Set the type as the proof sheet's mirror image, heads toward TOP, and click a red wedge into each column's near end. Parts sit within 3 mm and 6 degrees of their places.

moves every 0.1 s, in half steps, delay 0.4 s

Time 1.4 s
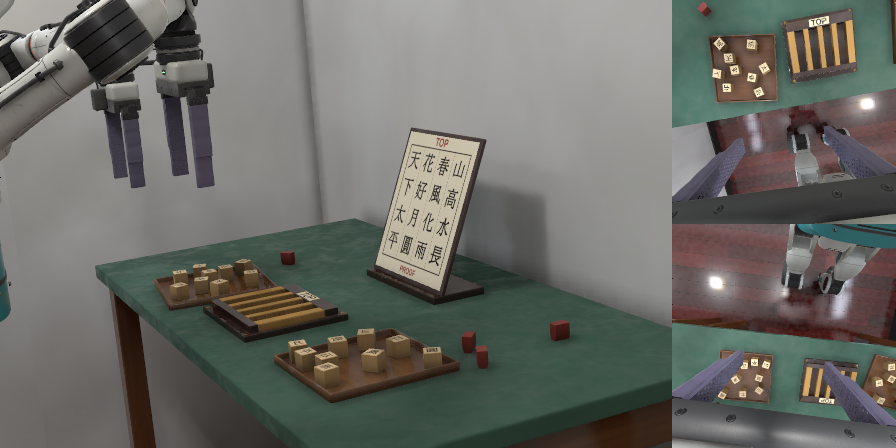C513 R441572652500600500461500592128e433516578 L401583732500600500540500408128e342527776

hold
B504500502
B515500506
B530500511
B544501515
B554501519
B558501521
B557501521
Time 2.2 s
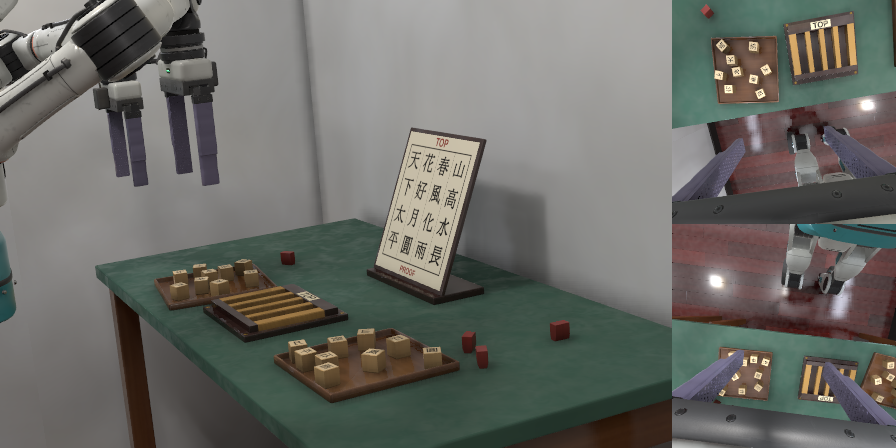C513 R449572658500600500459500591128e440516582 L407583737500600500542500409128e345527779

B552501519
B544501516
B532500512
B517500507
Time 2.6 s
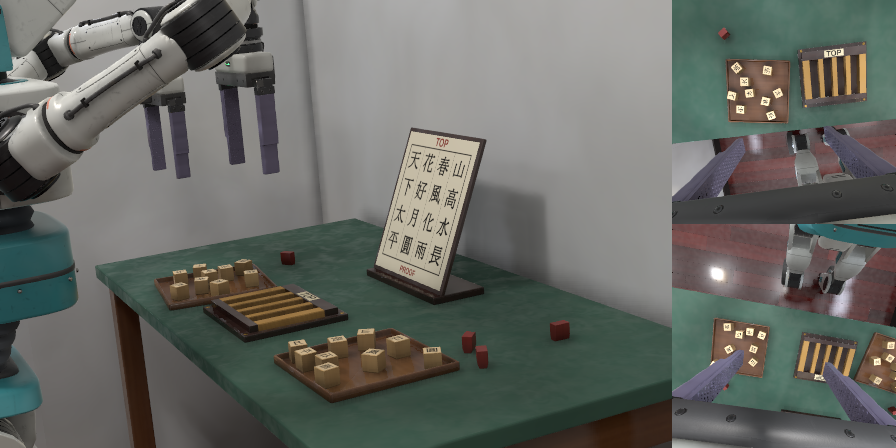C513 R471572676500600500453500588128e465516599 L424583752500600500548500412128e359527790

hold
hold
hold
hold
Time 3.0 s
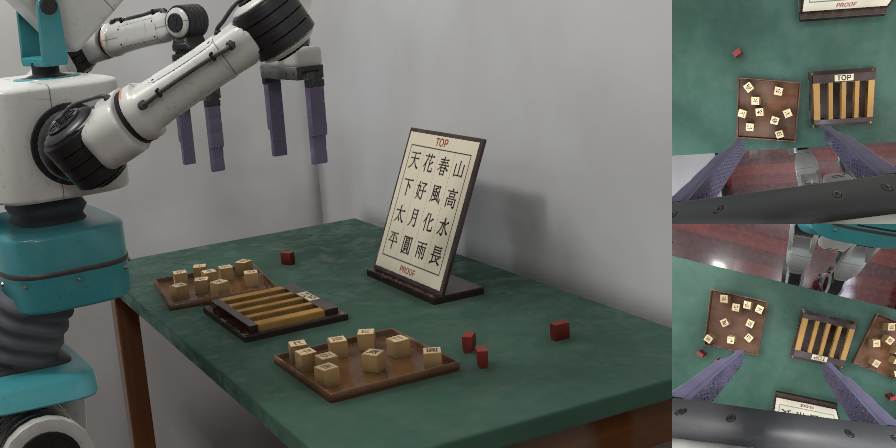C513 R481572686499600500450500587128e481516611 L432583760500600500550500414128e367527797

hold
hold
hold
R504514489 L500512504
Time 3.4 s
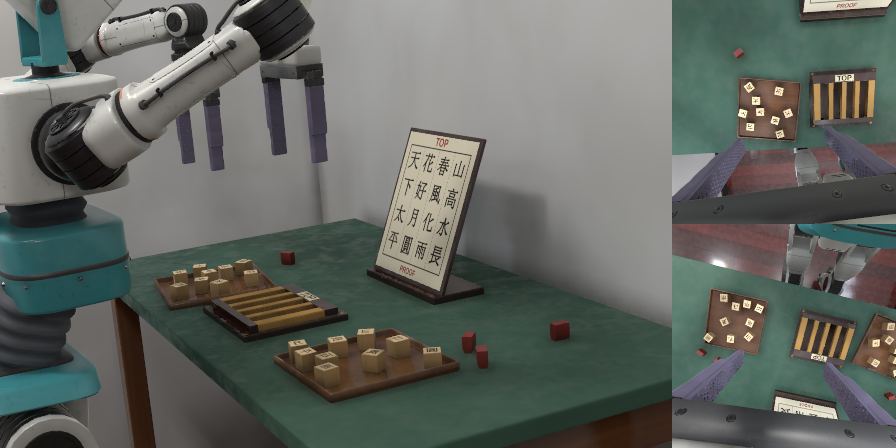C513 R480572685500600500450500587128e480516610 L431583759500600500550500413128e367527797

R510532474500502500500 L500526511500502500500
R516556453 L501544517
R522576437500502500500 L502560523500504500500
R527588429500504500500 L502570528500504500500
R528590426500504500500e493548426 L500572529500504500500
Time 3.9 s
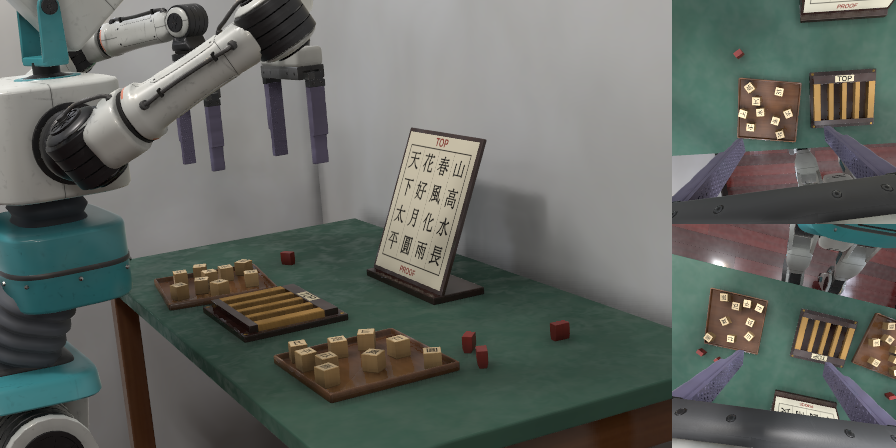C513 R481575682500600500451500587128e481518608 L431586760500600500550500413128e366528797

R525590425500504500500 L500572529500504500500
R525590425500504500500 L501572530502504499500
R527592424498504501500 L501572530502504499500e494526505
R528590426498504501500 L502570528500504500500e495524504
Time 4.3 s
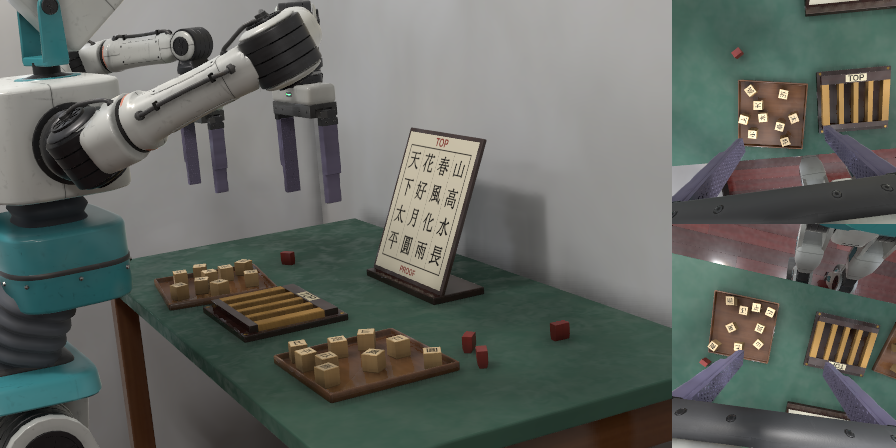C513 R487593668500600500453500588128e481528592 L431600766500600500547500412128e364535800

R526584431499504498500 L502566528500504500500e497524503
R522576437499504498500 L501560526e493520503
R516554453 L501544517
R509532472 L500526511502502499500
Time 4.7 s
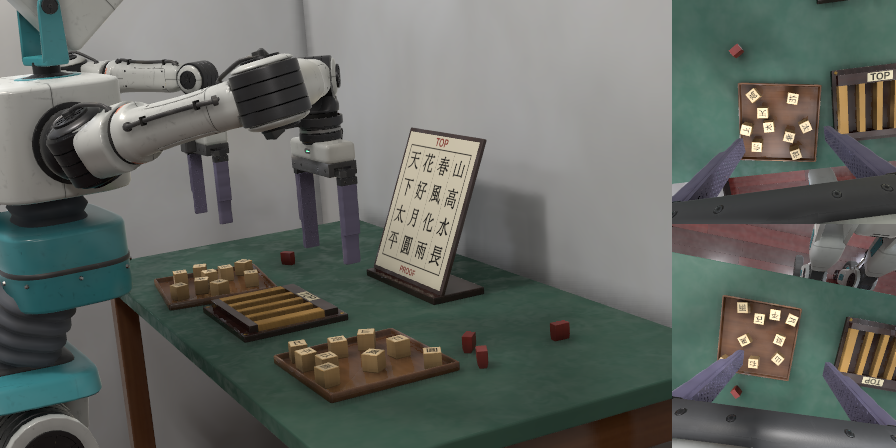C513 R491611653499600500455499589128e476540578 L431614771500600500545500410128e363541801

R506514489 L500510504
hold
hold
hold
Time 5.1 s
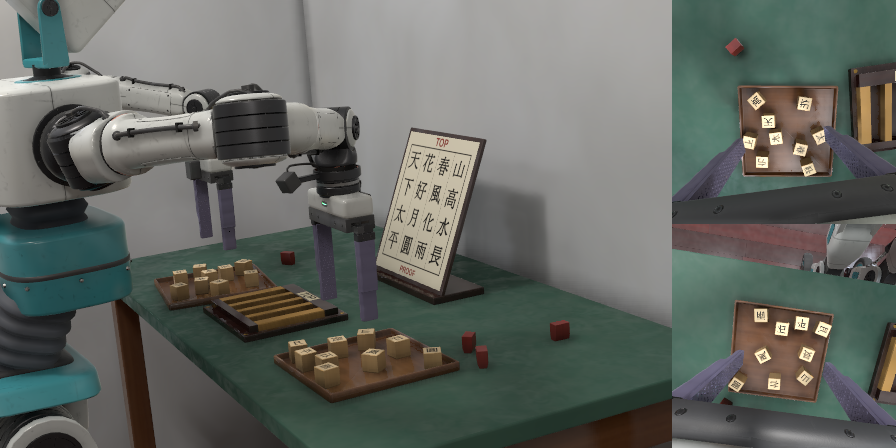C513 R496625641500600500457500590128e472546571 L432625776500600500543500410128e362545801

R509488544500536500460e527480536 L504518518497508499460
R518484584500568500460e552470575 L507536534497514499460
R520526597500572500460e556482595 L506544541500514500460
R516572578500562500500 L506536532500514500460
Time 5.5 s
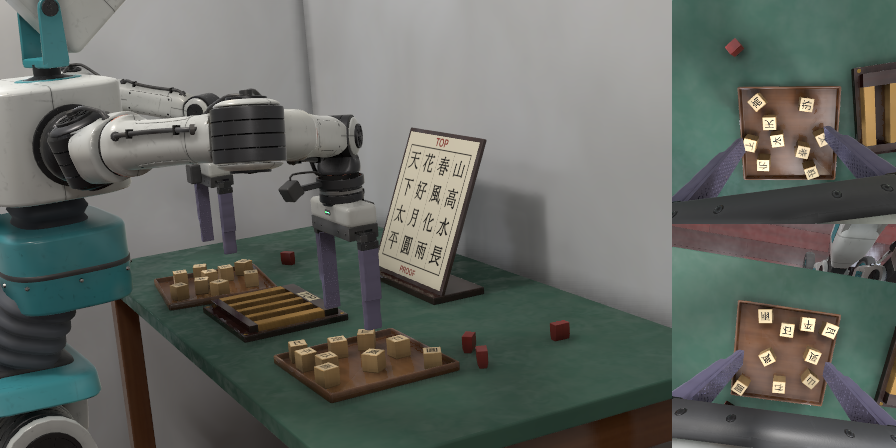C513 R496626641500600500460500592128e472546570 L432626777500600500542500409128e362545801

R509558544502536499460 L503518516500508500460
R502522514502512499460 L502504504502502499460
R500502500502502499460
R500500500502500499460
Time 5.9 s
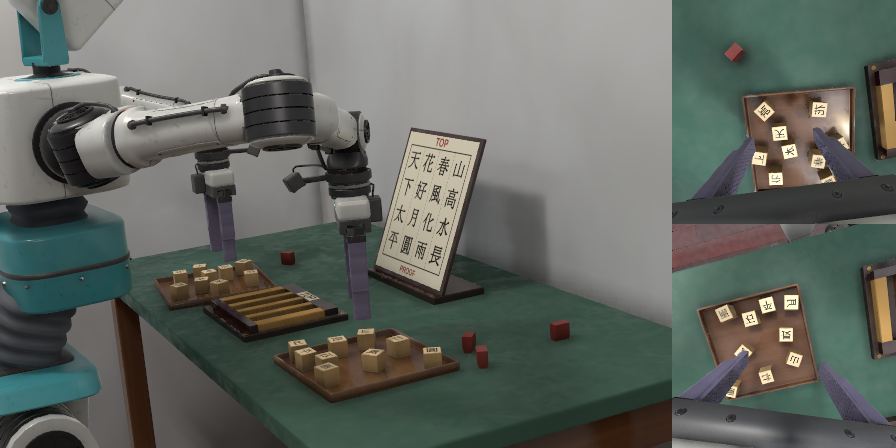C513 R500633659499600499508501600088e483543589 L433634784500600499532499405065e362548802

R500500500502500499460
R500500500502500499475
hold
hold
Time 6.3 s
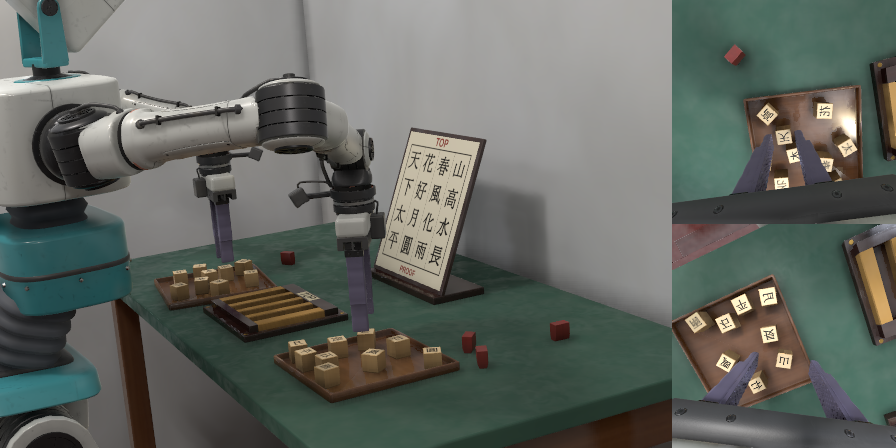C513 R500634660500600500510500599049e484544591 L433635784500600500532500405035e362548802

L501508502
L500518500500498500500
L498522501
L500520500
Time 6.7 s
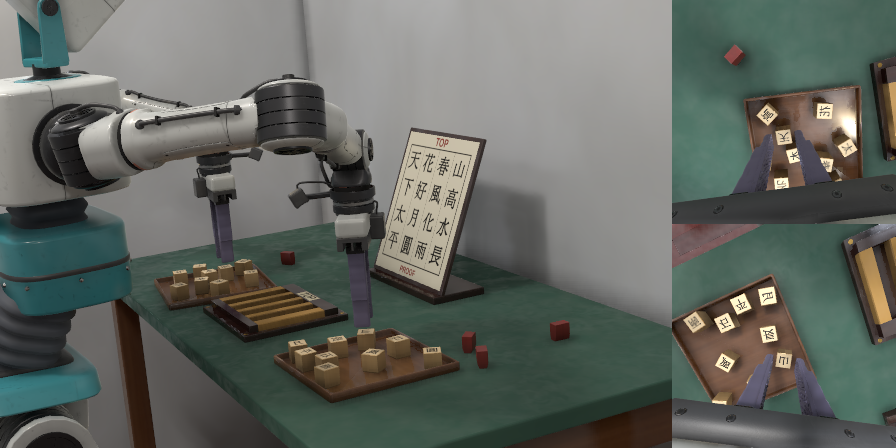C513 R500634660500600500510500599035e483544590 L433635784500600500532500405035e362548802

L500518500
L500516500
L501510502
L500504500
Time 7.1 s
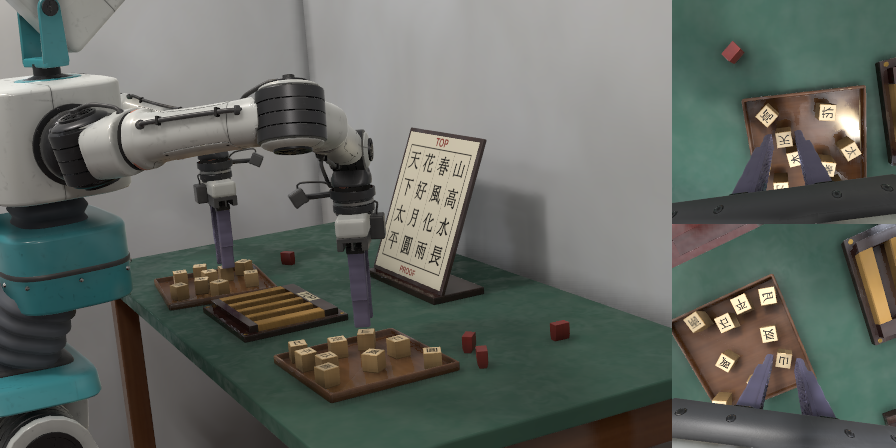C513 R500634660500600500510500599035e483544590 L433639784500600500533500405035e363550802

L500502500
hold
hold
hold
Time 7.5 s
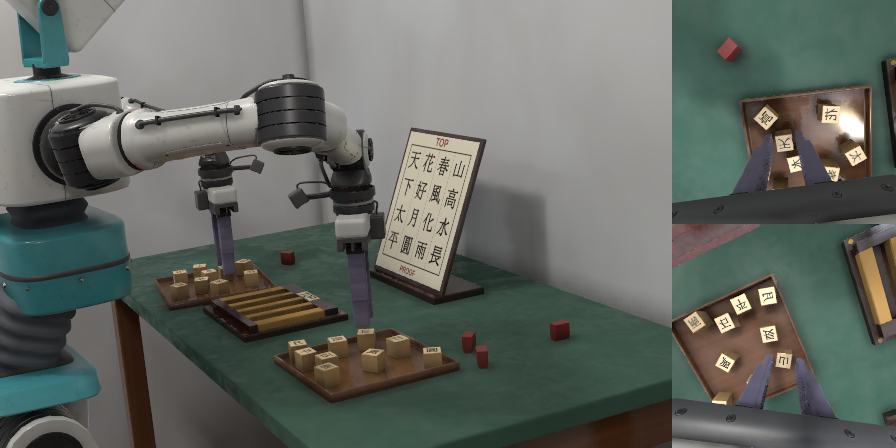C513 R500634660500600500510500599035e483544590 L433641785500600500533500406035e363551802

L500500500500500500478
hold
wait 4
L500492500
L500476500
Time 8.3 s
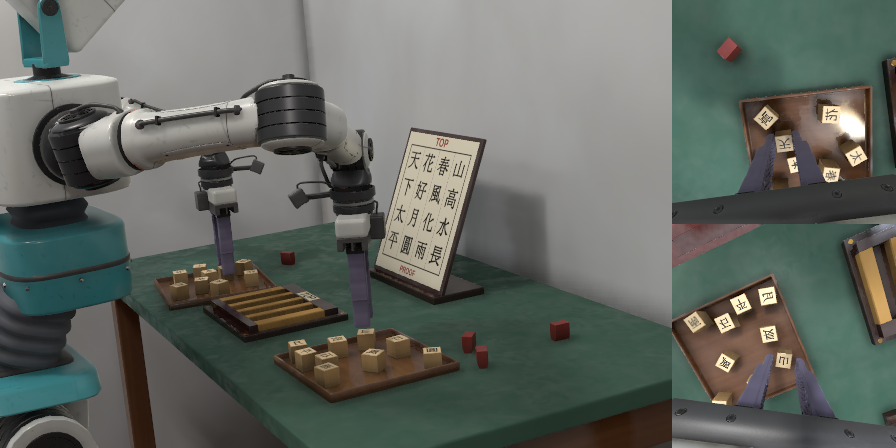C513 R500634660500600500510500599035e483544590 L433641785500600500533500406025e363551802

L500462500
L500454500
L504458494498506501500
L510468482498518501500
L519480465500538500500e531488495
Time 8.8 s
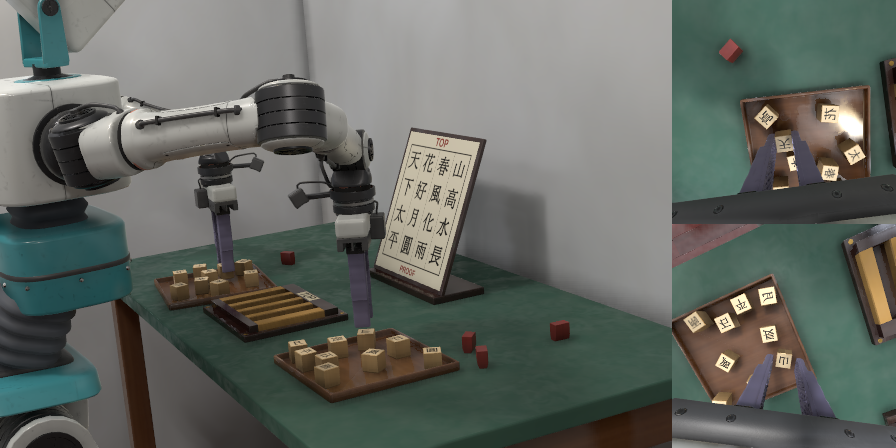C513 R500634660500600500510500599035e483544590 L433638785500600500533500406025e362550802

L530486445500562500500e549488491
L537490433500578500500e556488488
L540494425500582500500
L542492424499584498500
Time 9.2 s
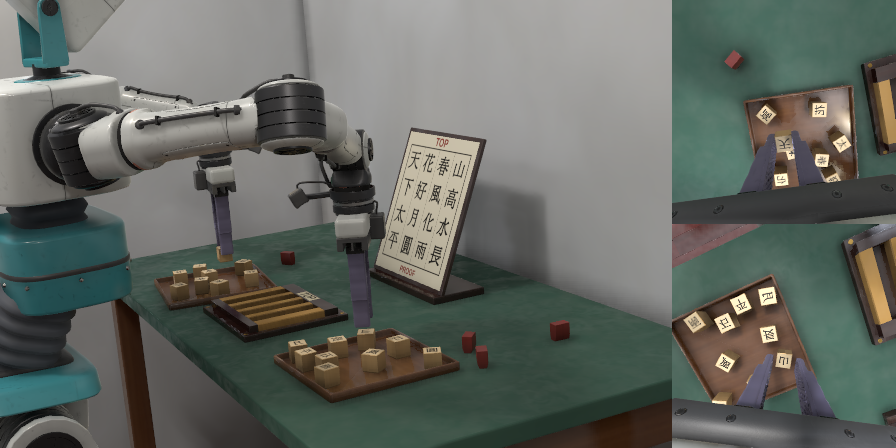C513 R500634660500600500510500599035e483544590 L434630782500600499523499403025e364547801

L542494424499586498500
L541498426499584498500e566496472
L543498426500584500500
L542498424500586500500
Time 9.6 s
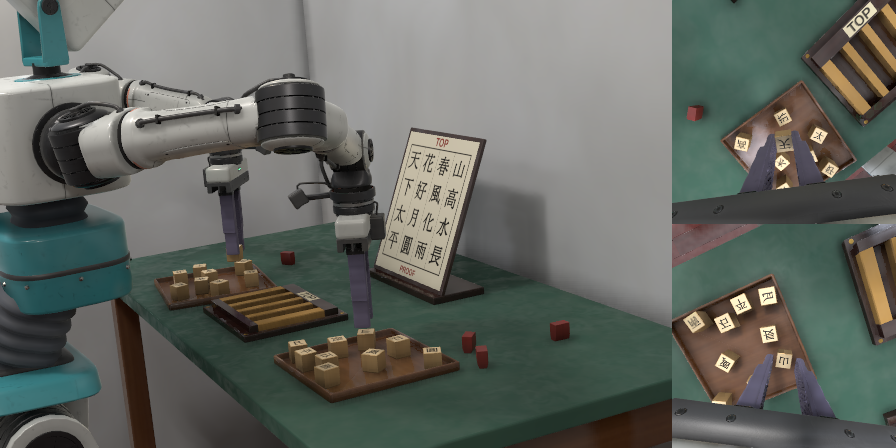C513 R500634660500600500510500599035e483544590 L444627765500600500459500409025e378545798

L542500424499586498500
L543500426499584498500e559504460
L540500425499584498500e562502452
L540502425499586498500e558502449
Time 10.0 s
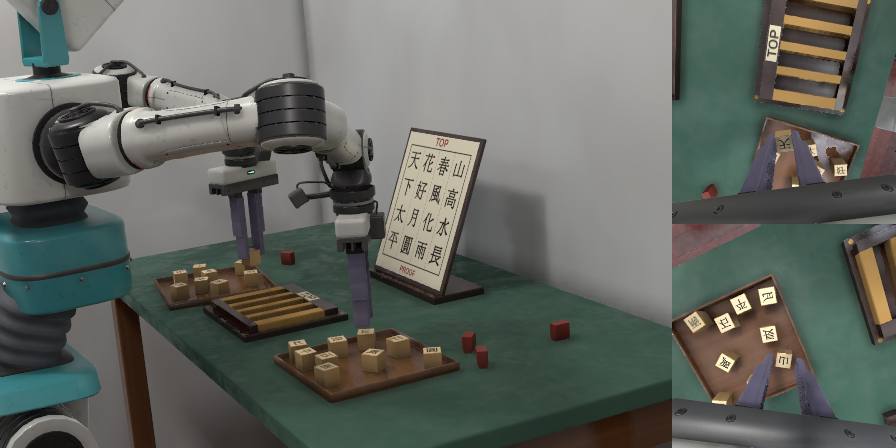C513 R500634660500600500510500599035e483544590 L453627748499600500412499452025e393545791

L542502424499586498500
L543500426499586498500
L541502426499586498500
L540506429499582498500
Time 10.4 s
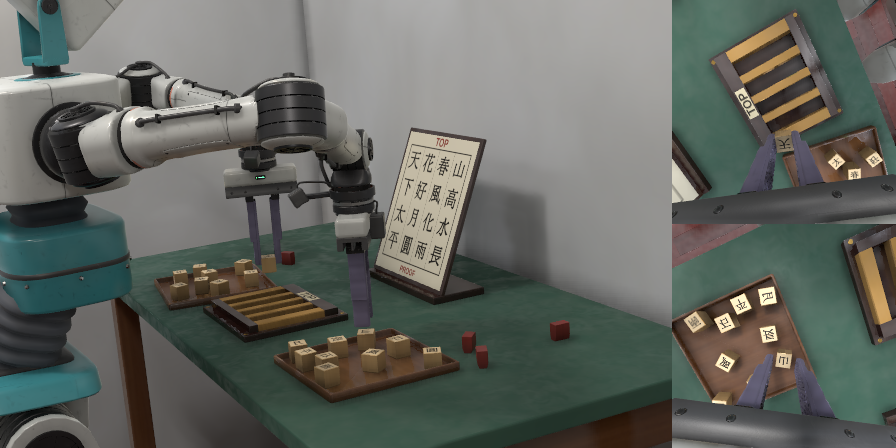C513 R500634660500600500510500599035e484544590 L462627732500600500401500514025e406546780

L538508430499578498500e542508437
L532508444499564498500
L521510464499542498500
L510510482499522498500
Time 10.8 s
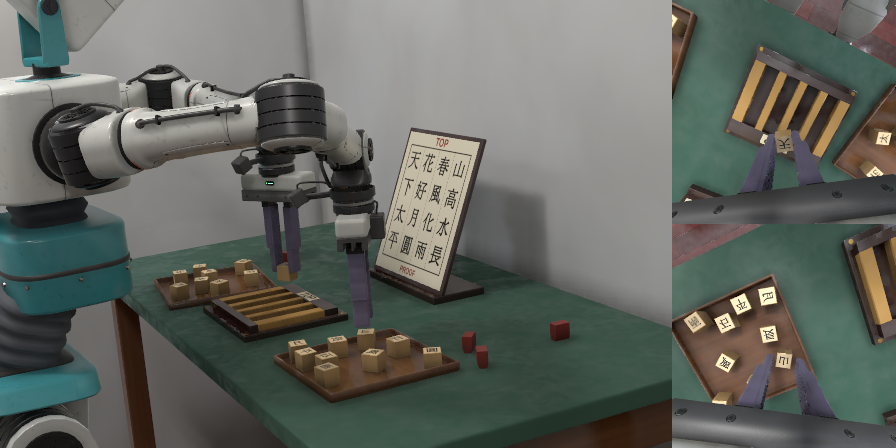C513 R500634660500600500510500599035e483544590 L471628716500600500429500570025e417549767

L504504494
hold
hold
hold
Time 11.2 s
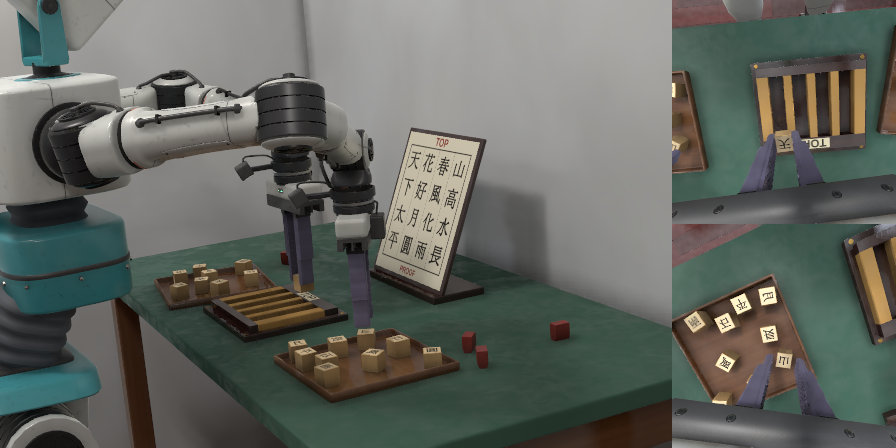C513 R500634660500600500510500599035e484544590 L476630707500600499457500590025e422551759

R500508500498500501500 L500516500
R502518499 L500530500
R502524499 L500534500
R500522500 L501530502
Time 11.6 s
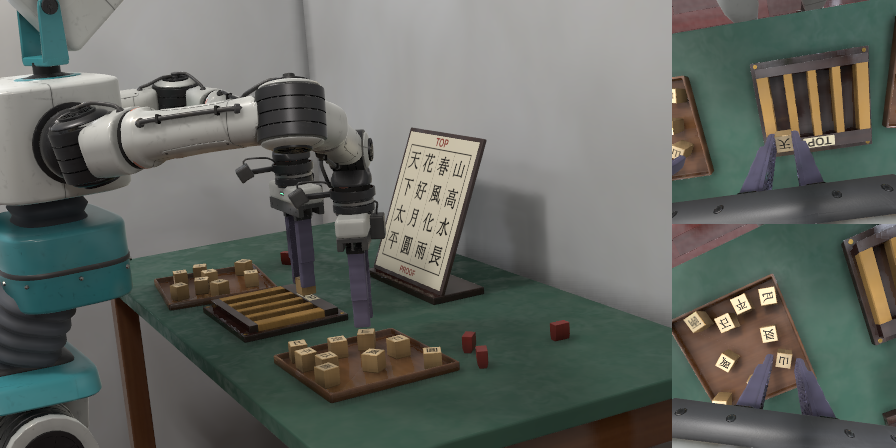C513 R500634660500600500510500599035e483544590 L476630707500600499458501591025e422551759

R500518500 L503524501
R500514500 L503516501
R500510500 L503510501
R500506500 L501506502
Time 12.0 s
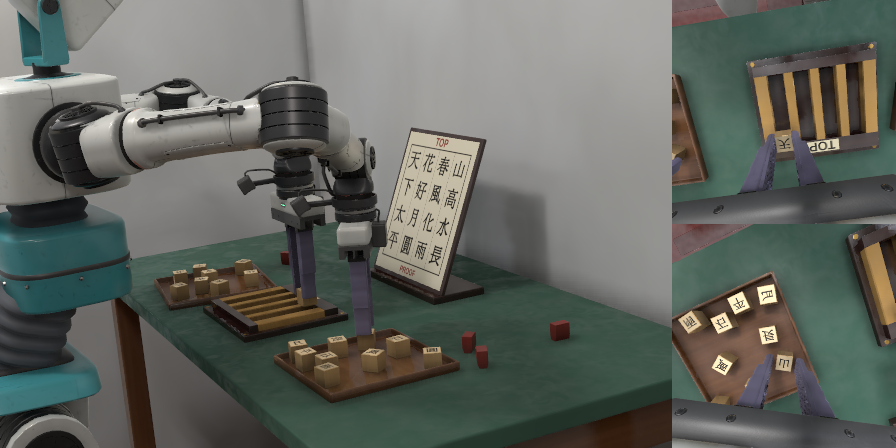C513 R500639660500600499510501599035e484546591 L476636707500600499457501590025e422555758

hold
hold
L500500500503500501500
hold
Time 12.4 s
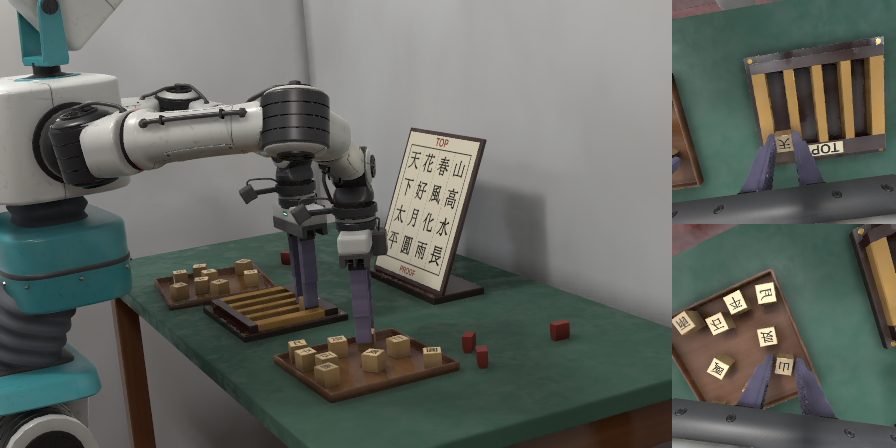C513 R500641660500600500510500599035e484547592 L476639707500600499457501590025e423557758

L500500500500500500500
hold
R500500500500500500478 L500500500500500500510
hold
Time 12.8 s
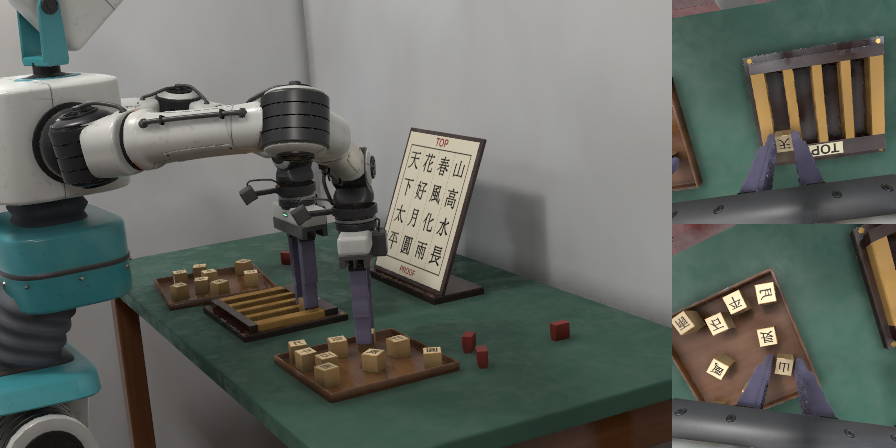C513 R500641660500600500510500599035e484547592 L476639707500600500457499591025e423556757

hold
hold
hold
hold
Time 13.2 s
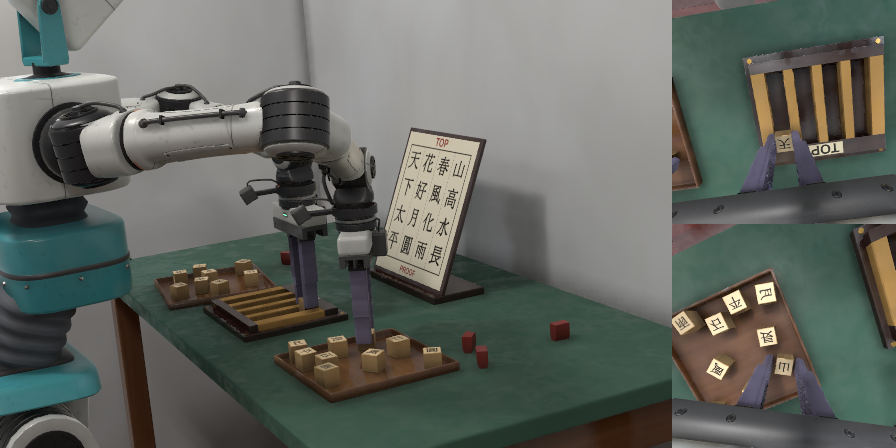C513 R500641660500600500510500599035e484547592 L476639707500600500457500590025e423557757

R500496500 L500496500
R500484500 L500480500
R500470500 L499464503500498500500e500474504
R500458500 L494468516500488500500
R499454503 L485480535500476500500
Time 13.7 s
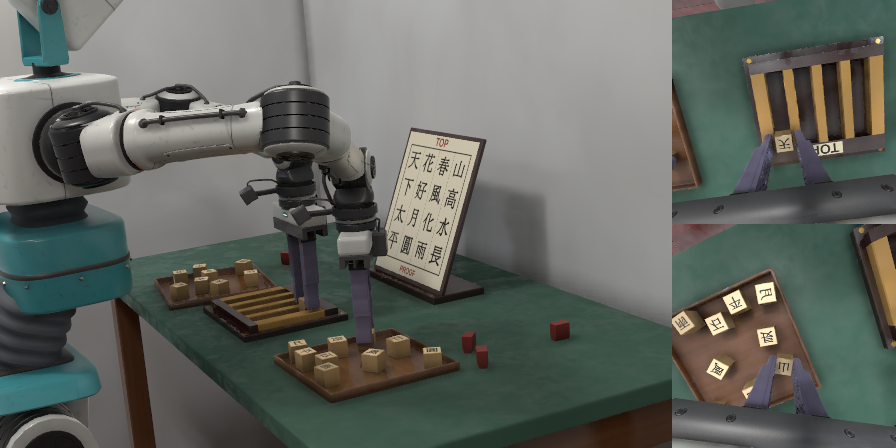C513 R500641660500600500510500599025e484547592 L476639707500600500457500591035e423556757

R492460517500496500500 L474488564500456500500
R481472535500492500500 L464492589500438500500
R466480566500486500500e519484557 L459494602498428501500e439486578
R454486591500482500500e523480584 L456496606498424501500e438486576
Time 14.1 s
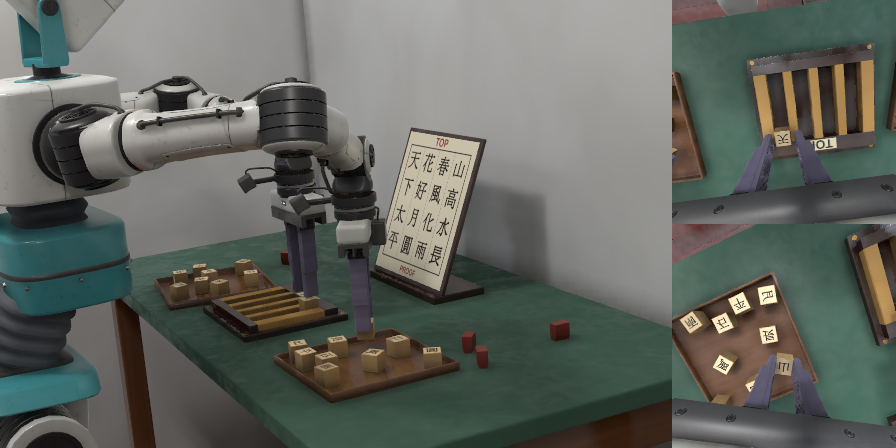C513 R500634660500600500511500599025e483544590 L475633709500600500452500588035e421552761

R449492605500480500500 L456498606501424502500e434490567
R446494608501478502500 L456500606501424502500e430494563
R444496609501476502500 L456498606501424502500e425492558
R444498609502478499500 L456500606501424502500
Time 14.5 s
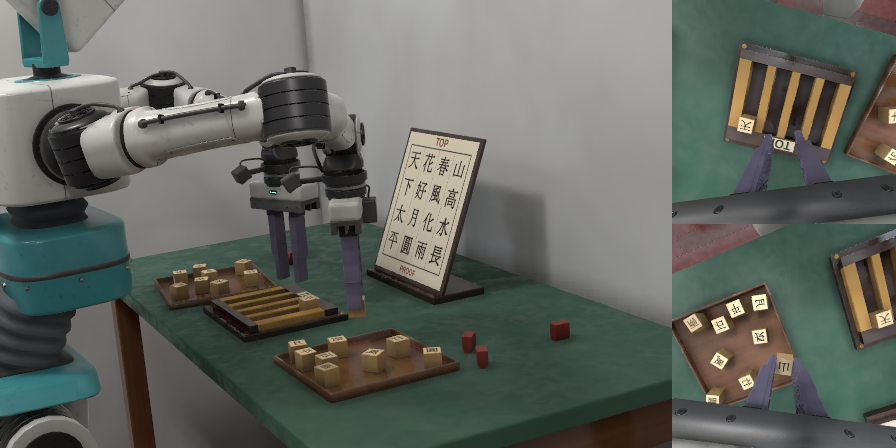C513 R495628670500600500503500600025e487541601 L468631729501600500417501556035e409549778

R443502607502478499500 L456502606501424502500
R446500608503478501500 L456502606501424502500
R446502608503478501500 L456502606501424502500
R446504608502478499500 L458504605500426500500e435500525
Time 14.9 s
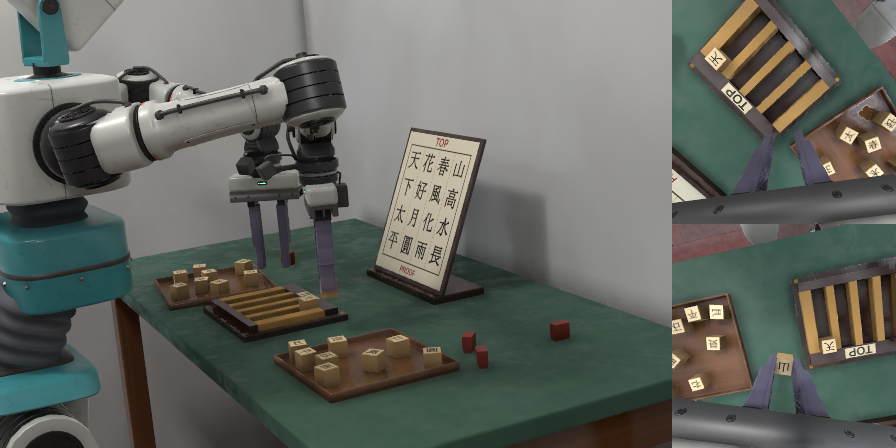C513 R482627697500600499484501599025e489540625 L457631755500600500400500495035e393548791

R448506603502478499500 L460506600500430500500e438494519
R454508591502480499500e457512585 L464510589501436502500
R467512563502486499500e466512561 L474512564503454501500
R482510539502494499500 L484512538502472499500
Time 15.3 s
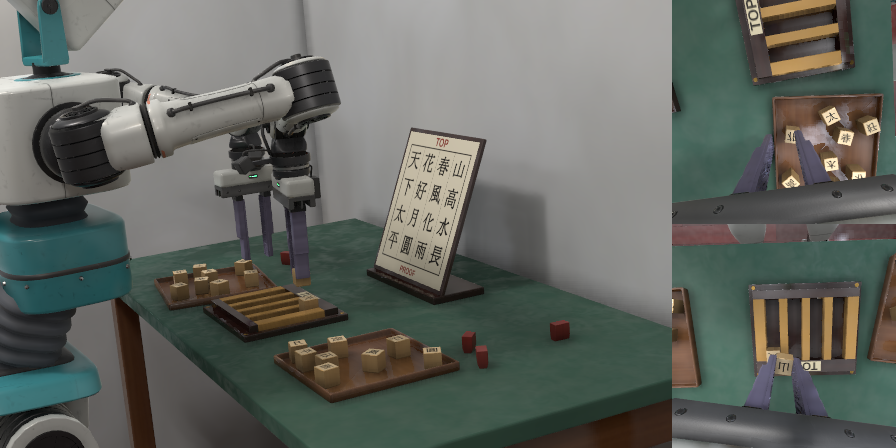C513 R471627717499600499470500595025e484542649 L448631775500600500415500447035e377549799

R492510517 L492510517
hold
R502500499 L502500499501500502500
R502500499500498500500
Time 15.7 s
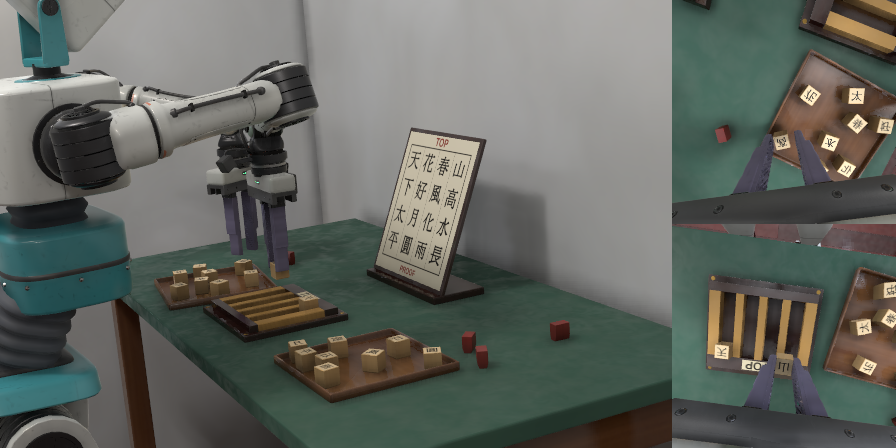C513 R462630735500600499458501591025e476545664 L441634792500600500445500416035e369549801

hold
hold
R500514500 L499508498500502500500
R502528499 L499518498499504498500
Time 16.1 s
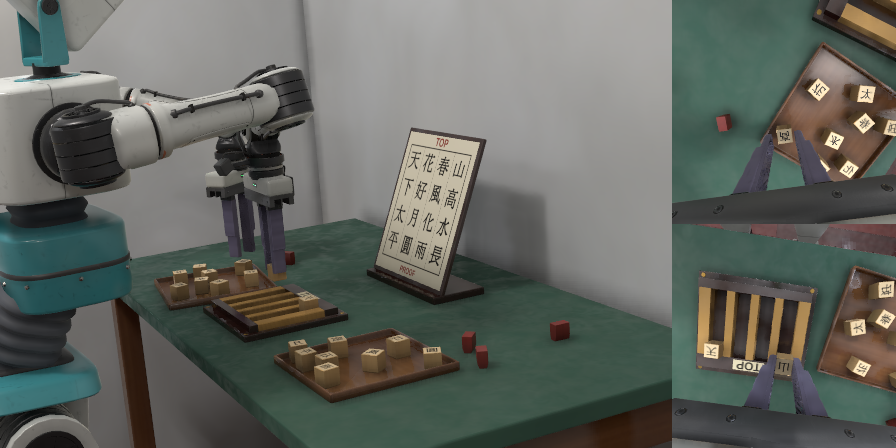C513 R462630736500600500457500590025e476546664 L441634793500600500446500416035e369549801

R502532499 L499524498
R502528499 L498522501500502500500
R503524501 L500518500
R503518501 L500514500
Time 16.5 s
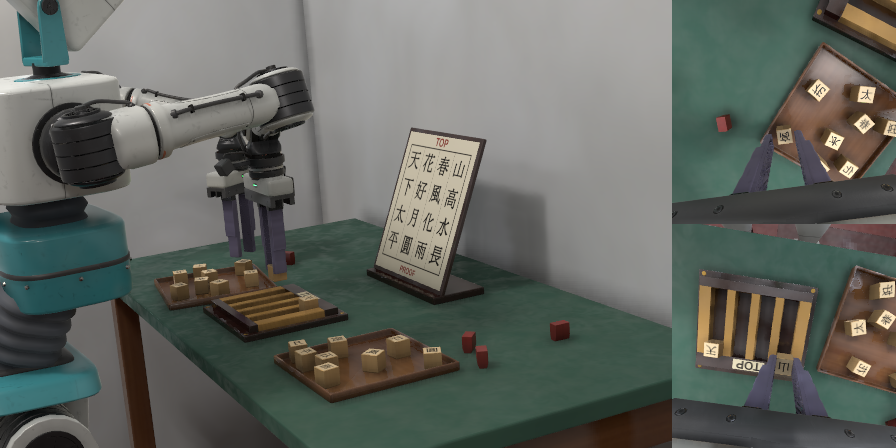C513 R462633736500600500457500590025e476547665 L441636793500600500445500416035e369550801

R503510501 L500510500
R500504500 L500506500
R500502500
hold
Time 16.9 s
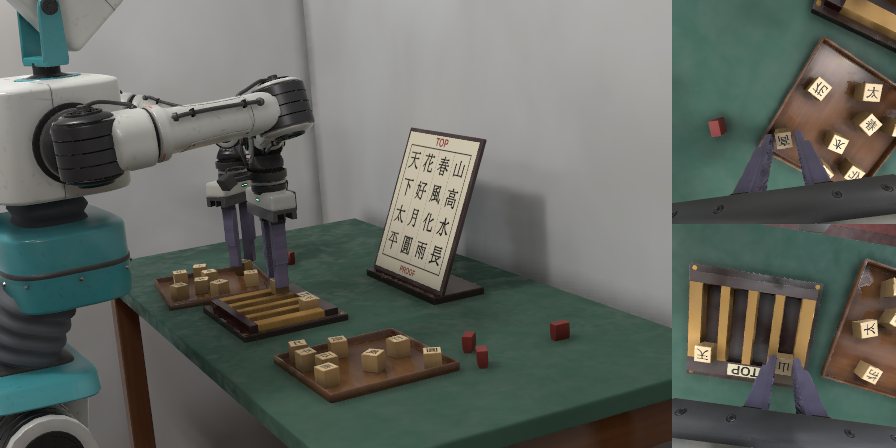C513 R463638736500600500457500590025e476550665 L441640793500600500444500417035e369552801

hold
hold
hold
R500500500500502500510 L500500500500500500478
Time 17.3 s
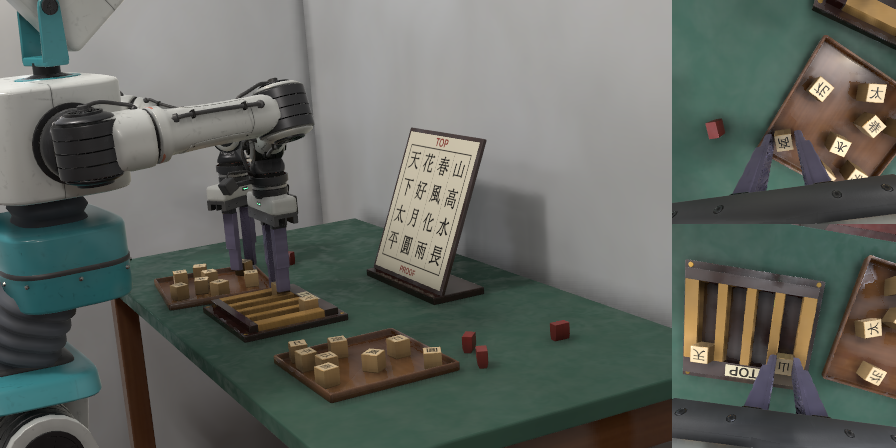C513 R463639736500600500457500590025e476551665 L441641793500600500444500417035e369552801

hold
R500500500500500500500
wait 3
R500496500 L500498500
R500480500 L500484500
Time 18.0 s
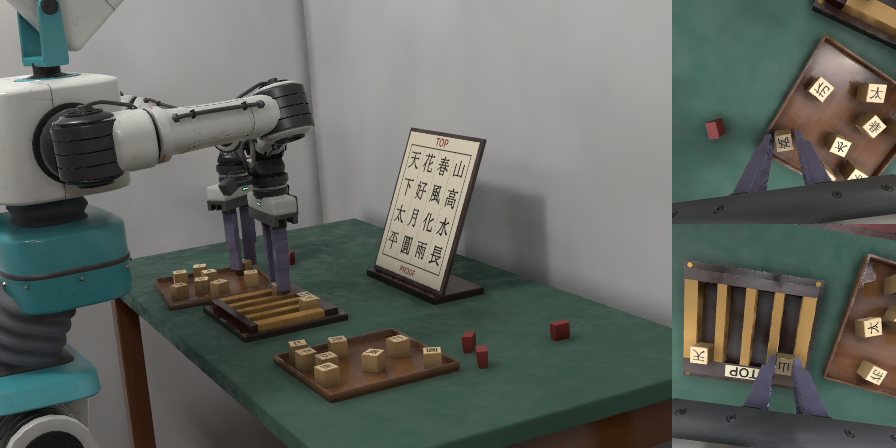C513 R463639736500600500458500591035e476551665 L441641793500600500444500417025e369552801

R501466497 L500468500
R504468485 L500458500
R511480466500502500500 L499454498500502500500
R520488438500506500500 L503460488500512500500
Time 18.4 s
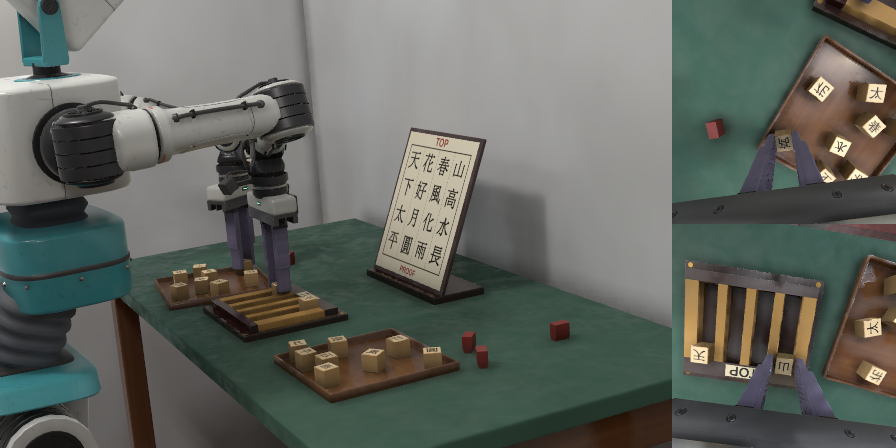C513 R463637736500600500458500591035e476550665 L441640793500600500444500417025e369552801

R529490414500508500500 L507470473500528500500
R532494402500508500500 L514482448501552502500
R533496399498508501500 L520486427500572500500
R533498397498506501500e524482403 L522492418500582500500e540490491
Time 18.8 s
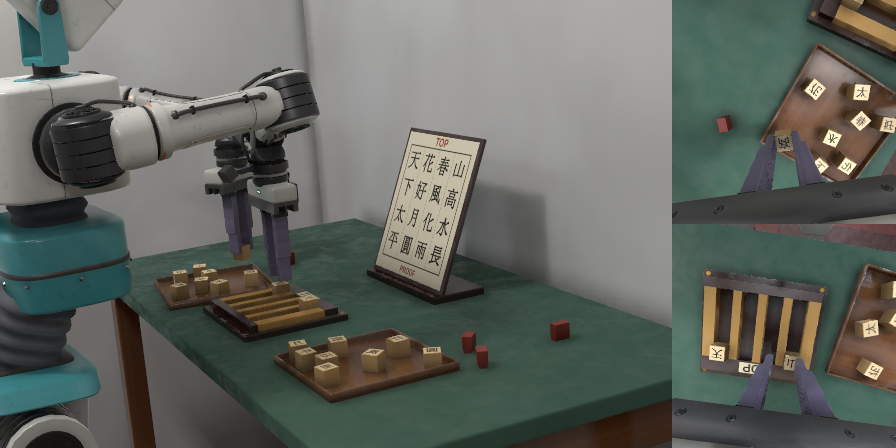C513 R465632729500600500459500591035e480546657 L441631792500600500442500419025e368548801

R533498397498508501500 L521496416500586500500e544490486
R533500397498508501500 L521496416500588500500e545494484
R533500397498508501500 L521498416498586501500e549502482
R533500397498508501500 L521500416498586501500e552502479
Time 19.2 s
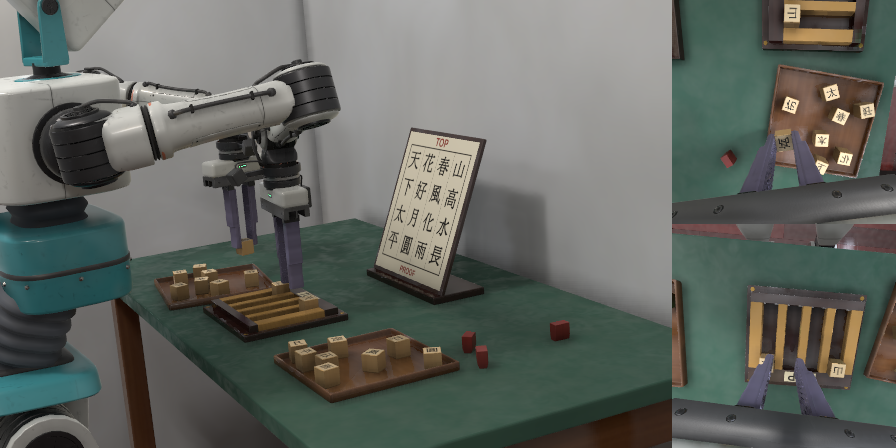C513 R472631707500600500464500593035e488542636 L445628778500600500410500456025e374547799

R533500397498508501500 L522500413499588498500e553500476
R532504396498506501500 L520502414499588498500e557502470
R533504399498508501500 L521502416500586500500e554500469
R531508405498508501500 L519506421498580501500e556504464
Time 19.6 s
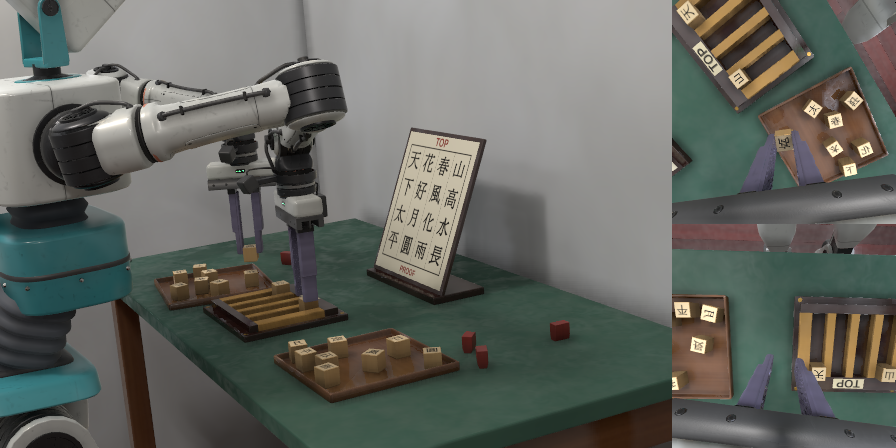C513 R480631682500600501471499596035e489540613 L450627757500600500404500529025e385546795

R527508415499506498500 L518508428498572501500
R518512439499504498500 L514512448499554498500
R511514462 L508514470499532498500
R506510484 L503508488497514499500
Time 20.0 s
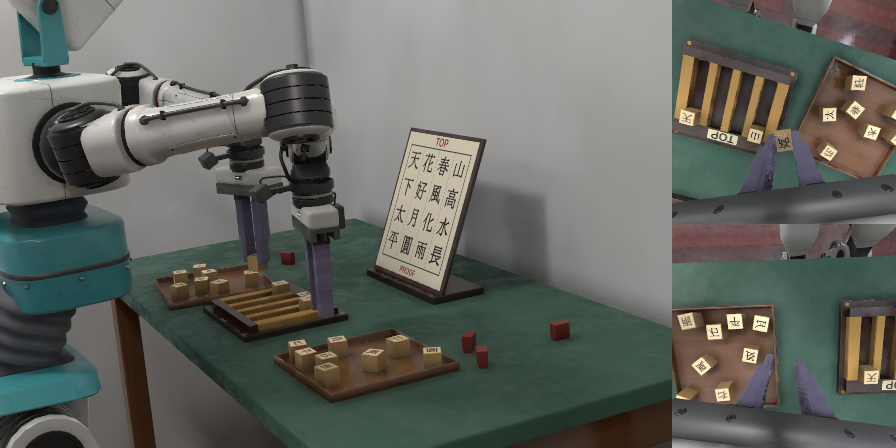C513 R486632663499600501476499597035e483543590 L454628741500600500434499575025e397547788

hold
R500500500 L500500500500500500500
hold
L501502502
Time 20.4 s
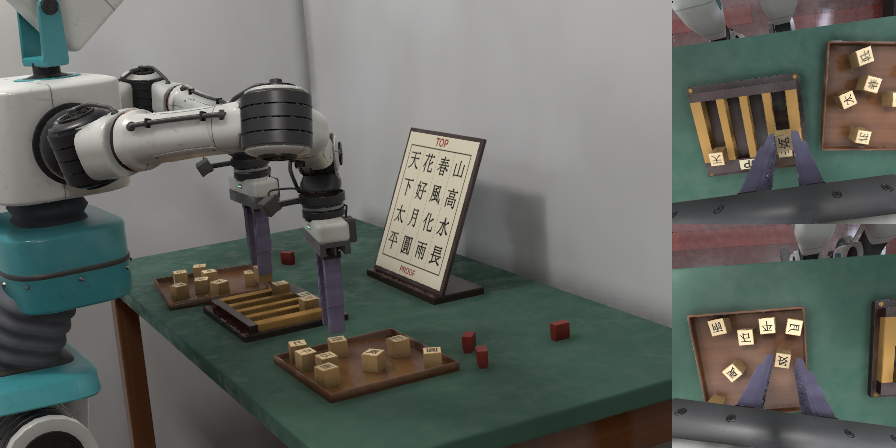C513 R489634653500600501478499597035e479545581 L456630733500600500458500591025e402549784

L503514501
L504528500
L504534500
L503530501
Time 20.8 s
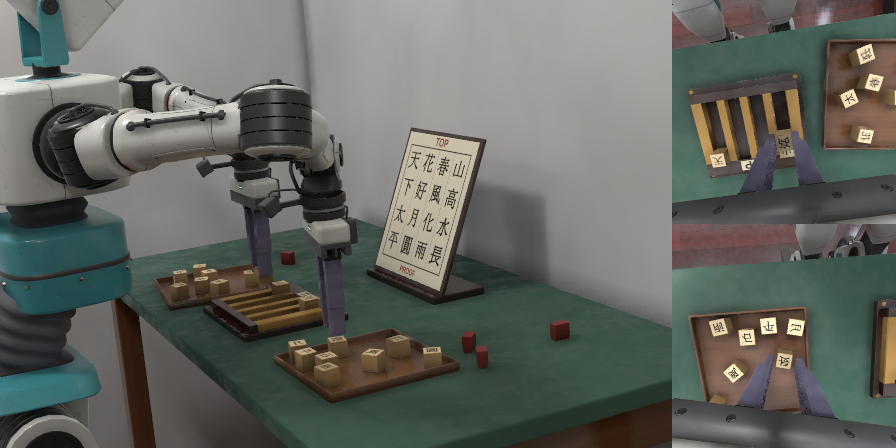C513 R489634653500600500478500597035e479545582 L456630733500600500458500591025e402549784

L501524502
L503516501502500499500
L503510501
L500506500
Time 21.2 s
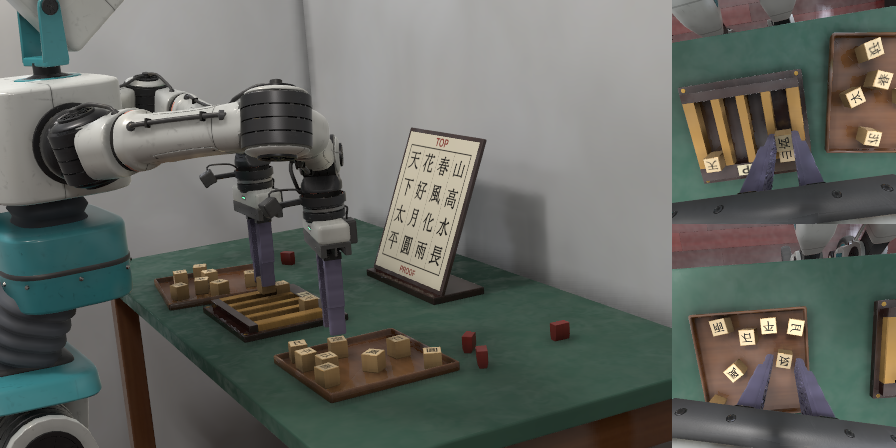C513 R489634653500600500478500597035e479545582 L457637733500600500458500591025e403552783

L500502500
hold
hold
L500500500500500500510
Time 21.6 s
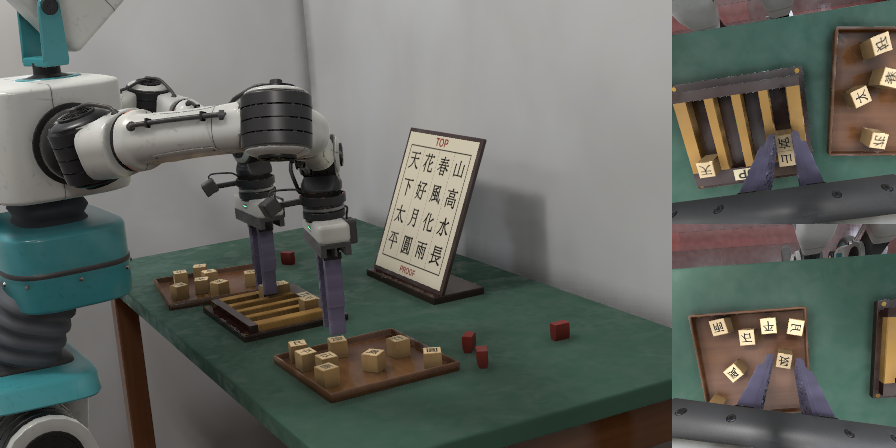C513 R489634653500600500478500597035e479545582 L457639733500600501458499591025e404554783

hold
hold
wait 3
L500490500
L500472500
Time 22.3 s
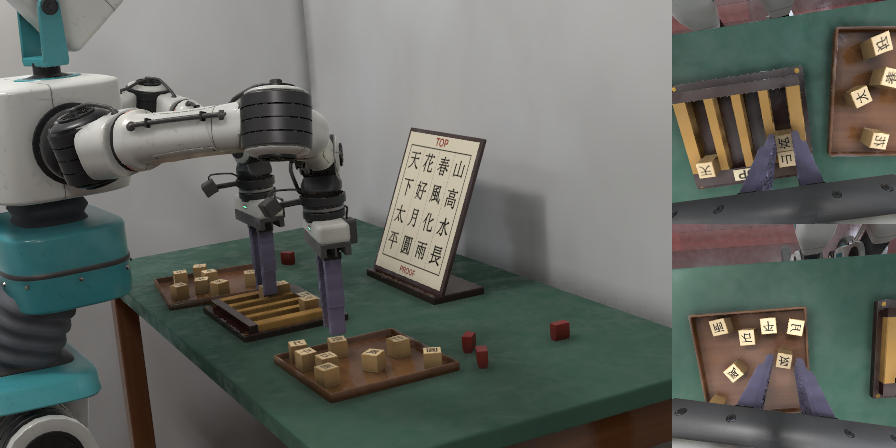C513 R489634653500600500478500597035e479545582 L457639733500600501458500591035e404554783

L494464507500492500500e489478509
L485470520500478500500e481476515
L471480544500458500500
L452490568498434501500
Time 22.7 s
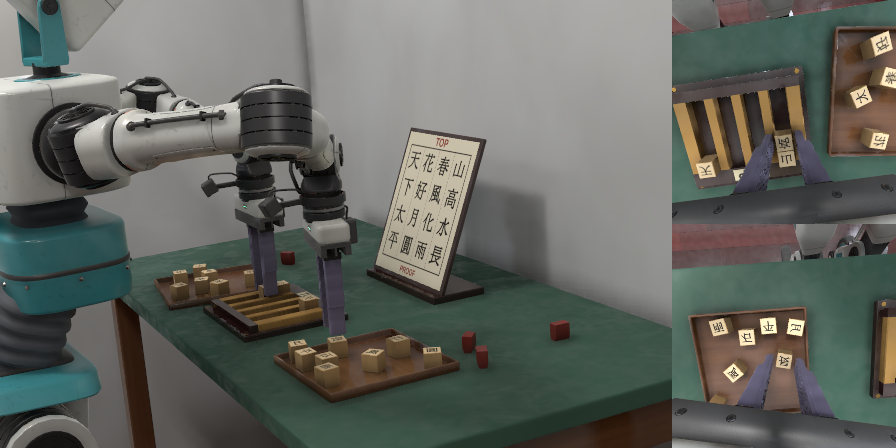C513 R489634653500600500478500597035e479545582 L457636733500600501458499591035e404552783

L440494585498416501500
L435496589500408500500e406494549
L436498591501406502500e404492541
L434500591501406502500e405496532
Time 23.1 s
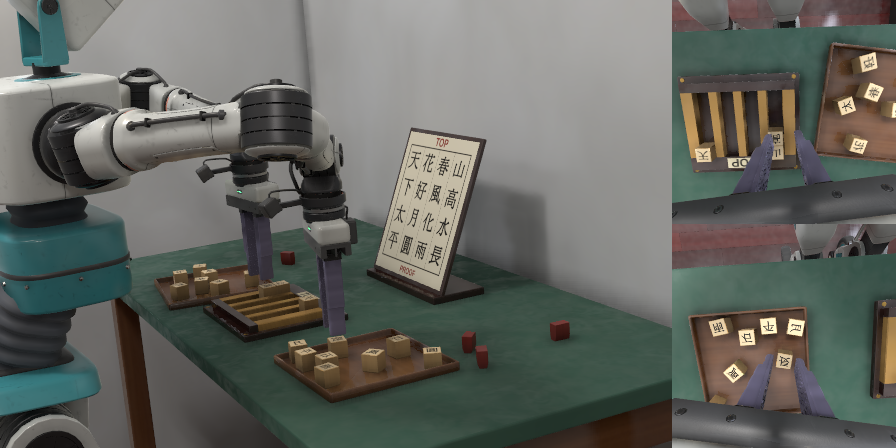C513 R489634653500600500478500597035e479545582 L451632742500600500432500573035e394549790

L435504589501408502500
L441506584501414502500
L452512568501432502500
L467516544501456502500
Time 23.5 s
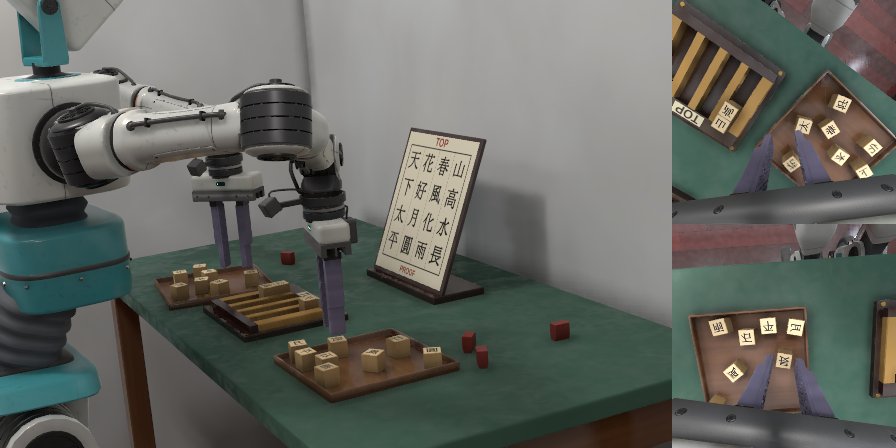C513 R489634653500600500478500597035e479545582 L438631760500600500402500520035e373548800

L484516523501476502500
L495508509
L499502503502498499500
hold
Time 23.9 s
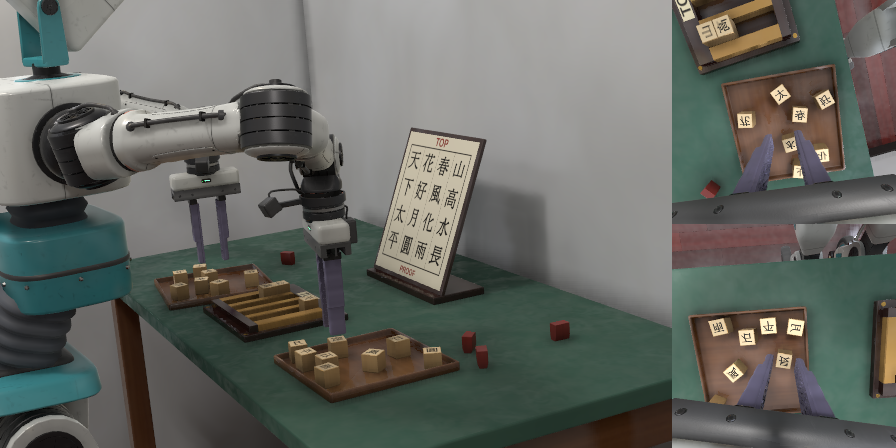C513 R489634653500600500478500597035e479545582 L427633776500600500407500464035e357550802

hold
L501508497500502500500
L501518497500504500500
L500522500
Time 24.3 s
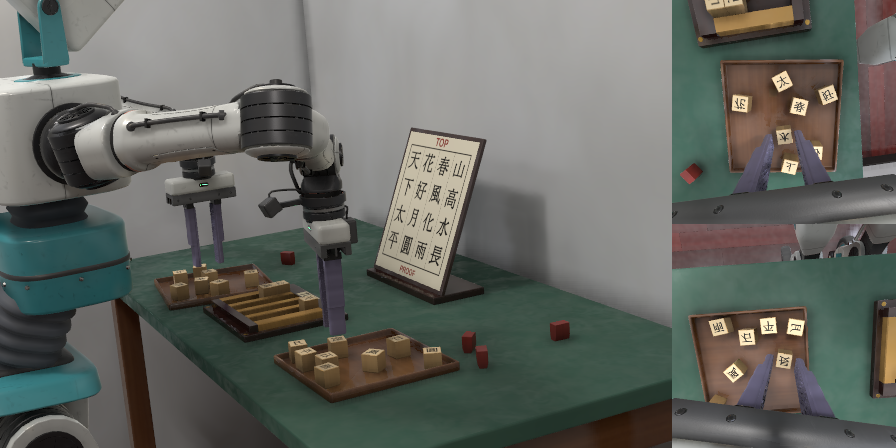C513 R489634653500600500478500597035e479545582 L425635778500600500410500457035e356551802

L500520500
L500518500
L500516500
L500510500
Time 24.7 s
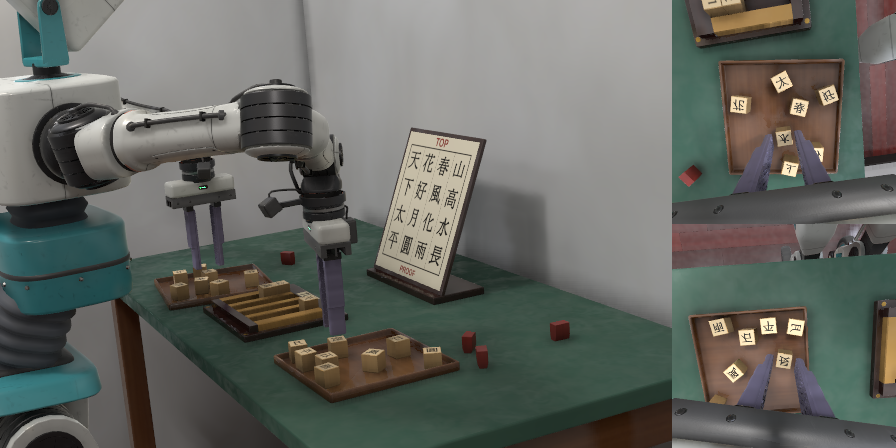C513 R489634653500600500478500597035e479545582 L425637777500600500409500459035e357552802

L500506500
hold
hold
hold
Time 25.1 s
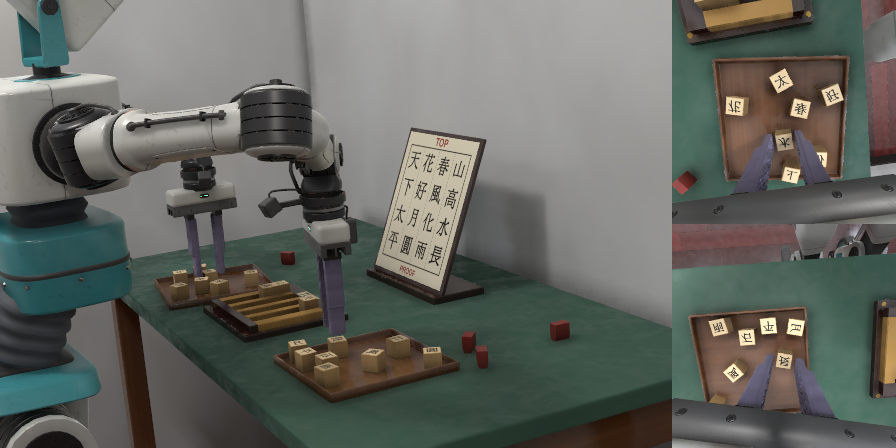C513 R489634653500600500478500597035e479545582 L425641778500600500409500459035e358553802

L500500500500500500478
hold
hold
hold
hold
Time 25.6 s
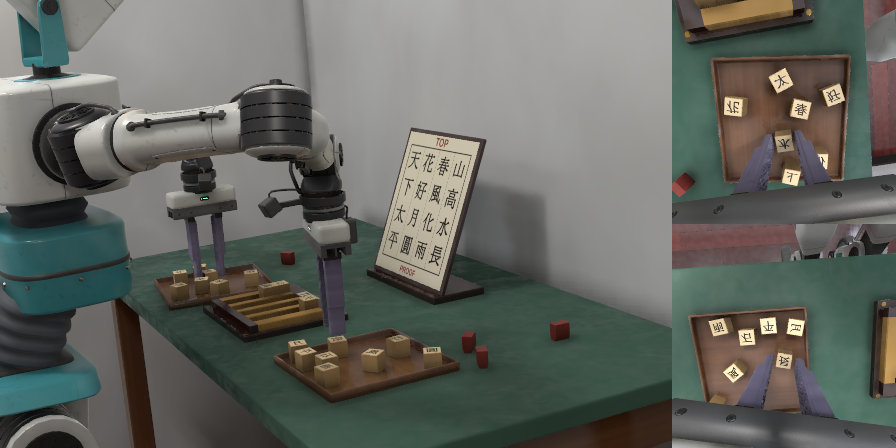C513 R489634653500600500478500597035e479545582 L425641778500600501409500459035e358553802

hold
L500492500
L500476500e497486499
L500462500e496482500
L499454498e496484500
L503456492498508501500e499484498
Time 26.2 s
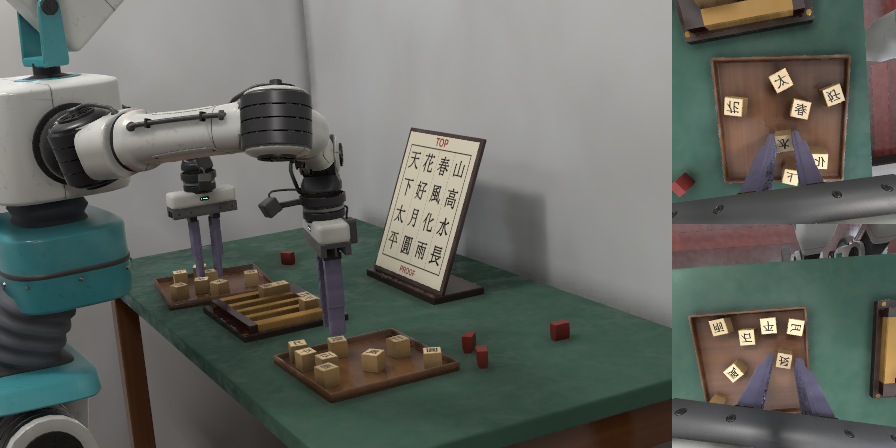C513 R489634653500600500478500597035e479545582 L425640778500600500409500459025e358553802

Re500500500 L512464479498520501500
L524474456500542500500e538488496
L539480427500568500500
L546492409500584500500
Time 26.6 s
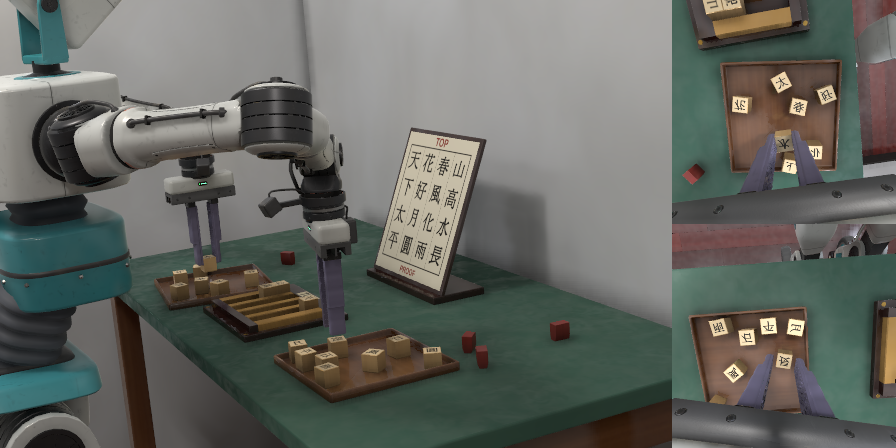C513 R489634653500600500478500597035e479545582 L426632777500600500408500461025e357549802

L552494402500590500500
L550500403500592500500e596496470
L552500402497594499500e595496462
L551502404497590499500e587498459
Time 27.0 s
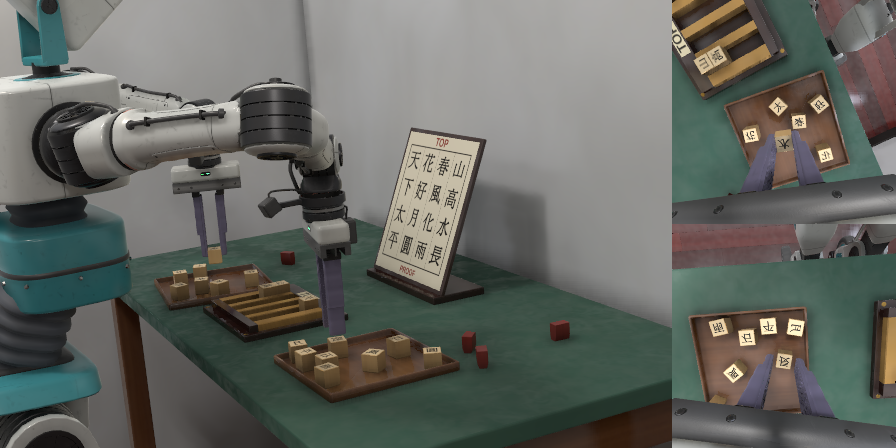C513 R489634653500600500478500597035e479545582 L433627763500600500400500506025e370547800

L547504410499584498500
L538510428499568498500
L525516454499544498500
L513514476499524498500
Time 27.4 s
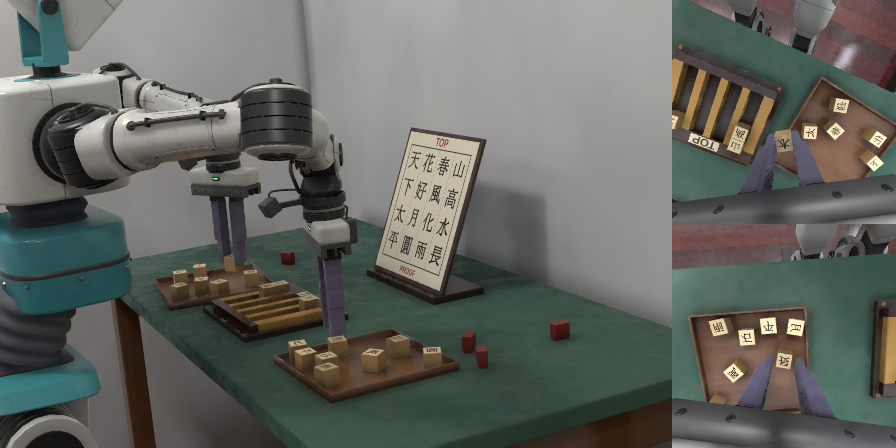C513 R489634653500600500478500597035e479545582 L445627739499600500433499574025e391546792

hold
hold
hold
hold
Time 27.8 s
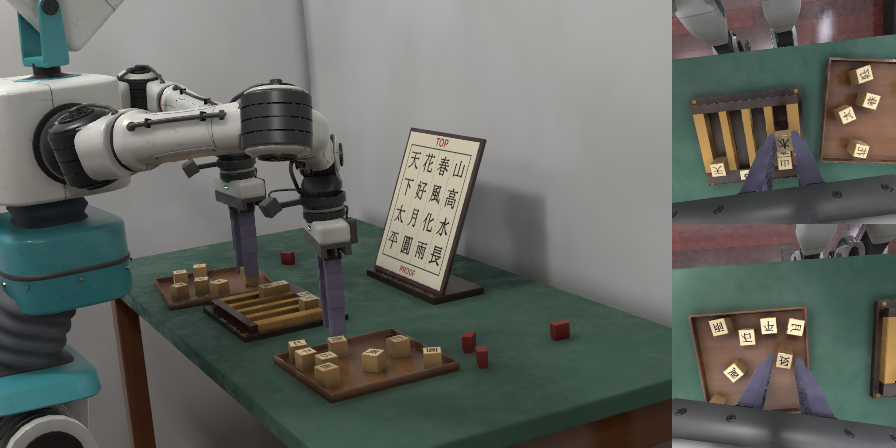C513 R489634653500600500478500597035e479545582 L450630730500600500458500591025e401548785

L500516500
L501530502
L501534502
L501530502
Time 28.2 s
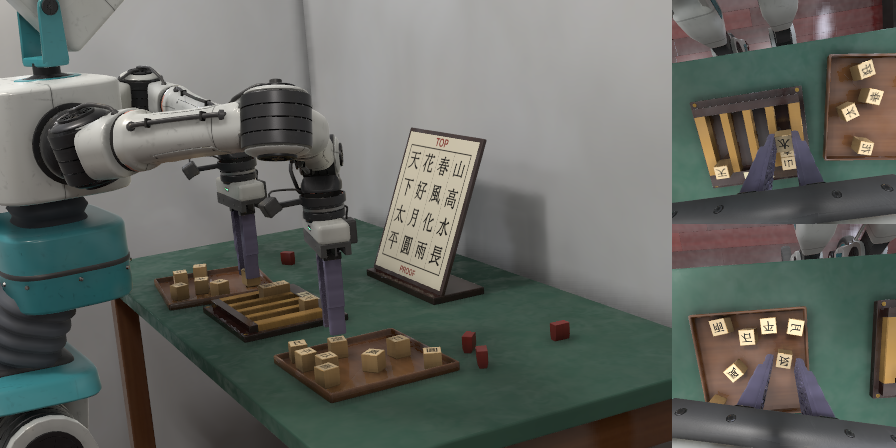C513 R489634653500600500478500597035e479545582 L450630730501600500458500591025e401548785

L502524499
L503516501
L503510501
hold
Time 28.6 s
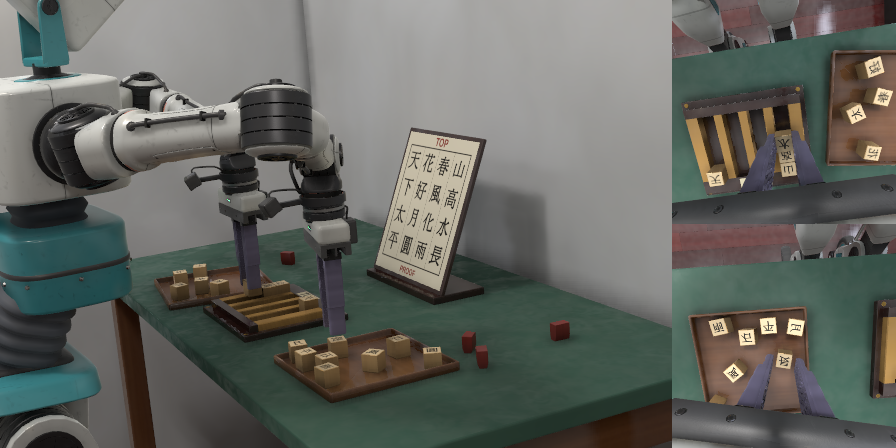C513 R489634653500600500478500597035e479545582 L450637730500600500457500591025e402552785

L500502500
hold
hold
L500500500499500503510
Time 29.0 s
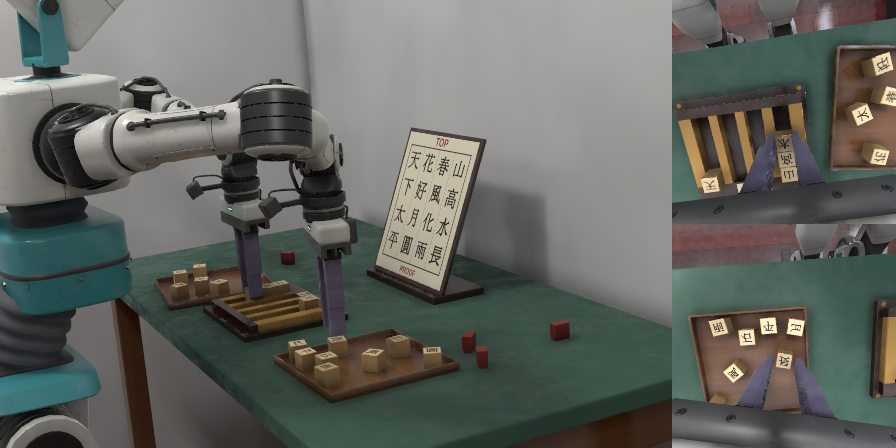C513 R489634653500600500478500597035e479545582 L451639730501600500457500591025e402553785

hold
L500500500500500500500
hold
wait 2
L500490500
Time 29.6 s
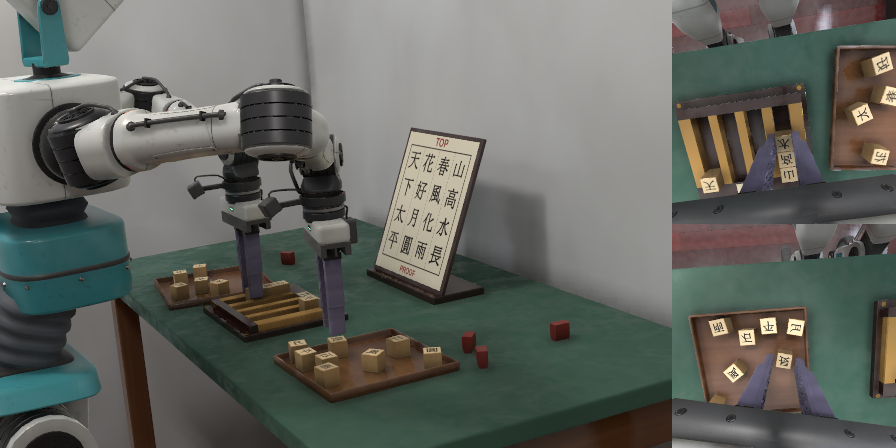C513 R489634653500600500478500597035e479545582 L451639730499600500457500590034e402554785

L500472500e498478501
L499464507500494500500
L498470519500482500500
L497482537500464500500
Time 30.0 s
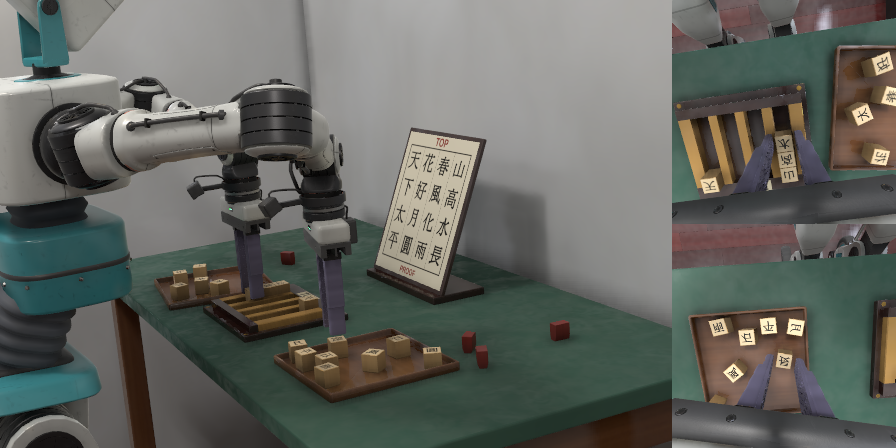C513 R489634653500600500478500597035e479545582 L451638730500600500458500591035e402553785

L496488559500444500500
L492494574500432500500
L490498579500426500500e449496532
L490500579500424500500e454492525
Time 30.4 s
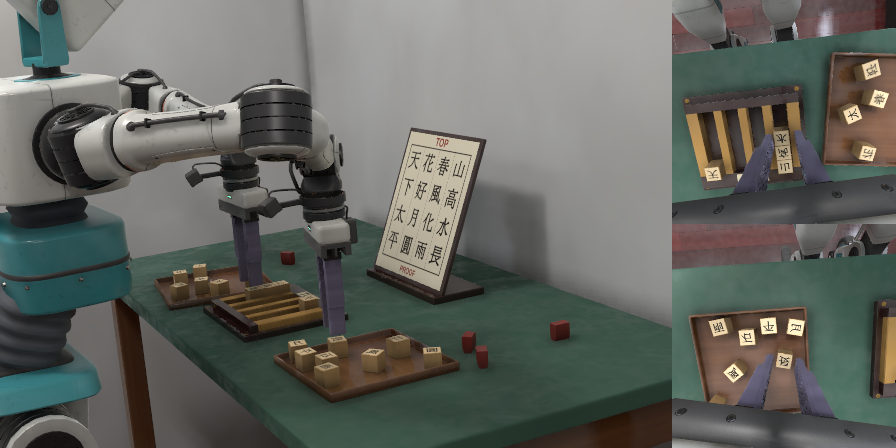C513 R489634653500600500478500597035e479545582 L450633733500600500449500586035e399549787

L491500581501422502500
L492502578501426502500
L492504574500430500500
L492512559502444499500
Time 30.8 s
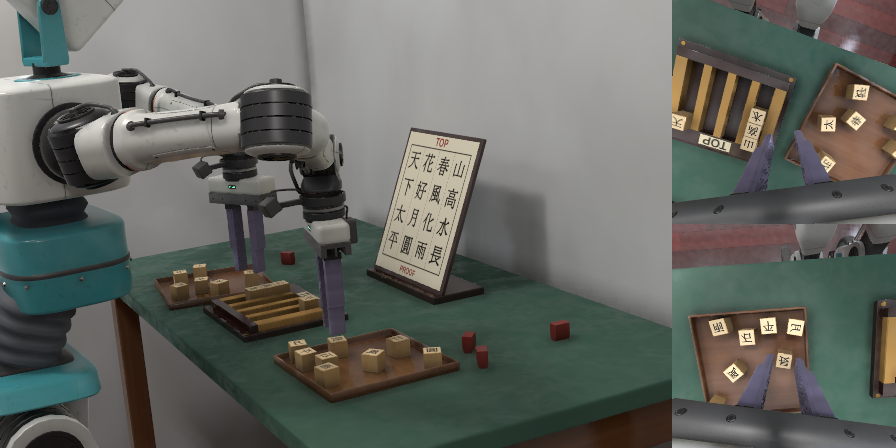C513 R489634653500600500478500597035e479544582 L448631751500600500410500543035e388548794

L496518539502464499500
L498516521501480502500
hold
hold
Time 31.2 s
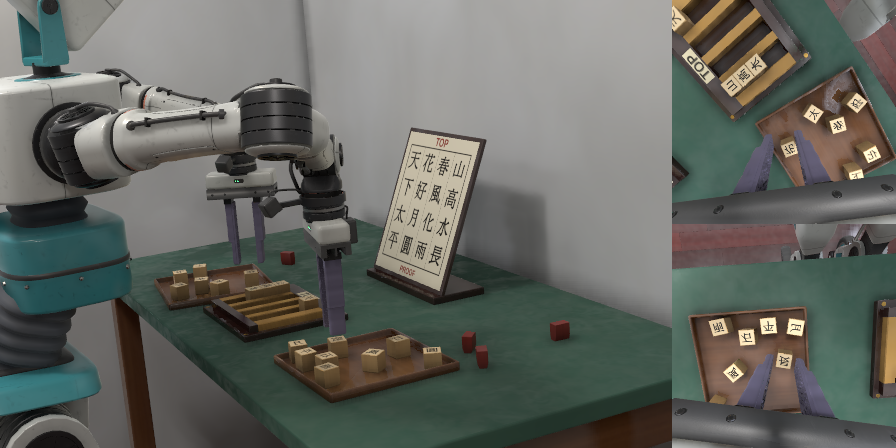C513 R489634653500600500478500597035e479545582 L447632766500600499400500497035e380550797

hold
hold
L502510499499504498500
L502518499
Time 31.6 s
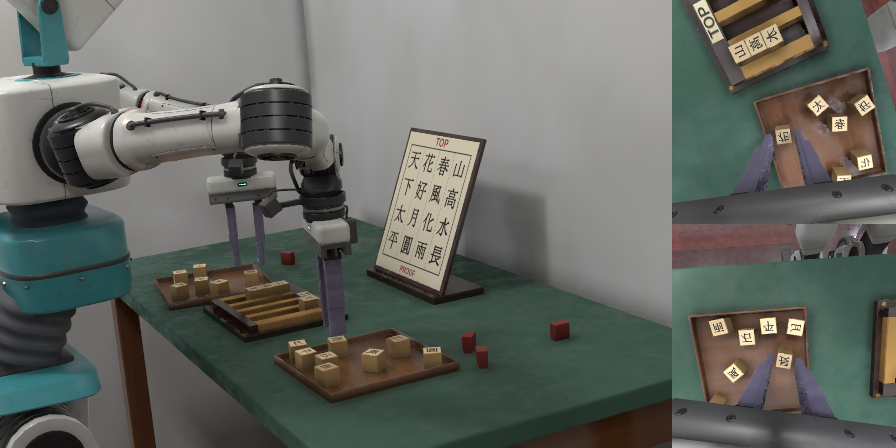C513 R489634653500600500478500597035e479545582 L446635769499600500401499484035e379551798

L500522500502504499500
L500520500
L501518497500500500500
L502514499
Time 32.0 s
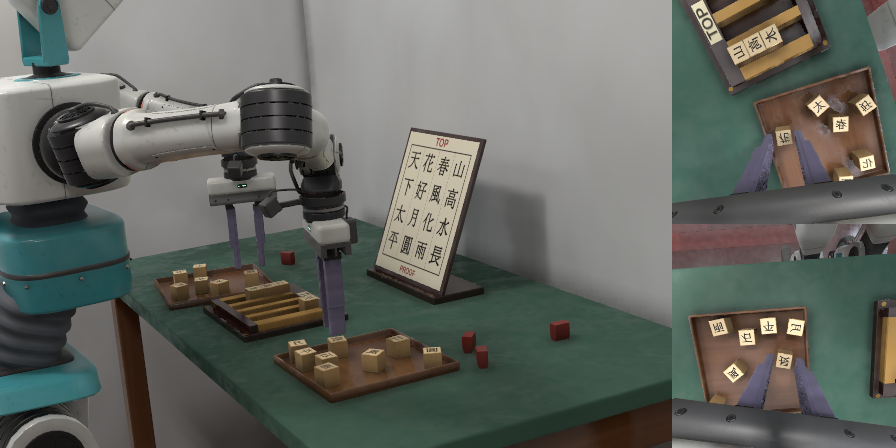C513 R489634653500600500478500597035e479545582 L447637769500600500401500486035e379552798

L500510500
L500506500
hold
hold
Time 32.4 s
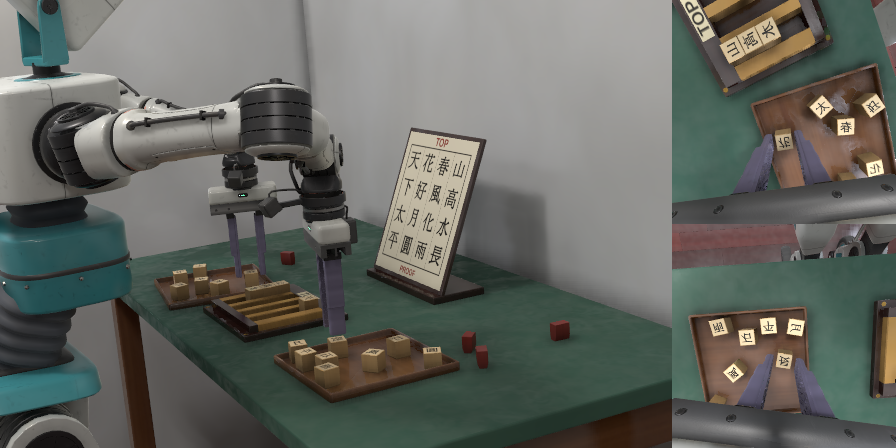C513 R489634653500600500478500597035e479545582 L447640769500600500401500486035e380553797

hold
L500500500500500500478
hold
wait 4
L500492500
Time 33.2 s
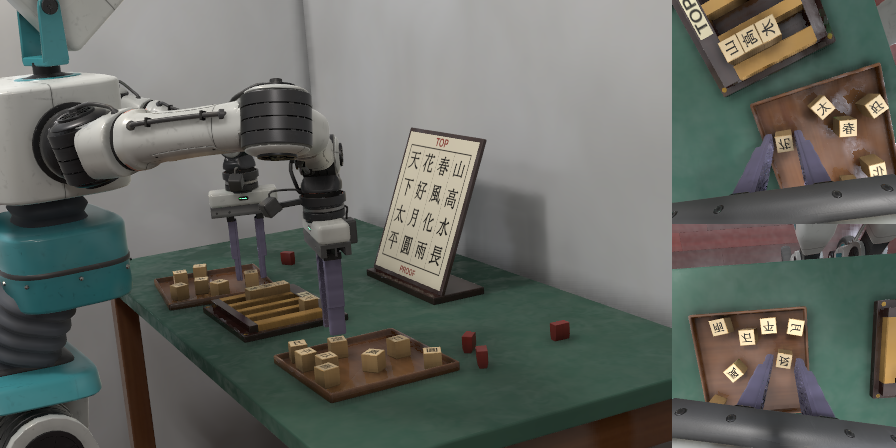C513 R489634653500600500478500597035e479545582 L447641769500600500401500487035e380554797

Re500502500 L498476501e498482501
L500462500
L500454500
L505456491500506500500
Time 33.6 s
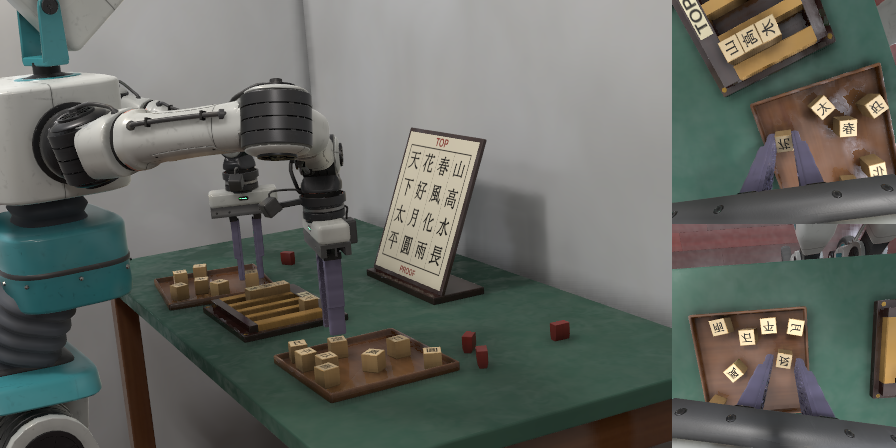C513 R489634653500600500478500597035e479545582 L447641769500600500401500487025e380554797

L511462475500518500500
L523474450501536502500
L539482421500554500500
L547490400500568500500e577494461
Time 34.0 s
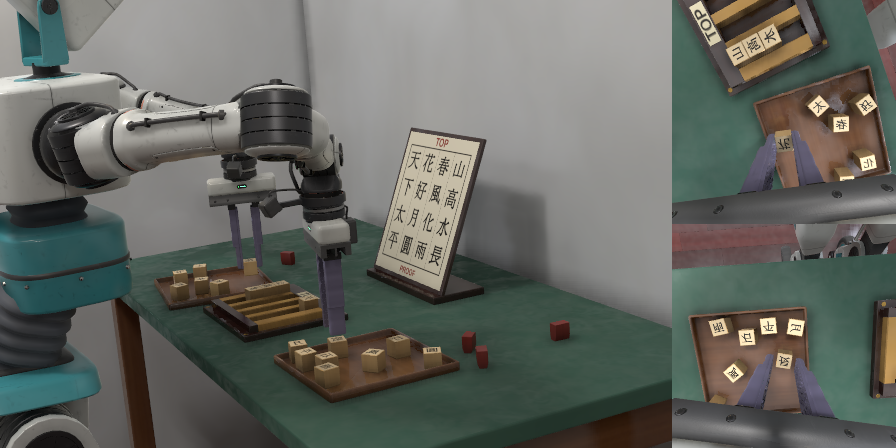C513 R489634653500600500478500597035e479545582 L447633769500600500401500487025e379549798

L550496392500574500500e586492448
L552498391499574498500
L552500391499574498500
L549502394499572498500
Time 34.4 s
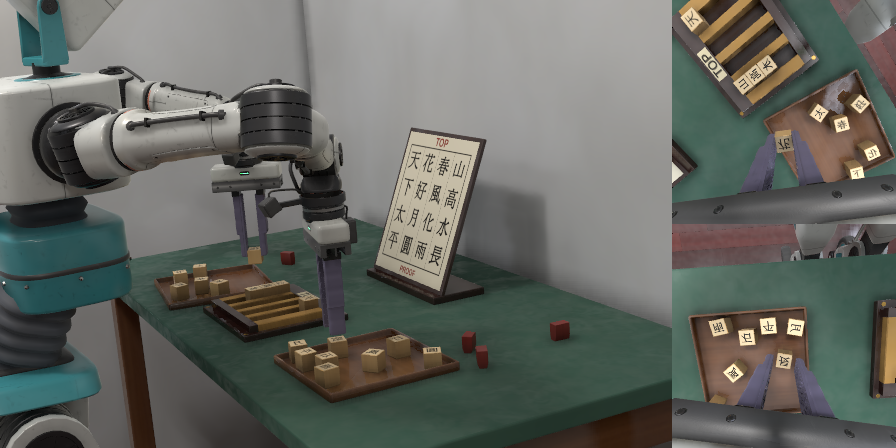C513 R489634653500600500478500597035e479545582 L453627756500600500402500519025e392547792

L545506401500568500500
L538510419497556499500e550508440
L524514447499538498500
L513514475499520498500
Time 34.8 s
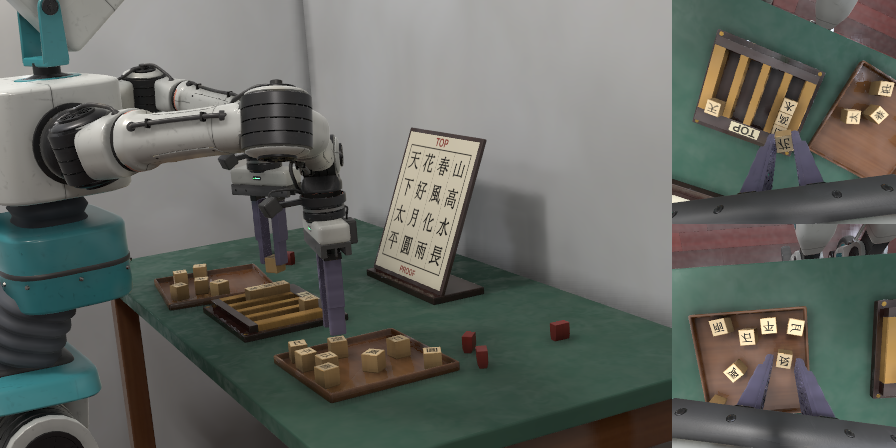C513 R489634653500600500478500597035e479545582 L464627732500600501427500569025e409548778

L505508491
hold
hold
R500510500 L501514502
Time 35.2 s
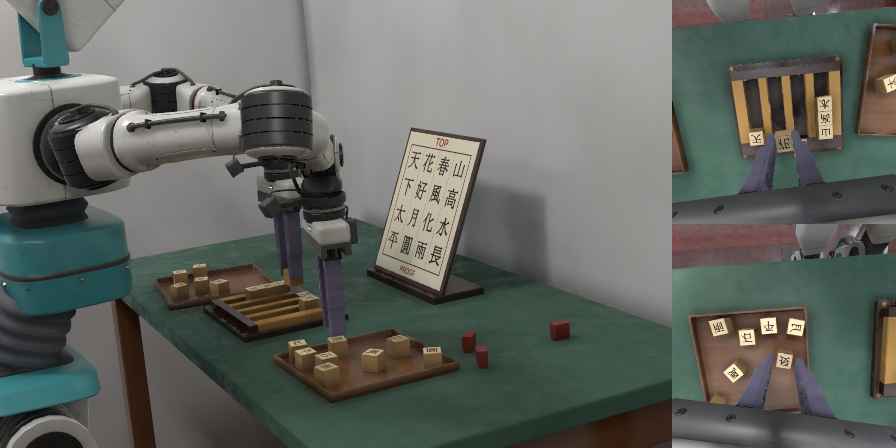C513 R489634653500600500478500597035e479545582 L471630716500600500457500590025e417550767

R500518500498500501500 L501528502
R501522502 L501534502
R503522501 L503530501
R499520498 L503522501
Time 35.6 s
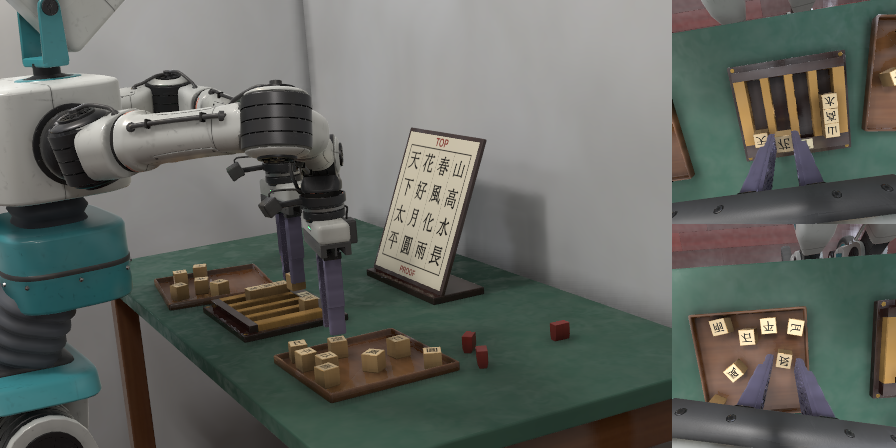C513 R489634653500600500478500597035e479545582 L471630716500600500458500591025e417551767

R499516498 L503516501
R500510500 L501510502
L501506502
R500502500
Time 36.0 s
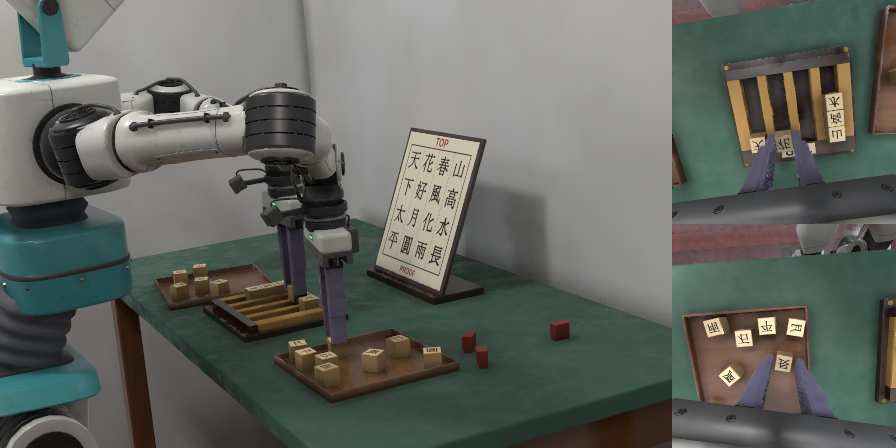C513 R489639653500600499478501597035e480547583 L471637716500600500457500590025e418555767

hold
hold
hold
R500500500500498500478 L500500500500500500510
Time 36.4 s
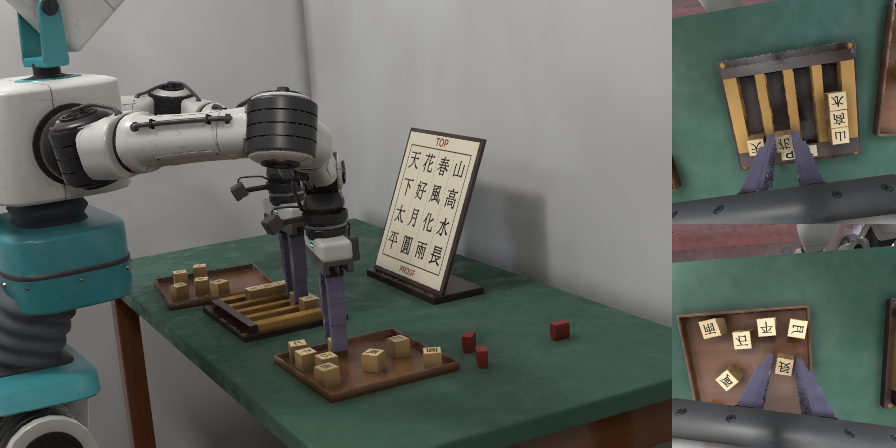C513 R489641653500600499478501597035e481547584 L472639717500600500457500591025e418556767

hold
hold
hold
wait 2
R500492500e499490498 L500490500
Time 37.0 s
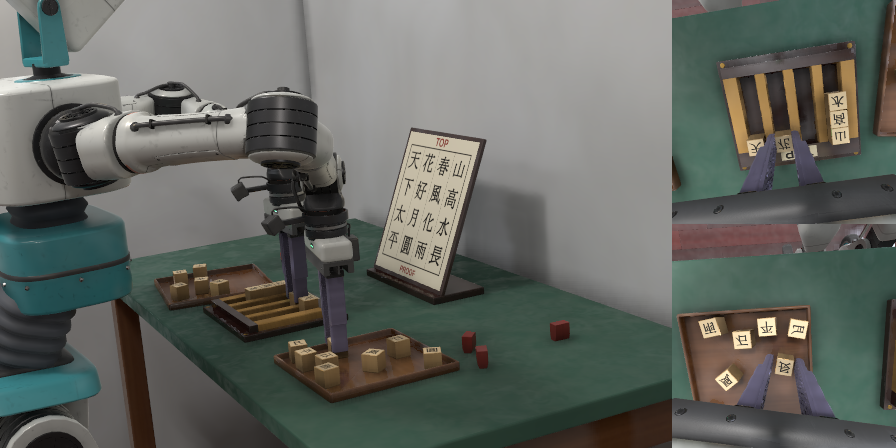C513 R489641653500600499477501597025e481547584 L472639717500600500457500590025e418556767

R500476500 L500472500
R499462503 L495464502500494500500
R500454500 L484474509500486500500
R495456509 L469484523500472500500
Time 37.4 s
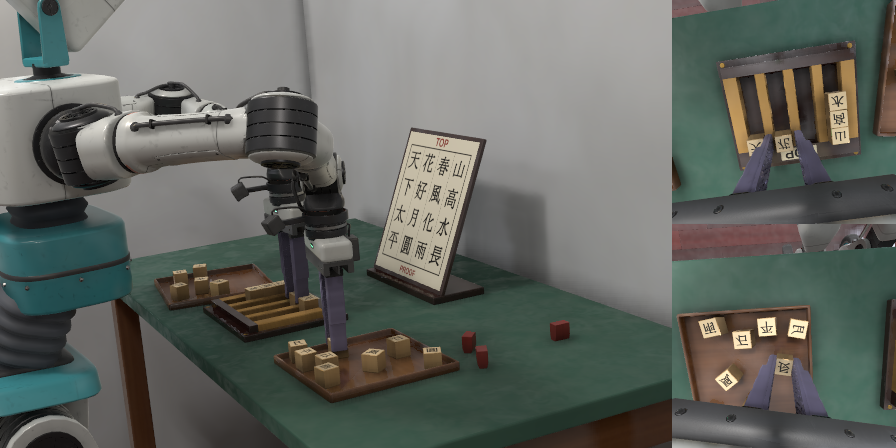C513 R489641653500600499477500597025e481547583 L472638717500600500457500590035e418555767

R487466524 L448490535500454500500e462480548
R470476551500496500500e520480544 L435492545500442500500
R451484577500494500500e531476574 L427494548501436502500
R443488596500492500500e535478602 L427496548501434502500
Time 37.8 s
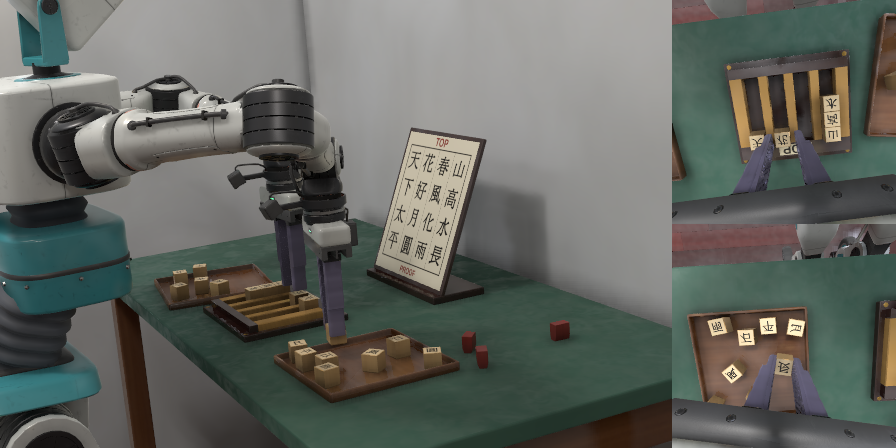C513 R488632654500600500477500597025e480544582 L468633719500600500447500585035e415552771

R438494605501492502500e531486616 L427500548499436503500
R436498606501492502500e522490617 L429500547498436501500
R434498607503492501500e511494622 L427500548501436502500
R436498606502490499500 L427500548501436502500
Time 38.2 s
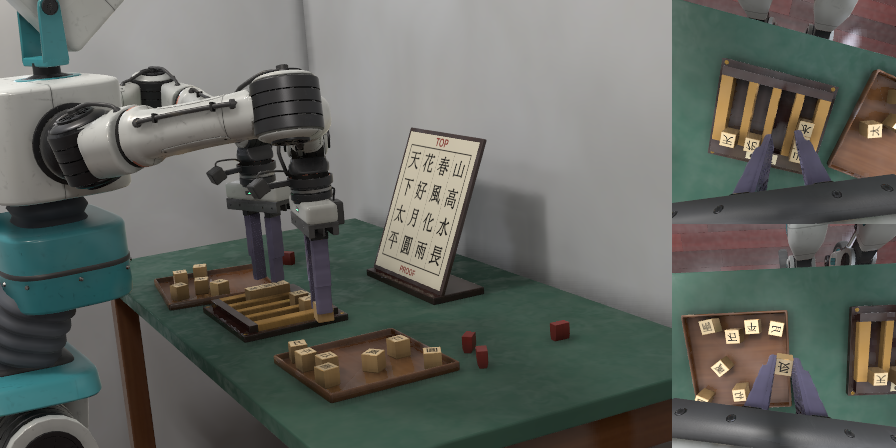C513 R479628669500600499473501596025e486539598 L453631729501600500415500553035e403548783

R436500606502490499500 L427502548501434502500
R436502606503492501500 L427502548501434502500
R436502606503492501500 L429502547501436502500
R439504602502492499500e464508609 L430506545498438501500
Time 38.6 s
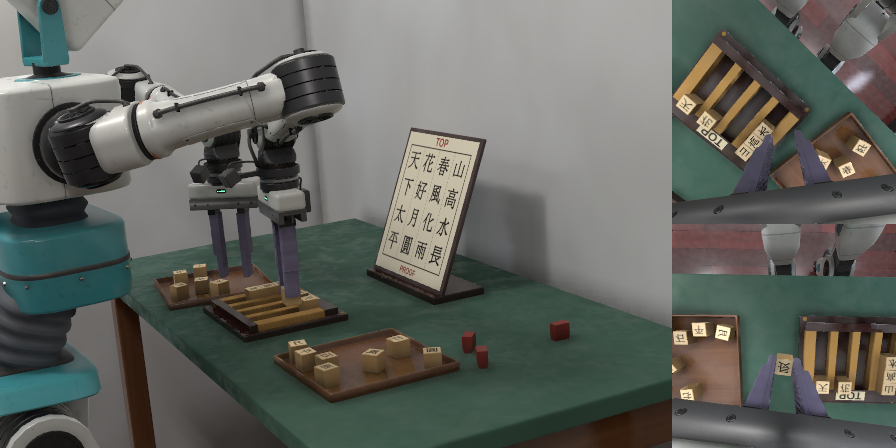C513 R466627692500600499467501594025e489538625 L438631740501600500400501507035e388547794

R441506597502492499500e458508600 L434508543500442500500
R454510578503494501500e462510576 L446510536501454502500
R470512551503496501500e474516549 L466512522501470502500
R487512525e487510524 L483512510501484502500
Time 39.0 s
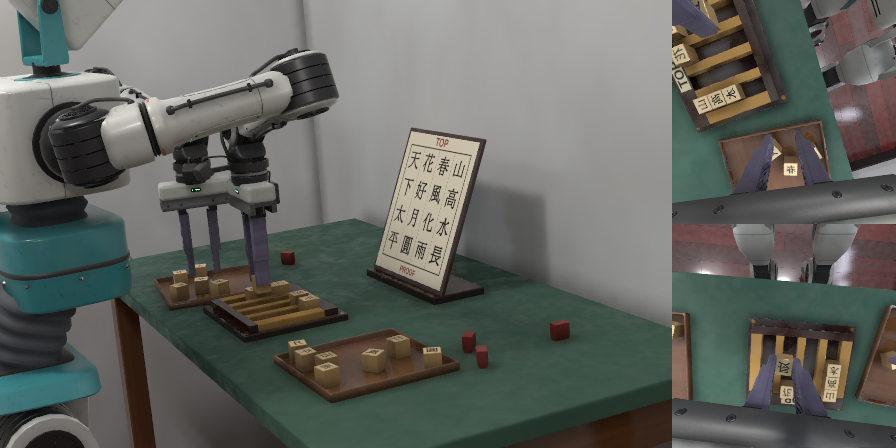C513 R452628715500600499461501592025e483540650 L422632750501600500409501459035e368548801

R496506511e495504509 L495506504501494502500
hold
L500500500
L500500500500500500500
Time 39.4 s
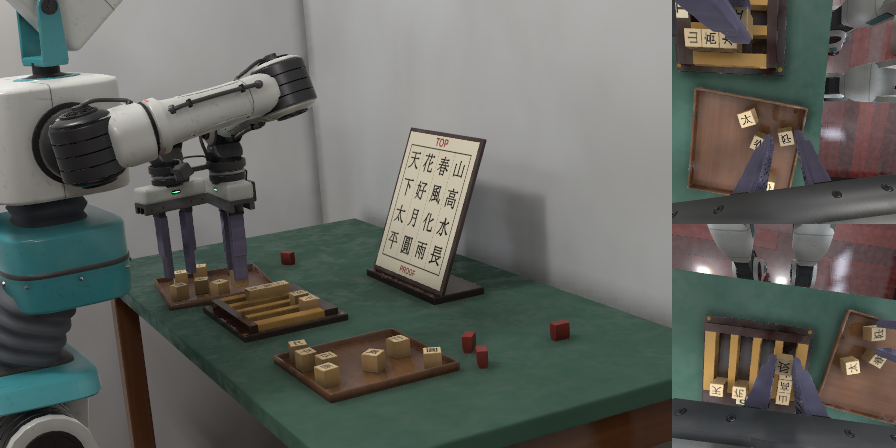C513 R444630727500600499458500591025e477542663 L414634755500600500422500438035e357550802

R501508497 L500504500
R501520497500498500500 L500514500500502500500
R501530497 L500522500500504500500
R500532500 L500522500
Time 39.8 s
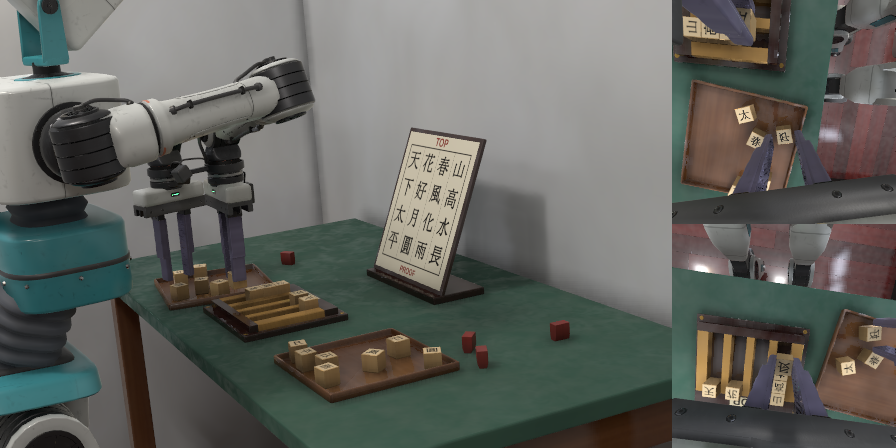C513 R444630728500600500458500591025e477543663 L414634756500600500422500437035e357550802

R501526502 L500520500
R503520501 L500516500
R502514499 L500512500
R502508499 L500508500
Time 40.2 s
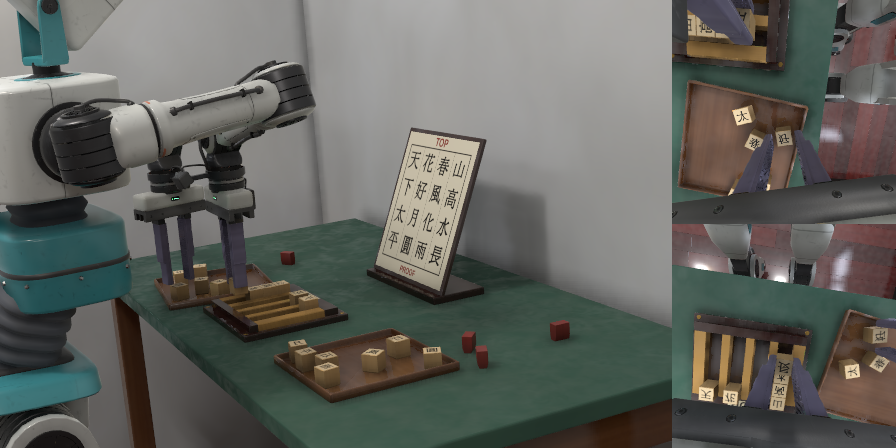C513 R444635727499600500457500590025e477546663 L414638756500600500421500438035e358552802

L500504500
R502502499
hold
hold
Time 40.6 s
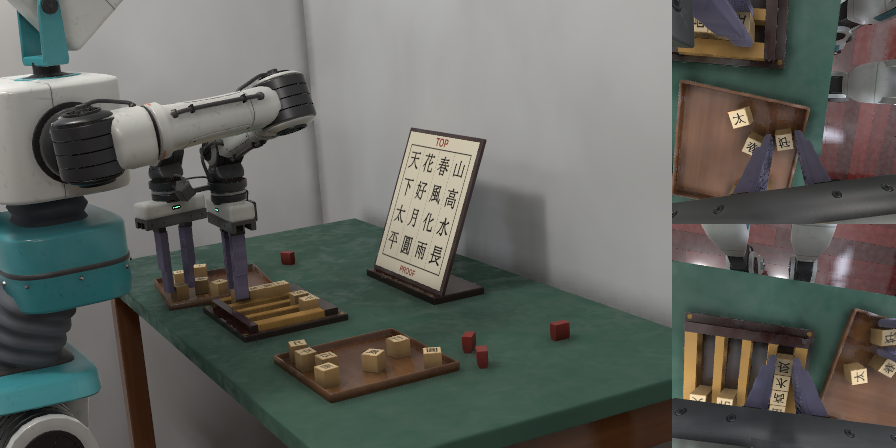C513 R445639728499600500457500590025e477547664 L414641756500600500421500439035e359553802

hold
R502500499499500498510 L500500500500500500478
hold
hold
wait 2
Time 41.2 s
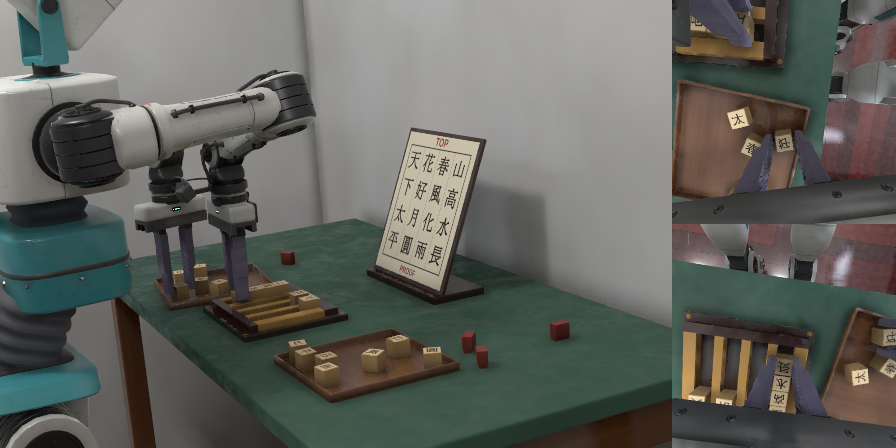C513 R445639728500600500457500590027e477548664 L414641756500600500421500439035e359553802

hold
R498490501 L500492500
R500470500 L500476500
R503464492500506500500 L500462500
R509474476500516500500 L499454498
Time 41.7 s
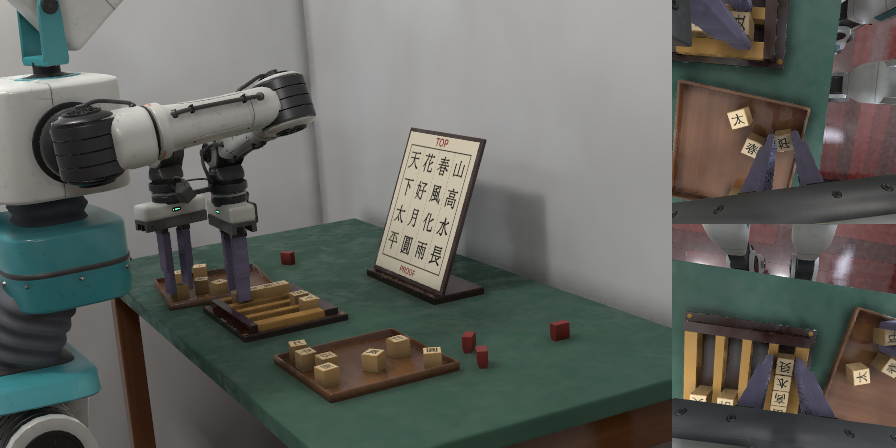C513 R445639727500600500457500590035e477547664 L414641756500600500421500439025e359553802

R520484452500534500500 L508456494500508500500
R532488420500554500500 L521466484500520500500
R539492401500566500500 L542476466500538500500
R542496393499572503500e533476399 L565484449501562502500e596482485
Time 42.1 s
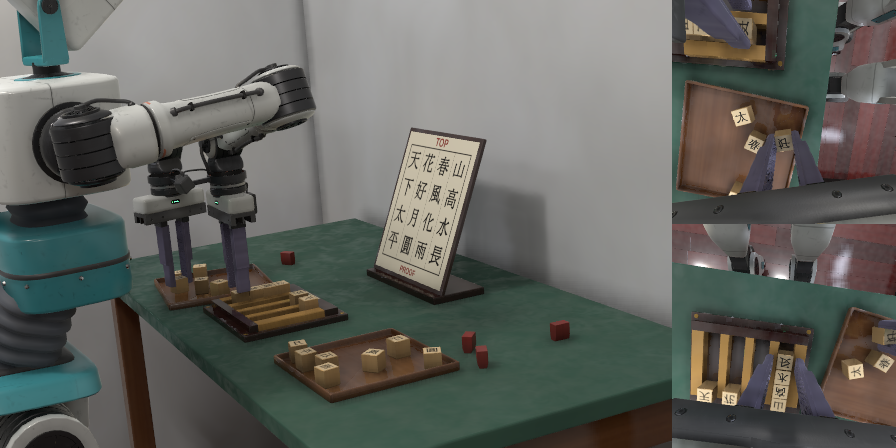C513 R445634726500600500460500592035e478544661 L413635756500600500421500439025e357550802

R543498392498574501500 L579488438500580500500e616480469
R543498391498574501500 L585494431500586500500
R541500391498574501500 L588498427499586498500
R543500391498574501500 L588500427497586499500
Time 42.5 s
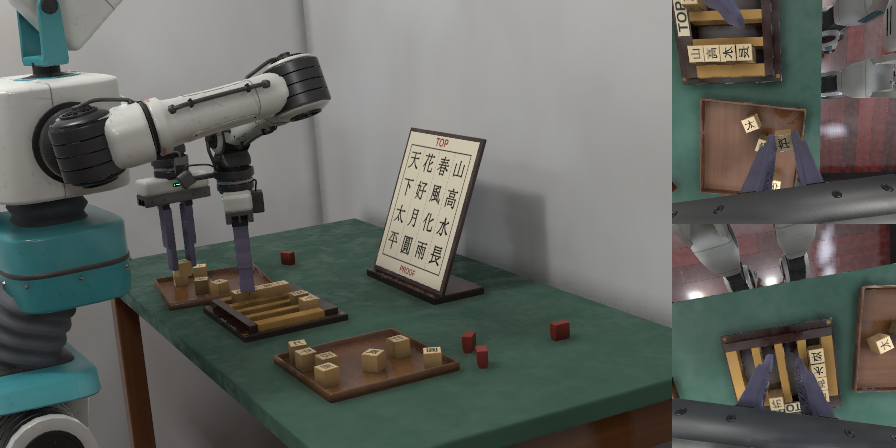C513 R452631708500600500501500600035e486539642 L420628750500600500410500457025e370547800

R543502392498574501500 L589500429497588499500
R542502393497574499500e482502374 L588500432499588498500e587504436
R541504396497572499500e472506381 L584502433499584498500e577504432
R539506401497568499500e464514387 L581506437498580496500e566510433
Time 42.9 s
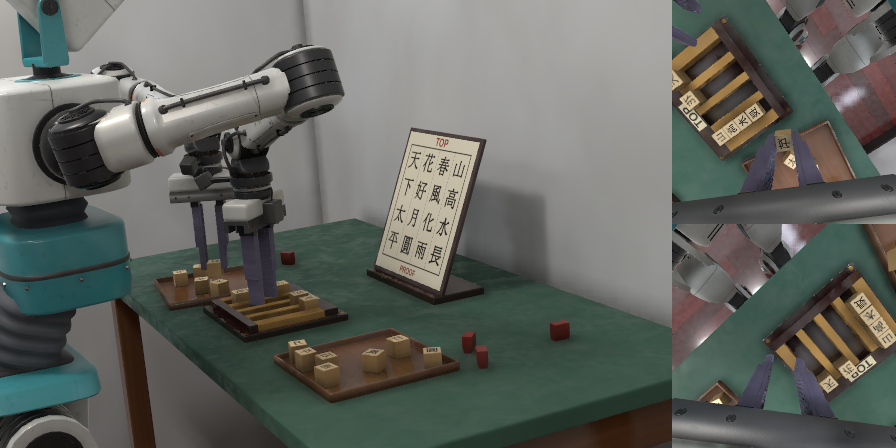C513 R461631685500600500554500584035e488537616 L438627735499600500402499520025e394546790

R530512421498554501500e465520413 L565512449498564496500
R521514449500534500500 L542516468499542498500
R510512474497518499500 L524512485499522498500
R504506489 L510506498
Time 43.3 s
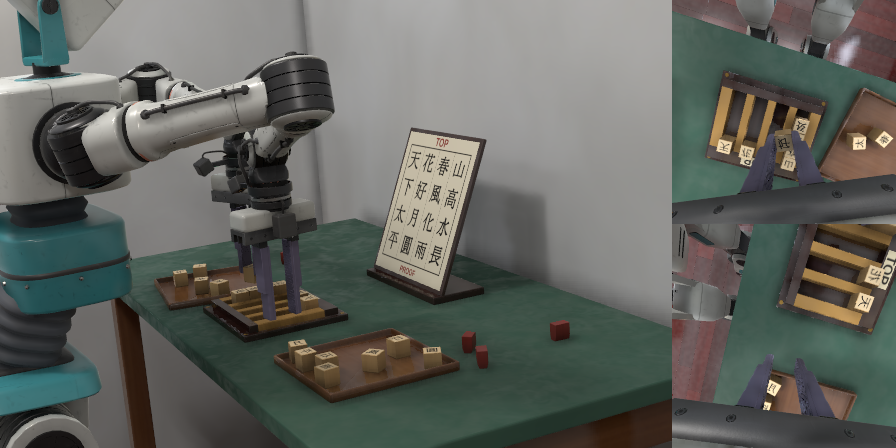C513 R470632662500600500590500544035e482539589 L457627720499600500434499575025e412548775

hold
R500500500500500500500 L499502503500500500500
L500500500
hold
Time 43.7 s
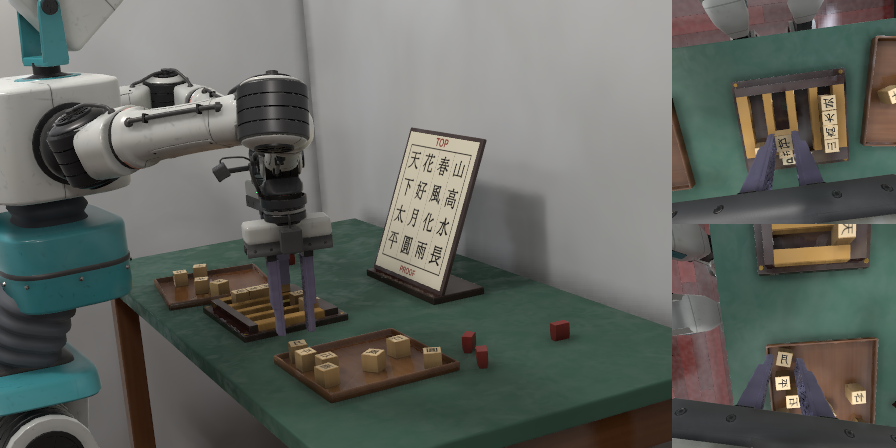C513 R474634652500600500598500521035e479542581 L465630713500600500457500590025e416550769

R501506502 L500508500
R499514503 L500522500502500499500
R499520503e504516500 L502532499
R500522500e503524501 L503532501
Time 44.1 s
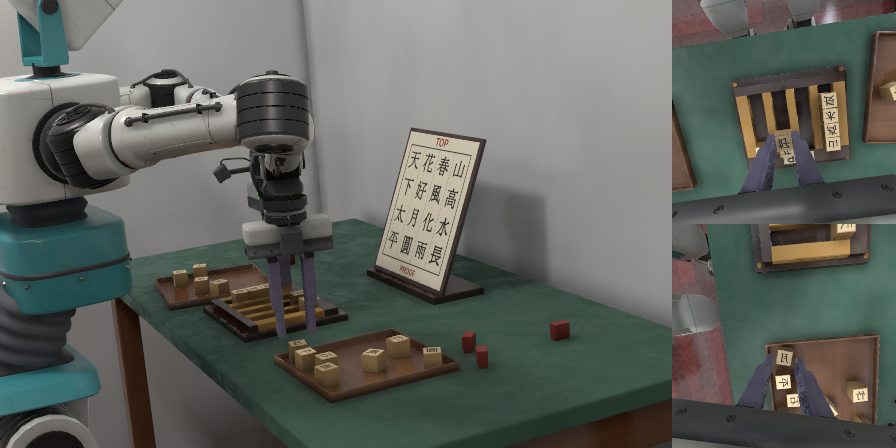C513 R474634652500600500598500521035e479542581 L465630714500600500457500590025e416550769

R500522500 L503526501
R500518500 L503520501
R500512500 L503512501
R500508500 L503506501
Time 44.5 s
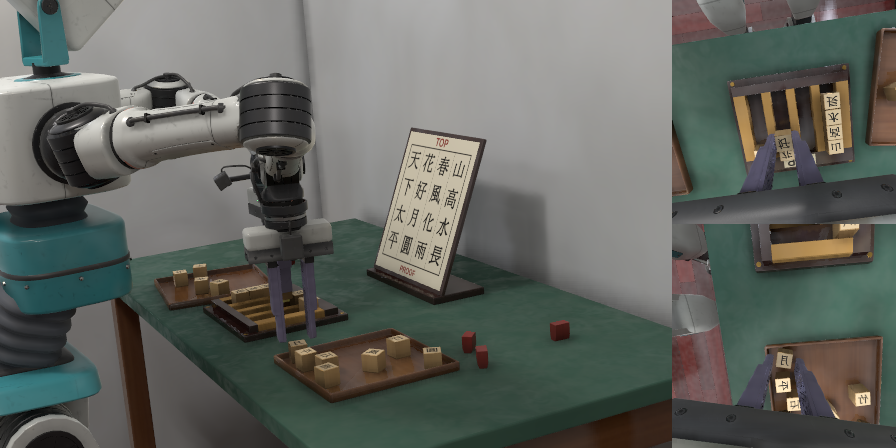C513 R474638652500600500598501521035e480545582 L466636714500600501457499590025e417553768

R500504500 L500504500
hold
hold
hold
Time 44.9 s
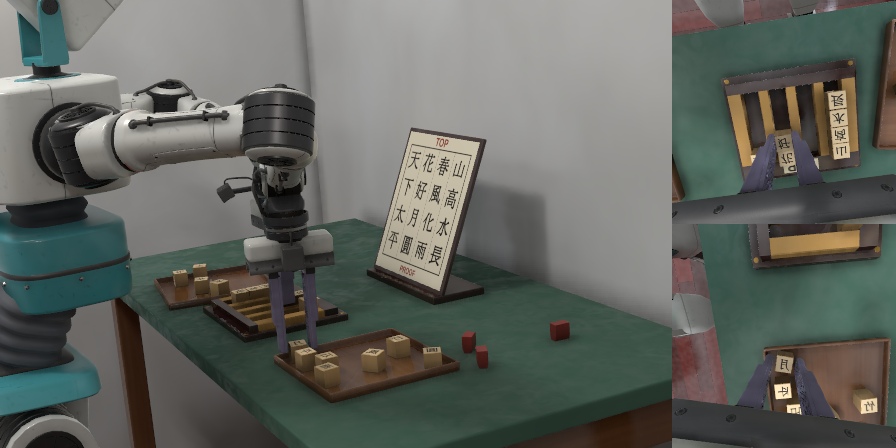C513 R474641652500600500598500521035e480547583 L466639714500600500457500590025e417555768

R500500500500500500478 L500500500500500500510
hold
hold
hold
hold
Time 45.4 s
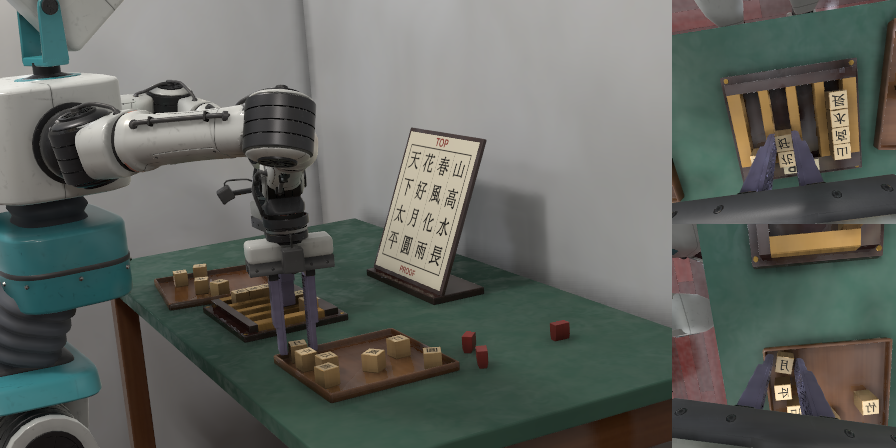C513 R474641652500600500598500521035e480547583 L466639714500600500457500590025e417555768

hold
R500492500 L500490500
R500476500 L500470500
R500462500 L494462507500496500500
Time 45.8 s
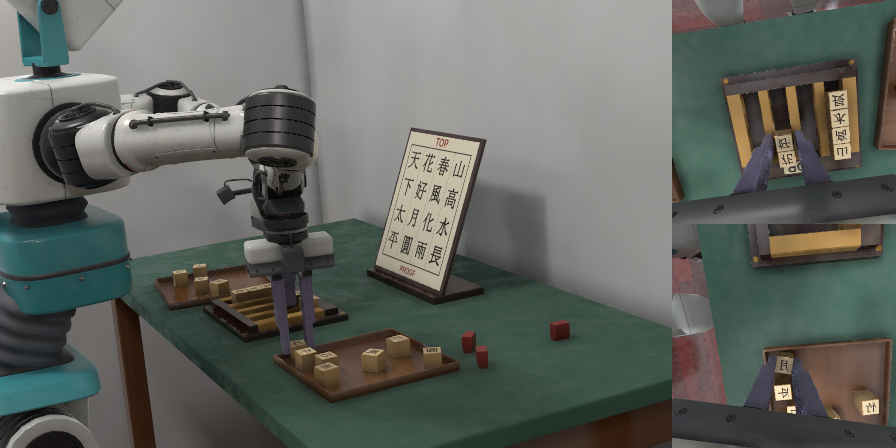C513 R474641652500600500598500521025e480547583 L466639714500600500457500590035e417555768

R500454500 L484472518500486500500
R498456510500506500500 L465484540500472500500e468480541
R493464527500518500500 L447488563500458500500
R486474557500536500500 L434492578498448501500
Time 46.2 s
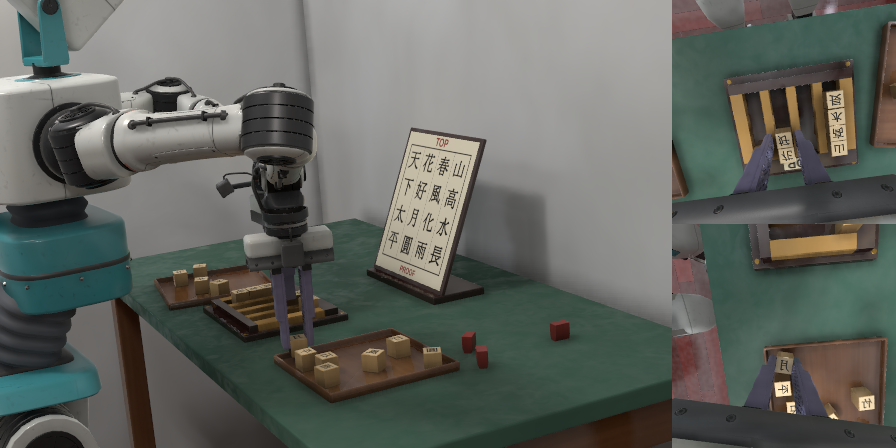C513 R474637652500600500598500521025e479545581 L466634714500600501456500590035e416552769

R479482589500558500500e540470603 L428496583498444501500
R471490610500572500500 L427500586501442502500
R469494620500578500500 L427500586501440502500
R468500622502580499500 L426502584501442502500e405494552
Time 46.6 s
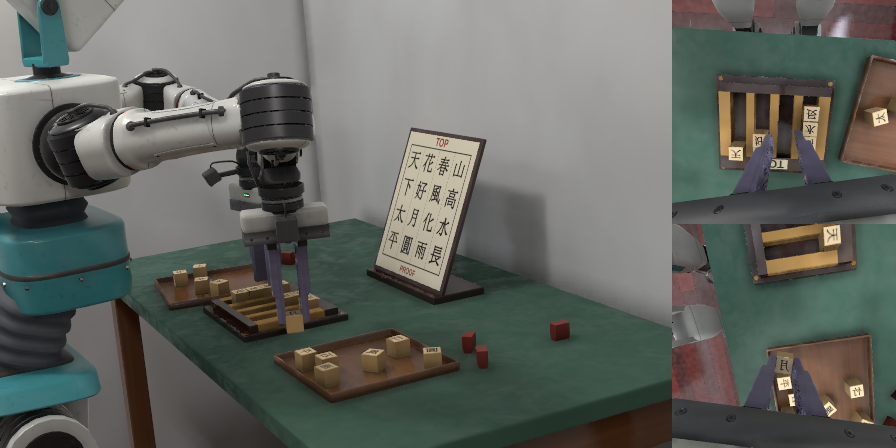C513 R472628661500600500600500501025e481542586 L453631729501600500428501570035e405549781

R468502622502582499500 L426502584501442502500e396494547
R468502618502580499500 L430502582501444502500e395500539
R472504612502574499500 L434506576501446502500e402504527
R477510590502560499500 L447512562501458502500e422506516
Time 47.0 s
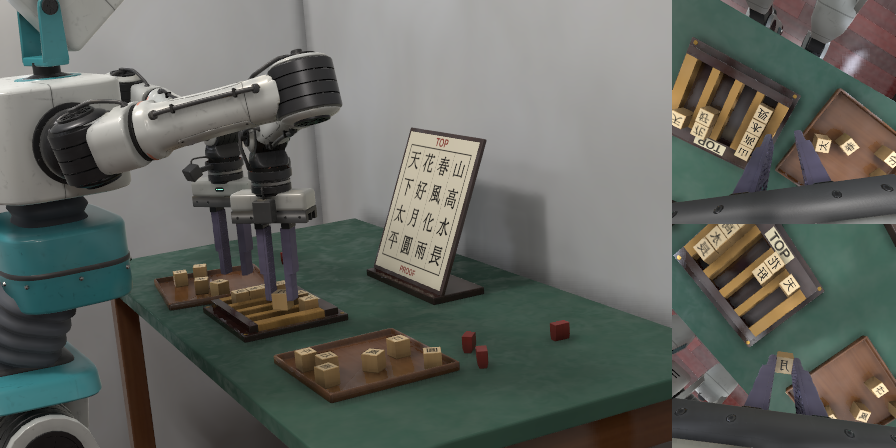C513 R465627687500600499584499446025e489538616 L437631747501600500405501532035e385548795

R484516558502540499500 L465516540501472502500e450508510
R494512531503520501500 L483512521501486502500
R499508512503508501500
R502506499502502499500 L498504501500500500500
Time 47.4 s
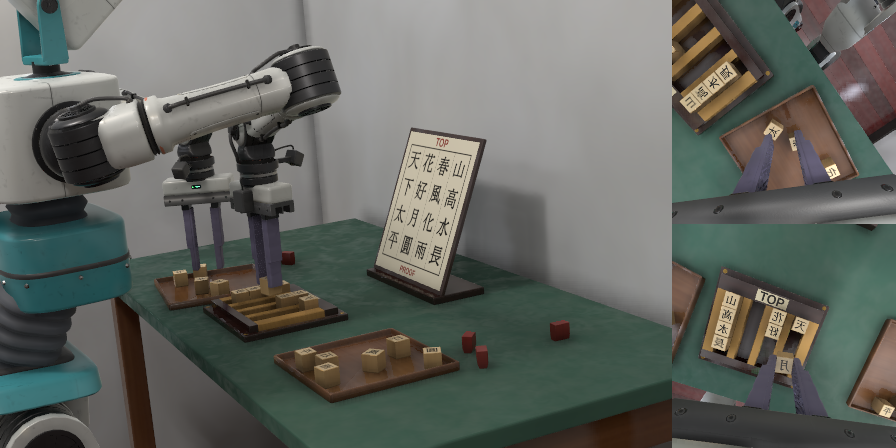C513 R460629707500600499551499414025e486539641 L425633761501600500400501499035e364549802

hold
hold
hold
R503514501 L500508500
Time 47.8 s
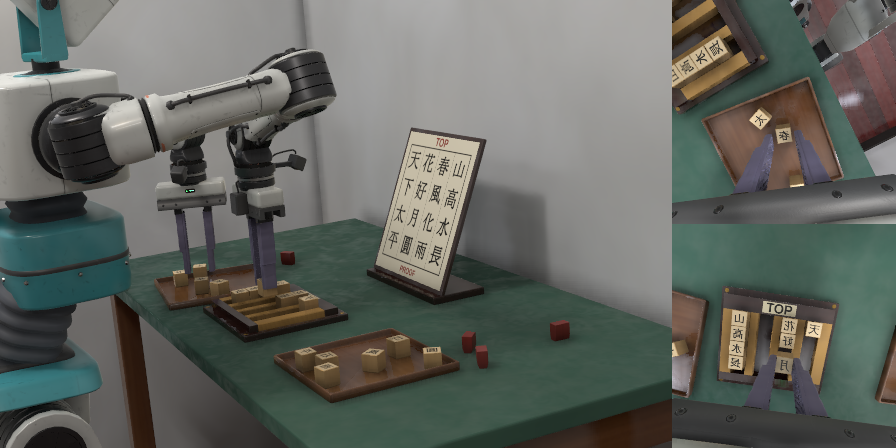C513 R459630711500600500543500409025e485539644 L423635764500600500400500493035e360550802

R503528501 L500518500500498500500
R503534501 L500524500
R501530502 L500522500
R501522502 L500518500
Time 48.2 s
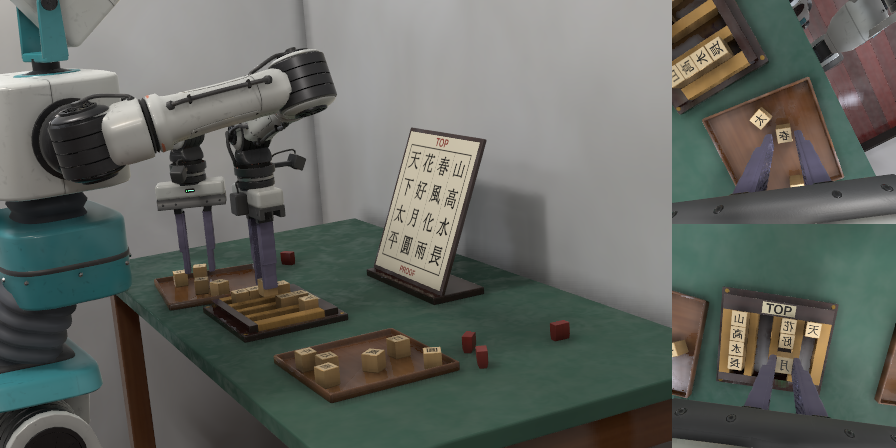C513 R459631711500600500543500410025e485539644 L423635764500600500400500493035e360550802

R503516501 L500514500
R503510501 L500510500
R502506499 L500506500
R500502500
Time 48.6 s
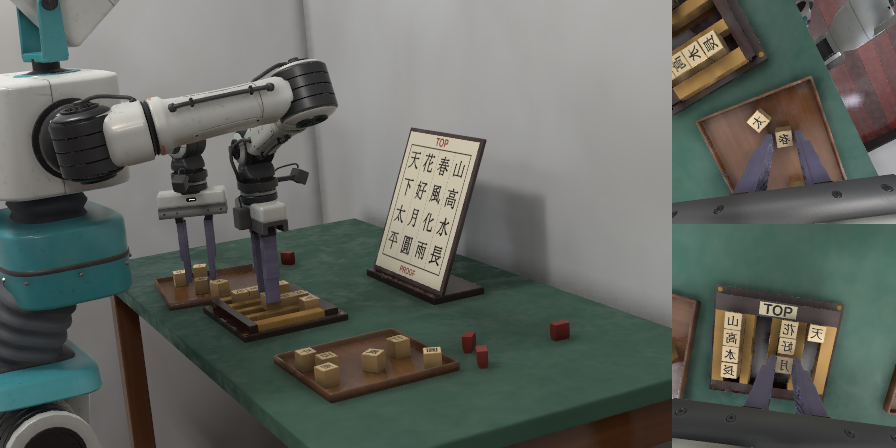C513 R460638711500600500543500410025e485543646 L423640764500600500400500492035e361552802

hold
hold
R500500500500500500510 L500500500500500500478
hold
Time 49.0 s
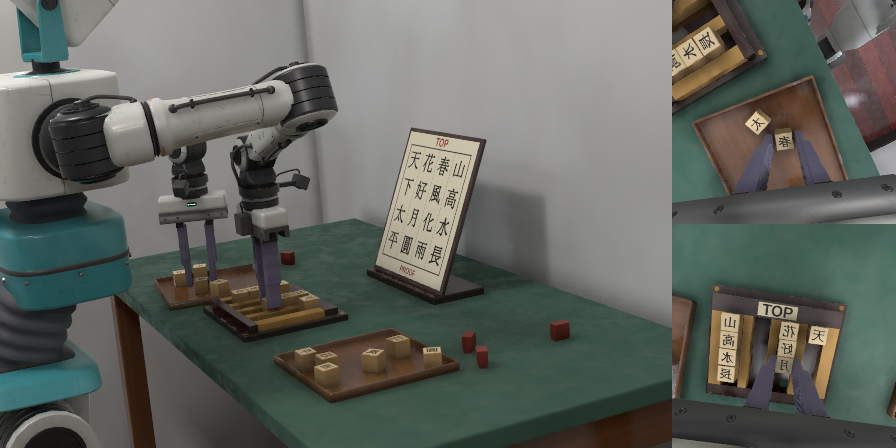C513 R460639711500600500543500410025e486544646 L423641764500600500400500492035e362553802

hold
hold
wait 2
R500488500 L500492500
R500470500 L500476500
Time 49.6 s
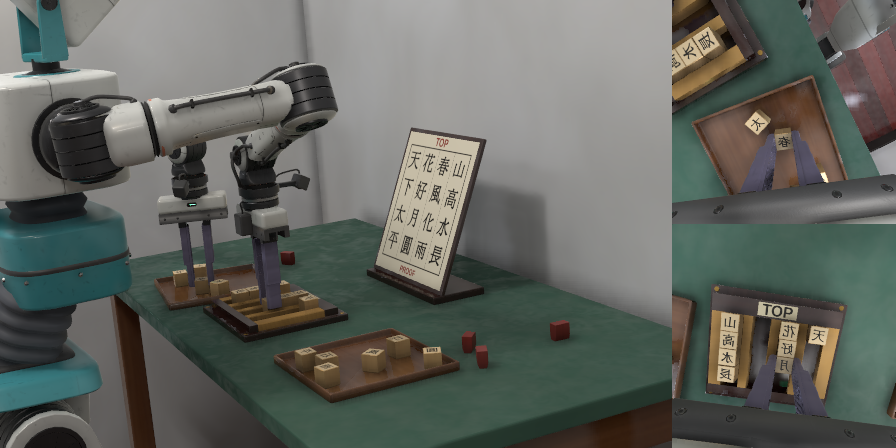C513 R460639711500600500543500410033e486544646 L423641764500600500400500492025e362553802

R505464491500498500500 L500462500
R513474476498494501500 L500454500
R530484449498488501500 L506456495501494502500
R545490420500482500500 L518466485501480502500
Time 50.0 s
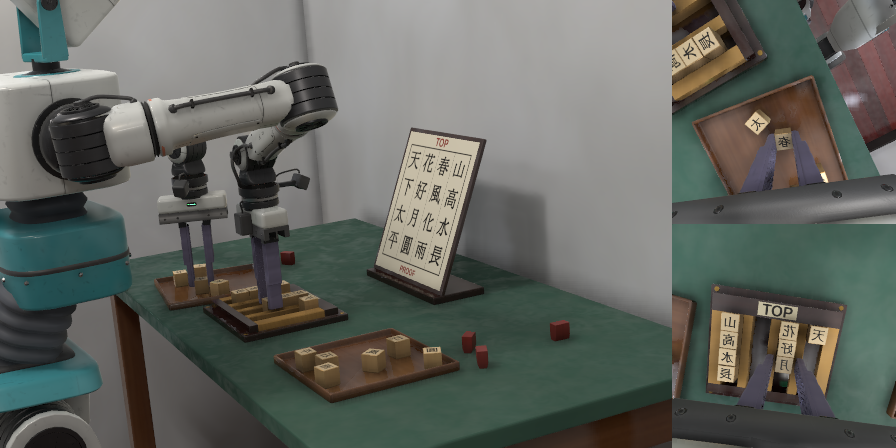C513 R460636711500600500543500410035e486542645 L423639764500600500400500492025e361552802

R556492400500478500500 L534476469500456500500
R561494391500476500500 L554484454500432500500e571490487
R561498391500474500500 L567490443500416500500e592490476
R562500390498474501500e487498379 L574494436500408500500
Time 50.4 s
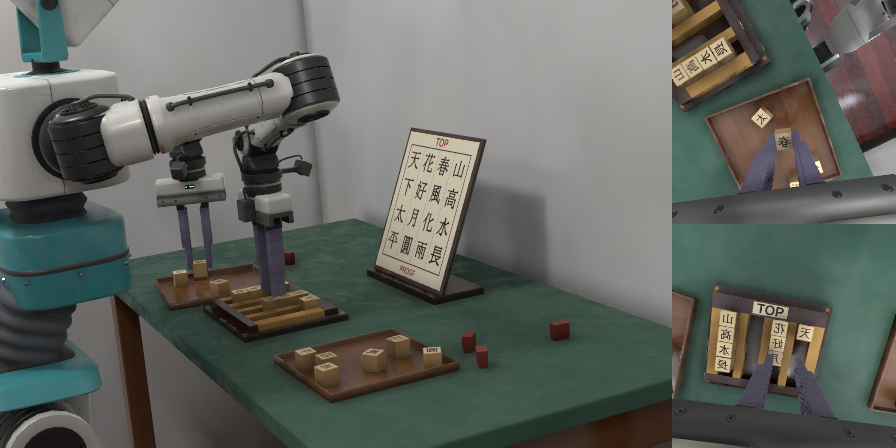C513 R465632703500600500549500413035e488540633 L424631763500600500401500488025e362549802

R562500389498474501500 L574496436500404500500
R561498391498474501500 L574496436499404498500
R560504389497474499500 L572504437499404498500
R563502392499474498500 L574502436501404497500
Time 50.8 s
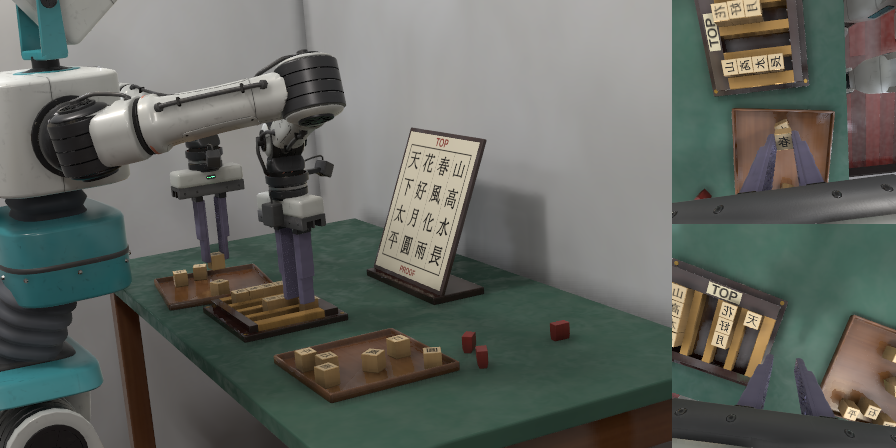C513 R479631677500600500566500425035e488540606 L438628751499600500426500433025e381547797

R560504394499476498500 L572504437501408497500
R556506400498478501500e456510432 L568504441499414498500
R545510420498480501500 L554510454499430498500
R530514449497486499500 L535514471499454498500
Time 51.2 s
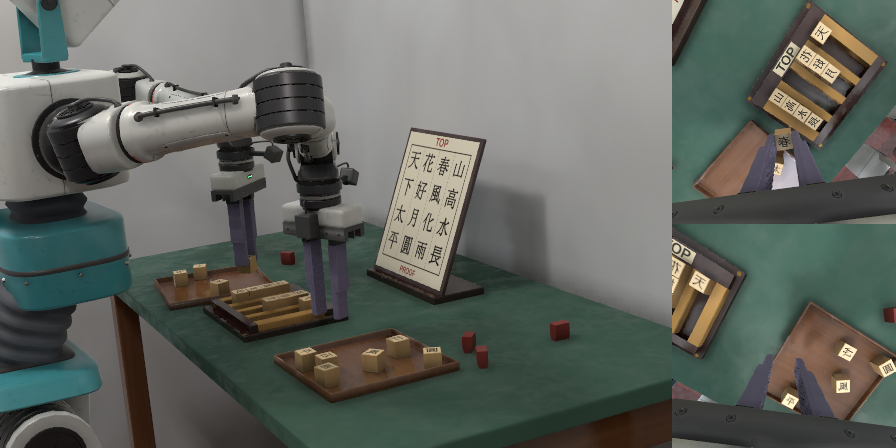C513 R491631656500600500578500437035e479542582 L452627739499600500480500402025e400548786

R514514472 L518514487499476498500
R507506490499498498500 L507506497499490498500
hold
R500500500 L500500500
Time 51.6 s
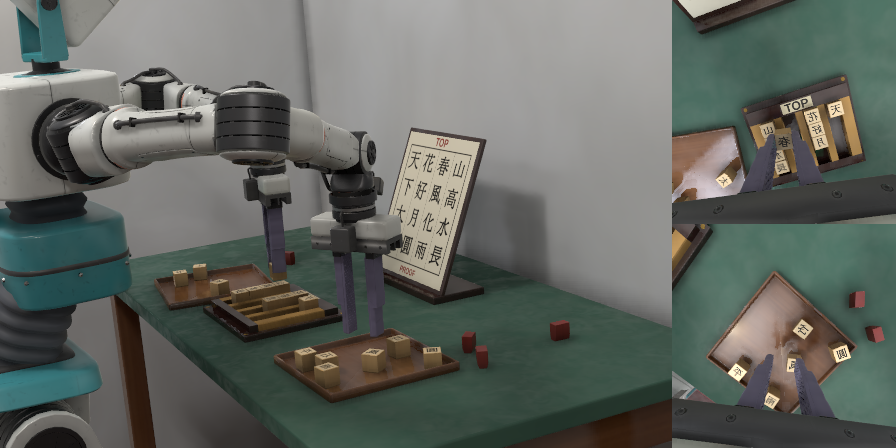C513 R502633637499600501586501450035e472545570 L465629727499600500536501407025e411551776

hold
R498504501e501512502 L500508500
R496514502500498500500 L501522502
R498520501 L503530501
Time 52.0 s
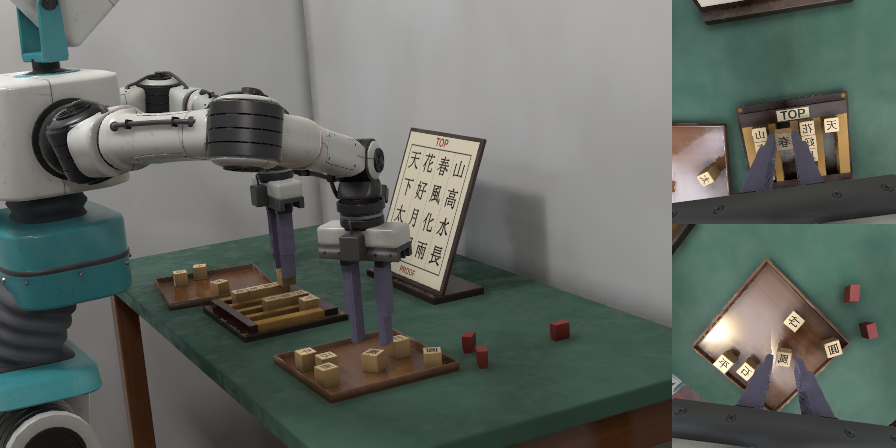C513 R503634634500600500587500451035e471546570 L467630726500600500543500410025e411551776

R500520500500498500500 L503530501
R500520500 L501526502
R500518500 L503520501
R500514500 L503512501
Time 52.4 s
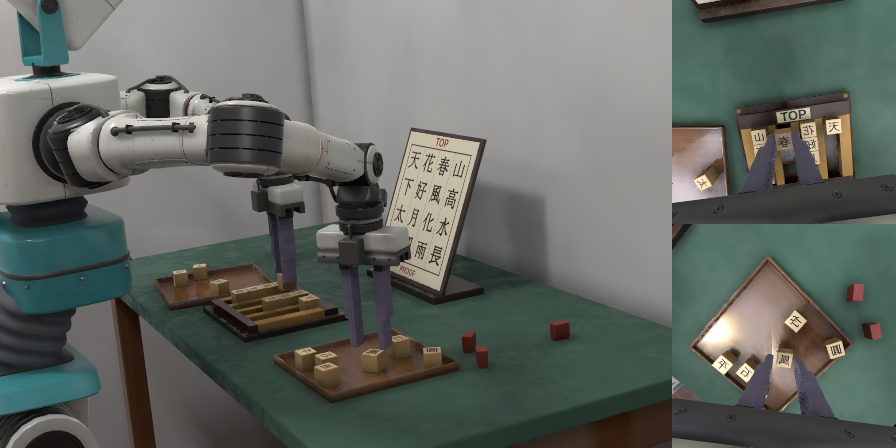C513 R502637635500600500588500452035e471548570 L467634726500600500543500410025e411554775

R500508500 L503508501
R500504500 L501504502
hold
hold
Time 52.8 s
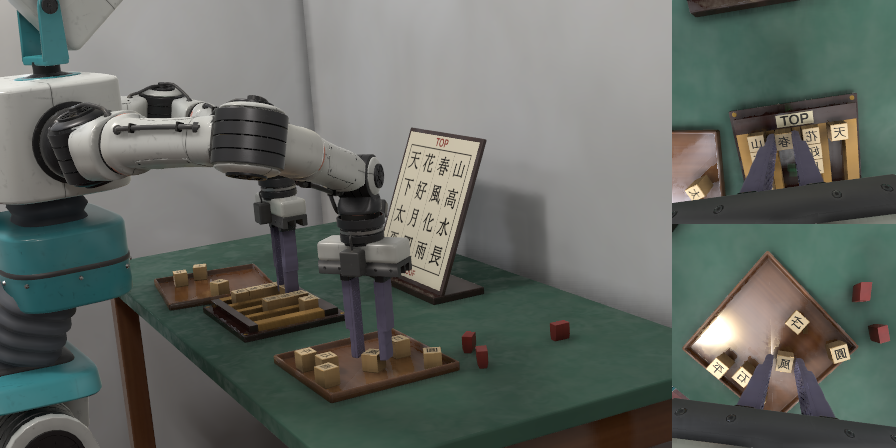C513 R502641634500600500588500453035e472548571 L467639726500600500543500410025e412557775

hold
R500498500500500500478 L500500500500500500510
hold
R500500500
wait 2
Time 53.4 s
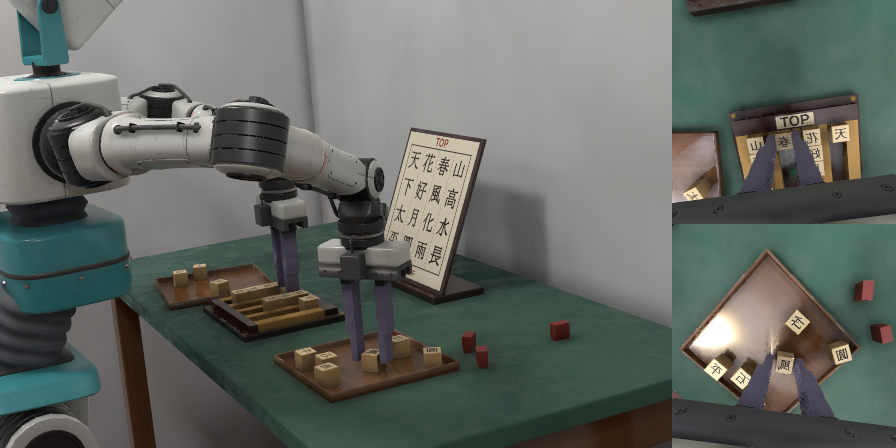C513 R502641634500600500588500453035e472548571 L468639727500600500543500410025e412557775

hold
hold
hold
R500492500 L500490500
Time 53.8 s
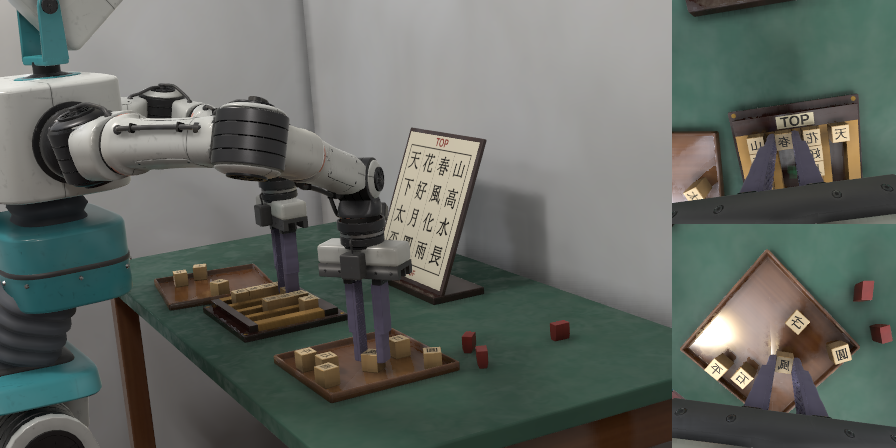C513 R502641634500600500588500453025e472548571 L468639727500600500543500410029e412557775

R500478500 L500472500
R500462500 L496464506500504500500
R500454500 L487472515500514500500
R496456511500502500500 L475486531501528502500
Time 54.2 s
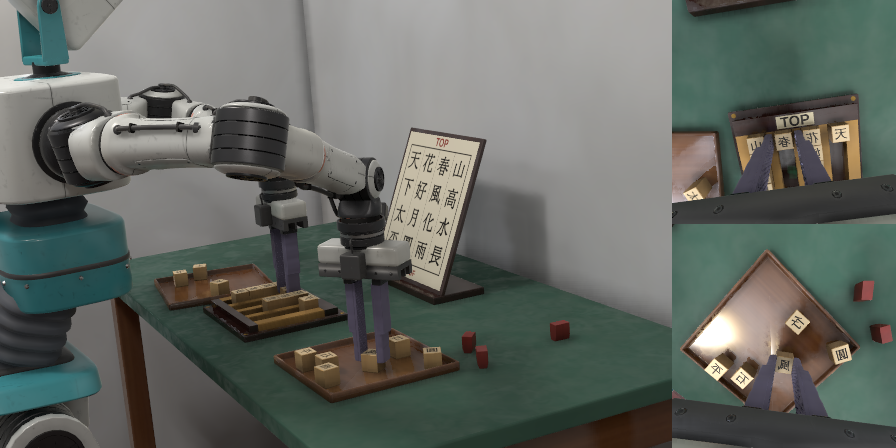C513 R502641634500600500588500453025e472548570 L467638727500600500543500410035e412557775

R487468525498504501500 L462490552501544502500
R477478550498510501500e524476533 L453492565500556500500e447486553
R462484581500516500500 L448494570500560500500e436486553
R453488600500520500500 L446496570500560500500e433494550
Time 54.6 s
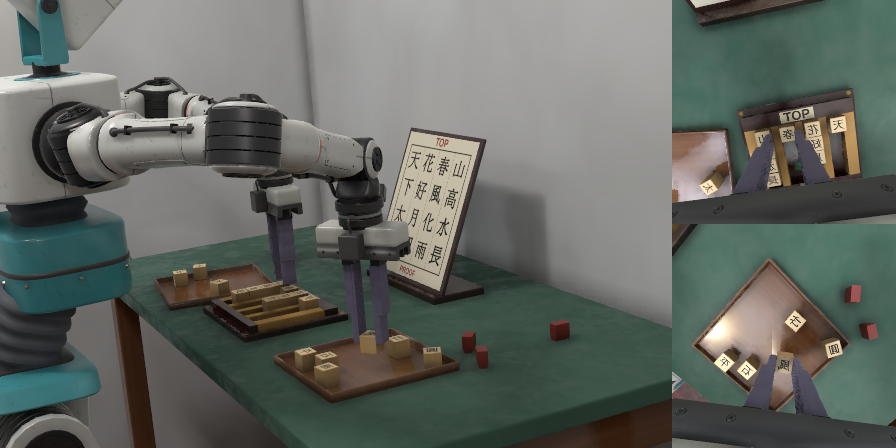C513 R502631636500600500587500452025e470547569 L464632731500600500528500404035e409554778

R448494609501522502500e549482588 L446498570500560500500e430494545
R447496610503524501500e542490593 L446500570501562502500
R447498610502524499500 L445498569501562502500
R449496611502522499500 L446498570501562502500
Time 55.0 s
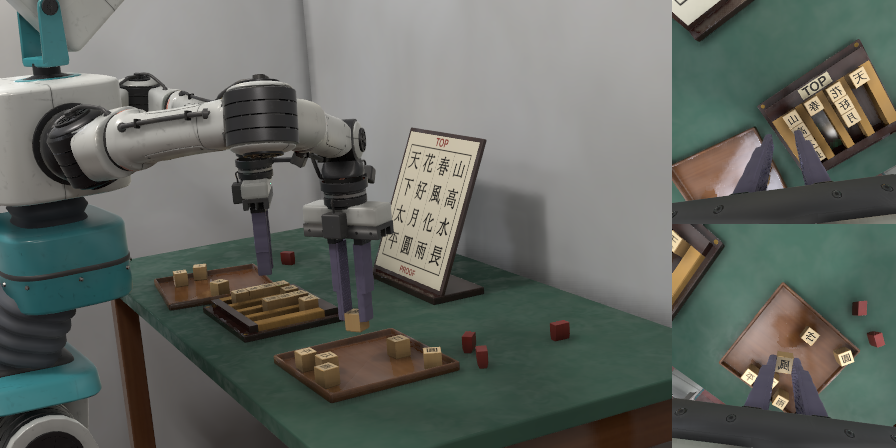C513 R495628651500600499582499443025e478540581 L454631745501600500490500401035e395551790

R448500609501522502500 L444502571501562502500
R448500609501524502500e513492615 L446502570501562502500
R448502609502524499500e503492617 L446502570501562502500
R448502609502522499500e494500617 L446502570500562500500
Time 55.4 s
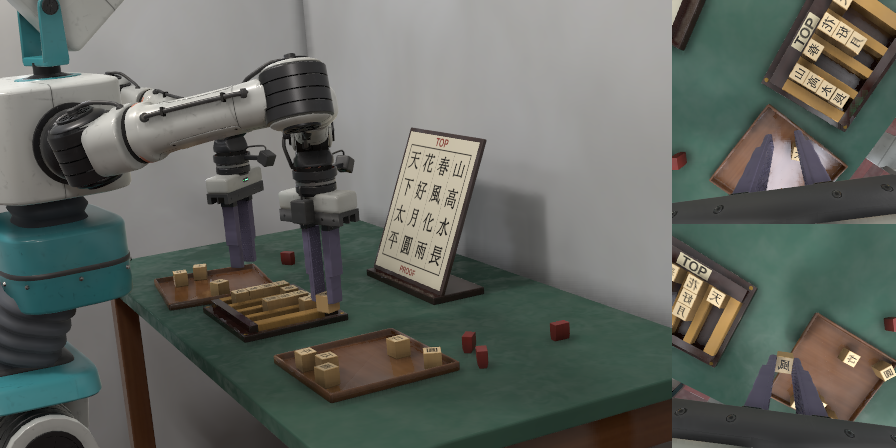C513 R482627678500600499570499428025e487538604 L441631762500600500441500419035e378551798

R447502610502522499500e486506614 L446502570500562500500
R449504606502522499500e477506609 L449504567501560502500
R453506600503520501500 L452508564501556502500
R464510580503516501500 L461510550500546500500
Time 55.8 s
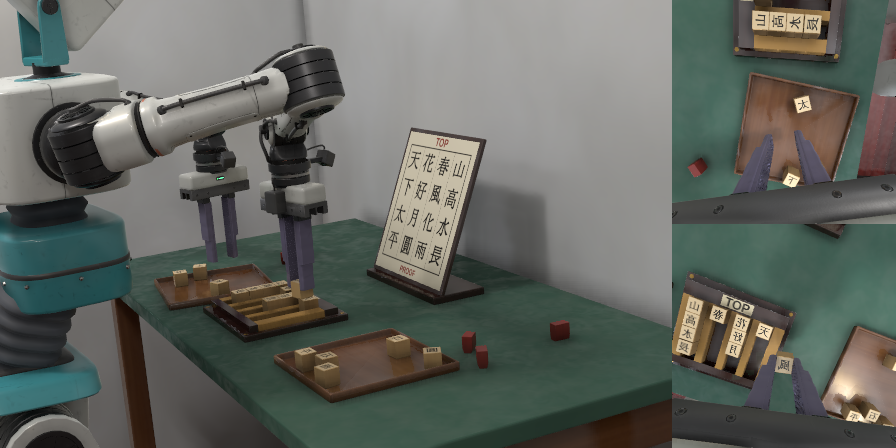C513 R471628702500600499556499417025e488537630 L429631778500600500411500454035e361551802

R476512553502510499500 L475512533500530500500
R488510527502506499500 L488510517503516501500
R498506510 L494506507
hold
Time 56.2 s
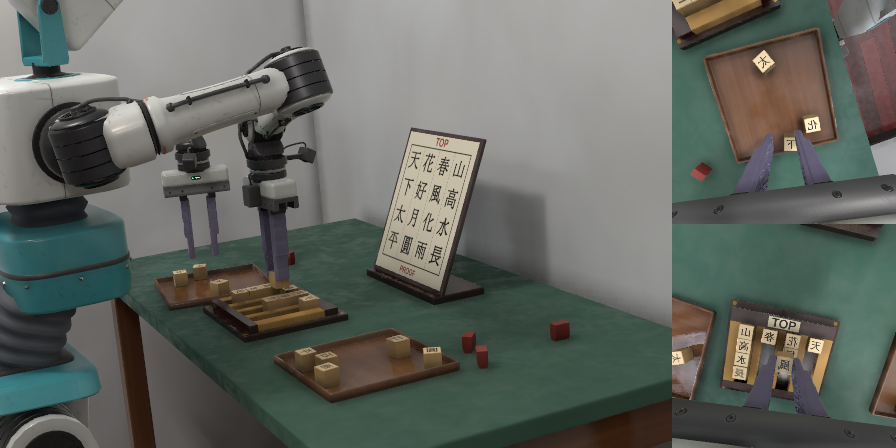C513 R461629721500600499544499410025e482539651 L420633790500600500401500489035e348552802

hold
hold
R500512500 L502508499
R502526499 L504518498497500499500
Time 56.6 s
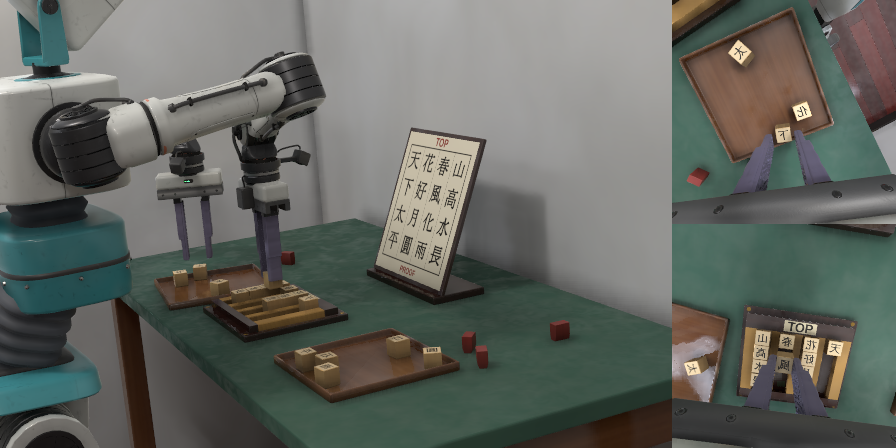C513 R461630723500600500542500409025e481541655 L418634791500600501400500494035e346552802

R502532499 L502524499
R502530499 L500522500500500500500
R500522500 L500518500
R503516501 L500516500
R503510501 L500512500
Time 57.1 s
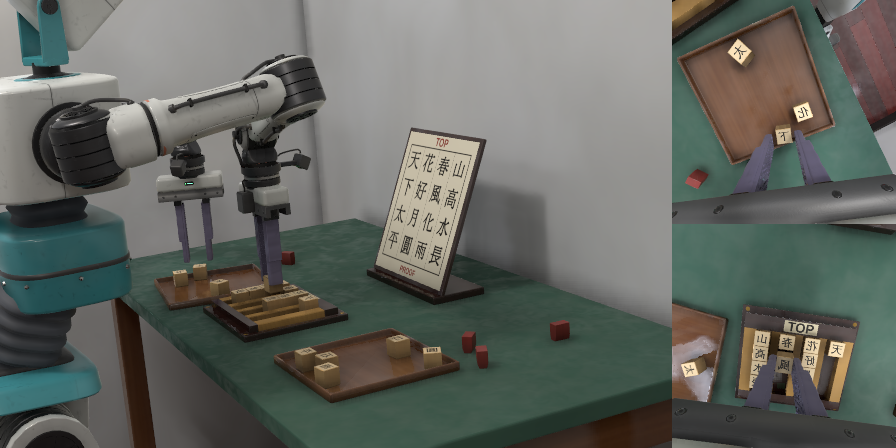C513 R461635723500600500543500409025e481543655 L419637791500600500400500494035e346553802

R503506501 L500506500
R500502500
hold
hold
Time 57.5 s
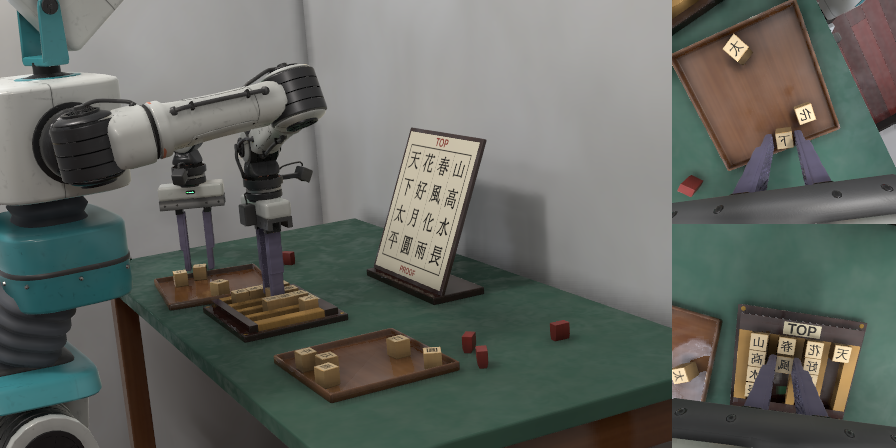C513 R461639723500600500542500409025e481545656 L419641791500600500400500494035e347554802

hold
R500500500500500500510 L500500500500500500478
hold
hold
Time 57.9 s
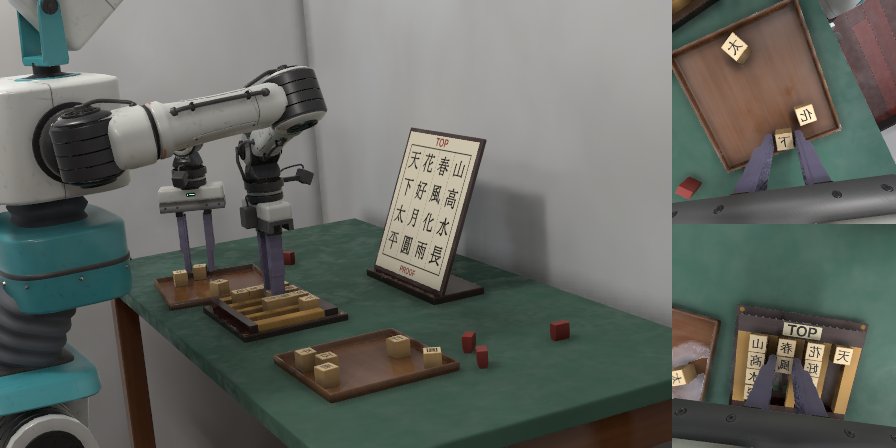C513 R461639723500600500543500409025e481545656 L419641791500600500400500494035e347554802

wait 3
R500490500 L500492500
R500472500 L500478500
R506464493500496500500 L500462500
R516474477500492500500 L500454500
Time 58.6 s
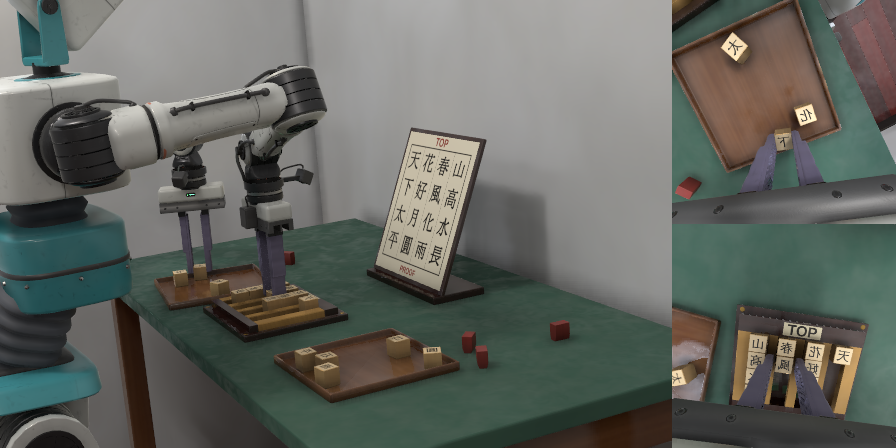C513 R461639723500600500543500409035e481545656 L419641791500600500400500494025e347554802

R531484453500484500500e511494480 L505456491500494500500e502482499
R550490427500476500500e528486421 L515468476500484500500
R563492408501470502500e532486396 L531478451500468500500
R569494401501466502500 L547484419500450500500
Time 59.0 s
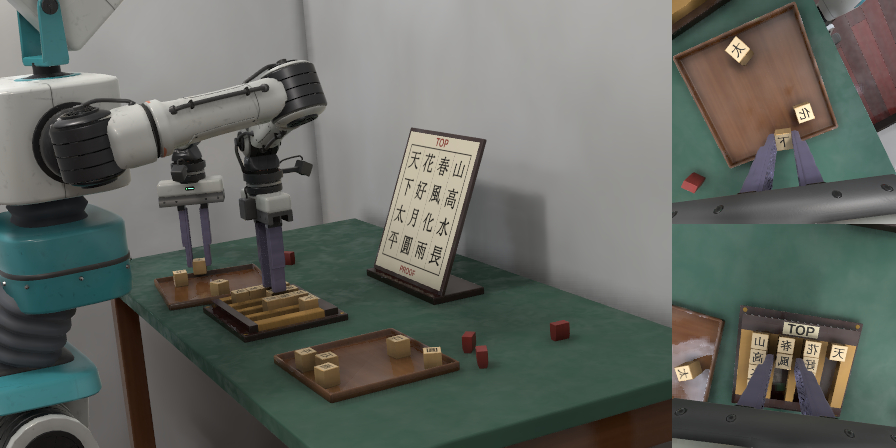C513 R463633721500600500545500411035e482542653 L419634791500600500400500494025e346553802

R568498399500466500500 L558488401500438500500
R570498398499466498500 L562492395498434501500
R568498399497466499500 L563496392498430501500
R568500399498466501500 L563498392500430500500e607494474
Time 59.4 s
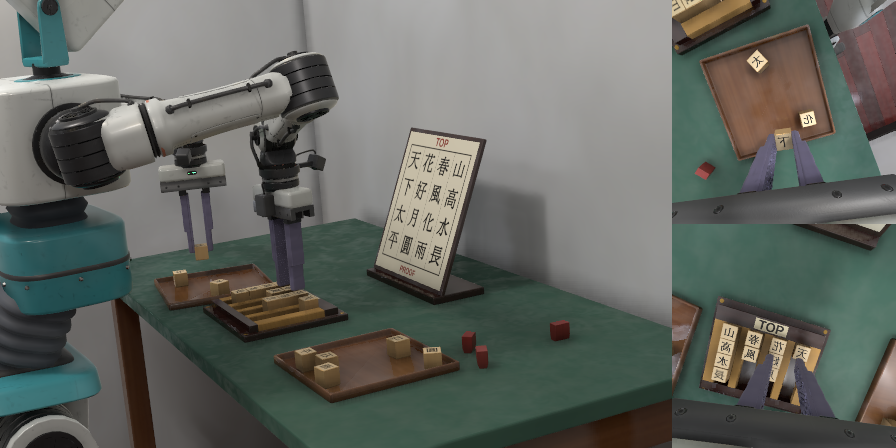C513 R473631706500600500560500420035e488540633 L423629783500600500403500476025e354550802

R569502401498464501500 L563498392499430498500e608494462
R569500401498464501500 L563498392499428498500e603500456
R568500399497466499500 L563500392497428499500e601502446
R570500398499466498500 L563502392499430498500e598502436
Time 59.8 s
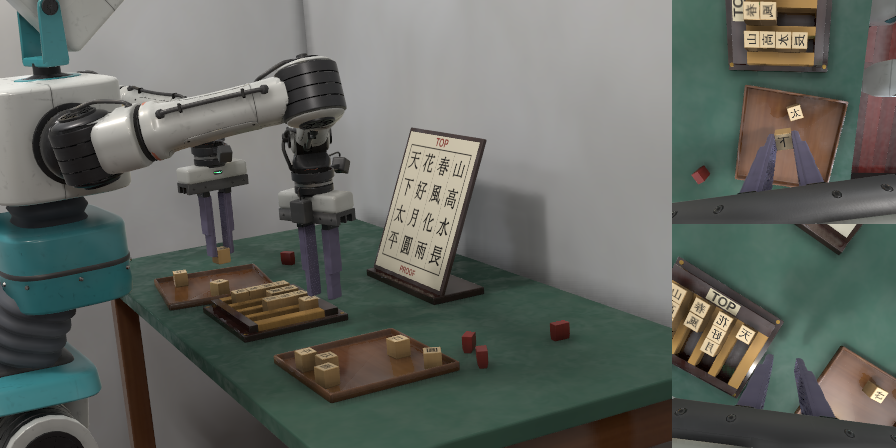C513 R490631681500600500581500441035e488541609 L439627757499600501431500428025e377549798

R570504398500464500500 L563502392500430500500e592502427
R569504401500464500500 L565502391499430498500
R566506404497466499500 L563504397499432498500
R562506410499468498500e479506463 L557506404499436498500
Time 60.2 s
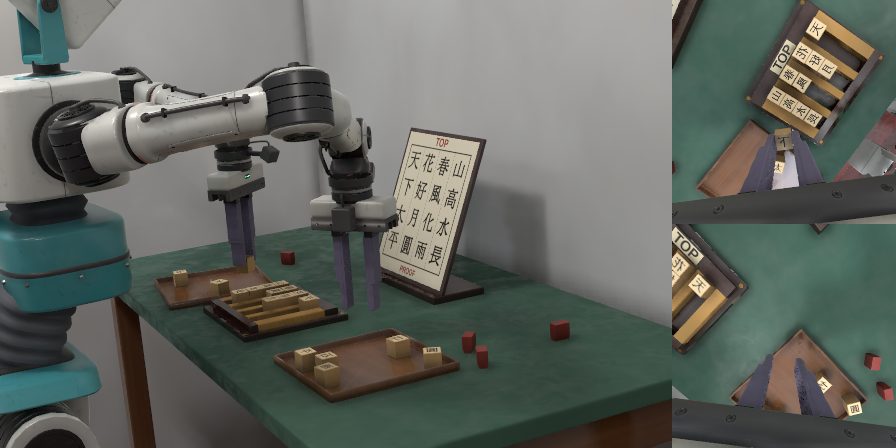C513 R503631662500600500592500461035e483543590 L451627737499600500470500404025e400549786

R550510427500474500500 L546508422499448498500
R533512452499484498500 L531512447499466498500
R518510477497492499500 L517512475499482498500
R507504492 L507506492
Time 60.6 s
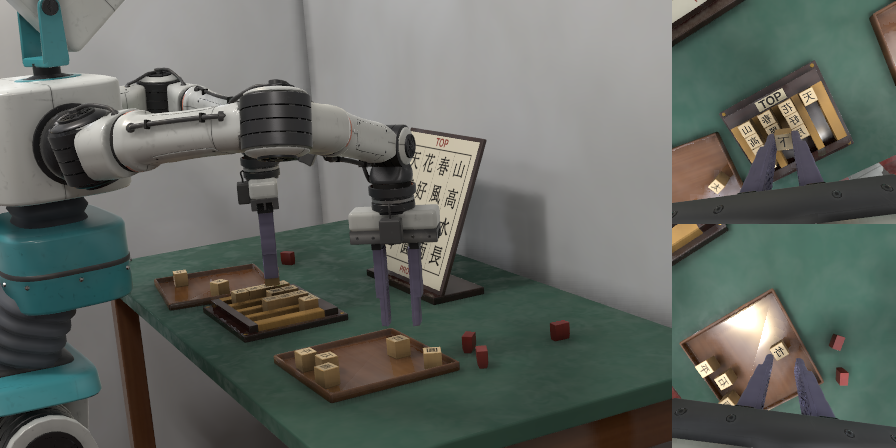C513 R518632640500600500599500486035e477545578 L464628714499600500521501402025e417550767

R500500500500498500500
R498500501
L498500501
R500506500 L499508503
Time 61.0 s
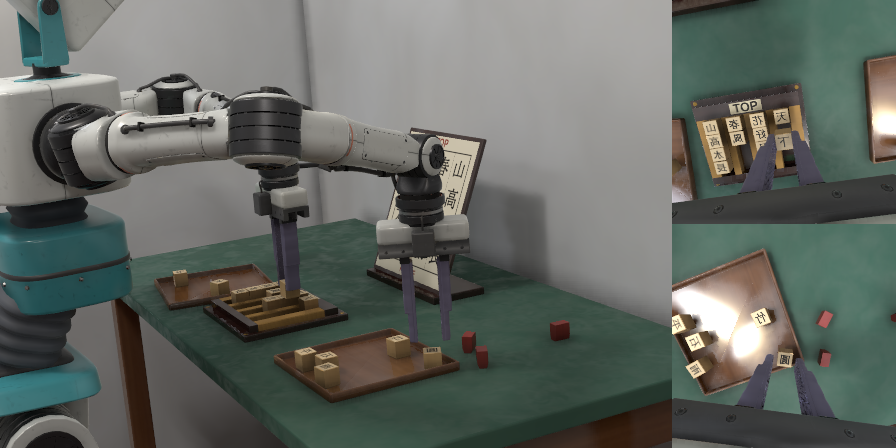C513 R524634631500600500600500496035e476546577 L470630704500600500542500409025e422552760

R500514500 L502520504
R499520498 L502530504
R500522500 L501532502
R500522500 L500526500
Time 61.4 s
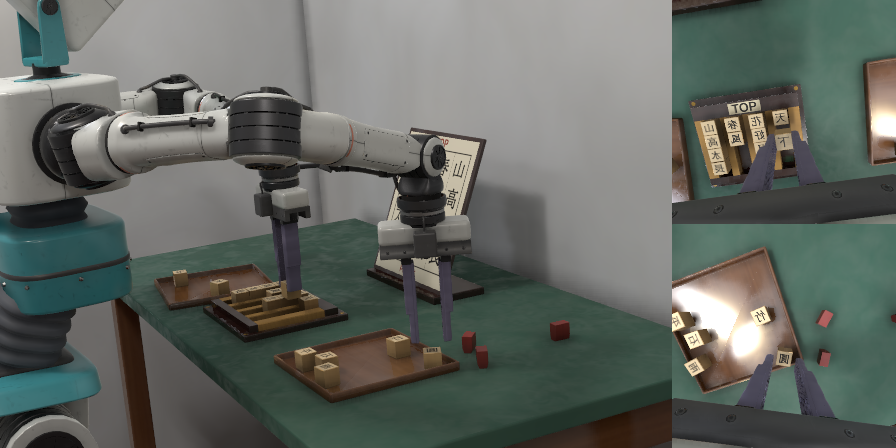C513 R524635631500600500600500497035e476547577 L470631704500600500542500409025e422553760

R500518500 L503520501e501504497
R500512500499498498500 L503514503
R500508500 L503508501
R500504500500500500500
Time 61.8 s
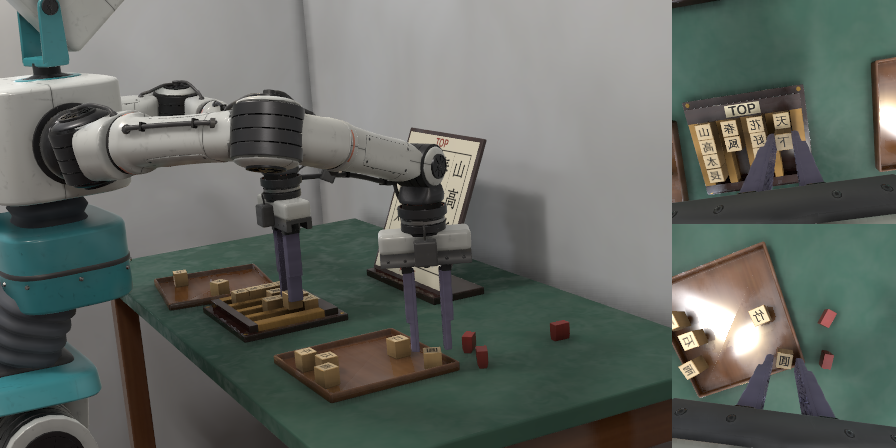C513 R524639631500600500600500497035e477548577 L470637704500600500542500409025e422556760

hold
hold
R500500500500500500478 L500500500500498500510
hold
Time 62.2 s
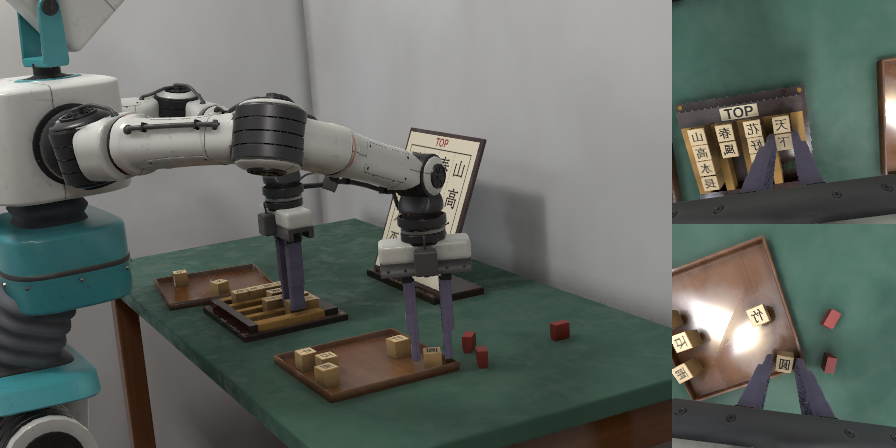C513 R524641631500600500600500498035e477549578 L471639704500600500542500409025e422557759

hold
hold
hold
hold
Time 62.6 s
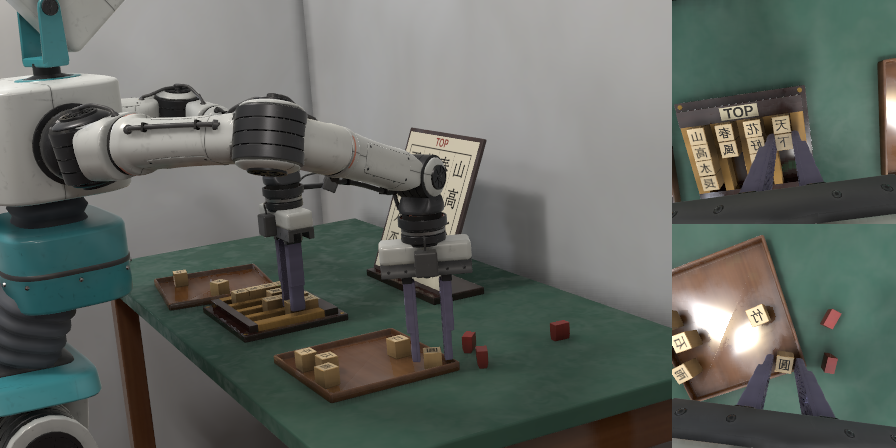C513 R524641631500600500600500497026e477549578 L471639704500600500543500410025e422557759

R500498500 L500496500
R500484500 L500480500
R501468502 L497466503500502500500
R499458503 L489468514500508500500
R496454502 L479480527500518500500
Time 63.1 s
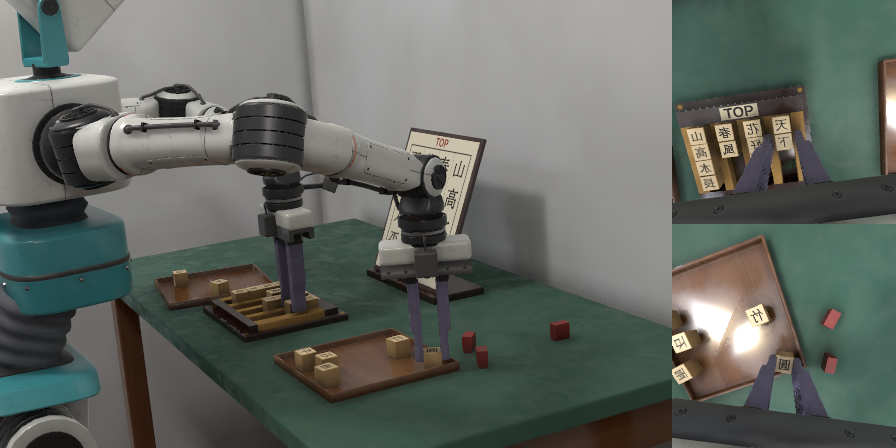C513 R524641631500600500600500497025e477549578 L471639704500600500543500410035e422556759

R486462513500506500500 L461488550500532500500
R472472530500514500500 L444492569500546500500e448484574
R448482559500524500500e509482516 L436494582500552500500e435484580
R427486581500532500500 L434496583501554502500e430488578
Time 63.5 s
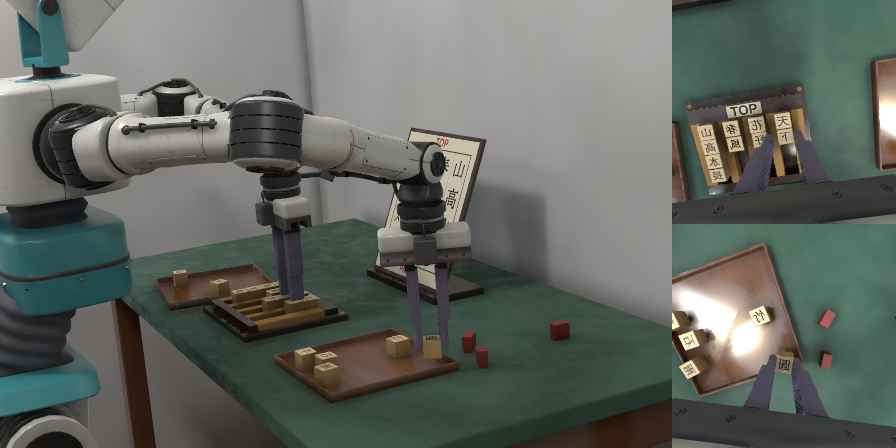C513 R524634631500600500600500497025e476547576 L469633706500600500539500408035e420553763

R416492591501536502500 L432498583501554502500e427494571
R412494592501538502500 L432500583501554502500e417492568
R411496595501540502500 L433500585501554502500
R411498595501540502500 L432500583501554502500
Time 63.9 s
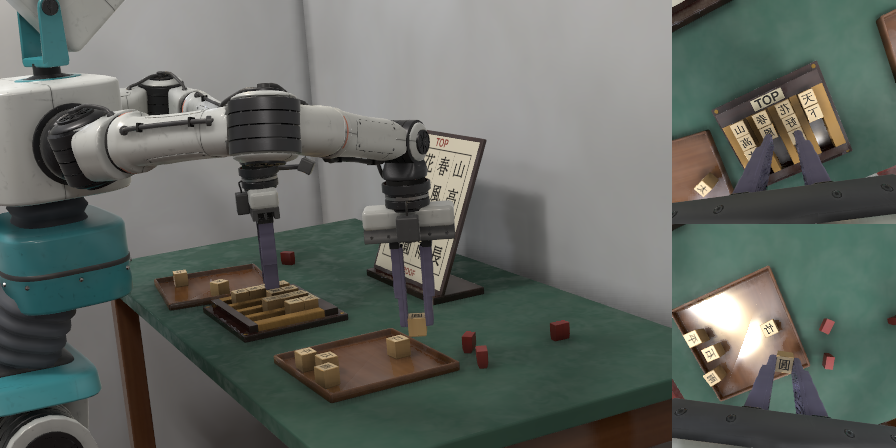C513 R513628643501600500598499481025e477544579 L455631724501600500500500400035e407550780

R412498597501540502500e530478585 L435498584501554502500
R411500595500540500500 L432502583501554502500
R411502595502540499500 L433502585501554502500
R411502595503542501500 L433502585501554502500
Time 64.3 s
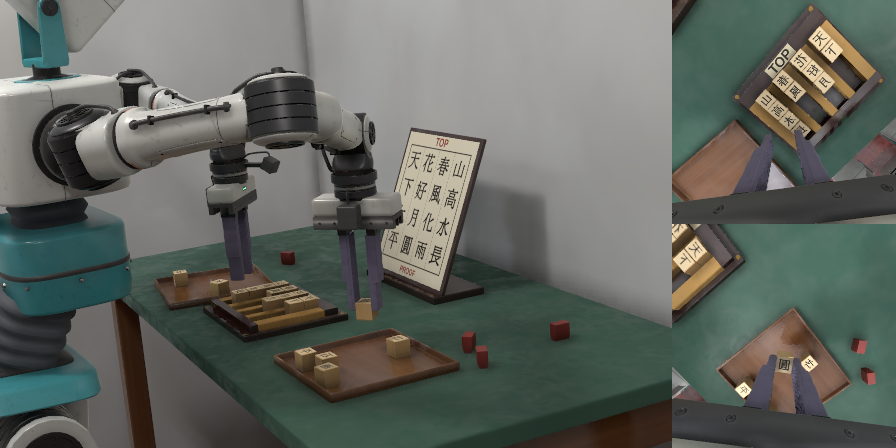C513 R494627663500600499589499454025e484541592 L441631742501600500461500408035e387549794

R413502594503542501500 L434502583501556502500
R415504593501540502500e496494618 L434504583500556500500
R418506590501538502500e487494616 L437508579502552499500
R426506580502534499500 L444510571502546499500
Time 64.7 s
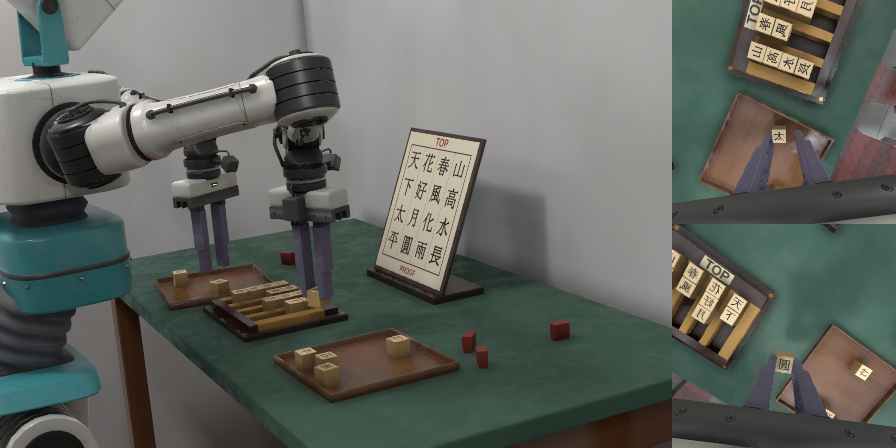C513 R477628681501600499574499432025e488538614 L428631758500600500431500427035e364550802

R447510557502524499500 L461512550501534502500
R469512534503514501500 L476512530501520502500
R487510515 L491508513503510501500
R497504503500502500500
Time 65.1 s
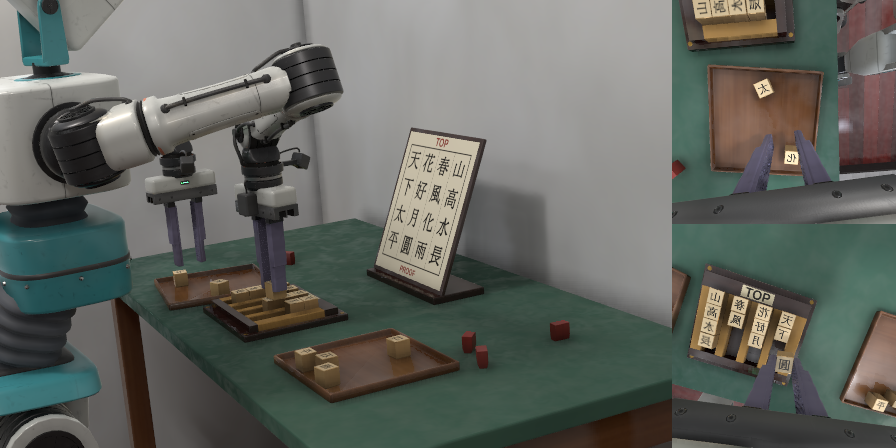C513 R459629701500600499551499414025e486537639 L414633776501600500409501460035e342551802

hold
R502498499500500500500
R502500499 L500502500
R502512499 L502508499498502501500
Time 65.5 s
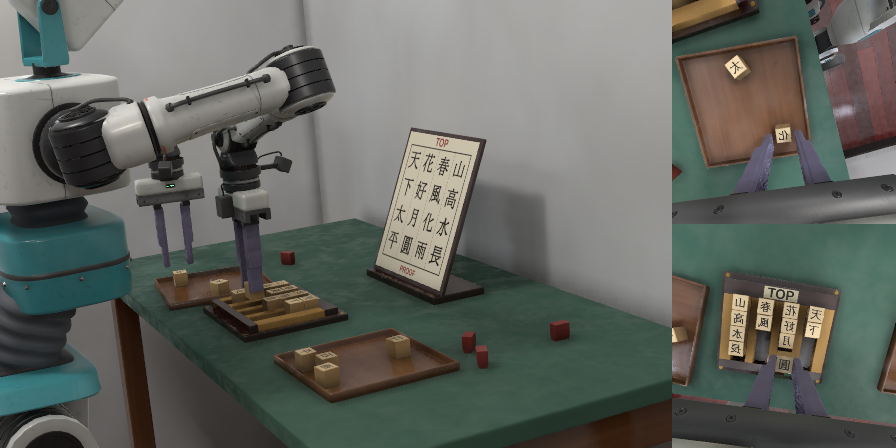C513 R453631708500600500543500410025e485538645 L410635782500600500404500473035e339552801

R502526499 L502518499
R503532501 L500522500500502500500
R500530500 L500520500
R501522502 L500518500e506498504
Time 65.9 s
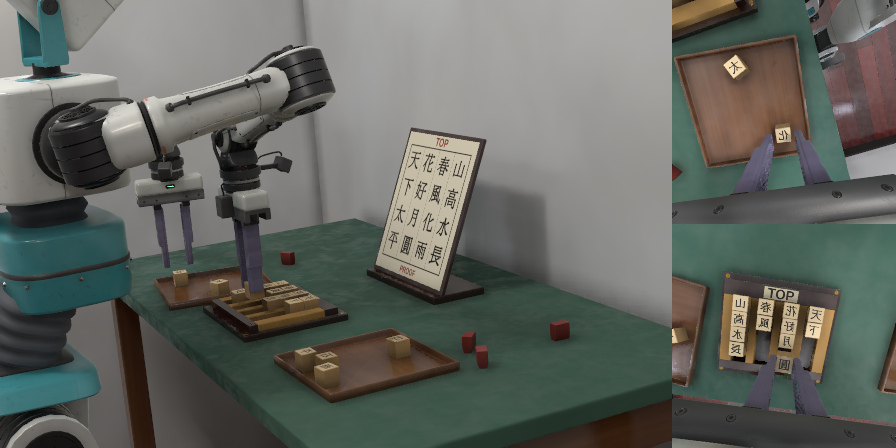C513 R453631708500600500543500410025e485539645 L410635782500600500404500473035e339552801

R503516501 L500516500
R503510501 L503508501
R502506499 L500504500
L500502500
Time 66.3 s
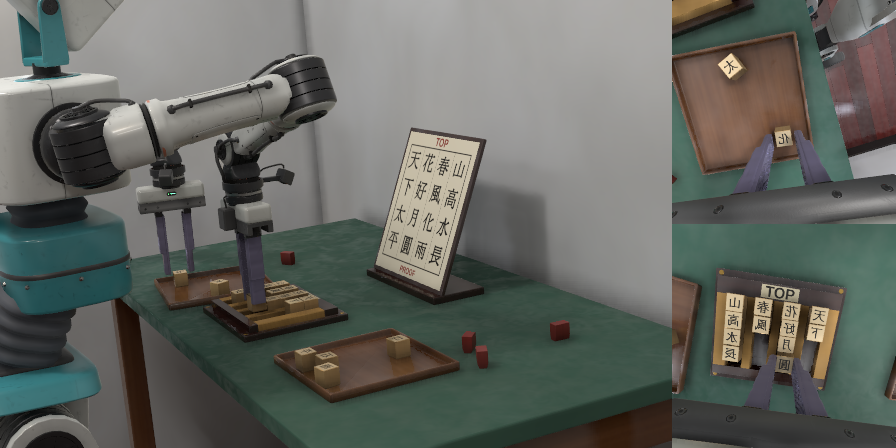C513 R453637708500600500543500410025e485542646 L410639781500600500403500474035e340553802

hold
hold
R500500500500500500510 L500500500500500500478
hold
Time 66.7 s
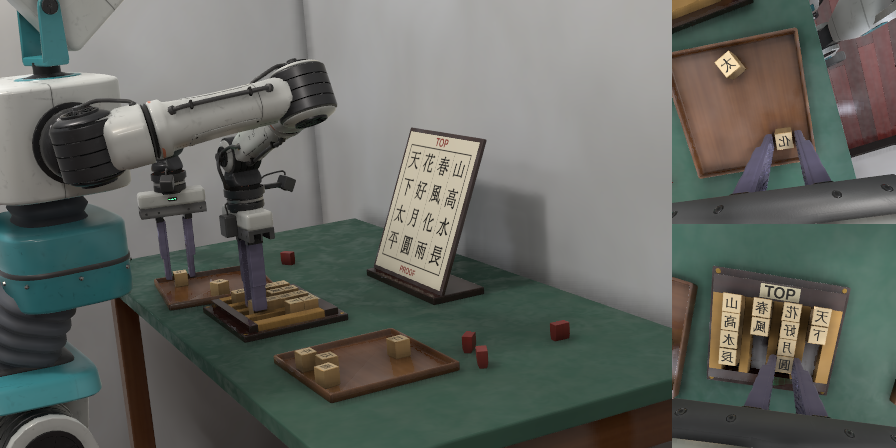C513 R454639708500600500543500410025e485543646 L410641782500600500403500474035e341553802

hold
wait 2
R500500500
R500498500 L500498500
R500480500 L500484500
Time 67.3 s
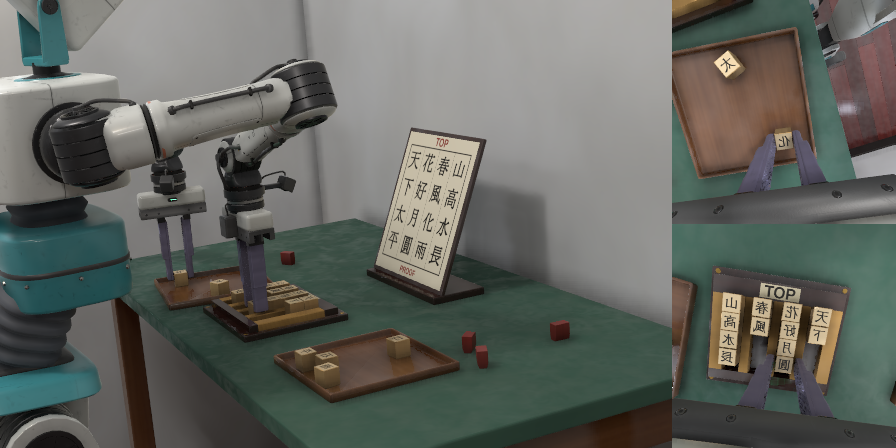C513 R454639708500600500543500410035e485543646 L410641782500600500403500474025e341553802

R501464497 L500468500
R507468481 L500458500
R515480460500498500500 L501454497500498500500
R529486428500496500500 L512460483500488500500
R537490398500494500500e516486394 L524470465500472500500
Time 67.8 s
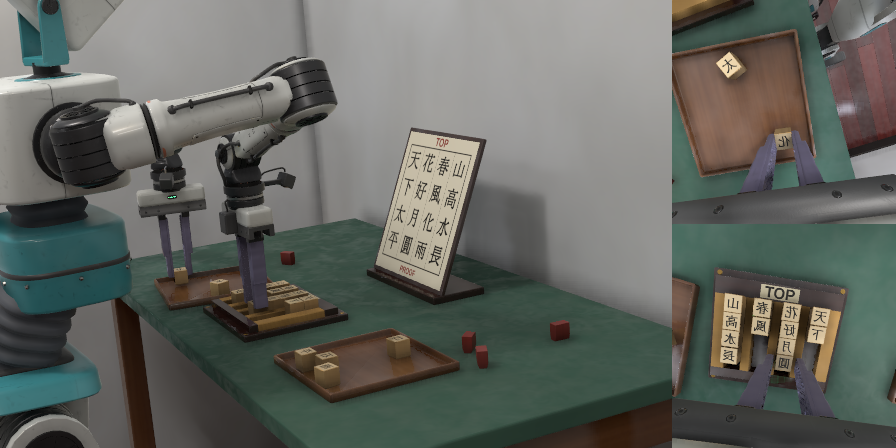C513 R454635708500600500543500410035e485541645 L410638782500600500403500474025e340552802

R543494382498494501500e509486375 L546478437501450502500
R546498378498494501500e498494365 L564486414498430501500e605482505
R546500378498494501500e487502359 L574492403498420501500
R546500378498494501500e472510357 L576496397500414500500
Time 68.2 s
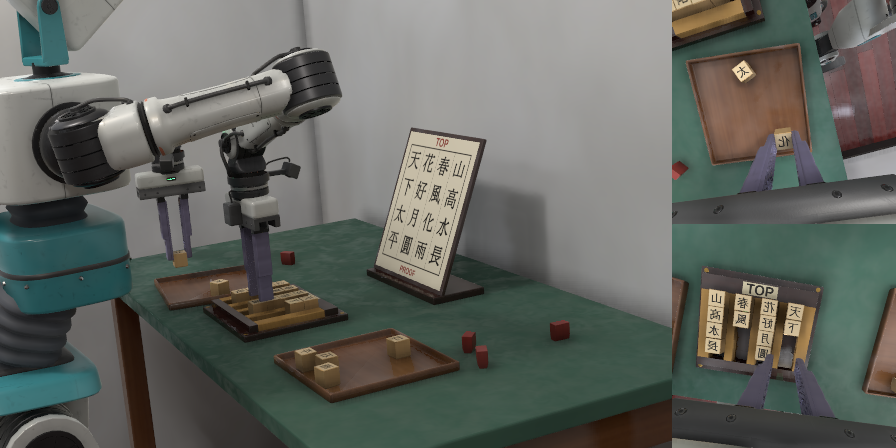C513 R461631690500600501546501411035e488538628 L414629777500600500409500459025e342550802

R546500378497494499500e458516359 L576498395500412500500
R546500378499492498500 L576500395499414498500
R546502378500492500500e423546359 L576500395499414498500
R547504376497494499500e412556373 L576502397499414498500
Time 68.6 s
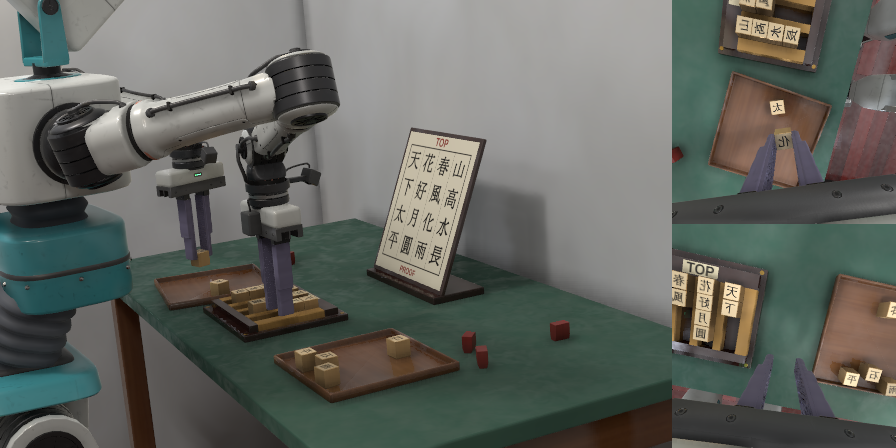C513 R469631667500600501549501413035e485538597 L428627758499600500441500419025e368546801

R545506381497494499500 L573504403499418498500
R541508396 L564508414499426498500
R530512425497496499500 L546512437499446498500
R517514455 L527514463499468498500
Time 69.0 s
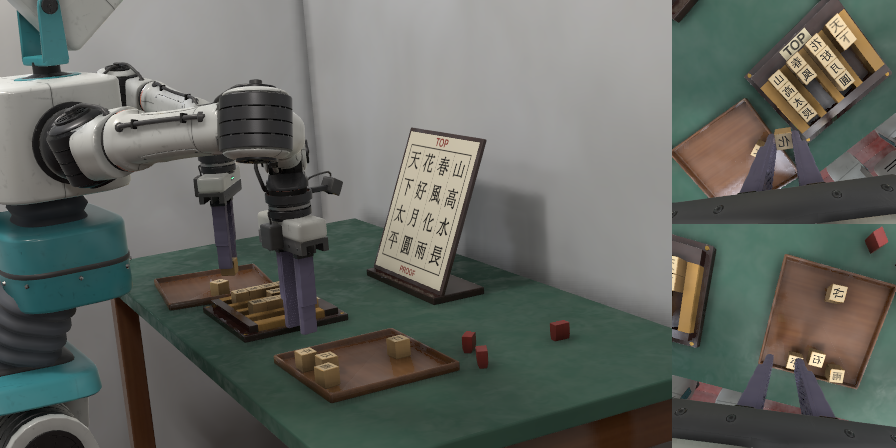C513 R479631640500600501554501416035e469547567 L444627735499600500501500400025e395546790

R509510481 L511510486499486498500
L504504498
hold
hold
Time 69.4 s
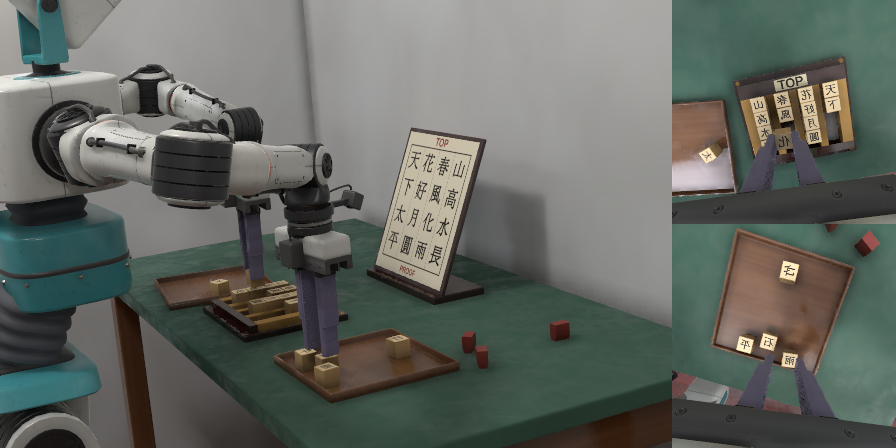C513 R485634623500600501557501418035e455553555 L454630721499600500541501409025e408548778

R498510501 L501514502
R497518499 L501528502
R499522498 L501534502
R500522500 L503530501
R501518502 L503522501
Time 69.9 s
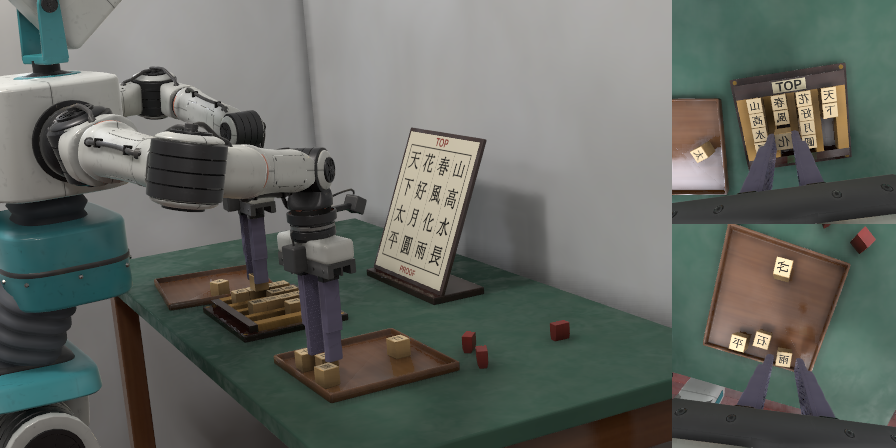C513 R485635623500600500557500418035e455553555 L455631721500600500542500409025e409549778

R500514500 L503516501
R500510500 L503510501
R500506500 L500506500
hold
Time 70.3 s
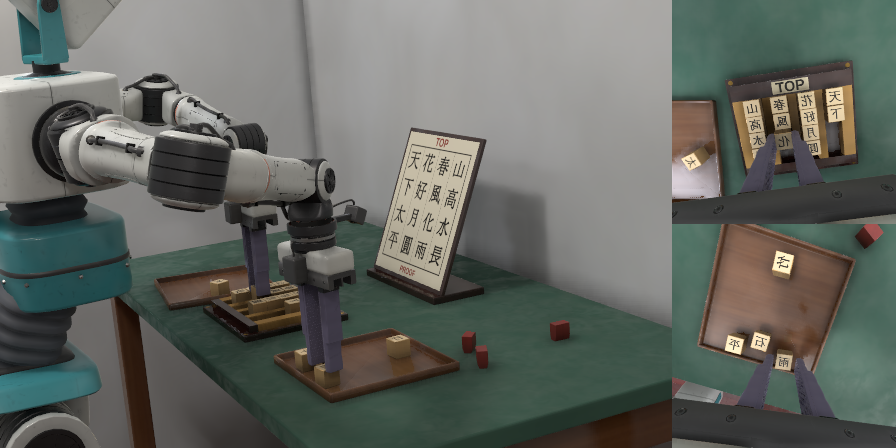C513 R485639623500600500557500418035e456553556 L455637721500600500543500409025e409553778

hold
L500500500
hold
R500500500500500500478 L500500500500498500510
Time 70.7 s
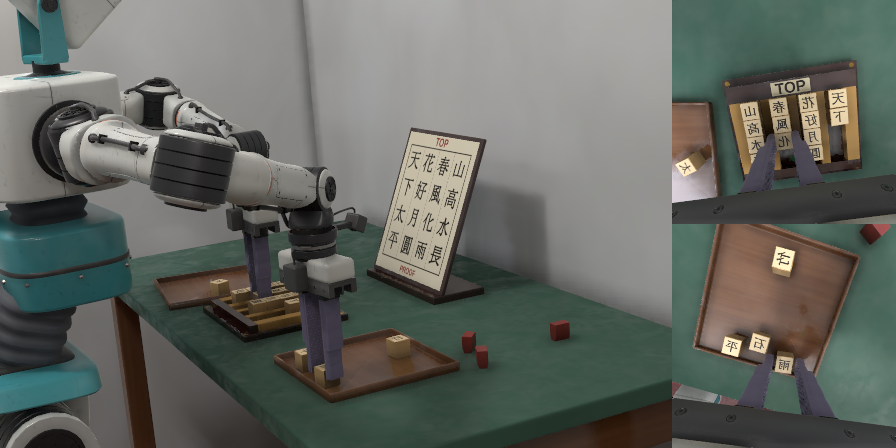C513 R485641623500600500557500418035e456553556 L455639721500600500542500409025e409554778

hold
hold
hold
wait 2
R500498500 L500496500
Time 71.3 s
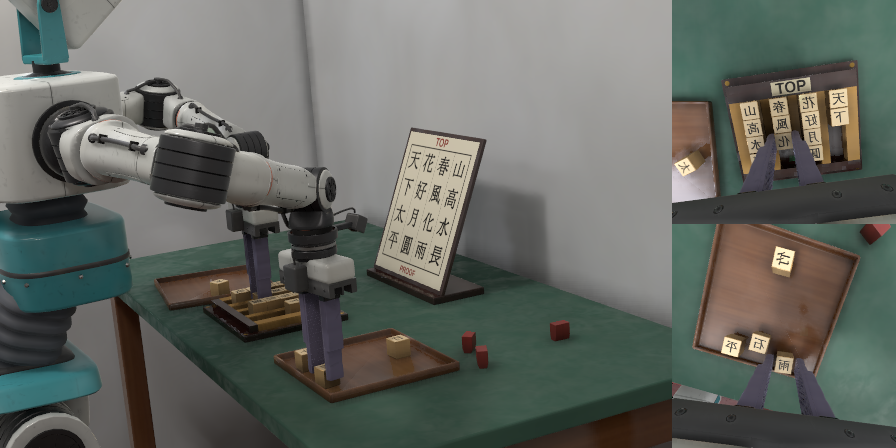C513 R485641623500600500557500418025e456553556 L455639721500600500543500410034e409554778

R500484500 L500480500
R500470500 L500466500500502500500
R498458501 L496468506500506500500
R497454503 L491480513500512500500
R492462517498502501500 L485488524500524500500e479486521
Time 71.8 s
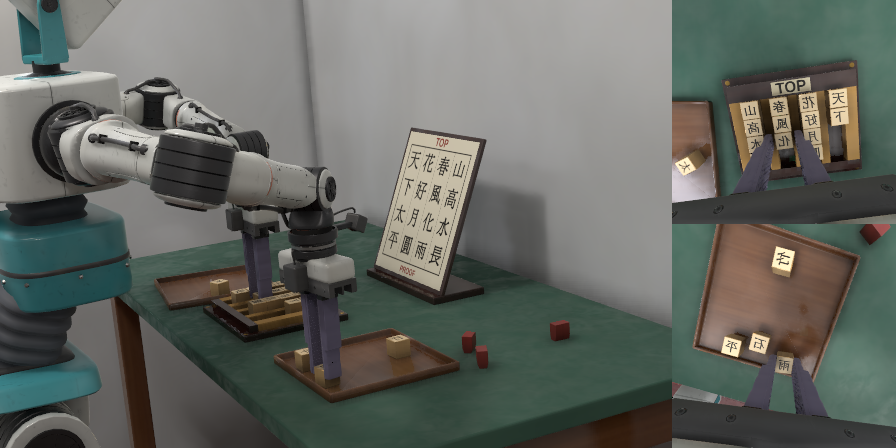C513 R485640623500600500557500418025e456553556 L455637721500600500543500410035e409553778

R486474537 L479492531500534500500e472486526
R475482571500504500500 L477494537500538500500e469490527
R464486600 L476496539500538500500
R457490614501504502500e591454595 L474498540500538500500
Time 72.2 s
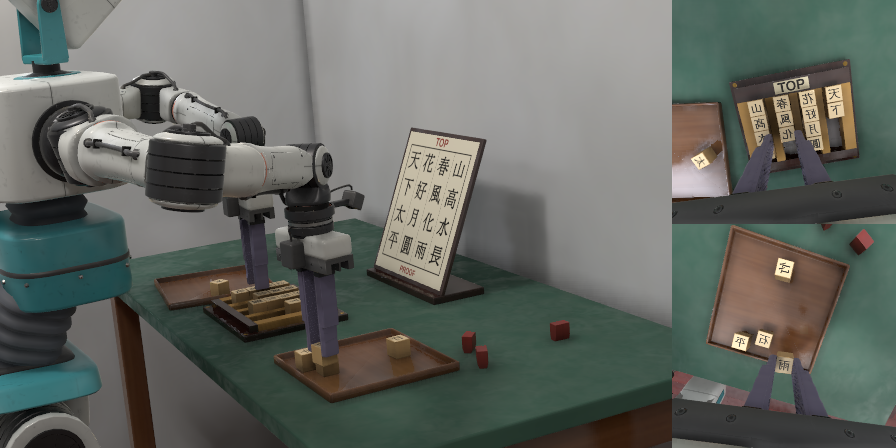C513 R484630625500600500556500417025e455553556 L453632725500600500530500405035e406550781

R454494617501506502500 L474500540501538502500
R454496617503506501500 L473500538501540502500
R453500618503506501500 L473500538500540500500
R453500618503506501500 L475500538500538500500
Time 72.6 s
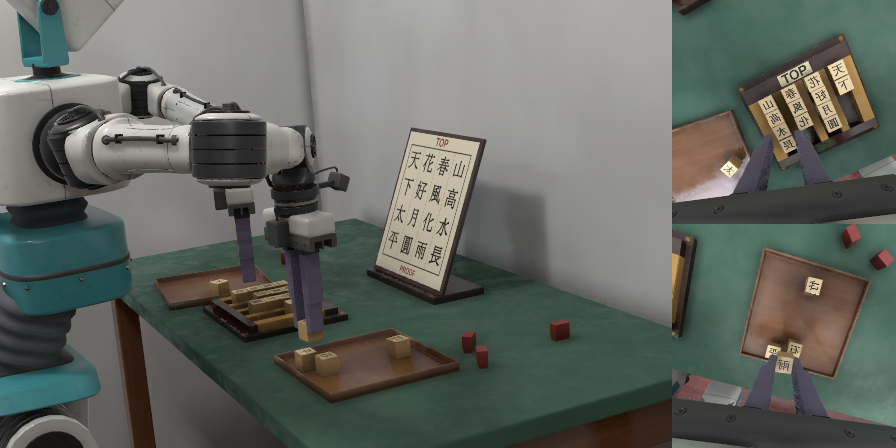C513 R476628647500600499553499415025e472546570 L447631733501600500502500400035e399549787

R453500620502506499500e536484642 L475500538500538500500
R455500619502506499500e521488642 L476500539500540500500
R455500619503506501500e506494635 L474502540500540500500
R454502617501506502500 L473502538501538502500
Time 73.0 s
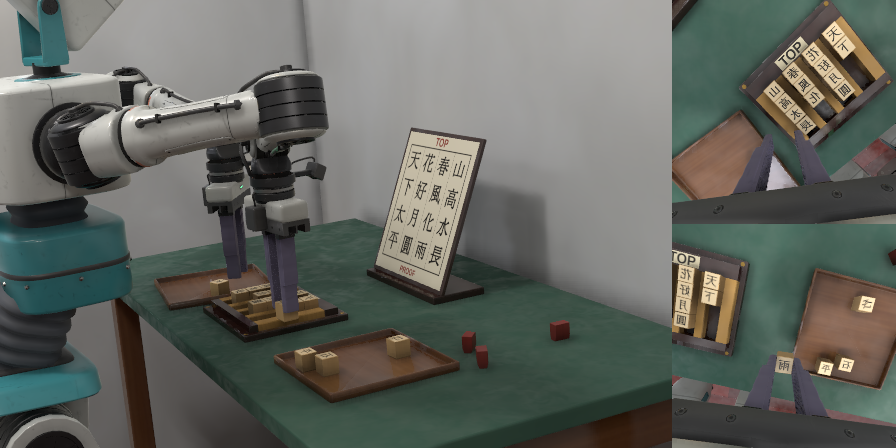C513 R468627669500600499550499413025e486541599 L443631740500600500476500403035e390549793

R456504616503506501500 L475504538501538502500
R458506611502506499500 L477508537500536500500
R462508601502504499500 L477510532500534500500
R473510571 L484510523500524500500
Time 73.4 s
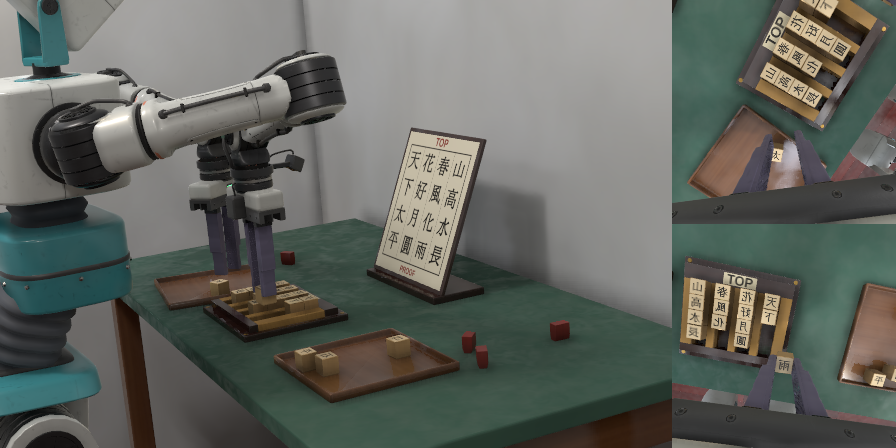C513 R456628698500600499545499411025e488539630 L437632750500600500446500416035e381549797

R486512542503502501500 L492512512500514500500
R497508517 L497508503
R500504504
hold
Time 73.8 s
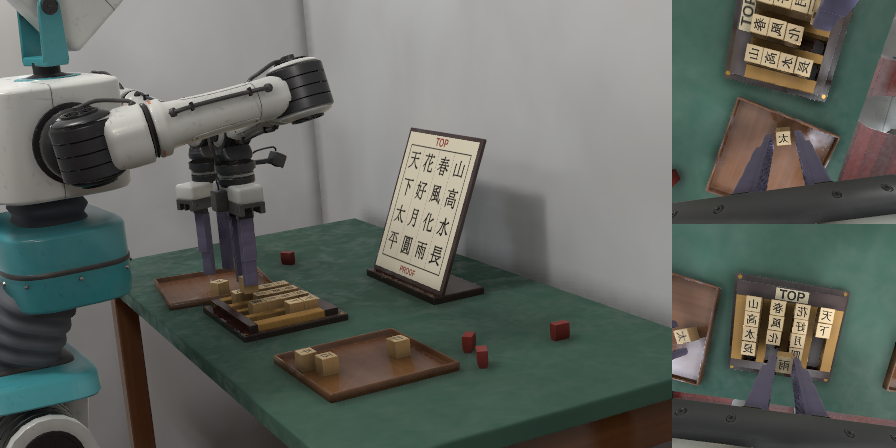C513 R449629716500600499543499410025e483542652 L433633756500600499430500429035e374550800

L500500500
R502502499 L500502500
R502512499 L500510500
R503526501 L500518500
R503532501 L501522502e509502496
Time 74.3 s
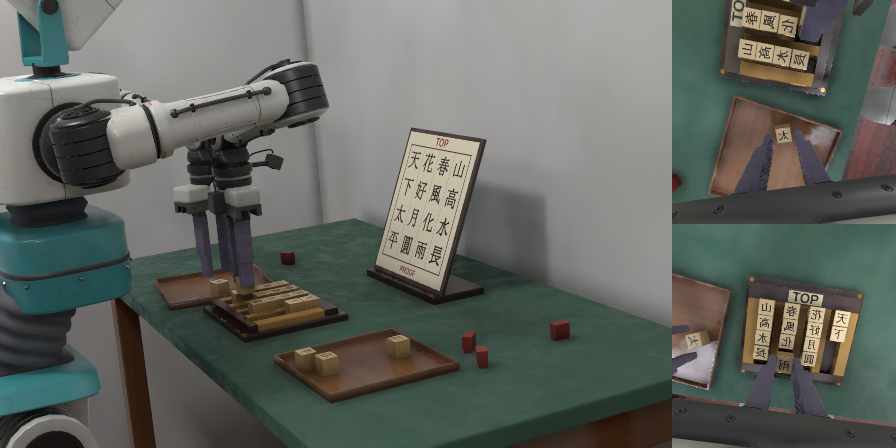C513 R449630718500600500543500409025e482544653 L432634756500600499428500431035e373550800

R502528499e497510508 L501522502502500499500
R502522499 L500516500
R503516503 L499514498
R503512501 L500512500
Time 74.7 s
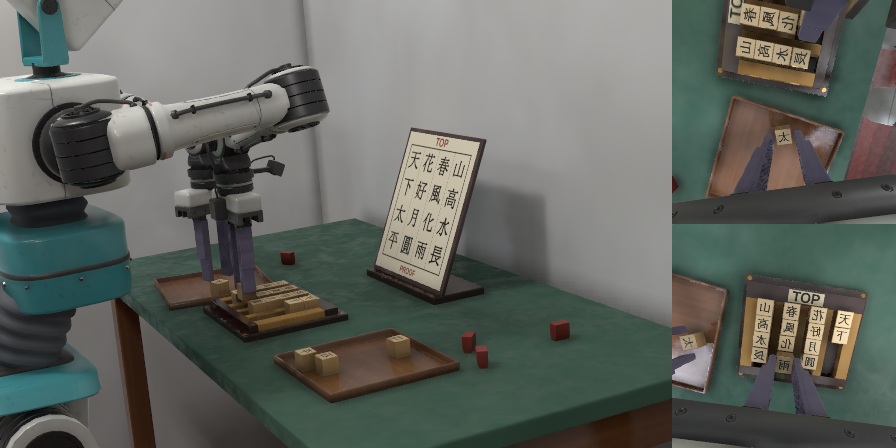C513 R449636718500600500543500410025e482546654 L432639757500600500428500431035e374551800

hold
R500502500 L500502500
R500502500499500498500
hold
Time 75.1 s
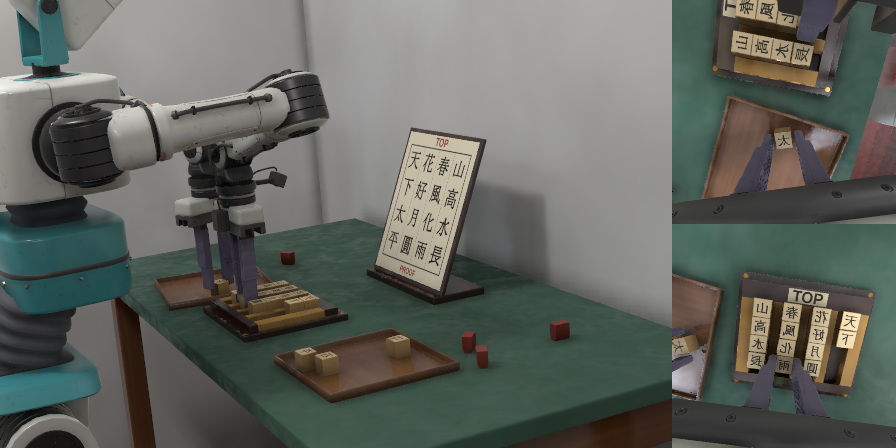C513 R450639718500600500543500410025e482548654 L432641756500600500428500431035e375551799

hold
R500500500500500500510 L500500500500500500478
hold
hold
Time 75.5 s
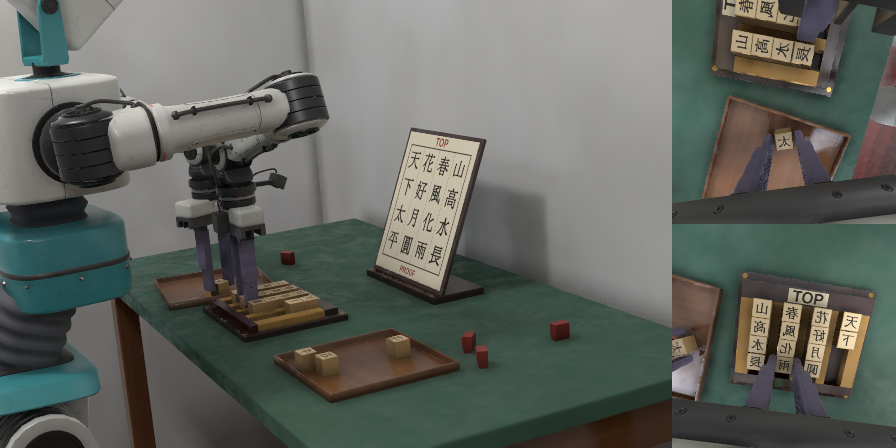C513 R450639718500600500543499410025e482548655 L432641756500600500428500431035e375552799

hold
hold
hold
R500488500 L500492500
R500470500 L500476500
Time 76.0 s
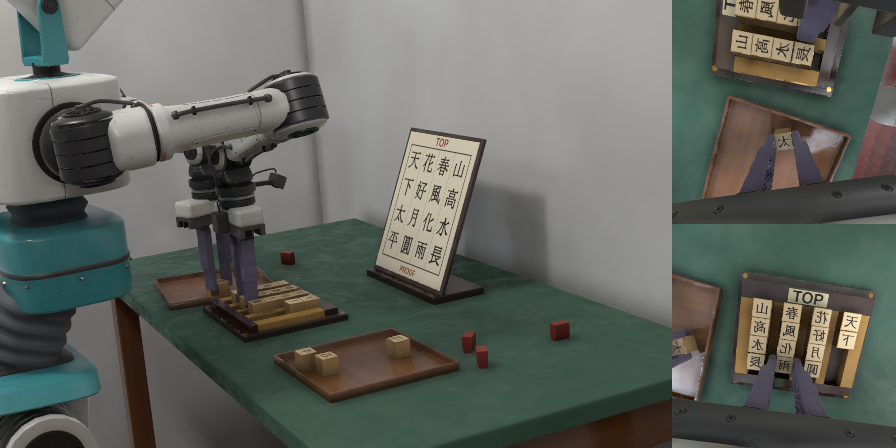C513 R450639718500600500543499410035e482548655 L432641756500600500428500431025e375552799

R502464490 L500462500
R508474474 L500454500
R517484451 L503456492501496502500
R528490421 L512464479501488502500
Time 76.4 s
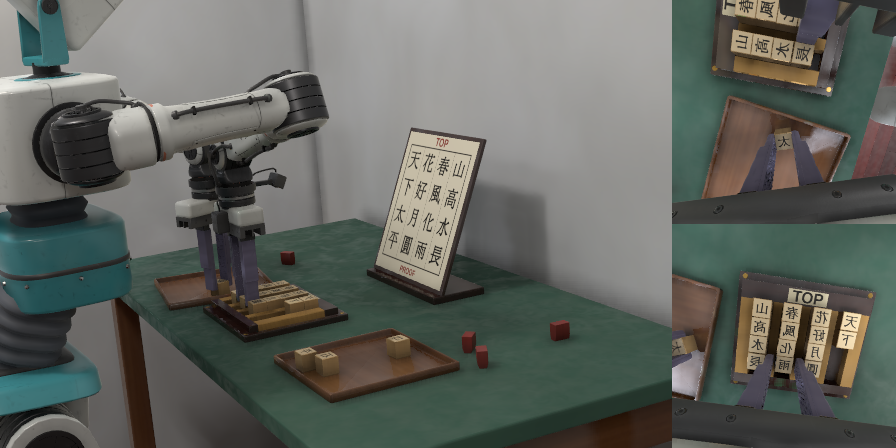C513 R450636718500600500543499410035e482546654 L432639756500600500428500431025e374551799

R535492398 L526476455500472500500
R538494390500498500500 L539484432500456500500
R537498389 L550488416500446500500
R537500389 L553494408498442501500
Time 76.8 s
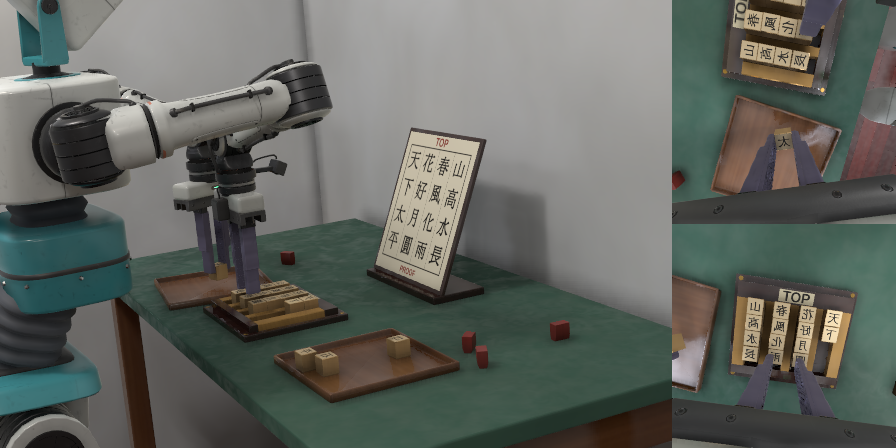C513 R453632707501600500543500410035e486542644 L433630754500600500431500428025e375547799

R537500389498498501500e492494376 L554498405497440499500e589496444
R538500390 L554500405499438498500
R536500391 L554498405499438498500
R537502389 L554500405499438498500
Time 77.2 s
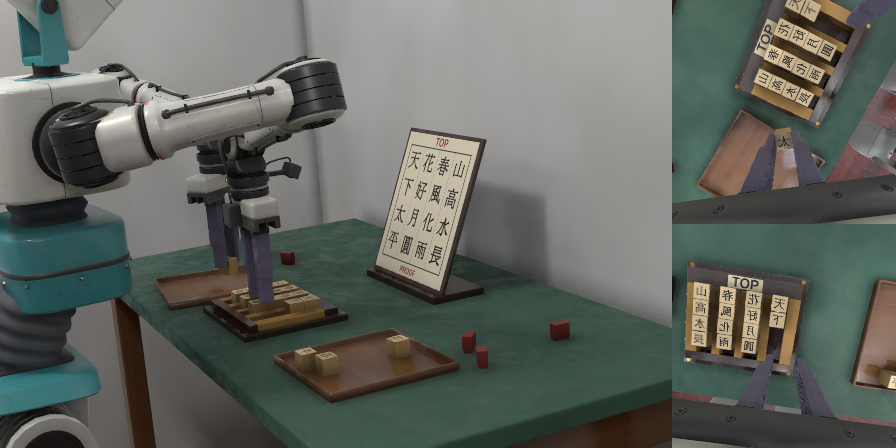C513 R461631683501600501543500410035e489541617 L443627737499600500463500407025e393547791

R536506391 L552504411499440498500
R533508399 L548506417499444498500e557506426
R527510420 L539510432499456498500e545502434
R520514447 L526514455499472498500
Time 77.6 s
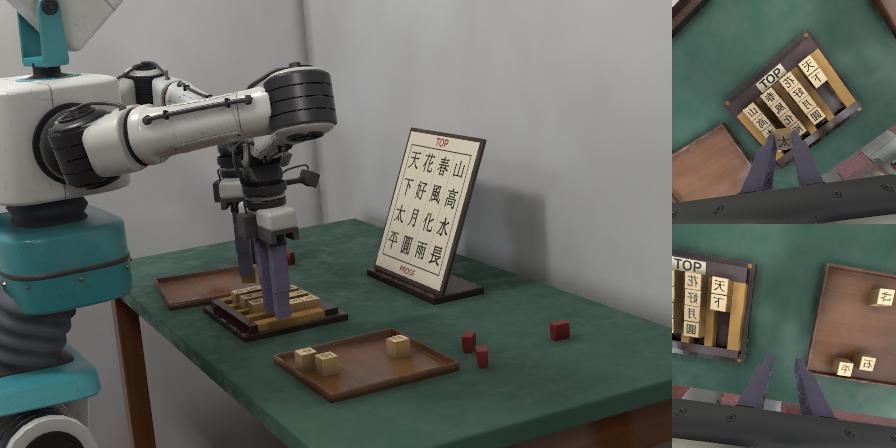C513 R468631663500600501544501410035e482543588 L453627719500600500502500400025e411547776

R511514471498498501500 L512514479499484498500
L506506493
hold
hold
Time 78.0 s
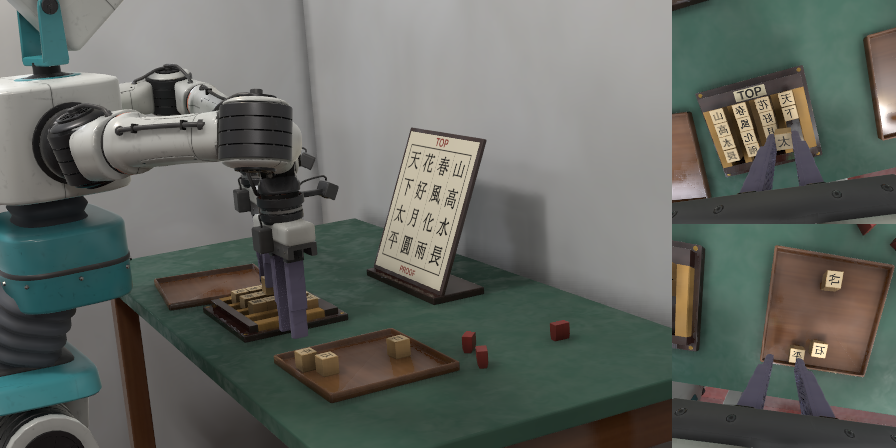C513 R475633643500600501544501410035e470548569 L463629703500600501538501408025e420548762

hold
R501510502 L502516504
R499518503499502498500 L502530504
R498522501 L501534502
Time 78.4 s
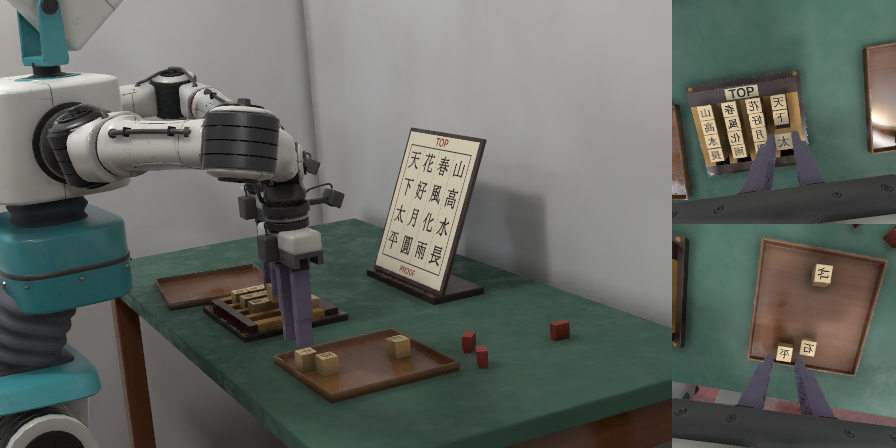C513 R475634641500600500545500411035e470548568 L464630701500600500542500409025e421549761

R497522499 L501530502
R500520500 L503522501
R500516500 L503516501
R502510499 L501510502
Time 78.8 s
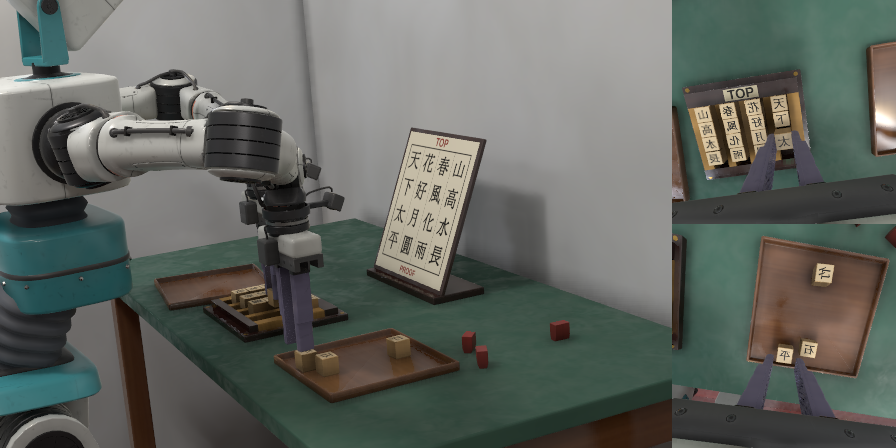C513 R475637641500600500544499410035e471549569 L464634701500600500542500409025e421551761

R500506500 L501506502
hold
hold
hold
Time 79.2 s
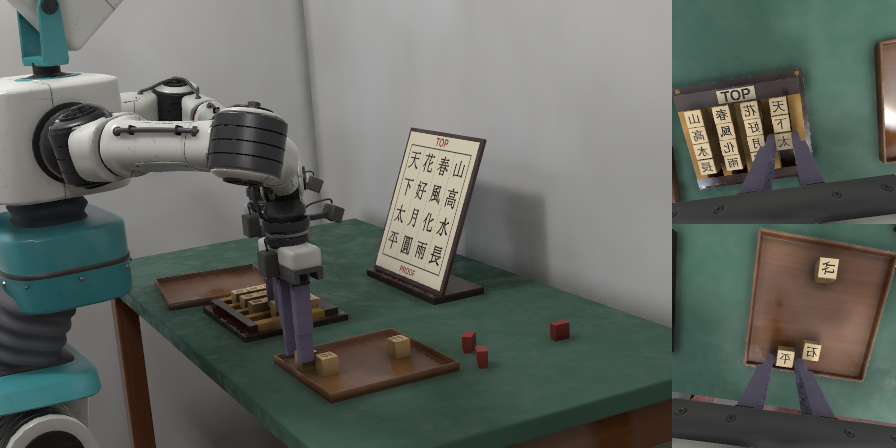C513 R475641641500600500544499410035e471550570 L464639702500600500542500409025e421554761

R500500500500500500478 L500500500501500502510
hold
hold
hold
hold
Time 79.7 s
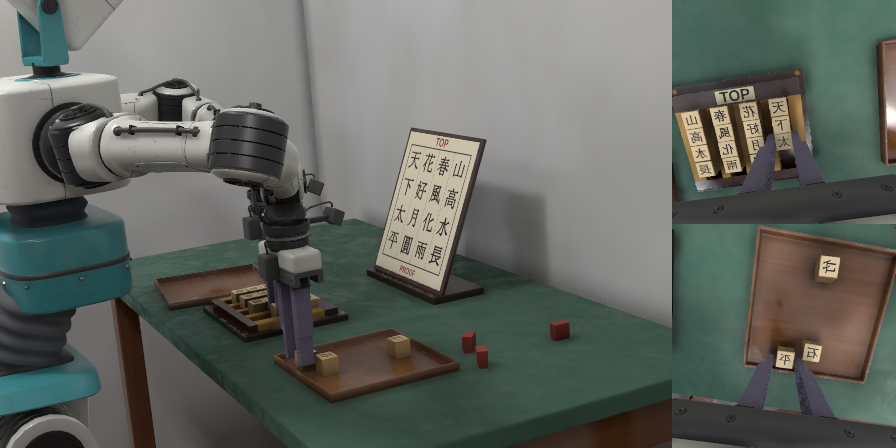C513 R475641641500600500544499410035e471550570 L465639702500600500542500409025e421554760

L500500500
R500490500 L500490500
R500476500 L500470500
R500462500 L499464512499498498500
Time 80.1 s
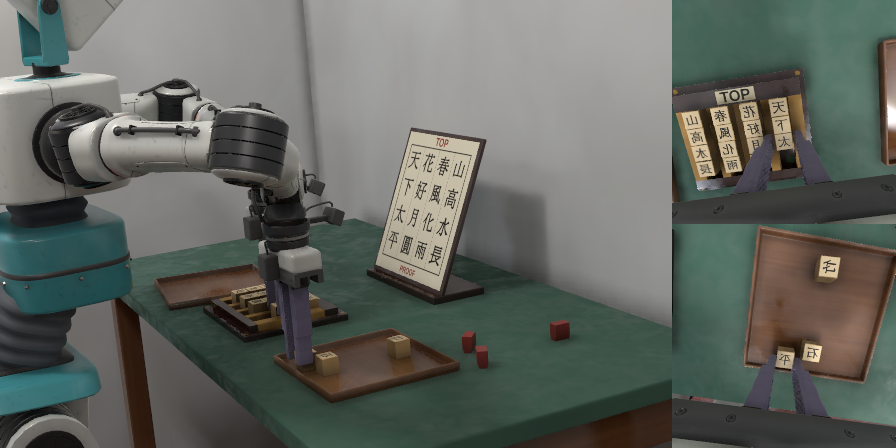C513 R475641641500600500544499410025e471550570 L465639702500600500542500409035e422554760

R500454500e492484493 L498474529500494500500
R497458508 L499484562500490500500
R493468519 L497490596500484500500e458488563
R486476537 L495494621500480500500e445486573
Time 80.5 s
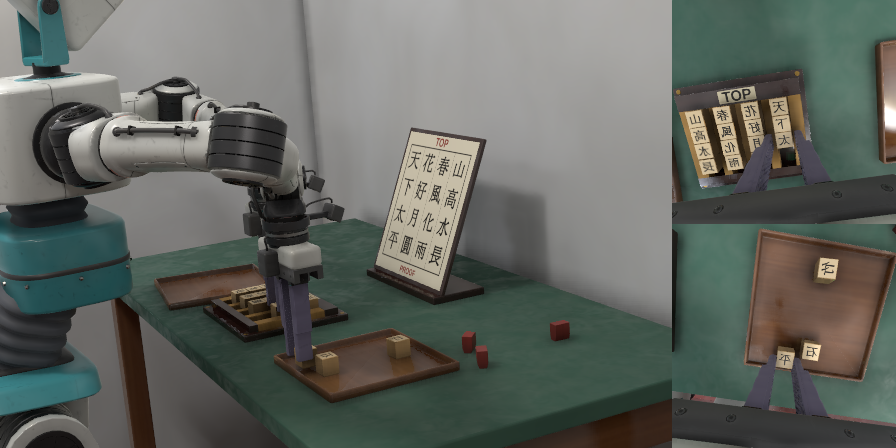C513 R475637641501600500544500410025e470549569 L464634702500600500543500410035e421552762

R481482559 L495496630500478500500e440490571
R477488574 L497496633501478502500e440494562
R473494580 L497498633501478502500e440502556
R471498581 L496500631500478500500e443502548
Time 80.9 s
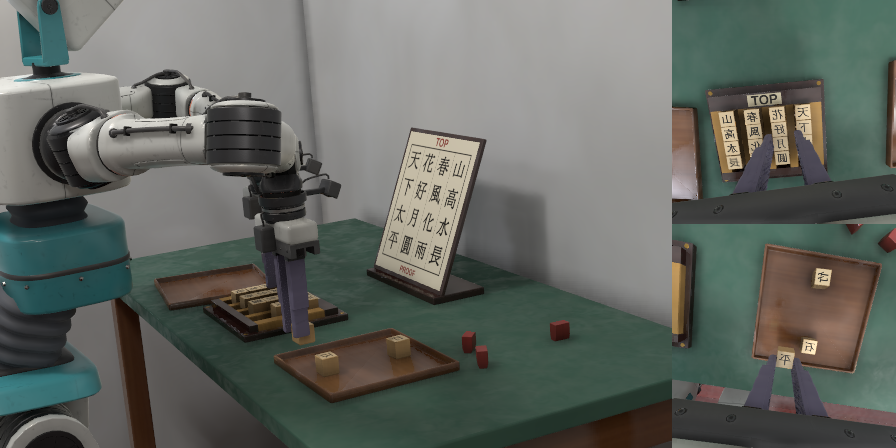C513 R474629645501600500544499410025e473545572 L464632721500600500553500415035e412549774

R471498581503502501500 L494502632500478500500e447498539
R473500580 L497500633500478500500
R473500580e520490598 L497500633502478499500
R474502582e514486599 L496502631503478501500
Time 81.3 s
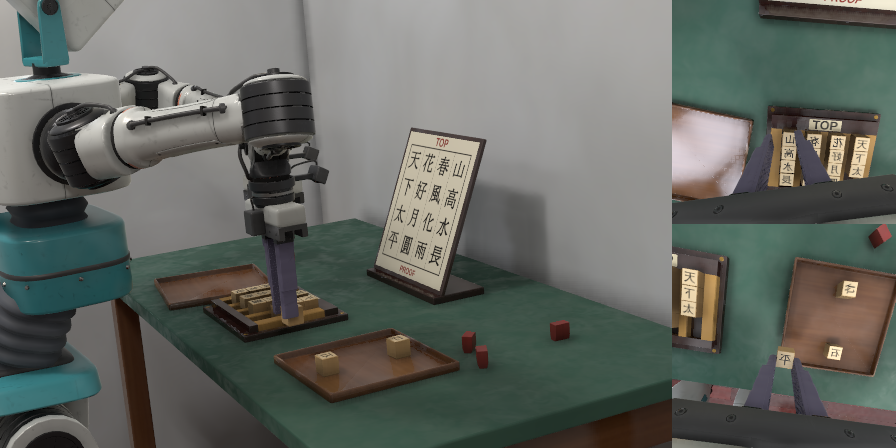C513 R469627659501600499544499410025e484540592 L463631747500600500565500424035e399549787

R474502582502502499500e508494595 L494506632501478502500
R474504578 L496508627500480500500
R474506573 L497508620502480499500
R481510559 L497512596502484499500
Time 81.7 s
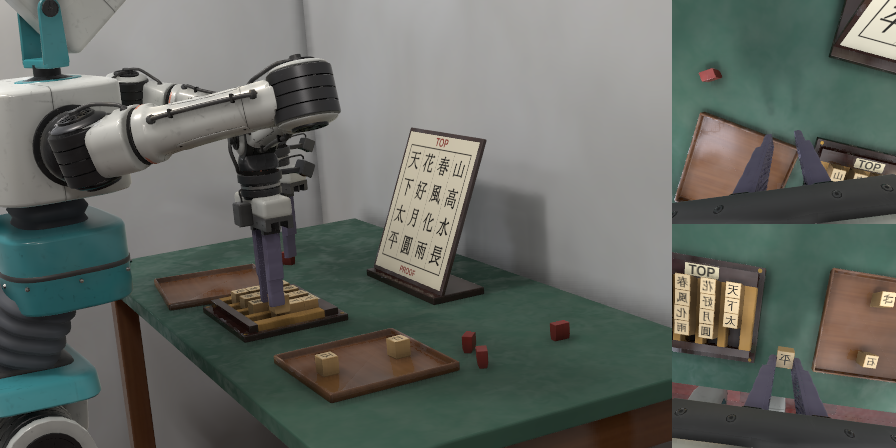C513 R462627680500600499544499410025e488538613 L463631779500600500578500437035e390549793

R489514538 L499516562502490499500
R494510520 L501514530
L500508511503498501500
hold
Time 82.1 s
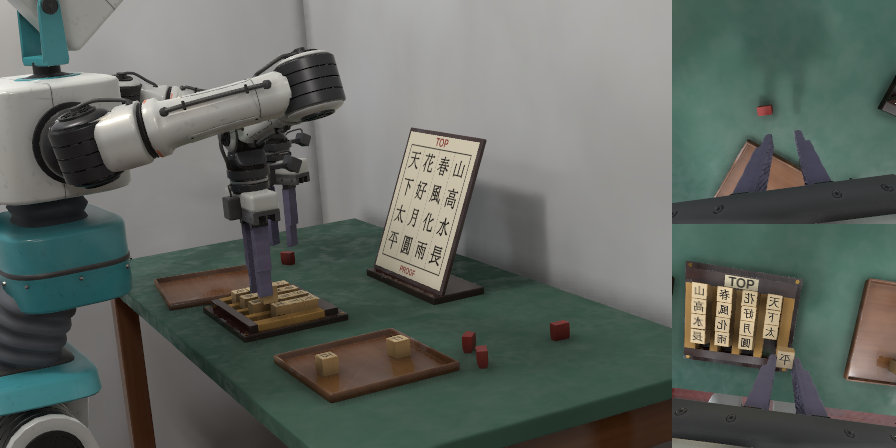C513 R457629694501600499543499410025e488539631 L461633803500600499585500448035e389552794

hold
R500502500
hold
R500508500
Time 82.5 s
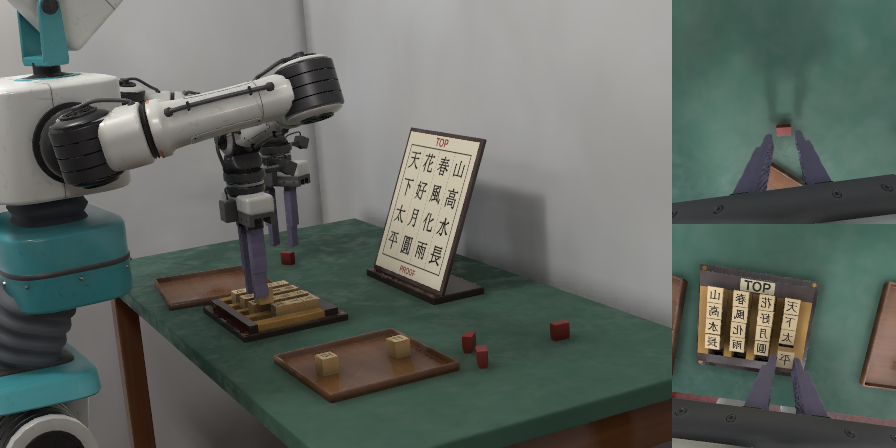C513 R456630698501600500543500410025e488540634 L461636809499600499587500451035e390554793

R501520497
R501530497
R502532499
R502528499
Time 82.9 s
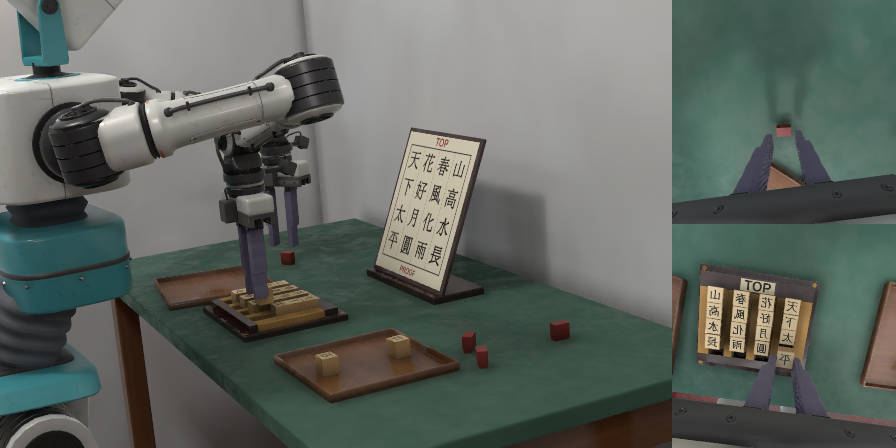C513 R456631698501600500543500410025e488541634 L461636809499600500587501451035e390554793

R503520501
R503512501
R503508501
hold
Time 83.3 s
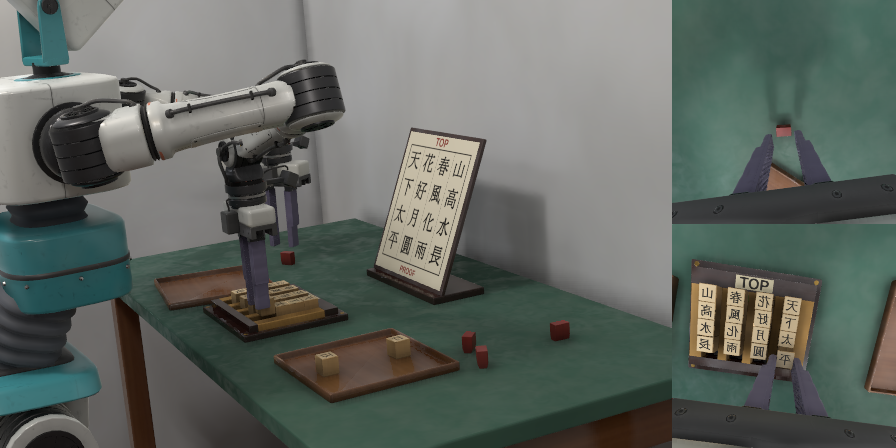C513 R456637697500600500543500410025e488544635 L461636809499600500587501451035e390554793

R500502500
hold
hold
R500500500500500500510
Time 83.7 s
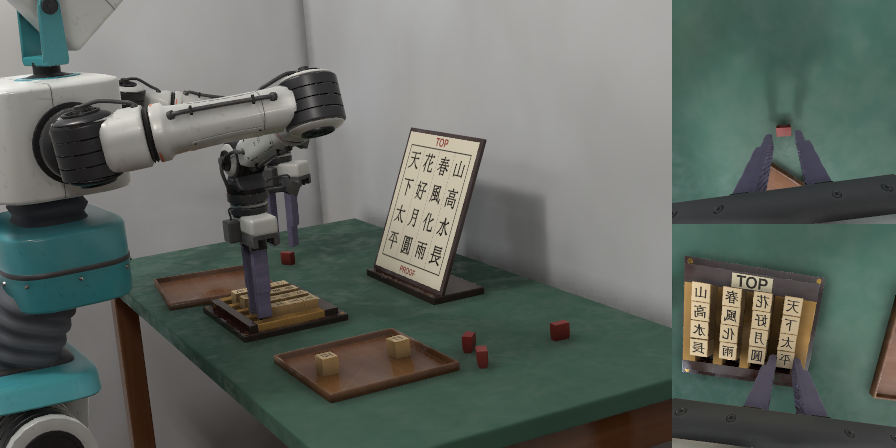C513 R457639698501600500543500410025e488545635 L461636809499600500587501451035e390554793

hold
hold
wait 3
R500490500
R500472500
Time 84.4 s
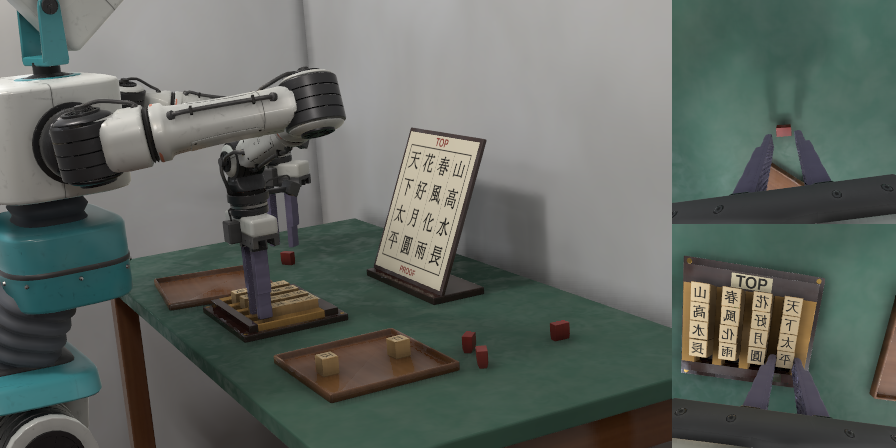C513 R457639698501600500543500410035e488545635 L461636809499600500587501451035e390554793

R508464494500504500500
R526472484499508503500
R554484469499514503500e505484447
R586490452500524500500
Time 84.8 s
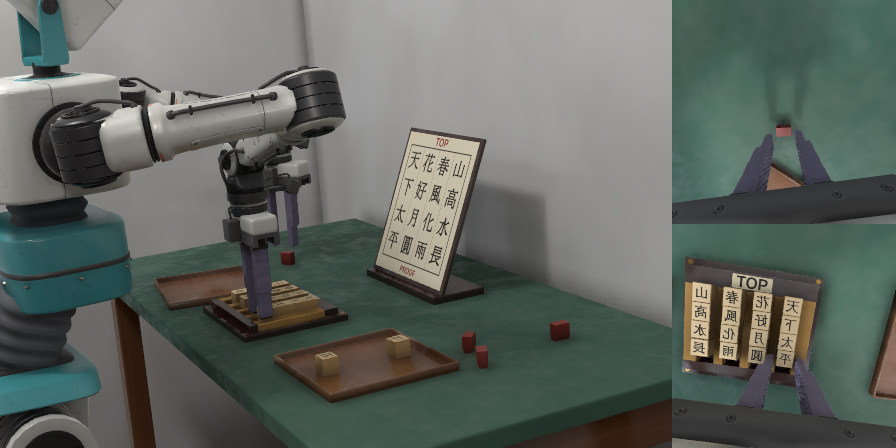C513 R457637698501600500543500410035e488544634 L461636809499600500587501451035e390554793

R604492440499530498500
R613496434500532500500
R617498434500532500500
R617498434499532498500
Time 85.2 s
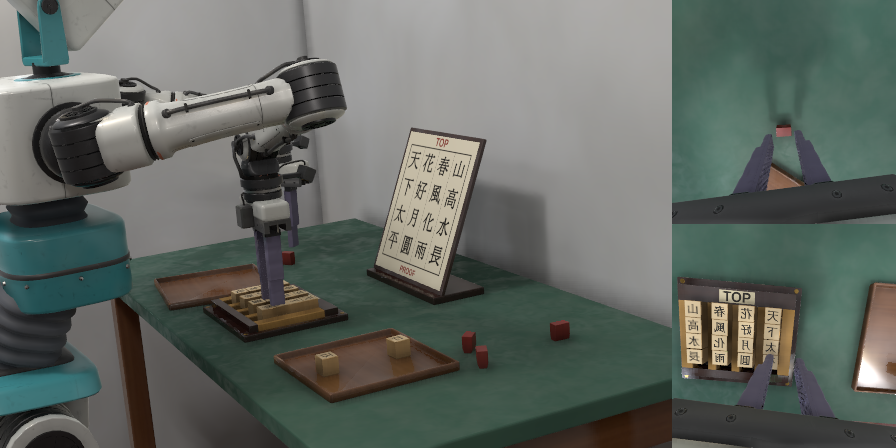C513 R468632691500600500532500405035e489541623 L461636809499600500587500451035e390554793

R617498434499532498500
R616500432499532498500e490500458
R616502432499532498500
R617502434499532498500
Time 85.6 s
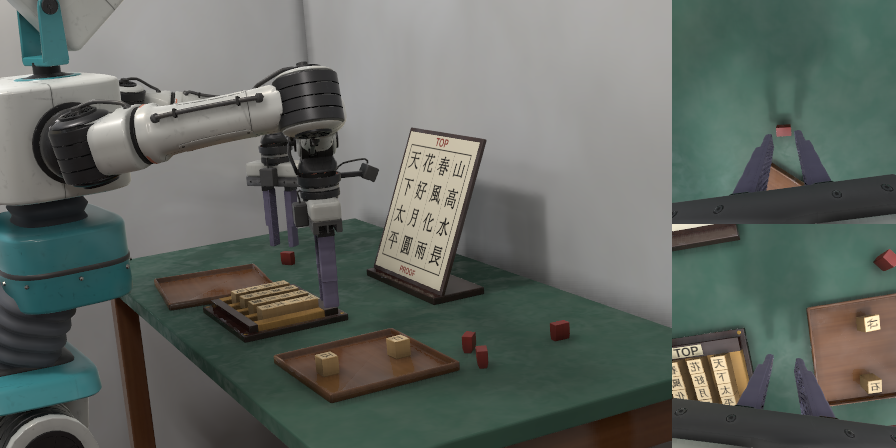C513 R496631675500600500505500400035e488543605 L461636809499600500587500451035e390554793

R613506435500532500500
R605508441499530498500
R584514453499524498500
R557518470499514498500
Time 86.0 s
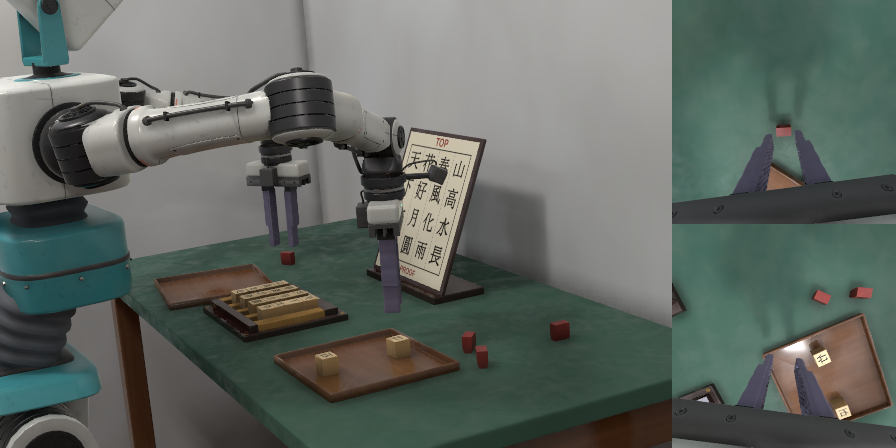C513 R518632662500600500484500401035e486544597 L461636809499600500587500451035e390554793

R530516484499508498500
R511508495
hold
hold
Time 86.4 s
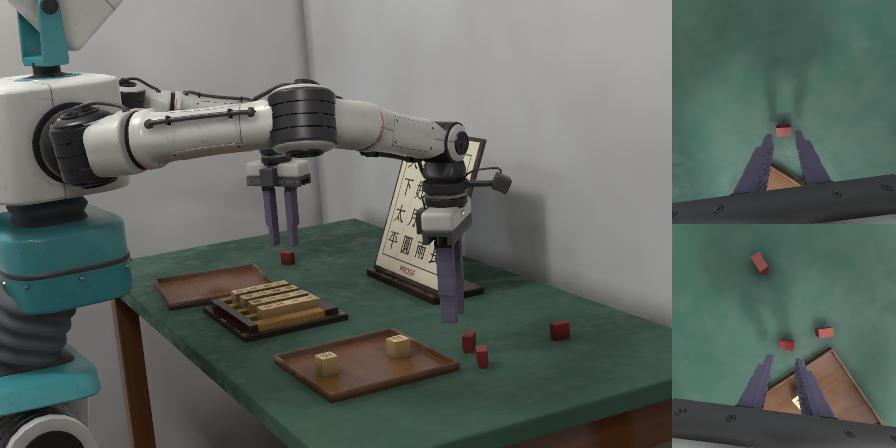C513 R537634651499600500467500406035e487548599 L461636809499600500587501451035e390554793

hold
hold
R501510502500496500500
R502518504500494500500
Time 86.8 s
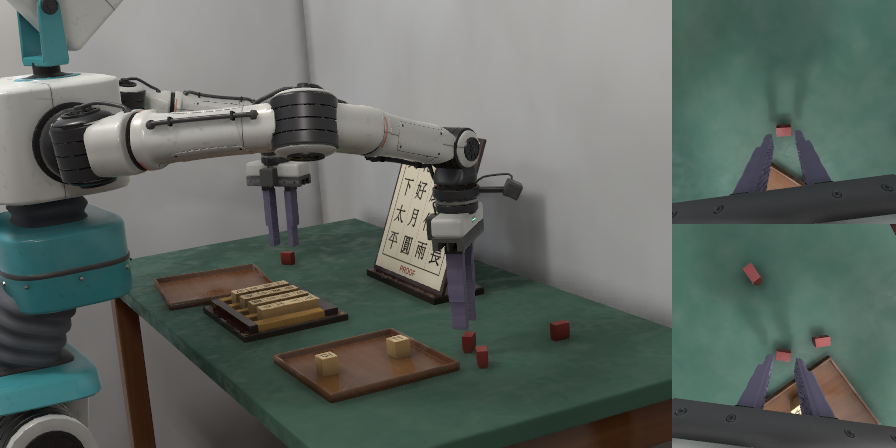C513 R538635650500600500465500406035e487548599 L461636809499600500587501451035e390554793

R499522503
R498522501
R500520500
R503516501
R500510500
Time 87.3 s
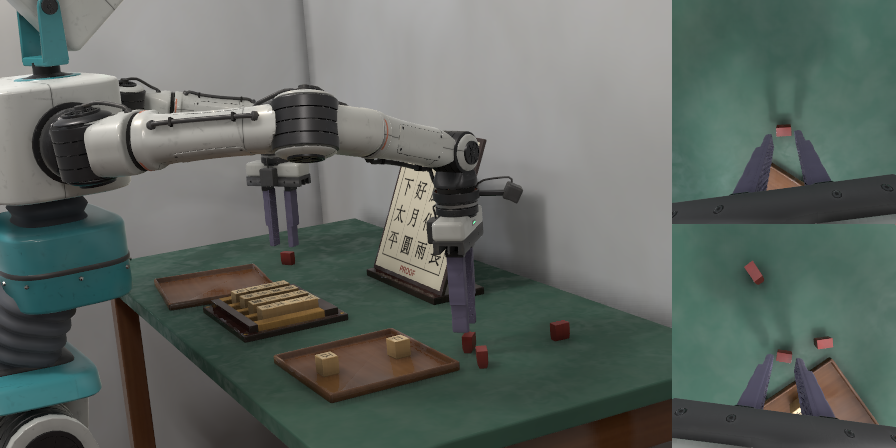C513 R538638651500600500468500405035e487549600 L461636809499600500587501451035e390554793

R500506500
hold
R500500500
hold
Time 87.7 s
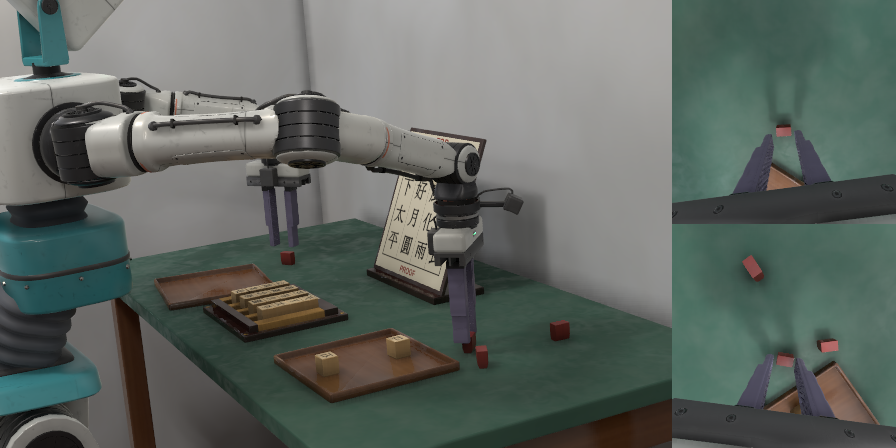C513 R538642651500600500468500405035e488551601 L461636809499600500587501451035e390554793

hold
R500500500500500500478
hold
hold
hold
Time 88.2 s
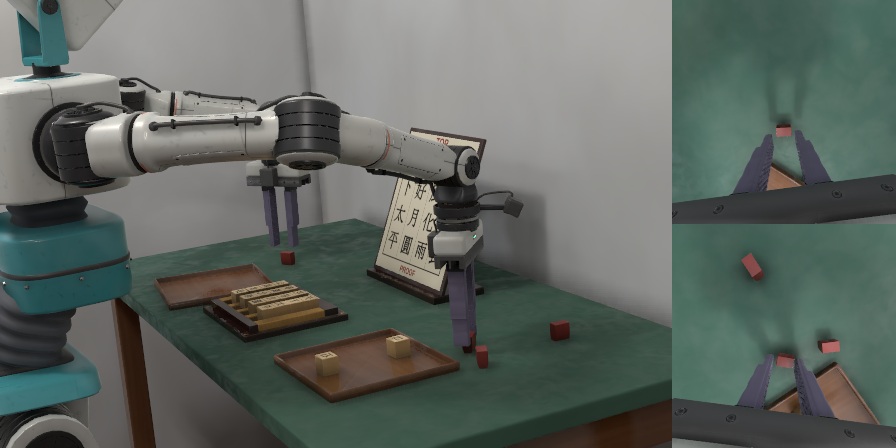C513 R538642651500600500468500405035e488551601 L461636809499600500587501451035e390554793

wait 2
R500498500
R500484500
R500466500
R500452500
R496448502500498500500
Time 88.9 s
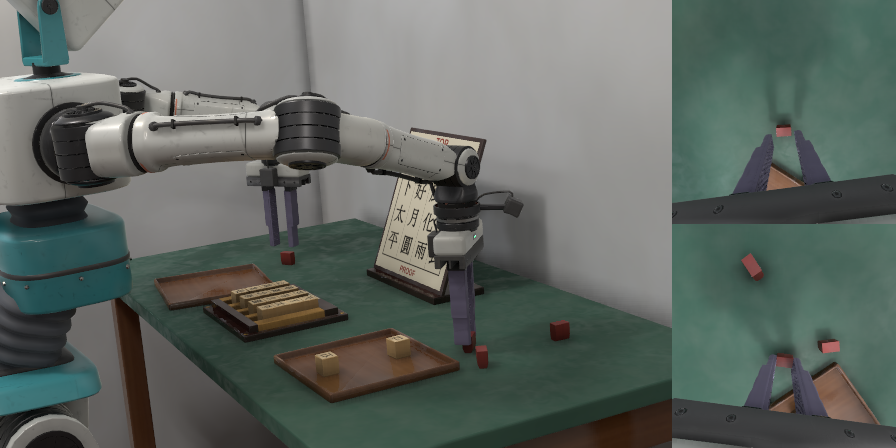C513 R538642651500600500468500405025e488551601 L461636809499600500587501451035e390554793

R484458507500496500500
R466472518500492500500e496478491
R438482533500484500500
R411486547500476500500
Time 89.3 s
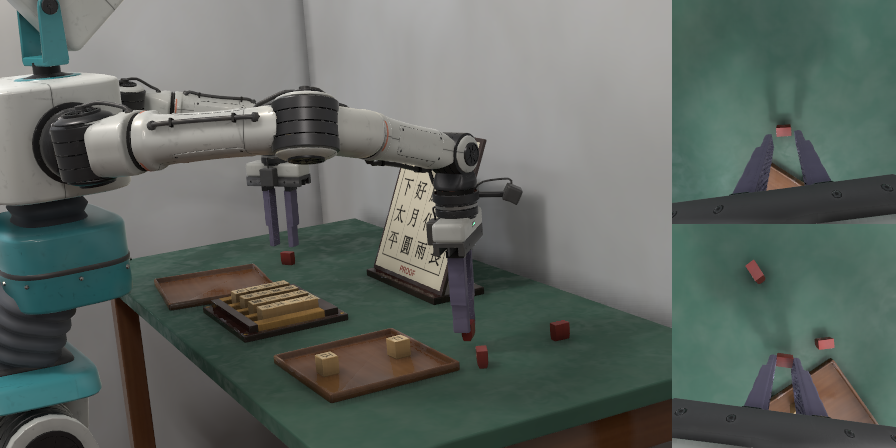C513 R538634651500600500468500405025e487547599 L461636809499600500587501451035e390554793

R399492553498474501500
R396494556499474503500
R394498557501474502500
R393498555501472502500e505486526
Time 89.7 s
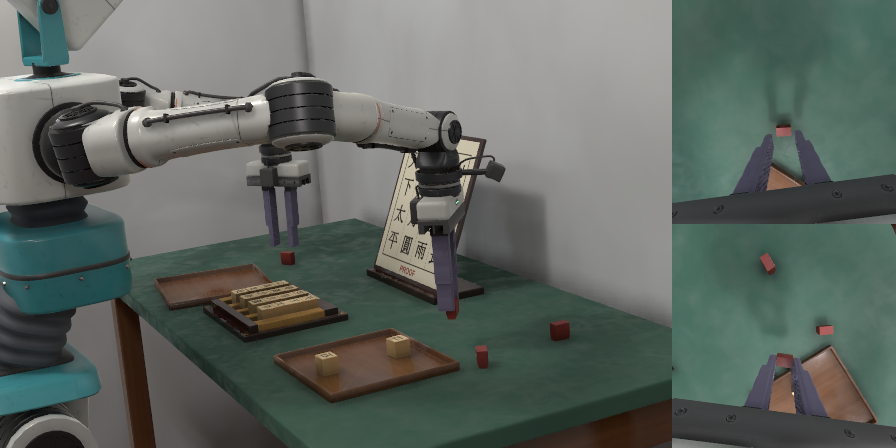C513 R528629656501600500477500403025e486543596 L461636809499600500587501451035e390554793

R393500555501472502500
R393500555499474503500
R394502557501474502500
R394502557501472502500
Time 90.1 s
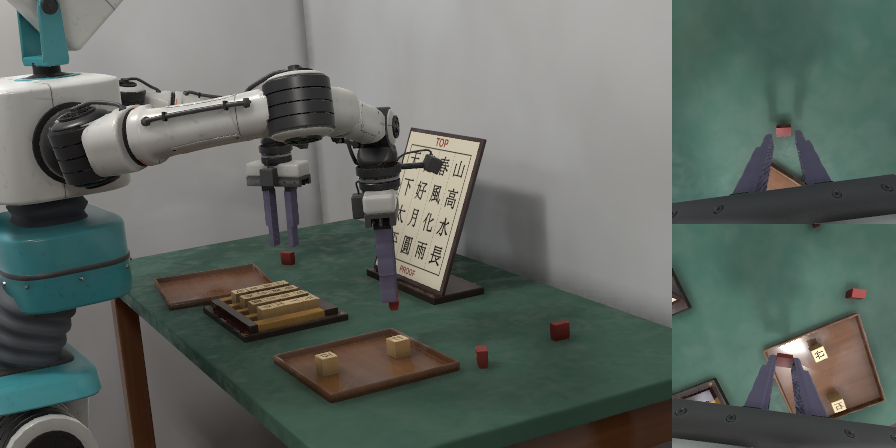C513 R505627668501600500497500400025e486541599 L461636809499600500587501451035e390554793

R393502555501472502500
R395504554501474502500e503492580
R400506552501476502500
R411508547501476502500
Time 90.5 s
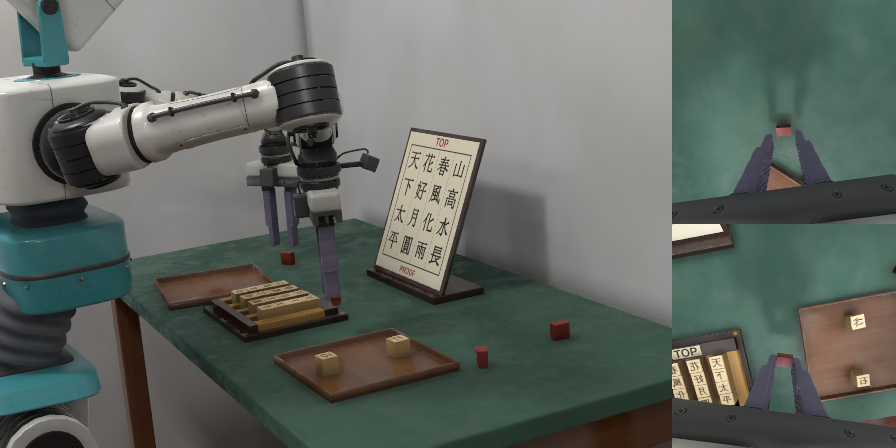C513 R482628681501600500517499402025e488539611 L461636809499600500587501451035e390554793

R436510533501482502500
R463512519501490502500
R484508509
hold
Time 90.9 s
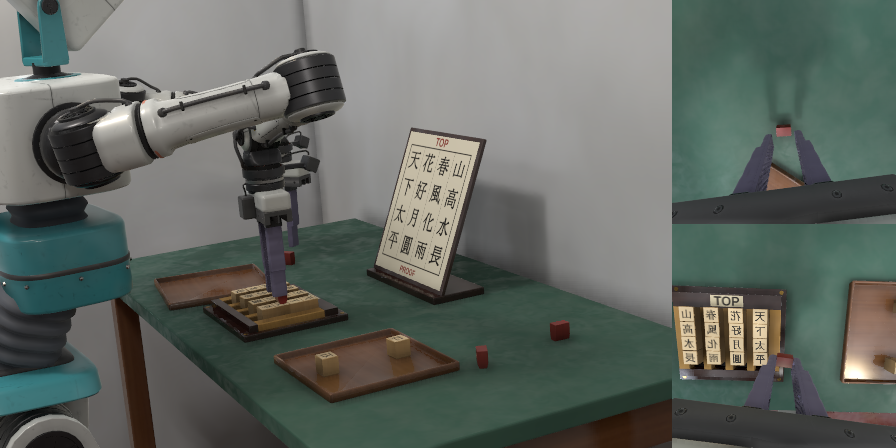C513 R458629693501600500538499408025e488539629 L461636809499600500587501451035e390554793

hold
R500500500
R500502500
R499512498 L501508502499508498500
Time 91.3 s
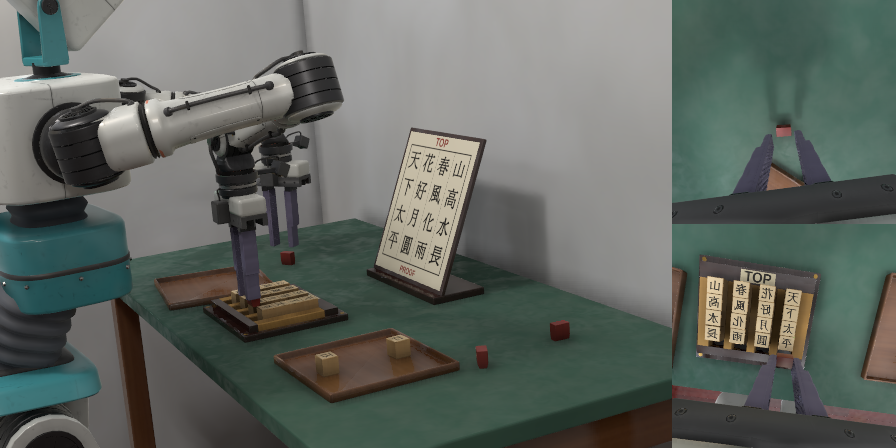C513 R453630696500600500542500409025e488540634 L461636809499600500587501451035e390554793

R499524498 L502518504501516497500
R499528498 L502522504
R502526499 L500522500500504500500
R500522500 L500518500
R500520500 L500514500
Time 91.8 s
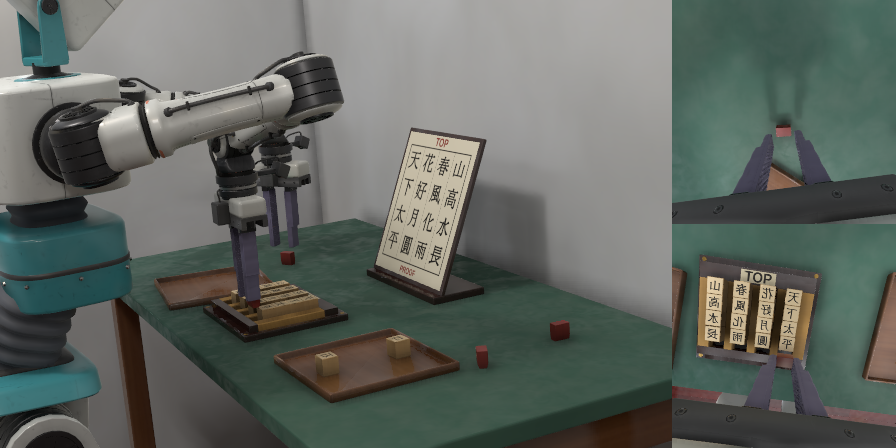C513 R453632696500600500542500409025e488541634 L462637809500600500585500447035e389555793

R502518499 L500510500
R500516500 L500506500
R500516500
R500522500
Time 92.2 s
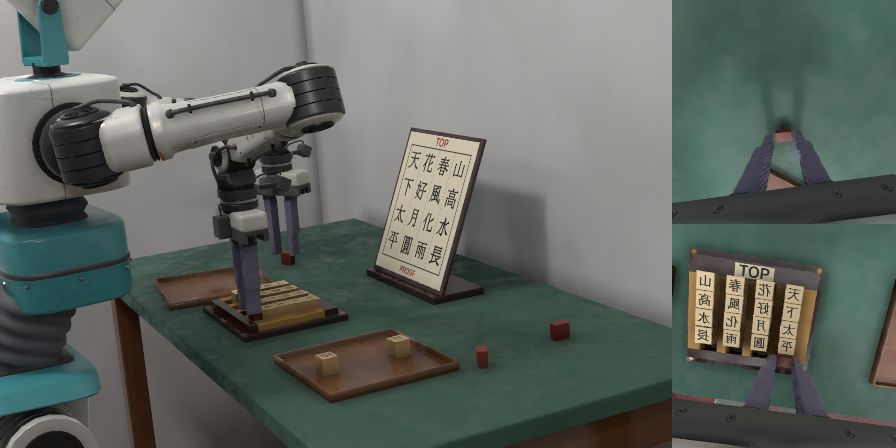C513 R453638696500600500542500409025e488544635 L462641809500600500583500445035e390557793

hold
hold
R499514498
R499508498
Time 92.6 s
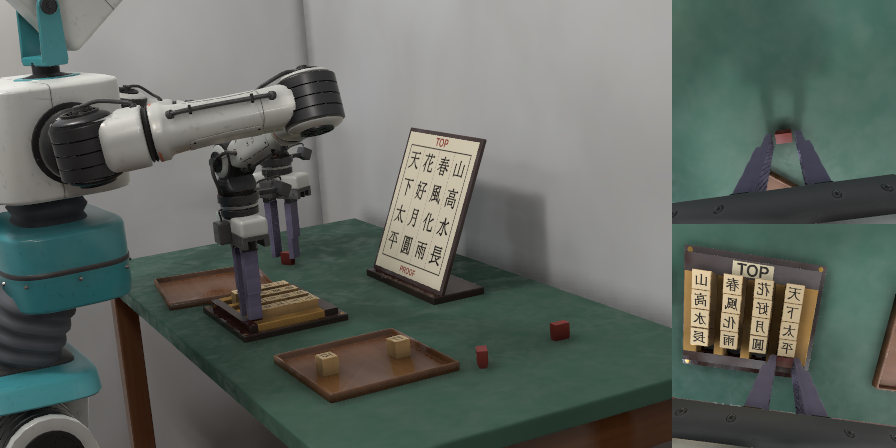C513 R453639696500600500542500409025e488545635 L462642809501600500583500444035e390557793

R499502498
R500500500e500492500 L500500500
R500498500
hold
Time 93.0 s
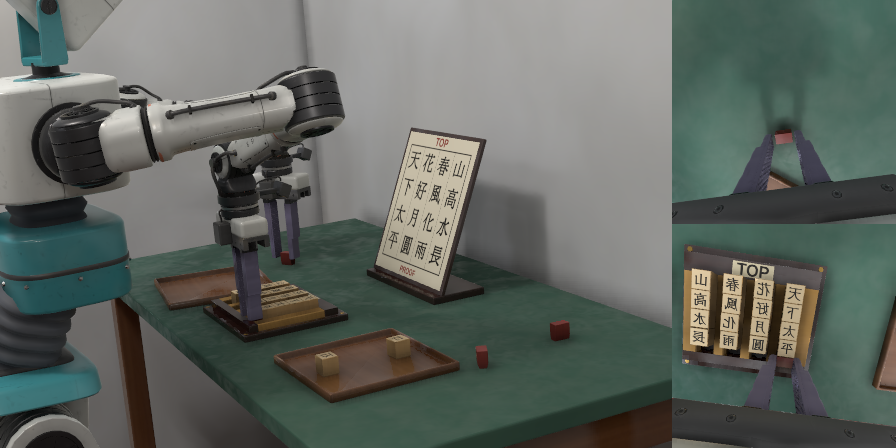C513 R453639696500600500542500409025e488545635 L462642809500600500583500445035e390558793

hold
R500498500500500500510 L500500500500500500478
hold
hold
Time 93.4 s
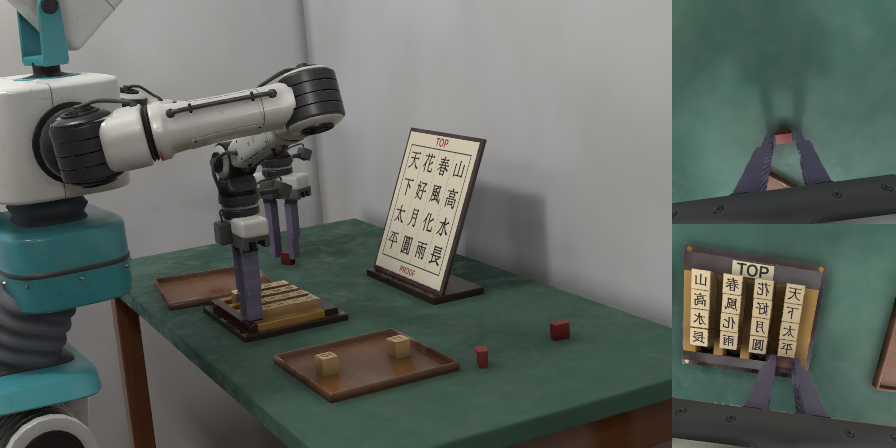C513 R453639696500600500542500409025e488544635 L462642809500600500583500445035e390557793

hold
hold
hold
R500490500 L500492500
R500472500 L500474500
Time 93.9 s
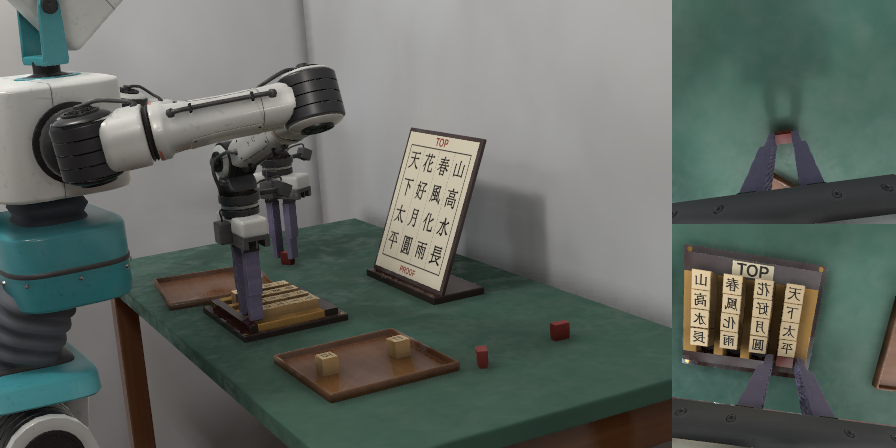C513 R453639696500600500542500409035e488544635 L462642809500600500583500445025e390557793

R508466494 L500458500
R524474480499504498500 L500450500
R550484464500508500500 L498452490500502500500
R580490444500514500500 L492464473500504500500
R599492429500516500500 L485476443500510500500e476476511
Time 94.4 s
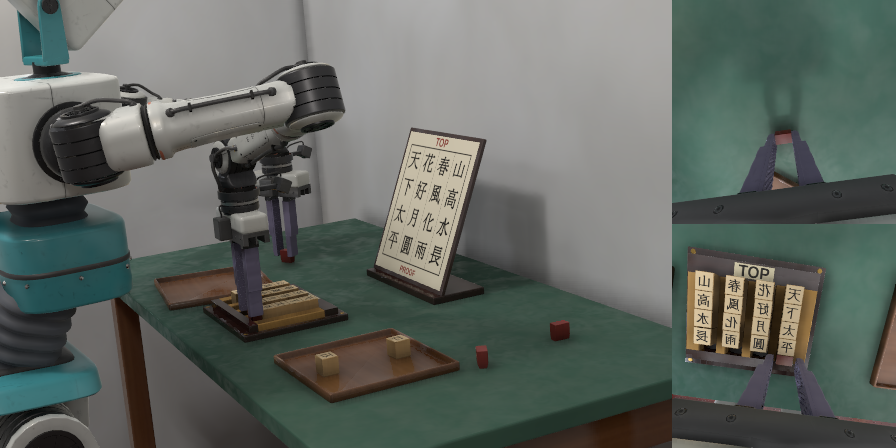C513 R453635696500600500543500409035e488542634 L462638809500600500583500445025e389555793

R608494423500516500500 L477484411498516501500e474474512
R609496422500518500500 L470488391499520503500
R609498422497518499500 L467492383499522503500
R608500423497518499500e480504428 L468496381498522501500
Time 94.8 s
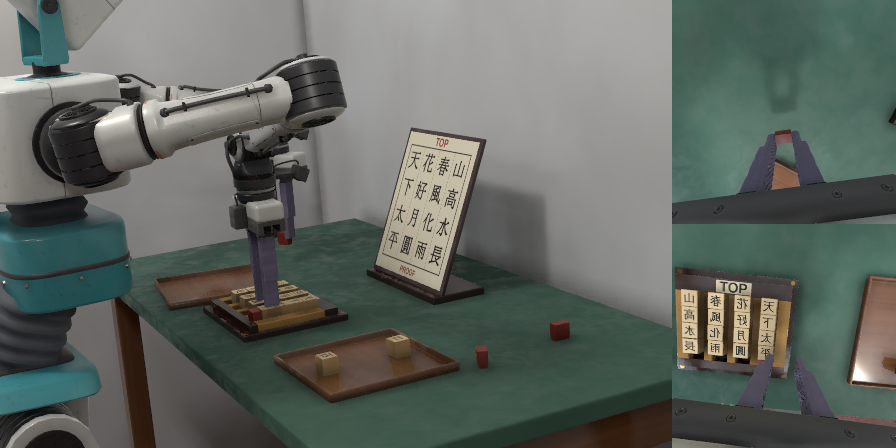C513 R466632686500600500535500406035e489541615 L460630805501600501582500443025e385550795

R608500423499518498500e480504441 L469500378498522501500
R609500422499518498500e481508447 L468500376498522501500
R609500422499518498500e484510461 L469500378498522501500
R610502424499518498500e488506473 L470502380498524501500
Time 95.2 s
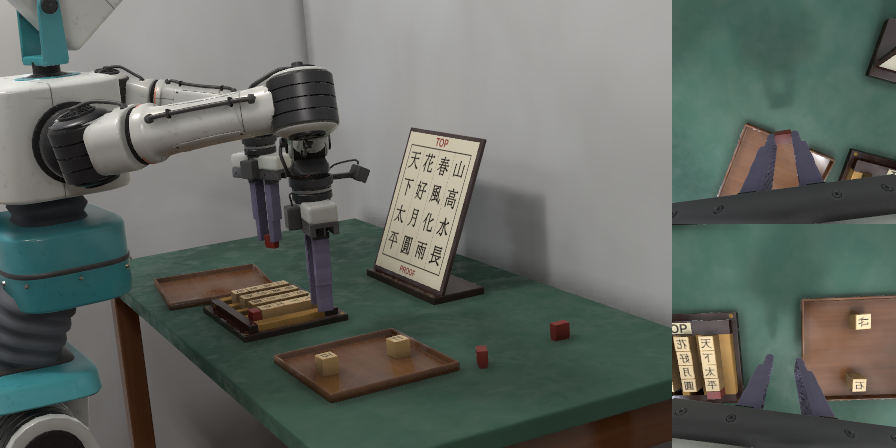C513 R493631667500600500521500402035e485542595 L453627778501600501571500429025e381547797

R610504424499518498500 L470504380498524501500
R607506425499516498500 L471504383498522501500e549492473
R598510431499516498500 L472506390498520501500
R580514444499512498500 L476510412498516501500
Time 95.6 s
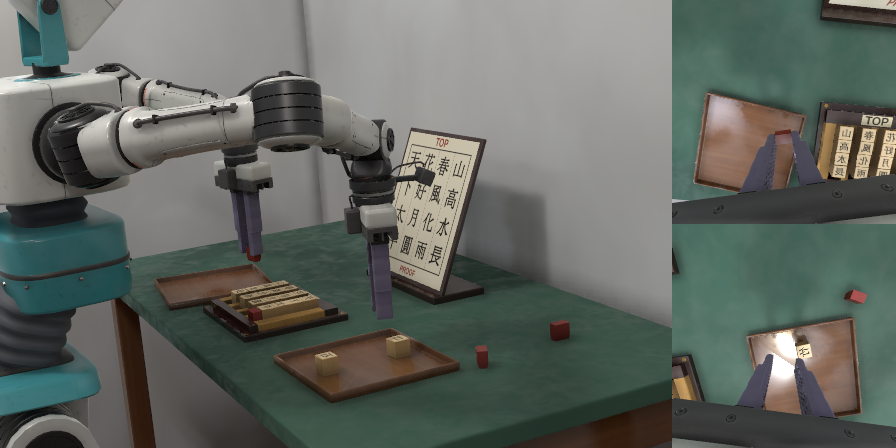C513 R513631652500600500509500400035e482544586 L447627755501600501560500420025e386546795

R552520465499508498500 L484514441498510501500
R527516483 L493512470
R511508495499502498500 L497506488500502500500
hold
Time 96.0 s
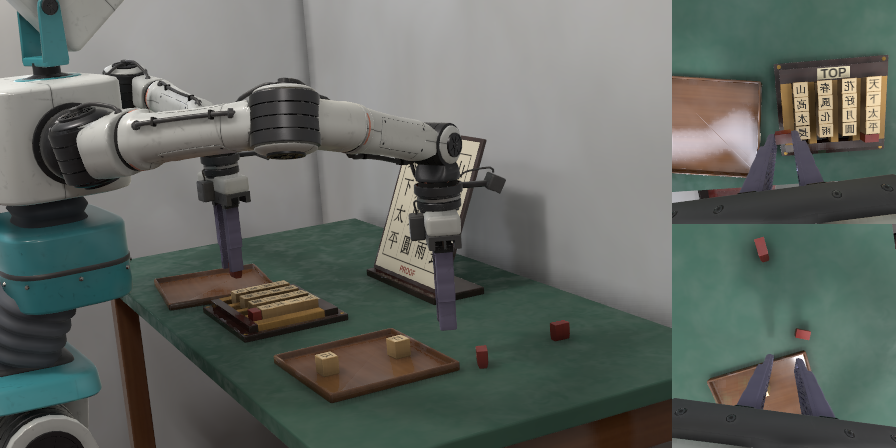C513 R535632636500600500497500400035e482546587 L441628731500600501546500411025e397546788

hold
hold
hold
R501508502500496500500 L501512502
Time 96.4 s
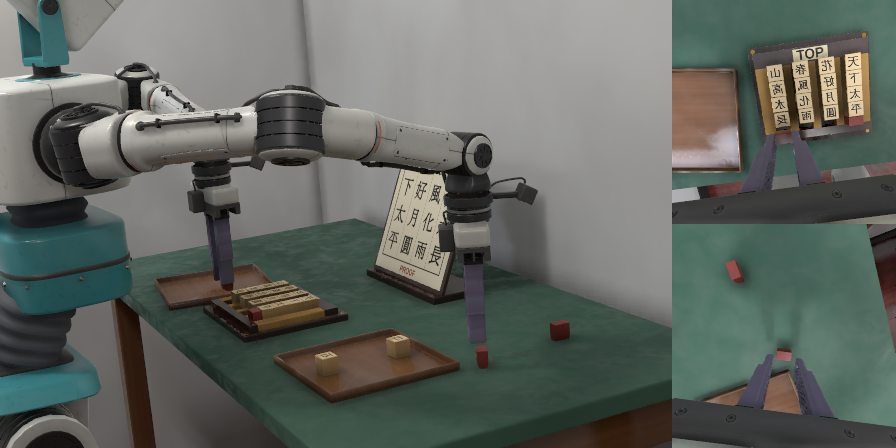C513 R541635632500600500494500400035e483548589 L439630725500600500543500410025e399547786

R501518502500492500500 L501526502
R499524503 L501530502
R500522500500498500500 L501526502
R500520500 L500522500
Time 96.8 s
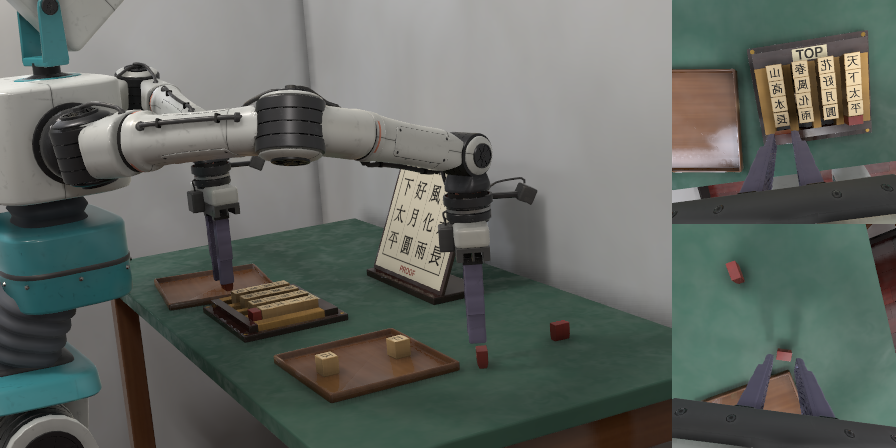C513 R541636633500600500495500400035e483548589 L439631725500600500543500410025e399547786

R500516500 L500518500
R500510500 L500516500
R500506500 L500516500
L500516500
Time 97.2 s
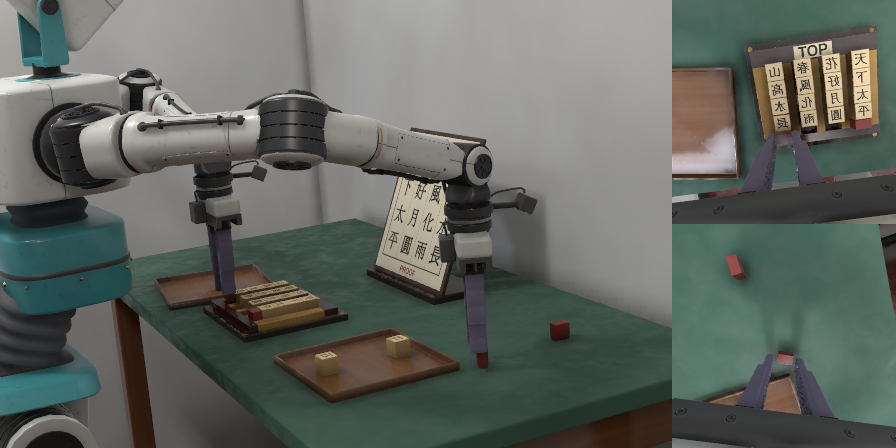C513 R541640633500600500498500400035e484550590 L439636725500600500543500410025e400550786

L500520500498500501500
hold
hold
L498512501
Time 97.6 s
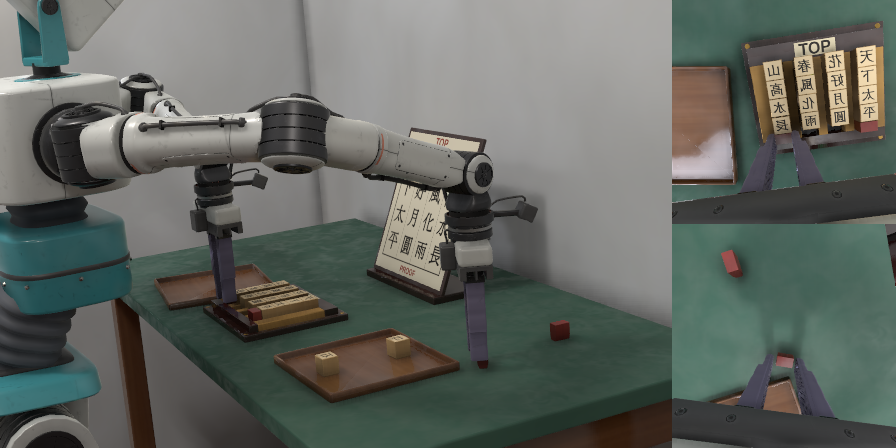C513 R541642633500600500498500400035e484550590 L439639725501600500543500410025e400552786

L498506501
L498502501
L498498501
hold
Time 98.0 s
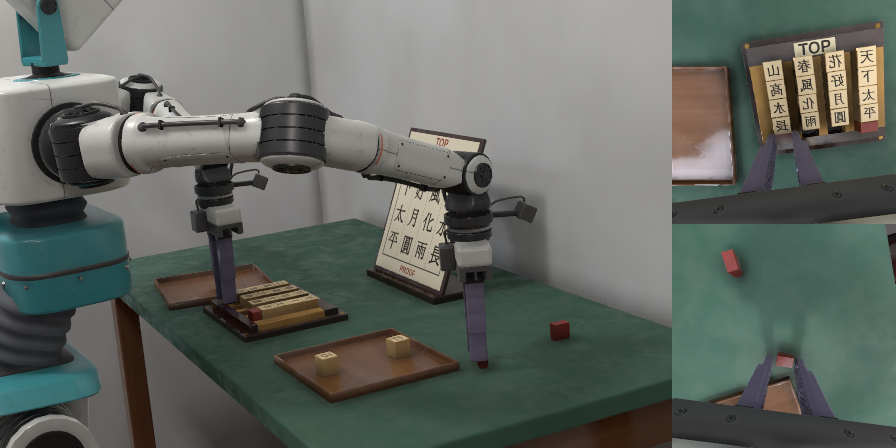C513 R541642633500600500498500400035e484550590 L439639725500600500543500410025e400552786

hold
hold
R500500500500500500478 L498496501500500500510
hold
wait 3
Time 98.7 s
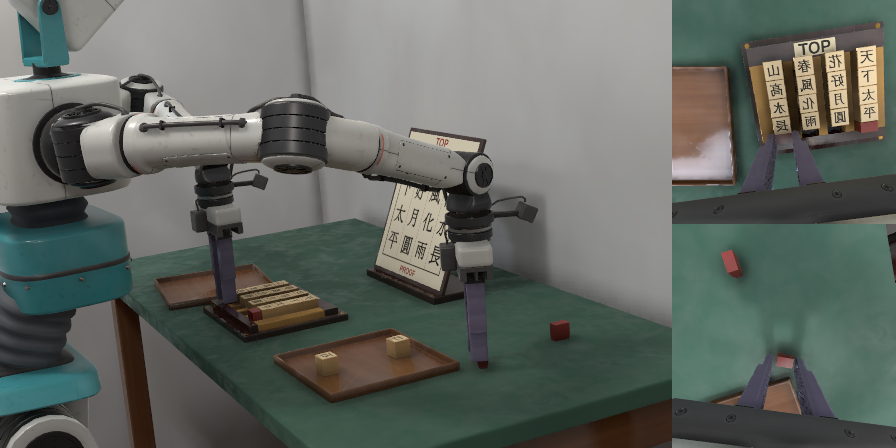C513 R541642633500600500498500400035e484550590 L439639725501600500543500410025e400552786

hold
R500498500 L502498499
R500484500 L502482499
R500466500 L501464502
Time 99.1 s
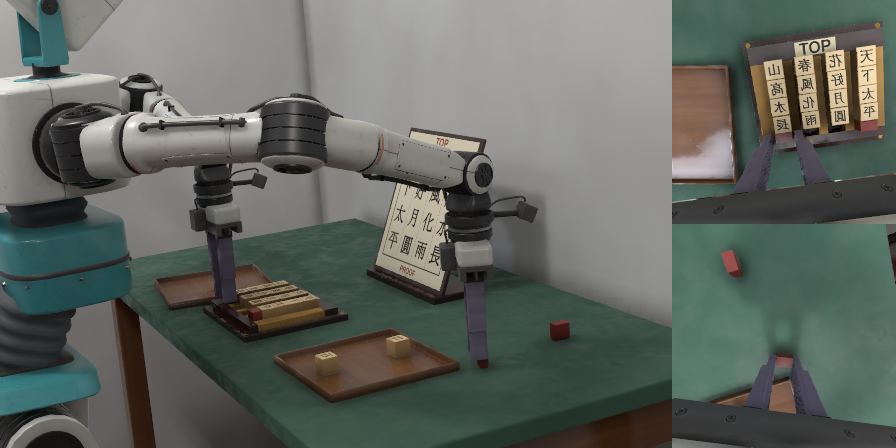C513 R541642633500600500498500400025e484550590 L439639725500600500543500410035e400552787

R500452500 L497462508e488472508
R496448502 L495468518
R483460512500498500500e493476490 L491476533
R468474526500494500500e498480495 L488480545
R440484547498490501500 L486486552
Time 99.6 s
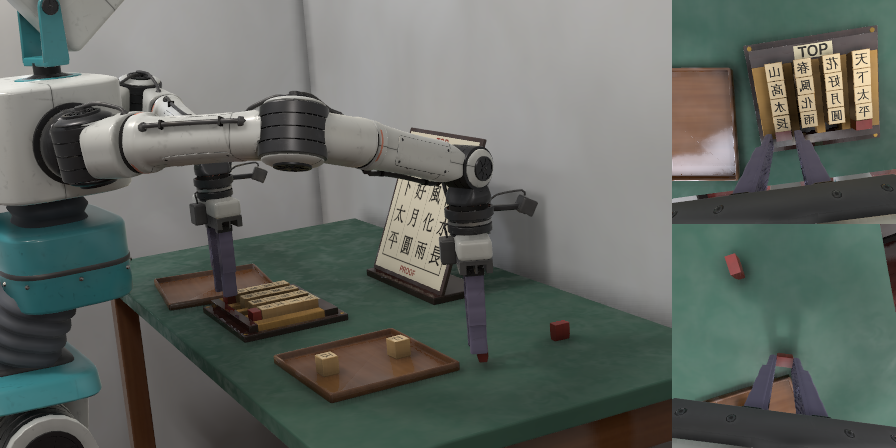C513 R541636633500600500498500400025e483548589 L439633726501600500543500410035e398548787

R415488565498488501500 L485490553
R402490575501488502500 L485492555
R399492579501486502500 L485494555
R398496579501484502500e509486525 L485498555
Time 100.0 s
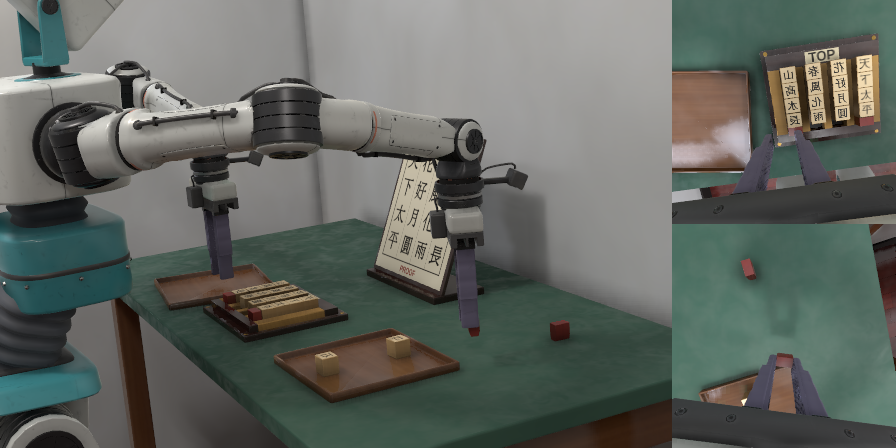C513 R534629639501600499502499400025e482544587 L437628735501600500543499410035e390545792

R398498579501486502500e512486532 L485500555
R398500579501486502500e516488545 L485500555
R398500581501486502500e518488555 L487498554
R399500579501486502500e518490564 L487500554
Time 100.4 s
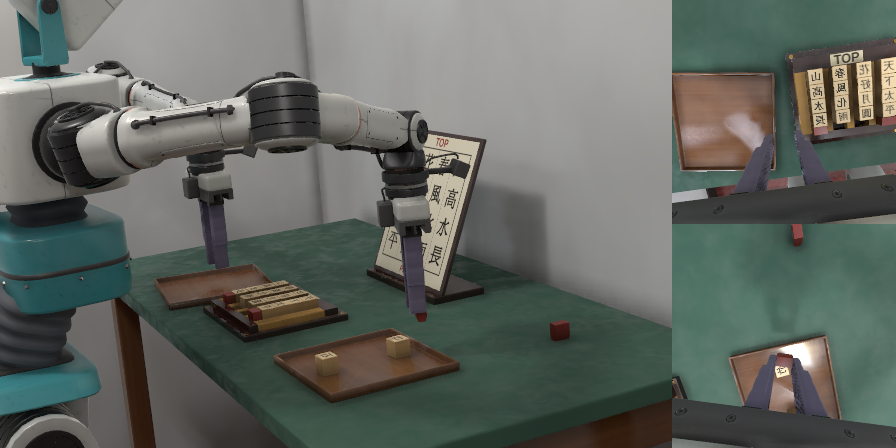C513 R515627653501600499511499401025e483542589 L434627745501600499543499410035e379545797

R399500579501486502500e517490576 L487500554
R400502580501484502500e515490586 L486502552
R398502581501484502500e510492599 L485502553
R398504579501486502500 L485504555
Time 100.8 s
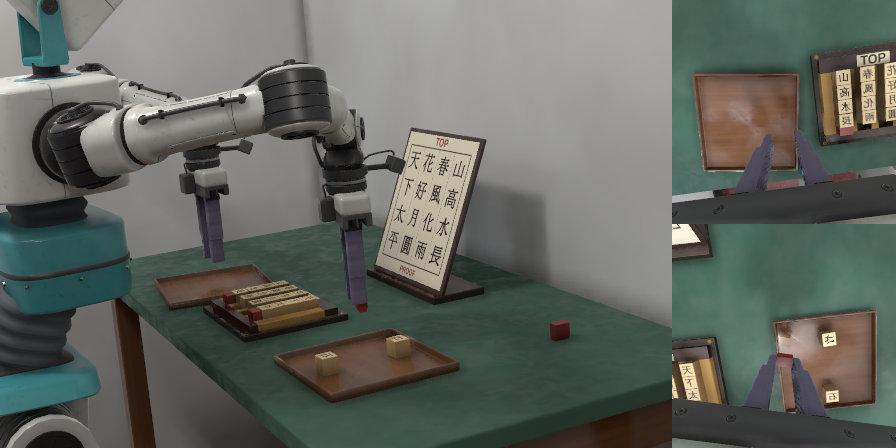C513 R493627671501600499521499402025e486539601 L431627757500600500543499410035e369546800

R399504577501486502500 L487506554
R406506573501486502500 L487506550
R416508567503488501500 L488508545
R438510548503492501500 L491510533
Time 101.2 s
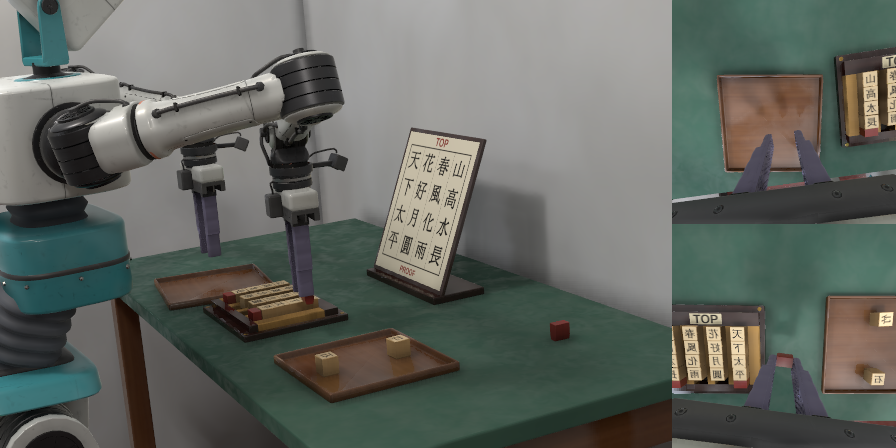C513 R468628690500600499534499406025e489538622 L428627770501600500543499410035e360547802

R465510529502494499500 L496510520
R486508513 L500506509
hold
hold
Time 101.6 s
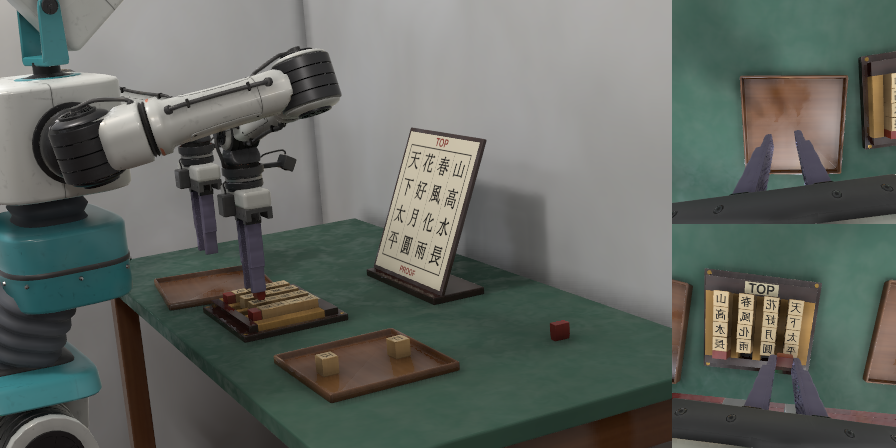C513 R451629703500600499541499409025e486539642 L425629779500600500543499410035e354548802

hold
R500500500
R500502500
R499512498
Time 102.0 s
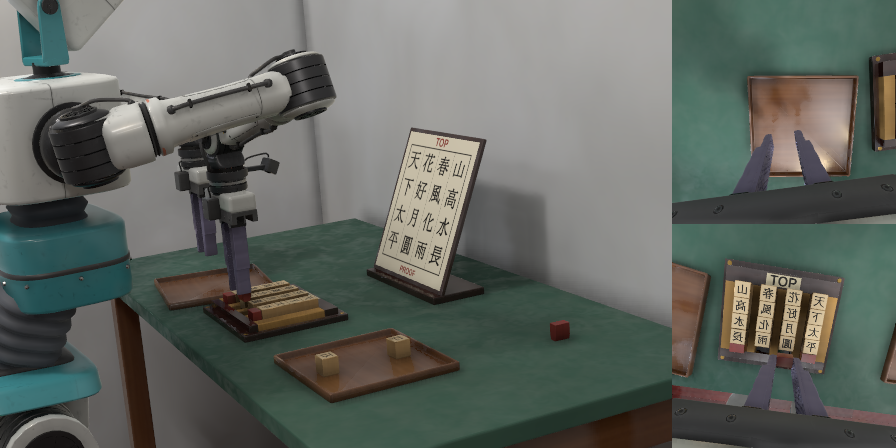C513 R448630706501600500543500410025e485540645 L425630781500600500543500410035e354548802

R499524498
R500528500
R500526500e500508504
R500522500e501506502
R500518500500500500500e501508502
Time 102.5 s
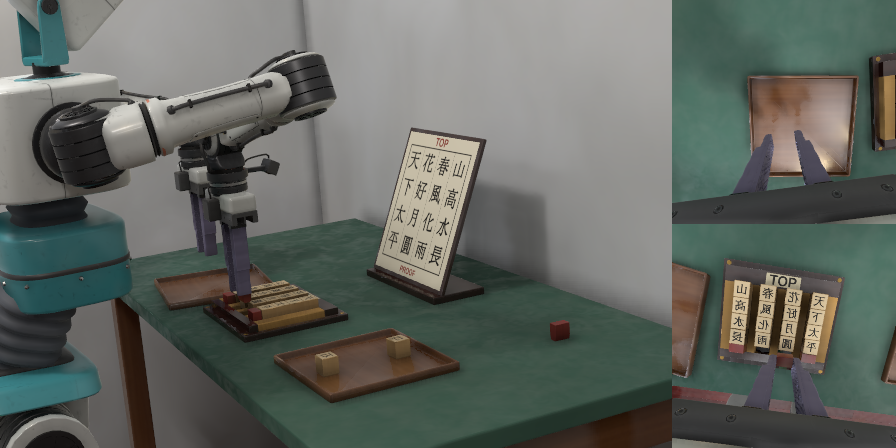C513 R448632705500600500543500410025e485541645 L425630781500600500543500410035e354548802

R500518500e500512504
R500518500e501506502
R500516500
R500522500
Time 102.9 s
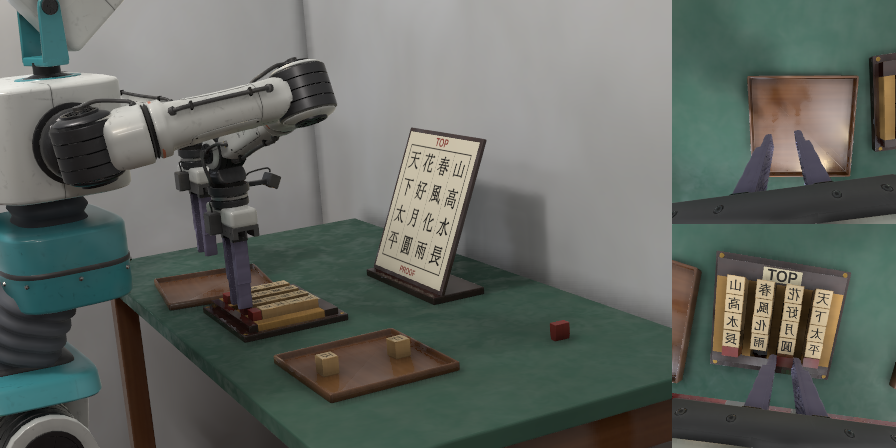C513 R448637705500600500543500410025e485543646 L425630781500600500543500410035e354548802

hold
hold
R500514500
R500508500
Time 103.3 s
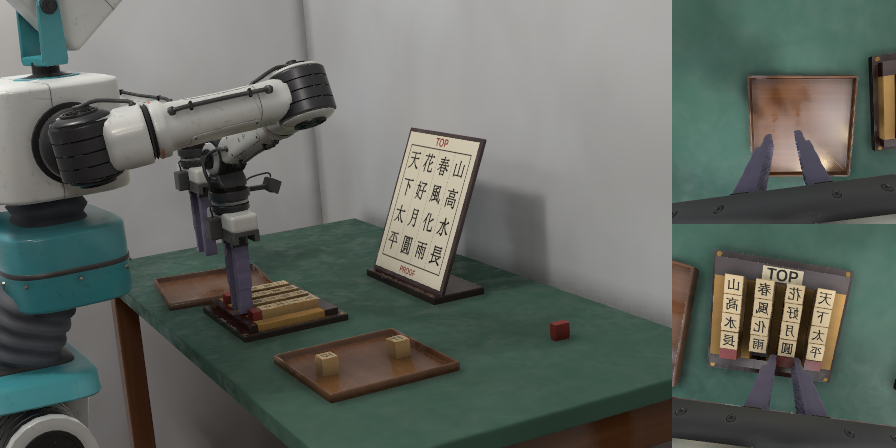C513 R448639706501600500543500410025e485544647 L425630781501600500543500410035e354548802

R500504500
R500500500
hold
R500498500
hold
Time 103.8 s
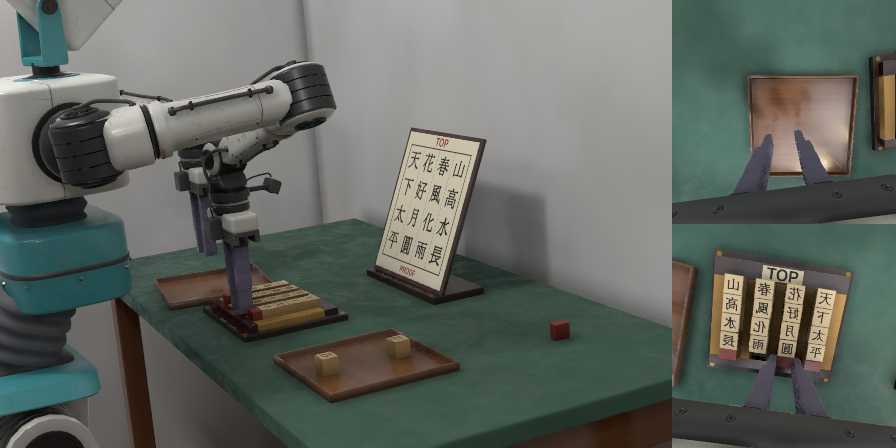C513 R448639706501600500543500410025e485544647 L425630781500600500543500410035e354549802

hold
R500498500500500500510
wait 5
R500490500
R500472500
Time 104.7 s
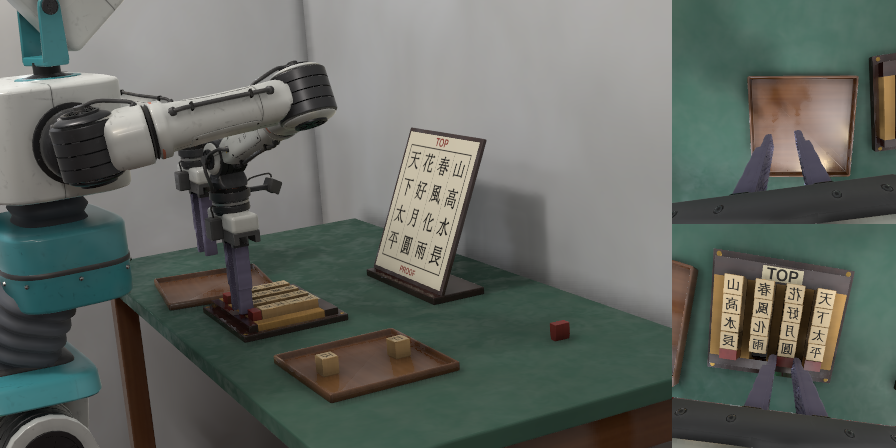C513 R448639706500600500543500410035e485544646 L425630781500600500543500410035e354548802

R508464494500504500500
R522470486500510500500
R548480470500522500500
R578484454500534500500
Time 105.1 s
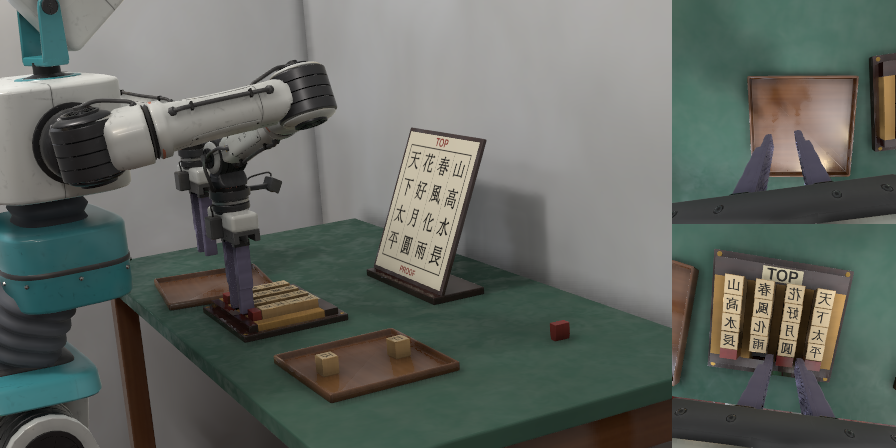C513 R448636706500600500543500410035e485542646 L425630781500600500543500410035e354548802

R596488441499542503500
R603492436498546501500
R605494435500546500500
R607496436499546498500e498498418
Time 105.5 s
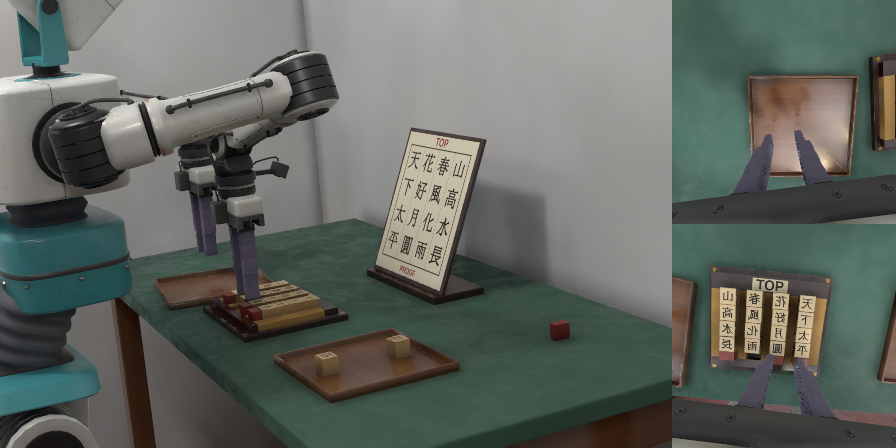C513 R456631701501600500532500405035e488539634 L425630781500600500543500410035e354548802

R606498434499546498500e493496426
R605498437499546498500
R605498437500546500500
R606500434498546501500
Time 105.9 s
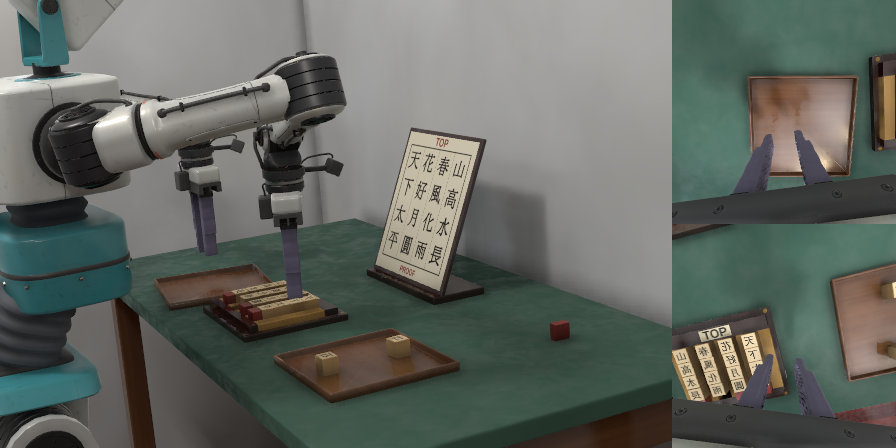C513 R478629687499600500498500400035e489539614 L425630781500600500543500410035e354548802

R605502435497546499500
R605500435499546498500
R605500437499546498500
R607502436499546498500e498502496
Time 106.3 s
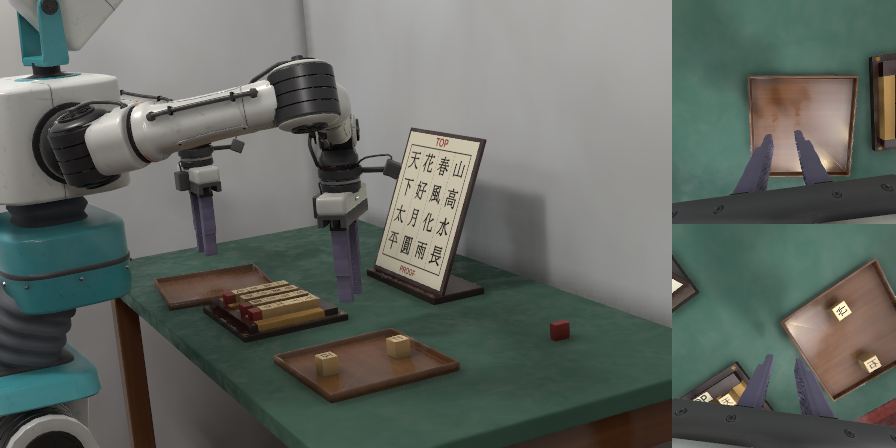C513 R501629673499600501463500407035e487541601 L425630781500600500543500410035e354548802

R605504437499546498500e503506507
R605502437499546498500e508514518
R602506439499544498500
R597506443499542498500
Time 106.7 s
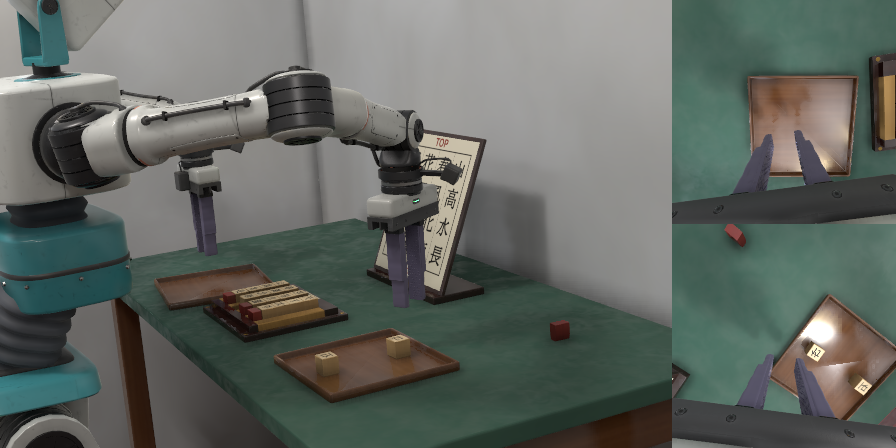C513 R524629659499600500433499425035e486543597 L425630781500600500543500410035e354549802

R577508456499534498500
R550512471499522498500
R526510486498510496500
R512504497499504498500
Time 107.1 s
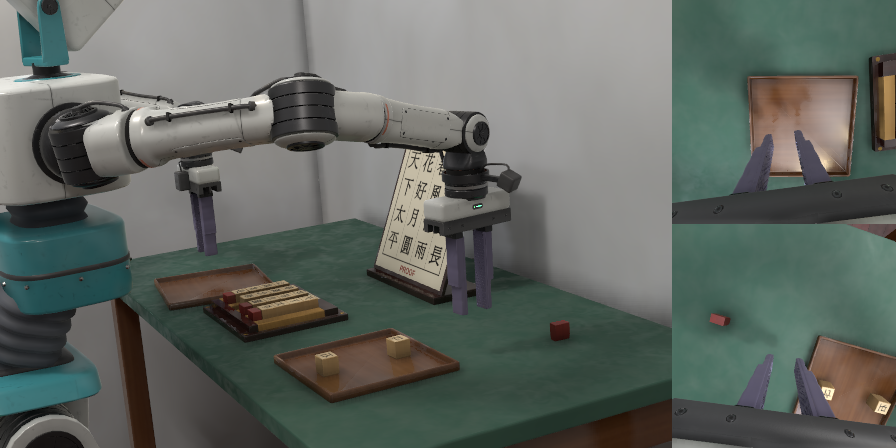C513 R547630645499600500412499452035e488547603 L425630781500600500543500410035e354548802

hold
hold
hold
B504500501
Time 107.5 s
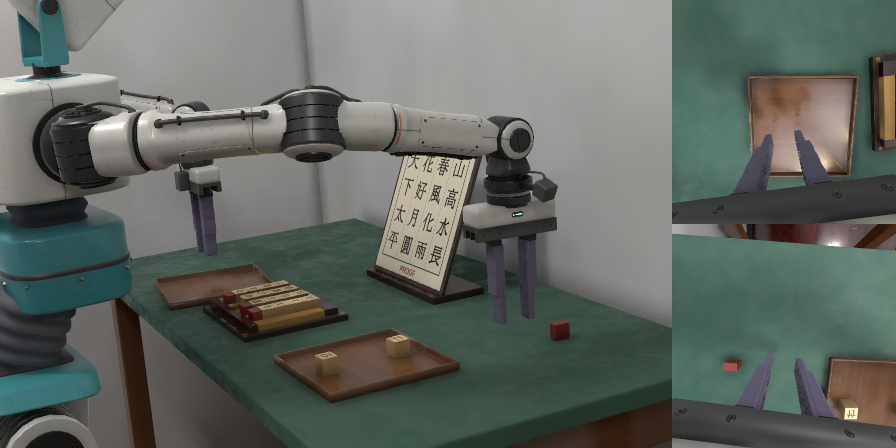C513 R556632639499600500406499466035e489550609 L425630781500600500543500410035e354548802

B516500505
B532500509
B543500511
B543501511
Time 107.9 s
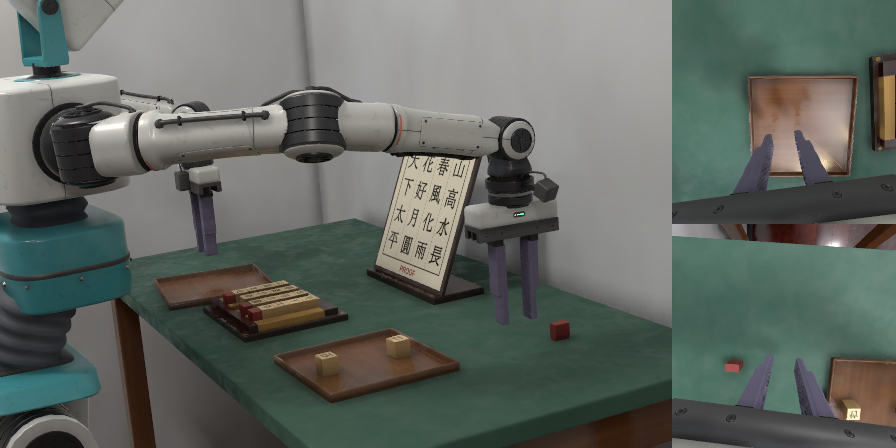C513 R556632639500600500406500466035e490550609 L425630781500600500543500410035e354548803

B532501509
B515500504
hold
hold
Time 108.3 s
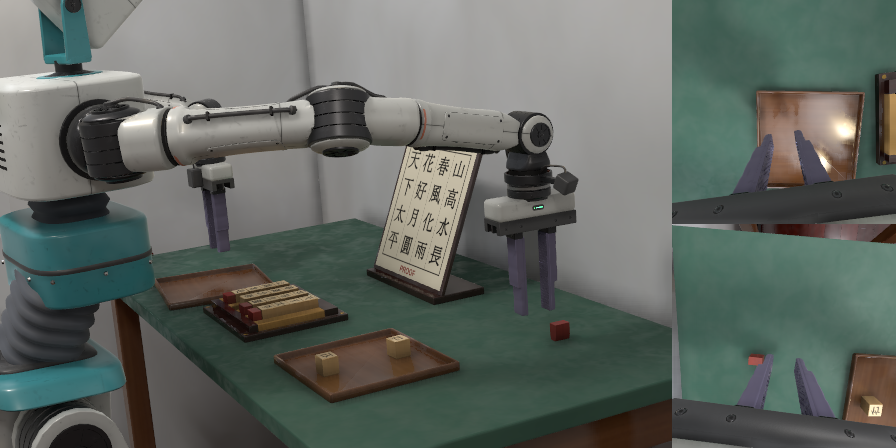C513 R572632653499600500407499463035e505550621 L436630791500600500546500411035e364548810

hold
hold
hold
hold
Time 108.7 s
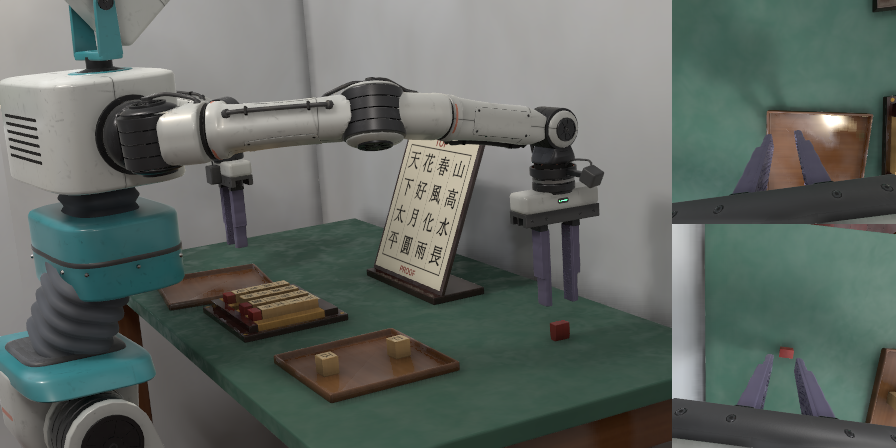C513 R575632656499600500407499462035e509550624 L438630793500600500546500411035e366548812

R500514500500496500500
R501528502499494498500
R501536502
R500532500
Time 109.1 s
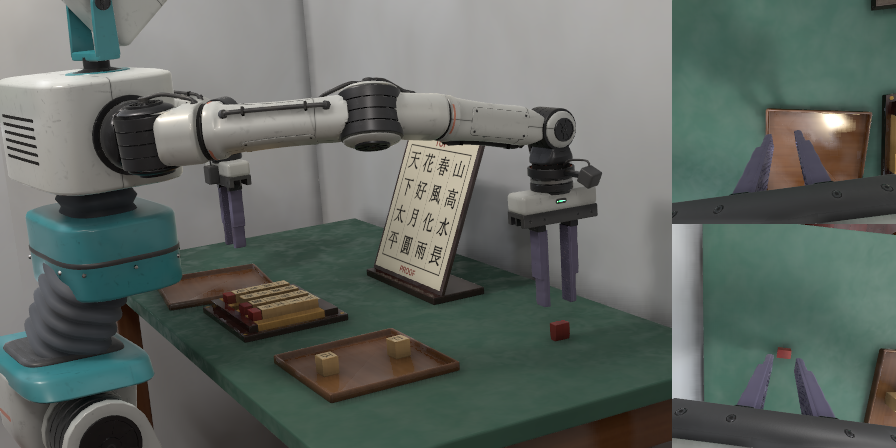C513 R574632656500600500407500462035e509550623 L438630793500600500546500411035e366548812

R500528500
R498522501
R500516500
R500510500
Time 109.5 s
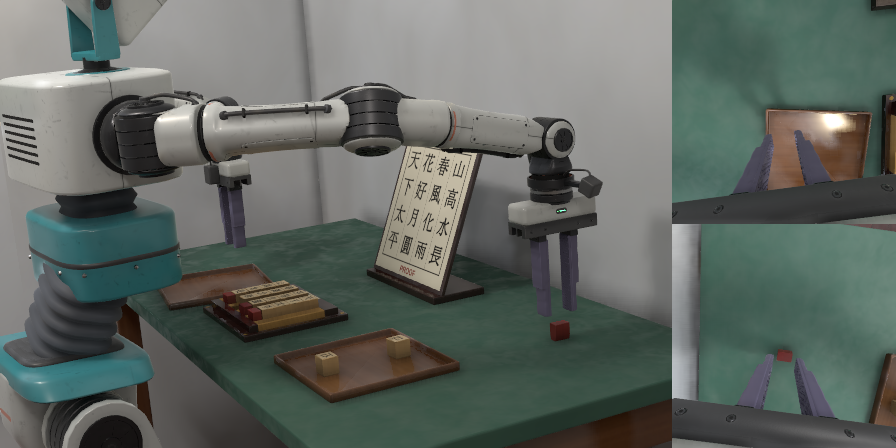C513 R575638656500600500408500460035e509553624 L438630793500600500546500411035e366548812

hold
hold
hold
R502500499
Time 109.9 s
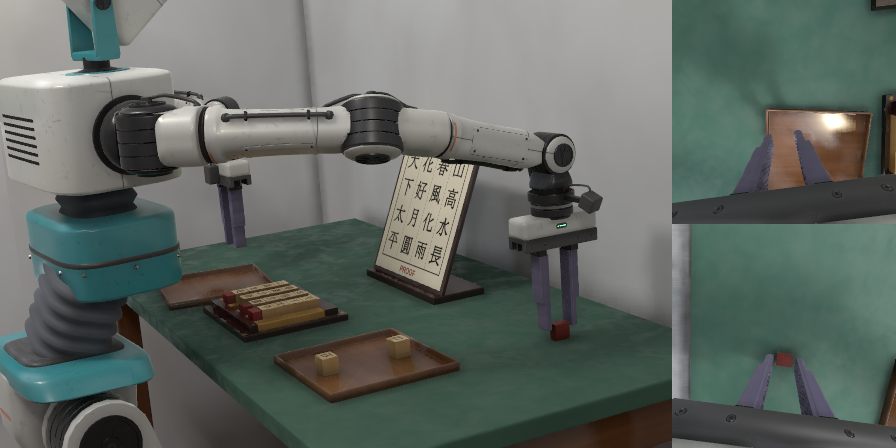C513 R575642656500600500408500460035e509555625 L438630793500600500546500411035e366548812

R502500499500500500478
hold
hold
hold
hold
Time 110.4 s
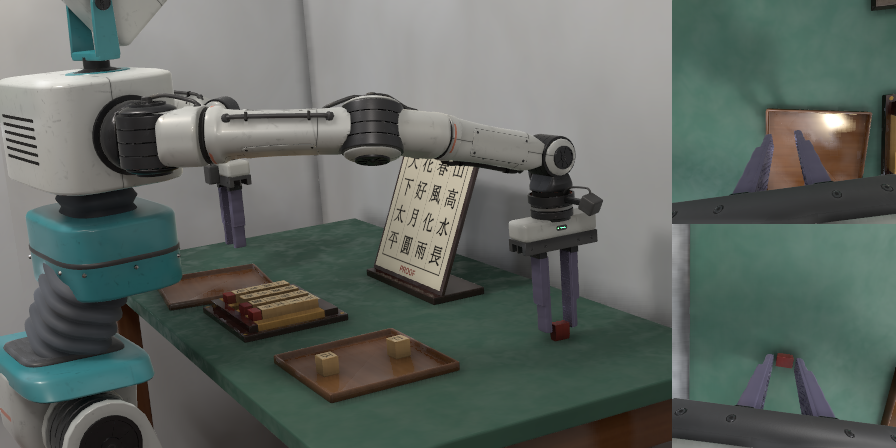C513 R575642656500600500408500460035e509555625 L438630793500600500546500411035e366548812

hold
R500498500
R500484500
R500466500
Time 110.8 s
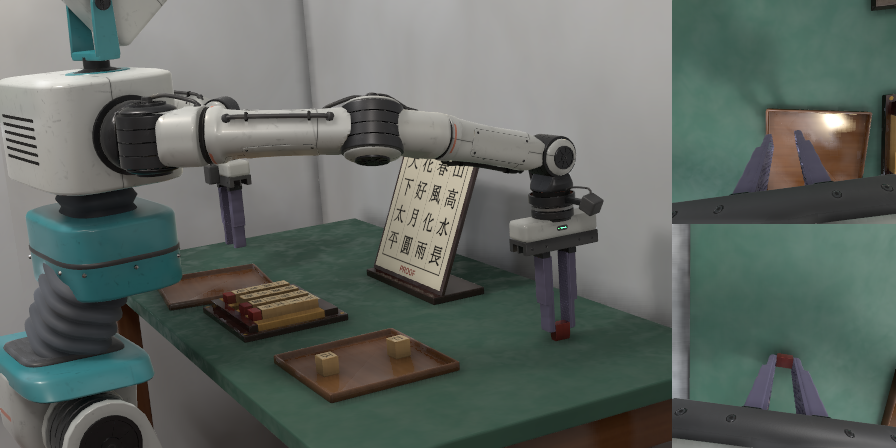C513 R575642656500600500408500460025e509555625 L438630793500600500546500411035e366548812

R500452500
R496450502501498502500
R482460508501494502500
R461474516500488500500
R430484530500476500500
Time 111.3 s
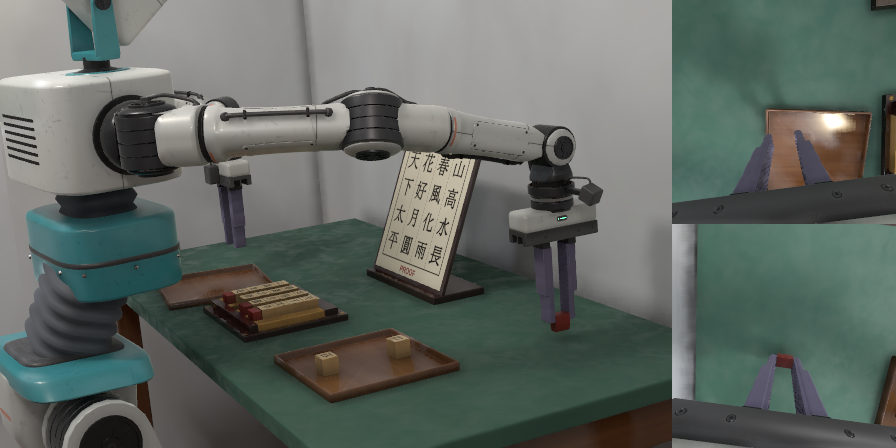C513 R575634657501600500409500459025e509552624 L438630793500600500546500411035e366548812

R403488544501466502500
R389492550501462502500
R385494552501460502500
R383496551499458503500e493482484
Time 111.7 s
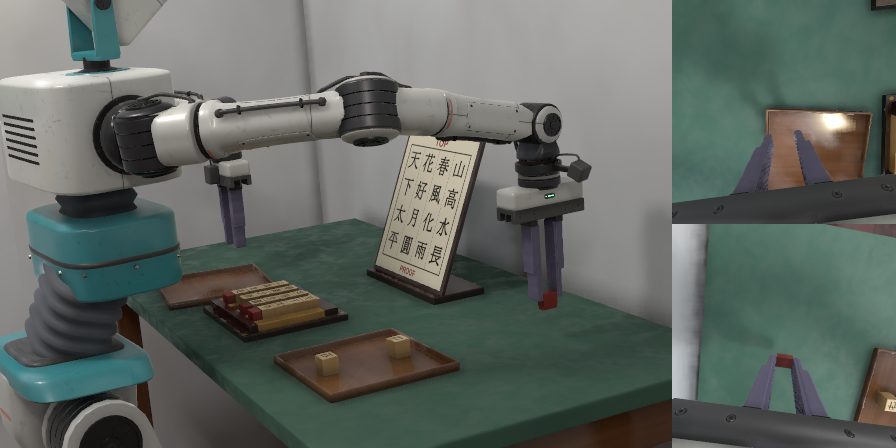C513 R564629661501600500415501448025e507546616 L438630793500600500546500411035e366548812

R383496553499458503500e497482497
R382498554499460503500
R383500553501460502500
R383500553501460502500
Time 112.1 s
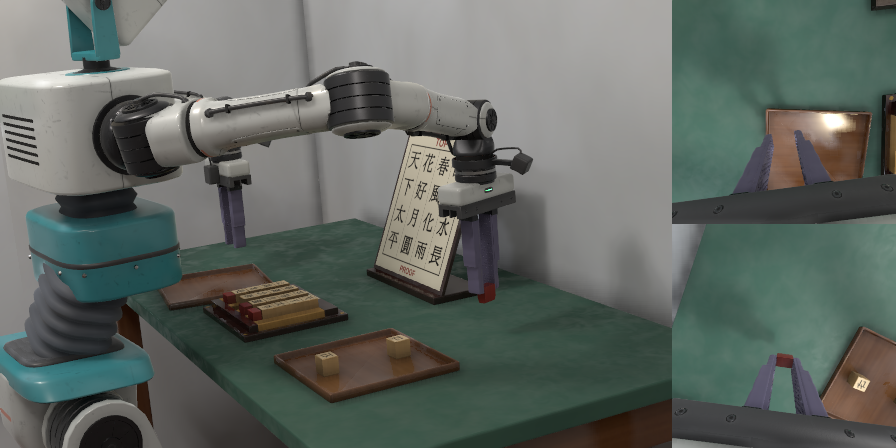C513 R542628671501600500431501427025e505542608 L438630793500600500546500411035e366548812

R383500553501458502500
R383500551499460503500e510486550
R385500552499460503500e510484561
R385500552501460502500e508486571
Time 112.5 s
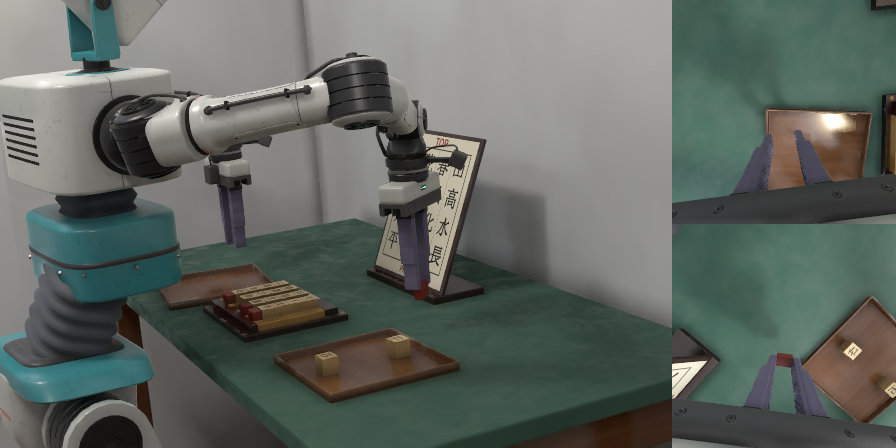C513 R514627684501600500460500408025e505540611 L438630793500600500546500411035e366549812

R383502551501460502500
R385502552501460502500
R385504552501460502500
R385504552501460502500
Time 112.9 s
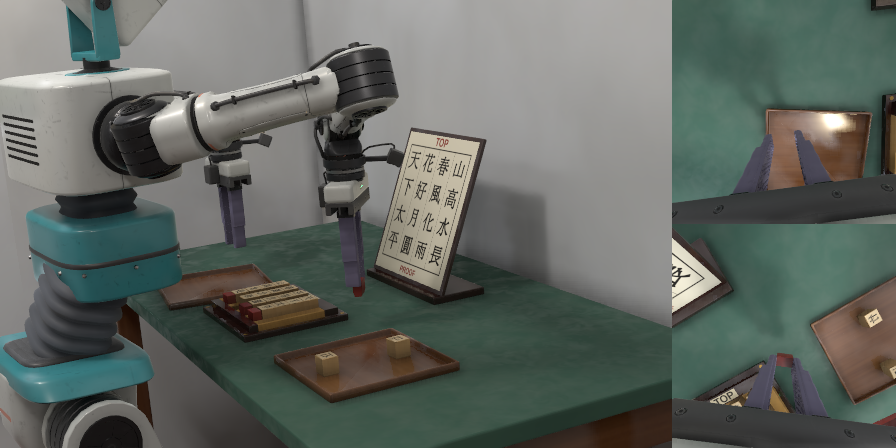C513 R488627695501600500490500401025e507537624 L438630793500600500546500411035e366549812

R384504550501460502500
R393506549501462502500
R403508544501466502500
R431510531501476502500e469504571
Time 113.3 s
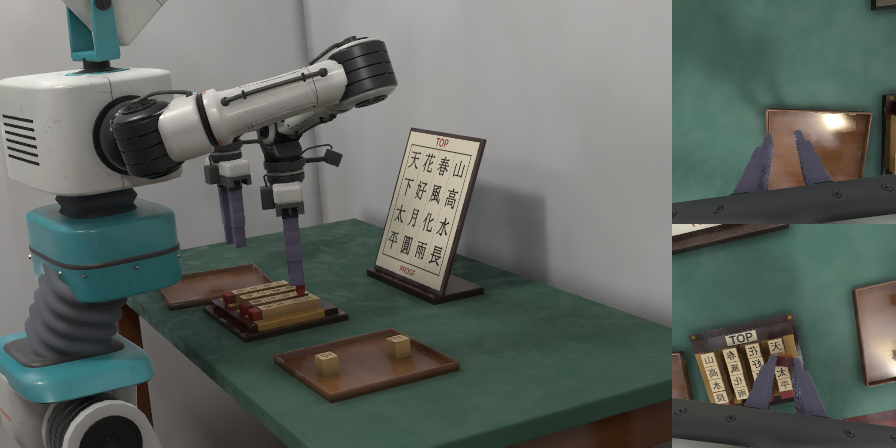C513 R463628707500600500520500402025e506537646 L438630793500600500546500411035e366549812

R460510518500486500500
R484506507
R495502502503498501500
hold
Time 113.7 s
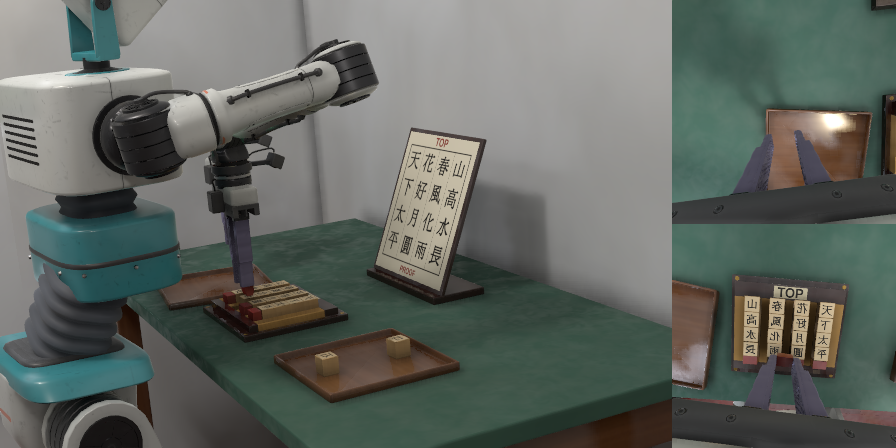C513 R445630715500600499541499409025e499538667 L438630793500600500546500411035e366548812

hold
R500512500
R499526498498500501500
R499530498
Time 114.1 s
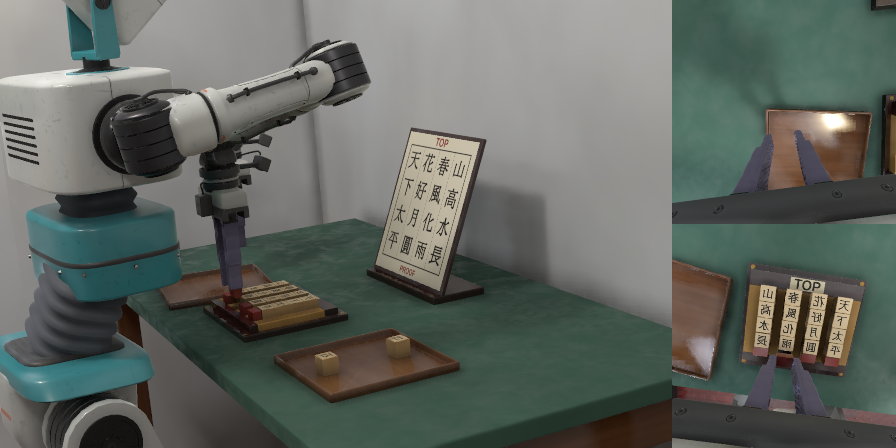C513 R444630715500600501543500410025e498538670 L438630793500600500546500411035e366548812

R500526500
R500522500
R500518500
R499518498500500500500
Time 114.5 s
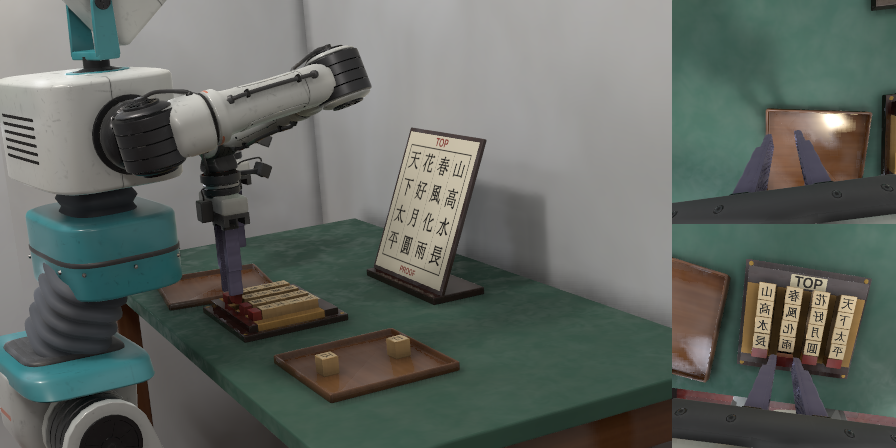C513 R444635715500600500543500410025e498541670 L438630793500600500546500411035e366548812

R499518498
R499522498
R499526498
R499526498
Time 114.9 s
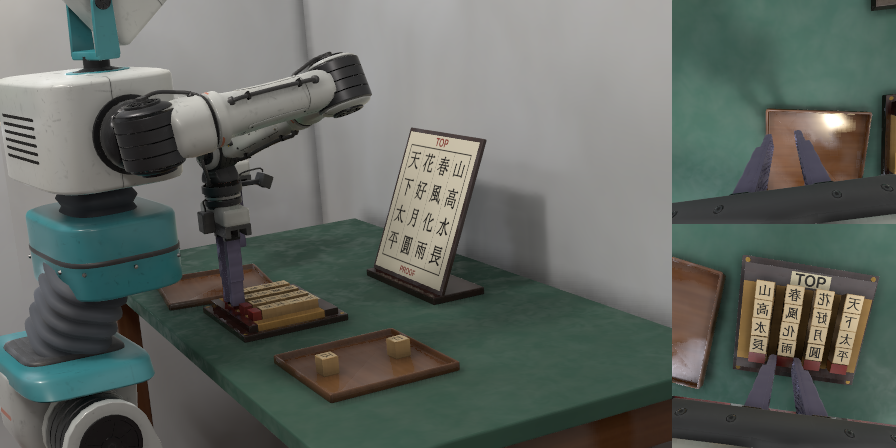C513 R444638715500600500543500410025e498543671 L438630793500600500546500411035e366548812

hold
R499518498
R499510498
R499506498
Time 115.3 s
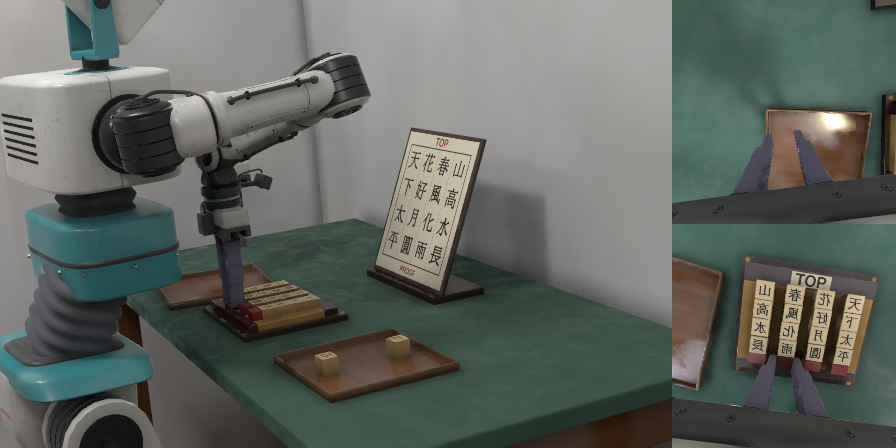C513 R444639715501600501543500410025e498543672 L438630793501600500546500411035e366548812

R499502498
hold
hold
R499502498498500501510
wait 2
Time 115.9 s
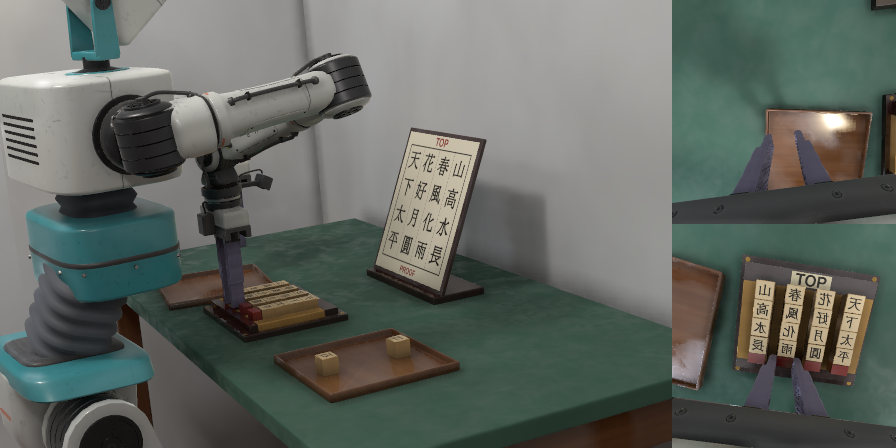C513 R444639715501600501543500410025e498544671 L438630793500600500546500411035e366548812

hold
R500490500
R498474501
R500466500
R500468500
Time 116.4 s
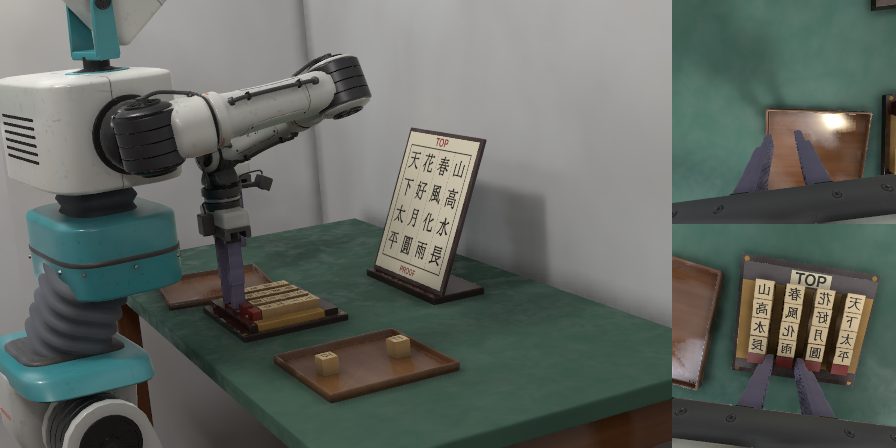C513 R444639715500600500543500410035e498544672 L438630793500600500546500411035e366548812

R500476500
hold
hold
hold
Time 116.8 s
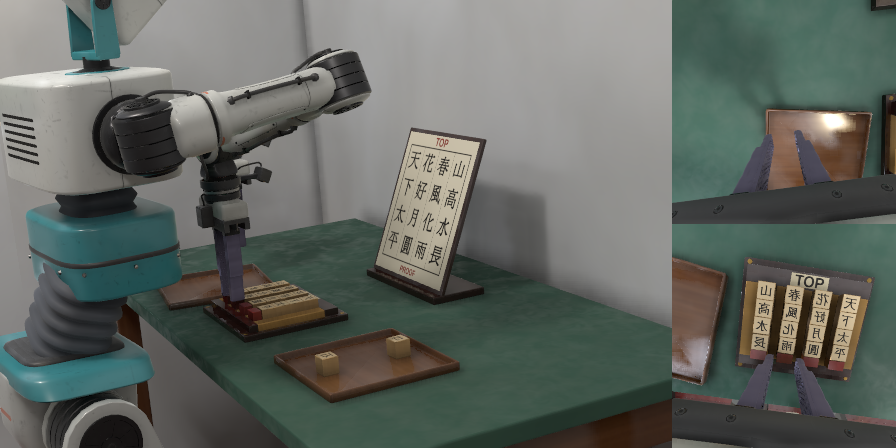C513 R444633715500600500543500410035e498540670 L438630793500600500546500411035e366548812

R512494488500500500540 L500500500500500500540
R526486471500500500540 L500500500500500500540
R546476446500500500540 L500500500501500502540
R561468426500500500540e535474394 L500500500501500502540
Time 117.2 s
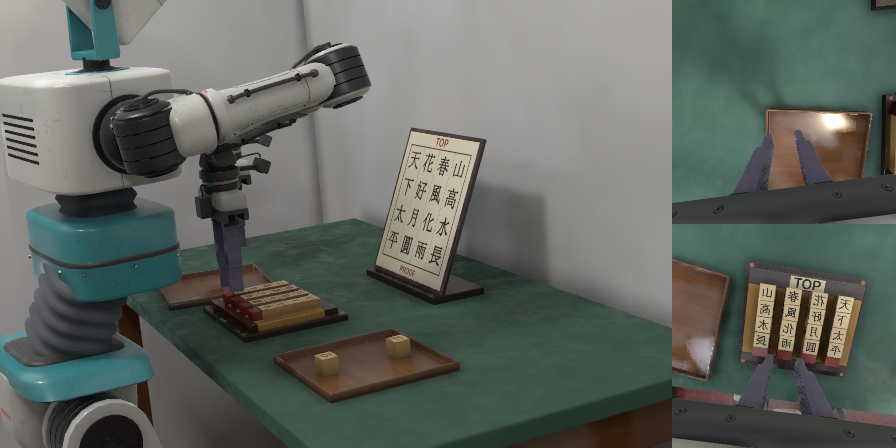C513 R444631715500600500543500410035e498540670 L438630793500600500546500411035e366548812

R571462415500500500540e531470370 L500500500500500500540
R574460412498500501540e520476359 L500500500500500500540
R576460411498500501540e507484350 L500500500500500500540
R574462412497500499540 L500500500500500500534
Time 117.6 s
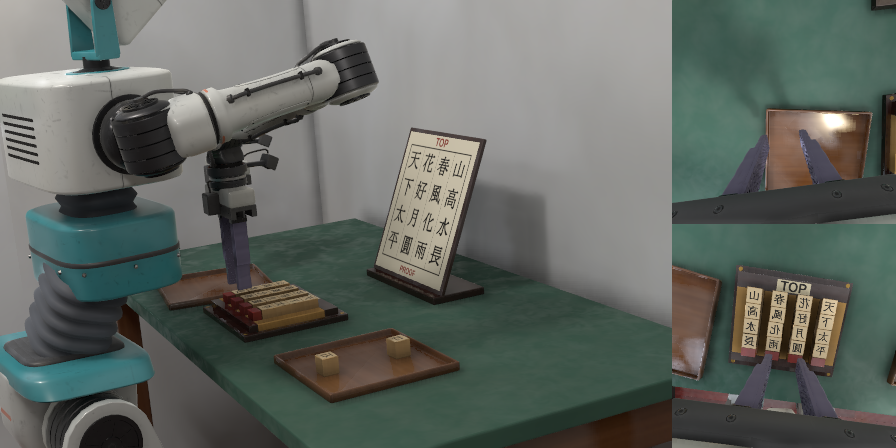C513 R453626704500600500543500410071e504536654 L438630794500600500546500411075e367548812

R569464416497500499540
R562468424497500499526
R548476445
R529486467
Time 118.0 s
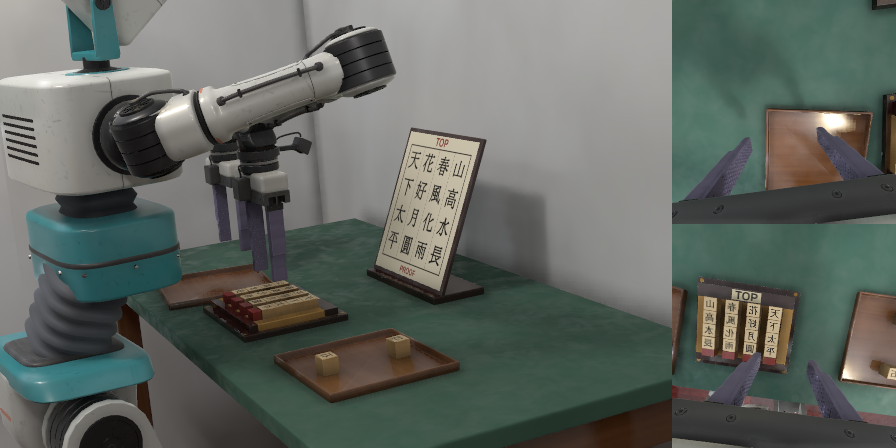C513 R467619688500600501543501409092e506532622 L438630794500600500546500411115e367548812

R514494487
R505498496
hold
hold
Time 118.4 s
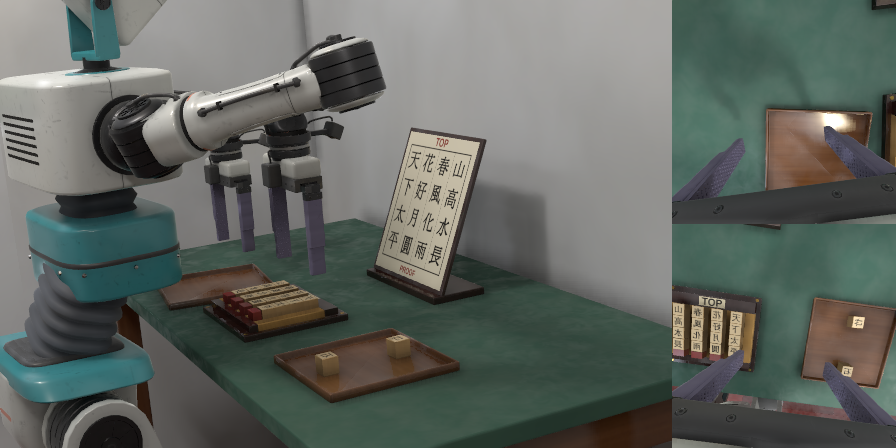C513 R479612673500600500543500410128e501535602 L438630793500600500546500411128e366548812

hold
hold
hold
hold
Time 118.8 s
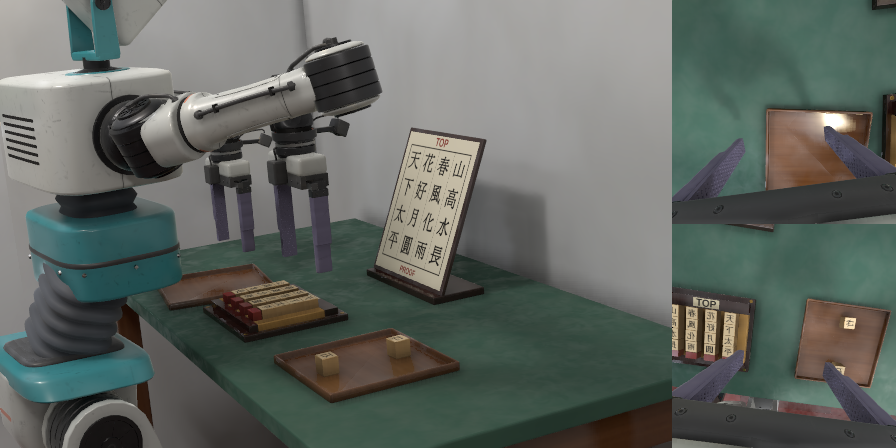C513 R479612673500600500542500409128e501535601 L438630794500600500546500411128e367548812

hold
hold
hold
hold
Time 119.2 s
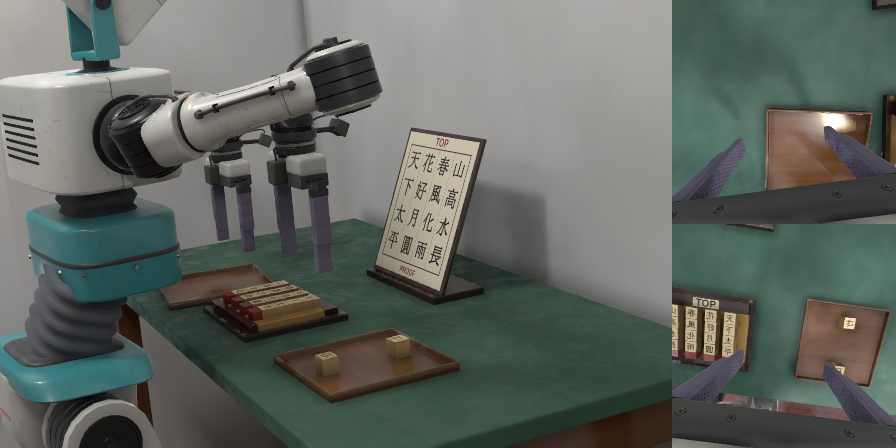C513 R479612673500600499542499409128e501535601 L438630794500600500546500411128e367548812

hold
hold
hold
hold
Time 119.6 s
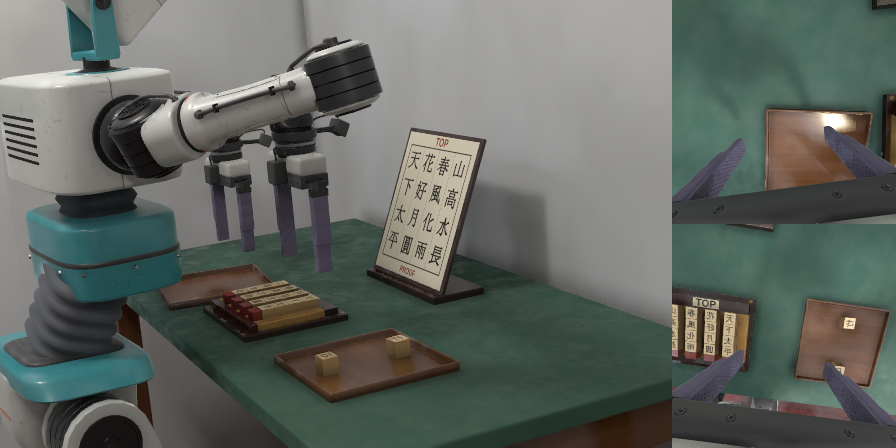C513 R479612673500600499542499409128e501535601 L438630794500600500546500411128e367548812

done
